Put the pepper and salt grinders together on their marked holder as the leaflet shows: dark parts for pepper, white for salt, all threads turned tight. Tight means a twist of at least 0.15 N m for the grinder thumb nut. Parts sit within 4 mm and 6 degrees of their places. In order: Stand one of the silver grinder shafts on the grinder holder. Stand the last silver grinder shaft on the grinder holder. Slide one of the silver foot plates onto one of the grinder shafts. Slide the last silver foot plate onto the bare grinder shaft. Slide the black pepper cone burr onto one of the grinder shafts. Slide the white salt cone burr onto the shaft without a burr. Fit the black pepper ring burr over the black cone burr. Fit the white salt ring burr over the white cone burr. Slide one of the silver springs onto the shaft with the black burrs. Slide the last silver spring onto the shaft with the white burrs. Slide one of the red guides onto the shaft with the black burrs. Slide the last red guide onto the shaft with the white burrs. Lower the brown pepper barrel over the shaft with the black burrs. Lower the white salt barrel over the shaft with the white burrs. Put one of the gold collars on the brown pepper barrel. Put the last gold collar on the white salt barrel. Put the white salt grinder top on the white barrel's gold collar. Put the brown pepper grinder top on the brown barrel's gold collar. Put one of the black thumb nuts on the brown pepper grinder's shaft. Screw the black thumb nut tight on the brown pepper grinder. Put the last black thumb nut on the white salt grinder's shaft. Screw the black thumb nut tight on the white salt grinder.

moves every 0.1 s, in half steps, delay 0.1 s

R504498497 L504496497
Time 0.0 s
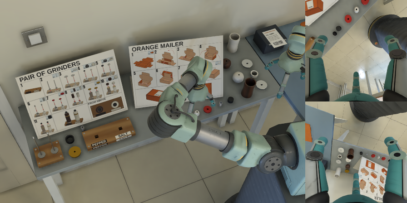C555 R632813492500600500401500483142t500418647i571541647m429541647e699772506 L544832472500600500599500517142t500582647i571459647m429459647e514757410

L502496496
L499496497500498500500
L493496496502496501500
L488496493502494501500
L482494491502492501500
L477494488502488501500e496504482
L473494488503486499500e495504475
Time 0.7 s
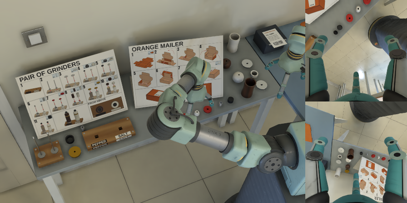C555 R632813492500600500401500483142t500418647i571541647m429541647e699772506 L541832471500600501598500521142t500582647i571459647m429459647e513759407

L467494485503482499500e495506470
L464494483503480499500e493512467
L461496479504478500500e492518464
L460500477504478497500e491522461
L458504476505476496500e490526459
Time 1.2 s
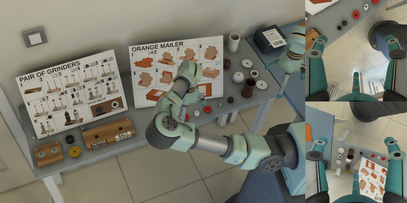C555 R632813492500600500401500483142t500418647i571541647m429541647e699772506 L534831468501600503594498534142t500582647i571459647m429459647e511762399

L458506476503474495500
L461510475503474495500
L465514477504474493500
L470520480503476490500
L474524482503476490500
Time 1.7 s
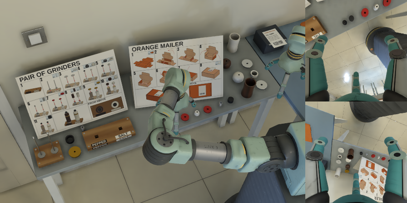C555 R632813492500600500401500483142t500418647i571541647m429541647e699772506 L525834464505600507586492550142t500582647i571459647m429459647e509771390

L479528484501478489500e491554479
L485532490501480489500e490562485
L493534496500482487500e488572496
L500536504500484487500e490568506
L508536511499486486500e490568515
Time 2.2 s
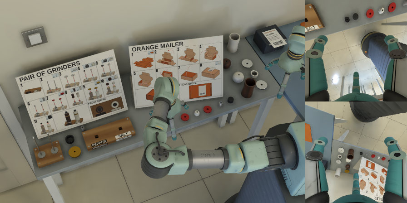C555 R632813492500600500401500483142t500418647i571541647m429541647e699772506 L521840462513599509576484563142t500582647i571459647m429459647e507783386

L514536516498488487500e490566527
L517532523497492489500
L523530530497494492500e494564542
L524526535497496492500e494560549
Re498500499 L529520540497498494500e498544555
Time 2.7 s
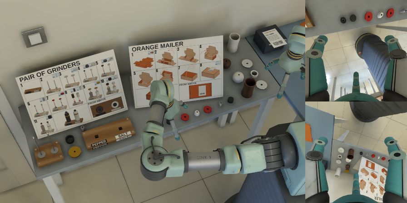C555 R632813492500600500401500483142t500418647i571541647m429541647e699772506 L524848467521597509570479569142t500582647i571459647m429459647e506795392

L529514543496500495500e500536561
L532508546496502500500e499522565
L533500549495502502500e502512573
L528496549495504504500e505506573
L528492546496504507500e506498571
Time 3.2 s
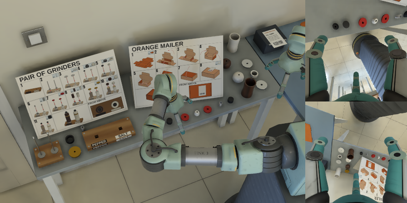C555 R632813492500600500401500483142t500418647i571541647m429541647e699772506 L530851476523597505569480569142t500582647i571459647m429459647e506800405

L524486544498504508500e507492567
L521482542497504510500e508484563
L518478539496502512500e509482559
L513476536497502514500e510478557
L510472532497502514500e509474552
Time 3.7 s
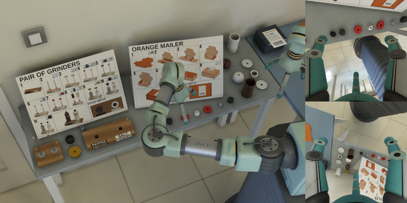C555 R632813492500600500401500483142t500418647i571541647m429541647e699772506 L534849486517599502572486568142t500582647i571459647m429459647e507797418

Re497504501 L507472529500502513500e512470547
L507472526498500512500e512472542
L504472522500500513500e511472535
L503472520500500513500e512470533
L501476516501500512500e510472528
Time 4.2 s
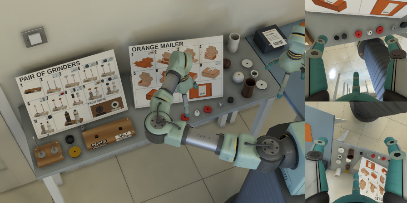C555 R632813492500600500401500483142t500418647i571541647m429541647e699772506 L534844492507600500574494567142t500582647i571459647m429459647e509790425

L501478512500500509500
L500480509500500509500
R501498498 L499484506
L500488504500500504500
hold
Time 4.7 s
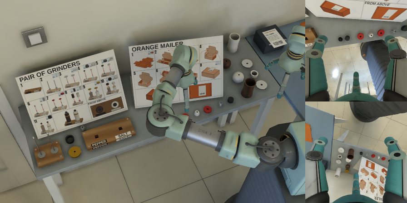C555 R632813492500600500401500483142t500418647i571541647m429541647e699772506 L534840495501600500574499567142t500582647i571459647m429459647e510787428

hold
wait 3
L505496496
L505494496
L505494496
L504494497
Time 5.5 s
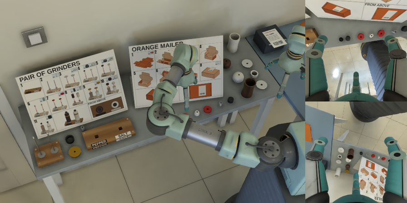C555 R632813492500600500401500483142t500418647i571541647m429541647e699772506 L534839495500600500574500567142t500582647i571459647m429459647e510787428

hold
hold
B500501501
B502506503
B505513507
B509522511
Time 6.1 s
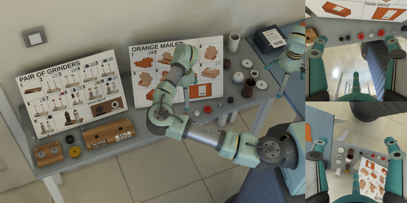C555 R631813492500600500401500483142t500418647i571541647m429541647e695772507 L533839494500600500573500568142t500582647i571459647m429459647e508787428

B512530515
B515538519
B517544523
B519550526
B521556528
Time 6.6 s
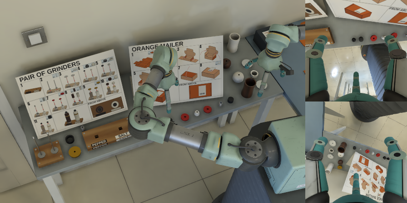C555 R606814495500600500403500477142t500418647i571541647m429541647e667772514 L508839490500600500569500572142t500582647i571459647m429459647e486787421

B523560530
B524563532
B524566534
B524567534
B525567534
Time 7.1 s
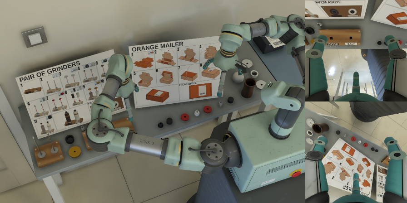C555 R562814494500600500406500466142t500418647i571541647m429541647e620772520 L465839479500600500561500580142t500582647i571459647m429459647e450787407

B525566534
B524564533
B522560531
B521556528
B519551526
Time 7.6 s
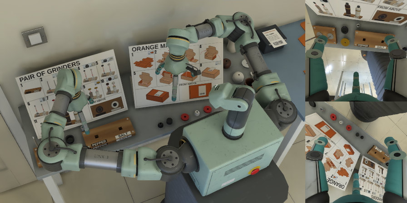C555 R517814489500600500411500455142t500418647i571541647m429541647e574772521 L423840462501600500551500586142t500582647i571459647m429459647e417787390

B517545523
B514538520
B512531516
B509523512
B506514507
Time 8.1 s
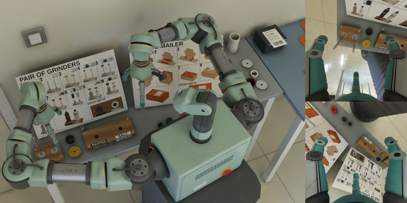C555 R490813482500600500414500449142t500418647i571541647m429541647e547772519 L398839449501600500545499589142t500582647i571459647m429459647e399787378

hold
hold
hold
hold
hold
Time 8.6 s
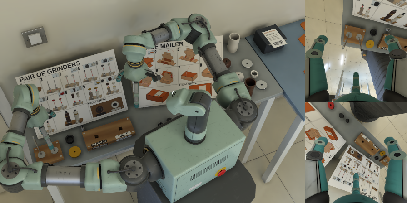C555 R488813482500600500414500448142t500418647i571541647m429541647e545772519 L396839448500600500544500590142t500582647i571459647m429459647e398787378

hold
hold
hold
hold
hold
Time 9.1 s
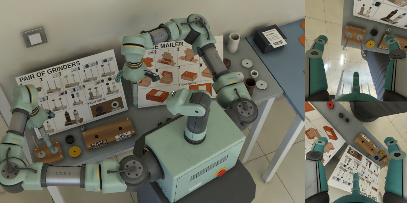C555 R487813482500600500414500448142t500418647i571541647m429541647e544772519 L395839448500600500544500590142t500582647i571459647m429459647e398787378

hold
hold
L494496494t500496500i496502500m504502500
L487500491t500488500i489506500m511506500
L473524486t500488500
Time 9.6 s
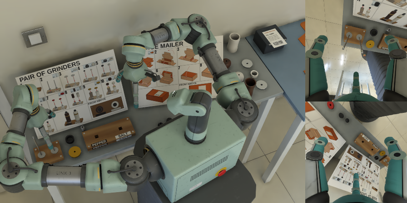C555 R487813482500600500414500448142t500418647i571541647m429541647e544772519 L394839448500600500544500590142t500580647i569460647m431460647e398787377

L465556481t500490500i491506500m509506500
L461584479t500493500i491506500m509506500
L465594481t500494500i490506500m510506500
L477588488t500495500i490505500m510505500
L489576494t500494500i490505500m510505500
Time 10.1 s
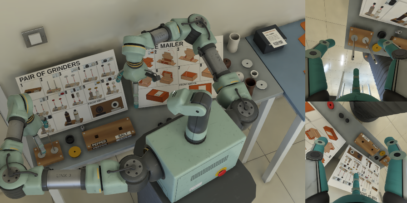C555 R487813482500600500414500448142t500418647i571541647m429541647e544772519 L387853444501600500544500590108t500565647i553470647m447470647e397793374

L499556497t500493500i490506500m510506500
L503538499t500492500i490506500m510506500
L503520499t500492500i490506500m510506500
Lt500492500i490506500m510506500
Lt500492500i490506500m510506500
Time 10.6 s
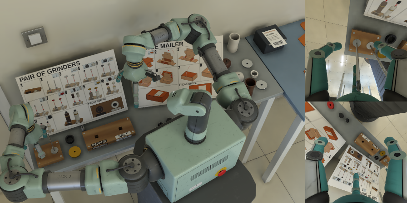C555 R487813482500600500414500448142t500418647i571541647m429541647e544772519 L386864444500600500544500590080t500554647i539478647m461478647e397797374

Lt500492500i489506500m511506500
Lt500489500i489506500m511506500
Lt500488500i489506500m511506500
Lt500488500i489506500m511506500
Lt500487500i495503500m505503500
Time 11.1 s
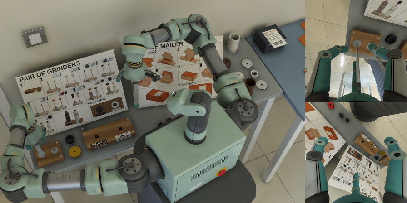C555 R487813482500600500414500448142t500418647i571541647m429541647e544772519 L386864444500600500544500590047t500539647i524486647m476486647e398797374

Lt500494500i495503500m505503500
L506498501t500494500i495503500m505503500
L508498502t500494500
Li495503499m505503499
Lt500494499i494503499m506503499
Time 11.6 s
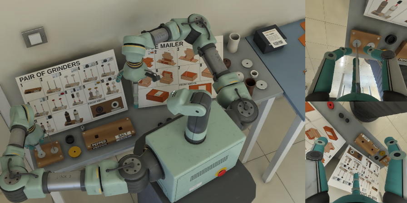C555 R487813482500600500414500448142t500418647i571541647m429541647e544772519 L386864444500600500544500590026t500527647i516491647m484491647e397797374

Lt500494500i495503500m505503500
Lt500494500i496503500m504503500
Lt500495500i496503500m504503500
Lt500494500i495503500m505503500
Lt500494500i495503500m505503500
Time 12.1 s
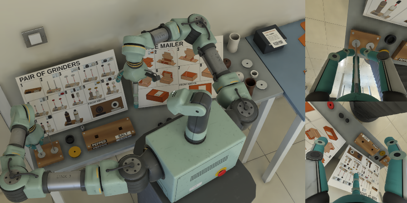C555 R487813482500600500414500448142t500418647i571541647m429541647e544772519 L387864444500600500544500590011t500518647i510495647m490495647e397797375

Lt500495500i495503500m505503500
Lt500494499i496502499m504502499
Lt500498500i498501499m502501499
Lt500495498i494503496m506503496
Lt500493496i489507493m511507493
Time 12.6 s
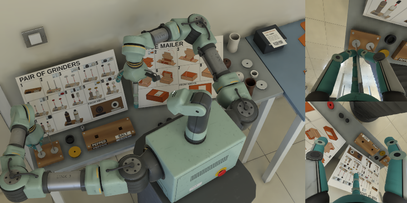C555 R487813482500600500414500448142t500418647i571541647m429541647e544772519 L387864444500600500544500590002t500513647i506496647m494496647e397797375

Lt500490494i486508491m513508491
Li488508492
hold
hold
hold
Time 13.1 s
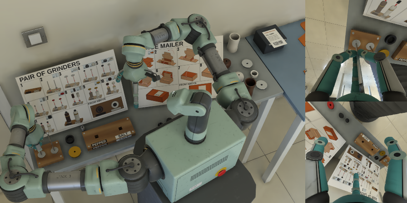C555 R487813482500600500414500448142t500418647i571541647m429541647e544772519 L387864444500600500544500590000t500513646i505497646m495497646e397797375

hold
hold
hold
hold
hold
Lt500490495m511507493
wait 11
L503492499i489508493m510508493
L503488499
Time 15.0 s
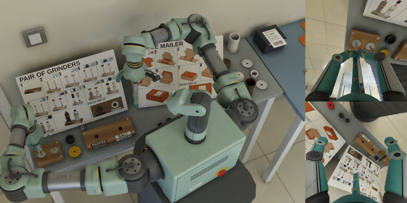C555 R487813482500600500414500448142t500418647i571541647m429541647e544772519 L387864444500600500544500590000t500513646i505497646m495497646e397797375

L503484499
L503484499
L503486499
hold
hold
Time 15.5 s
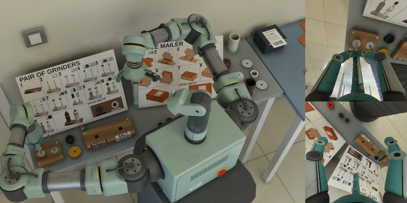C555 R487813482500600500414500448142t500418647i571541647m429541647e544772519 L386862444500600500544500590000t500513646i505497647m495498646e397796374

hold
L504482500
L504466502
L503442506
L506428514i490509492
L514420541
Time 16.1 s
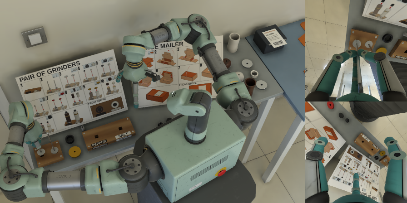C555 R487813482500600500414500448142t500418647i571541647m429541647e544772519 L386856445500600500544500590000t500513646i505497647m495498646e397793375

L527424569
L543436595
L558452605500500500500
L574470604503502499500
L588484594
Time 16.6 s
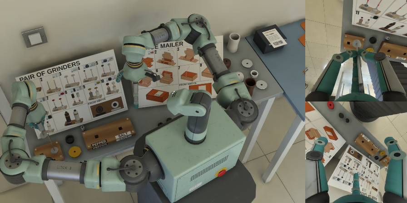C555 R487813482500600500414500448142t500418647i571541647m429541647e544772519 L393843461500600500544500590000t500513646i505498646m495498646e398788392

L605496576
L616508554503500499500
L625518530504500497500
L628526506
L626532485
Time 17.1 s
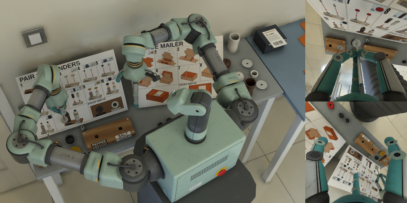C555 R487813482500600500414500448142t500418647i571541647m429541647e544772519 L416844475501600502545497589000t500513646i505498646m495498646e400790405

L618538469503500499500
L602540461
L586540457t500489494i491508493m509508493
L565540462501500498500
L547540471
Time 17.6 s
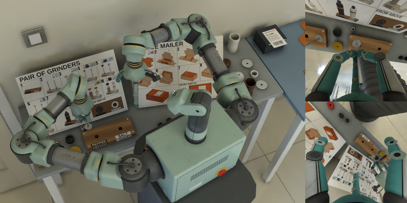C555 R487813482500600500414500448142t500418647i571541647m429541647e544772519 L438853469501600504545496589000t500513646i505498646m495498646e401798406

L527534483
L514526491
hold
L503504499
hold
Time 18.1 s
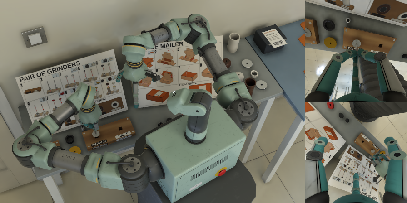C555 R487813482500600500414500448142t500418647i571541647m429541647e544772519 L442860466502600504545496589000t500513646i505498646m495498646e401801406

hold
hold
L503500499
hold
L503504499
L503504499
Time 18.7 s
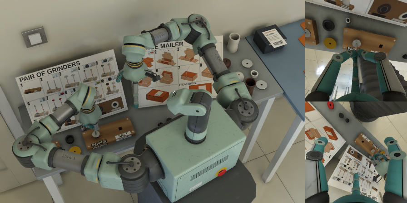C555 R487813482500600500414500448142t500418647i571541647m429541647e544772519 L442860466502600504545496589000t500513646i505498646m495498646e401802406

L503504499
L503504499
L503504499
L503504499
L503502499
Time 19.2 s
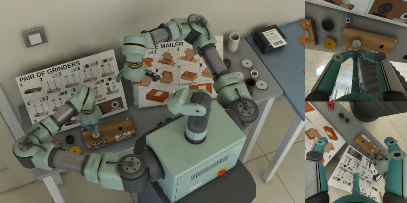C555 R487813482500600500414500448142t500418647i571541647m429541647e544772519 L442862466502600504545496589000t500513646i505498646m495498646e401803406

Lt500488494i492508494m508508494
hold
hold
L504500500
L504502500
L504506500
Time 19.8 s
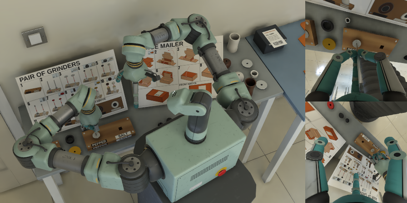C555 R487813482500600500414500448142t500418647i571541647m429541647e544772519 L442863466502600504545496589000t500513646i505498646m495498646e401803406

L505506498
L504506497
L504504497
L503502499
L503502499
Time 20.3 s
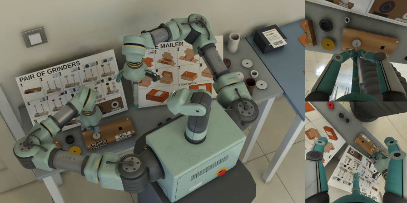C555 R487813482500600500414500448142t500418647i571541647m429541647e544772519 L442864466502600504545496589000t500513646i505498646m495498646e401804406

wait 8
Li493508495m507508495
Li494508495m506508495
hold
Lm505508495
Lt500491495i497506496m503506496
L503498499500502500500t500497499i501502499m499502499
Lt500501500i504500500m496500500
Lt500502500i505499500m495499500
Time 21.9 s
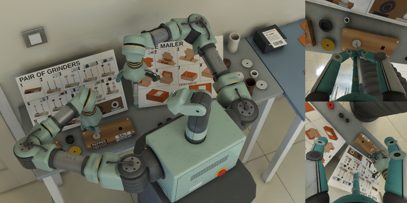C555 R487813482500600500414500448142t500418647i571541647m429541647e544772519 L442865466502600504545496589003t500514647i507498646m493498646e401804406

Lt500503500i505498500m495498500
Lt500504500i504497500m496497500
L503494499t500509500i511493500m490493500
L503480499t500506500i509493501m491493501
L503460499500498500500t500502500
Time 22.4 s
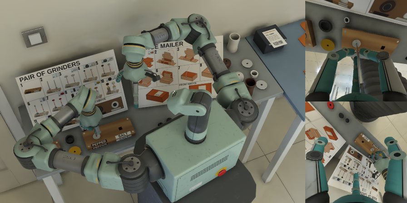C555 R487813482500600500414500448142t500418647i571541647m429541647e544772519 L442864466502600504545496589023t500522646i517492646m484492646e401804406

L503436499i502497501m497497501
L502416501i500499500
L494398503
L477392508
L442412515i499500500m501500500
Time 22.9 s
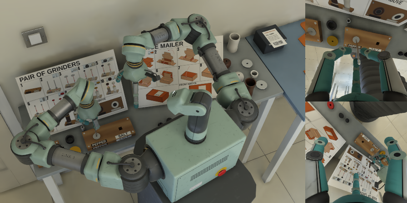C555 R487813482500600500414500448142t500418647i571541647m429541647e544772519 L441847466502600504545495589027t500521647i519490647m481490647e400794406

L407442517497500501500
L382478505496500503500
L373500492
L377518467496500503500
L385528448
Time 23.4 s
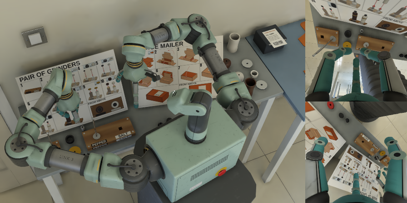C555 R487813482500600500414500448142t500418647i571541647m429541647e544772519 L418842467502600502545497589026t500521647i518490647m482490647e399789398

L399540431498500504500
L415550421498500504500
L438560424
L458566435498500504500
L479566459
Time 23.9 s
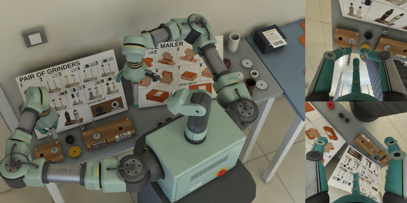C555 R487813481500600500414500448142t500418647i571541647m429541647e544772519 L400853452501600501545499589026t500521647i518490647m482490647e397793381

L493562478
L501548494
L503534499
L503518499500500500500
hold
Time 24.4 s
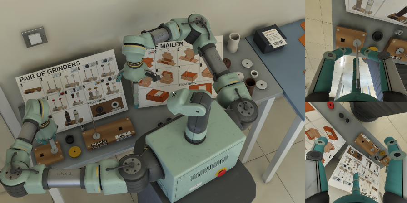C555 R487813482500600500414500448142t500418647i571541647m429541647e544772519 L399864449500600500545500589026t500521647i518490647m482490647e397797379

hold
hold
L506498501t500496500i496502500m504502500
L508498502t500495500i495503500m505502500
Lt500495500m505503500
Lt500495500i495503500m505503500
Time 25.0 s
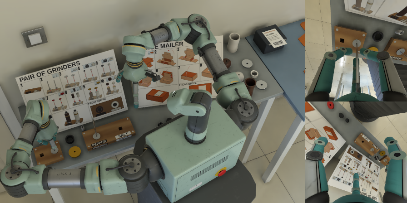C555 R487813482500600500414500448142t500418647i571541647m429541647e544772519 L399864449500600500545500589019t500517647i515491647m485491647e397798379

Lt500495500i495503500m505503500
Lt500495500i495503500m505503500
Lt500495500i495503500m505503500
Lt500495500i495503500m505503500
Lt500495500i495503500m505503500
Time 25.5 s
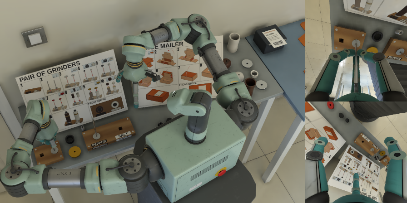C555 R487813482500600500414500448142t500418647i571541647m429541647e544772519 L400864449500600500545500589004t500510647i509495647m491495647e397798379

Lt500498499i496502498m504502498
L503498499t500494496i491505494m508504494
Lt500492494i488507491m511506491
Lt500493496i491506494m509505494
hold
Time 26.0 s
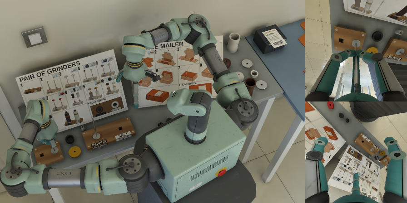C555 R487813482500600500414500448142t500418647i571541647m429541647e544772519 L399864449500600500545500589001t500509646i507496647m493496646e397798379

L503492499
L503488499
L503484499
L503482499
hold
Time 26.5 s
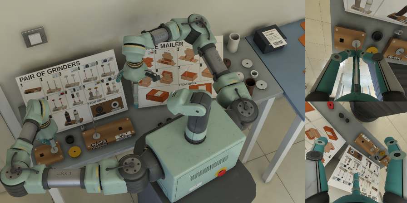C555 R487813482500600500414500448142t500418647i571541647m429541647e544772519 L399863449500600500545500589001t500509646i507496647m493496646e397797379

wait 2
L503496499t500492496i490506493m510506494
Lt500491495i488507492m511506493
Lm511507493
R509492500t500508500i493496500m507496500 L503488499
R520482501t500512500i490494500m510494500 L503472499t500491495
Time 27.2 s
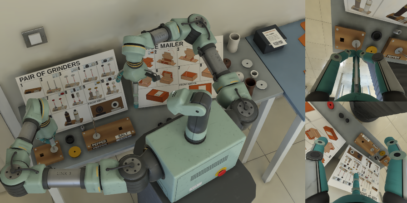C555 R487813482500600500414500448142t500418647i571541647m429541647e544772519 L399862449500600500545500589001t500509646i507496646m493496646e397797379

R541476504t500511500i490494500m510494500 L505450503
R569480507500502500500t500509499i491495499m509495499 L510426507
R595490512t500506500i491495500m509495500 L525412525
R619500520500504500500t500505500i491495500m510495500 L547408548
R631508526500504500500t500505500i490494500m510494500 L573418568
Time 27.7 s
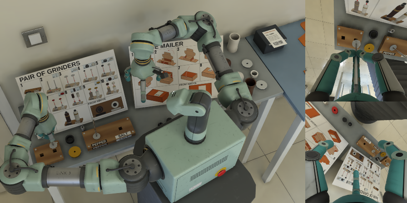C555 R499810483500600500414500449113t500434647i555532647m445532647e556771523 L401850452500600500545500589001t500509646i507496646m493496646e397791382

R635514535500504500500t500507500i490494500m510494500 L591432580
R633520539500504500500t500508500i490494500m510494500 L605450580
R632524540498504499500t500508500i490494499m510494499 L616466575
R631526544499504497500t500508500i490494496m510494496 L623480567
R629528548499504497500t500508500m506497498 L630490557
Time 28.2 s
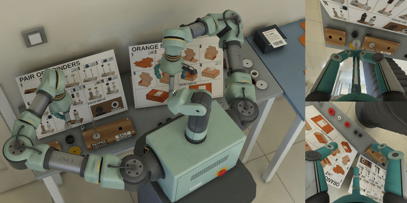C555 R526815491499600500413499452084t500444647i541523646m459523646e586777528 L421839468500600500545500589001t500509646i507496646m493496646e400786403

R626530553501504498500t500509500i495497495m505497495 L635504549
R624534556500504500500t500510498 L639514537
R620536559500504500500t500505498i499499499m501499499 L638528525
R619536563500504500500t500506499i491495497m509495496 L635538515
R615538565501504498500t500503497i500500499m500500499 L622550505
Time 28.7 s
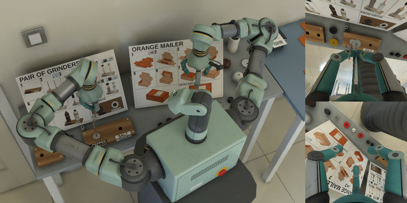C555 R552822504499600499411499454065t500456645i534519641m466520642e621783520 L449841477499600500545500589001t500509646i507496646m493496646e407790424

R610540569501504498500t500507499i494497498m506497498 L603560498
R607542572501504498500t500513496i490494496m510494496 L578566494
R604542573503504499500t500501500i501501500m499500500 L549566492e524562531
R602544576503504499500t500498498i506504502m494503502 L527558492501502498500e515554515
R600546580503504499500m491505503 L510544494
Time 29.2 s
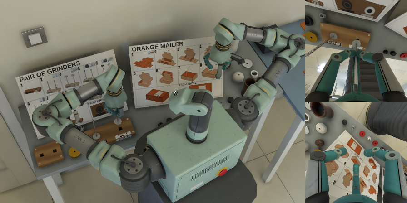C555 R576831519499600499410499457047t500466643i526515638m474515639e644789505 L468854478500600500545500589001t500509646i507496646m493496646e413801434

R597548583501504498500t500497498 L503528495i489508492m512506493
R594550583501504498500i502501500 L499512497
R590552586501504498500 L499502497500500500500
R587556589503504499500
R583558591503504499500
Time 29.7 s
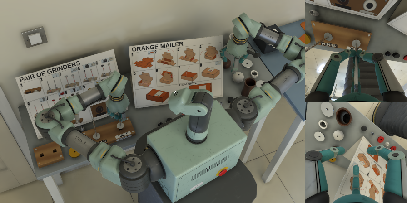C555 R596842538500600499409499459062t500461641i534520641m467519641e652793496 L469859477500600500546500589001t500509646i507496646m493496646e414804434

R579560591503504499500
R573564593503504499500
R569568593503504499500 L499498497
R562574592503504499500
R556580591503504499500
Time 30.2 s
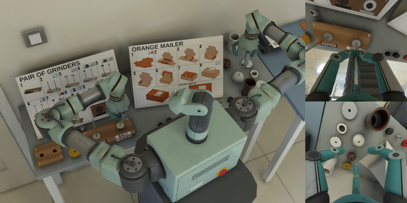C555 R612856558500600499408499462062t500461641i534520641m467519641e650795499 L469859477500600500546500589001t500509646i507496646m493496646e414804434

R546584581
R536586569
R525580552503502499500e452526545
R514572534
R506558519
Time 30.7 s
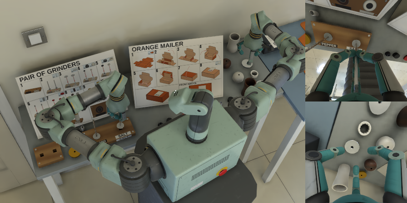C555 R622875573500600499407500464062t500461641i534520641m467519641e641801508 L469860477500600500546500589001t500509646i507496646m493496646e414804434

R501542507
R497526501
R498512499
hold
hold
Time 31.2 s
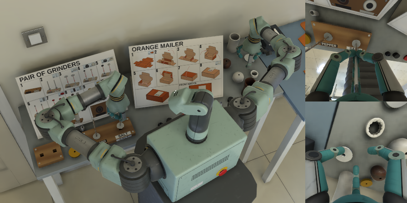C555 R622883575500600500407500464062t500461641i534520641m467519641e639803509 L469859477500600500546500589001t500509646i507496646m493496646e414804434

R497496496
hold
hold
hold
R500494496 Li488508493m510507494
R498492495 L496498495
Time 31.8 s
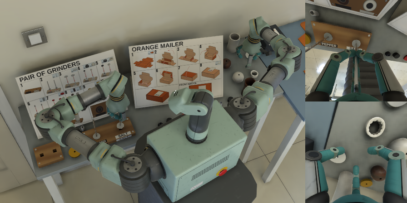C555 R622883575500600500407500464062t500461641i534520641m467519641e639803509 L469859477500600500546500589001t500509646i507496646m493496646e414804434

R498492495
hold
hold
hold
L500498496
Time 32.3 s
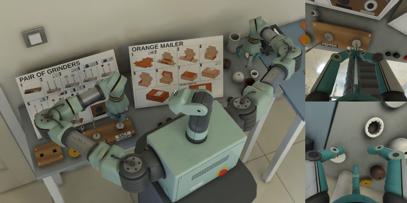C555 R622882575500600500407500464062t500461641i534520641m467519641e639803509 L468860477500600500546500589001t500509646i507496647m493496646e413804433

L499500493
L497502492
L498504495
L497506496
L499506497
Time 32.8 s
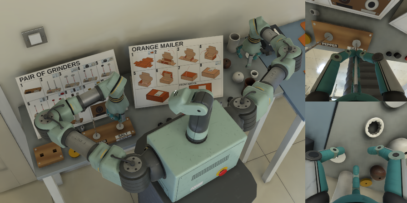C555 R622882575500600500407500464062t500461641i534520641m467519641e639803509 L468861477500600500546500589001t500509646i507496647m493496646e413804433

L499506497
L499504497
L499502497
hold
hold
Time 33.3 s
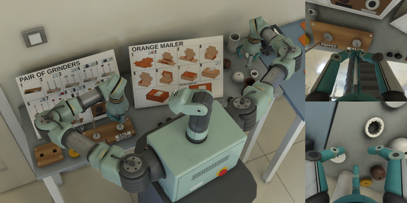C555 R622882575500600500407500464062t500461641i534520641m467519641e639803509 L468862477500600500546500589001t500509646i507496647m493496646e413805432

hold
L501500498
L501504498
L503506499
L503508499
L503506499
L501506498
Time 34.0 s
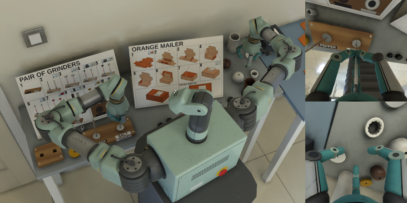C555 R622882575500600500407500464062t500461641i534520641m467519641e639803509 L468864477500600500546500589001t500509646i507496647m493496646e413806433

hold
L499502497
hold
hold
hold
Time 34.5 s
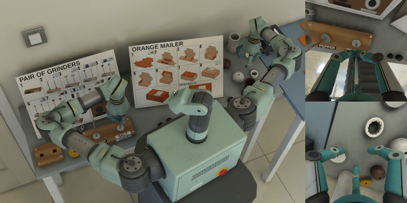C555 R622882575500600500407500464062t500461641i534520641m467519641e639803509 L468864477500600500546500589001t500509646i507496647m493496646e414807433

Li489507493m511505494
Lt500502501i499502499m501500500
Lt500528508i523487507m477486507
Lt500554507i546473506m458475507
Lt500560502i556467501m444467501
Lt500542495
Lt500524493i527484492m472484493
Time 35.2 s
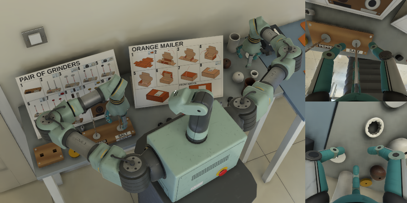C555 R622882575500600500407500464062t500461641i534520641m467519641e639803509 L468864477500600500546500589104t500563653i552471653m450471653e414807433

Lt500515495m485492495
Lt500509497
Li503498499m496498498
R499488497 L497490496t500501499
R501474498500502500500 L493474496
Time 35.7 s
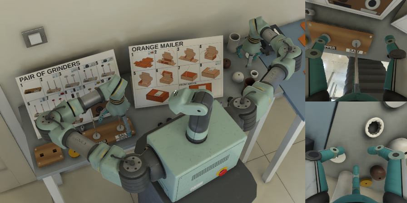C555 R622882575500600500407500464062t500461641i534520641m467519641e639803509 L468864477500600500546500589142t500583647i571459646m429459647e414807433

R505460507500512500500 L480456494t500499500
R513450523500532500500 L458440489
R521460541500550500500 L431434486
R527480555500566500500 L403432483
R527508555500566500500 L384436480
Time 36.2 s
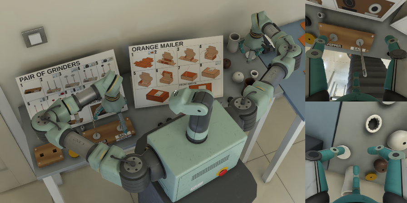C555 R625875580500600500402500482062t500461641i534520641m467519641e635802512 L461855476500600500546500589142t500582647i571459647m429459647e408798426

R522528548500556500500 L372442478
R515536531500540500500 L368452476
R510534515 L368464476
R505522503 L374478477
R502512496503502499500 L385494478
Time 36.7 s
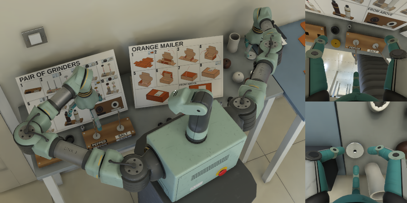C555 R629881588499600499401499515062t500461641i534520641m467519641e621808520 L434844471500600500546500589142t500582647i571459647m429459647e401790407

L408512481
L439530486
L466534491
L487524495
L495510497
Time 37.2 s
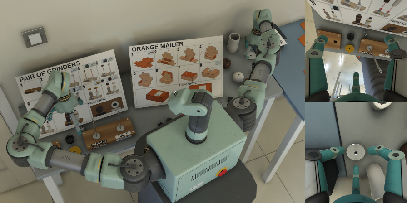C555 R629882588499600500401499516062t500461641i534520641m467519641e621808520 L419848469500600500546500589142t500582647i571459647m429459647e399791400

hold
hold
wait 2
R499506493
R499518493
R500524491
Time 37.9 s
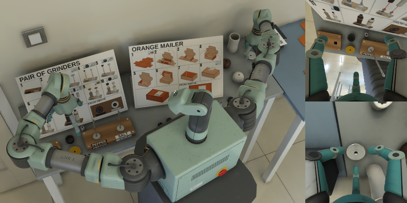C555 R629883588500600500401500516062t500461641i534520641m467519641e621809519 L418849469500600500546500589142t500582647i571459647m429459647e399792400

R500522496
R500514496501500498500
hold
hold
hold
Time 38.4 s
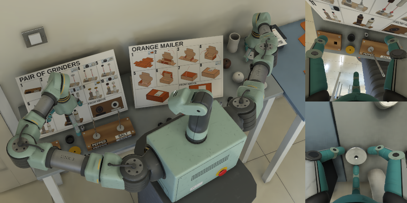C555 R629887588500600500401500516062t500461641i534520640m467519641e620811520 L418849468500600500546500589142t500582647i571459647m429459647e399792400

R498504495t500502498i496498495m503499495
R498510495t500506494i496497494m504498494
Ri496497494m504498494
R496508495t500504496i496498496m504498496
Ri496498497m504498497
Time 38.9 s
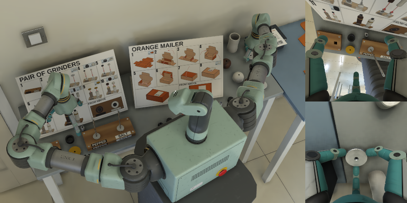C555 R629889588501600500401501516051t500466635i529516634m471517634e619812520 L418849469500600500546500589142t500582647i571459647m429459647e399792400

Rt500501500i500501500m500500501
Rt500500504i497499500m503499500
Rt500502504i495498499m505497499
hold
R496502495499500502500t500503499i494496497m506496496
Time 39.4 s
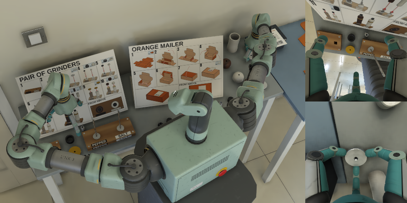C555 R629888588501600500401501516049t500466637i527516634m473516634e618812520 L418849468500600500546500589142t500582647i571459647m429459647e399792401

Rt500504498i496497497
Rm504497497
Ri497498499m503498499
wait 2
R498488495
R498470495
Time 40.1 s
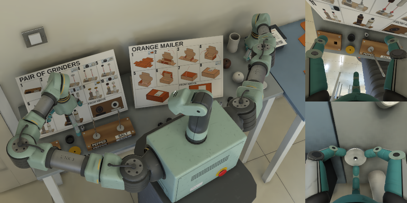C555 R629889588500600500401500516048t500465636i527515632m473515632e617812521 L418849468500600500546500589142t500582647i571459647m429459647e399792401

R498444495
R498418495i497497499m503497499
R498392495
R497376492
R491368484500496500500m502497499
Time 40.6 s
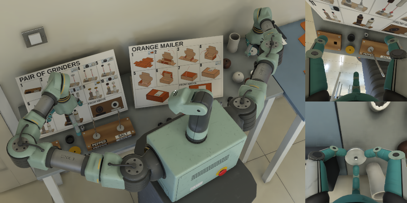C555 R629875588500600500401500516047t500467636i527515633m473515633e626802518 L418849469500600500546500589142t500582647i571459647m429459647e399792400

R483370468500494500500
R469380447500488500500
R455394427500482500500
R443410411498478499500
R434422402497476501500
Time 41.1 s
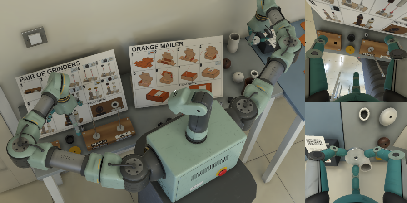C555 R624850580500600501400500508047t500467636i527514633m473514633e640791508 L418849469500600500546500589142t500582647i571459647m429459647e399792400

R426432400497474501500
R420438399499472502500
R415444399499470502500
R413450400497470501500
R410454401497470501500
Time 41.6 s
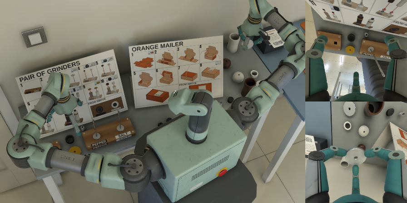C555 R608837559500600501401500489047t500467636i527514633m473514633e648790501 L418849469500600500546500589142t500582647i571459647m429459647e399792401

R407456401497470501500
R404460404497470501500
R401462405497468501500e477478522
R397466407499468502500
R396468409499468502500m503499499
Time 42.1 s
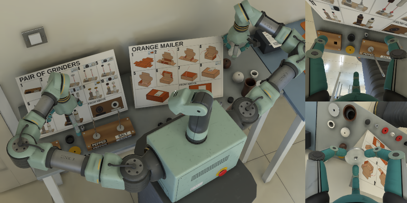C555 R589829539500600500405500468047t500467636i527514633m473514633e646787503 L418849469500600500546500589142t500582647i571459647m429459647e399792401

R394470410499468502500
R391472411497468501500
R389474414497468501500
R388478416497468501500
R386480420499468502500
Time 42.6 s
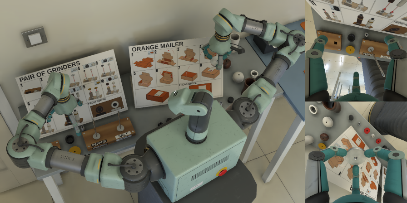C555 R566823521500600500415500447047t500467636i527515633m473515633e632781514 L418849469500600500546500589142t500582647i571459647m429459647e399792401

R385482421499468502500
R384484423499468502500e369472555
R384486425498468499500
R382488429500468500500
R378490431499468502500
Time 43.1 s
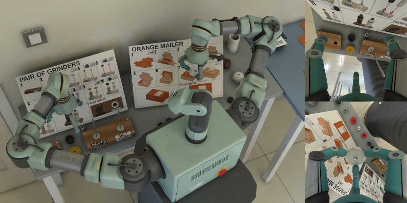C555 R542820505501600500430501429047t500467636i527515633m473515633e604776525 L418849468500600500546500589142t500582647i571459647m429459647e399792401

R379494434499468502500
R377498437499468502500
R378500440499470502500
R376504444499470502500
R375508445499470502500
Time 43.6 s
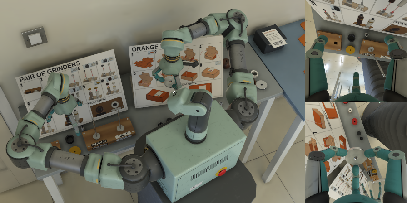C555 R516819491500600500448500415047t500467636i527515633m473515633e571773527 L418849468500600500546500589142t500582647i571459647m429459647e399792400

R375512450499468502500
R375518454499470502500
R375524459499470502500
R377534462501472503500
R383542468501472503500
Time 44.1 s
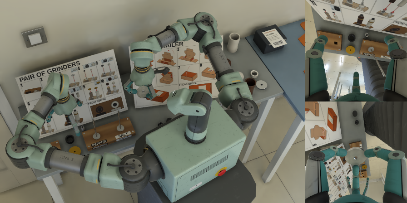C555 R489823481501600499468500405047t500467636i527515633m473515633e544773519 L418849468500600500546500589142t500582647i571459647m429459647e399791400

R399550474501476503500
R417556481502480501500
R443558488
R465556493501492503500
R486544497
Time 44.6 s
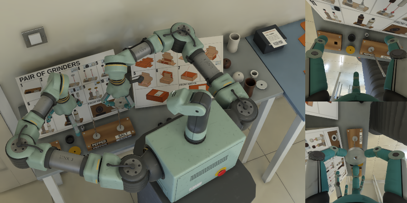C555 R469835476501600500483500401047t500467636i527515633m473515633e529779512 L418849468500600500546500589142t500582647i571459647m429459647e399791401

R494532499
R500516500
hold
hold
hold
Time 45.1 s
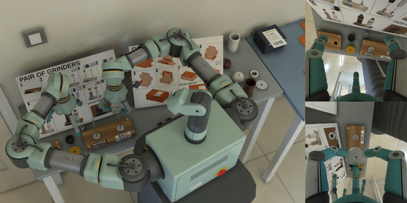C555 R467841476500600500484500401047t500467636i527515633m473515633e528783512 L418849468500600500546500589142t500582647i571459647m429459647e399791401

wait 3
R506498501
hold
R506500501
hold
R504498500
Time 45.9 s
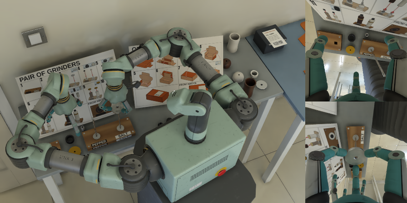C555 R468841477500600500484500401047t500467636i527515633m473515633e529783512 L418849468500600500546500589142t500582647i571459647m429459647e399791401

hold
hold
R504498502489500503500
R504502502480500508500
R504514505480500508500
R504528502
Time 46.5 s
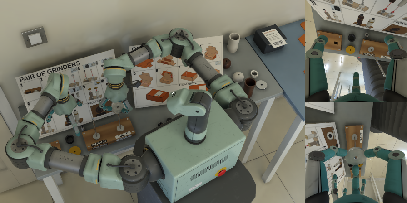C555 R468842477497600492484492402047t500467636i527515633m473515633e532787515 L418849468500600500546500589142t500582647i571459647m429459647e399791401

R504546500
R504560497
R502568496
R504570497
R503566499
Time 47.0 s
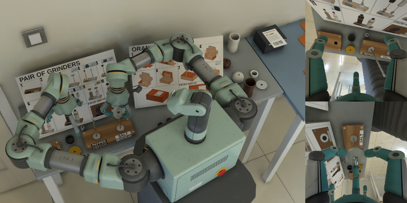C555 R468854477496599490484490402047t500467636i527515633m473515633e532796516 L418849468500600500546500589142t500582647i571459647m429459647e399791400

R504560500
R503548499
R504534497
R503518499
R503506499
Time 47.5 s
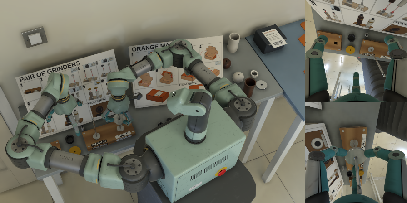C555 R468864477496599490484490402047t500467636i527514633m473515633e533803515 L418849468500600500546500589142t500582647i571459647m429459647e399791400

hold
hold
Rt500503498i498498499m502499499
R503498499500502500500t500501500i499499500m501500500
Rt500499501i501500500m499500500
R504494497t500498502i502501500m498501500
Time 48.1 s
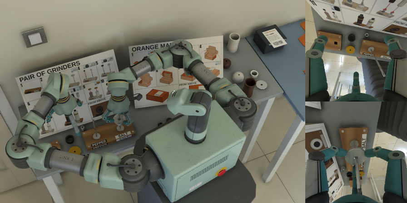C555 R468865477496599490484490402047t500467636i527515634m473515633e533803515 L418849468500600500546500589142t500582647i571459647m429459647e399791400

R506482497t500496505i503502502m496502502
R513468493501498498500t500492508i508505509m492505509
R526452484503498499500t500492506
R540442476505498498500t500497502i504503506m496503506
R559436465508500497500
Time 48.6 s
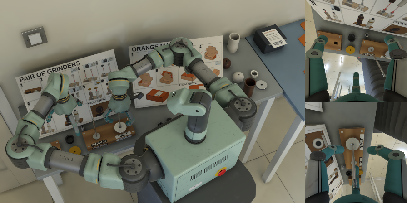C555 R471858475497600492484491402066t500458644i535519642m465520642e533798516 L418849468500600500546500589142t500582647i571459647m429459647e399791400

R569436459511500497500t500501499
R572442459509500496500
R566454460509500496500t500500499e505470503
R553478469507500495500e500490500
R539498478
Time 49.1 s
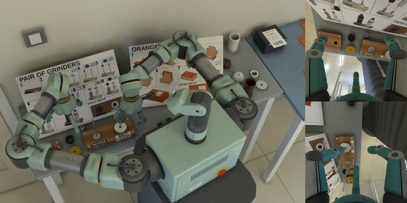C555 R485848467499600499484499401064t500460642i535520642m465520642e535790517 L418849468500600500546500589142t500582647i571459647m429459647e399792400

R523506487
hold
hold
hold
R503498499 B500501500
B498509499
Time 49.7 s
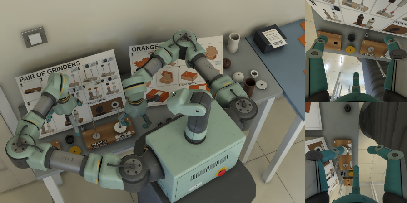C555 R487849466500600500484500401064t500460642i535520642m465520642e535791517 L418849468500600500546500589142t500582647i571459647m429459647e399792400

B496522498
B494536497
B492544497
B492545497
B493538497
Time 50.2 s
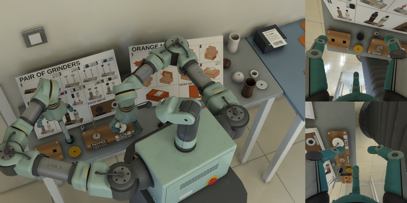C555 R474849454501600500483500401064t500460642i535520642m465520642e523792505 L405850457500600500546500589142t500582647i571459647m429459647e386792390

B496524498
hold
hold
hold
hold
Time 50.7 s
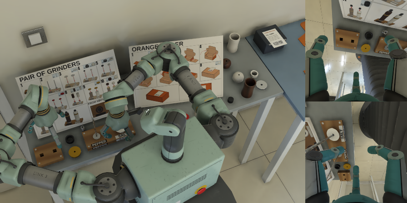C555 R472849453500600499483499402064t500460642i535520642m465520642e520792503 L403849456500600500547500588142t500582647i571459647m429459647e382791388

R492498489
hold
hold
hold
hold
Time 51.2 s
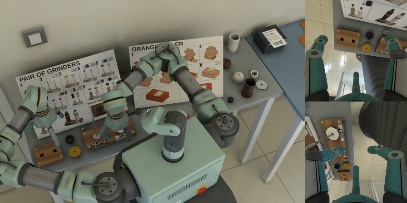C555 R470849451500600500483500401064t500460642i535520642m465520642e519792502 L401849454500600500547500588142t500582647i571459647m429459647e381792387

hold
hold
hold
R510484503t500501499
R524472510i499500499m501500499
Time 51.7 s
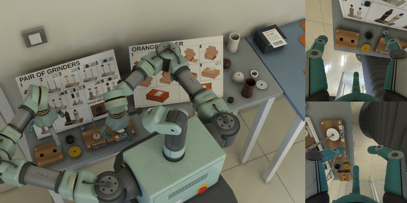C555 R470849451500600500483500401064t500460642i535520642m465520642e519791502 L401849454500600500547500588142t500582647i571459647m429459647e381792387

R549464523500502500500
R572468536500504500500
R596472549500506500500 L504496500
R612476557500508500500
R623480563500508500500
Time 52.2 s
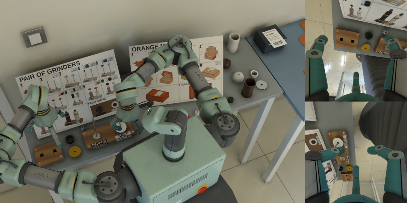C555 R485843459500600500480500402062t500461641i534519641m466520641e535787509 L401849455500600500547500588142t500582647i571459647m429459647e382792387

R627486563500508500500
R627488564500508500500
R625490564500508500500
R625492564501508498500
R627496563501506498500
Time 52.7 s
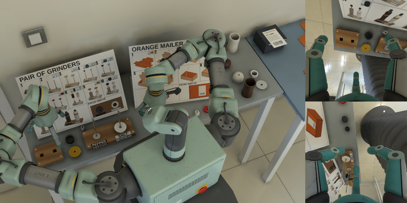C555 R511840473499600500474499403062t500461641i534519641m466520641e569786514 L401849455500600500547500588142t500582647i571459647m429459647e381792387

R627498563501506498500
R627500563500508500500
R625500564500508500500
R627500564501508498500
R625502564501508498500
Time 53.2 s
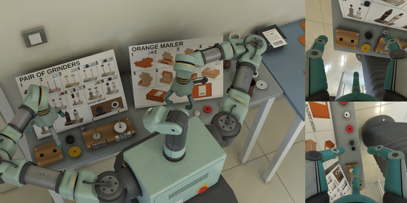C555 R537841488499600500469499405062t500461641i534519641m466520641e606787504 L402849455500600500547500588142t500582647i571459647m429459647e381792387

R625504564501508498500
R625508564501508498500
R625508564501508498500
R625510564501506498500
R623510563501506498500
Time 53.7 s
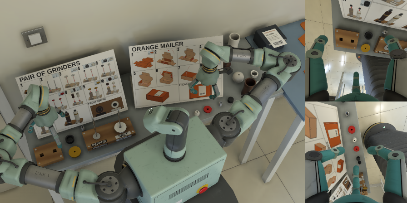C555 R564842502500600499464499407062t500461641i534519641m466520641e632791484 L402849455500600500547500588142t500582647i571459647m429459647e381792387

R623514563501506498500
R623516563501508498500
R623518563501508498500
R623520563503508499500
R623524563503508499500
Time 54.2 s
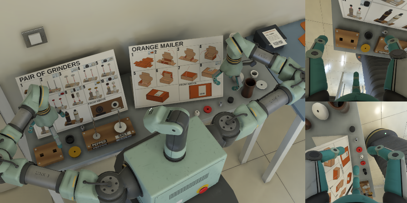C555 R590846516500600499459499409062t500461641i534519641m466520641e643794470 L402849455500600500547500588142t500582647i571459647m429459647e382792387

R621528562503508499500e515508472
R621532562501508498500e508510484 Le499502502
R619536561501506498500
R616542559501506498500
R612550557503506499500
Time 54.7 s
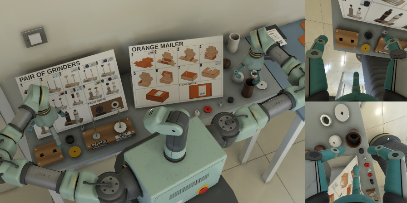C555 R615854529500600499454499411062t500461641i534519641m466520641e645795466 L402849455500600500547500588142t500582647i571459647m429459647e382792387

R605562553503508499500
R596572549
R575584537501506498500
R551588527
R527584514
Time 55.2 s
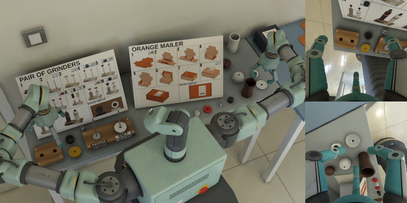C555 R634870539500600499450499413062t500461641i534519641m466520641e642796471 L402849455500600500547500588142t500582647i571459647m429459647e382792387

R511572506
R503554499
R499538497
R500520496
hold
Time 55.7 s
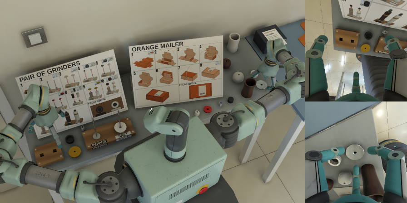C555 R636882540500600499450499413062t500461641i534519641m466520641e639798475 L402849455500600500547500588142t500582647i571459647m429459647e382792387

hold
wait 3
R496496498
R495494497
hold
hold
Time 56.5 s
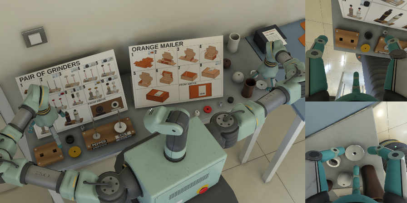C555 R635883540500600500450500413062t500461641i534519641m466520641e640798475 L402849455500600500547500588142t500582647i571459647m429459647e382792387

R497496496
hold
hold
R501508503
R502518505
R500526504
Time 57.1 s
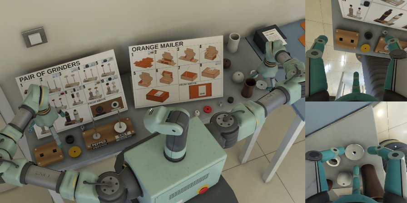C555 R635883540500600500450500413062t500461641i534519641m466520641e639798475 L402849455500600500547500588142t500582647i571459647m429459647e382792387

R499524502
R499516497502500501500
hold
hold
hold
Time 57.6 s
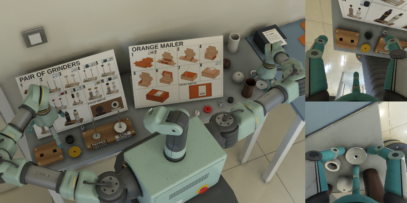C555 R635887541500600500450500413062t500461641i534519641m466520641e638799477 L402849455500600500547500588142t500582647i571459647m429459647e382792387

hold
R499508497t500502498i497498495m504498495
R500514496t500505494i496498494m504497494
R500514496i496498494m504497494
Ri496498495m504498495
R498506495t500503498i496498497m504498497
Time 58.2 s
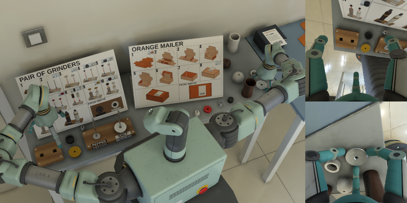C555 R636889541500600501450501413053t500465635i530517635m470517635e638799477 L402849455500600500547500588142t500582647i571459647m429459647e382792387

Ri500500501m500501500
Rt500502501i499500500m501500500
Rt500501504i496498499m504498499
Rt500502503i494497497m506496497
Ri493496497m507496497
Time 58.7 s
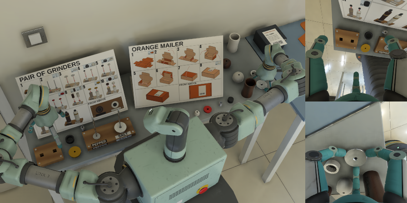C555 R636889542500600501450501413050t500465635i528516634m472516634e638799477 L402849455500600500547500588142t500582647i571459647m429459647e382792387

Rt500504500
Ri496497498m504497498
Rt500505499
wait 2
R500488496
R500470496
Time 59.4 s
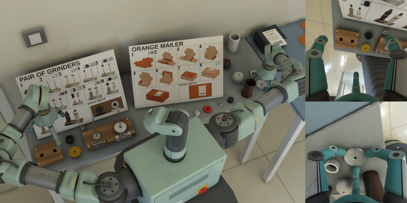C555 R635888541500600501450501413047t500465636i526515632m474515632e638799477 L402849455500600500547500588142t500582647i571459647m429459647e382792387

R499442497
R496416495t500505498i497498499
R481394490500498500500m503496499
R460384481
R433388473
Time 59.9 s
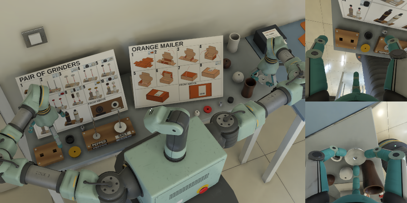C555 R633872540500600500451500413047t500466636i526515632m473515633e642796472 L402849455500600500547500588142t500582647i571459647m429459647e382792387

R409400466498496499500
R393418459
R384430455498494499500
R378442452
R375448450500494500500
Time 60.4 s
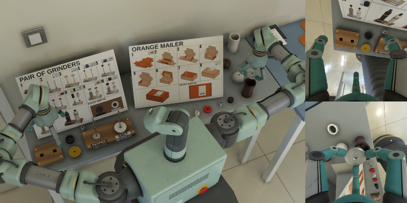C555 R612855532501600500453500412047t500467636i526515632m473515633e643794469 L402849455500600500547500588142t500582647i571459647m429459647e382792387

R373454449
R371458448499494502500
R370460450
R369464449499494502500
R369466449e449492566 Le503500504
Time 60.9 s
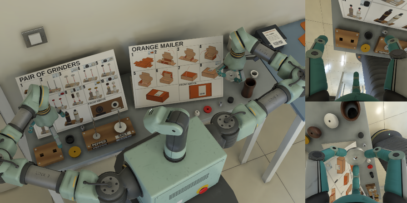C555 R585847522500600500456500410047t500467636i526515632m473515633e638794476 L402849455500600500547500588142t500582647i571459647m429459647e382792387

R370470447499494502500e441488573 Le503500504
R370472447e430484576 Le503500504
R370474447500494500500
R370476447500494500500
R369476449500494500500
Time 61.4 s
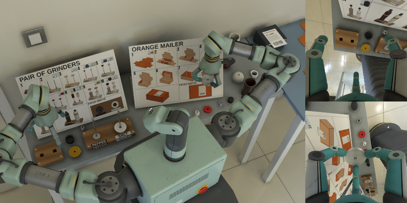C555 R557841511501600501460501408047t500467636i526515632m473515633e624791492 L402849455500600500547500588142t500582647i571459647m429459647e382792387

R369478449499494502500
R367480448
R368482446499494502500e366488570
R368484446
R370484447500494500500i497498499m505498498
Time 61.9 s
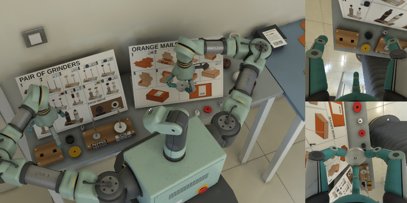C555 R529838500500600500464500407047t500467636i526515632m473515633e598789507 L402849455500600500547500588142t500582647i571459647m429459647e382792387

R369486449
R369486449499494502500
R369488449499494502500
R368490446
R368492446500494500500
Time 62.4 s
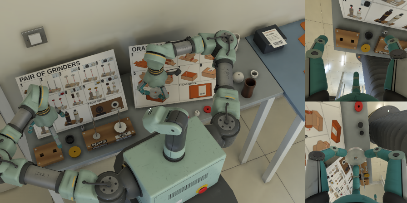C555 R501835490501600500467500406047t500467635i526515633m473515633e565788514 L401849455500600500547500588142t500582647i571459647m429459647e381792387

R370494447
R369494449501494503500
R370496450501496503500
R370498450501494503500
R371500448
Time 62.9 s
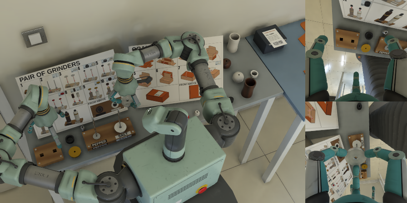C555 R472835479501600500471500404047t500467635i527515633m473515633e535786509 L401849455500600500547500588142t500582647i571459647m429459647e381792387

R373502449499494502500
R382506454
R395510458501496503500
R416516467501496503500
R435518473
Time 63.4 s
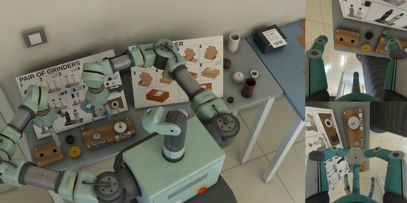C555 R448837469501600500474500404047t500467635i527515633m473515633e512786497 L401849455500600500547500588142t500582647i571459647m429459647e381792387

R459520483
R481518490
R493514496
R501506498
hold
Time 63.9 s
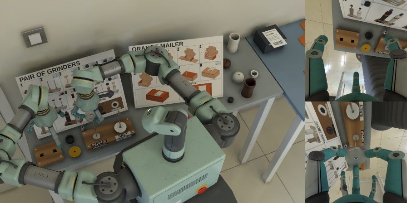C555 R442841467500600500475500403047t500467635i527515633m473515633e507788494 L401849455500600500547500588142t500582647i571459647m429459647e382792387

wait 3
R505498498
R507498499
hold
R506498501
hold
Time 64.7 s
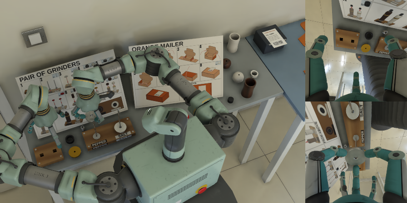C555 R442841467500600500475500403047t500467635i527515633m473515633e507788494 L401849455500600500547500588142t500582647i571459647m429459647e382792387

hold
hold
R504498500492500503500
R505502498483500507500
R504514500483500507500
R503528499
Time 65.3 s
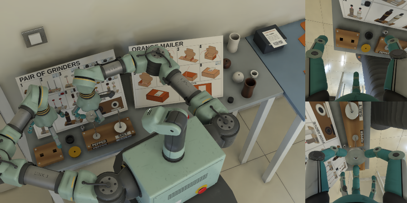C555 R443842467498600494475494403047t500467635i527515633m473515633e510792496 L401849455500600500547500588142t500582647i571459647m429459647e382792387

R503544499
R504558497
R504568497
R504570497
R503566499e498554495
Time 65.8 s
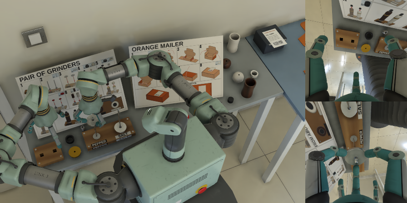C555 R443853467497600491475491404047t500467635i527515633m473515633e510800496 L401849455500600500547500588142t500582647i571459647m429459647e382792387

R504558500
R504546500
R503532499
R503518499
hold
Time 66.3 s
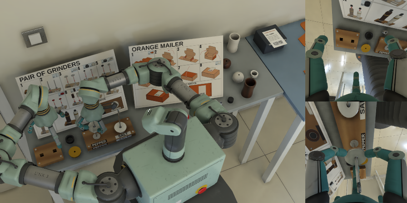C555 R443864467497600491475491404047t500467635i527515633m473515633e511808496 L401849455500600500547500588142t500582647i571459647m429459647e382792387

R503500499
hold
hold
Rt500502498i498499499m502498499
R503496499500502500500t500500499i499500500m501500500
Rt500498502i501501500m499501500
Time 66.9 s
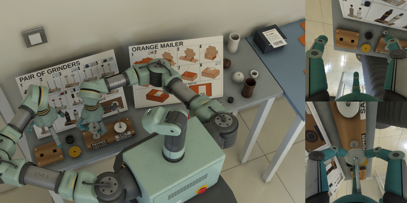C555 R443865467497600492475491404047t500467635i526515633m473515633e511808496 L401849455500600500547500588142t500582647i571459647m429459647e382792387

R504494497t500497504i503501502m497502502
R505480496t500494506i504502503m496502503
R511464492500498500500t500494507i508504509m492504509
R525446484500496500500t500494505m494503507
R544436471502496501500t500498502
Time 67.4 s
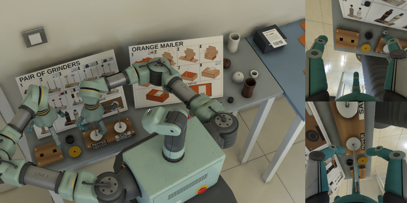C555 R444860466497600492475491404063t500459643i534519640m466520641e511805496 L401849455500600500547500588142t500582647i571459647m429459647e382792387

R570434458502496501500t500500499
R594438450503494499500
R614450451503494499500t500502498
R626462458504492497500t500502499
R634476473504492497500t500501500
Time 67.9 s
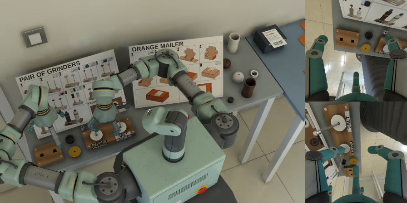C555 R462849457497600494479493403064t500461641i535520642m465520642e520800502 L401849455500600500547500588142t500582647i571459647m429459647e382792387

R637488489504490497500t500499500
R636502508504490497500
R634514525504490497500t500499500e606516535
R625528546505492496500
R618538560503492495500
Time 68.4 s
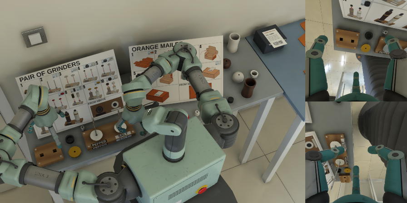C555 R490849459498600497485497401065t500460642i535520642m465520642e540801510 L401849455500600500547500588142t500582647i571459647m429459647e381791387

R602552572504492497500
R592562578504492497500
R577572581503494499500
R564580579504494497500
R548586568
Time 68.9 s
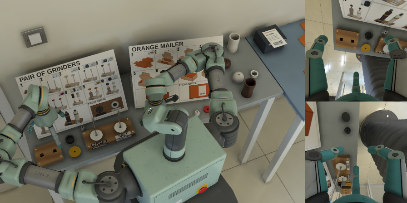C555 R508863476500600499490499400065t500460642i535520642m465520642e568806513 L401849455500600500547500588142t500582647i571459647m429459647e381791387

R535586554503496499500
R520580535
R512568520
R507552508
R504536502
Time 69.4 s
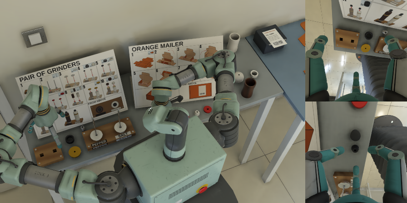C555 R513880484500600499492500400065t500460642i535520642m465520642e577814511 L401849455500600500547500588142t500582647i571459647m429459647e381791387

R503520499
R501508498
hold
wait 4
R499498497
hold
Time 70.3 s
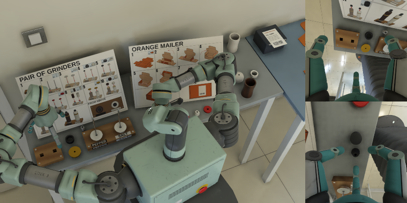C555 R513882484500600500492500400065t500460642i535520642m465520642e578816510 L401849455500600500547500588142t500582647i571459647m429459647e381791387

hold
hold
R502506501t500502498i496498495m504498495
R502516501t500509494i489494490m511494491
R502526501t500512491
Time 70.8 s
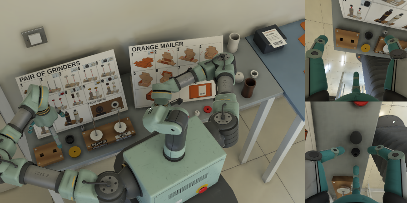C555 R513883484500600500492500400056t500463640i531518638m469518638e577816510 L401849455500600500547500588142t500582647i571459647m429459647e381791387

R500528500t500507497i499500501m501499501
R500526500t500496502i500500498m500500498
R501520498t500500499i498499499m502499499
Rt500501500i499499498m501500498
Rt500502499i495497496m504498496
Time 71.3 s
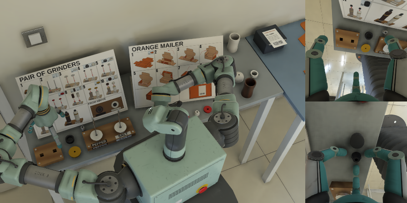C555 R513889484500600500492500400044t500469635i525515633m475515634e577820509 L401849455500600500547500588142t500582647i571459647m429459647e381791387

Rt500502498i494496497m506496497
R501500498t500502497
Rm504498499
Rt500502499i503502502m497502502
Rt500506500i498499502m502499502
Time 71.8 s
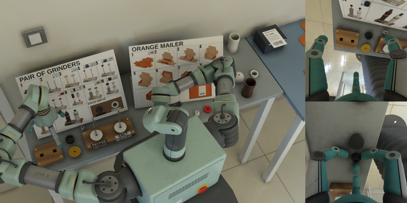C555 R512889484500600500492500400034t500472632i520511631m480512631e577820509 L401849455500600500547500588142t500582647i571459647m429459647e381791387

hold
Rt500505500
Rt500505500i496498500m504497500
Ri496498500m504497500
Rt500504500i496498500m504497500
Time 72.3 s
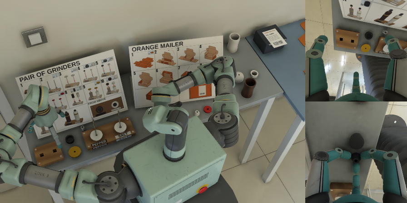C555 R512889484500600500492500400024t500479633i517510633m483509633e577820509 L401849455500600500547500588142t500582647i571459647m429459647e381791387

Rt500499500i499500500m505498500
Rt500500499i499499499m501500499
Rt500502498i496497497m504498497
Rm502499497
Rm503498498
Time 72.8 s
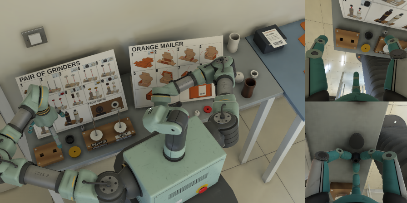C555 R512889484500600500492500400021t500479632i516509632m485508632e577820509 L401849455500600500547500588142t500582647i571459647m429459647e381791387

hold
hold
R503484499
R501468498m502499499
R498442499
R493424496
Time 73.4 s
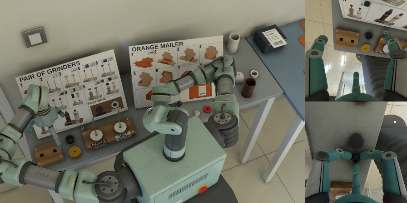C555 R512886484500600500492500400021t500479632i516509632m485508632e577817510 L401849455500600500547500588142t500582647i571459647m429459647e381791387

R476406494
R459396487
R437390483
R423392480
R413398477
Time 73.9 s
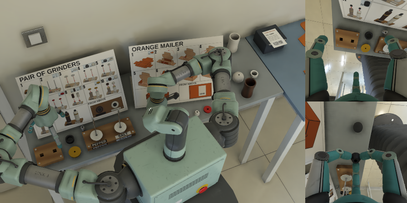C555 R505866483500600500492500400021t500480632i516509632m485508632e566806513 L401849455500600500547500588142t500582647i571459647m429459647e381791387

R407406476
R401412473
R399416474
R395422472
R391426472
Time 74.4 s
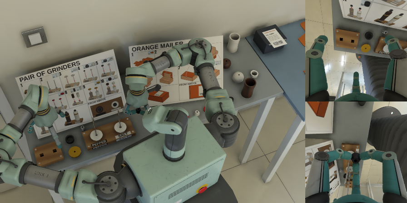C555 R484848477500600500492500400021t500480632i516509632m485508632e542794511 L401849455500600500547500588142t500582647i571459647m429459647e381791387

R387432470
R384440471
R383450470
R384462471
R394482474t500503499i496497498m502498499
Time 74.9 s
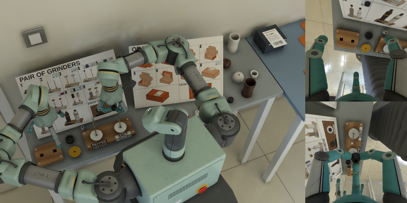C555 R459835471501600500492500400021t500480632i516509632m485508632e519784501 L401849455500600500547500588142t500582647i571459647m429459647e381791387

R408504477
R434526483t500504498i496496497m503497498
R458538489
R480538494m504498498
R495530497t500503498i497497498m503498498
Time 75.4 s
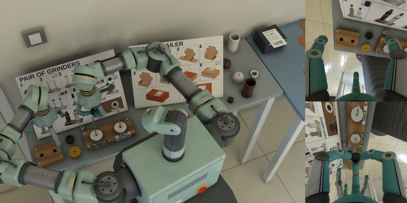C555 R443838467501600500492500400021t500480632i516508632m485507632e507786494 L401849455500600500547500588142t500582647i571459647m429459647e382791387

R501516498
hold
hold
hold
hold
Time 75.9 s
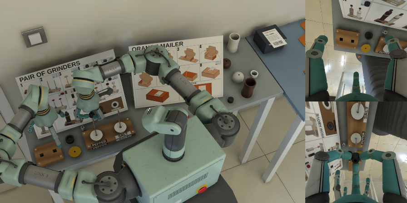C555 R442841467500600500492500400021t500480632i516508632m485507632e507788494 L401849455500600500547500588142t500582647i571459647m429459647e382791387

hold
hold
R505498498
hold
hold
R504496500
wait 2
R502498496
R502504496
R502514496
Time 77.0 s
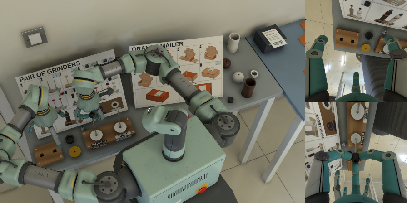C555 R442842467500600500492500400021t500480632i516508632m485507632e507788494 L401849455500600500547500588142t500582647i571459647m429459647e382791387

R502528496
R504544497
R504558497
R504568497
R503570499
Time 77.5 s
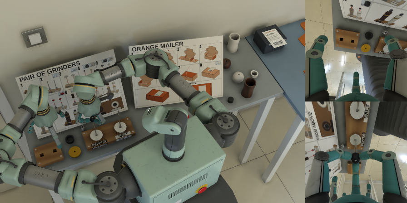C555 R442851466500600500492500400021t500480632i516508632m485507632e507794494 L401849455500600500547500588142t500582647i571459647m429459647e382791387

R503566499
R503560499
R503546499
R504532497
R503518499
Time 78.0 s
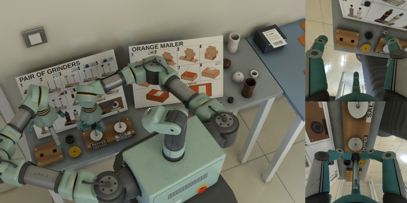C555 R442864466500600500492500400021t500480632i516508632m485507632e507803494 L401849455500600500547500588142t500582647i571459647m429459647e382791387

hold
hold
hold
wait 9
R504496500500502500500i497498499m501499499
Rt500501500i499499500m501500500
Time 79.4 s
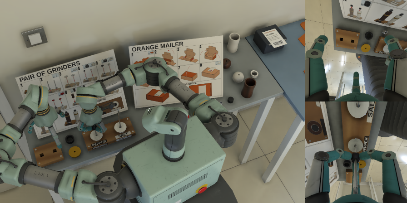C555 R442865466500600500492500400021t500480632i516508632m485507632e507804494 L401849455500600500547500588142t500582647i571459647m429459647e382791387

Rt500499500i501500500m499500500
R503494499t500497500i502501500m498501500
R503480499t500496499i503502499m497502499
R503460499500498500500t500495500i505503500m494504500
R504432497t500495500i506504500m493505500
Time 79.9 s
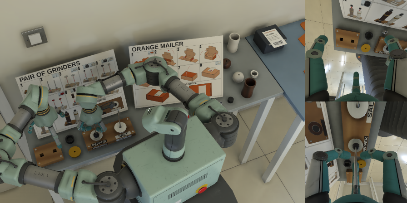C555 R442863467500600500491500400028t500475632i519510632m482509632e507802494 L401849455500600500547500588142t500582647i571459647m429459647e382791387

R507412499
R523394503500498500500
R546388511501496503500e533436524
R579406521501494503500i501501500
R608432530498490504500
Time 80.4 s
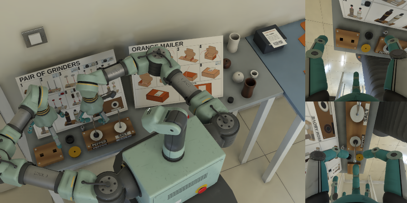C555 R448842468499600500494500400039t500472632i524513633m476513632e512789498 L401849455500600500547500588142t500582647i571459647m429459647e382791387

R628466536498488504500
R636488538498488504500
R638506539499488502500
R637518536499488502500
R637526536499488502500
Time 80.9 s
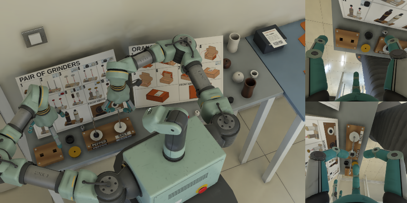C555 R475840477496600499502499400039t500472632i524514633m476513632e539789510 L401849455500600500547500588142t500582647i571459647m429459647e381791387

R634532537498488504500
R634538537500488504500
R633542536500488504500
R631546535501490503500
R631548535499490502500
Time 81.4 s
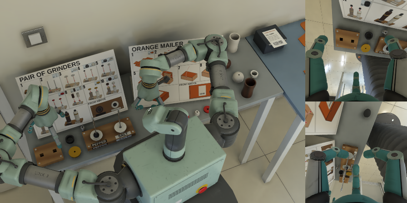C555 R503848485493600499511500401039t500472632i524514633m476513632e571795514 L401849455500600500547500588142t500582647i571459647m429459647e381791387

R628550536499490502500
R626554535501488503500
R625558534501488503500
R623560533500488504500
R621564532500490504500
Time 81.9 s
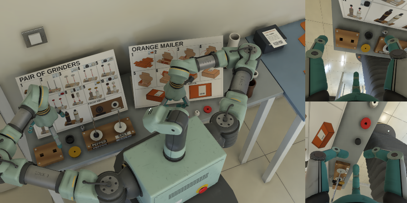C555 R529860493491600498519500402039t500472632i524514633m476513632e604800505 L402849455500600500547500588142t500582647i571459647m429459647e381791387

R617566532501490503500
R607566529501492503500
R595564525501492503500
R574560519501494503500
R554554513502496501500
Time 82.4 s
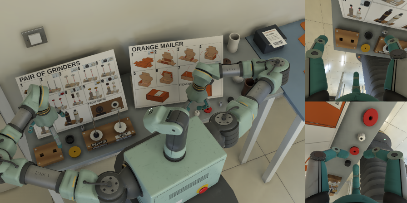C555 R551874499488599497525500403039t500472632i524514633m476513632e626802490 L402849455500600500547500588142t500582647i571459647m429459647e381791387

R530544507
R514534503
R504518500
R501508498
hold
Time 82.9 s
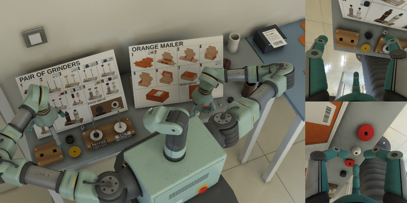C555 R555881500488599497526501403039t500472632i524514633m476513632e628803488 L402849455500600500547500588142t500582647i571459647m429459647e382792387

hold
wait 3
R496498498
hold
hold
R499496497
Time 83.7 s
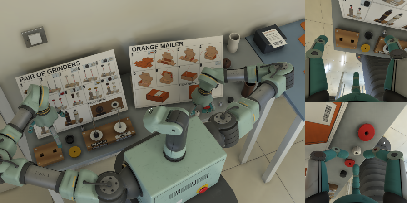C555 R554882500488599497526501403039t500472632i524514633m476513632e628804488 L402849455500600500547500588142t500582647i571459647m429459647e382791387

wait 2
R501508498
R503518499
R503528499
R503528499
R501526498
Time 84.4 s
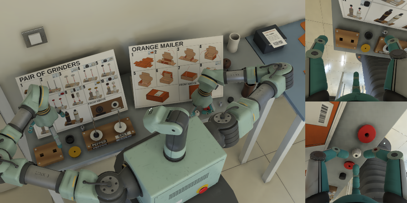C555 R555885500488599497526500403039t500472632i524514633m476513632e627805488 L402849455500600500547500588142t500582647i571459647m429459647e382791387

R501522498
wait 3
R499498497
hold
hold
Rt500506500i495498500m504498500
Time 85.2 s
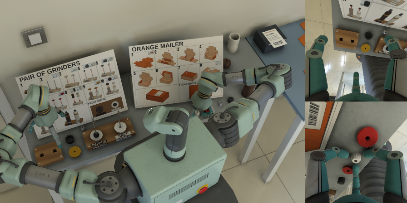C555 R555889500488599497526501403039t500472632i524514633m476513632e626806489 L402849455500600500547500588142t500582647i571459647m429459647e382791387

hold
hold
Rt500503500i496497500m504498500
Rt500502500i496497500m504498500
Rt500502500i496497500m504498500
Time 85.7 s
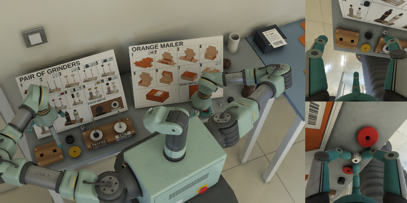C555 R555889500488599497526501403026t500479632i518510633m482510632e626806489 L402849455500600500547500588142t500582647i571459647m429459647e382791387

Rt500503500i495497500m504498500
Rt500504500i495498500m504498500
Rt500501500i499500500m504498500
Rt500500499i498499498m502499499
Rt500502498i495497496m504498497
Rt500501499i496497497m502499498
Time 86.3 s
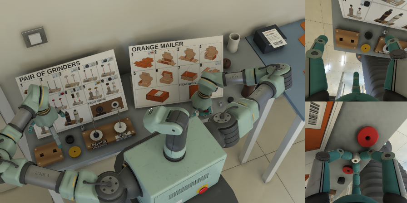C555 R555888500488599497526501403021t500480633i515509633m485509633e627806488 L402849455500600500547500588142t500582647i571459647m429459647e382791387

Ri497498498
hold
hold
R498482499 L501480498t500491500i493504500m508504500
R495466497 L503464499500506500500t500488500i490506500m511506500
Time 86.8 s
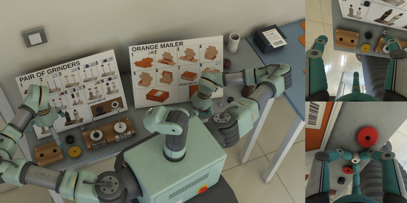C555 R555888500488599497526501403020t500480632i515508632m485509632e627806488 L402849455500600500547500588142t500580647i569460647m430460647e382791387

R485442494 L511452506500522500500t500488500i490506500m510506500
R470426489t500503499m503498499 L519460515500544500500t500492500i491505500m509505500
R448414484500498500500 L532504526500568500500t500494500i491505500m510506500
R424406480 L540556532500584500500t500495500i491505500m510506500
R407406476e423482565 L541602533500588500500t500495500i491505500m509505500
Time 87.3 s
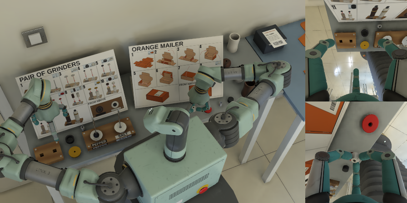C555 R547874498488599498527501404019t500480633i514508632m485509633e623803492 L406846459500600500573500568110t500565647i554469647m447469647e383788392

R395410472m502497498 L537622529500582500500t500494500i491505500m510505500
R390416469 L529620522500568500500t500493500i490506500m510506500
R387422465 L523608517503552499500t500492500i490506500m510506500
R384426463 L517592511503536499500t500491500i490506500m510506500
R381430464 L512576507503522499500t500491500i490506500m510506500
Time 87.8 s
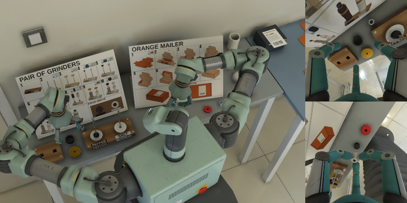C555 R524856492488599498527501404019t500480633i514508632m485508633e600799507 L412870464500600500596500526082t500554647i540477647m461477647e385800400

R378434465 L508556502500512500500t500492500i490506500m511506500
R375438466 L503538499t500491500i494503500m505503500
R375442466 L501520498t500488500i495503500m505503500
R375446463 L501508498t500488500i496502500
R375450463 Lt500499499i497502499m503502499
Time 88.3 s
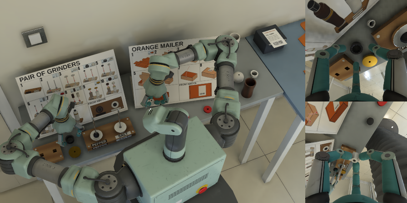C555 R498844485489599497527501404019t500480633i514508632m485508633e568793514 L413879465500600499598500521056t500539647i531482647m470483647e386805401

R376456464 Lt500496499i492505498m507504498
R383466468 Li498501499m502501499
R394478469i498499500 Lt500492499i494503499m505503499
R414492475 Lt500490498i492504497m508505497
R433504481 Lt500500501i501499500m498499500
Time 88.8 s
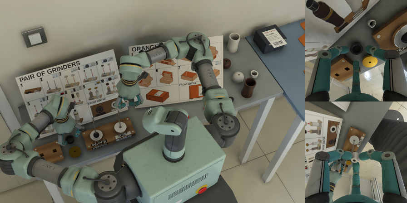C555 R473838478489599497527500404019t500480633i514508633m485508633e542788511 L413879465500600500598500521041t500532645i523486645m477487645e386805401

R459514487 Lt500501501i505497501m495497501
R479518493
hold
R501506498 Lm498499501
hold
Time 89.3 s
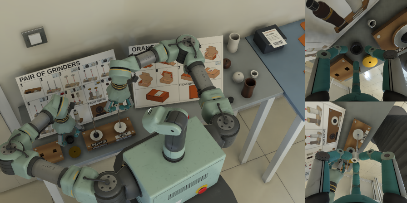C555 R467841477488599497527500404019t500480633i514508633m485508633e537790510 L413879465500600500598500521049t500533646i528484646m472484646e386805401

hold
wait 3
R504498500 L504496500
R506498501
hold
L504496500
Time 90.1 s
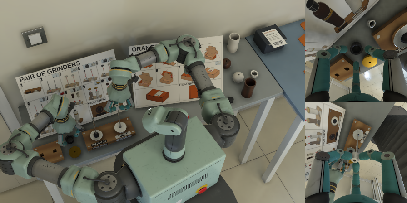C555 R468841477488599497527501404019t500480633i514508633m485508633e537790510 L413879465500600500598500521050t500533646i528483646m471483647e386805401

hold
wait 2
R505498496506500510500 L504510502
R507502495511500517500 L505524503
R507514495 L504534502
R505528498 L504532500502500501500
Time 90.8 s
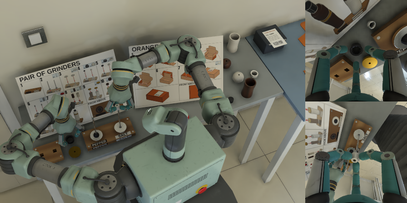C555 R468841477483598501527506404019t500480633i514508633m485508633e539792510 L413882465500600500598500521050t500533646i528483646m471483647e387807402

R503546499 L503522499
R503558499502500501500
R501568498
R503570499
R503568499
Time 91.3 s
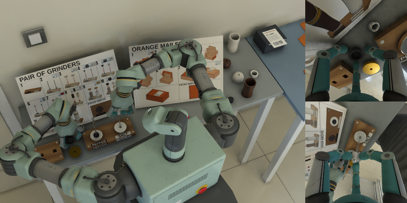C555 R468852477481598503526508404019t500480633i514508633m485508632e540800511 L413886465500600500598500521050t500533646i528483646m471483647e387809402

R503560499
R503546499
R504534497
R503518499
hold
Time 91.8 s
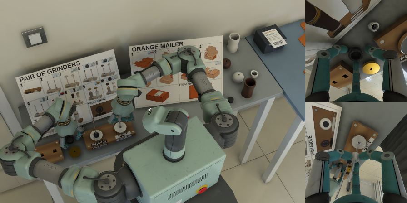C555 R468864477481598503527508404019t500480633i514508633m485508632e540807510 L413885465500600500598500521050t500533646i528483646m471483647e387809402

hold
hold
Ri499499499 Lt500496500i497502500m504502500
Rt500501500m501499500 Lt500495500
Rt500499500i501500500m499500500 Li497502500m505503500
Rt500498500i502501500m498501500 Lt500495500i497502500m505503500
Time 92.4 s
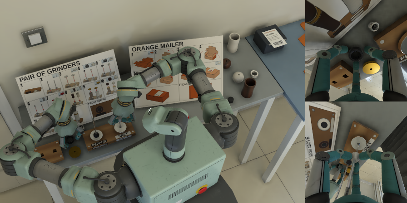C555 R468864477481598503527508404019t500480633i514508633m485508633e540807510 L413885465500600500598500521043t500529646i526485646m474485647e387808402

Rt500496500i503502500m496502500 Lt500495500i497502500m505503500
Rt500494500i507504500m494504500 Li497502500m505503500
Rt500496500i506504500m494504500 Lt500495500i497502500m505503500
Rm496503500 Lt500501500i497502501m500500499
Lt500497499i497502499m504503498
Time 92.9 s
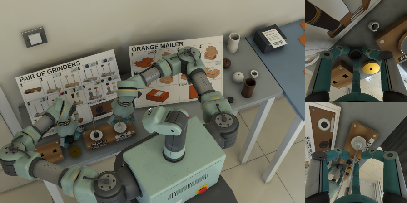C555 R468864477481598503527508404033t500475633i521511633m479512632e540807510 L413885465500600500598500521035t500524647i523487646m478487648e387808402

Lt500494497i493504497m509505496
Lt500495498i496502498m507504498
Lm506503498
hold
hold
R502480496t500493500i507504500m493504501 L501482498m505504498
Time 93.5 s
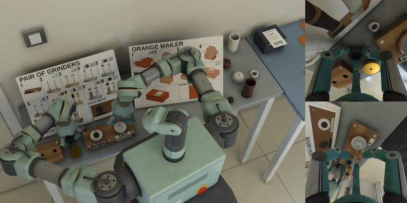C555 R468864477481598503527508404035t500474633i522512633m478513633e540807510 L413885465500600500598500521034t500524646i523487646m479487647e387809402

R503460499t500493501i507504501 L501468498
R503430499 L500444500
R511412501 L503426499
R540404505 L504402500
R574410514499500497500 L510386498i495503498m506504498
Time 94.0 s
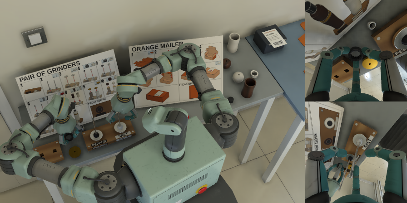C555 R469853477480598503526508404049t500468634i528516634m471516633e541798511 L413877465500600501598500521034t500524646i523487646m479488647e386802401

R607430525 L522378500t500495498i494503497m507505497
R625448532498500495500 L543378500
R634466537 L560382502
R637476541498500495500 L573388502i494503498
R636484542 L580396502
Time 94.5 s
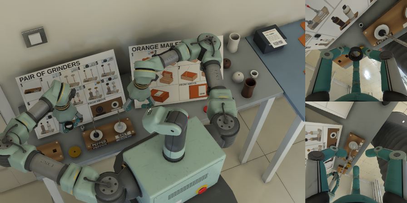C555 R491841483482598502527507404050t500467634i529516634m471517634e566791514 L420852466500600501598500521033t500524646i522487646m479488647e387788404

R635490544498500495500 L585406502
R634494546498500495500 L586422500
R635496549499500493500 L579440501
R634500550 L568468500
R631502551501502494500 L552494500
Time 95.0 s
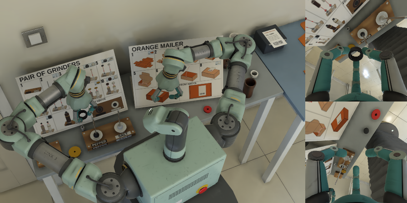C555 R520839493486599502527505404050t500467634i529516634m471517634e599790507 L437835466500600500598500521033t500524646i522487646m479488647e393778413

R630506553 L532512499e510518523
R628506554500500496500 L515518497e504522514
R629508556500500496500 Le501520507
R626510557499500493500
R627514560 L499500497
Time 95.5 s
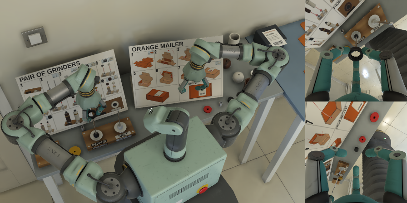C555 R548841506488599501527504404050t500467634i529516634m471517634e625791491 L443837467500600500598500521033t500524646i522487646m479488647e394781416

R624516561501500494500
R625520564500500496500
R622520564501500494500
R621524566
R618526567501500494500
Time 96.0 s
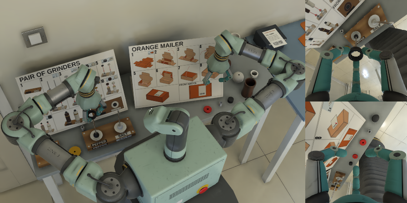C555 R574846520492600501526503404050t500467634i529516634m471517634e637794478 L443838467500600500598500521033t500524646i522487646m479488647e394782416

R618530569501500494500
R617532571501500494500
R615536570
R614538571500500496500
R609544571501500494500
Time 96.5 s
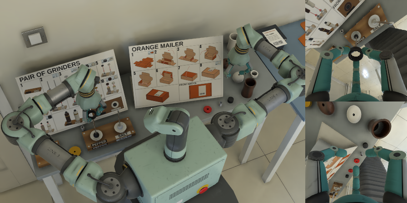C555 R599853535495600500527501404050t500467634i529516634m471517634e639795475 L443838467500600500598500521033t500524646i522487646m479488647e394782416

R606550574
R600560573501500494500
R594568570
R578574562e453516554
R563576551502500496500e450520553
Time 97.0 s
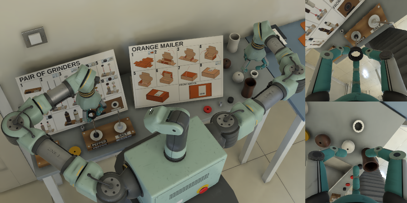C555 R621866551498600499527500404050t500467634i529516634m471517634e633797483 L443838467500600500598500521033t500524646i522487646m479488647e394782416

R542574536e453522546
R525566522
R511552510
R504536502
R501520498
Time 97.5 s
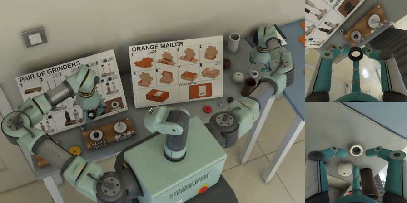C555 R629880557499600499527500404050t500467634i529516634m471517634e626802490 L443838467500600500598500521033t500524646i522487646m479488647e394782416

hold
hold
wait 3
R497494496 L497498496
R496494495 L496498495
hold
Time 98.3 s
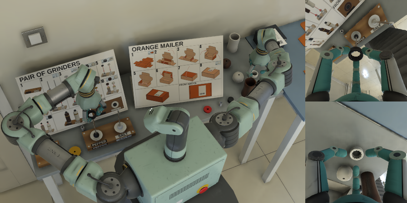C555 R629882558499600500527500404050t500467634i529516634m471517634e626802490 L443838467500600500598500521033t500524646i522487646m479488647e394782415

hold
R497496496
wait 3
R500504496 L502500496
R503514495501500498500 L504504497
R503522495 L504516497
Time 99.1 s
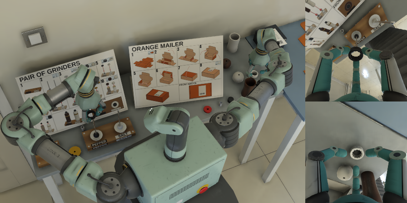C555 R628883557499600500527500404050t500467634i529516634m471517634e626802490 L442838467500600500598500521033t500524646i522487646m479488647e394782415

R502526496 L503532499
R500524496 L501552498
R499518497 L499568497
L499578497
R499502497 L498580495t500496499i495502498m507504497
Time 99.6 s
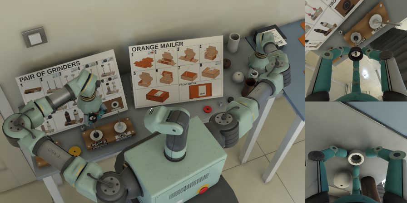C555 R629888557500600500527500404050t500467634i529516634m471517634e625805491 L443847467500600500598500521033t500524646i522487646m479488647e394789416

L500578496t500497499i496501499m506503498
L500570496
L499556497
L499540497i496502499
L499522497
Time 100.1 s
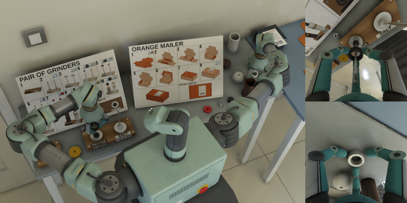C555 R629889557500600500527500404050t500467634i529516634m471517634e625805491 L443863467500600500598500521034t500524646i523487646m479488647e394798416

hold
L499500497
hold
hold
Rt500505499i496498499m505497499 Lt500498499i498501499m503502499
Lt500499500i499500500m501500500
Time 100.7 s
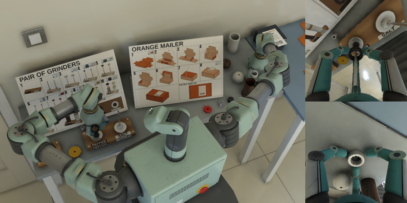C555 R629889557500600500527500404049t500468634i528516634m472516633e625805491 L443865467500600500598500521034t500524646i523487646m479488647e394799416

Lt500502500i501499500m499499500
Ri496498499m505497499 Lt500503500i503498500m497499500
Rt500503500i495497500m505497500 Lt500504500i504498500m496498500
Rt500508500 Lt500505500i504498500m494497500
Rt500506500i495497500m504498500 Lt500504500i502499500
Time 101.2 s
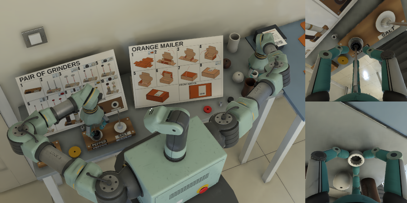C555 R629889557500600500527500404035t500474633i522513633m479512633e625805491 L443865467500600500598500521043t500529647i527485646m475485647e394799416

Rt500500499i498499499m502499499 Lt500503500i501499500
Rt500501497i495497496m505497496 Lm499500499
Ri494497496
Rt500503498i495497497m505497497
Ri496498498m504498498
hold
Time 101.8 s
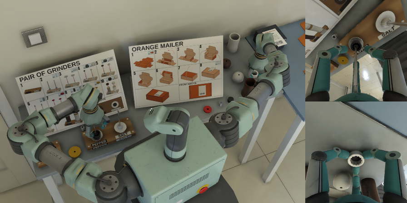C555 R629889557500600500527500404034t500474632i522512632m479512632e624805491 L443865467500600500598500521047t500532647i527484646m472484646e394799416

hold
R498480495 L497482494
R495464493 L494464486
R487442486 L485442469
R475428478 L473432452
R457416461 L449424439
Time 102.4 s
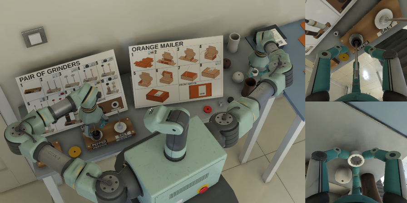C555 R627882556500600500527500404034t500474632i522512632m479512632e628801488 L441858463500600500598500521047t500532647i527484646m472484646e391794413

R439412448 L427422437
R423414437 L405428457
R412422431 L393442484
R404430429 L397468516
R400438427 L413494536
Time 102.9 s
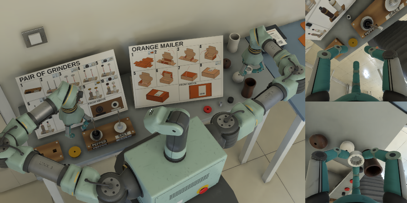C555 R612865543500600501527501404034t500474632i522512632m479512632e637796478 L422844456500600501598500521047t500532647i527484646m472484646e385785396

R396444427 L441520535
R393448428 L465534527
R392452427 L485528512
R389452428 L495514502
R388456430 L499502497
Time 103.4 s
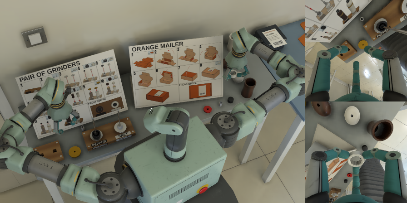C555 R589855529500600501526501404034t500474632i522512632m479512632e638795477 L414849462500600500598500521047t500532647i527484646m472484646e385787397

R387460431
R384462432
R384466432e450486557 Le503502504
R383466434
R382468436 L499498497
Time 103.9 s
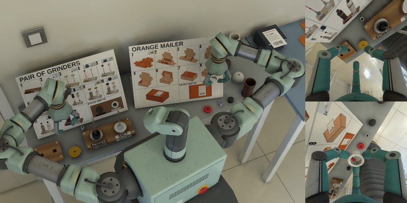C555 R565847515500600501527501404034t500474632i522512632m479512632e630793486 L414849462500600500598500521047t500532647i527484646m472484646e385787397

R381468437
R379472438
R378474440
R378476440
R377476442
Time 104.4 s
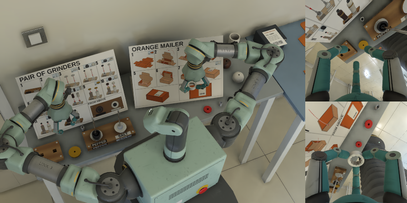C555 R540842502500600501526501404034t500474632i522512632m479512632e609790502 L414849462500600500598500521047t500532647i527484646m472484646e385787397

R376478444
R377480446
R376482448
R375482450
R372484451
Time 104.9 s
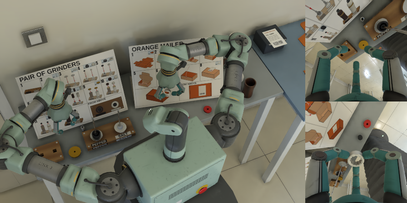C555 R513838491500600500527500404034t500474632i522512632m479512632e579788512 L414849461500600500598500521047t500532647i527484646m472484646e385787397

R373486453
R372490455
R374492456
R377496460
R387500465
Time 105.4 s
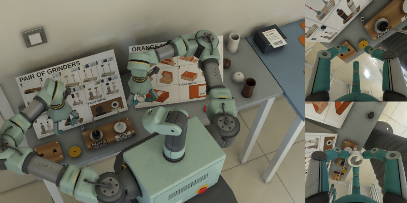C555 R486836482500600500526500404034t500474632i522512632m479512632e548787512 L414849461500600500598500521047t500532647i527484646m472484646e385787397

R400506472
R419510478
R436516484
R460518490
R480518494
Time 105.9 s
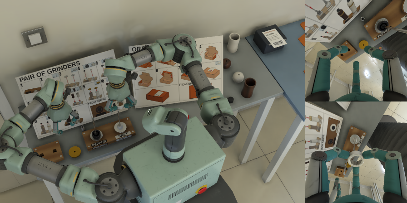C555 R468839477500600500527500404034t500474632i522512632m479512632e531788508 L414849461500600500598500521047t500532647i527484646m472484646e385787397

R495512497
hold
hold
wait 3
R504498500 L504496500
R506498501
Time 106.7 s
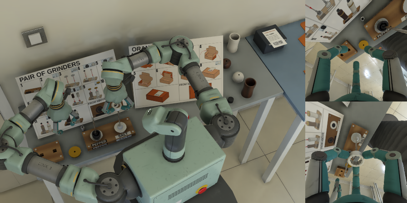C555 R467841477500600500527500404034t500474632i522512632m479512632e530789507 L414849461500600500598500521047t500532647i527484646m472484646e385787397

L506496501
hold
R505498498
hold
hold
R503512499
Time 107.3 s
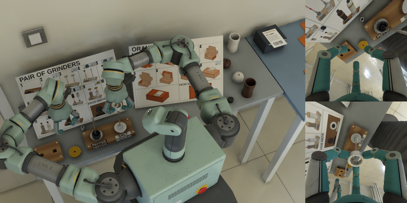C555 R468841477500600500527500404034t500474632i522512632m479512632e531789508 L414849462500600500598500521047t500532647i527484646m472484646e385787398

R504528497
R504548497
R504560497
R504570497
R503574499
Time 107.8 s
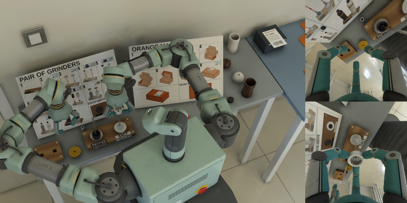C555 R468851477500600500527500404034t500474632i522512632m479512632e531796508 L414849462500600500598500521047t500532647i527484646m472484646e385787398

R503570499
R503562499
R503548499
R503534499
R504518497
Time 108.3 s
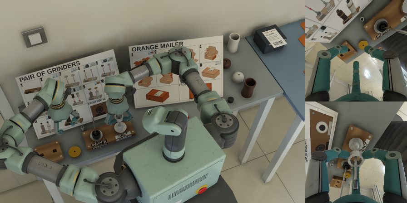C555 R468864477500600500527500404034t500474632i522512632m479512632e531805507 L414849462500600500598500521047t500532647i527484646m472484646e385787398

R503506499
hold
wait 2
Rt500501500i497499499m502499500 L508494506502504501500t500492500i493504500m507504500
Rt500499500i499500500m501500500 L515496515504506502500t500489500i490506500m510505500
Rt500498500i501501500m499501500 L525514529507512504500t500497500i498501500m502501500
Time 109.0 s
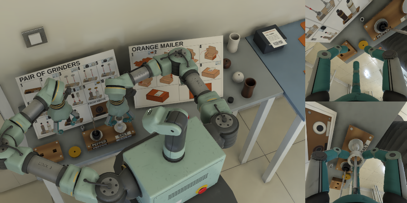C555 R468865477500600500527500404034t500474633i522512633m479512632e531805507 L415849462500600501598500520041t500528647i525486647m475486646e385787398

R503494499t500497500i503501500m498501500 L533538540511516506500t500496498i494503498m506503498
R503482499t500496500i504502499m497502499 L542566549514522507500t500497500i497502500m502501500
R503462499t500496501i505503500m495503500 L546580554516524508500t500497499i497502499m503502499
R503436499t500497500 L544586553516522508500t500495499i495503498m505503498
R507416499 L539580546514520507500t500499501i499501501m501501501
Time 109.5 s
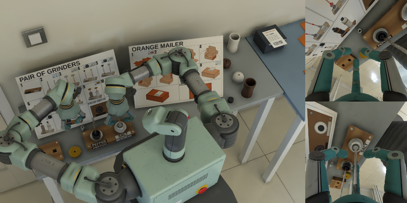C555 R468862477500600500527500404044t500469633i526515632m475514632e531802508 L421860472496600509600503507027t500521646i518489646m481489646e389795407

R528406506500504500500 L531570535511514506500t500499500i498501500m501500500
R556406514500508500500m499501500e550446517 L524560524507510504500t500497499i496503499m504502499
R589422524500512500500e578464523 L516546513505506503500t500500501i501499501m500500501
R612444532500514500500e606478526 L508532506t500501501i502499501e506530506
R626466535498516499500 L504514502e504518502
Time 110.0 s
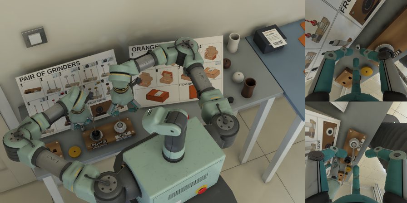C555 R477844480500600500522501402048t500468633i528516633m473516632e543792511 L426874478494599515600506499021t500519646i515491646m484491645e391803412

R633482536498516499500 L503506499
R633494536498518499500
R632498538501518498500
R632504538501518498500
R631508535501516498500
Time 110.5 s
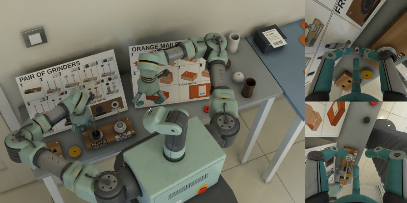C555 R505841488499600500510500400048t500468633i528516633m473516632e573792514 L427876479494598516600507498025t500520647i518490647m482490647e391804412

R631514535500516500500
R631518535500516500500
R630520537498516499500
R628522536499518497500
R626526535499518497500
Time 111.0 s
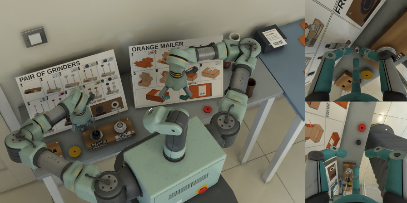C555 R532845497499600500498500400048t500468633i528516633m473516632e605794505 L427876479494598516600507498025t500520647i518490647m482490647e391804412

R626532535501516498500
R625536534500516500500
R625540534500516500500
R621544532503516499500
R618550533503516499500
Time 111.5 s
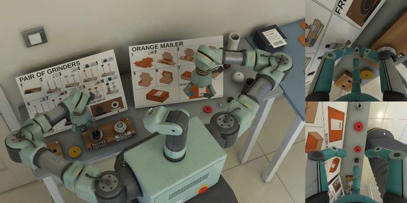C555 R559853505499600499486499401048t500468633i528516633m473516632e629796487 L427876479494598516600507498025t500520647i518490647m482490647e391804412

R613560530501514498500
R603568527501514498500
R582578521501512498500
R558582515
R532578508
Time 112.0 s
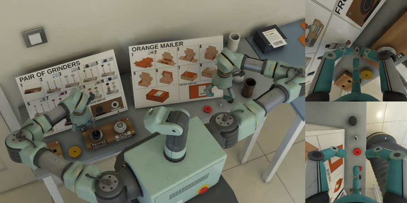C555 R580867511500600500476500403048t500468633i528516633m473516632e640796474 L427876479493598516600507498025t500520647i518490647m482490647e391804412

R512568502
R503552499
R499534497
R499518497
hold
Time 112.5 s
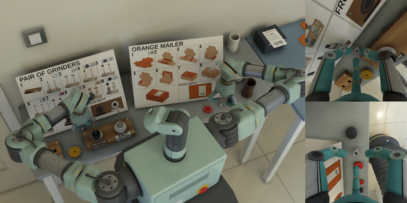C555 R583880512500600500475500403048t500468633i528516633m473516632e639798475 L427876479494598516600507498025t500520647i518490647m482490647e391804412

hold
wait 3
R497496496 L497498496
R496496495
hold
hold
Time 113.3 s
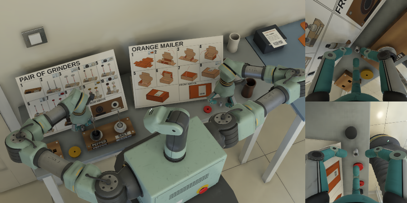C555 R583881512500600500475500403048t500468633i528516633m473516632e639798476 L427876479493598516600507498025t500520647i518490647m482490647e391804412

hold
L496508498
L496520498
L495530497
L497532496
L499530497
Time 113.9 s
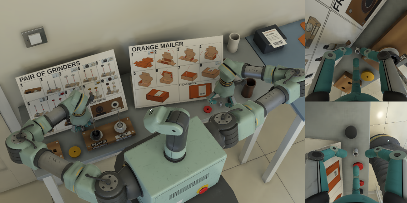C555 R583881512500600500475500403048t500468633i528516633m473516632e639798476 L426879479493598516600507498025t500520647i518490647m482490647e392807412

L501524498
L500516496
hold
L499500497
hold
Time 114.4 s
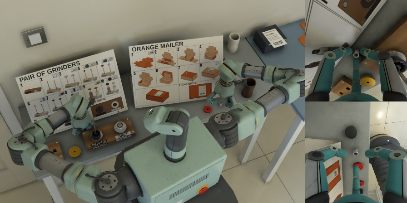C555 R583881512500600500475500403048t500468633i528516633m473516632e639798476 L426884478493598516600507498024t500520647i517490646m482490647e392809412

hold
Lt500495500i496502500m504503500
hold
Lt500495500i496502500m505503500
Lt500495500i496502500m505502500
Lt500495500i496502500m505502500
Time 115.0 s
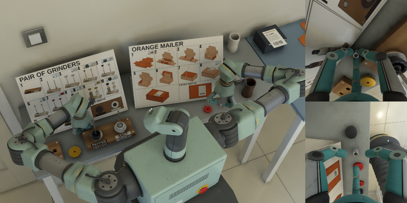C555 R583881512500600500475500403048t500468633i528516633m473516632e639798476 L426884479493598516600507498014t500515647i513492647m487493647e392809412

Lt500497500i496503500m503501500
Lt500497498i496502497m504503497
Lt500495497i492505495m508505495
Li493504495
Lt500495497m507504496
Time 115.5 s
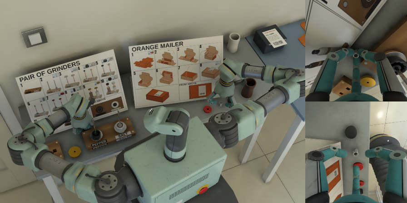C555 R583881512500600500475500403048t500468633i528516633m473516632e639798476 L426884479493598516600507498011t500513647i512493646m489493647e392809412

Li494503497
hold
Lm506504497
hold
L499496497
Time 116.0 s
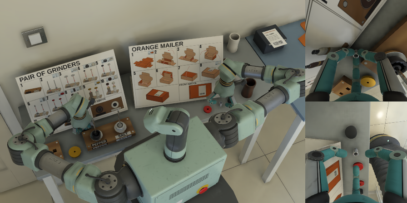C555 R583881512500600500475500403048t500468633i528516633m473516632e639798476 L426884479493598516600507498011t500513646i512494646m489493646e392809412

L499484497
L499468497
L499444497
L499424497
L501400498
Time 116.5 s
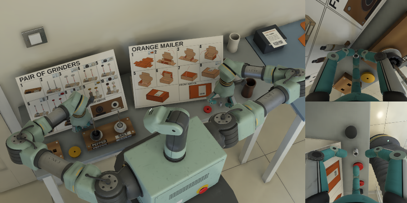C555 R583881512500600500475500403048t500468633i528516633m473516632e639798476 L426876479493598516600507498011t500513646i512494646m489493646e391804411

L502384496
L512376490
L525376479i494502498m506505497
L540382467
L551390459
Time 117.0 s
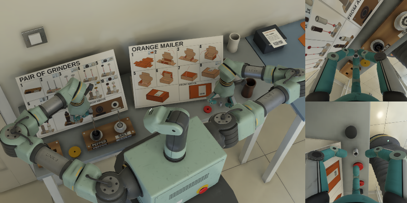C555 R583881512500600500475500403048t500468633i528516633m473516632e639798476 L429852476493598517600507498011t500513646i512493646m488493647e390789411

L556406455
L556420457
L550438461
L542454468
L528478476
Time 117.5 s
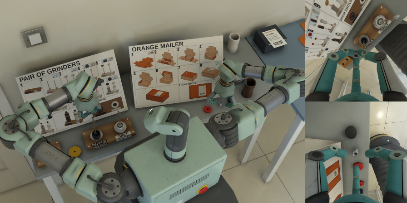C555 R583881512500600500475500403048t500468633i528516633m473516632e639798476 L441836468493598517600507499011t500513646i512493646m488494647e392778411

L515498485
L506506492
hold
hold
hold
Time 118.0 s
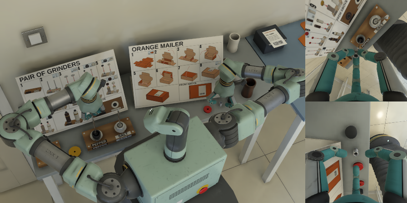C555 R583881512500600500475500403048t500468633i528516633m473516632e639798476 L443836467493598516600507498011t500513646i512493646m488494647e393778412

L499500497492500498500
L499504497486500497500
L499514497485500499500
L499526497e502522513
L500544496
L498556495
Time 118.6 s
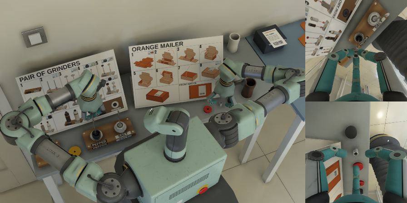C555 R583881512500600500475500403048t500468633i528516633m473516632e639798476 L443839467494599509600506498011t500513646i512493646m488494647e394781415

L497566496
L497570496
L499572497
L501570498
L502566496
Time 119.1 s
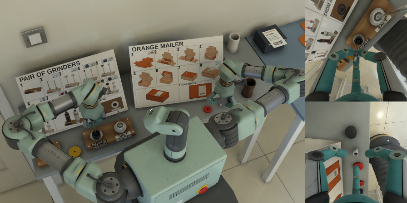C555 R583881512500600500475500403048t500468633i528516633m473516632e639798476 L443853466494599508600506498011t500513646i512493646m488494647e393790415

L499558497
L499544497
L499530497
L499516497
hold
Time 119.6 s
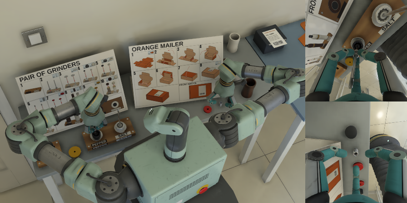C555 R583881512500600500475500403048t500468633i528516633m473516632e639798476 L443864466494599509600506498011t500513646i512493646m488494647e393796416

L499500497t500496498i494503496m506505496
hold
hold
R499496497500502500500t500504500i496498500m504498500
hold
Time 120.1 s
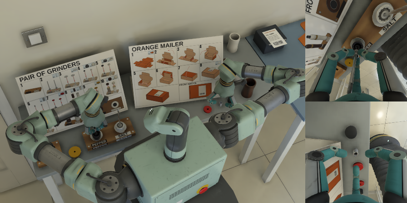C555 R583881512500600500475500403048t500468633i528516633m473516632e639798476 L443865466494599509600506498011t500514646i512493645m488494646e393797416

Rt500504500i496497500m504498500
R499498497500502500500t500504500i496497500m504497500
R500506500500500500500t500505500i496497500m504497500
R502516501t500502499i498499499m502499499 Lt500495498i495503498
R500524500t500504499i496498498m504498498
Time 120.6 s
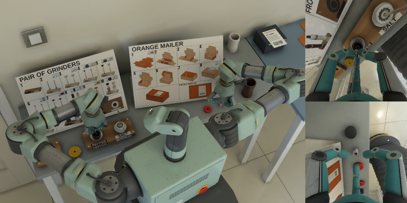C555 R583881512500600500474500403034t500475633i522512633m479512632e638798476 L443865466494599509600506498011t500514646i512493645m488494646e393797416

R501528498t500499500i499500500m501500500
R499526497t500501499i497498499m503498499
R499522497t500500501i500500501m500500501
Rt500502500i498499500m502499500
R499504497t500499501i501501501m499501501
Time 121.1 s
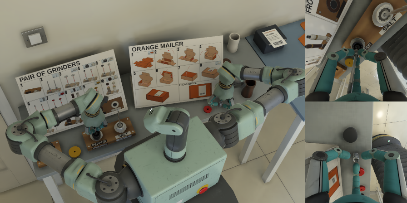C555 R583887512500600500474500403029t500476632i519511632m481511632e637800478 L443865466494599509600506498011t500514646i512494646m489494646e393797416

Rt500500501
hold
Rt500501500
hold
Rt500506499i496498500m504498500 Lt500497499i497501499m503502498
Rt500505500 Lt500499500i499500500m501500500
Rt500505500m504497500 Lt500502500i501499500m499499500
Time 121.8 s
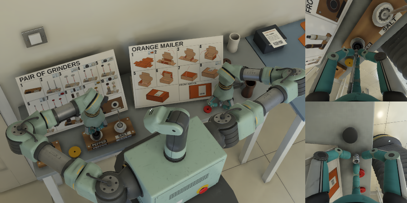C555 R583888512500600500474500403026t500479632i519511633m482511632e637800478 L443865466494599509600506498012t500514647i512494646m488494646e393797416

Rt500503500i496497500m504497500 Lt500503500i503499500m498499500
Rt500503500i496497500m504497500 Lt500504500i504498500m496498500
Rt500503500i496497500m504498500 Lt500504500
Rt500504500i496498500m504498500 Li502498500m496498500
Rt500504500i495498500m504498500 Lt500502500i501498500m497498500
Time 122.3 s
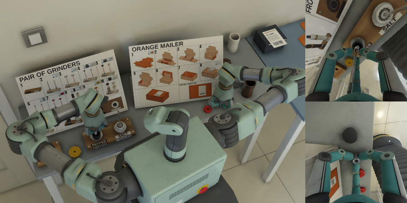C555 R583888512500600500474500403014t500485633i513507633m487507632e637800478 L443865466494599509600506498020t500519647i516492646m485492647e393797416

Rt500500499i499500500m501500500 Li501499500
Rt500501498i497498497m503498497
Rt500502497i495497495m504497496
Rt500503498i496497496
Rt500503499i496498498m504498498
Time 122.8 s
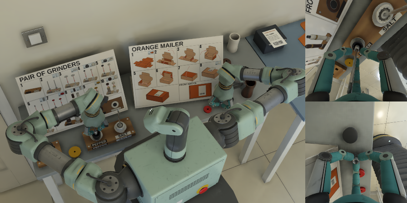C555 R583888512500600500474500403011t500486632i511506632m488506632e637800478 L443865466494599509600506498024t500520647i517490646m482490647e393797416

hold
Ri496498498
hold
hold
R497482496 L497482494
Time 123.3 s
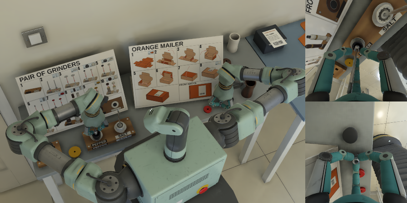C555 R583888512500600500474500403011t500486632i511507632m488506632e637800478 L443865466494599509600506498024t500520647i517490646m482490647e393797416

R493464496 L492466485
R480442492 L480450469499500497500
R460426486 L465444450
R434416479 L441440435496500498500
R411414471 L422438425495500497500
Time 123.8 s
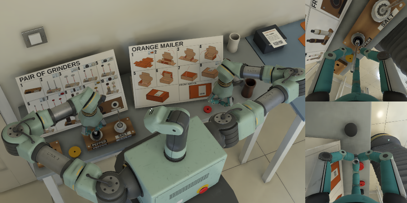C555 R579878511500600500474500403011t500486632i511507632m488506632e637798478 L439857461495600508600505498024t500520647i517490646m482490647e389791408

R395416467e449500563 L404442425493500496500
R385422464e436494575 L393448432493500496500
R382426463e418492583 L384456446493500496500
R378432461 L377464458493500496500
R377436460 L374474474
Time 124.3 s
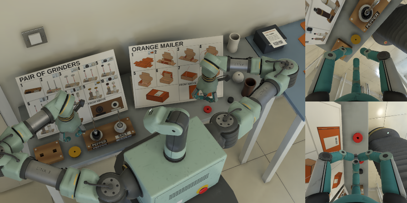C555 R556862504500600500474500403011t500486632i511507632m488506632e623798492 L418846448498600504600502498024t500520647i517490646m482490647e381784384

R374440461 L375484488495500497500
R374444461 L385496503
R374446461 L402510510496500500500
R372450460 L433524512496500500500
R373452458 L460532508
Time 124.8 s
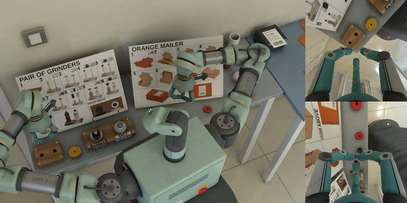C555 R530850496500600500474500403011t500486632i511507632m488506632e596795508 L394845446500600501600500498024t500520647i517490646m482490647e381784377

R370454459 L484526505
R370456459i496497497m505498497
R370458459 L501502498
R370462459
R370466459
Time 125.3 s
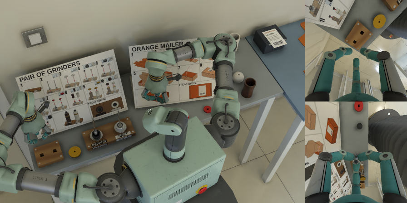C555 R502841488501600500474500403011t500486632i512506632m489506632e563791514 L390849447500600499600500498024t500520647i517490646m482490647e380785378

R370470459
R378476461
R392484465
R411496471
R432506478
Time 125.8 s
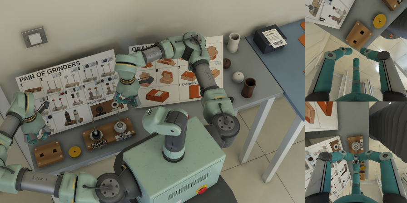C555 R476836479501600500474500403011t500486632i512506632m489506632e536787509 L390850447500600499600500498024t500520647i517490646m482490647e380785378

R458516485
R480520492
hold
R501506498
hold
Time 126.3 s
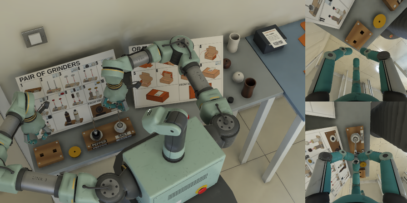C555 R468839477500600500474500403011t500486632i512506632m489506632e531789507 L390849447500600499600500498024t500520647i517490646m482490647e380785378

hold
hold
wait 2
R506498501 L506496501
hold
R506498501
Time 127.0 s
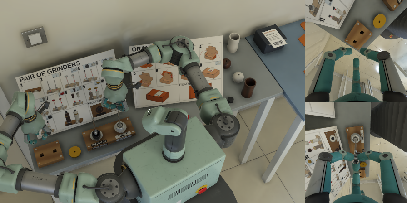C555 R468840477500600500474500403011t500486632i512506632m489506632e531789508 L390849447500600500600500498024t500520647i517490646m482490647e380785378

hold
hold
Rt500503498i497497498m504498498
hold
R503504499
R501518498
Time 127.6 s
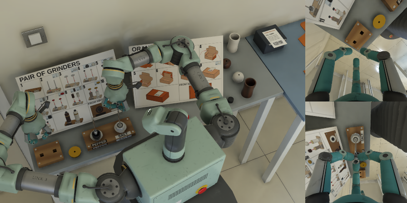C555 R468840477500600500474500403011t500486632i512506632m489506632e531789508 L390849447500600500600500498024t500520647i517490646m482490647e380785378

R501538498
R501556498
R503570499
R503576499
R503576499
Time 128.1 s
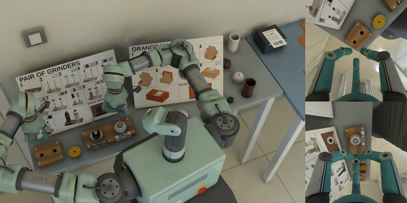C555 R468850477500600500474500403011t500486632i512506632m489506632e531797508 L390849447500600500600500498024t500520647i517490646m482490647e380785378

R503572499
R503560499
R505548498
R504530497
R503514499
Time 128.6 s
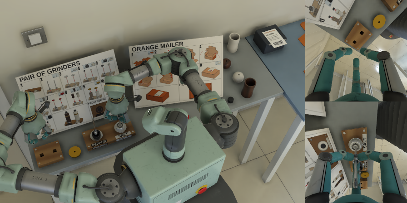C555 R468864477500600500474500403011t500486632i512506632m489506632e532806507 L390849447500600500600500498024t500520647i517490646m482490647e380785378

R503504499
hold
hold
hold
Rt500502499i498499499m502498499
Rt500501500i499500500m501500500
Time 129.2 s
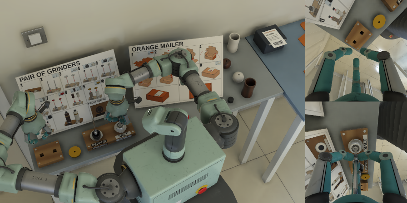C555 R468865477500600500474500403011t500486632i512506632m489506632e532807507 L390849447500600500600500498024t500520647i517490646m482490647e380785378

Rt500499500i501501500m499501500
R503496499t500497500i502501500m498502500
R506484506t500496499i504502499m497502499
R511472517500496500500t500492500i507504500m493504500
R524468540500492500500t500485501i513508500m486507500
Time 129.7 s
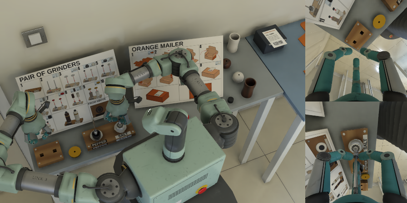C555 R469863478500600500474500403019t500481632i516508632m486509632e532805508 L390849447500600500600500498024t500520647i517490646m482490647e380785378

R539472559500488500500t500486501i513508501m486507501
R559482581502486501500i509506501
R577492590500482500500
R594502592500478500500
R605508585500476500500
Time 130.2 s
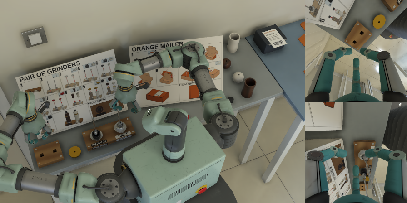C555 R480860494500600500486500401048t500467633i528516633m472516633e548800512 L391849448500600500600500498024t500520647i517490646m482490647e380785378

R614516571500476500500
R620520556500474500500
R625526537500474500500
R629530521500474500500
R632536502500476500500
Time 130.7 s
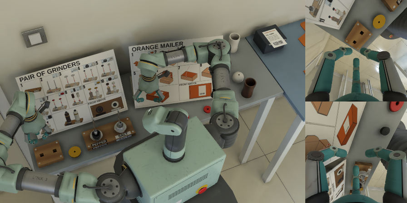C555 R505865506500600500504500400049t500467633i528516633m472516633e575800513 L391849447500600500600500498024t500520647i517490646m482490647e380785378

R631538488500476500500
R625540473500478500500
R618544461500478500500
R604544453500482500500
R589544452500484500500
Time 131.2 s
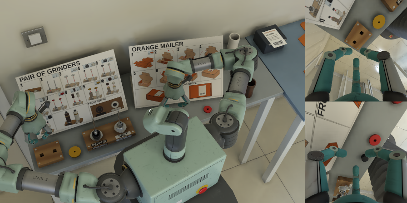C555 R531874501500600500521500402049t500467633i528516633m472516633e600804506 L391849448500600500600500498024t500520647i517490646m482490647e380785378

R567542459500488500500
R549542467
R526536480
R513528489
R505518496
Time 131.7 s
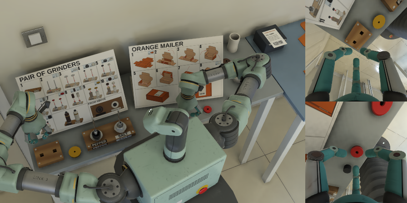C555 R541883495500600500526500403049t500467633i528516633m472516633e609807501 L391849448500600499600500498024t500520647i517490646m482490647e380785378

hold
hold
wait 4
R499498497
hold
R499498497
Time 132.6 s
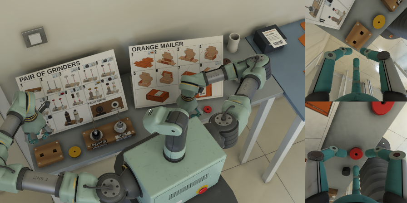C555 R541884495500600500526500403049t500467633i528516633m472516633e609808501 L391849448500600499600500498024t500520647i517490646m482490647e380785378

hold
hold
R501508498
R501518498500498500500
R501526498
R501524498
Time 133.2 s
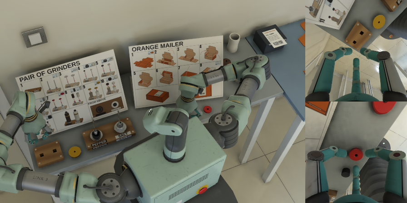C555 R541887495500600500526500404049t500467633i528516633m472516633e608809501 L391849448500600499600500498024t500520647i517490646m482490647e380785378

R501516498
hold
hold
hold
Rt500504499i497498499m504498499
R500500500t500505499i496498499
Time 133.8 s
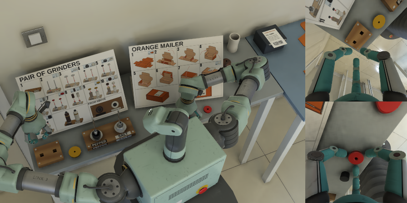C555 R541889495500600500527500404048t500468633i528516633m472516633e608810501 L391849448500600499600500498024t500520647i517490646m482490647e380785378

Rm504498500
R501500498t500502500i495497500m504498500
Rt500504500m504498500
Rt500506500i496498500m504498500
Rt500505500i496498500m504498500
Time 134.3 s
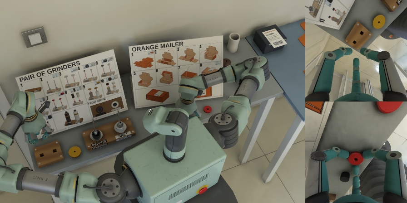C555 R540889495500600500527500404035t500474633i522513633m478513633e608811501 L391849448500600499600500498024t500520647i517490646m482490647e380785378

Rt500500499i498499499m502499499
Rt500501498i495497497m505497497
hold
hold
Rm504498498
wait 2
R499484497
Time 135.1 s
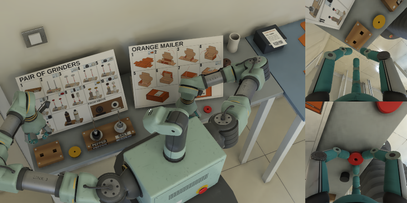C555 R541889495500600500527500404034t500474632i521512632m479512632e608811501 L391849448500600499600500498024t500520647i517490646m482490647e380785378

R495468497
R485446494
R473432490
R452418484
R433410481
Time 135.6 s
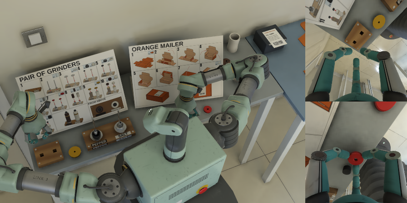C555 R538881494499600500527500404034t500474632i521512632m479512632e605807504 L391849448500600499600500498024t500520647i517490646m482490647e380785378

R416408476
R406410473
R400416470e377458539
R397420468
R395424467
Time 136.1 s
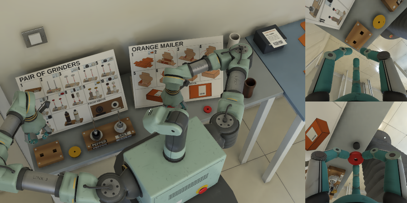C555 R519863489500600500527500404034t500474632i521512632m479512632e583799512 L391849448500600499600500498024t500520647i517490646m482490647e380785378

R392428465500500500500
R391430467
R388434468
R386438467
R385440464
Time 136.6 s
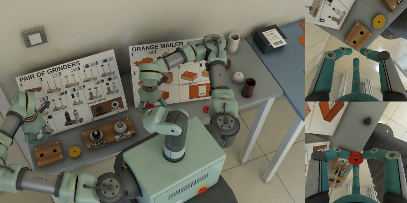C555 R496848482500600500526500404034t500474632i521512632m479512632e555790513 L391849447500600499600500498024t500520647i517490646m482490647e380785378

R384444463
R383448465
R380454466
R381458464
R381466464
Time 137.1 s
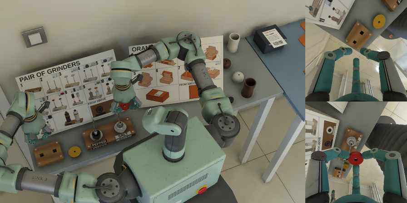C555 R470837475501600500527500404034t500474632i521512632m479512632e530783506 L390849447500600499600500498024t500520647i517490646m482490647e380785378

R383476465
R392492468
R407506471
R432524480
R457536487
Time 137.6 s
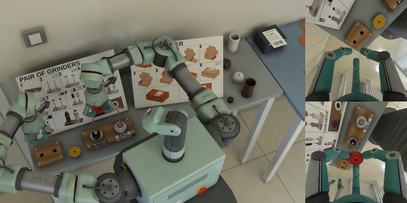C555 R447835468501600500527500404034t500474632i521512632m479512632e510781495 L390849447500600500600500498024t500520647i517490646m482490647e380785378

R479536493
R493528496
hold
R503506499
Ri497498499m503497498
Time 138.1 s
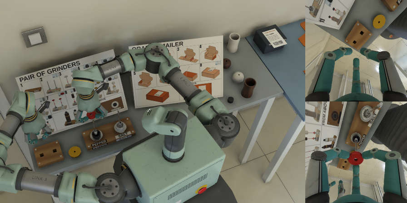C555 R442841467500600500527500404034t500474632i521512632m479512632e507784493 L391849448500600499600500498024t500520647i517490646m482490647e380785378

hold
hold
hold
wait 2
R505498498
hold
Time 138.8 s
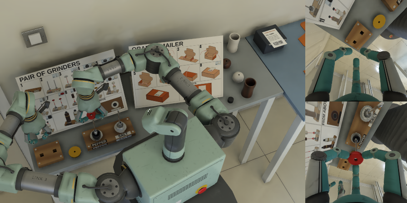C555 R442842467500600500527500404034t500474632i521512632m478511632e507785494 L390849447500600500600500498024t500520647i517490646m482490647e380785378

hold
R504496500
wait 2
R504500500
R507504499
R507514499
R505526498
R503544499
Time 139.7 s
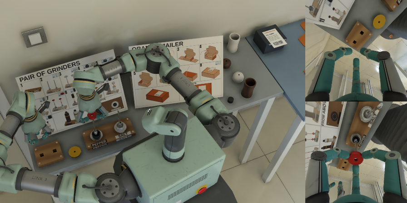C555 R443843467500600500526500404034t500474632i521512632m478511632e508786494 L390849447500600500600500498024t500520647i517490646m482490647e380785378

R503558499
R503568499
R504572500
R504566500
R503558499e499552497
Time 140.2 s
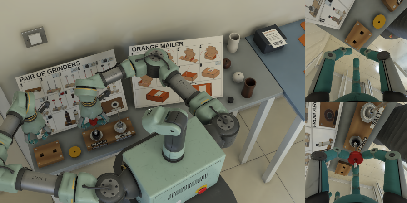C555 R443856467500600500527500404034t500474632i521512632m478511632e508795495 L390849447500600500600500498024t500520647i517490646m482490647e380785378

R504546497
R504534497
R503518499
hold
Ri497497498m504499498
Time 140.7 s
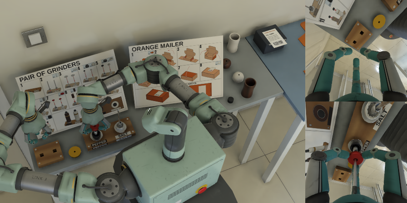C555 R443865467500600500527500404034t500474632i521512632m478511632e508802494 L390849447500600500600500498024t500520647i517490646m482490647e380785378

hold
hold
R503498499500502500500t500501499i498499499m502499499
Rt500501500i500501500m500499500
Rt500499500i501501500m498500500
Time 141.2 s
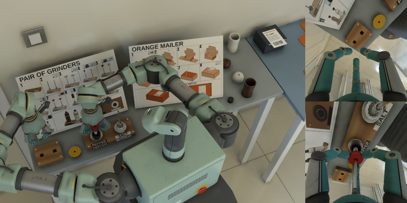C555 R443865467500600500526500403034t500473632i522511632m479512632e508802494 L390849447500600500600500498024t500520647i517490646m482490647e380785378

R503494499t500497500i502502500m497501500
R504480497t500495500i503502500m496502500
R505460498500498500500t500494502i505503501m495503501
R509434500t500497501i505503501m496503501
R520416506
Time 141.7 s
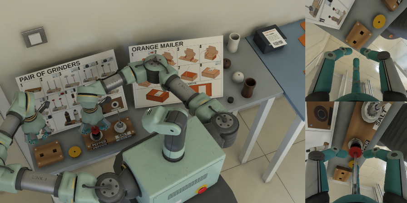C555 R443861467500600500526500403045t500468633i526514633m474514632e508798495 L390849447500600499600500498024t500520647i517490646m482490647e380785378

R544406512
R573408520
R602426529
R622446535
R632468538
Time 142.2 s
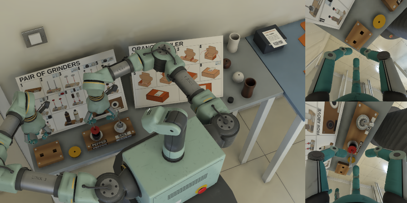C555 R455844471500600500527500404048t500468633i528516633m472516633e521787503 L390849447500600500600500498024t500520647i517490646m482490647e380785378

R635482540
R635494540
R635504540
R636510538
R636516538
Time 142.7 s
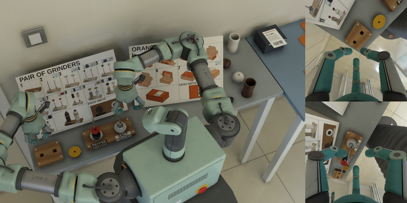C555 R483842479499600500526500404048t500468633i528516633m472516633e549786512 L390849447500600500600500498024t500520647i517490646m482490647e380785378

R634522537
R633526539
R632530538
R632532538
R630538537
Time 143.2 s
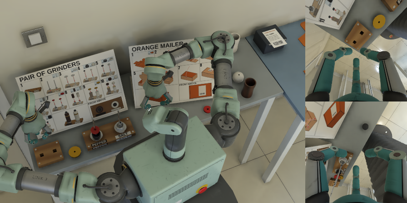C555 R511847488500600500526500404048t500468633i528516633m472516633e580790513 L391849447500600500600500498024t500520647i517490646m482490647e380785378

R630540537
R628544536
R625548537
R624554536
R622558535
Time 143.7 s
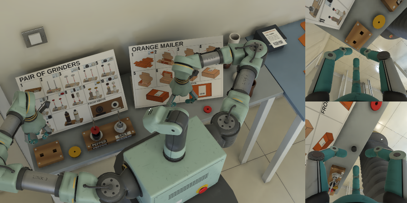C555 R538857496500600500527500404048t500468633i528516633m472516633e610795501 L391849448500600500600500498024t500520647i517490646m482490647e380785378

R618562533
R612568532
R599572527
R583572523
R560568516
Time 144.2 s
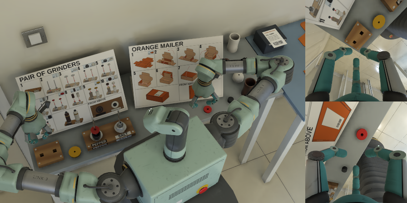C555 R561871504500600500527500404048t500468633i528516633m472516633e629798487 L391849448500600500600500498024t500520647i517490646m482490647e380785378

R537562511
R520550504
R509536500
R503518499
hold
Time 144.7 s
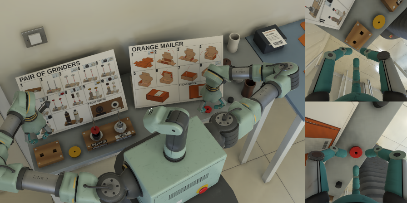C555 R568883506500600500527500404048t500468633i528516633m472516633e631801485 L391849448500600499600500498024t500520647i517490646m482490647e380785378

hold
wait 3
R497498496
hold
R497498496
hold
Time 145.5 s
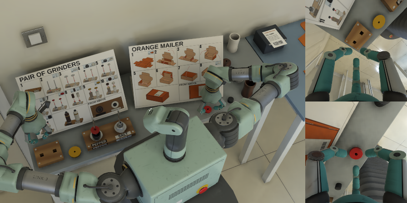C555 R567884506500600500527500404048t500468633i528516633m472516633e631801485 L391849448500600499600500498024t500520647i517490646m482490647e380785378

hold
hold
R501508498
R501520498
R501528498
R501528498
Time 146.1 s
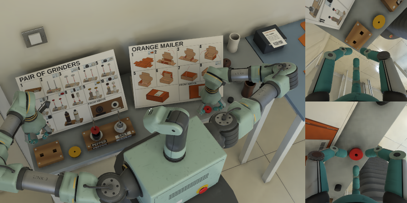C555 R567887506500600500527500404048t500468633i528516633m472516633e630802486 L391849448500600499600500498024t500520647i517490646m482490647e380785378

R501518498
R501508498
hold
hold
Rt500504500i496499500m503498500
R500500500t500505500i496498500m504498500
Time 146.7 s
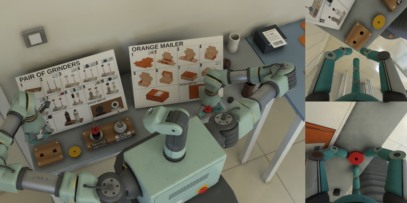C555 R567889506500600500527500404047t500468633i528516633m473515633e629803486 L391849448500600499600500498024t500520647i517490646m482490647e380785378

Rm505498500
Rt500504500i495497500m505498500
R499500497t500506500i495497500m505497500
Ri495497500m504497500
Rt500500499i499499499m501499499
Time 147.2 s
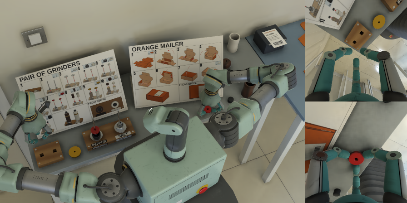C555 R567889506500600500527500404034t500475633i522513633m479513633e629803486 L391849448500600499600500498024t500520647i517490646m482490647e380785378

Rt500501498i496498497m504498497
Rt500502498i495497497m505497497
Rt500503498
Rm504498498
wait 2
R499482497
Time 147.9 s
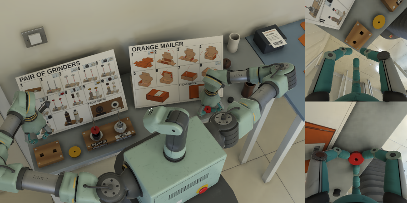C555 R567890506500600500527500404034t500475632i522512632m479512632e629803487 L391849448500600499600500498024t500520647i517490646m482490647e380785378

R495466497
R483442493
R467428489
R442416481
R420410476
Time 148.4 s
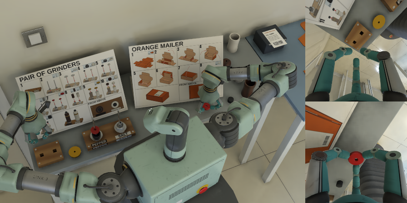C555 R562879504500600500526500404034t500475632i522512632m479512632e628801488 L391849448500600499600500498024t500520647i517490646m482490647e380785378

R402412471e430482565
R392416468e409478574
R386422467
R384426466
R383432465
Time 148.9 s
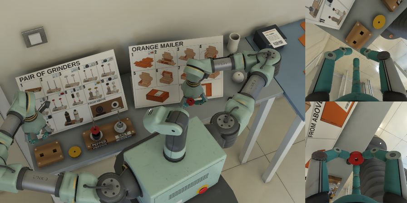C555 R540862498500600501527500404034t500475632i522512632m479512632e610796502 L391849448500600499600500498024t500520647i517490646m482490647e380785378

R381436464
R377440462
R377442462
R376444462
R375448463
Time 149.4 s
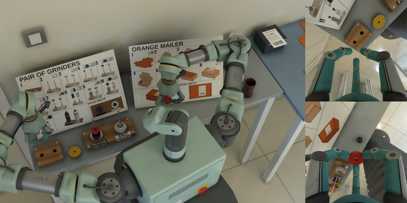C555 R514849491501600500526500404034t500475632i522512632m479512632e581791512 L391849448500600499600500498024t500520647i517490646m482490647e380785378

R373452462
R373456462
R373458462
R375464463
R383472465
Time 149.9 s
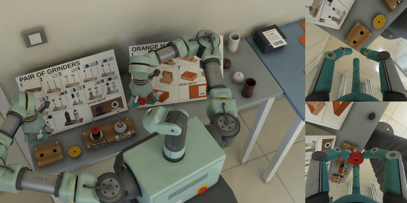C555 R487840483501600500526500404034t500475632i522512632m479512632e550786512 L390849447500600499600500498024t500520647i517490646m482490647e380785378

R395482467
R415494473
R433504481
R459514487
R480518494
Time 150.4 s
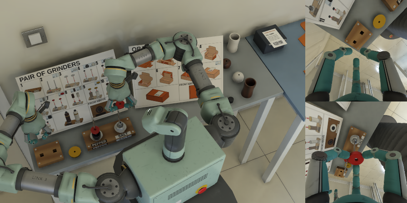C555 R468839477501600500527500404034t500475632i522512632m479512632e532784507 L390849447500600500600500498024t500520647i517490646m482490647e380785378

hold
R503506499
hold
hold
hold
R503498499
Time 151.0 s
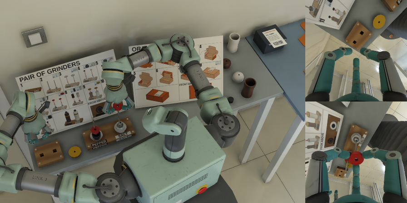C555 R468841477500600500527500404034t500475632i522512632m479512632e531786507 L390849447500600500600500498024t500520647i517490646m482490647e380785378

hold
R504500500
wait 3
R505498498
R505502498t500502500i495499498m504497498
R505514498
R505528498
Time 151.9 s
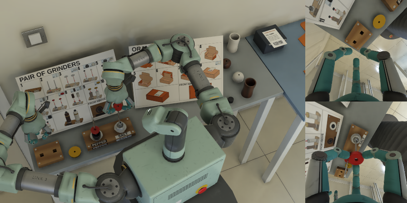C555 R468842477500600500526500404034t500474633i521513632m479512632e532787508 L390849447500600500600500498024t500520647i517490646m482490647e380785378

R505544498
R503558499
R503568499
R503570499
R504566497
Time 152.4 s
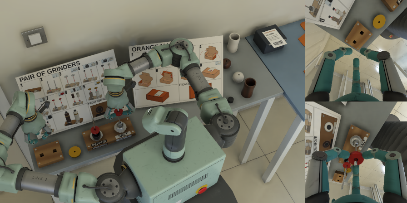C555 R468855477500600500526500404034t500474633i521513632m479511632e531795508 L390849447500600500600500498024t500520647i517490646m482490647e380785378

R504560497
R503546499
R503534499
Rt500503498i496497498m504498498
hold
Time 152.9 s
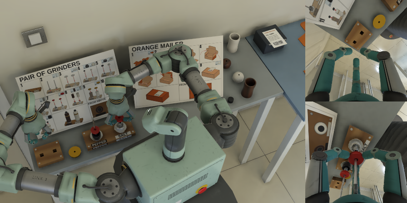C555 R468865477500600500526500404034t500474633i521513632m479511632e532802508 L390849447500600500600500498024t500520647i517490646m482490647e380785378

hold
R503498499
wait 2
Rt500500501i498499500m502500500
Rt500489510i509505510m491506510
Rt500472516i529517517m471517517
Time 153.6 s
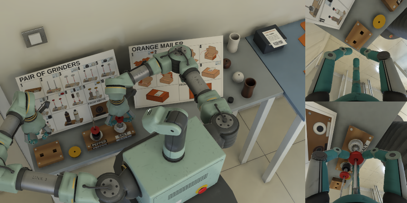C555 R468865477500600500527500404035t500474633i522512633m478512633e532802508 L390849447500600500600500498024t500520647i517490646m482490647e380785378

Rt500451513i542524514m458525514
Ri540523505m460523505
hold
Rt500487497i512507497m488507497
Rt500493498
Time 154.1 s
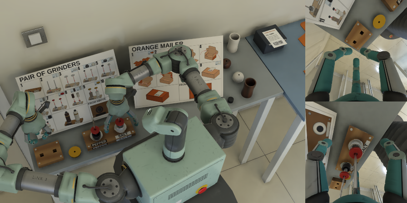C555 R468865477500600500527500404139t500424648i568539648m432539647e532802508 L390849447500600500600500498024t500520647i517490646m482490647e380785378

hold
R504494500t500504500i497498500m504498500
R506482501t500515500i490494500m511494500
R512466502t500513500i490494500
R532450508t500510500i491495500m510494500
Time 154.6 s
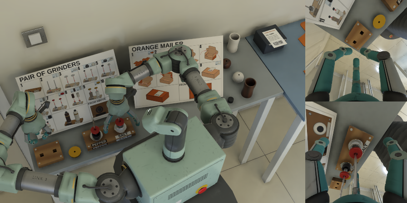C555 R469864477500600500527500404130t500428647i564537647m437537647e532800508 L390849447500600500600500498024t500520647i517490646m482490647e380785378

R555444516t500505500i491495500m510494500
R585444527t500504500i490495500m510494500
R606450535t500504500i490495500m510494500
R622458539t500506500i491495500m510494500
R627466542t500507500i490494500m510494500
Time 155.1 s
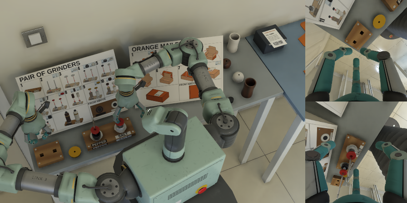C555 R483853482500600500526500404102t500437647i550529647m451528647e549793513 L390849447500600500600500498024t500520647i517490646m482490647e380785378

R630474541t500508500i490494500m510494500
R630478541t500508500i490494500m509495500
R630484541t500509500i496498500m504498500
R630486541t500509500i496497500m504498500
R631490542t500509500i497498500m502499500
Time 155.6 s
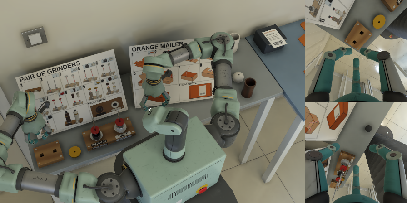C555 R510848492500600500527500404076t500449647i539522647m463522647e580790512 L391849447500600500600500498024t500520647i517490646m482490647e380785378

R631492542t500501499i496498499m504498499
R631492542t500504499i491495498m508495498
R630494541t500501500i499499500m501499500
R630496541t500506500i496498500m503498500
R629498543t500503500i504502501m496502501
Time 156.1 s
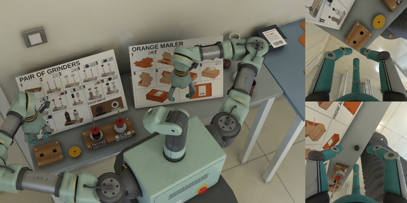C555 R537847501500600500527500404063t500456646i533519646m468518646e610789501 L391849448500600500600500498024t500520647i517490646m482490647e380785378

R629500543
R629502543i503502500
R630504541m498501500
R630504541
R630506541
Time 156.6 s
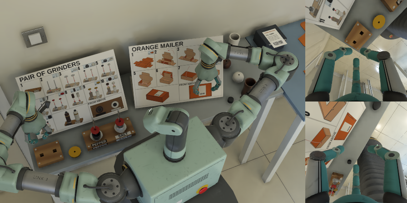C555 R564848511500600500527500404066t500459646i535520647m465520647e632792484 L391849448500600500600500498024t500520647i517490646m482490647e380785378

R630508541
R628512540
R627512542
R627516542
R623518540
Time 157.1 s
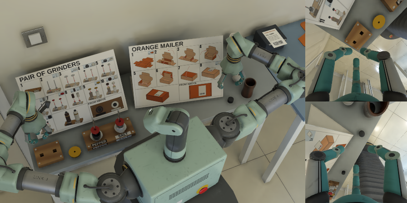C555 R591850520500600500526500404066t500459646i535521646m464520647e643795470 L391849448500600499600500498024t500520647i517490646m482490647e380785378

R614522537e515510467
R601524531e509510478
R580528524e505508487
R560528518e501506494
R536528510
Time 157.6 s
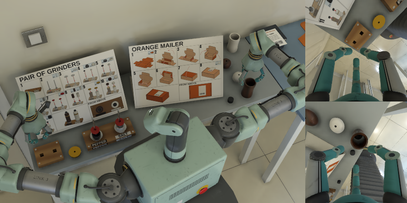C555 R613856528500600500527500404066t500459646i535521646m464520647e645797465 L391849448500600499600500498024t500520647i517490646m482490647e380785378

R516526504
R504516500
hold
hold
hold
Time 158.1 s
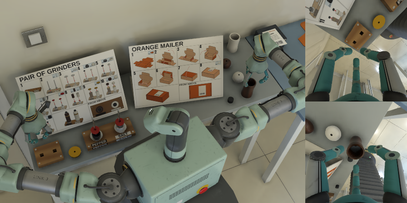C555 R617861529500600500527500404066t500459646i535521646m464520647e645797465 L391849448500600499600500498024t500520647i517490646m482490647e380785378

hold
hold
R497496496
R496496495
hold
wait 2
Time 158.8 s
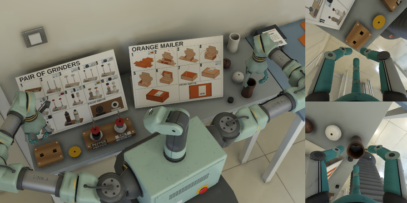C555 R616860529500600500527500404066t500459646i535521646m464520647e645797465 L391849448500600499600500498024t500520647i517490646m482490647e380785378

R499508497
R499518497
R499530497
R499532497
R499532497
R501526498
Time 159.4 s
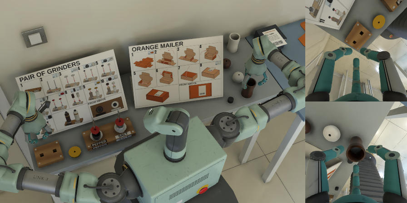C555 R616866529500600500527500404066t500459646i535521646m464520647e645797465 L391849448500600499600500498024t500520647i517490646m482490647e380785378

hold
R499506497
hold
hold
hold
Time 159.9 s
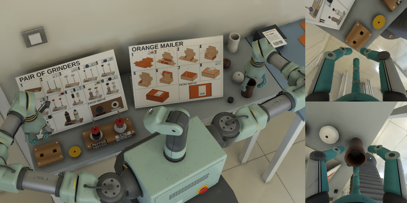C555 R616869529500600500527500404066t500459646i535521646m464520647e645797466 L391849448500600499600500498024t500520647i517490646m482490647e380785378

Rt500504500i497498500m504498500
Ri496498500
Rt500505500m504498500
Rt500505500i496498500m504498500
Rt500505500i496497500m504498500
Rt500504500i496497500m504498500
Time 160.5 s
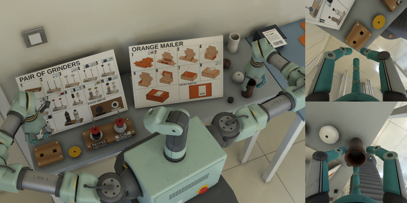C555 R616869529500600500527500404054t500465646i531518646m470518647e645797466 L391849448500600499600500498024t500520647i517490646m482490647e380785378

Rt500504500i496497500m504498500
Rt500499500i500500501m504498500
Rt500499500i501500500m504497500
Rt500503499i496498499m503498499
Rt500509498i489494496m507496497
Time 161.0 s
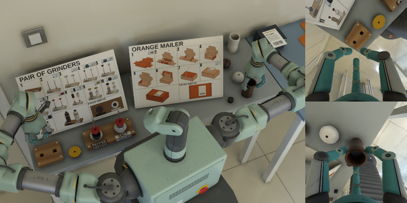C555 R616869529500600500527500404050t500466647i530517647m474515647e645797465 L391849448500600499600500498024t500520647i517490646m482490647e380785378

Rt500514496i483491494m512493495
Rt500514496i483490494m514492495
Ri485489494
Rm514493495
hold
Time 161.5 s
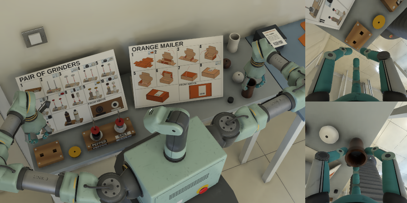C555 R616869529500600500527500404047t500468646i528517646m474515646e645797465 L391849448500600499600500498024t500520647i517490646m482490647e380785378

hold
R497480496
R491464495
R473446488
R451436481
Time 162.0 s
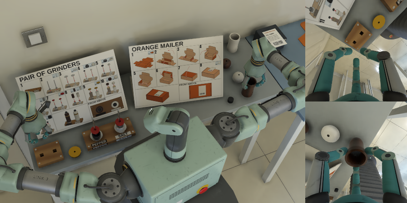C555 R615865528500600500527500404047t500468646i528517646m474515646e645797465 L391849448500600499600500498024t500520647i517490646m482490647e380785378

R425428472
R403426465i486488494
R386430458
R378436456499500502500
R378442454
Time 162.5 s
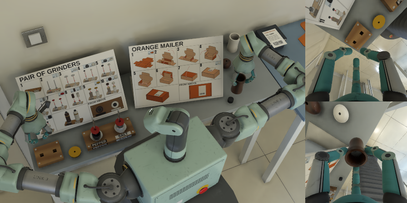C555 R595851522500600501527500404047t500468646i528516646m475515646e643795469 L391849448500600499600500498024t500520647i517490646m482490647e380785378

R376446453
R374450452
R371452452
R371454452e428466582
R371456452e418458583
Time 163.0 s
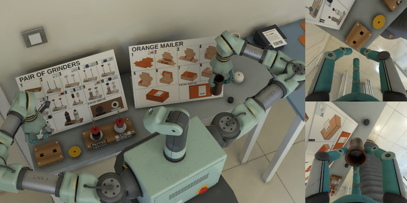C555 R568840512500600500526500404047t500468646i528516646m475515646e632791484 L391849448500600499600500498024t500520647i517490646m482490647e380785378

R371456452e406456584
R371460452e393462584
R370460452
R370462452
R370464452
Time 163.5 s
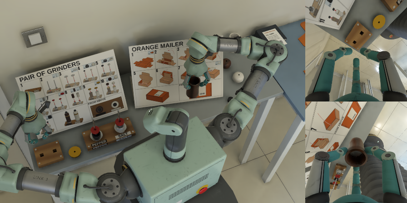C555 R541832502500600500526500404047t500468646i528516646m475515646e610783501 L391849448500600499600500498024t500520647i517490646m482490647e380785378

R371466452
R370466452500500500500
R370468452
R370468452
R370470452
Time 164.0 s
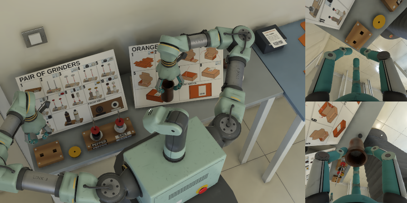C555 R513826492501600500526500404047t500468646i528516646m475515646e579777511 L391849448500600499600500498024t500520647i517490646m482490647e380785378

R370470452
R370472452
R371474452
R371476452
R370476452
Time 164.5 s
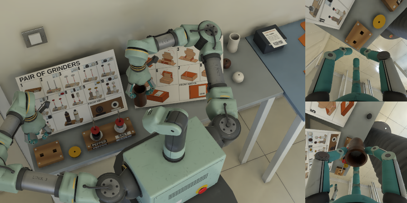C555 R485820482501600500526500404047t500468646i528516646m475515646e548772510 L390849447500600499600500498024t500520647i517490646m482490647e380785378

R370478452
R370480452
R373484453i486488494m512492495
R383490456
R394496460
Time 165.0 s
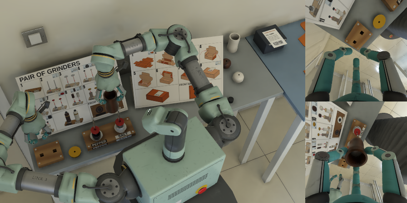C555 R457817472501600500526500404047t500468646i528516646m475515646e521767498 L390849447500600500600500498024t500520647i517490646m482490647e380785378

R413502468
R432508475
R457514484
R478516491
R494512494
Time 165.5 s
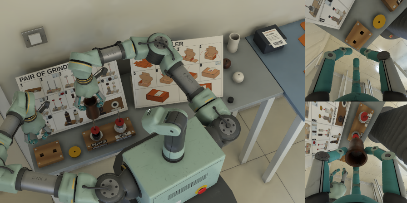C555 R442819467501600500526500404047t500468646i528516646m475515646e509768490 L390849447500600500600500498024t500520647i517490646m482490647e380785378

hold
hold
Ri486488494m511493496
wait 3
R504498500
R506498501
R508498502
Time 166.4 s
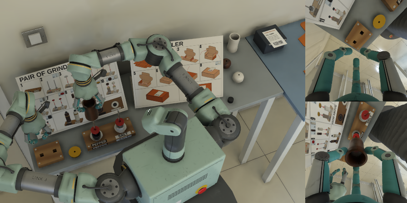C555 R442820467500600500527500404047t500468646i528516646m475515646e508769490 L390849447500600500600500498024t500520647i517490646m482490647e380785378

hold
hold
hold
R502500496
R500504496
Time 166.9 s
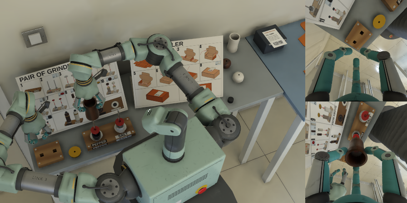C555 R443820467500600500526500404047t500468646i528516646m475515646e509769491 L390849447500600500600500498024t500520647i517490646m482490647e380785378

R498516495
R500530496
R504550497
R505564498
R504574500t501513496m510493496e493564512
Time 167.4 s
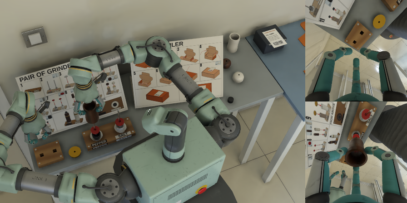C555 R442828467500600500527500404047t500468646i528516646m475515646e508775492 L390849447500600500600500498024t500520647i517490646m482490647e380785378

R503578499
R503580499
R504580497
R504580497
R503578499
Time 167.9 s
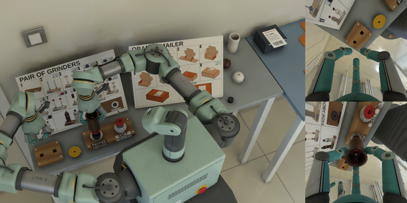C555 R442846466500600500526500404047t500468646i528516646m475514646e507788494 L390849447500600500600500498024t500520647i517490646m482490647e380785378

R503574499
R503566499
R504554497
R504538497
R504522497t501513496m509494497
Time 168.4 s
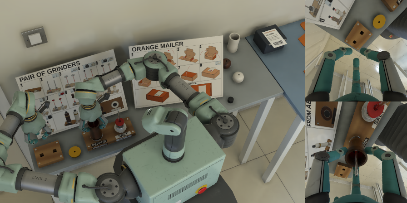C555 R442859466500600500526500404047t500468646i528516646m475514646e507797494 L390849447500600500600500498024t500520647i517490646m482490647e380785378

R503508499
hold
hold
R503498499500502500500t500507498i493494497m505497498
Rt500500499i499500500m501500500
Rt500498500i501501500m499501500
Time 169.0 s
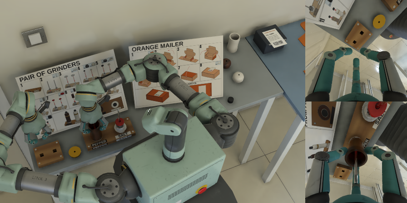C555 R442861466500600500526500403047t500468646i529516646m474515646e507798494 L390849447500600500600500498024t500520647i517490646m482490647e380785378

R503496499t500497500i502501500m497501500
R503482499t500496500i503501500m496502500
R503464499t500494500i505503500m493504500
R503438499t500496500i504502500
R504420500i502502500
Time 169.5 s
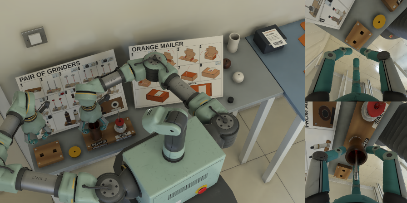C555 R442858466500600500526500403059t500461646i533519647m469518646e507795494 L390849447500600499600500498024t500520647i517490646m482490647e380785378

R508400506500498500500
R514392516
R527402539
R540420562
R548448575
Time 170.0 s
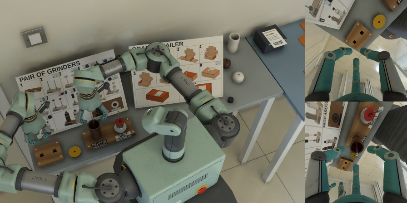C555 R444838470500600500526500404063t500461646i534520647m466520646e512781496 L390849447500600500600500498024t500520647i517490646m482490647e380785378

R547468574
R537494558
R525510538
R513516518
hold
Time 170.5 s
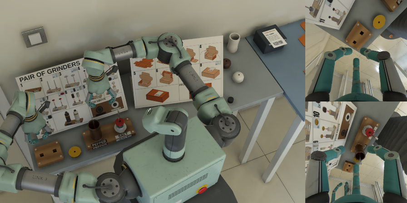C555 R452835483500600500526500404063t500461646i534520647m466520646e520779501 L391849448500600499600500498024t500520647i517490646m482490647e380785378

hold
hold
hold
B501496502
B504485509
R506498501499500502500 B509469519
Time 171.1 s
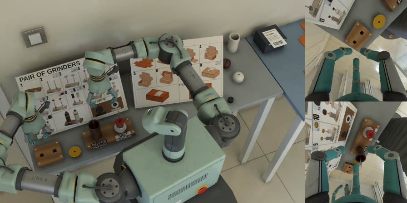C555 R452836484501600500527500404063t500461646i534520647m466520646e521779503 L391849447500600500600500498024t500520647i517490646m482490647e382785379

R511498506 B514456527
B516448531
B516448531
B514454527
B511466520
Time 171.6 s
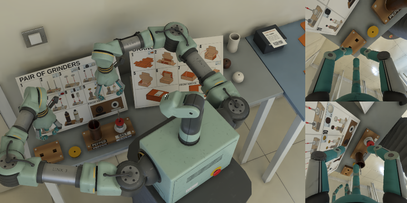C555 R460836496499600499536499407063t500461646i534520647m466520646e526779521 L403849454499600499600501507024t500520647i517490646m482490647e400785384

R491496486503500499500 B505483511
hold
hold
hold
hold
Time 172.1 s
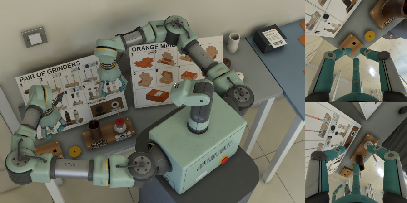C555 R460835497500600501539501408063t500461646i534520647m466520646e526779524 L404849453500600500599500511024t500520647i517490646m482490647e403785383

hold
hold
hold
hold
R504480497t500498500i502501500m498501500 L502498496
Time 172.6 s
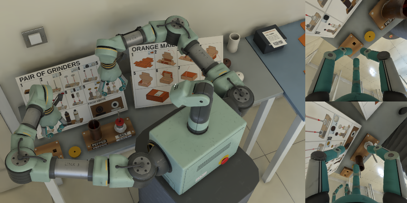C555 R461836498500600500538500408063t500461646i534520647m466520646e526779524 L404849455500600499599500510024t500520647i517490646m482490647e403785384

R510462503
R522440514500502500500
R537428524500504500500
R559422538502508501500
R579422551502510501500 L503496499
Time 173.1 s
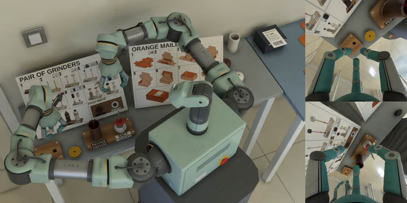C555 R464826501500600500537500407066t500459646i536521647m465521646e531772526 L404849454500600499599500510024t500520647i517490646m482490647e403785384

R596432562502514501500
R606444569502514501500
R611456572502516501500
R613464573502514501500
R615472574502516501500
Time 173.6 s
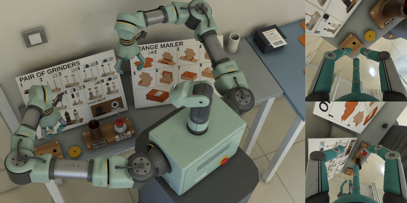C555 R484814514498600502528502404066t500459646i536521647m464521646e554765534 L404849454500600500599500510024t500520647i517490646m482490647e403785384

R615478574500516500500
R616482577502516501500
R616486577502514501500
R616490577503514499500
R616494575503516499500
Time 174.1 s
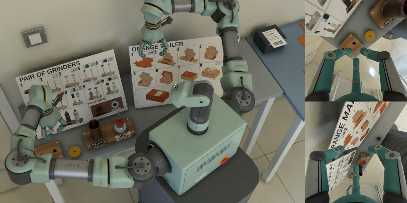C555 R507810531498600503517504402066t500459646i536521647m464521646e580764538 L404849454500600500599500510024t500520647i517490646m482490647e403785384

R616496577502516501500
R616498577502516501500
R616502577502516501500
R614504576502516501500
R615508574502516501500
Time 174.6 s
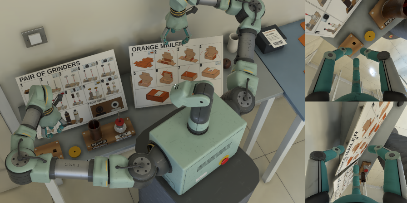C555 R531810548497600505505505400066t500459646i536521647m464521646e603767535 L404849454500600500599500510024t500520647i517490646m482490647e403785384

R615510574502516501500
R615514574504516500500
R614516576504516500500
R612520575502514501500
R612522575502514501500
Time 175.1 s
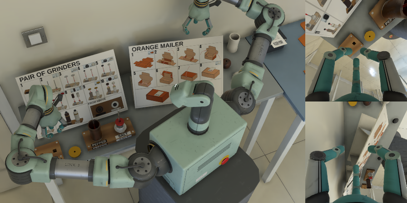C555 R555813564497600506494506400066t500459646i536521647m464521646e620773531 L404849454500600499599500510024t500520647i517490646m482490647e403785384

R610526574502514501500
R611528572504516502500
R609532571504516502500
R609538571504516502500
R606544569503514499500
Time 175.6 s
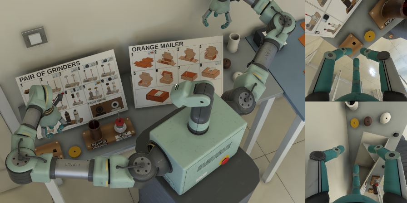C555 R578819581496600508483507402066t500459646i536521647m464521646e629779527 L404849455500600499599500510024t500520647i517490646m482490647e403785384

R604550568503514499500
R599560566502514501500
R594572561504514502500
R581586552504512502500
R564598541
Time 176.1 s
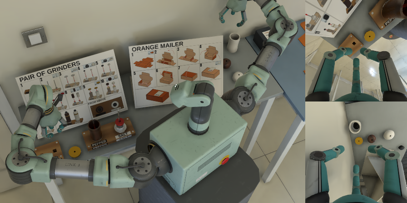C555 R599832595496600509473507404066t500459646i536521647m464521646e631785526 L404849455500600499599500510024t500520647i517490646m482490647e403785384

R540602523
R521600511503502499500
R506586501
R501572498
R499552497
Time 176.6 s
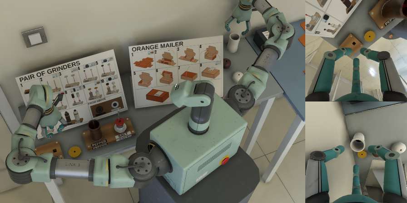C555 R606853600496599510470508405066t500459646i536521647m464521646e631792527 L405849455500600499599500510024t500520647i517490646m482490647e403785384

R500536496
R499518497
hold
hold
hold
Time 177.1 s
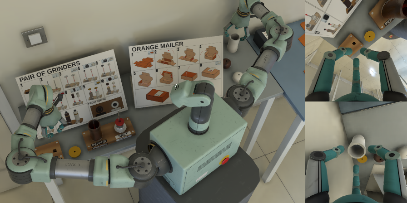C555 R606860600496599510470509405066t500459646i536521647m464521646e631793527 L405849455500600499599500510024t500520647i517490646m482490647e403785384

hold
hold
R498496495
R497494494
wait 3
R504508497
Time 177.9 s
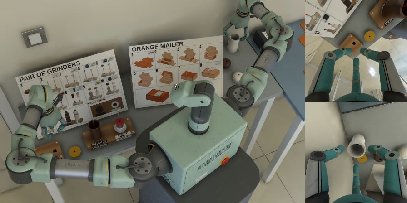C555 R606860600496599510470509405066t500459646i536521647m464521646e631793527 L405849455500600499599500510024t500520647i517490646m482490647e403785384

R505520498
R505532498
R503536499500502500500
R501532498
R499528497
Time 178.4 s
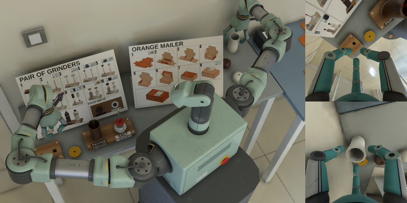C555 R607866600496599510470508405066t500459646i536521647m464521646e630795528 L405849455500600499599500510024t500520647i517490646m482490647e403785384

R499516497500500500500
hold
R499498497
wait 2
Rt500505500i496497500m504498500
hold
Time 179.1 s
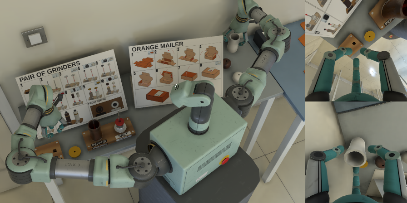C555 R606869600496599510470508405065t500459646i535520647m465520646e630796528 L405849455500600499599500510024t500520647i517490646m482490647e403785384

Ri496497500m504498500
Rt500505500i495498500m504497500
Rt500505500i495498500m504497500
Ri495498500m504497500
Rt500505500i496497500m504498500
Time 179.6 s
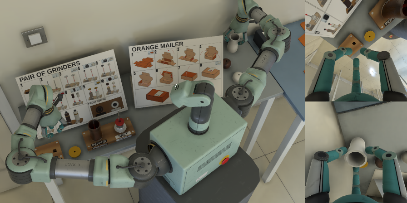C555 R606869600496599510470508405051t500467647i529517647m471517647e630796528 L405849455500600499599500510024t500520647i517490646m482490647e403785384

Rt500499500i500499500m504498500
Rt500503499i496497499m504498499
Rt500508498i490494497m509495497
Rt500513496i484491494m514492495
Rt500513496i483491493m514492494
hold
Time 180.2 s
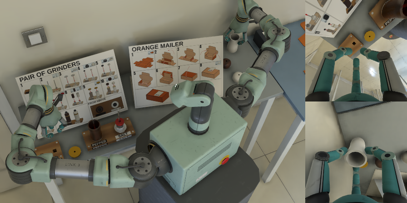C555 R606869600496599510470508405047t500468646i528516647m473516646e630796528 L405849455500600499599500510024t500520647i517490646m482490647e403785384

hold
R499480497i485490494 L502492496500490500500t500508500i507495500m493496500
R499462497 L507490495500478500500t500517500i515491500m486491500
R499434497 L513496493500458500500t500520500i517490500m483490500
R500412496 L517510489500440500500
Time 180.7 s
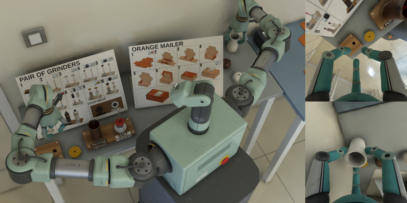C555 R606866600496599510470508405047t500468646i527516646m473515646e631795528 L405848455500600499598500517044t500531647i525485646m474485647e403785384

R500388496e498458499 L523526487500420500500i507496500
R499372493 L525538486502408501500
R498364478 L527546487502398501500
R493368458500498500500 L530550486502394501500
R486382427 L530552486500392500500
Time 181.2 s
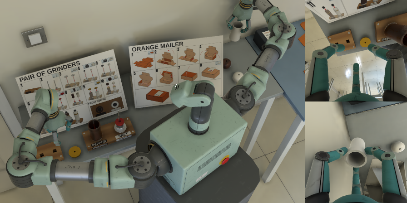C555 R606842599496599510470508405047t500468646i527516646m473515646e633787525 L410855453500600500571501571066t500541647i535480646m465480647e403792382

R478398405498496499500 L531554485500392500500
R471414388498496499500 L531558485500394500500
R464426379498496499500 L530558486502396501500
R457434376497496501500 L527558487502404501500
R451440375497494501500 L523554490502414501500
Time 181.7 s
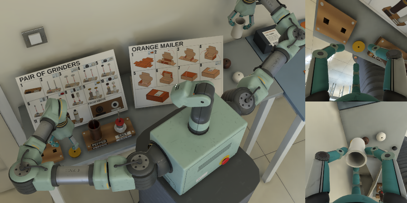C555 R601823578496599510472509404047t500468646i527516646m473515646e643787517 L417867450500600499501501600066t500541647i535480646m464480647e403802381

R445444374 L519550490500428500500
R442450374498494499500 L515546492500442500500
R437454374498494499500 L510538494500464500500
R432458376498494499500 L505530496502482501500
R427460378497494501500 L502518496
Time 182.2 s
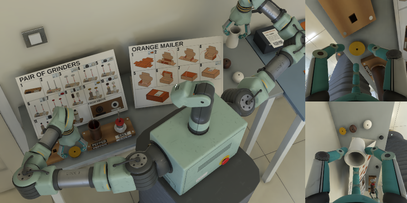C555 R590812553495599510476509403047t500468646i527516646m473515646e645787515 L420878449500600499457501591066t500541647i535480646m464480647e404809381

R420462381497494501500
R417466384497494501500e460450529 L499502497500500500500
R413468386498494499500e447440536 L501498498
R408470391498494499500e433434541
R403474392497494501500e414432547
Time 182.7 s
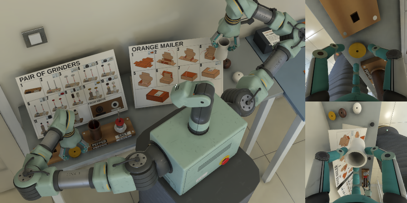C555 R573805529495599510479509403047t500468646i527516646m473515646e637777521 L420880449500600500456500590066t500541647i535480646m464480647e404810381

R397478396497494501500
R392480400497494501500
R389482405497494501500
R386484408497494501500
R381488412497494501500
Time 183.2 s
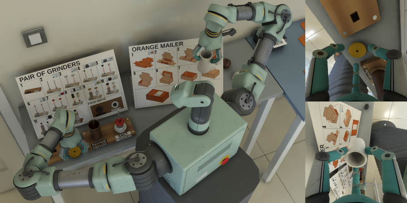C555 R551800508495599510483509402047t500468646i527516646m473515646e611762531 L420879449500600500456500590066t500541647i535480646m464480647e404810381

R379490416496492503500
R376494421m513492495
R374498427496494503500
R371502432497494501500e336472486
R370504438499494502500
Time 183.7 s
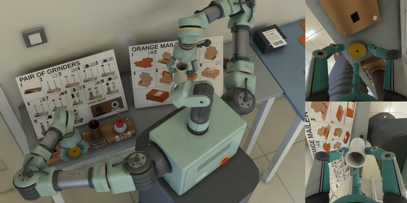C555 R526799492495599509487508401047t500468646i527516646m473515646e575754533 L420880449500600500456500590066t500541647i535480646m464480647e404810381

R369508444499494502500
R368512451499494502500
R367518457499494502500
R367524464499494502500
R369534469
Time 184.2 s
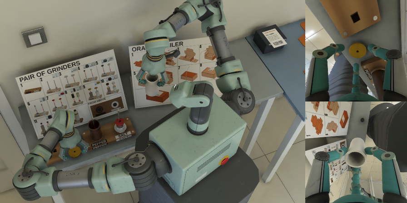C555 R497802481495599509492508401047t500468646i527516646m473515646e546752525 L420880448500600500456500590066t500541647i535480646m464480647e404810381

R375542475499496502500
R389552482501496503500
R406558489501496503500
R433560494
R458556498499498502500
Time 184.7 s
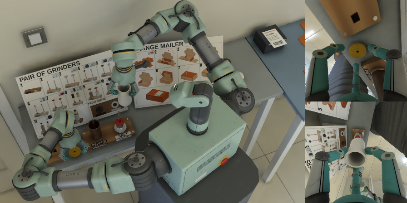C555 R472812476494599508495508400047t500468646i527516646m473515646e528758517 L420880448500600500456500590066t500541647i535480646m464480647e404810381

R479546500
R491534500
hold
hold
R503500499
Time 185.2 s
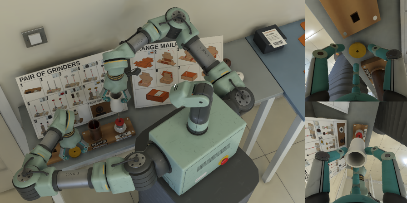C555 R468820476494599508495508400047t500468646i527516646m473515646e525763517 L420880449500600500456500590066t500541647i535480646m464480647e404810381

R504498500i486489494
hold
hold
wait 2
R506498501
hold
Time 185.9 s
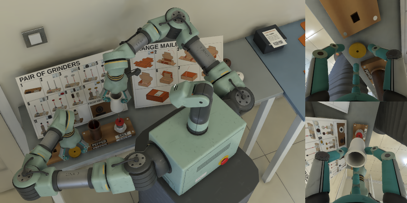C555 R468820476494599508495508400047t500468646i528516646m473515646e525763518 L420880448500600500456500590066t500541647i535480646m464480647e404810381

hold
R504498500i485490494m512491496
hold
hold
R504512500 L505510503
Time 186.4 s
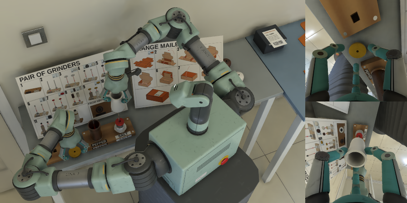C555 R468821477494599508495508400047t500468646i527516646m473515646e525763518 L420880448500600500456500590066t500541647i535480646m464480647e404810381

R504530500 L508522506
R504552500 L508532506
R503566499 L507530504
R503576499 L504520500
R504580497
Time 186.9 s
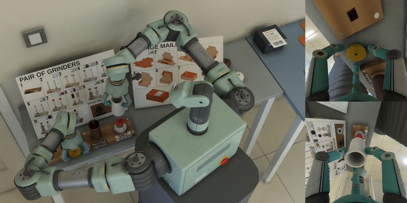C555 R468831477494599508495508400047t500468646i527516646m473515646e524770520 L421885449500600500456500590066t500541647i535480646m464480647e404813383

R504580497
R503580499
R503580499
R502580501
R504576500
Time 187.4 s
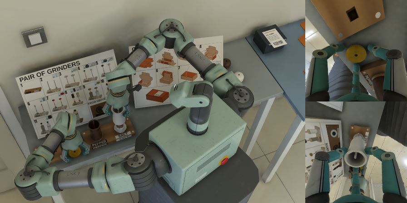C555 R468849477494599508495508400047t500468646i527516646m473515646e521782521 L421886449500600500456500590066t500541647i535480646m464480647e404813383

R504568500
R504554500
R503538499
R503520499
R503508499i486489494m513492495
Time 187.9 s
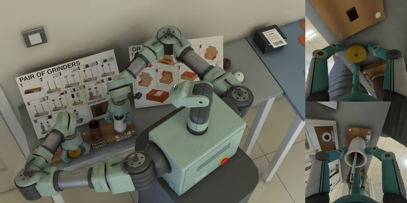C555 R468861477494599508495508400047t500468646i527516646m473515646e521790521 L421886449500600500456500590066t500541647i535480646m464480647e404813383

hold
hold
Rt500510497i489492496m510494497 Lt500495500i497502500m504502500
Rt500503499i496497499m503498499 Li496502500
Rt500499500i501500500m499500500 Lt500495500i496502500m504502500
Rt500498500i502501500m498501500 Lt500494500i496502500m504502500
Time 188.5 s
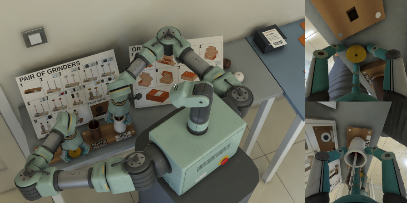C555 R468861477494599508495508400048t500467647i528516647m472515646e521790521 L421886449500600500456500590059t500537647i533481646m467481647e404813383

Rt500497500i503502500m497502500 Lt500494500i496502500m504503500
Rt500496500i504502500m496502500 Lt500494500i496502500m504503500
Rt500495500i505503500m495504500 Lt500494500i496502500m504502500
Lt500499500i501500500m505502500
Rt500498500 Lt500497499i497502499m503502499
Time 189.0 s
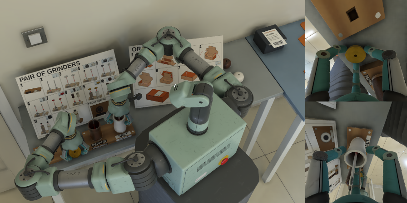C555 R468861477494599508495508400060t500461647i533519647m467518646e521790521 L421886449500600500456500590049t500531647i529483647m471484647e404813383

Lt500494498i493505498m507504498
Lt500490496i488507496m510507496
Li488507496m511507496
hold
hold
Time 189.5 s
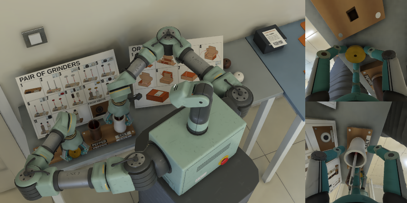C555 R468861477494599508495508400063t500460647i534520647m466520646e521790521 L421886449500600500456500590047t500530646i528483646m473484646e404813383

R503482499 L503484499
R502464501 L503468499
R499440511 L502446501
R498428526 L504428502
R498424555498500499500 L511408506
R504430583496500495500 L519392512
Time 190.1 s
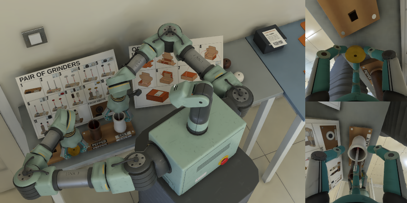C555 R467852479494599508495508400063t500460647i534520647m466520646e523783523 L421877449500600500456500590047t500530646i528483646m473484646e404808382

R522442604494500494500 L528382519
R544454609492500494500 L536380526
R571474596491500495500 L544382532
R590490574491500495500 L551384536
R593510547494500494500 L557392541
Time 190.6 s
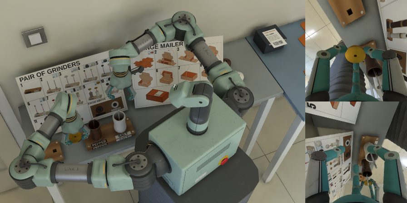C555 R474842500497600503495503400063t500460647i534520647m466520646e540778532 L427853454500600500456500590047t500530646i528483646m473484646e403796390

R586524525496500495500 L559400542
R561536509 L559418542
R538540502 L555436541
R516530499 L548466537i490508496m511506496
L540492528
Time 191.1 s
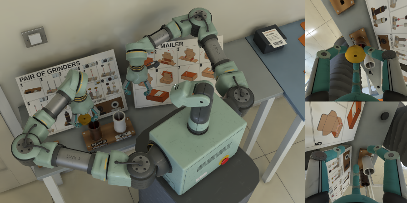C555 R488848505499600500496500400063t500460647i534520647m466520646e550782537 L438836463499600500456500590047t500530646i528483646m473484646e405787405

L525510518
R504498497 L514516507
L506512501
hold
hold
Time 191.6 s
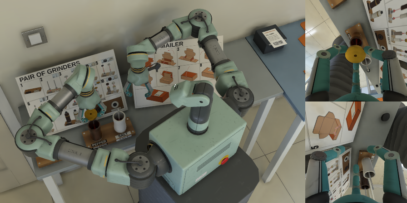C555 R489849505500600500495500400063t500460647i534520647m466520646e551783537 L442837467500600500456500590046t500530646i528484646m473484646e406789408

hold
hold
L504500502
L505504503
L505516503
L504528502
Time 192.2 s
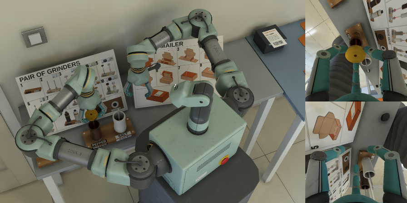C555 R489849505500600500495500400063t500460647i534520647m466520646e551783537 L443839467500600500456500590046t500530646i528484646m473484646e406790409

L504548500
L503560499
L503566499
L503562499
L504550497
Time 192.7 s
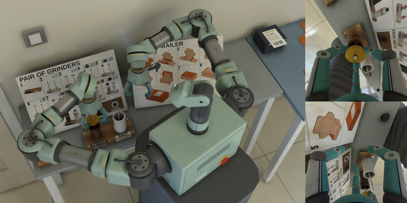C555 R489849505500600500495500400063t500460647i534520647m466520646e551783537 L443851467500600499456500590046t500530646i528484646m473484646e406798409

L504536497
L501520498
hold
hold
L503498499
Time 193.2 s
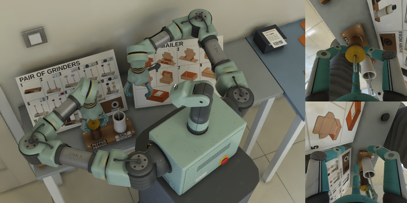C555 R489849505500600500495500400063t500460647i534520647m466520646e551783537 L443856467500600500456500590046t500530646i528484646m473484646e406801408

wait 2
R509484505t500499500i501501500m499501500 Lt500496499i494504498m505503498
R519468510500502500500 Lt500499500i499500500m500500501
R540452523500506500500 Lt500502500i501499500m499499500
R558446535500508500500t500499500 L503494499t500503500i503499500m498499500
R579440548500510500500 L501482498t500504500i504498500m497498500
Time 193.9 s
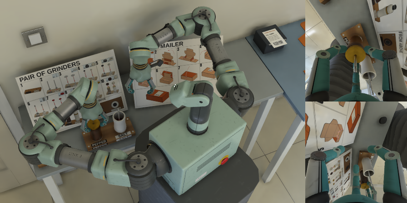C555 R494843508500600500493500400065t500460647i535520647m465520646e557779539 L443856467500600500456500590051t500532647i530482646m471483647e406801408

R593438556500512500500 L499468497t500506500i505497500m495497500
R603436561500514500500 L489452490i503498500
R609438564500516500500 L476442481
R611442563500516500500 L455438465t500502500
R611444563498518499500 L439442452
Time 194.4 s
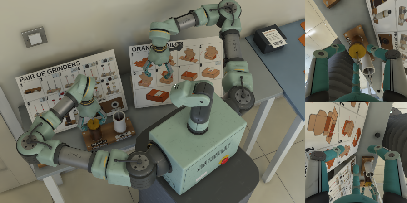C555 R514831521499600500483500401066t500459647i535521647m465520646e583772540 L439847465500600500456500590061t500538647i534480646m467481647e405795404

R611446561499518497500 L426458443
R610446562501518498500 L423478441
R611448563501520498500 L430502448
R612450566500520500500 L443522459500500500500
R614454567500522500500 L464536474
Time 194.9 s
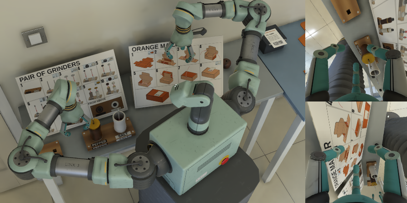C555 R538820535499600500469500405066t500459647i535521647m465520646e608770535 L424844454500600500456500590062t500539647i534480646m466480647e403792387

R614458567501522498500 L481540485
R616462568501524498500 L495528493
R616466568501526498500
R617474571501528498500 L501502498
R616484572501530498500
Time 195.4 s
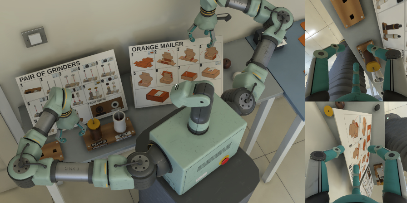C555 R562813550499600500453499412066t500459647i535521647m465520646e626772527 L422849452500600500456500590062t500539647i534480646m466480647e402795385

R613498578501532498500
R606514581501534498500
R597538583501536498500
R586560581501538498500
R568584577501536498500
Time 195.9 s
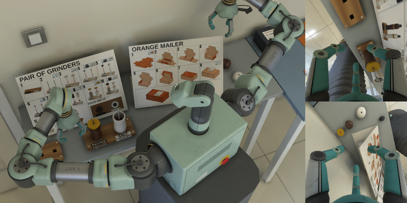C555 R583817567499600499433499426066t500459647i535521647m465520646e635779523 L422849452500600500456500590062t500539647i534480646m466480647e403795385

R551600570501534498500
R531612562501530498500e488526514
R517620554503526499500
R502624548503522499500
R494626542503520499500
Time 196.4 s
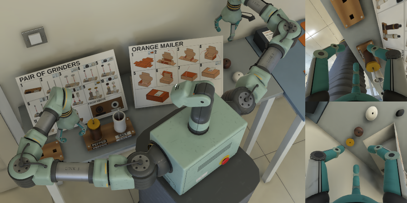C555 R591841581500600499418499442066t500459647i535521647m465520646e633785525 L422849452500600500456500590062t500539647i534480646m466480647e402795385

R487626538503518499500
R482626534502516501500
R481618528502512501500
R480608521502510501500
R483588516502508501500
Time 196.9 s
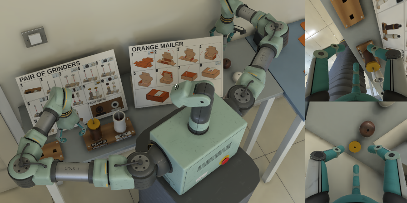C555 R588867589500600499413500452066t500459647i535521647m465520646e625793531 L422849452500600500456500590062t500539647i534480646m466480647e402795385

R485572510502506501500
R490552506
R495536502
R497518501
hold
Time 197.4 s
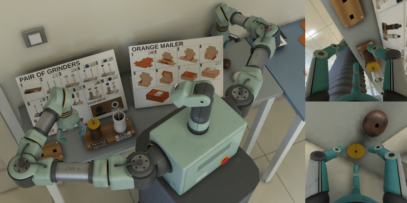C555 R586879591500600500411500454066t500459647i535521647m465520646e621797533 L422849452500600500456500590062t500539647i534480646m466480647e403795385

hold
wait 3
R498496495 L499498497
R497496494
L497498496
hold
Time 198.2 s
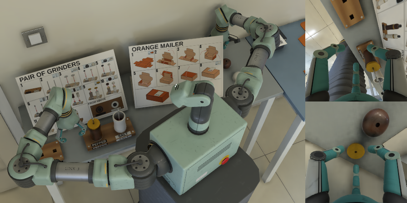C555 R585880590500600500411500454066t500459647i535521647m465520646e621797533 L422849452500600500456500590062t500539647i534480646m466480647e402795385

hold
hold
R503508499
R504522497
R504530497
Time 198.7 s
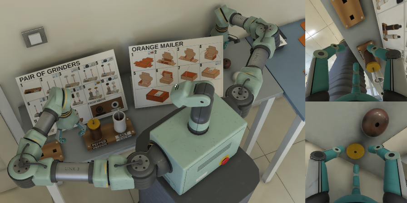C555 R585881590500600500411500454066t500459647i535521647m465520646e620798533 L421849452500600500456500590062t500539647i534480646m466480647e402795384

R501528498
R501518498
hold
hold
hold
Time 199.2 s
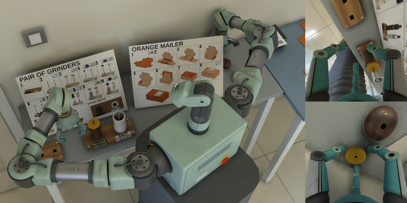C555 R586885590500600500411500454066t500459647i535521647m465520646e619800534 L421849452500600500456500590062t500539647i534480646m466480647e402795384

Rt500504500i496498500m503498500
Rt500505500i496497500m504498500
Rt500505500i496497500m504498500
Rt500505500i496497500m504498500
Rt500505500i496498500m504497500
Rt500505500i495498500m504497500
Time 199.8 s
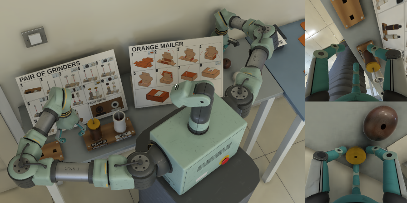C555 R586885590500600500411500454053t500466647i530517647m470518646e619800534 L421849452500600500456500590062t500539647i534480646m466480647e402795384

Rt500505500i495498500m504497500
Rt500501500i499499500m504498500
Rt500503499i497498499m503499499
Rt500506498i493495497m507496498
Rt500510497i488493496m511494496
Ri488493496
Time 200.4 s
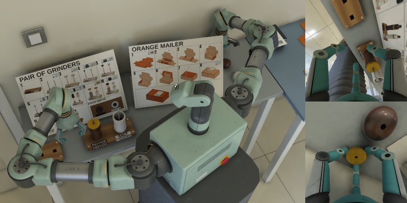C555 R586885590500600500411500454048t500469647i528516647m472516647e619800534 L421849452500600500456500590062t500539647i534480646m466480647e402795384

hold
Rm510494496
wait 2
R501482498
R502464496e503480499
R507438495
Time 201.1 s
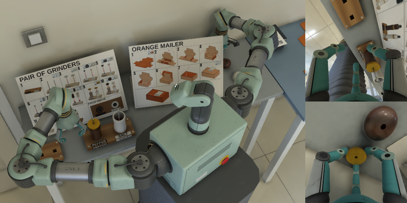C555 R586885590500600500411500454047t500469647i527516646m473516646e620799534 L421849452500600500456500590062t500539647i534480646m466480647e402795384

R512416490500496500500
R518392487500494500500
R520376483500490500500
R519364481500488500500
R513360480500484500500
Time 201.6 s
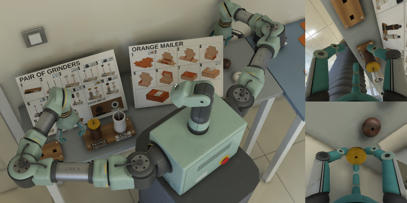C555 R589865589500600500413500450047t500469647i527516646m473516646e627791529 L421849452500600500456500590062t500539647i534480646m466480647e403795384

R504358480500480500500
R493358478498478499500
R476362476498474499500
R458366473498472499500e478442504
R435378468500470500500e465436511
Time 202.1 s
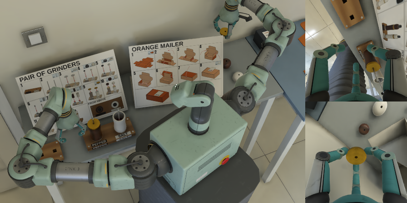C555 R588836585499600500422500438046t500469647i527516646m473515646e629782527 L422849452500600500456500590062t500539647i534480646m466480647e402795384

R419390462501468498500
R402410455501468498500
R389426448498468499500
R382446445498470499500
R379458438500470500500
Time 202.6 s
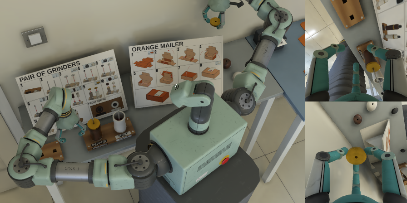C555 R569816576500600500438500422046t500469647i527516646m473515646e620770530 L421849452500600500456500590062t500539647i534480646m466480647e402794384

R379472434500472500500i490492496
R379480429499474502500
R381488426499476502500 L502498496
R381494421499478502500
R385500419499480502500
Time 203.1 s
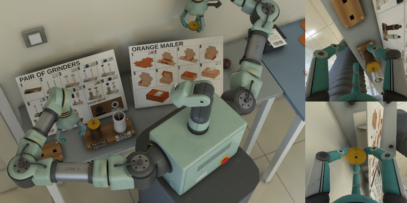C555 R544812562500600500454500411046t500469647i528515646m473516646e605765534 L421849452500600500456500590062t500539647i534480646m466480647e402794384

R385504417500480500500 L501498498
R390508413500480500500
R392510409500482500500
R396512406499482502500
R398516406499484502500e402498505
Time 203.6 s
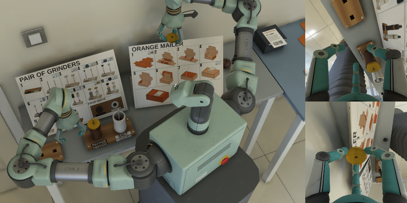C555 R520813544501600500468501405046t500469647i528515646m473516646e587764537 L421850452500600500456500590062t500539647i534480646m466480647e402794384

R403518401499484502500t500509497i489494496m509494497
R404520400499484502500
R407520397499484502500
R410522396499486502500
R414524393499486502500
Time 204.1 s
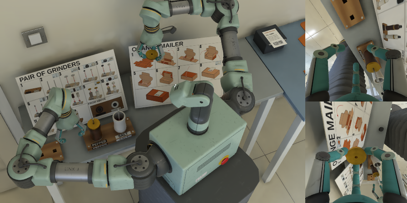C555 R499818524500600500479500402046t500469647i527516646m473515646e565764537 L421850452500600500456500590062t500539647i534480646m466480647e402795384

R417526391500488500500
R421530388500488500500
R424530387500488500500
R428534388499488502500
R432536389499490502500
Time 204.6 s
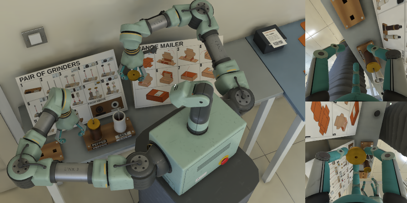C555 R481824500501600501488501401046t500469646i527516646m473515646e541767530 L421850452500600500456500590062t500539647i534480646m466480647e402795384

R441540397499492502500
R451540409499492502500
R464540427
R475538444499496502500
R487534464
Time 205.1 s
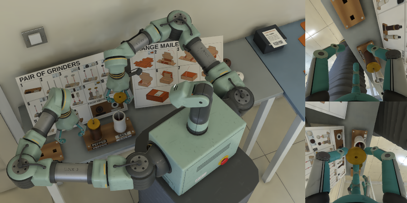C555 R469833481500600500494500400046t500469646i527516646m473515646e525773522 L421850452500600500456500590062t500539647i534480646m466480647e402795384

R493526478500498500500
R498516490500498500500
hold
hold
hold
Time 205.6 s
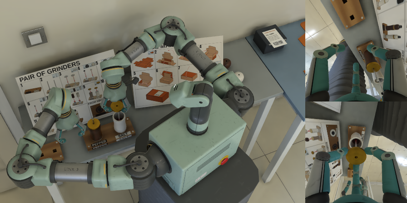C555 R467838477500600500495500400046t500469646i527516646m473515646e522776520 L421850452500600500456500590062t500539647i534480646m466480647e402795385

R504496500
hold
R506496501
R508498502
hold
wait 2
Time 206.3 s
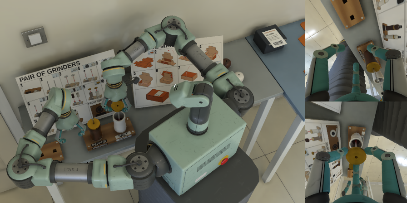C555 R468838477500600500495500400046t500469646i527516646m473515646e523776521 L421850452500600500456500590062t500539647i534480646m466480647e402795384

R503510499
R503528499
R504550500i490492496
R504564500
R504568500
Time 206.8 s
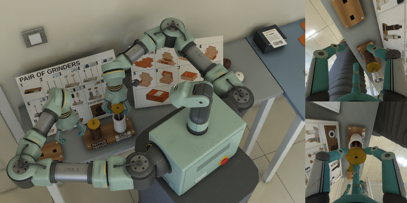C555 R468845477501600500495500400046t500469647i528515646m473515646e522781521 L421850452500600500456500590062t500539647i534480646m466480647e402795384

R503562499
R504550497
R504536497
R504520497
R504508500
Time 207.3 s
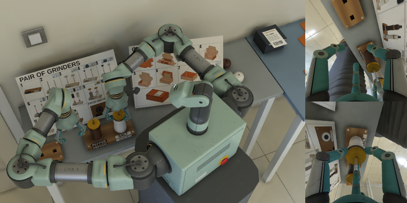C555 R468856477501600500495500400047t500469647i528515646m473515646e521788522 L421850452500600500456500590062t500539647i534480646m466480647e402795384

hold
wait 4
R501498498
hold
hold
hold
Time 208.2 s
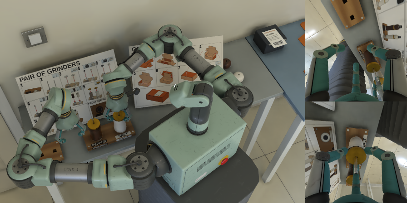C555 R468856477500600500495500400047t500469647i528515646m473515646e521788522 L421850452500600500456500590062t500539647i534480646m466480647e402795384

Rt500507498i492495497m506495498
R503498499500502500500t500502499i497498499m502498499
Rt500499500i501500500m499500500
R503496499t500498500i502501500m498501500
R508482497t500497500i503502500m497502500
R515468492t500496500i504502500m497502500
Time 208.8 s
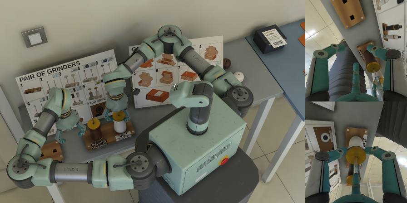C555 R468856477501600500494500400051t500467647i529516646m471516646e521788522 L421850452500600500456500590062t500539647i534480646m466480647e402795384

R533456481499498502500t500495500i504503500m496503500
R548452469
R563458458
R565468458
R557492465m499501500
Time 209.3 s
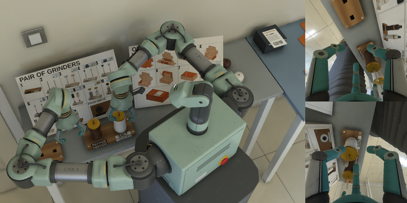C555 R476848472500600500495500400061t500461647i533519647m467519646e524783523 L421850452500600500456500590062t500539647i534480646m466480647e402795384

R541510474
R524516485
hold
hold
hold
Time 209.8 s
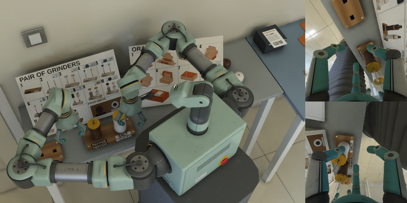C555 R482849468500600500495500400062t500461647i533519647m466520646e524785524 L421850452500600500456500590062t500539647i534480646m466480647e402795384

hold
B496503500
B487510500
B475519501
B469524501
B471522501
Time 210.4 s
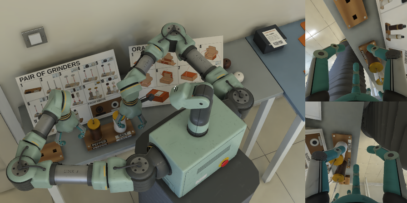C555 R482850461500600499495499400062t500461647i533519647m466520646e524785513 L421850445500600499456501590062t500539647i534480646m466481647e403794373

B482513501
R501502512500500500500
hold
R503502520
hold
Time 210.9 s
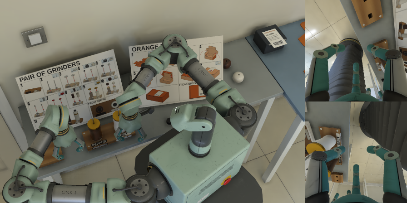C555 R482850453500600500496500400062t500461647i533519647m466520646e525785508 L422850437500600500456500590062t500539647i534480646m466480647e403795370

hold
hold
hold
hold
hold
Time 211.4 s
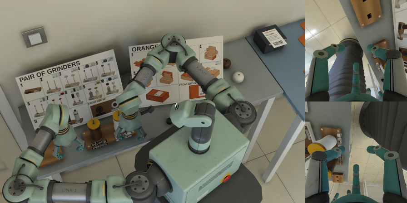C555 R482849451500600501496501400062t500461647i533519647m466520646e524785508 L421849435500600500456500590062t500539647i534480646m466480647e403795368

hold
hold
hold
R510484503t500498500i502501500m498501500
R520472513
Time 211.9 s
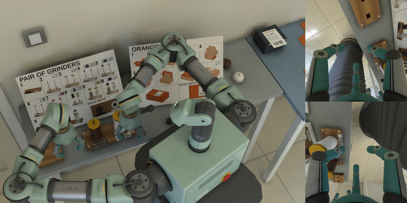C555 R482849452500600500496500400062t500461647i534519647m466520646e524785508 L421850436500600500456500590062t500539647i534480646m466480647e403795368

R540462530
R560462545
R581464561
R598468572
R607474579
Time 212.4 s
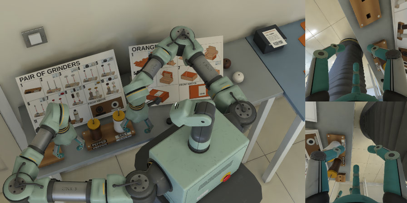C555 R492842460500600500496500400065t500459647i535520647m465521646e539780516 L421850436500600500456500590062t500539647i534480646m466480647e403795368

R611478581
R610480583
R610484583
R612486584
R613490582
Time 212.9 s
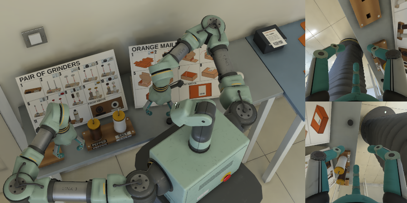C555 R515838478499600500496500400065t500459647i535520647m465521646e571778525 L421850436500600500456500590062t500539647i534480646m466480647e403795368

R613492582
R613494582
R610494583
R610498583
R610500583
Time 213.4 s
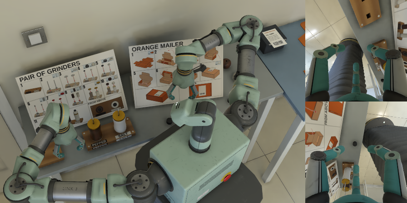C555 R538837496499600500496500400065t500459647i535520647m465521646e607780522 L422849436500600500456500590062t500539647i534480646m466480647e403795368

R610502583
R610504583
R610506583
R610510583
R610514583
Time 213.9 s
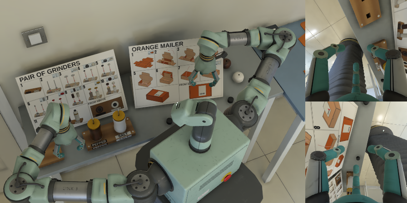C555 R561838514499600500496500400065t500459647i535520647m465521646e634786509 L422849436500600500456500590062t500539647i534480646m466480647e403795368

R608518582
R608520582
R606526581
R606532581
R604540577
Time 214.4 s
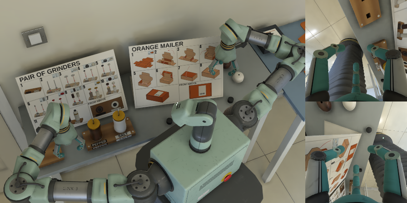C555 R584843532499600500496499400065t500459647i535520647m465521646e647793498 L422849436500600500456500590062t500539647i534480646m466480647e403795368

R600548576
R594560570
R585574563
R563586547
R542590531
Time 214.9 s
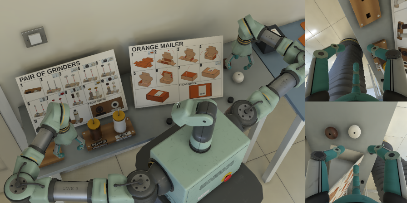C555 R604856548500600499496499400065t500459647i535520647m465521646e650796494 L422849436500600500456500590062t500539647i534480646m466480647e403795368

R519584515
R507570504
R501552498
R500536496
hold
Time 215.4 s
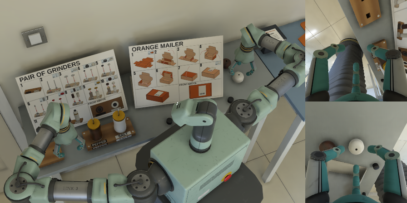C555 R608872551500600500496500400065t500459647i535520647m465521646e649797496 L422849436500600500456500590062t500539647i534480646m466480647e403795368

R499506497
hold
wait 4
R499496497
R498496495
hold
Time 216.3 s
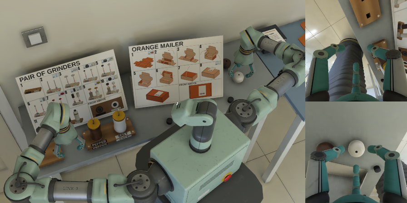C555 R608874551500600500496500400065t500459647i535520647m465521646e649797496 L422849436500600500456500590062t500539647i534480646m466480647e403795368

hold
R499496497
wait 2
R501508498
R505522498
R505534498
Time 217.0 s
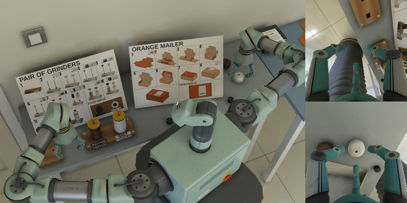C555 R608875551500600500496500400065t500459647i535520647m465521646e649797496 L422849436500600500456500590062t500539647i534480646m466480647e403795368

R504538497
R501536498
R499530497
R501518498
hold
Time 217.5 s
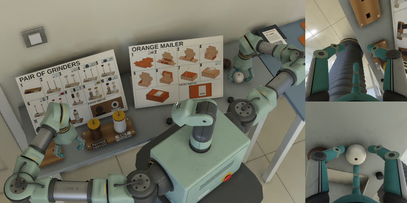C555 R608883551500600500496500400065t500459647i535520647m465521646e647798498 L422849436500600500456500590062t500539647i534480646m466480647e403795368

hold
R499498497
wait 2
Rt500505500i496498500m504498500
hold
Rt500505500i496498500
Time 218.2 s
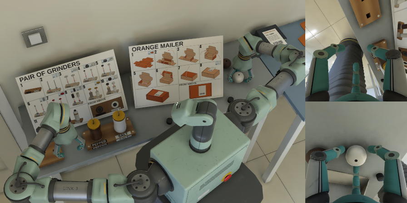C555 R608884551500600500496500400060t500463647i533519647m467519646e647798498 L422849436500600500456500590062t500539647i534480646m466480647e403795368

Rt500505500i496498500m504498500
Rt500505500i496498500m504498500
Rt500505500i496497500m504498500
Rt500505500i496497500m503498500
Rt500501500i500499500m504498500
Rt500504499i496497499m504497499
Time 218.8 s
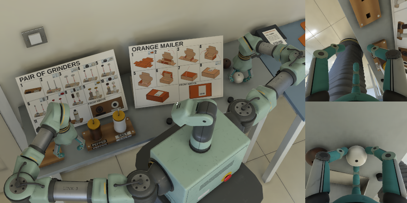C555 R608883551500600500496500400050t500468647i529517647m472517647e647798498 L422849436500600500456500590062t500539647i534480646m466480647e403795368

Rt500508497i491495497m508495497
Rt500511496i486492495m512493496
hold
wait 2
R501482498
R499464497
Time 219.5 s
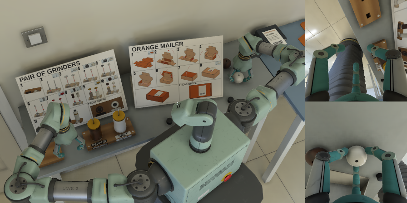C555 R608883551500600500496500400047t500470646i528516646m472517646e647798498 L422849436500600500456500590062t500539647i534480646m466480647e403795368

R498440495
R492422489
R478404477
R461396463
R442396447
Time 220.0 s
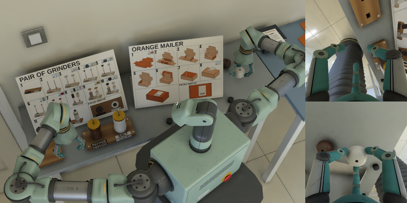C555 R605868548500600501496501400047t500470646i528516646m472516646e650797494 L422849436500600500456500590062t500539647i534480646m466480647e403795368

R428404435
R417414429
R409422427
R406430425
R401436425
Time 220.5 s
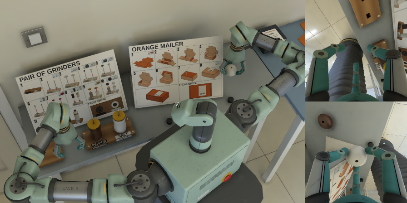C555 R588850534500600501496501400047t500470646i528516646m472516646e648795497 L422849436500600500456500590062t500539647i534480646m466480647e403795368

R399442426 L501498498
R396446427e438470558
R394450426e426462563
R393452428
R391456429
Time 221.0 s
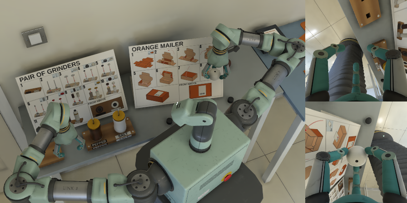C555 R566839519500600501496501400047t500470646i528516646m472516646e635788508 L422849436500600500456500590062t500539647i534480646m466480647e403794368

R389458432
R386462433
R383464434
R383468434
R382470436e354468541
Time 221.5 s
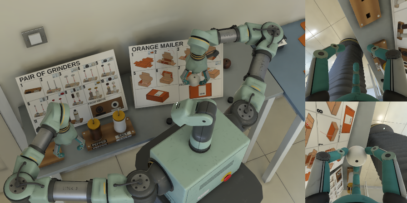C555 R542831505500600501496501400047t500470646i528516646m472516646e609781521 L422850436500600500456500590062t500539647i534480646m466480647e403795368

R381472439
R380474441i487494495
R379476443
R378480445
R376484448
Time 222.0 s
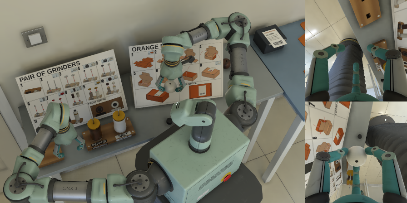C555 R516826493500600500496500400047t500470646i527517646m472516646e577775525 L422850436500600500456500590062t500539647i534480646m466480647e403795368

R375488450i488493496m513494495
R374492452
R375496454
R376502457
R378508461
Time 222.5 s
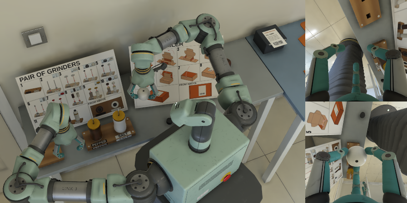C555 R489825482501600500496500400047t500470646i528517646m472517646e548773519 L421850436500600500456500590062t500539647i534480646m466480647e403795368

R389518466
R403526474
R430534483
R454540489
R476536494
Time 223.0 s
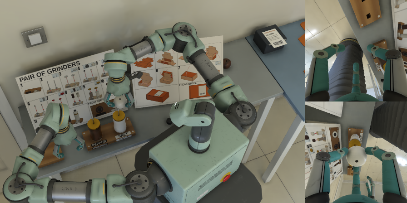C555 R469831477501600500496500400047t500470646i528517646m472517646e531776511 L421850436500600500456500590062t500539647i534480646m466480647e403795368

R490528497
R498516499
hold
hold
hold
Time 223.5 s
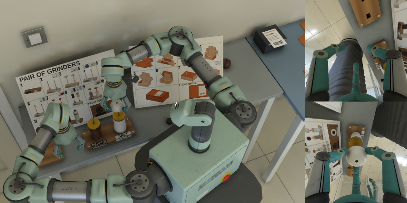C555 R468836477500600500496500400047t500470646i528517646m472517646e529779511 L421850436500600500456500590062t500539647i534480646m466480647e403795368

hold
hold
hold
R506498501
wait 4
R504498502
R503502504
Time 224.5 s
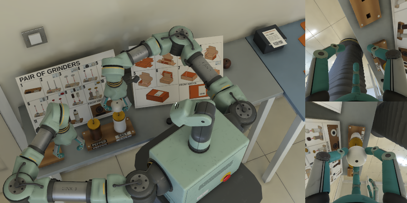C555 R468836477500600500496500400047t500470646i528517646m472517646e530779511 L421850436500600500456500590062t500539647i534480646m466480647e403795368

R503512504
R504526502
R504540500
R505552498
R503554499
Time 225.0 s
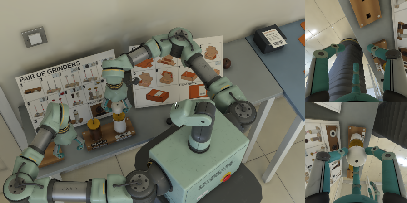C555 R468842478500600500496500400047t500470646i528517646m472517646e530783512 L421850436500600500456500590062t500539647i534480646m466480647e403795368

R503552499
R503540499
R503530499
hold
R503506499
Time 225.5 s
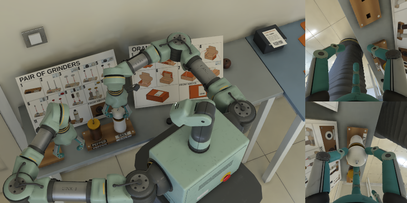C555 R468851477500600500496500400047t500470646i528516646m472517646e529789512 L421850436500600500456500590062t500539647i534480646m466480647e403795368

hold
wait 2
R503498499500502500500t500504499i494496498m506497498
Rt500501500i499500500m501500500
Rt500498500i501501500m499501500
R504496500t500497500i502502500m498501500
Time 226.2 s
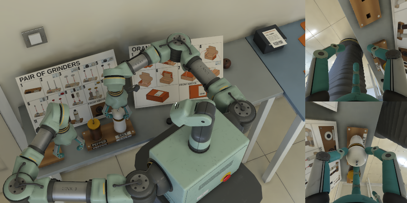C555 R468851477500600500495500400050t500469647i529517646m471517646e529790512 L421850436500600500456500590062t500539647i534480646m466480647e403795368

R505482498t500496500i503502500m497502500
R509462500t500492500i506504500m493504500
R520438501500498500500i505502500m494503500
R540424505m496502500
R570426512t500498500
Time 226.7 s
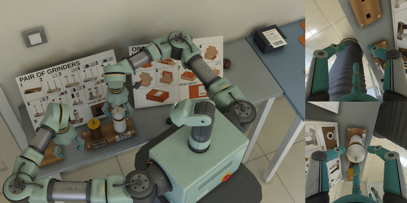C555 R470843478500600500496500400064t500460647i535520646m465521646e531784513 L421850436500600500456500590062t500539647i534480646m466480647e403795368

R600438521t500499500
R622454530
R632468538
R634480541
R633486543
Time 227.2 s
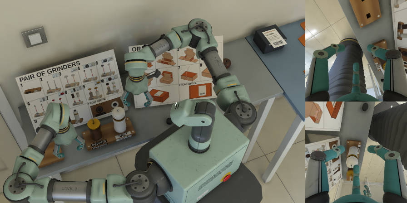C555 R494834484500600500496500400065t500459647i535520646m465521646e553778522 L422850436500600500456500590062t500539647i534480646m466480647e403795368

R632492545
R633494548
R631496551
R632498554
R629500555
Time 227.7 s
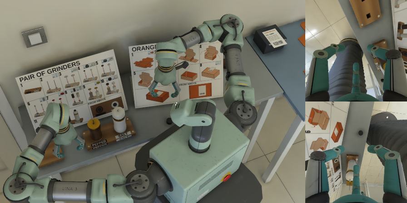C555 R521833495500600500496500400065t500459647i535520646m465521646e584779526 L422850436500600500456500590062t500539647i534480646m466480647e403795368

R629500556
R628502558
R627502560
R626504562
R622504564
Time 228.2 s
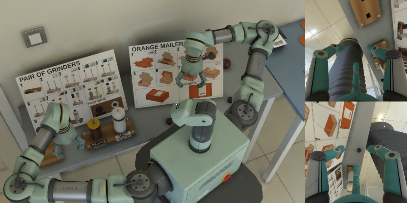C555 R548833508500600500496500400065t500459647i535520646m465521646e617782518 L422849436500600500456500590062t500539647i534480646m466480647e403795368

R621508566
R619510570
R618512571
R616512572
R614516576
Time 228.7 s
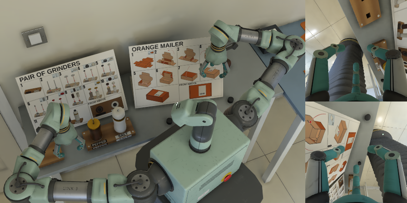C555 R573836523500600500496500400065t500459647i535520646m465521646e640789505 L422849436500600500456500590062t500539647i534480646m466480647e403795368

R610518578
R606524583
R601528587
R594534592
R584542598
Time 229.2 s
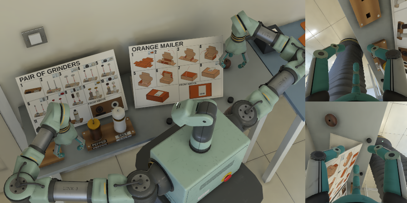C555 R595842542500600499496499400065t500459647i535520646m465521646e648794497 L422849436500600500456500590062t500539647i534480646m466480647e403795368

R568552602
R550564603
R520576599
R494586592502500501500e435496559
R469588576e427500561
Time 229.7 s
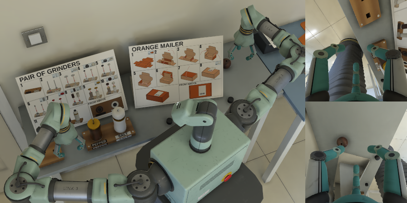C555 R604856563500600499496499400065t500459647i535520646m465521646e641794503 L422849436500600500456500590062t500539647i534480646m466480647e403795368

R458582559e431506558
R453572538e442512546
R458560523e452512536
R469544511e465512524
R482532504
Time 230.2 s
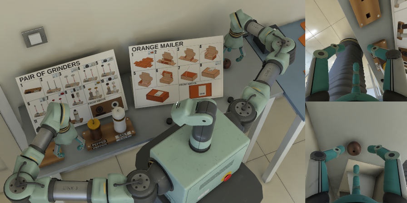C555 R597872572500600499496499400065t500459647i535520646m465521646e630795512 L422850436500600500456500590062t500539647i534480646m466480647e403795368

R491518500
hold
hold
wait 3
R498496495
R497496494
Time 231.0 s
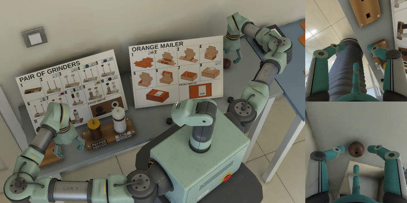C555 R595874573500600500496500400065t500459647i535520646m465521646e629796513 L422849436500600500456500590062t500539647i534480646m466480647e403795368

hold
hold
hold
R499508497
R499520497
R499534497
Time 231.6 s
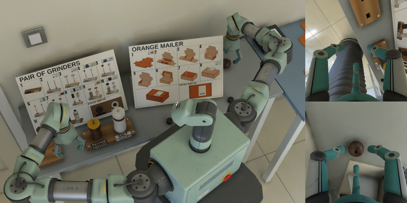C555 R595875572500600500496500400065t500459647i535520646m465521646e629797513 L422849436500600500456500590062t500539647i534480646m466480647e403795368

R499536497
R502536496
R501528498
R499518497
hold
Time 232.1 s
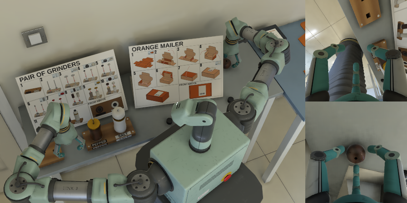C555 R595883572500600500496500400065t500459647i535520646m465521646e627799514 L422849436500600500456500590062t500539647i534480646m466480647e403795368

hold
hold
R504496500501500498500
R508496502
hold
hold
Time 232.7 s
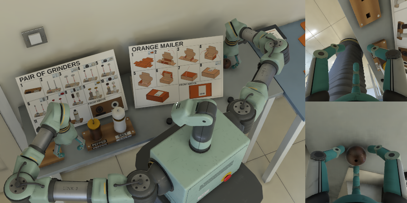C555 R596883573500600500496500400065t500459647i535520646m465521646e627800514 L422849436500600500456500590062t500539647i534480646m466480647e403795368

hold
hold
Rt500505500i496498500m503497500
hold
Rt500505500i496498500m503498500
Rt500505500i496498500m504498500
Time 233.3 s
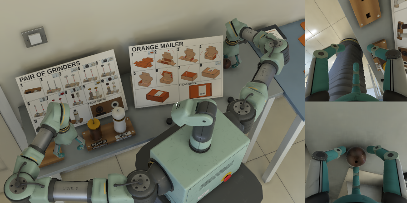C555 R596883573500600500496500400058t500464647i532518646m467519646e627800514 L422849436500600500456500590062t500539647i534480646m466480647e403795368

Rt500505500i496498500
Rt500505500i496498500m504498500
Rt500505500i496498500m504498500
Rt500499500i496498500m499500500
Rt500503499i497498499m503498499
Rt500506498i493495498m508495498
Rt500511497i489493496m513493496
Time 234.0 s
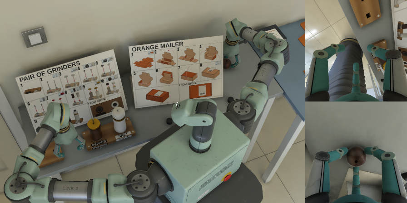C555 R596883573500600500496500400049t500469647i527516646m470517646e627800514 L422849436500600500456500590062t500539647i534480646m466480647e403795368

Rt500511497i488493496m513492496
hold
hold
R500480496 L498486490
R500462496 L499474481
R499436497 L496468457
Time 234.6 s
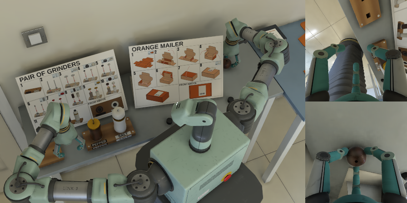C555 R596881573500600500496500400047t500470647i527515646m471517646e628799514 L422848435500600500456500590062t500539647i534480646m466480647e403794367

R500414496 L496474435
R499390497 L494488418
R500372496 L494502418
R499360497 L494516434
R499356497 L496526455
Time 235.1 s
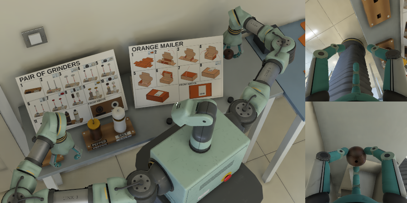C555 R596859573500600500496500400047t500470647i527515646m471517646e631792512 L421846421500600500456500590062t500539647i534480646m466480647e404793353

R499356497 L499522477
R499356497
R499356497
R494358494i488495496m511491496e478440504
R473368479e475436505
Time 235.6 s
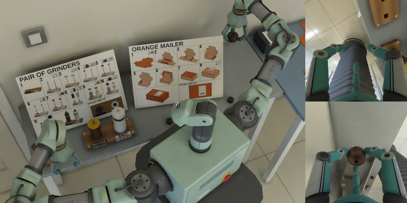C555 R596830573500600500496500400047t500470647i527515646m471517646e630783511 L420849418500600500456500590062t500539647i534480646m466480647e405794350

R450380462 L499498497
R422406443
R405428432
R392452423
R388466421
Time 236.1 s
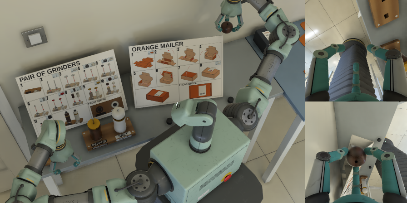C555 R580811562501600501496501400047t500470647i526516646m470516646e626773512 L420849418500600500456500590062t500539647i534480646m466480647e405794350

R385478419 L501498498
R385484419
R384490416
R384494416i490493496m512493496
R384500416
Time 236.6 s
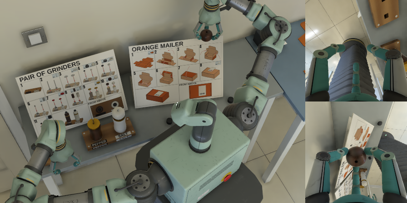C555 R556808545501600501495501400047t500470647i526516646m470517646e616771516 L420849418500600500456500590062t500539647i534480646m466480647e405794350

R385502419
R385504419
R385506419
R385510417
R385512417
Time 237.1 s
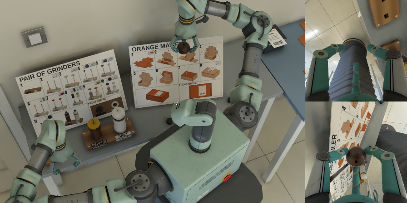C555 R531809528501600500496500400047t500470647i527515646m471517646e598770522 L420849418500600500456500590062t500539647i534480646m466480647e405794350

R385514417
R385514419
R386516420
R386518420
R389520419
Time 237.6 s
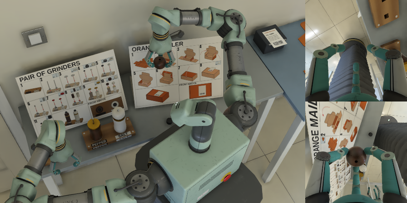C555 R506813511501600500495500400047t500470647i527515646m471517646e573771524 L420849418500600500456500590062t500539647i534480646m466480647e405794350

R388520421
R388522421
R388524421
R388526421
R388528421
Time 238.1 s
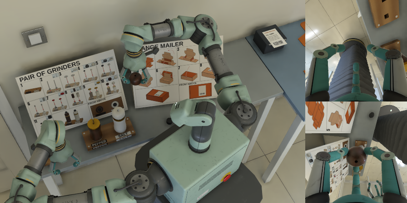C555 R482818494501600500496500400047t500470647i527515646m471517646e546774518 L420849418500600500456500590062t500539647i534480646m466480647e405794350

R390530422
R390532422
R392534423
R395536424
R404538429
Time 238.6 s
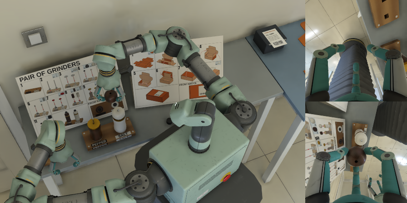C555 R458826477501600500496500400047t500470647i527515646m471517646e522778504 L420849418500600500456500590062t500539647i534480646m466480647e405794350

R415538439i489495496m511491496
R433536451
R450534462
R470530475e468530467
R485524485e479528480
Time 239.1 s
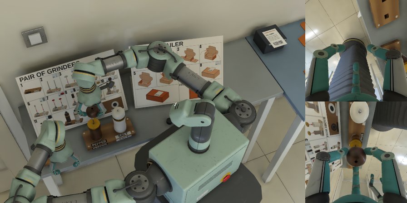C555 R443834467501600500496500400047t500470647i526516646m470516646e509783492 L420849418500600500456500590062t500539647i534480646m466480647e405794350

R496516495
hold
hold
Ri490494496m512493496
hold
hold
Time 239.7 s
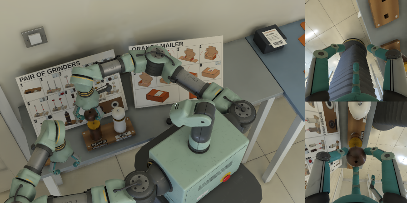C555 R442836466500600500496500400047t500470647i526516646m470517646e508785491 L420849418500600500456500590062t500539647i534480646m466480647e405794350

hold
hold
R506498501 L504496500
L506496501
R506498501
hold
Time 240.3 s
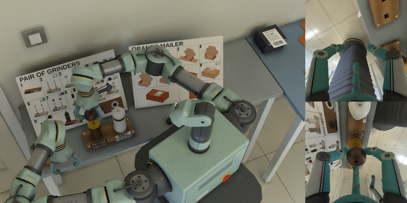C555 R443836466500600500496500400047t500470647i526516646m471517646e508785492 L420849418500600500456500590062t500539647i534480646m466480647e405794350

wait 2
R506498501
R507502504
R507512504t499510497i491494497m513492496
R505524503
R504538500
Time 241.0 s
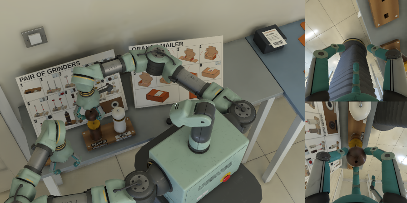C555 R443838467500600500496500400047t500470647i527515646m471517646e508787493 L420849418500600500456500590062t500539647i534480646m466480647e405794350

R503548499
R503552499
R503548499
R504538500
R504528500
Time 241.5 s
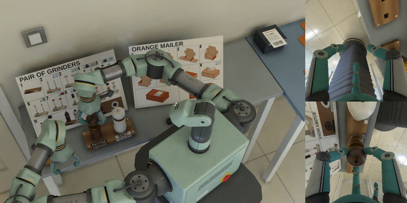C555 R443848467501600500496500400047t500470647i527515646m471517646e508794493 L420849418500600500456500590062t500539647i534480646m466480647e405794350

hold
hold
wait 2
Rt500505498i495497498m506496498
R503498499500502500500t500501500i499500500m501500500
Rt500498500i501501500m499501500
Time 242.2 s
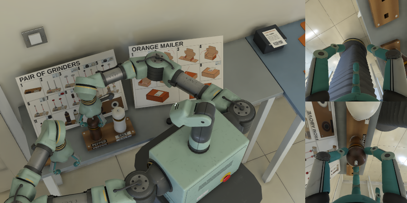C555 R443851467500600500495500400048t500469647i528516646m471517646e509795493 L420849418500600500456500590062t500539647i534480646m466480647e405794350

R503494499t500497500i502501500m498501500
R503480499t500496500i503502500m497501500
R505462498500498500500t500493500i505503500m494503500
R515436497i505503500m496502500
R531422492m498501500
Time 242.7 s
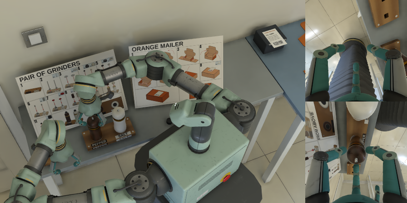C555 R443846467501600500495500400061t500462647i532518647m466520646e509792493 L420849418500600500456500590062t500539647i534480646m466480647e405794350

R566426490
R602444486
R629472491
R640494497500500500500e579522573
R641516507
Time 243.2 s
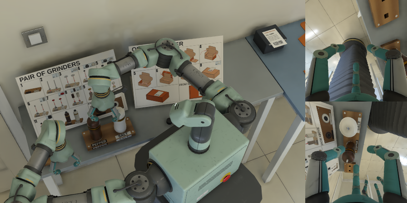C555 R463836465500600500496500400063t500461647i534520647m466520646e520787505 L420849418500600500456500590062t500539647i534480646m466480647e405794350

R640528513
R636538520
R633546527
R628552536
R625558541
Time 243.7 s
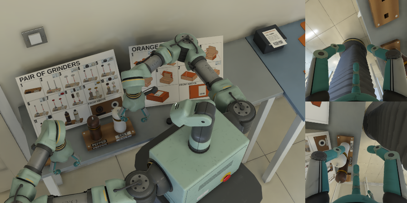C555 R491844470499600500496500400063t500461647i534520647m466520646e540796518 L420849418500600500456500590062t500539647i534480646m466480647e405794350

R620564547
R613570551
R604576555
R595580557
R580582554
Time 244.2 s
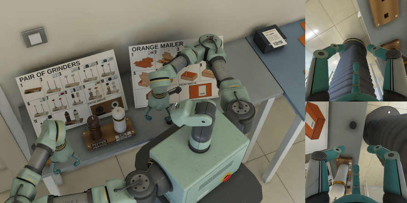C555 R513859481500600500496500400063t500461647i534520647m466520646e567806526 L420849418500600500456500590062t500539647i534480646m466480647e405794350

R566582546
R546576533
R529568522
R514552512
R506538506
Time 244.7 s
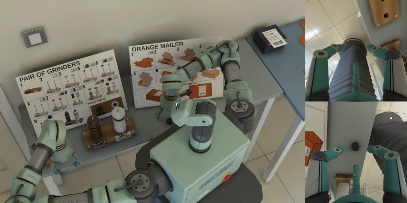C555 R523875489500600500496500400063t500461647i534520647m466520646e582814525 L420849418500600500456500590062t500539647i534480646m466480647e405794350

R502520501
R503508499
hold
hold
hold
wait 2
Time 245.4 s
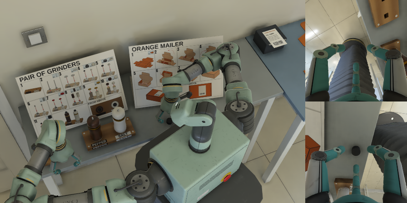C555 R523878489500600500496500400063t500461647i534520647m466520646e583816525 L420849418500600500456500590062t500539647i534480646m466480647e405794350

R501498498
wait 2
R499508497t500509500i493496500m507496500
R498518499t500502500i498499500m502499500
R499528497t500506499i493496499m506496499
R500530500t500505500i496498500m504497500
R503526499t500505500i496498500
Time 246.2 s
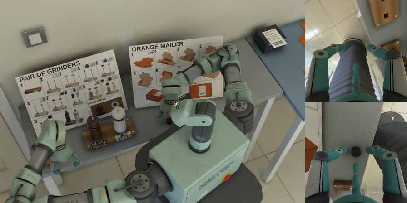C555 R522882489501600500496500400050t500467646i529516646m471517646e583819524 L420849418500600500456500590062t500539647i534480646m466480647e405794350

R503522499t500504500i496498500m503498500
Rt500501500i499500500m500500501
R503506499t500505499i495497499m505497499
Rt500501500i499499500m502499500
Rt500503499i496498499m504498499
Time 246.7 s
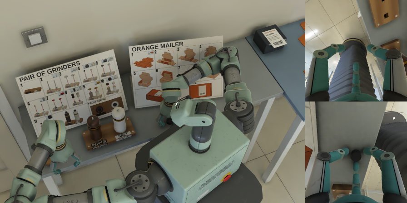C555 R523885489500600500496500400040t500473646i524514646m475514646e583821524 L420849418500600500456500590062t500539647i534480646m466480647e405794350

Rt500499501i501500501m500500501
hold
Rt500504501i497498501m503498501
Rt500505500m504498500
Rt500506500i495498500m505497500
Rt500506500i495497500m505497500
Rt500506500i495497500m505497500
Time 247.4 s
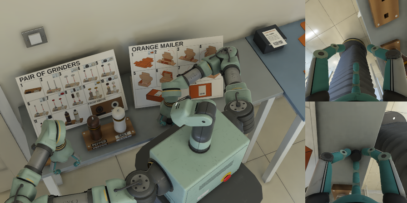C555 R523885489500600500496500400031t500477647i521512647m479512647e583821524 L420849418500600500456500590062t500539647i534480646m466480647e405794350

Rt500506500i495497500m505497500
Ri495497500m505497500
Rt500502499i497498499m502499499
Rt500507496i491495495m508495495
Rt500512494i485491492m514492492
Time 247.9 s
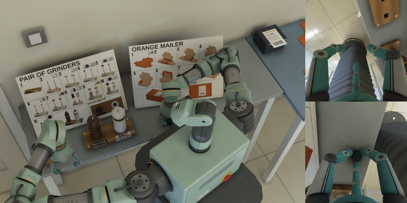C555 R523885489500600500496500400022t500482647i517510648m483510647e583821524 L420849418500600500456500590062t500539647i534480646m466480647e405794350

Rt500515493i482490489m517490490
Ri483490490
Rt500511495i486491492m514492493
Rt500509496i489492494m512494494
hold
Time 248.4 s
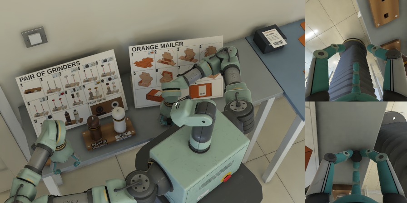C555 R523885489500600500496500400021t500483647i516510647m484509646e583821524 L420849418500600500456500590062t500539647i534480646m466480647e405794350

hold
R500482500500498500500
R496466498500492500500
R487442495499478502500
R477426492500460500500
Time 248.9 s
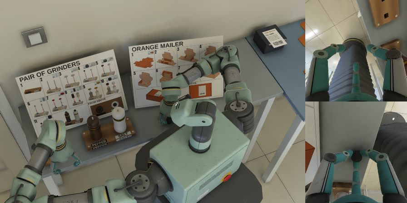C555 R522881488500600500500500400021t500483647i517510647m484510646e582818524 L420849418500600500456500590062t500539647i534480646m466480647e405794350

R459414487500434500500
R448410484500414500500
R438414481500400500500
R433420481500394500500t500510495i487492493m512492494
R433426481500392500500t500511495i485491492m513491493
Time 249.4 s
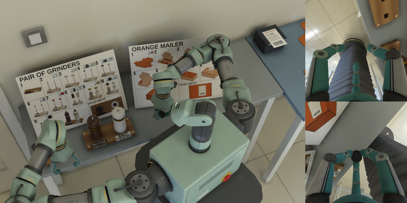C555 R511864485500600500556500417021t500483647i517510647m484510646e567802526 L420849418500600500456500590062t500539647i534480646m466480647e405794350

R433432481500390500500t500513494i483491491m515491492
R433438481499390502500i483490491
R433442481499390502500m516491491
R433444481499390502500
R433446481500390500500
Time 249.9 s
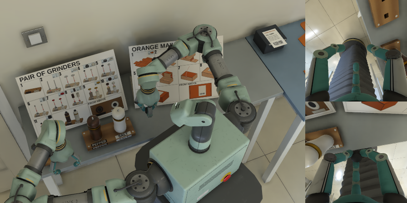C555 R496851481500600500599500483021t500483646i516510647m484509646e552787523 L420849418500600500456500590062t500539647i534480646m466480647e405794350

R433448481500390500500
R433450481499392502500
R435452482499392502500
R435456482499390502500
R435458482502390501500
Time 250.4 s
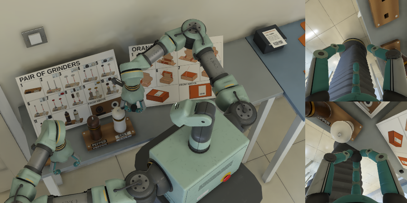C555 R481841477500600500581500558021t500483646i516510647m484509646e540775516 L420849418500600500456500590062t500539647i534480646m466480647e405794350

R433460481502390501500
R433462481501390503500
R433464481499390502500
R433468481500390500500
R433470481500390500500
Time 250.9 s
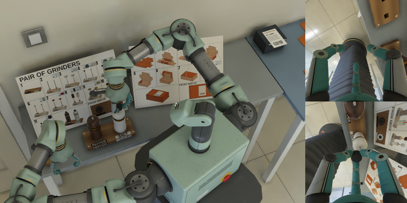C555 R467833473500600500514500599021t500483646i516510647m484509646e529766506 L420849418500600500456500590062t500539647i534480646m466480647e405794350

R433474481500390500500
R435478482499390502500
R435484482501390503500
R437490483501392503500
R441498483502400501500
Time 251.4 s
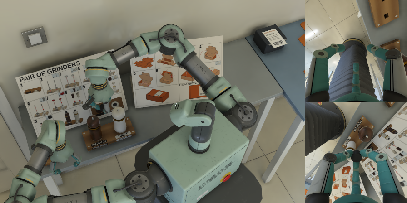C555 R452830469500600500439500579021t500483646i516510647m484509646e518763495 L420849418500600500456500590062t500539647i534480646m466480647e405794350

R448510484500412500500
R459524487500430500500
R471534491499448502500
R484536496501468503500t500509496i488492494m511494495
R495530497
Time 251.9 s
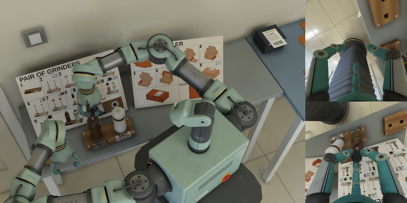C555 R443835467500600500409500541021t500483646i516510647m484509646e510767489 L420849418500600500456500590062t500539647i534480646m466480647e405794350

R501516498502494501500
hold
hold
R503498499
hold
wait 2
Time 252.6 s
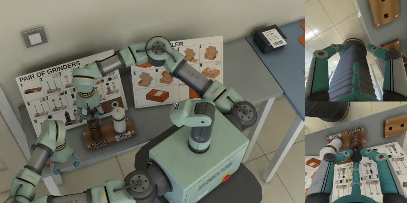C555 R442837467500600500408499538021t500483646i517510647m484509646e510769489 L420849418500600500456500590062t500539647i534480646m466480647e405794350

hold
R504496500
R506496501
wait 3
R505510498
R505524498
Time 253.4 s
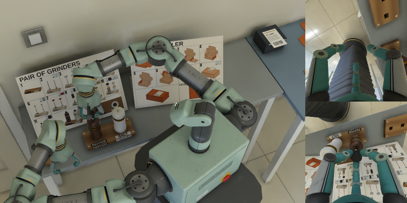C555 R443837467499600500408499538021t500483646i517510647m484509646e510769489 L420849418500600500456500590062t500539647i534480646m466480647e405794350

R505532498
R505528498
R504516500
hold
R503500499
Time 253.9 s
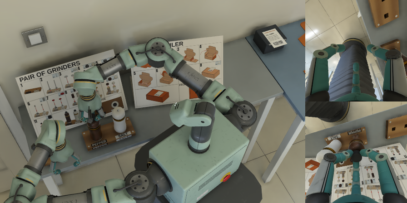C555 R443843467500600500408499538021t500483646i517510647m484510646e509772490 L420849418500600500456500590062t500539647i534480646m466480647e405794350

hold
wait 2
R503498499500546500500e496514500
R503498499500592500500
R503498499500630500500
R503498499500640500500t500510496i487492493m512492494
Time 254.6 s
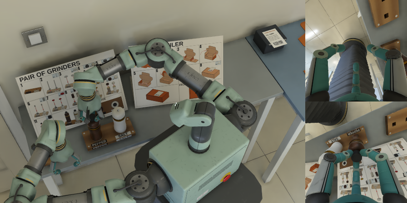C555 R443843467500600500423500564021t500483646i517509647m484510646e509774490 L420849418500600500456500590062t500539647i534480646m466480647e405794350

R502498496500642500500t500511495i485491492m513491493
R502498496500644500500t500512494i484490491m515490492
R501498498500644500500t500513494i483490490m516490491
R502498501500644500500
R502498501499644502500e496520503
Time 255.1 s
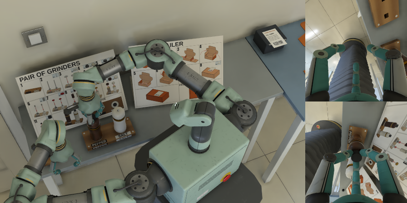C555 R442843466500600500516500599020t500483646i517509646m484509646e509775490 L420849418500600500456500590062t500539647i534480646m466480647e405794350

R502498501500644500500
R502498501502644501500
R502498501500644500500
R503498499502644501500
R504498502500644500500e496524503
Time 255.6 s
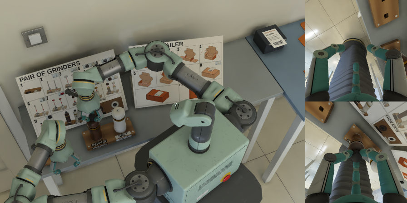C555 R442843467500600500594500535020t500483646i517509646m484509646e509778491 L420849418500600500456500590062t500539647i534480646m466480647e405794350

R504498502500642500500
R505498503500644500500
R504498500500644500500
R504498500500644500500
R504498500500642500500
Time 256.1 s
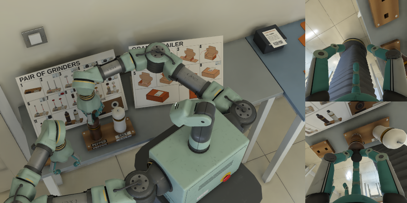C555 R442843467500600500578500437020t500483646i517509646m484509646e509782492 L420849418500600500456500590062t500539647i534480646m466480647e405794350

R504498500500642500500e497526501
R505498498500644500500
R505498498500644500500
R507498499500644500500
R505498498500644500500
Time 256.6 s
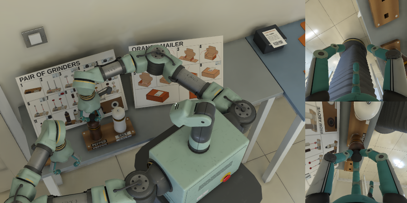C555 R443843467500600500485500401020t500483646i517509646m484509646e509787493 L420849418500600500456500590062t500539647i534480646m466480647e405794350

R505498498500644500500e495534497
R504498497500644500500i483491491m515489491
R504498497500644500500
R504498497500636500500
R504498497500596500500
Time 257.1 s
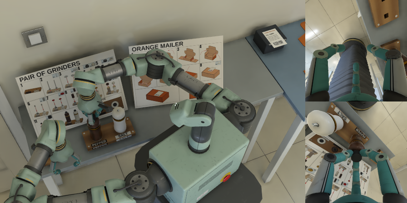C555 R443843467500600500407500464020t500483646i516509646m484509646e508793493 L420849418500600500456500590062t500539647i534480646m466480647e405794350

R504498497500552500500
Rt500511495i486492493m513491493
Rt500509496i488493494m511493494
hold
hold
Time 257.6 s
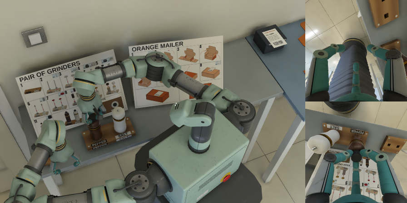C555 R443843467500600500400500496021t500482647i516510646m483509646e508794493 L420849418500600500456500590062t500539647i534480646m466480647e405794350

R504498500500496500500t500505498i494496497m506496497
R504498500500492500500t500501500i499500500m501500500
R504498500500488500500t500499500i501501500m499501500
R503498499500480500500t500497500i502501500m498501500
R503498499499446502500t500496500i503501500m497502500
R503498499499404502500t500493500i506502500m495503500
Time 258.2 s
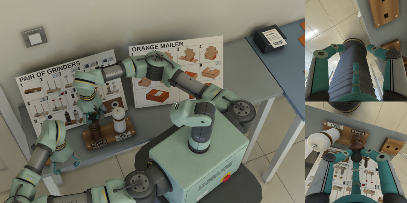C555 R443843467500600500401500483027t500479647i518511647m481510647e508794493 L420849418500600500456500590062t500539647i534480646m466480647e405794350

R503498499500372500500i504502500
R503498499500360500500m498502500
R502496501500358500500
R502496501500358500500
R502496501499356502500e497484496
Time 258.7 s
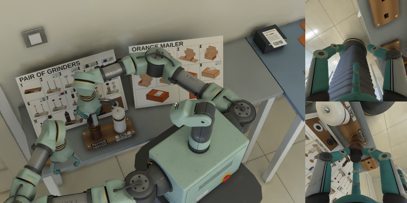C555 R443843467500600500459500409036t500474647i522513647m477513647e508787493 L420849418500600500456500590062t500539647i534480646m466480647e405794350

R503498499499356502500
R503498499500356500500
R503498499500356500500
R503496499500356500500
R503496499499356502500
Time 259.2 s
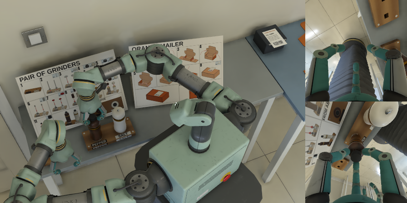C555 R443843467500600500559500419036t500474647i522513647m477513647e509783492 L420849418500600500456500590062t500539647i534480646m466480647e405794350

R504496500499356502500
R504498500499356502500
R504496500500356500500
R503498499500356500500
R503496499500356500500e496492491
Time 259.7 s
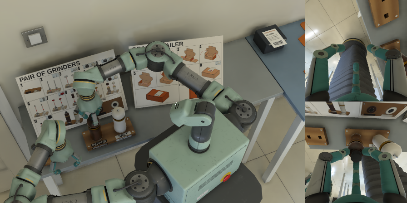C555 R443843467500600500599500510036t500474647i522513647m477513647e509778491 L420849418500600500456500590062t500539647i534480646m466480647e405794350

R503498499500356500500
R504498500499356502500
R503496499499356502500
R504496500499358502500
R503496499500358500500
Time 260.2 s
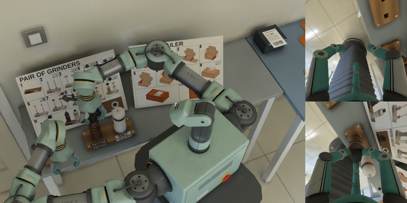C555 R442843467500600500541500591036t500474647i522513647m477513647e509776491 L420849418500600500456500590062t500539647i534480646m466480647e405794350

R505498498500356500500
R504498497500356500500
R504498500500356500500
R504498500500356500500
R504498500499356502500
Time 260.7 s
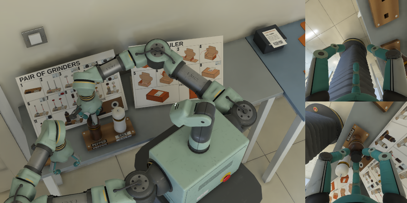C555 R443843467500600500442500581036t500474647i522513647m477513647e509773490 L420849418500600500456500590062t500539647i534480646m466480647e405794350

R503496499499364502500
R503496499500402500500
hold
hold
hold
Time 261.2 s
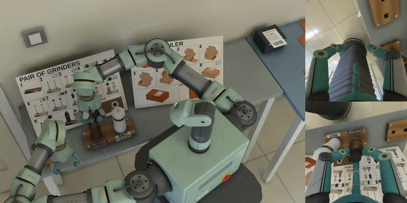C555 R443843467500600500405500530036t500474647i522513647m477513647e509772489 L420849418500600500456500590062t500539647i534480646m466480647e405794350

hold
R504498500500504500500t500505500i496498500m504498500
R504498500500508500500t500506500i495497500m505497500
R504498500500508500500t500506500
R503498499499508502500t500506500i495497500m505497500
R503496499499506502500t500506500i495497500m505497500
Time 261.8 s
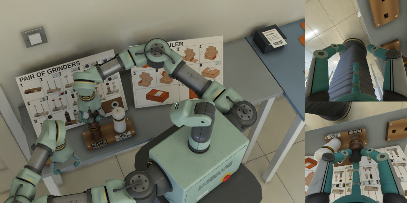C555 R443843467500600500406500534025t500480647i518510647m482511647e509772489 L420849418500600500456500590062t500539647i534480646m466480647e405794350

R503496499499514502500t500501500i495497500m501499500
R504498500500550500500t500504497i495497497m505497497e496512500
R504498500500594500500t500509495i489494493m512493493
R503498499500628500500t500513493i486493491m516490491
R503496499500640500500t500510496i488495494m512492494
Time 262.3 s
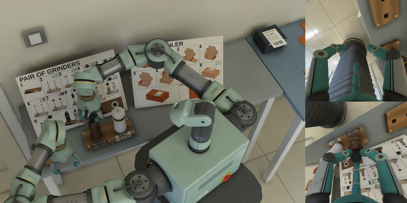C555 R443843467500600500429500571021t500482646i516508646m484510646e509774490 L420849418500600500456500590062t500539647i534480646m466480647e405794350

R504496497500644500500t500511495i487494493m513491493
R505496498500644500500t500512495i485493493m514490492
R504496500500644500500t500513494i484492491m516488491e496518503
R504496500500644500500
R503496499500644500500
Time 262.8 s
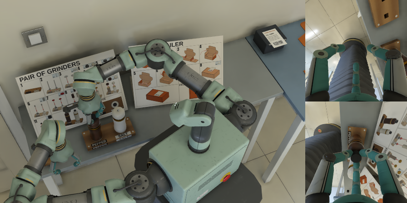C555 R443843467500600500525500597021t500482646i516508646m484510646e509776491 L420849418500600500456500590062t500539647i534480646m466480647e405794350

R503496499500644500500m515488491
R504496497500644500500
R504496497500644500500
R503496499500644500500
R504496500500644500500e495524502
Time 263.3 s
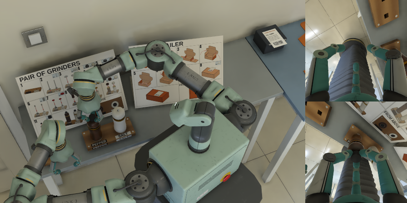C555 R442843467500600500596500527021t500482646i516508646m484510646e509778492 L420849418500600500456500590062t500539647i534480646m466480647e405794350

R504496500500644500500
R505496498500644500500i484493492
R503496499500644500500
R504496497500644500500
R503496499500644500500
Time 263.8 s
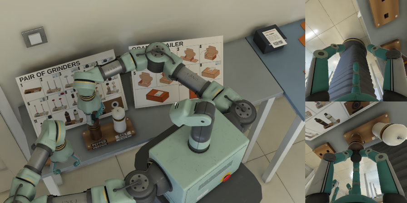C555 R442843467499600500571500430021t500482646i516509646m484510646e509782493 L420849418500600500456500590062t500539647i534480646m466480647e405794350

R505496498500644500500
R504496500500644500500
R504496500500644500500
R503496499500644500500e493532496
R503496499500644500500
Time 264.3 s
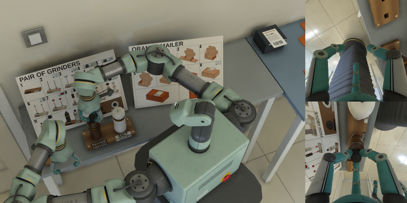C555 R443843467499600500475500403021t500482646i516509646m484510646e509787493 L420849418500600500456500590062t500539647i534480646m466480647e405794350

R504496497500644500500
R503496499500644500500
R504496497500644500500
R503496499500636500500
R503496499500598500500
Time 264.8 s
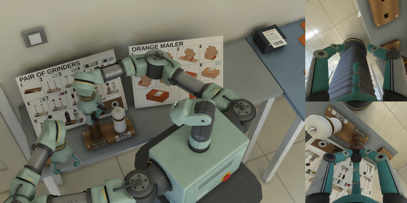C555 R443843467500600500404500473021t500482646i516509646m484510646e508793493 L420849418500600500456500590062t500539647i534480646m466480647e405794350

Ri483494491m515487490
hold
hold
hold
hold
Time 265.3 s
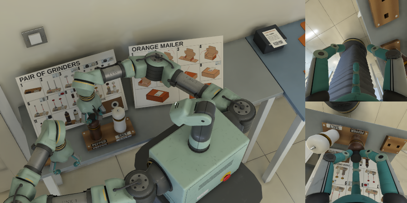C555 R442844467500600500400500495021t500482646i515510646m483509646e508794492 L420849418500600500456500590062t500539647i534480646m466480647e405794350

Ri485492492m516488491
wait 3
R504494497499498502500t500507498i492496497m509494496
R505494498499494502500t500501500i499500500m501500500
R504494500500490500500t500499500i501501500m499501500
R504496500500480500500t500497499i502501499m498501499
R503496499500444500500t500496499i503502499m497501499
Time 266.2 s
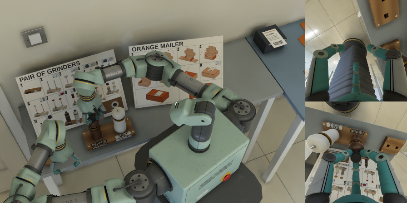C555 R443843467500600500401500490025t500480647i516511646m481510647e508793493 L420849418500600500456500590062t500539647i534480646m466480647e405794350

R503498499500404500500t500495500i505502500m496502500
R504498500500372500500t500495500
R504498500500360500500t500497500m498502500
R504496500500358500500i502501500
R504498502500358500500
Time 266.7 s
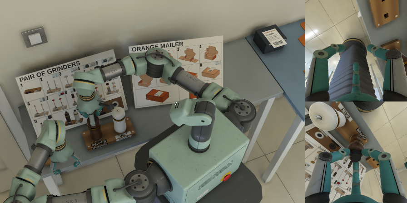C555 R443843467500600500441500419035t500474646i521513646m477513647e508788493 L420849418500600500456500590062t500539647i534480646m466480647e405794350

R504496502500358500500
R504498500500356500500
R503496499500356500500e498486495
R503498499500356500500
R503496499499356502500
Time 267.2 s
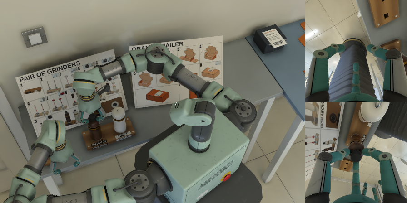C555 R443843467500600500540500408036t500474646i522513646m477513647e509783492 L420849418500600500456500590062t500539647i534480646m466480647e405794350

R504496500500356500500
R504496500500356500500
R504498500500356500500
R503498499499356502500
R503498499500356500500
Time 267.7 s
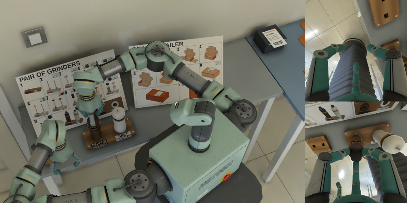C555 R443843467500600500599500489036t500474646i522513646m477513647e509779492 L420849418500600500456500590062t500539647i534480646m466480647e405794350

R503496499500356500500
R503496499500356500500
R504498500500356500500
R504498500499356502500
R504498500500356500500e498496495
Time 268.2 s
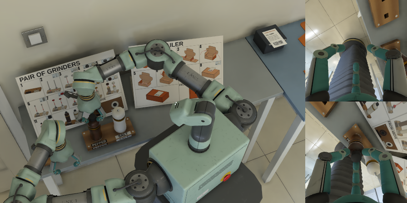C555 R443843467500600500559500581036t500474646i522513646m477513647e509775491 L420849418500600500456500590062t500539647i534480646m466480647e405794350

R504498500500356500500
R504496497500356500500
R504496497500356500500
R503496499500356500500
R504498500500356500500
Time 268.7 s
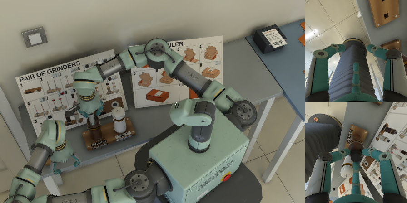C555 R443843467500600500459500591036t500474646i522513646m477513647e509773490 L420849418500600500456500590062t500539647i534480646m466480647e405794350

R504498500500358500500
R504498500500364500500
R503496499500404500500
R503496499500448500500
hold
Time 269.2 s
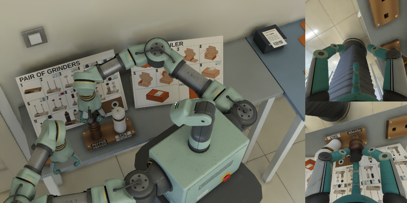C555 R443843467500600500405500532036t500474646i522513646m477513647e509772489 L420849418500600500456500590062t500539647i534480646m466480647e405794350

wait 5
R504500500
hold
hold
hold
hold
R503496499500504500500t500504500i497498500m504498500
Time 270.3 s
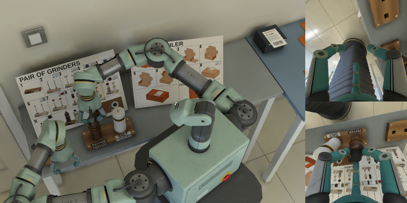C555 R443843467500600500405500530036t500474646i522513646m477513647e509772489 L420849418500600500456500590062t500539647i534480646m466480647e405794350

R503496499500506500500
R503496499500508500500t500504500i497498500m504498500
R503498499499508502500t500504500i497498500m504498500
R504498500499506502500t500504500i497498500m504498500
R504498500500514500500t500504500i497498500m504498500
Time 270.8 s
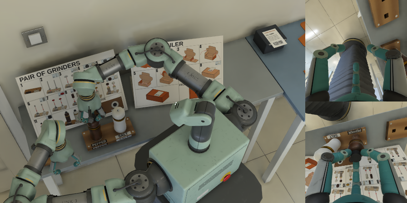C555 R443843467500600500406500535025t500480646i518511646m482510647e509772490 L420849418500600500456500590062t500539647i534480646m466480647e405794350

R504498500500550500500t500499500i496498500m501500500
R503498499500594500500t500504498i495497497m506496497e496514500
R503498499500626500500t500509496i489494494m511492494
R503498499500640500500t500514493i485492491m516489490
R504496500500644500500t500513494
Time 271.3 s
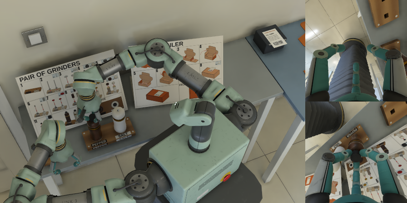C555 R443844467500600500445500583021t500481646i516509645m485510646e509774490 L420849418500600500456500590062t500539647i534480646m466480647e405794350

R505496498500644500500i486493493m514490492
R505496498500644500500
R504496497500644500500m514489492e496516500
R503496499500644500500
R503496499500644500500
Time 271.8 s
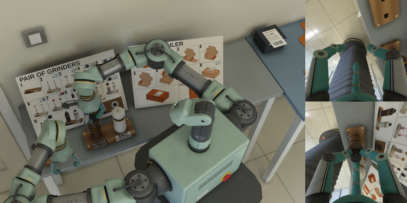C555 R443844467500600500545500589021t500481646i516509645m485510646e509776491 L420849418500600500456500590062t500539647i534480646m466480647e405794350

R503496499500644500500
R503496499500644500500
R503496499500644500500e496518500
R503496499500644500500
R504496500501644498500
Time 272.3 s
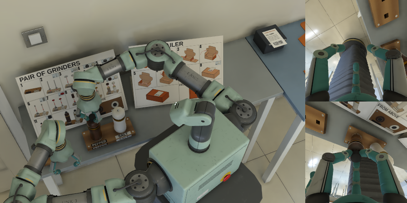C555 R442844467500600499600500506021t500481646i516509645m485510646e509779492 L420849418500600500456500590062t500539647i534480646m466480647e405794350

R505496498501644498500i485494493m513488492e496522500
R504496500501644498500
R504496497500644500500
R504496500500644500500
R503496499502644501500
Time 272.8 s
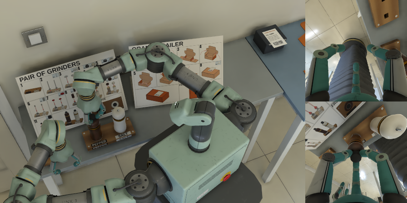C555 R443844467500600499555500417021t500481646i515509645m484509646e509783493 L420849418500600500456500590062t500539647i534480646m466480647e405794350

R504496500500644500500
R503496499500644500500e495526497
R504496500500644500500
R503496499500644500500
R504496497500644500500
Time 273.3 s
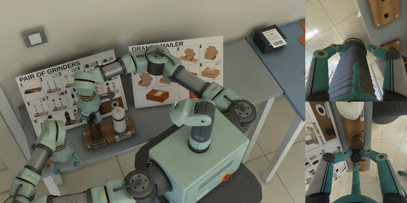C555 R443844467500600500455500411021t500481646i515509645m484509646e509787493 L420849418500600500456500590062t500539647i534480646m466480647e405794350

R504496497500644500500i487493493m514489491
R505496498500644500500
R504496500500636500500e492534494
R503496499500598500500
hold
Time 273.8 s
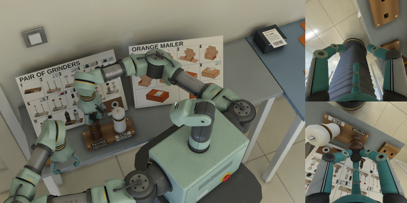C555 R443844467500600500401500488021t500481646i515509645m484509646e508793493 L420849418500600500456500590062t500539647i534480646m466480647e405794350

R503496499500518500500
hold
hold
hold
R505496498500496500500t500506498i493496497m507494496
R505496498500492500500t500499500i499500500m501500500
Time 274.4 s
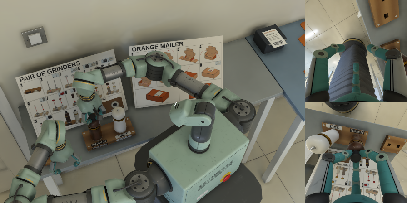C555 R443844467500600500400500495021t500481646i515509646m484509646e508794493 L420849418500600500456500590062t500539647i534480646m466480647e405794350

R504496500500488500500t500498500i501501500m499501500
R503496499500480500500t500497500i502501500m498501500
R503496499500446500500t500497500i503502500m497502500
R503498499500404500500t500497500i503502500
R504498500500372500500
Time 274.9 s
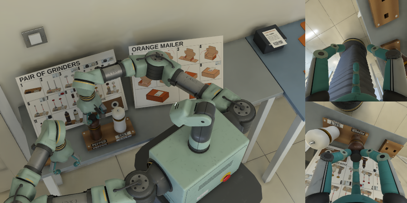C555 R443844467500600500405500468029t500477646i518511646m481511647e508792493 L420849418500600500456500590062t500539647i534480646m466480647e405794350

R504496500499360502500i503501500m497502500
R504496500499358502500t500499500
R503496499500356500500t500499500i502501500
R503498499500356500500
R503496499500356500500t500499500
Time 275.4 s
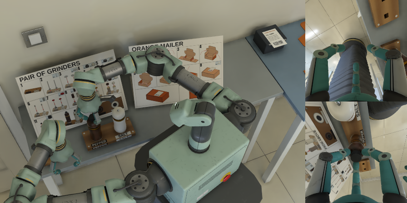C555 R443844467500600500479500402034t500475646i521513646m478513647e509786493 L420849418500600500456500590062t500539647i534480646m466480647e405794350

R503496499500356500500i501500500
R504496500500356500500
R504498500500356500500
R504498500499358502500
R503496499499358502500e497492496
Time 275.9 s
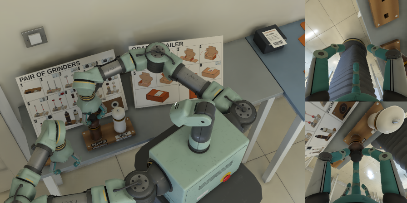C555 R443843467500600500574500433035t500474646i522513646m478513647e509781492 L420849418500600500456500590062t500539647i534480646m466480647e405794350

R503496499500356500500
R503496499500356500500
R503498499500356500500
R505498498499356502500
R504498500499356502500
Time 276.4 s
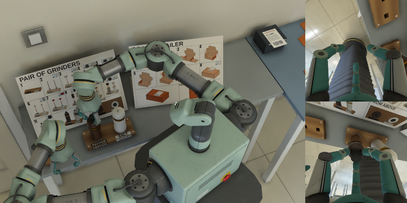C555 R442843467500600500595500530035t500474646i522513646m478513647e509778491 L420849418500600500456500590062t500539647i534480646m466480647e405794350

R504498500499356502500
R504496500500356500500
R503496499500356500500
R503498499500356500500
R503498499500356500500
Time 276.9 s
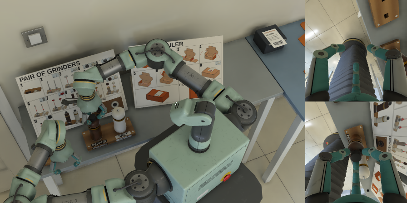C555 R443843467500600500521500598035t500474646i522513646m478513647e509774490 L420849418500600500456500590062t500539647i534480646m466480647e405794350

R504496500499356502500
R504496500499356502500
R504496500499356502500
R503498499500356500500
R503498499500364500500
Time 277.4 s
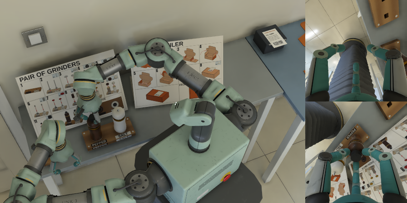C555 R443843467500600500426500567035t500474646i522513646m478513647e509772490 L420849418500600500456500590062t500539647i534480646m466480647e405794350

R503498499500404500500
R503496499500448500500
hold
hold
R504498500
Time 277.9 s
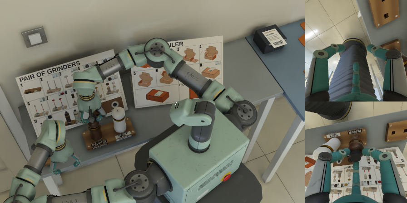C555 R442843467500600500405500530035t500474646i522513646m478513647e509772489 L420849418500600500456500590062t500539647i534480646m466480647e405794350

hold
R504498500500502500500t500504500i496498500m504498500
R504498500500506500500e497512501
R504498500500508500500t500504500m504498500
R503498499500510500500t500504500i496498500m505497500
Rt500504500
R504496497501506503500t500504500i496498500m505497500
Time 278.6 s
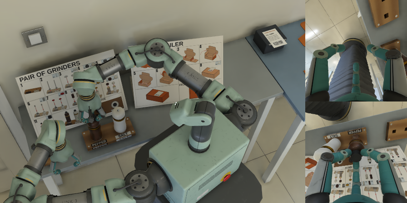C555 R443844467500600500406501534025t500479646i518510646m482510647e509773490 L420849418500600500456500590062t500539647i534480646m466480647e405794350

R504496497501530503500t500501499i498499499m503498498
R504498500500572500500t500506497i492495496m509495495
R504498500500612500500t500511495i486492492m515491491
R503498499500634500500t500513494i484492491m515490491
R504496497500640500500
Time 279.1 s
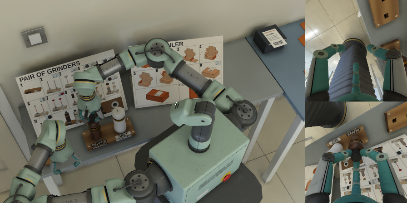C555 R443844467500600500429500570021t500481646i517509646m485510646e509773490 L420849418500600500456500590062t500539647i534480646m466480647e405794350

R503496499500642500500
R503496499500642500500i485493492
R504496500500642500500
R504496500500642500500e498518504
R504496500500642500500
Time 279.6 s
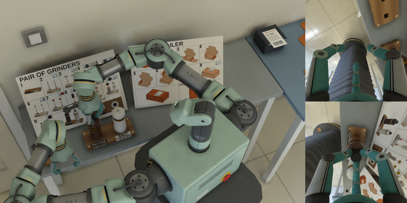C555 R443844467500600500523500597021t500481646i517509646m485509646e509775491 L420849418500600500456500590062t500539647i534480646m466480647e405794350

R503496499502642501500
R503496499502642501500
R504496497502642501500
R504496497500642500500
R504496497500642500500
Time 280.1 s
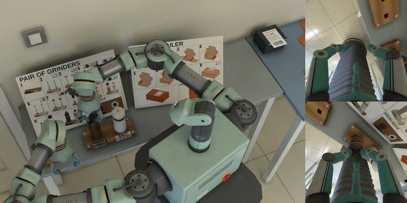C555 R443844467500600500595500530021t500481646i517509646m485510646e509778491 L420849418500600500456500590062t500539647i534480646m466480647e405794350

R504496500500642500500m513489492e496526503
R504496500500642500500
R504496500500642500500
R503496499500642500500
R503496499500642500500
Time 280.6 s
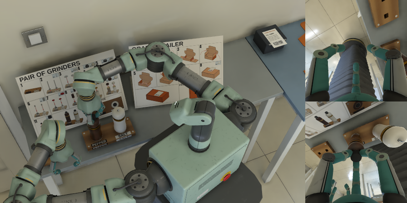C555 R443844467500600500575500433021t500481646i516509645m485509646e509782493 L420849418500600500456500590062t500539647i534480646m466480647e405793350

R503496499500642500500
R504496500500642500500
R504496500500642500500
R504496500500642500500
R504496497500642500500
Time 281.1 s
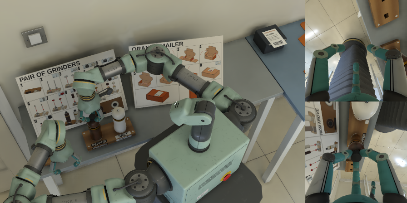C555 R442844467500600500481500402021t500481646i516509645m485509646e509786493 L420849418500600500456500590062t500539647i534480646m466480647e405793350

R504496497500642500500
R504496497500640500500e492532494
R504496500500640500500
R504496500500616500500
R504496500500574500500
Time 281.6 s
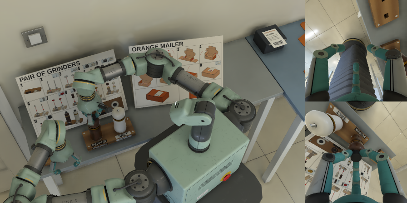C555 R443844467500600500406500465021t500481646i516509645m485509646e508792493 L420849418500600500456500590062t500539647i534480646m466480647e405794350

hold
hold
hold
hold
R503496499500496500500t500506498i492496497m507494497
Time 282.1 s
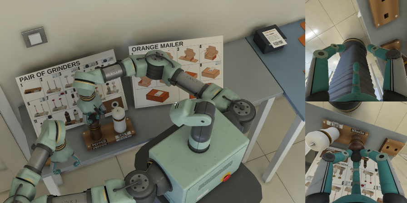C555 R443844467500600500401500487021t500481646i516509645m485509646e508793493 L420849418500600500456500590062t500539647i534480646m466480647e405794350

R503496499500492500500t500499500i499500500m501500500
R503496499500490500500t500498500i501501500m499501500
R503496499500482500500t500497500i502501500m498501500
R504498500500446500500t500497499i503502499m497502499
R504498500500406500500t500497500i503502500
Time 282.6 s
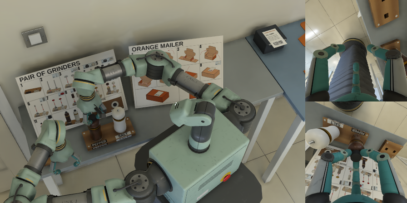C555 R442844467500600500403500475027t500478646i518511646m482510646e508792493 L420849418500600500456500590062t500539647i534480646m466480647e405794350

R504498500500374500500i502501500
R503496499499364502500i502501500m497502500
R503498499499360502500t500499501i502501501
R504498500500360500500t500498501m497501501
R504498500500360500500
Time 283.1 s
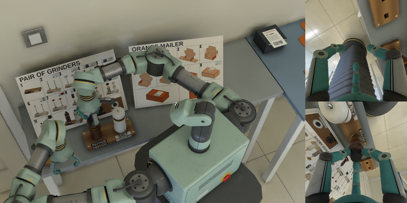C555 R443844467500600500465500406034t500475647i521512646m479512646e509786493 L420849418500600500456500590062t500539647i534480646m466480647e405794350

R504496500500360500500t500499500
R504498500500360500500
R504498500499360502500
R504498497499360502500e497492496
R503496499499360502500
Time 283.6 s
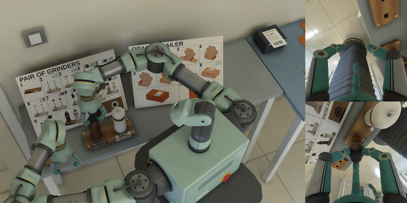C555 R443844467500600500561500421035t500474647i522513647m478513647e509781493 L420849418500600500456500590062t500539647i534480646m466480647e405794350

R503496499500358500500
R504498500502358501500
R504498500500358500500
R504496500500360500500
R503496499500360500500
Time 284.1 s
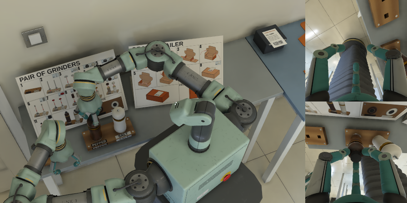C555 R443844467500600500599500512035t500474647i522513647m478513647e509778492 L420849418500600500456500590062t500539647i534480646m466480647e405794350

R504496497499360502500
R504498497499360502500
R504496500499360502500
R504498500500360500500
R503498499500358500500
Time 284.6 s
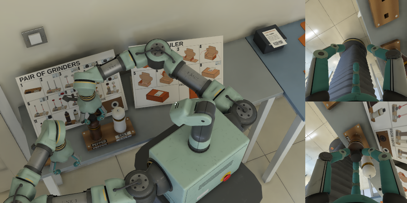C555 R443844467500600500542500591035t500474647i522513647m478513647e509775491 L420849418500600500456500590062t500539647i534480646m466480647e405794350

R503498499500358500500
R503496499500360500500e497498494
R504496500500360500500
R504498500500368500500
R504498500499404502500
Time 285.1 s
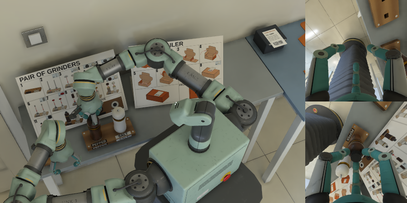C555 R443844467500600500445500583035t500474647i522513647m478513647e509773490 L420849418500600500456500590062t500539647i534480646m466480647e405794350

hold
hold
hold
hold
R503498499500504500500t500504500i496498500m504498500
R503498499500508500500t500505500m505498500
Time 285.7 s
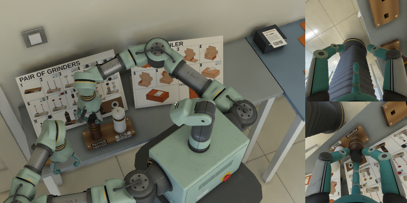C555 R443844467500600500428500569034t500475647i521512647m478512647e509773490 L420849418500600500456500590062t500539647i534480646m466480647e405794350

R503498499500508500500t500505500i496497500m505498500
R504498500500508500500t500505500i495497500m505497500
R504496500500506500500t500505500m505497500
R504496500500512500500t500501500i498499500m505497500
R503498499500546500500t500506497i492496496m507496496
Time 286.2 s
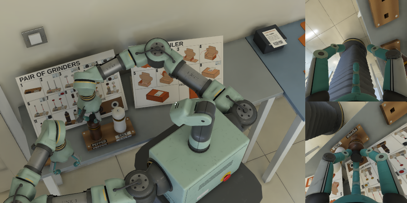C555 R443844467500600500432500573024t500480647i518510648m483510648e509773490 L420849418500600500456500590062t500539647i534480646m466480647e405794350

R503498499500584500500t500512494i484491491m515491491
R503498499500614500500t500515493i481490489m517489489
R503496499502626501500t500511495i485493492m513491492
R503496499502628501500t500513494i483492491m514490491e496516500
R503496499502628501500t500514493i481491490m516489490
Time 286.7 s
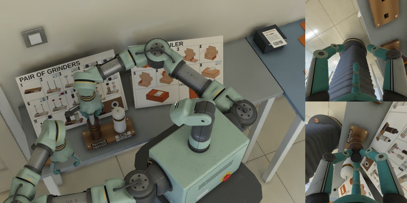C555 R443844467500600500500500600021t500481646i517509646m485510646e509774490 L420849418500600500456500590062t500539647i534480646m466480647e405794350

R505496498500628500500t500516492i479490488m518488488
R504496500500630500500
R504496500500630500500
R503496499500630500500
R503496499500628500500
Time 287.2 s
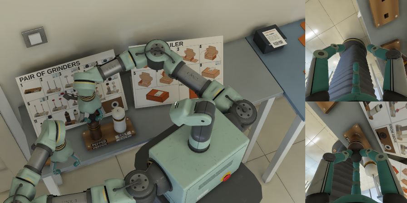C555 R443844467500600500580500559020t500482646i516509646m485510646e509777491 L420849418500600500456500590062t500539647i534480646m466480647e405794350

R503496499500626500500
R504496500502610501500
R504496500502592501500
R505496498502578501500e496518500
R505496498500572500500m517487489
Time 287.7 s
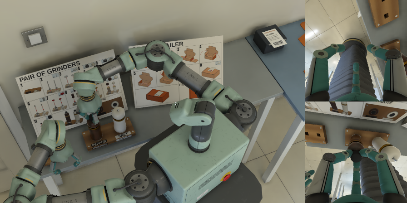C555 R443844467500600501599500486020t500482646i517508646m486510646e509778492 L420849418500600500456500590062t500539647i534480646m466480647e405794350

R504496497500570500500
R503496499500570500500
R503496499500570500500
R504496500500570500500i478491488m516486489
R504496500500570500500
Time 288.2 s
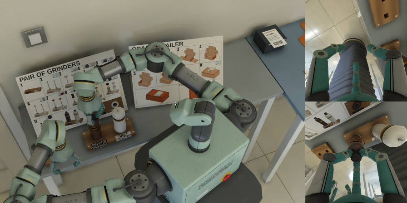C555 R443844467500600500580500440020t500482646i517508646m486510646e509781492 L420849418500600500456500590062t500539647i534480646m466480647e405794350

R504496500500570500500
R503496499500570500500
R503496499500570500500i478492488m515485489
R504496500500570500500
R504496500502570501500
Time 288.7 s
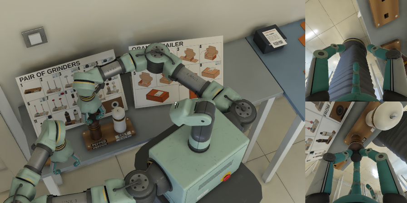C555 R443844467500600500540500409020t500482646i517508646m486510646e509783492 L420849418500600500456500590062t500539647i534480646m466480647e405794350

R504496500502570501500i477493488m515484489
R503496499500568500500
R504496500500564500500
R504496500500558500500
R504496500500544500500i476495487m514482489
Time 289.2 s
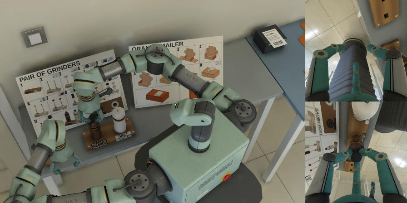C555 R443844467500600500494500400020t500482646i517507646m486511646e509785493 L420849418500600500456500590062t500539647i534480646m466480647e405794350

R504496500500532500500
hold
hold
Rt501515492i475496487m513481489
hold
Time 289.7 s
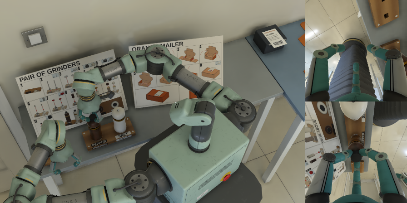C555 R443844467500600500481500402020t500482646i517507646m486511646e509785493 L420849418500600500456500590062t500539647i534480646m466480647e405794350

hold
R503496499500504500500t500508497i488497495m508492496
Rt500500501i500499500m501500500
Rt500498500i501501500m499501500
Rt500497500i502502500m497501500
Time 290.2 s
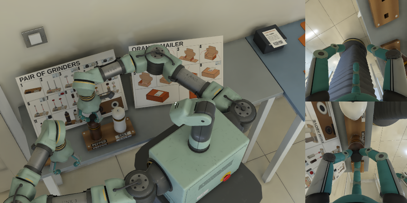C555 R443844467500600500480500402024t500480647i519507647m486513647e509785493 L420849418500600500456500590062t500539647i534480646m466480647e405794350

Rt500496499i502502499m496501499
R505494498t500492500i506505500m492502500
R509482500t500494500i505505500m492502500
R517466502500498500500
R536454510t500498500i501503500m496500500
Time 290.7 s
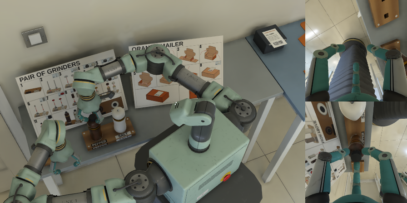C555 R443842467501600500479500402039t500472646i524513646m477515646e509784493 L420849418500600500456500590062t500539647i534480646m466480647e405794350

R560450518t500499500
R591460530i500501500
R612470536e585494579
R626482539
R631490540500500500500
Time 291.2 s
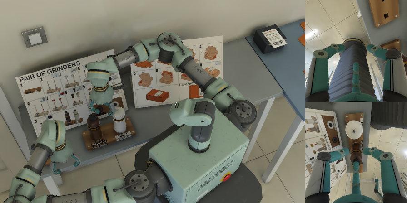C555 R461834473500600500480500402041t500472646i524514646m475514646e523780506 L420849418500600500456500590062t500539647i534480646m466480647e405793350

R632498540
R632504540
R632508540
R632512540
R631514542
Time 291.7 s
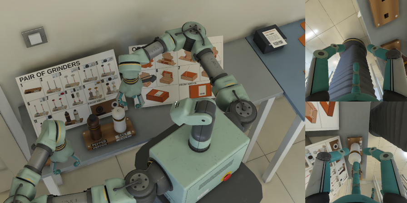C555 R488836482499600500480500402041t500472646i524514646m475514646e547782521 L420849418500600500456500590062t500539647i534480646m466480647e405793350

R631518542
R630518541
R631520540
R629522539
R629526539
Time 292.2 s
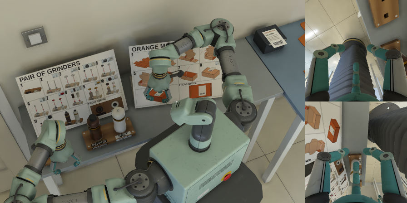C555 R515840491500600500480500402041t500472646i524514646m475514646e576785527 L420849418500600500456500590062t500539647i534480646m466480647e405793350

R628528540
R628530540
R628530540
R626532539
R626534539
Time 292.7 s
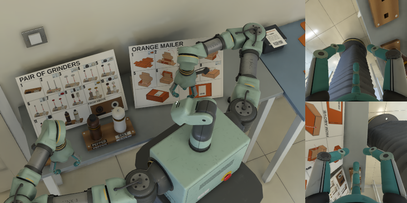C555 R542847500500600500480500402041t500472646i524514646m475514646e608789523 L421849418500600500456500590062t500539647i534480646m466480647e405793350

R626536539
R625540537
R623542538
R623546538
R620548538
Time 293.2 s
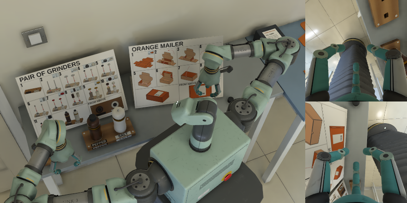C555 R568856509500600500480500402041t500472646i524514646m475514646e638794506 L421849418500600500456500590062t500539647i534480646m466480647e405793350

R616554537500500500500
R611558534
R600562530e554506431
R584562524e537506447
R560560518e521506468
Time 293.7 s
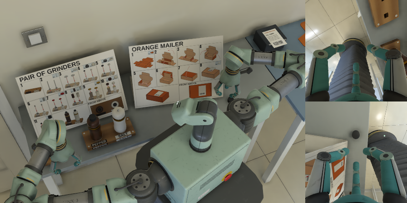C555 R590868516500600499480499402041t500472646i524514646m475514646e654795490 L421849418500600500456500590062t500539647i534480646m466480647e405794350

R542554511e507504486
R522544505
R511534501
R503520499
hold
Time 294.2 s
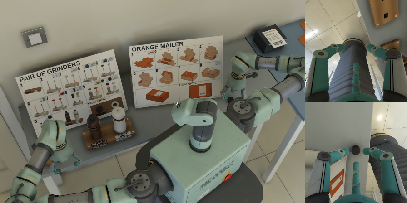C555 R596878518500600500480500402041t500472646i524514646m475514646e655795488 L421849419500600500456500590062t500539647i534480646m466480647e405794350

R499500497
hold
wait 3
R496496498
hold
hold
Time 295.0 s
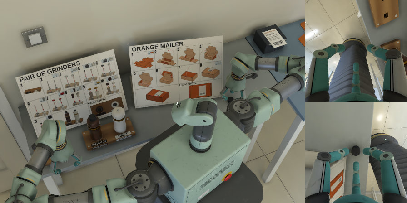C555 R595878518500600500480500402041t500472646i524514646m475514646e655795489 L421849418500600500456500590062t500539647i534480646m466480647e405794350

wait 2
R501508498
R501518498
R501526498
R501528498
R501526498
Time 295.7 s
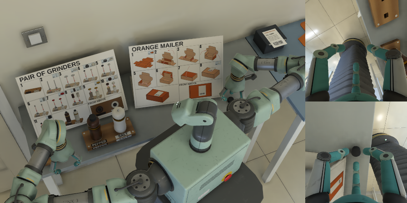C555 R595881518500600500480500402041t500472646i524514646m475514646e654796490 L421849418500600500456500590062t500539647i534480646m466480647e405794350

R501522498
hold
hold
hold
hold
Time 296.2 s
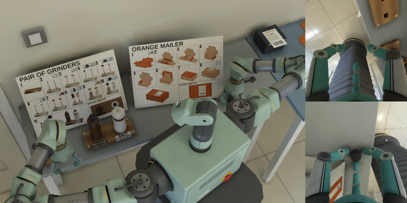C555 R595885518500600500480500402041t500472646i524514646m475514646e653796491 L421849418500600500456500590062t500539647i534480646m466480647e405794350

Rt500505500i496498500m504498500
hold
Ri496498500
Rt500505500i496498500m504498500
Rt500504500i496498500m504498500
Rt500504500i496498500m504498500
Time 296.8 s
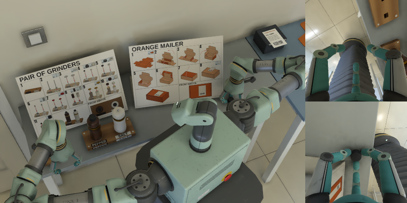C555 R595885518500600500480500402028t500479646i519511647m480512646e653796491 L421849419500600500456500590062t500539647i534480646m466480647e405794350

Rt500505500i496497500m504497500
Rt500499500i500499500m504497500
Rt500499500m504497500
Rt500505498i494496497m505497498
Rt500511496i487493494m509495495
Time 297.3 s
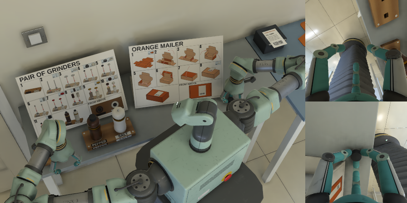C555 R595885518500600500480500402024t500479647i518510647m484509647e653796491 L421849418500600500456500590062t500539647i534480646m466480647e405794350

Rt500512495m509495494
Rt500510496i488493494m510495494
Ri489492494
hold
hold
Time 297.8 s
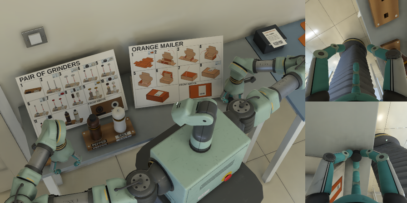C555 R595885518500600500480500402022t500481646i516511646m484509646e653796491 L421849419500600500456500590062t500539647i534480646m466480647e405794350

R498484499500498500500
R493468496500494500500
R480446492502478501500
R463434485502460501500
R439424479500434500500
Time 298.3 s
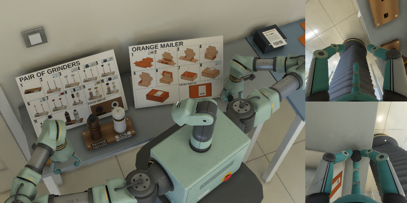C555 R592878517500600500490500400022t500481646i516510646m484509646e653795490 L421849419500600500456500590062t500539647i534480646m466480647e405794350

R419422473500414500500
R405426470500400500500
R401432466500394500500
R399438465500392500500t500510496i489491494m511495495e421494581
R399444465500390500500e411488582
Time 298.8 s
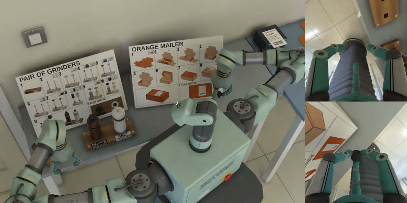C555 R573864511500600500556500417021t500481646i516510646m484509646e643796502 L421849419500600500456500590062t500539647i534480646m466480647e405794350

R401448466500390500500i489490494e401482581
R401452466500390500500t500511495i487490493m512494494e392476576 Le497500501
R399454465498392499500t500512494i485489492m514493493
R398454466500392500500t500513494i484489491
R398458466500392500500
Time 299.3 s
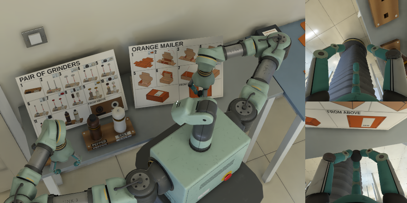C555 R552854504500600500599500483021t500482646i517510646m485509646e620790518 L421849418500600500456500590062t500539647i534480646m466480647e405793350

R400458467500392500500
R401462466500390500500
R401462466499390502500e378452526
R401464466499390502500e378454517
R400464467499392502500
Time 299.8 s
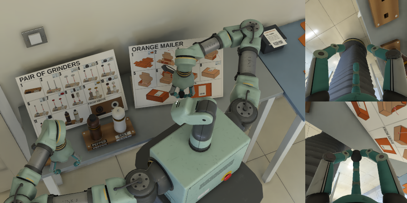C555 R530846497500600501581500559021t500482646i517510646m485509646e594782525 L420849418500600500456500590062t500539647i534480646m466480647e405794350

R400466467500392500500
R400468467500392500500
R400470467500392500500
R401472466499390502500
R401472466499390502500
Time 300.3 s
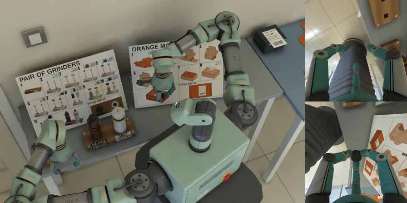C555 R508840490500600501514499599021t500482646i517510646m485509646e569773524 L420849418500600500456500590062t500539647i534480646m466480647e405794350

R402474467499390502500
R401476468500392500500
R401478468500392500500
R401482468500392500500
R404484468499394502500
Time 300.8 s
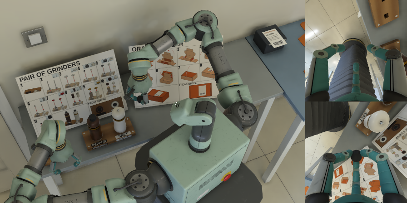C555 R487835483500600500439500580021t500482646i517510646m485509646e548766517 L420849418500600500456500590062t500539647i534480646m466480647e405794350

R412488469499400502500
R421494474499410502500
R436502480500426500500
R450510483500442500500
R470516489500462500500
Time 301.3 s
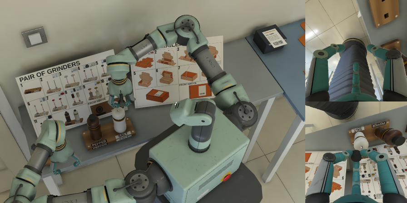C555 R470835478501600500404501529021t500482646i517510646m485509646e533764509 L420849418500600500456500590062t500539647i534480646m466480647e405794350

R483518493501478503500
hold
hold
hold
hold
hold
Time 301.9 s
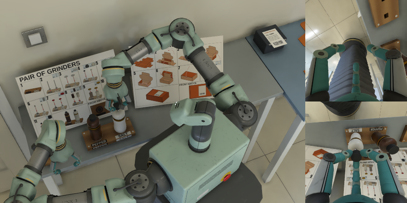C555 R468837477500600500402500520021t500482646i517510646m485509646e530766508 L420849418500600500456500590062t500539647i534480646m466480647e405794350

hold
R504498500
R506498501
hold
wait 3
R505510498
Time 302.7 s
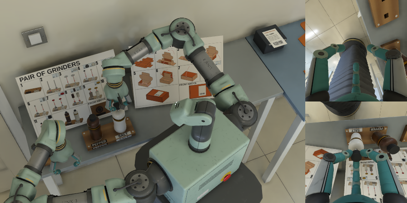C555 R468837477500600500402500520021t500482646i517510646m485509646e531766508 L420849418500600500456500590062t500539647i534480646m466480647e405794350

R505522498
R507530499
R504526500
R504516500
R503506499
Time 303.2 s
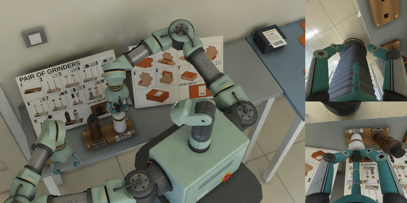C555 R468842477500600500402500520021t500482646i517510646m485509646e530769509 L420849418500600500456500590062t500539647i534480646m466480647e405794350

hold
hold
R503498499500546500500
R503498499500592500500
R503498499500630500500
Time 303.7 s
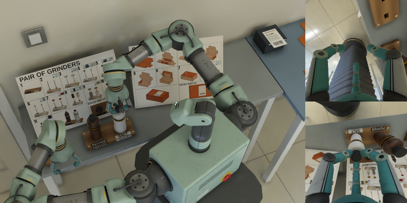C555 R468843477500600500408500540021t500482646i517510646m485510646e530770509 L420849418500600500456500590062t500539647i534480646m466480647e405794350

R503498499500638500500e495524504
R503498499500642500500
R504498497500642500500
R503500499502642501500
R503498499502642501500t501513494m513491493
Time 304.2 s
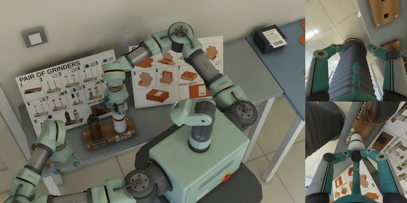C555 R468843477500600500486500599021t500482646i517510646m485510646e530774510 L420849418500600500456500590062t500539647i534480646m466480647e405794350

R501498498502642501500
R501498498500642500500e495532504
R501498498500642500500
R503500499500642500500
R503500499500642500500
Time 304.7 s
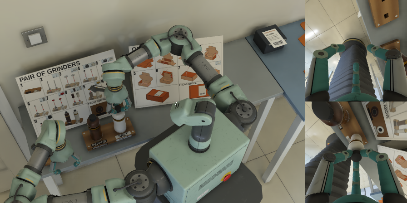C555 R468843477500600500578500563021t500482646i517510646m484509646e530779511 L420849418500600500456500590062t500539647i534480646m466480647e405794350

R503498499500642500500
R502498501502642501500
R502498501502642501500e496538503
R504498500500642500500
R504500500500642500500
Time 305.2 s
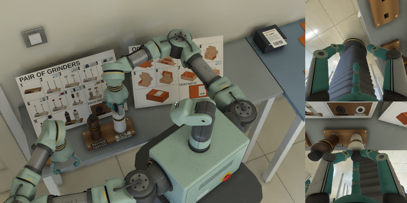C555 R468843477500600500594500466021t500482646i517510646m484509646e529786512 L420849418500600500456500590062t500539647i534480646m466480647e405794350

R504500500500642500500
R502498501500642500500
R503498499500642500500
R504498500500642500500e493542496 Le498498504
R504498500500642500500
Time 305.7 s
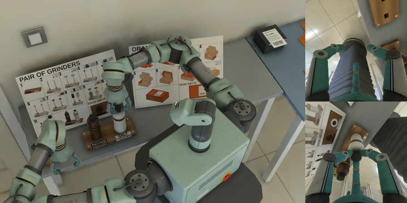C555 R468843477500600500518500402021t500482646i516510646m484509646e529793512 L420849418500600500456500590062t500539647i534480646m466480647e405794350

R504498500500642500500
R504498500500642500500
R504498500500640500500e494524494
R504500497500640500500e496514495
R503498499500642500500
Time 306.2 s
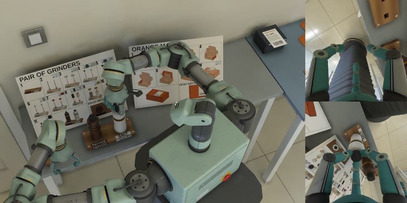C555 R468843478500600500425500433021t500482646i516510646m484509646e528800511 L420849418500600500456500590062t500539647i534480646m466480647e405793350

R504498497500642500500
R504500500500634500500
R505498498500596500500
hold
R503498499
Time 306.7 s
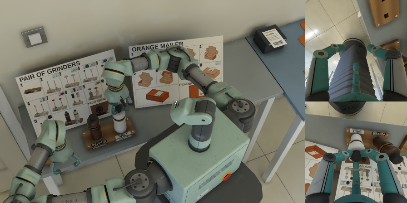C555 R468843477500600500400500510021t500482646i516510646m484509646e528804510 L420849418500600500456500590062t500539647i534480646m466480647e405793350

hold
hold
R503498499500496500500t501510495i488491494m510494495
R503498499500494500500t500503498i496497498m504498498
R503498499500490500500t500499500i501500500m499500500
R503498499502482501500t500498500i502501500m498501500
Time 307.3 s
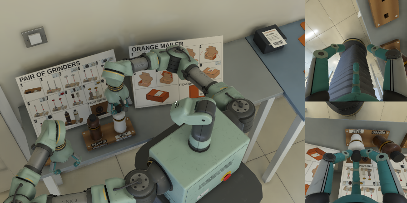C555 R468843477500600500400500509022t500481646i517510646m484509646e527804510 L420849418500600500456500590062t500539647i534480646m466480647e405793350

R504498500500446500500t500497500i503501500m497502500
R504498500500404500500t500496500i504502500m497502500
R503498499500374500500t500495500i504502500m496503500
R503498499500362500500
R503498499500360500500
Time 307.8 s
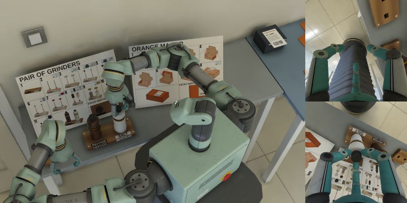C555 R468843477500600500411500455032t500476646i521513646m479512646e528799511 L420849418500600500456500590062t500539647i534480646m466480647e405793350

R503498499500358500500
R503498499500358500500
R503498499500358500500e504468502
R503498499500358500500
R503498499498358499500
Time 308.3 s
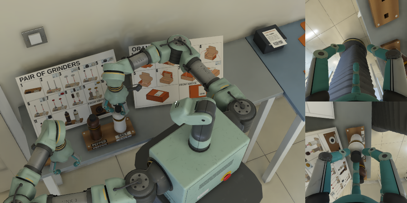C555 R468843477500600501493501400035t500474646i522513646m478513646e529791512 L420849418500600500456500590062t500539647i534480646m466480647e405793350

R503496499498358499500
R503496499498358499500
R503496499499358502500
R503496499499358502500
R504498500499358502500e500474496
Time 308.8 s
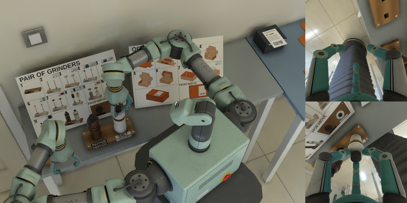C555 R468843477500600500582500443035t500474646i522513646m478513646e530783512 L420849418500600500456500590062t500539647i534480646m466480647e405793350

R504498500500358500500
R504498500500358500500
R503496499500358500500
R503496499500358500500
R503498499500358500500
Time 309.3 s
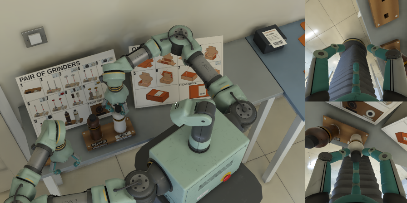C555 R468843477500600500591500541035t500474646i522513646m478513646e530776510 L420849418500600500456500590062t500539647i534480646m466480647e405794350

R503498499500358500500e497488496
R503498499498358499500
R503498499498358499500
R504498502498358499500
R503496499499358502500
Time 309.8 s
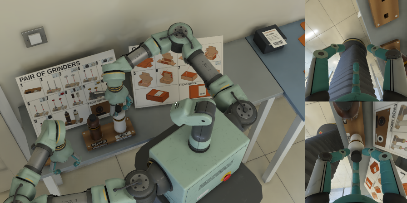C555 R468843477501600500511500599035t500474646i522513646m478513646e530773509 L420849418500600500456500590062t500539647i534480646m466480647e405793350

R503496499499358502500
R503496499499358502500
R504498500500358500500
R504498500500358500500
R503498499500366500500
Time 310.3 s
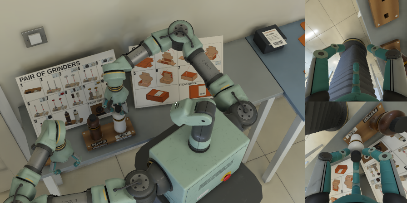C555 R468843477500600500420500560035t500474646i522513646m478513646e530769508 L420849418500600500456500590062t500539647i534480646m466480647e405793350

R503498499500404500500
R503496499500448500500
hold
hold
hold
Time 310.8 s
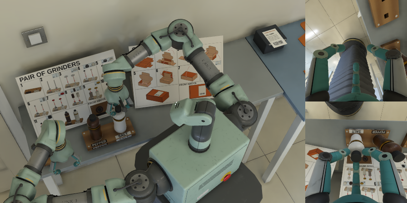C555 R468843477500600500401500511035t500474646i522513646m478513646e530767508 L420849418500600500456500590062t500539647i534480646m466480647e405793350

R503498499500504500500t500503500i497498500m502498500
R503498499500508500500t500504500i496497500m503498500
R503498499500510500500t500504500
R503498499500508500500t500504500i496498500m503498500
R503498499500506500500t500504500i496498500m503498500
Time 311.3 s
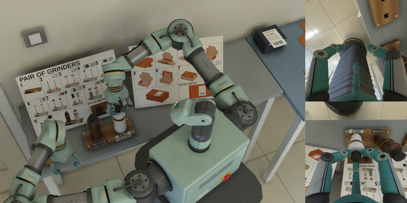C555 R468843477500600500401500516027t500479646i518510647m481511646e530767508 L420849418500600500456500590062t500539647i534480646m466480647e405793350

R504498500500514500500t500504500i496498500m503498500
R504498500500552500500t500499500i499500500m504498500
R504498500500596500500t500503499i495497498m504498499
R503498499500630500500t500508496i489494494m509494495e499522506
R503498499500644500500t500514494i483491491m514491492
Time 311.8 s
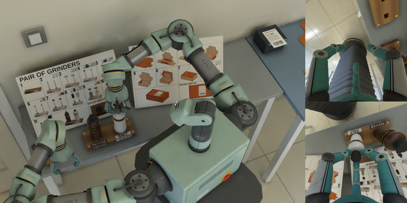C555 R468843477500600500418500557023t500480646i517509647m484510646e530769508 L420849418500600500456500590062t500539647i534480646m466480647e405793350

R503498499502648501500i483492491m514490492
R504496500502648501500
R504496500502648501500m513490492
R504496500500648500500
R503496499500650500500
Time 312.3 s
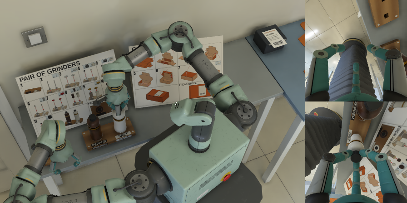C555 R468843477500600500510500599021t500482646i516509646m484510646e530773510 L420849418500600500456500590062t500539647i534480646m466480647e405793350

R503496499500650500500e495526504
R503496499502648501500
R503496499502648501500
R503496499502648501500
R504496497500648500500e499536506
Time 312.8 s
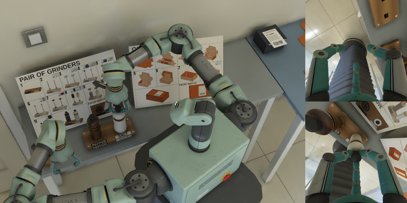C555 R468843477500600500593500538021t500482646i516509646m484510646e530777511 L420849418500600500456500590062t500539647i534480646m466480647e405793350

R504496497500648500500
R503496499500648500500
R503496499500648500500
R503496499500648500500m513489492
R503496499500648500500
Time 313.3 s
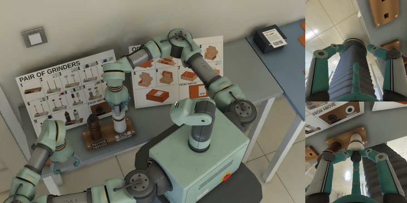C555 R468843477500600500577500436021t500481646i516509646m484510646e530785512 L420849418500600500456500590062t500539647i534480646m466480647e405793350

R503498499500648500500
R503496499500648500500
R503498499500648500500
R503496499501648498500e492542498
R504496497501648498500
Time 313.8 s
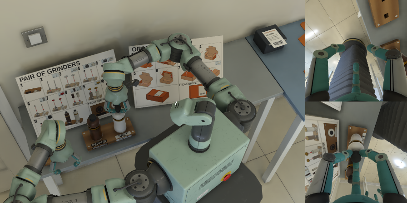C555 R468843477500600500480500402021t500481646i515509646m484509646e529792512 L420849418500600500456500590062t500539647i534480646m466480647e405793350

R504496497500650500500
R503496499502648501500
R504498500502648501500
R504496500500640500500
R503496499500600500500
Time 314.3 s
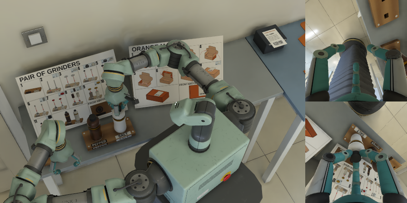C555 R468843477500600500404500470021t500481646i515509646m484509646e528800511 L420849418500600500456500590062t500539647i534480646m466480647e405793350

R503496499500554500500
Rt500510496i488494494m510490494
Rt500508497i490495495m508492495
hold
hold
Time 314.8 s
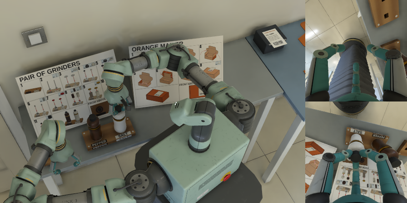C555 R468843477500600500400500494021t500481646i515509646m483509646e528802511 L420849418500600500456500590062t500539647i534480646m466480647e405793350

R503498499500496500500t500504498i495498498m504496498
R503498499500492500500t500501500i499500500m501500500
R503498499500490500500t500499500i501501500m499501500
R504498500499482502500t500497500i502501500m498501500
R504498500499444502500t500496500i503501500m497501500
R504498502500402500500t500495500i505503500m496502500
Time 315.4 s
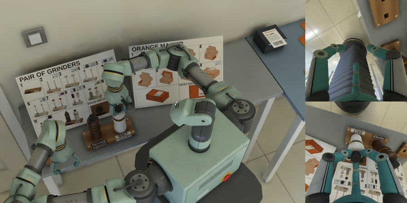C555 R468844477500600500401500486026t500479647i517510646m481510646e528801511 L420849418500600500456500590062t500539647i534480646m466480647e405793350

R502496501500368500500i505502500e501470503
R503496499500356500500m498502500
R503496499500352500500i502501500
R503498499500352500500
R503498499500352500500
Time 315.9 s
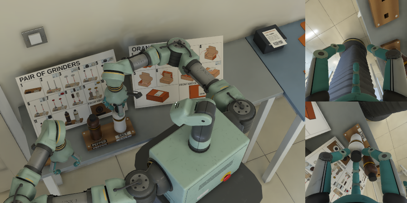C555 R468843477500600500454500411035t500474647i522513647m478512646e529793512 L420849418500600500456500590062t500539647i534480646m466480647e405793350

R503498499498352499500
R503496499498352499500
R503496499500352500500
R503496499499352502500
R504498500499352502500
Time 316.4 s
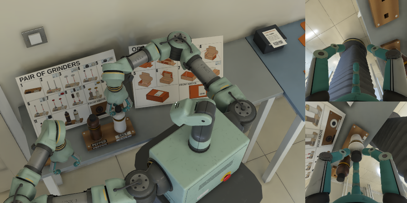C555 R468843477500600500556500417035t500474647i522513647m478513646e529784512 L420849418500600500456500590062t500539647i534480646m466480647e405793350

R504498500500352500500
R504498500500352500500e498476495
R503498499500352500500
R503498499498352499500
R503496499500352500500
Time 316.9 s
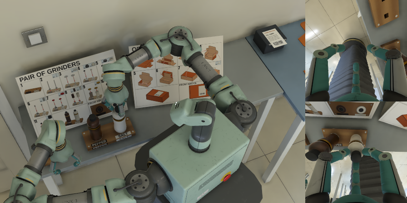C555 R468844477500600500599500511036t500474647i522513647m478513646e530778511 L420849418500600500456500590062t500539647i534480646m466480647e405794350

R503496499500352500500
R503496499499352502500
R503498499497352501500
R504498502498352499500
R504498502500352500500
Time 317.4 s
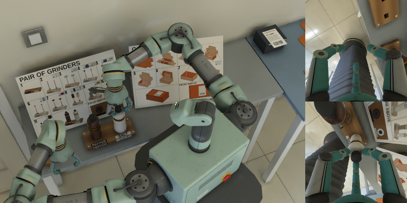C555 R468844477500600500538500593036t500474647i522513647m478513646e530773510 L420849418500600500456500590062t500539647i534480646m466480647e405794350

R503496499500352500500
R503498499499352502500
R503496499500352500500
R504498500500352500500
R504498500500352500500e496492495
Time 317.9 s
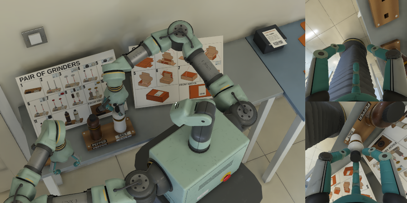C555 R468843477500600500436500577036t500474647i522513647m478513646e530769508 L420849418500600500456500590062t500539647i534480646m466480647e405794350

R503498499500360500500
R503496499500400500500
R503498499500446500500
hold
hold
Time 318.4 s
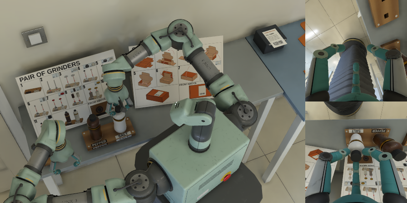C555 R468843477500600500401500512036t500474647i522513647m478513646e530767508 L420849418500600500456500590062t500539647i534480646m466480647e405793350

hold
R503498499500504500500t500504500i496498500m503498500
R503496499500508500500t500505500m504498500
R503496499500510500500t500505500i496498500m504498500
R503496499500508500500t500505500i496497500m504498500
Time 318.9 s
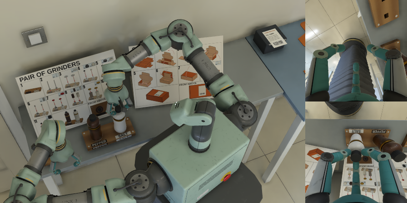C555 R468843477500600500401500514028t500478647i519511647m481511646e529767508 L420849418500600500456500590062t500539647i534480646m466480647e405793350

R503498499500506500500t500505500i496497500m504498500
R503498499500514500500t500500499i496497500m504498500
R503498499500552500500i500500499m502499500
R504498500500596500500t500506497i493496496m506496497
R504498500500630500500t500513496i487494494m511493494
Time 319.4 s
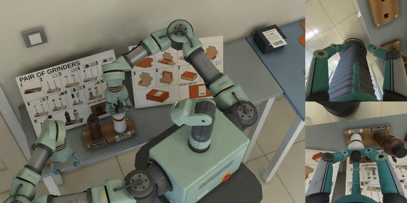C555 R468843477501600500408500539024t500479646i518509647m484510647e529768508 L420849418500600500456500590062t500539647i534480646m466480647e405793350

R504498500500644500500t500515495i485493493m513491493
R503498499502648501500t500514494i484492492m514490492e499522506
R503498499502650501500t500514494i483491491m515489491
R503498499502650501500i484490491
R503498499500648500500
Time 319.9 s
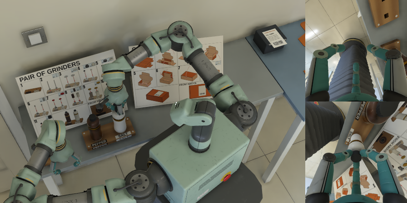C555 R468843477500600500489500599021t500482647i516510646m484510646e530772509 L420849418500600500456500590062t500539647i534480646m466480647e405793350

R503498499500648500500
R503498499500648500500
R504498500502648501500e497528505
R503498499502648501500
R503498499500648500500
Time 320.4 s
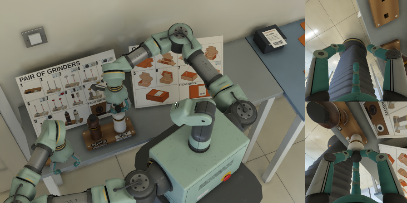C555 R468844477500600500582500557021t500482647i516510646m484510646e530776511 L420849418500600500456500590062t500539647i534480646m466480647e405793350

R503498499500648500500
R503498499500648500500
R503498499500648500500e495532502
R503498499500650500500
R504498500501650498500
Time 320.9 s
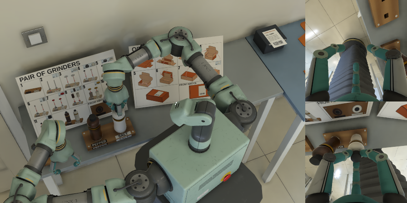C555 R468844477500600499589500454021t500482647i516510646m484510646e530782512 L420849418500600500456500590062t500539647i534480646m466480647e405794350

R504498500501648498500
R503498499500648500500e495542502
R503498499500648500500
R503498499500648500500
R503498499500648500500
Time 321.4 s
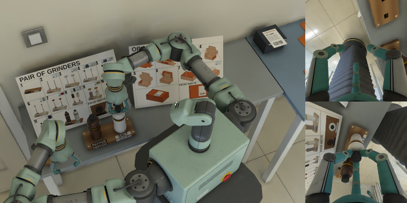C555 R468844478500600500501500400021t500482647i516510646m484510646e529790512 L420849418500600500456500590062t500539647i534480646m466480647e405793350

R503498499500648500500
R503498499500648500500
R503498499500648500500
R503498499500648500500i485489492m515488491
R503498499500640500500
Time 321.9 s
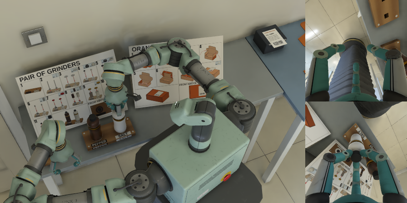C555 R468844478500600500413500451021t500482647i516510646m484509646e528798512 L420849418500600500456500590062t500539647i534480646m466480647e405793350

R503498499500600500500
R503498499500554500500
Rt500512495i488491493m513491492
R503498499500504500500t500510496i491492495m511492494
hold
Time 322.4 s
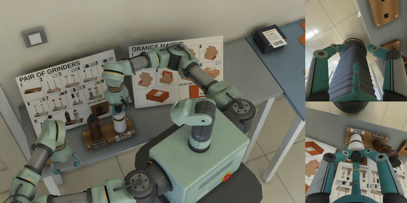C555 R468844477500600500400500494022t500481647i516509646m484509646e528801511 L420849418500600500456500590062t500539647i534480646m466480647e405793350

hold
R503498499500496500500t500505498i495496498m506496497
R503498499500492500500t500501500i499500500m501500500
R503498499500488500500t500499500i501501500m499501500
R504498500500480500500t500498500i502501500m498501500e500502500
R504498500500444500500t500496499i504501499m497502499
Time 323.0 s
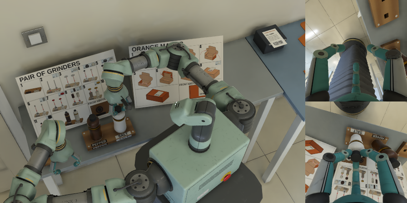C555 R468844477500600500401500488025t500479647i517511647m482510647e528800511 L420849418500600500456500590062t500539647i534480646m466480647e405793350

R504498500499402502500t500494500i505502500m495503500
R503496499499368502500t500495500m496503500
R503496499499356502500t500498500
R503496499500352500500
R503496499500352500500
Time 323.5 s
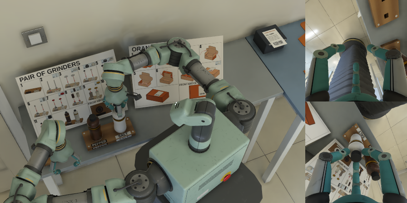C555 R468844477500600500445500417035t500474647i522512647m478513646e529794512 L420849418500600500456500590062t500539647i534480646m466480647e405794350

R503496499500352500500
R503498499499352502500e501468498
R504498500499352502500
R504498500500352500500
R504496500500354500500
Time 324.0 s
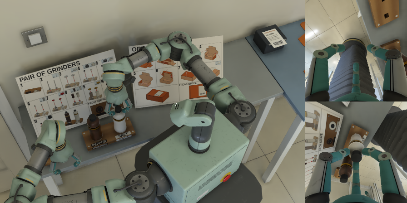C555 R468844477500600500547500412035t500474647i522512647m478513646e530786512 L420849418500600500456500590062t500539647i534480646m466480647e405794350

R503496499500354500500
R504498497499352502500
R503498499499352502500
R503496499500352500500
R504496500500352500500e496480495
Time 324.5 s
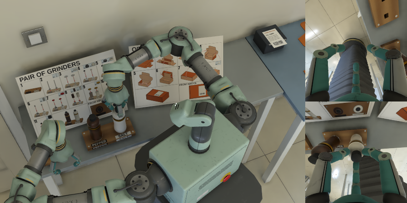C555 R468844477500600500600500499035t500474647i522512647m478513646e530779511 L420849418500600500456500590062t500539647i534480646m466480647e405794350

R503496499500352500500
R503498499499352502500
R504500500500352500500
R504498500500352500500
R503496499500352500500
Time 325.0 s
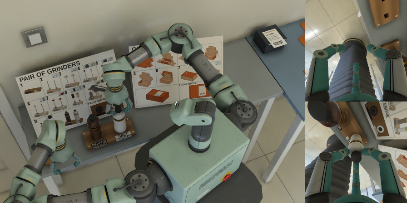C555 R468844477500600500548500588035t500474647i522512647m478513646e530774510 L420849418500600500456500590062t500539647i534480646m466480647e405793350

R503496499500352500500
R503498499500352500500
R503498499499352502500
R504498500498352499500
R503496499498352499500
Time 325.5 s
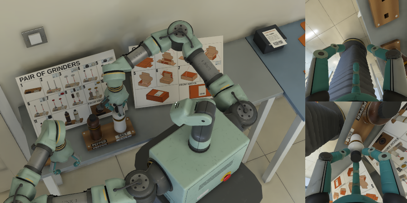C555 R468844477500600500445500584035t500474647i522512647m478513646e530769509 L420849418500600500456500590062t500539647i534480646m466480647e405793350

R503498499500352500500
R503498499499360502500
R503498499500400500500
R504498500500446500500
hold
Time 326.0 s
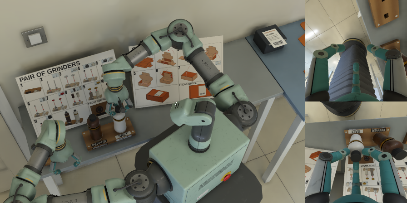C555 R468844477500600500401500513035t500474647i522512647m478513646e529767507 L420849418500600500456500590062t500539647i534480646m466480647e405793350

hold
R503496499
hold
R503496499500502500500t500506500i495498500m504498500
R503498499500506500500
R503498499500508500500t500506500i495497500m504498500
R503498499500508500500t500506500i495497500m504498500
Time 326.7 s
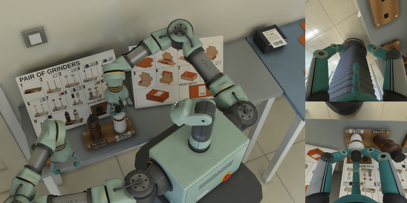C555 R468843477500600500401500513028t500479647i519511647m480511647e529767507 L420849418500600500456500590062t500539647i534480646m466480647e405793350

R503498499500506500500t500501500i495497500m504498500
R503498499500506500500i499499499m504498500
R503498499500530500500t500505498i495497497m503498498e498514504
R504498500500574500500t500511495i489494494m509495495
R504498500500614500500t500515494i484492492m513492493
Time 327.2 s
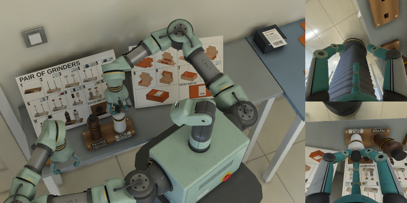C555 R468844477501600500403501524023t500481647i517509647m483510647e529768508 L420849418500600500456500590062t500539647i534480646m466480647e405793350

R504498500502638501500t500511496i487493494m510493495
R503498499502644501500t500511495i486493493m510492494
R503498499502646501500t500512495i485491492m512491493
R503498499500646500500t500513494i483491491m514490492
R503496499500646500500i483490491
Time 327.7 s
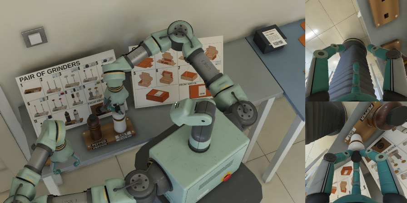C555 R468844477500600500466500594021t500483647i516509647m484510646e530771509 L420849418500600500456500590062t500539647i534480646m466480647e405793350

R502496501500646500500
R504496500500646500500m514489492
R503498499502648501500e499528506
R504498500502648501500
R503498499500646500500
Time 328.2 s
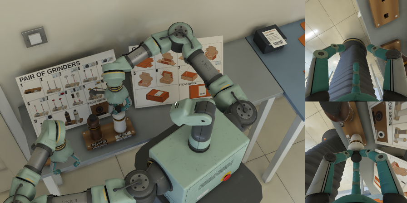C555 R468844477500600500566500575021t500482647i516509646m484510646e530776510 L420849418500600500456500590062t500539647i534480646m466480647e405793350

R503496499500646500500
R503496499500646500500
R503496499500646500500
R504498497500646500500
R504498497500646500500e493534501
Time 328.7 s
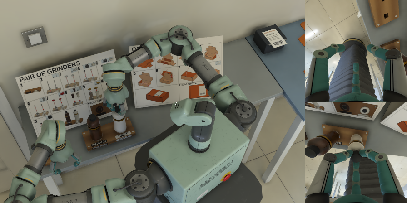C555 R468844477500600500598500479021t500482647i516509646m484510646e530781512 L420849418500600500456500590062t500539647i534480646m466480647e405793350

R503498499501646498500
R503498499500646500500
R503496499500646500500
R503498499500646500500e494538499
R503496499500646500500
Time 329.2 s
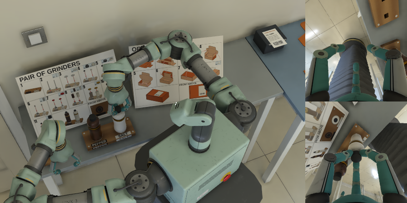C555 R468844477500600500529500404021t500482647i516509646m484510646e530787512 L420849418500600500456500590062t500539647i534480646m466480647e405794350

R503498499500646500500
R503496499500646500500
R503498499500646500500
R504498497500646500500e492546494
R504498497500646500500
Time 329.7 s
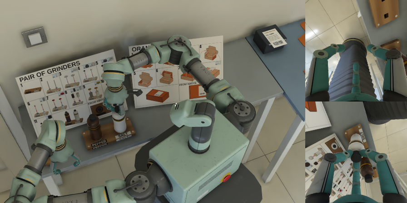C555 R468844477500600500430500428021t500482647i516509646m484510646e529796512 L420849418500600500456500590062t500539647i534480646m466480647e405794350

R503496499500620500500
R503498499500576500500
hold
Rt500510496i488494494m510492495
hold
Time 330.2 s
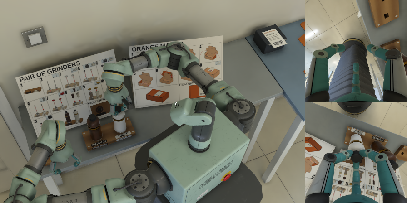C555 R468844477500600500401500485021t500482647i516509647m484510646e528800511 L420849418500600500456500590062t500539647i534480646m466480647e405793350

hold
R504498500500496500500t500505498i494497498m505496498
R504498500500492500500t500501500i500499500m501500500
R504498500500488500500t500499500i501500500m499501500
R503498499500482500500t500497500i502501500m498501500
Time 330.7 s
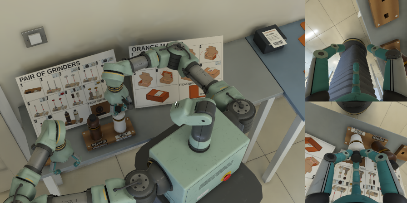C555 R468844477500600500401500483023t500481647i517510647m483510647e528800511 L420849418500600500456500590062t500539647i534480646m466480647e405793350

R502498501500448500500t500496499i503502499m497502499
R502498501499408502500t500493499i506503499m495503499
R502496501499376502500i505502500m495503500
R503496499499364502500t500497500m498501500
R504496497500362500500
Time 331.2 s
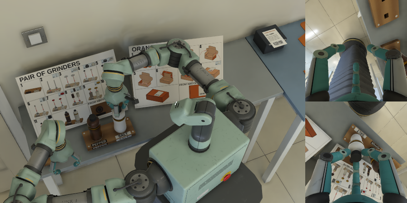C555 R468844477500600500424500435036t500474646i522513646m477513646e529795512 L420849418500600500456500590062t500539647i534480646m466480647e405793350

R503496499500362500500
R503496499500362500500e501468498
R503496499499362502500m500500501
R504498500499362502500
R504496500499360502500
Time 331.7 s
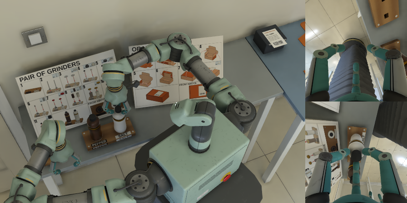C555 R468844477500600500515500401036t500474647i523513647m478513646e530787512 L420849418500600500456500590062t500539647i534480646m466480647e405795350

R504496500500360500500
R503498499500360500500
R503496499500362500500
R503498499500362500500
R503498499499362502500
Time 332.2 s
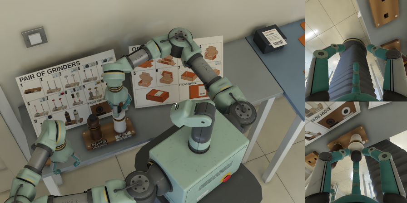C555 R468844477500600500592500460036t500474647i523513647m478513647e530780511 L420849418500600500456500590062t500539647i534480646m466480647e405794350

R503498499499362502500
R503496499499362502500
R503496499500360500500
R503498499500360500500
R503498499500360500500
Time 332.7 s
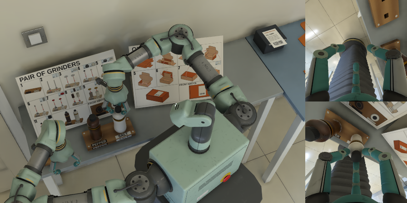C555 R468844477500600500582500557036t500474647i523513647m478513647e530775510 L420849418500600500456500590062t500539647i534480646m466480647e405794350

R504498500499362502500
R504496500499370502500
R504498500500406500500
hold
hold
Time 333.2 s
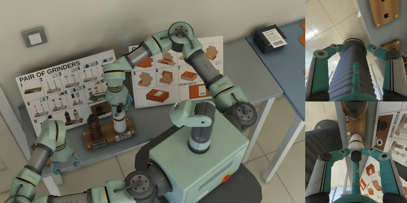C555 R468844477500600500508500600036t500474647i523513647m478513647e530771509 L420849418500600500456500590062t500539647i534480646m466480647e405794350

hold
hold
R504498500500504500500t500504500i496498500m504497500
R504498500500508500500t500505500i495498500m505497500
R503498499500508500500t500505500i495497500m505497500
R503496499500508500500t500505500i495497500m506497500
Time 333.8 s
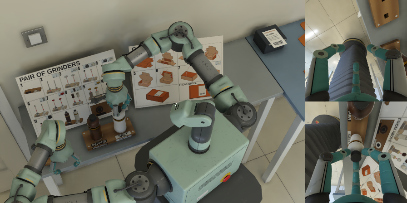C555 R468844477500600500507500600029t500478647i519511647m481511647e530771509 L420849418500600500456500590062t500539647i534480646m466480647e405794350

R503496499499506502500t500505500i495497500m505497500
R503496499499512502500t500501500i495497500m501499500
R503498499500542500500t500506497i492496496m508495495
R503498499500578500500t500512494i485492491m516490490
R503498499500606500500i485492491
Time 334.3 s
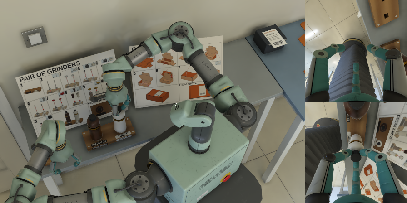C555 R468844477500600500522500598023t500480647i516509647m483510647e530772509 L420849418500600500456500590062t500539647i534480646m466480647e405794350

R503496499500616500500
R503496499500618500500m515491492
R503496499500618500500t500512494m516491491
R503496499502618501500t500511495m515491492
R503496499500616500500
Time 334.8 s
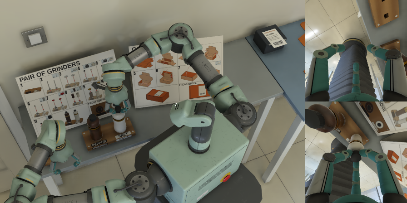C555 R468844477500600499587500550021t500481646i516509647m484510647e530775510 L420849418500600500456500590062t500539647i534480646m466480647e405794350

R504496500500602500500
R503496499500588500500
R503496499500576500500
R503496499500572500500e495522502
R503496499500570500500
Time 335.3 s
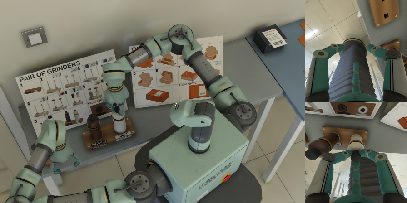C555 R468844477500600500599500483021t500481646i516508647m484510647e530778511 L420849418500600500456500590062t500539647i534480646m466480647e405794350

R503496499500570500500i485494492m513489492
R503496499500568500500
R503496499500570500500t500513494i482493491m515487491
R503496499500570500500t500514493i480492489m517486489
R505496498500570500500t500516493i478491488m518485488
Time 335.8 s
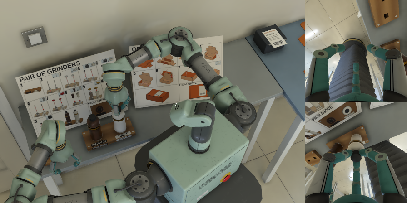C555 R468844477500600499578500437021t500481646i517508647m485511647e530782511 L420849418500600500456500590062t500539647i534480646m466480647e405794350

R504496500500570500500i478492488m518484488
R503496499500570500500
R503496499500570500500
R503496499500570500500
R503496499500570500500t500515492i476494487m516482488
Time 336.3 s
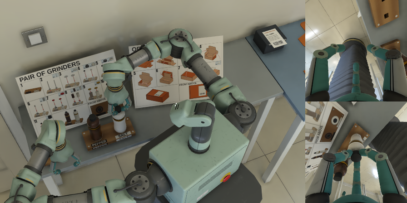C555 R468844477500600500537500407021t500482646i517507646m486511646e530784512 L420849418500600500456500590062t500539647i534480646m466480647e405794350

R504496500500570500500
R503496499500564500500i475496487m515481488
R504496497500558500500
R503496499500544500500
R503496499500530500500i475498487m514480488
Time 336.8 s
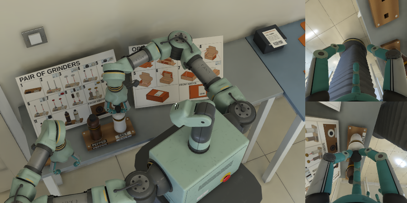C555 R468844477500600500492500400020t500482646i517506646m486512646e530787512 L420849418500600500456500590062t500539647i534480646m466480647e405794350

R504496500500516500500
Ri474498487m514479488
hold
R503496499i474499488m513478488
hold
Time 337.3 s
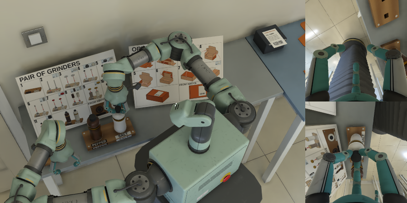C555 R468844477500600500483500401020t500482646i517506646m486512646e530787512 L420849418500600500456500590062t500539647i534480646m466480647e405794350

hold
Rt501515493i474500488m513478488
Rt500511495i481496491m513486491
R503496499500504500500t500504499i493499498m504494498
Rt500499500i501499500m500501500
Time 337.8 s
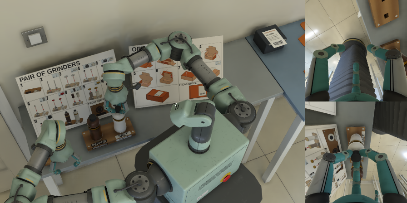C555 R468844477500600500483500401020t500481646i516508646m485510646e530787512 L420849418500600500456500590062t500539647i534480646m466480647e405794350

Rt500498500i502501500m498501500
Rt500497499i502502499m497501499
R503498499500502500500t500496499i503502499m496502499
R504494500t500493500i506506500m492503500
R508482502500500500500i505505500
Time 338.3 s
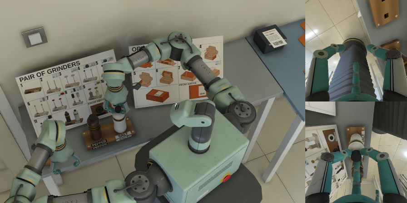C555 R468844477500600500481500402029t500477646i520509646m482513646e530787512 L420849418500600500456500590062t500539647i534480646m466480647e405794350

R515466506500498500500m495501501
R535456519i501502500m498500500
R561456534
R590470552
R610488562
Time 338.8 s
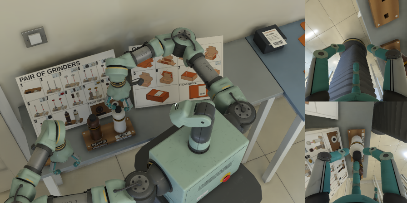C555 R474837481500600500482500402040t500472646i524514646m476514646e538782516 L420849418500600500456500590062t500539647i534480646m466480647e405794350

R617510566
R613524564
R597540556
R579550544 L501498498
R553554528
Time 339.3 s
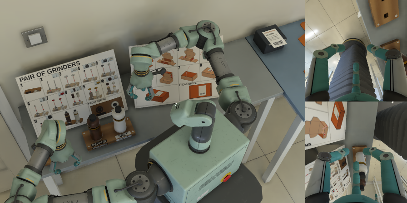C555 R496841494499600500482499402040t500472646i524514646m476514646e562786525 L421849418500600500456500590062t500539647i534480646m466480647e405794350

R532550517
R515534506
hold
R503504499
hold
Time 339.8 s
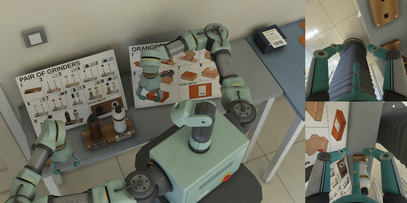C555 R501849498500600500482500402040t500472646i524514646m476514646e566791526 L420849418500600500456500590062t500539647i534480646m466480647e405794350

hold
hold
hold
hold
hold
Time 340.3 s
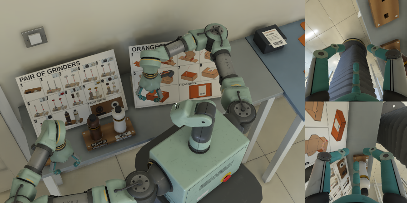C555 R501849497500600500482500402040t500472646i524514646m476514646e566791526 L420849418500600500456500590062t500539647i534480646m466480647e405794350

hold
hold
hold
hold
hold
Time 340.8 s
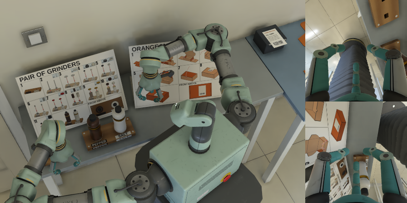C555 R501849497500600500482500402040t500472646i524514646m476514646e566791526 L420849418500600500456500590062t500539647i534480646m466480647e405794350

done
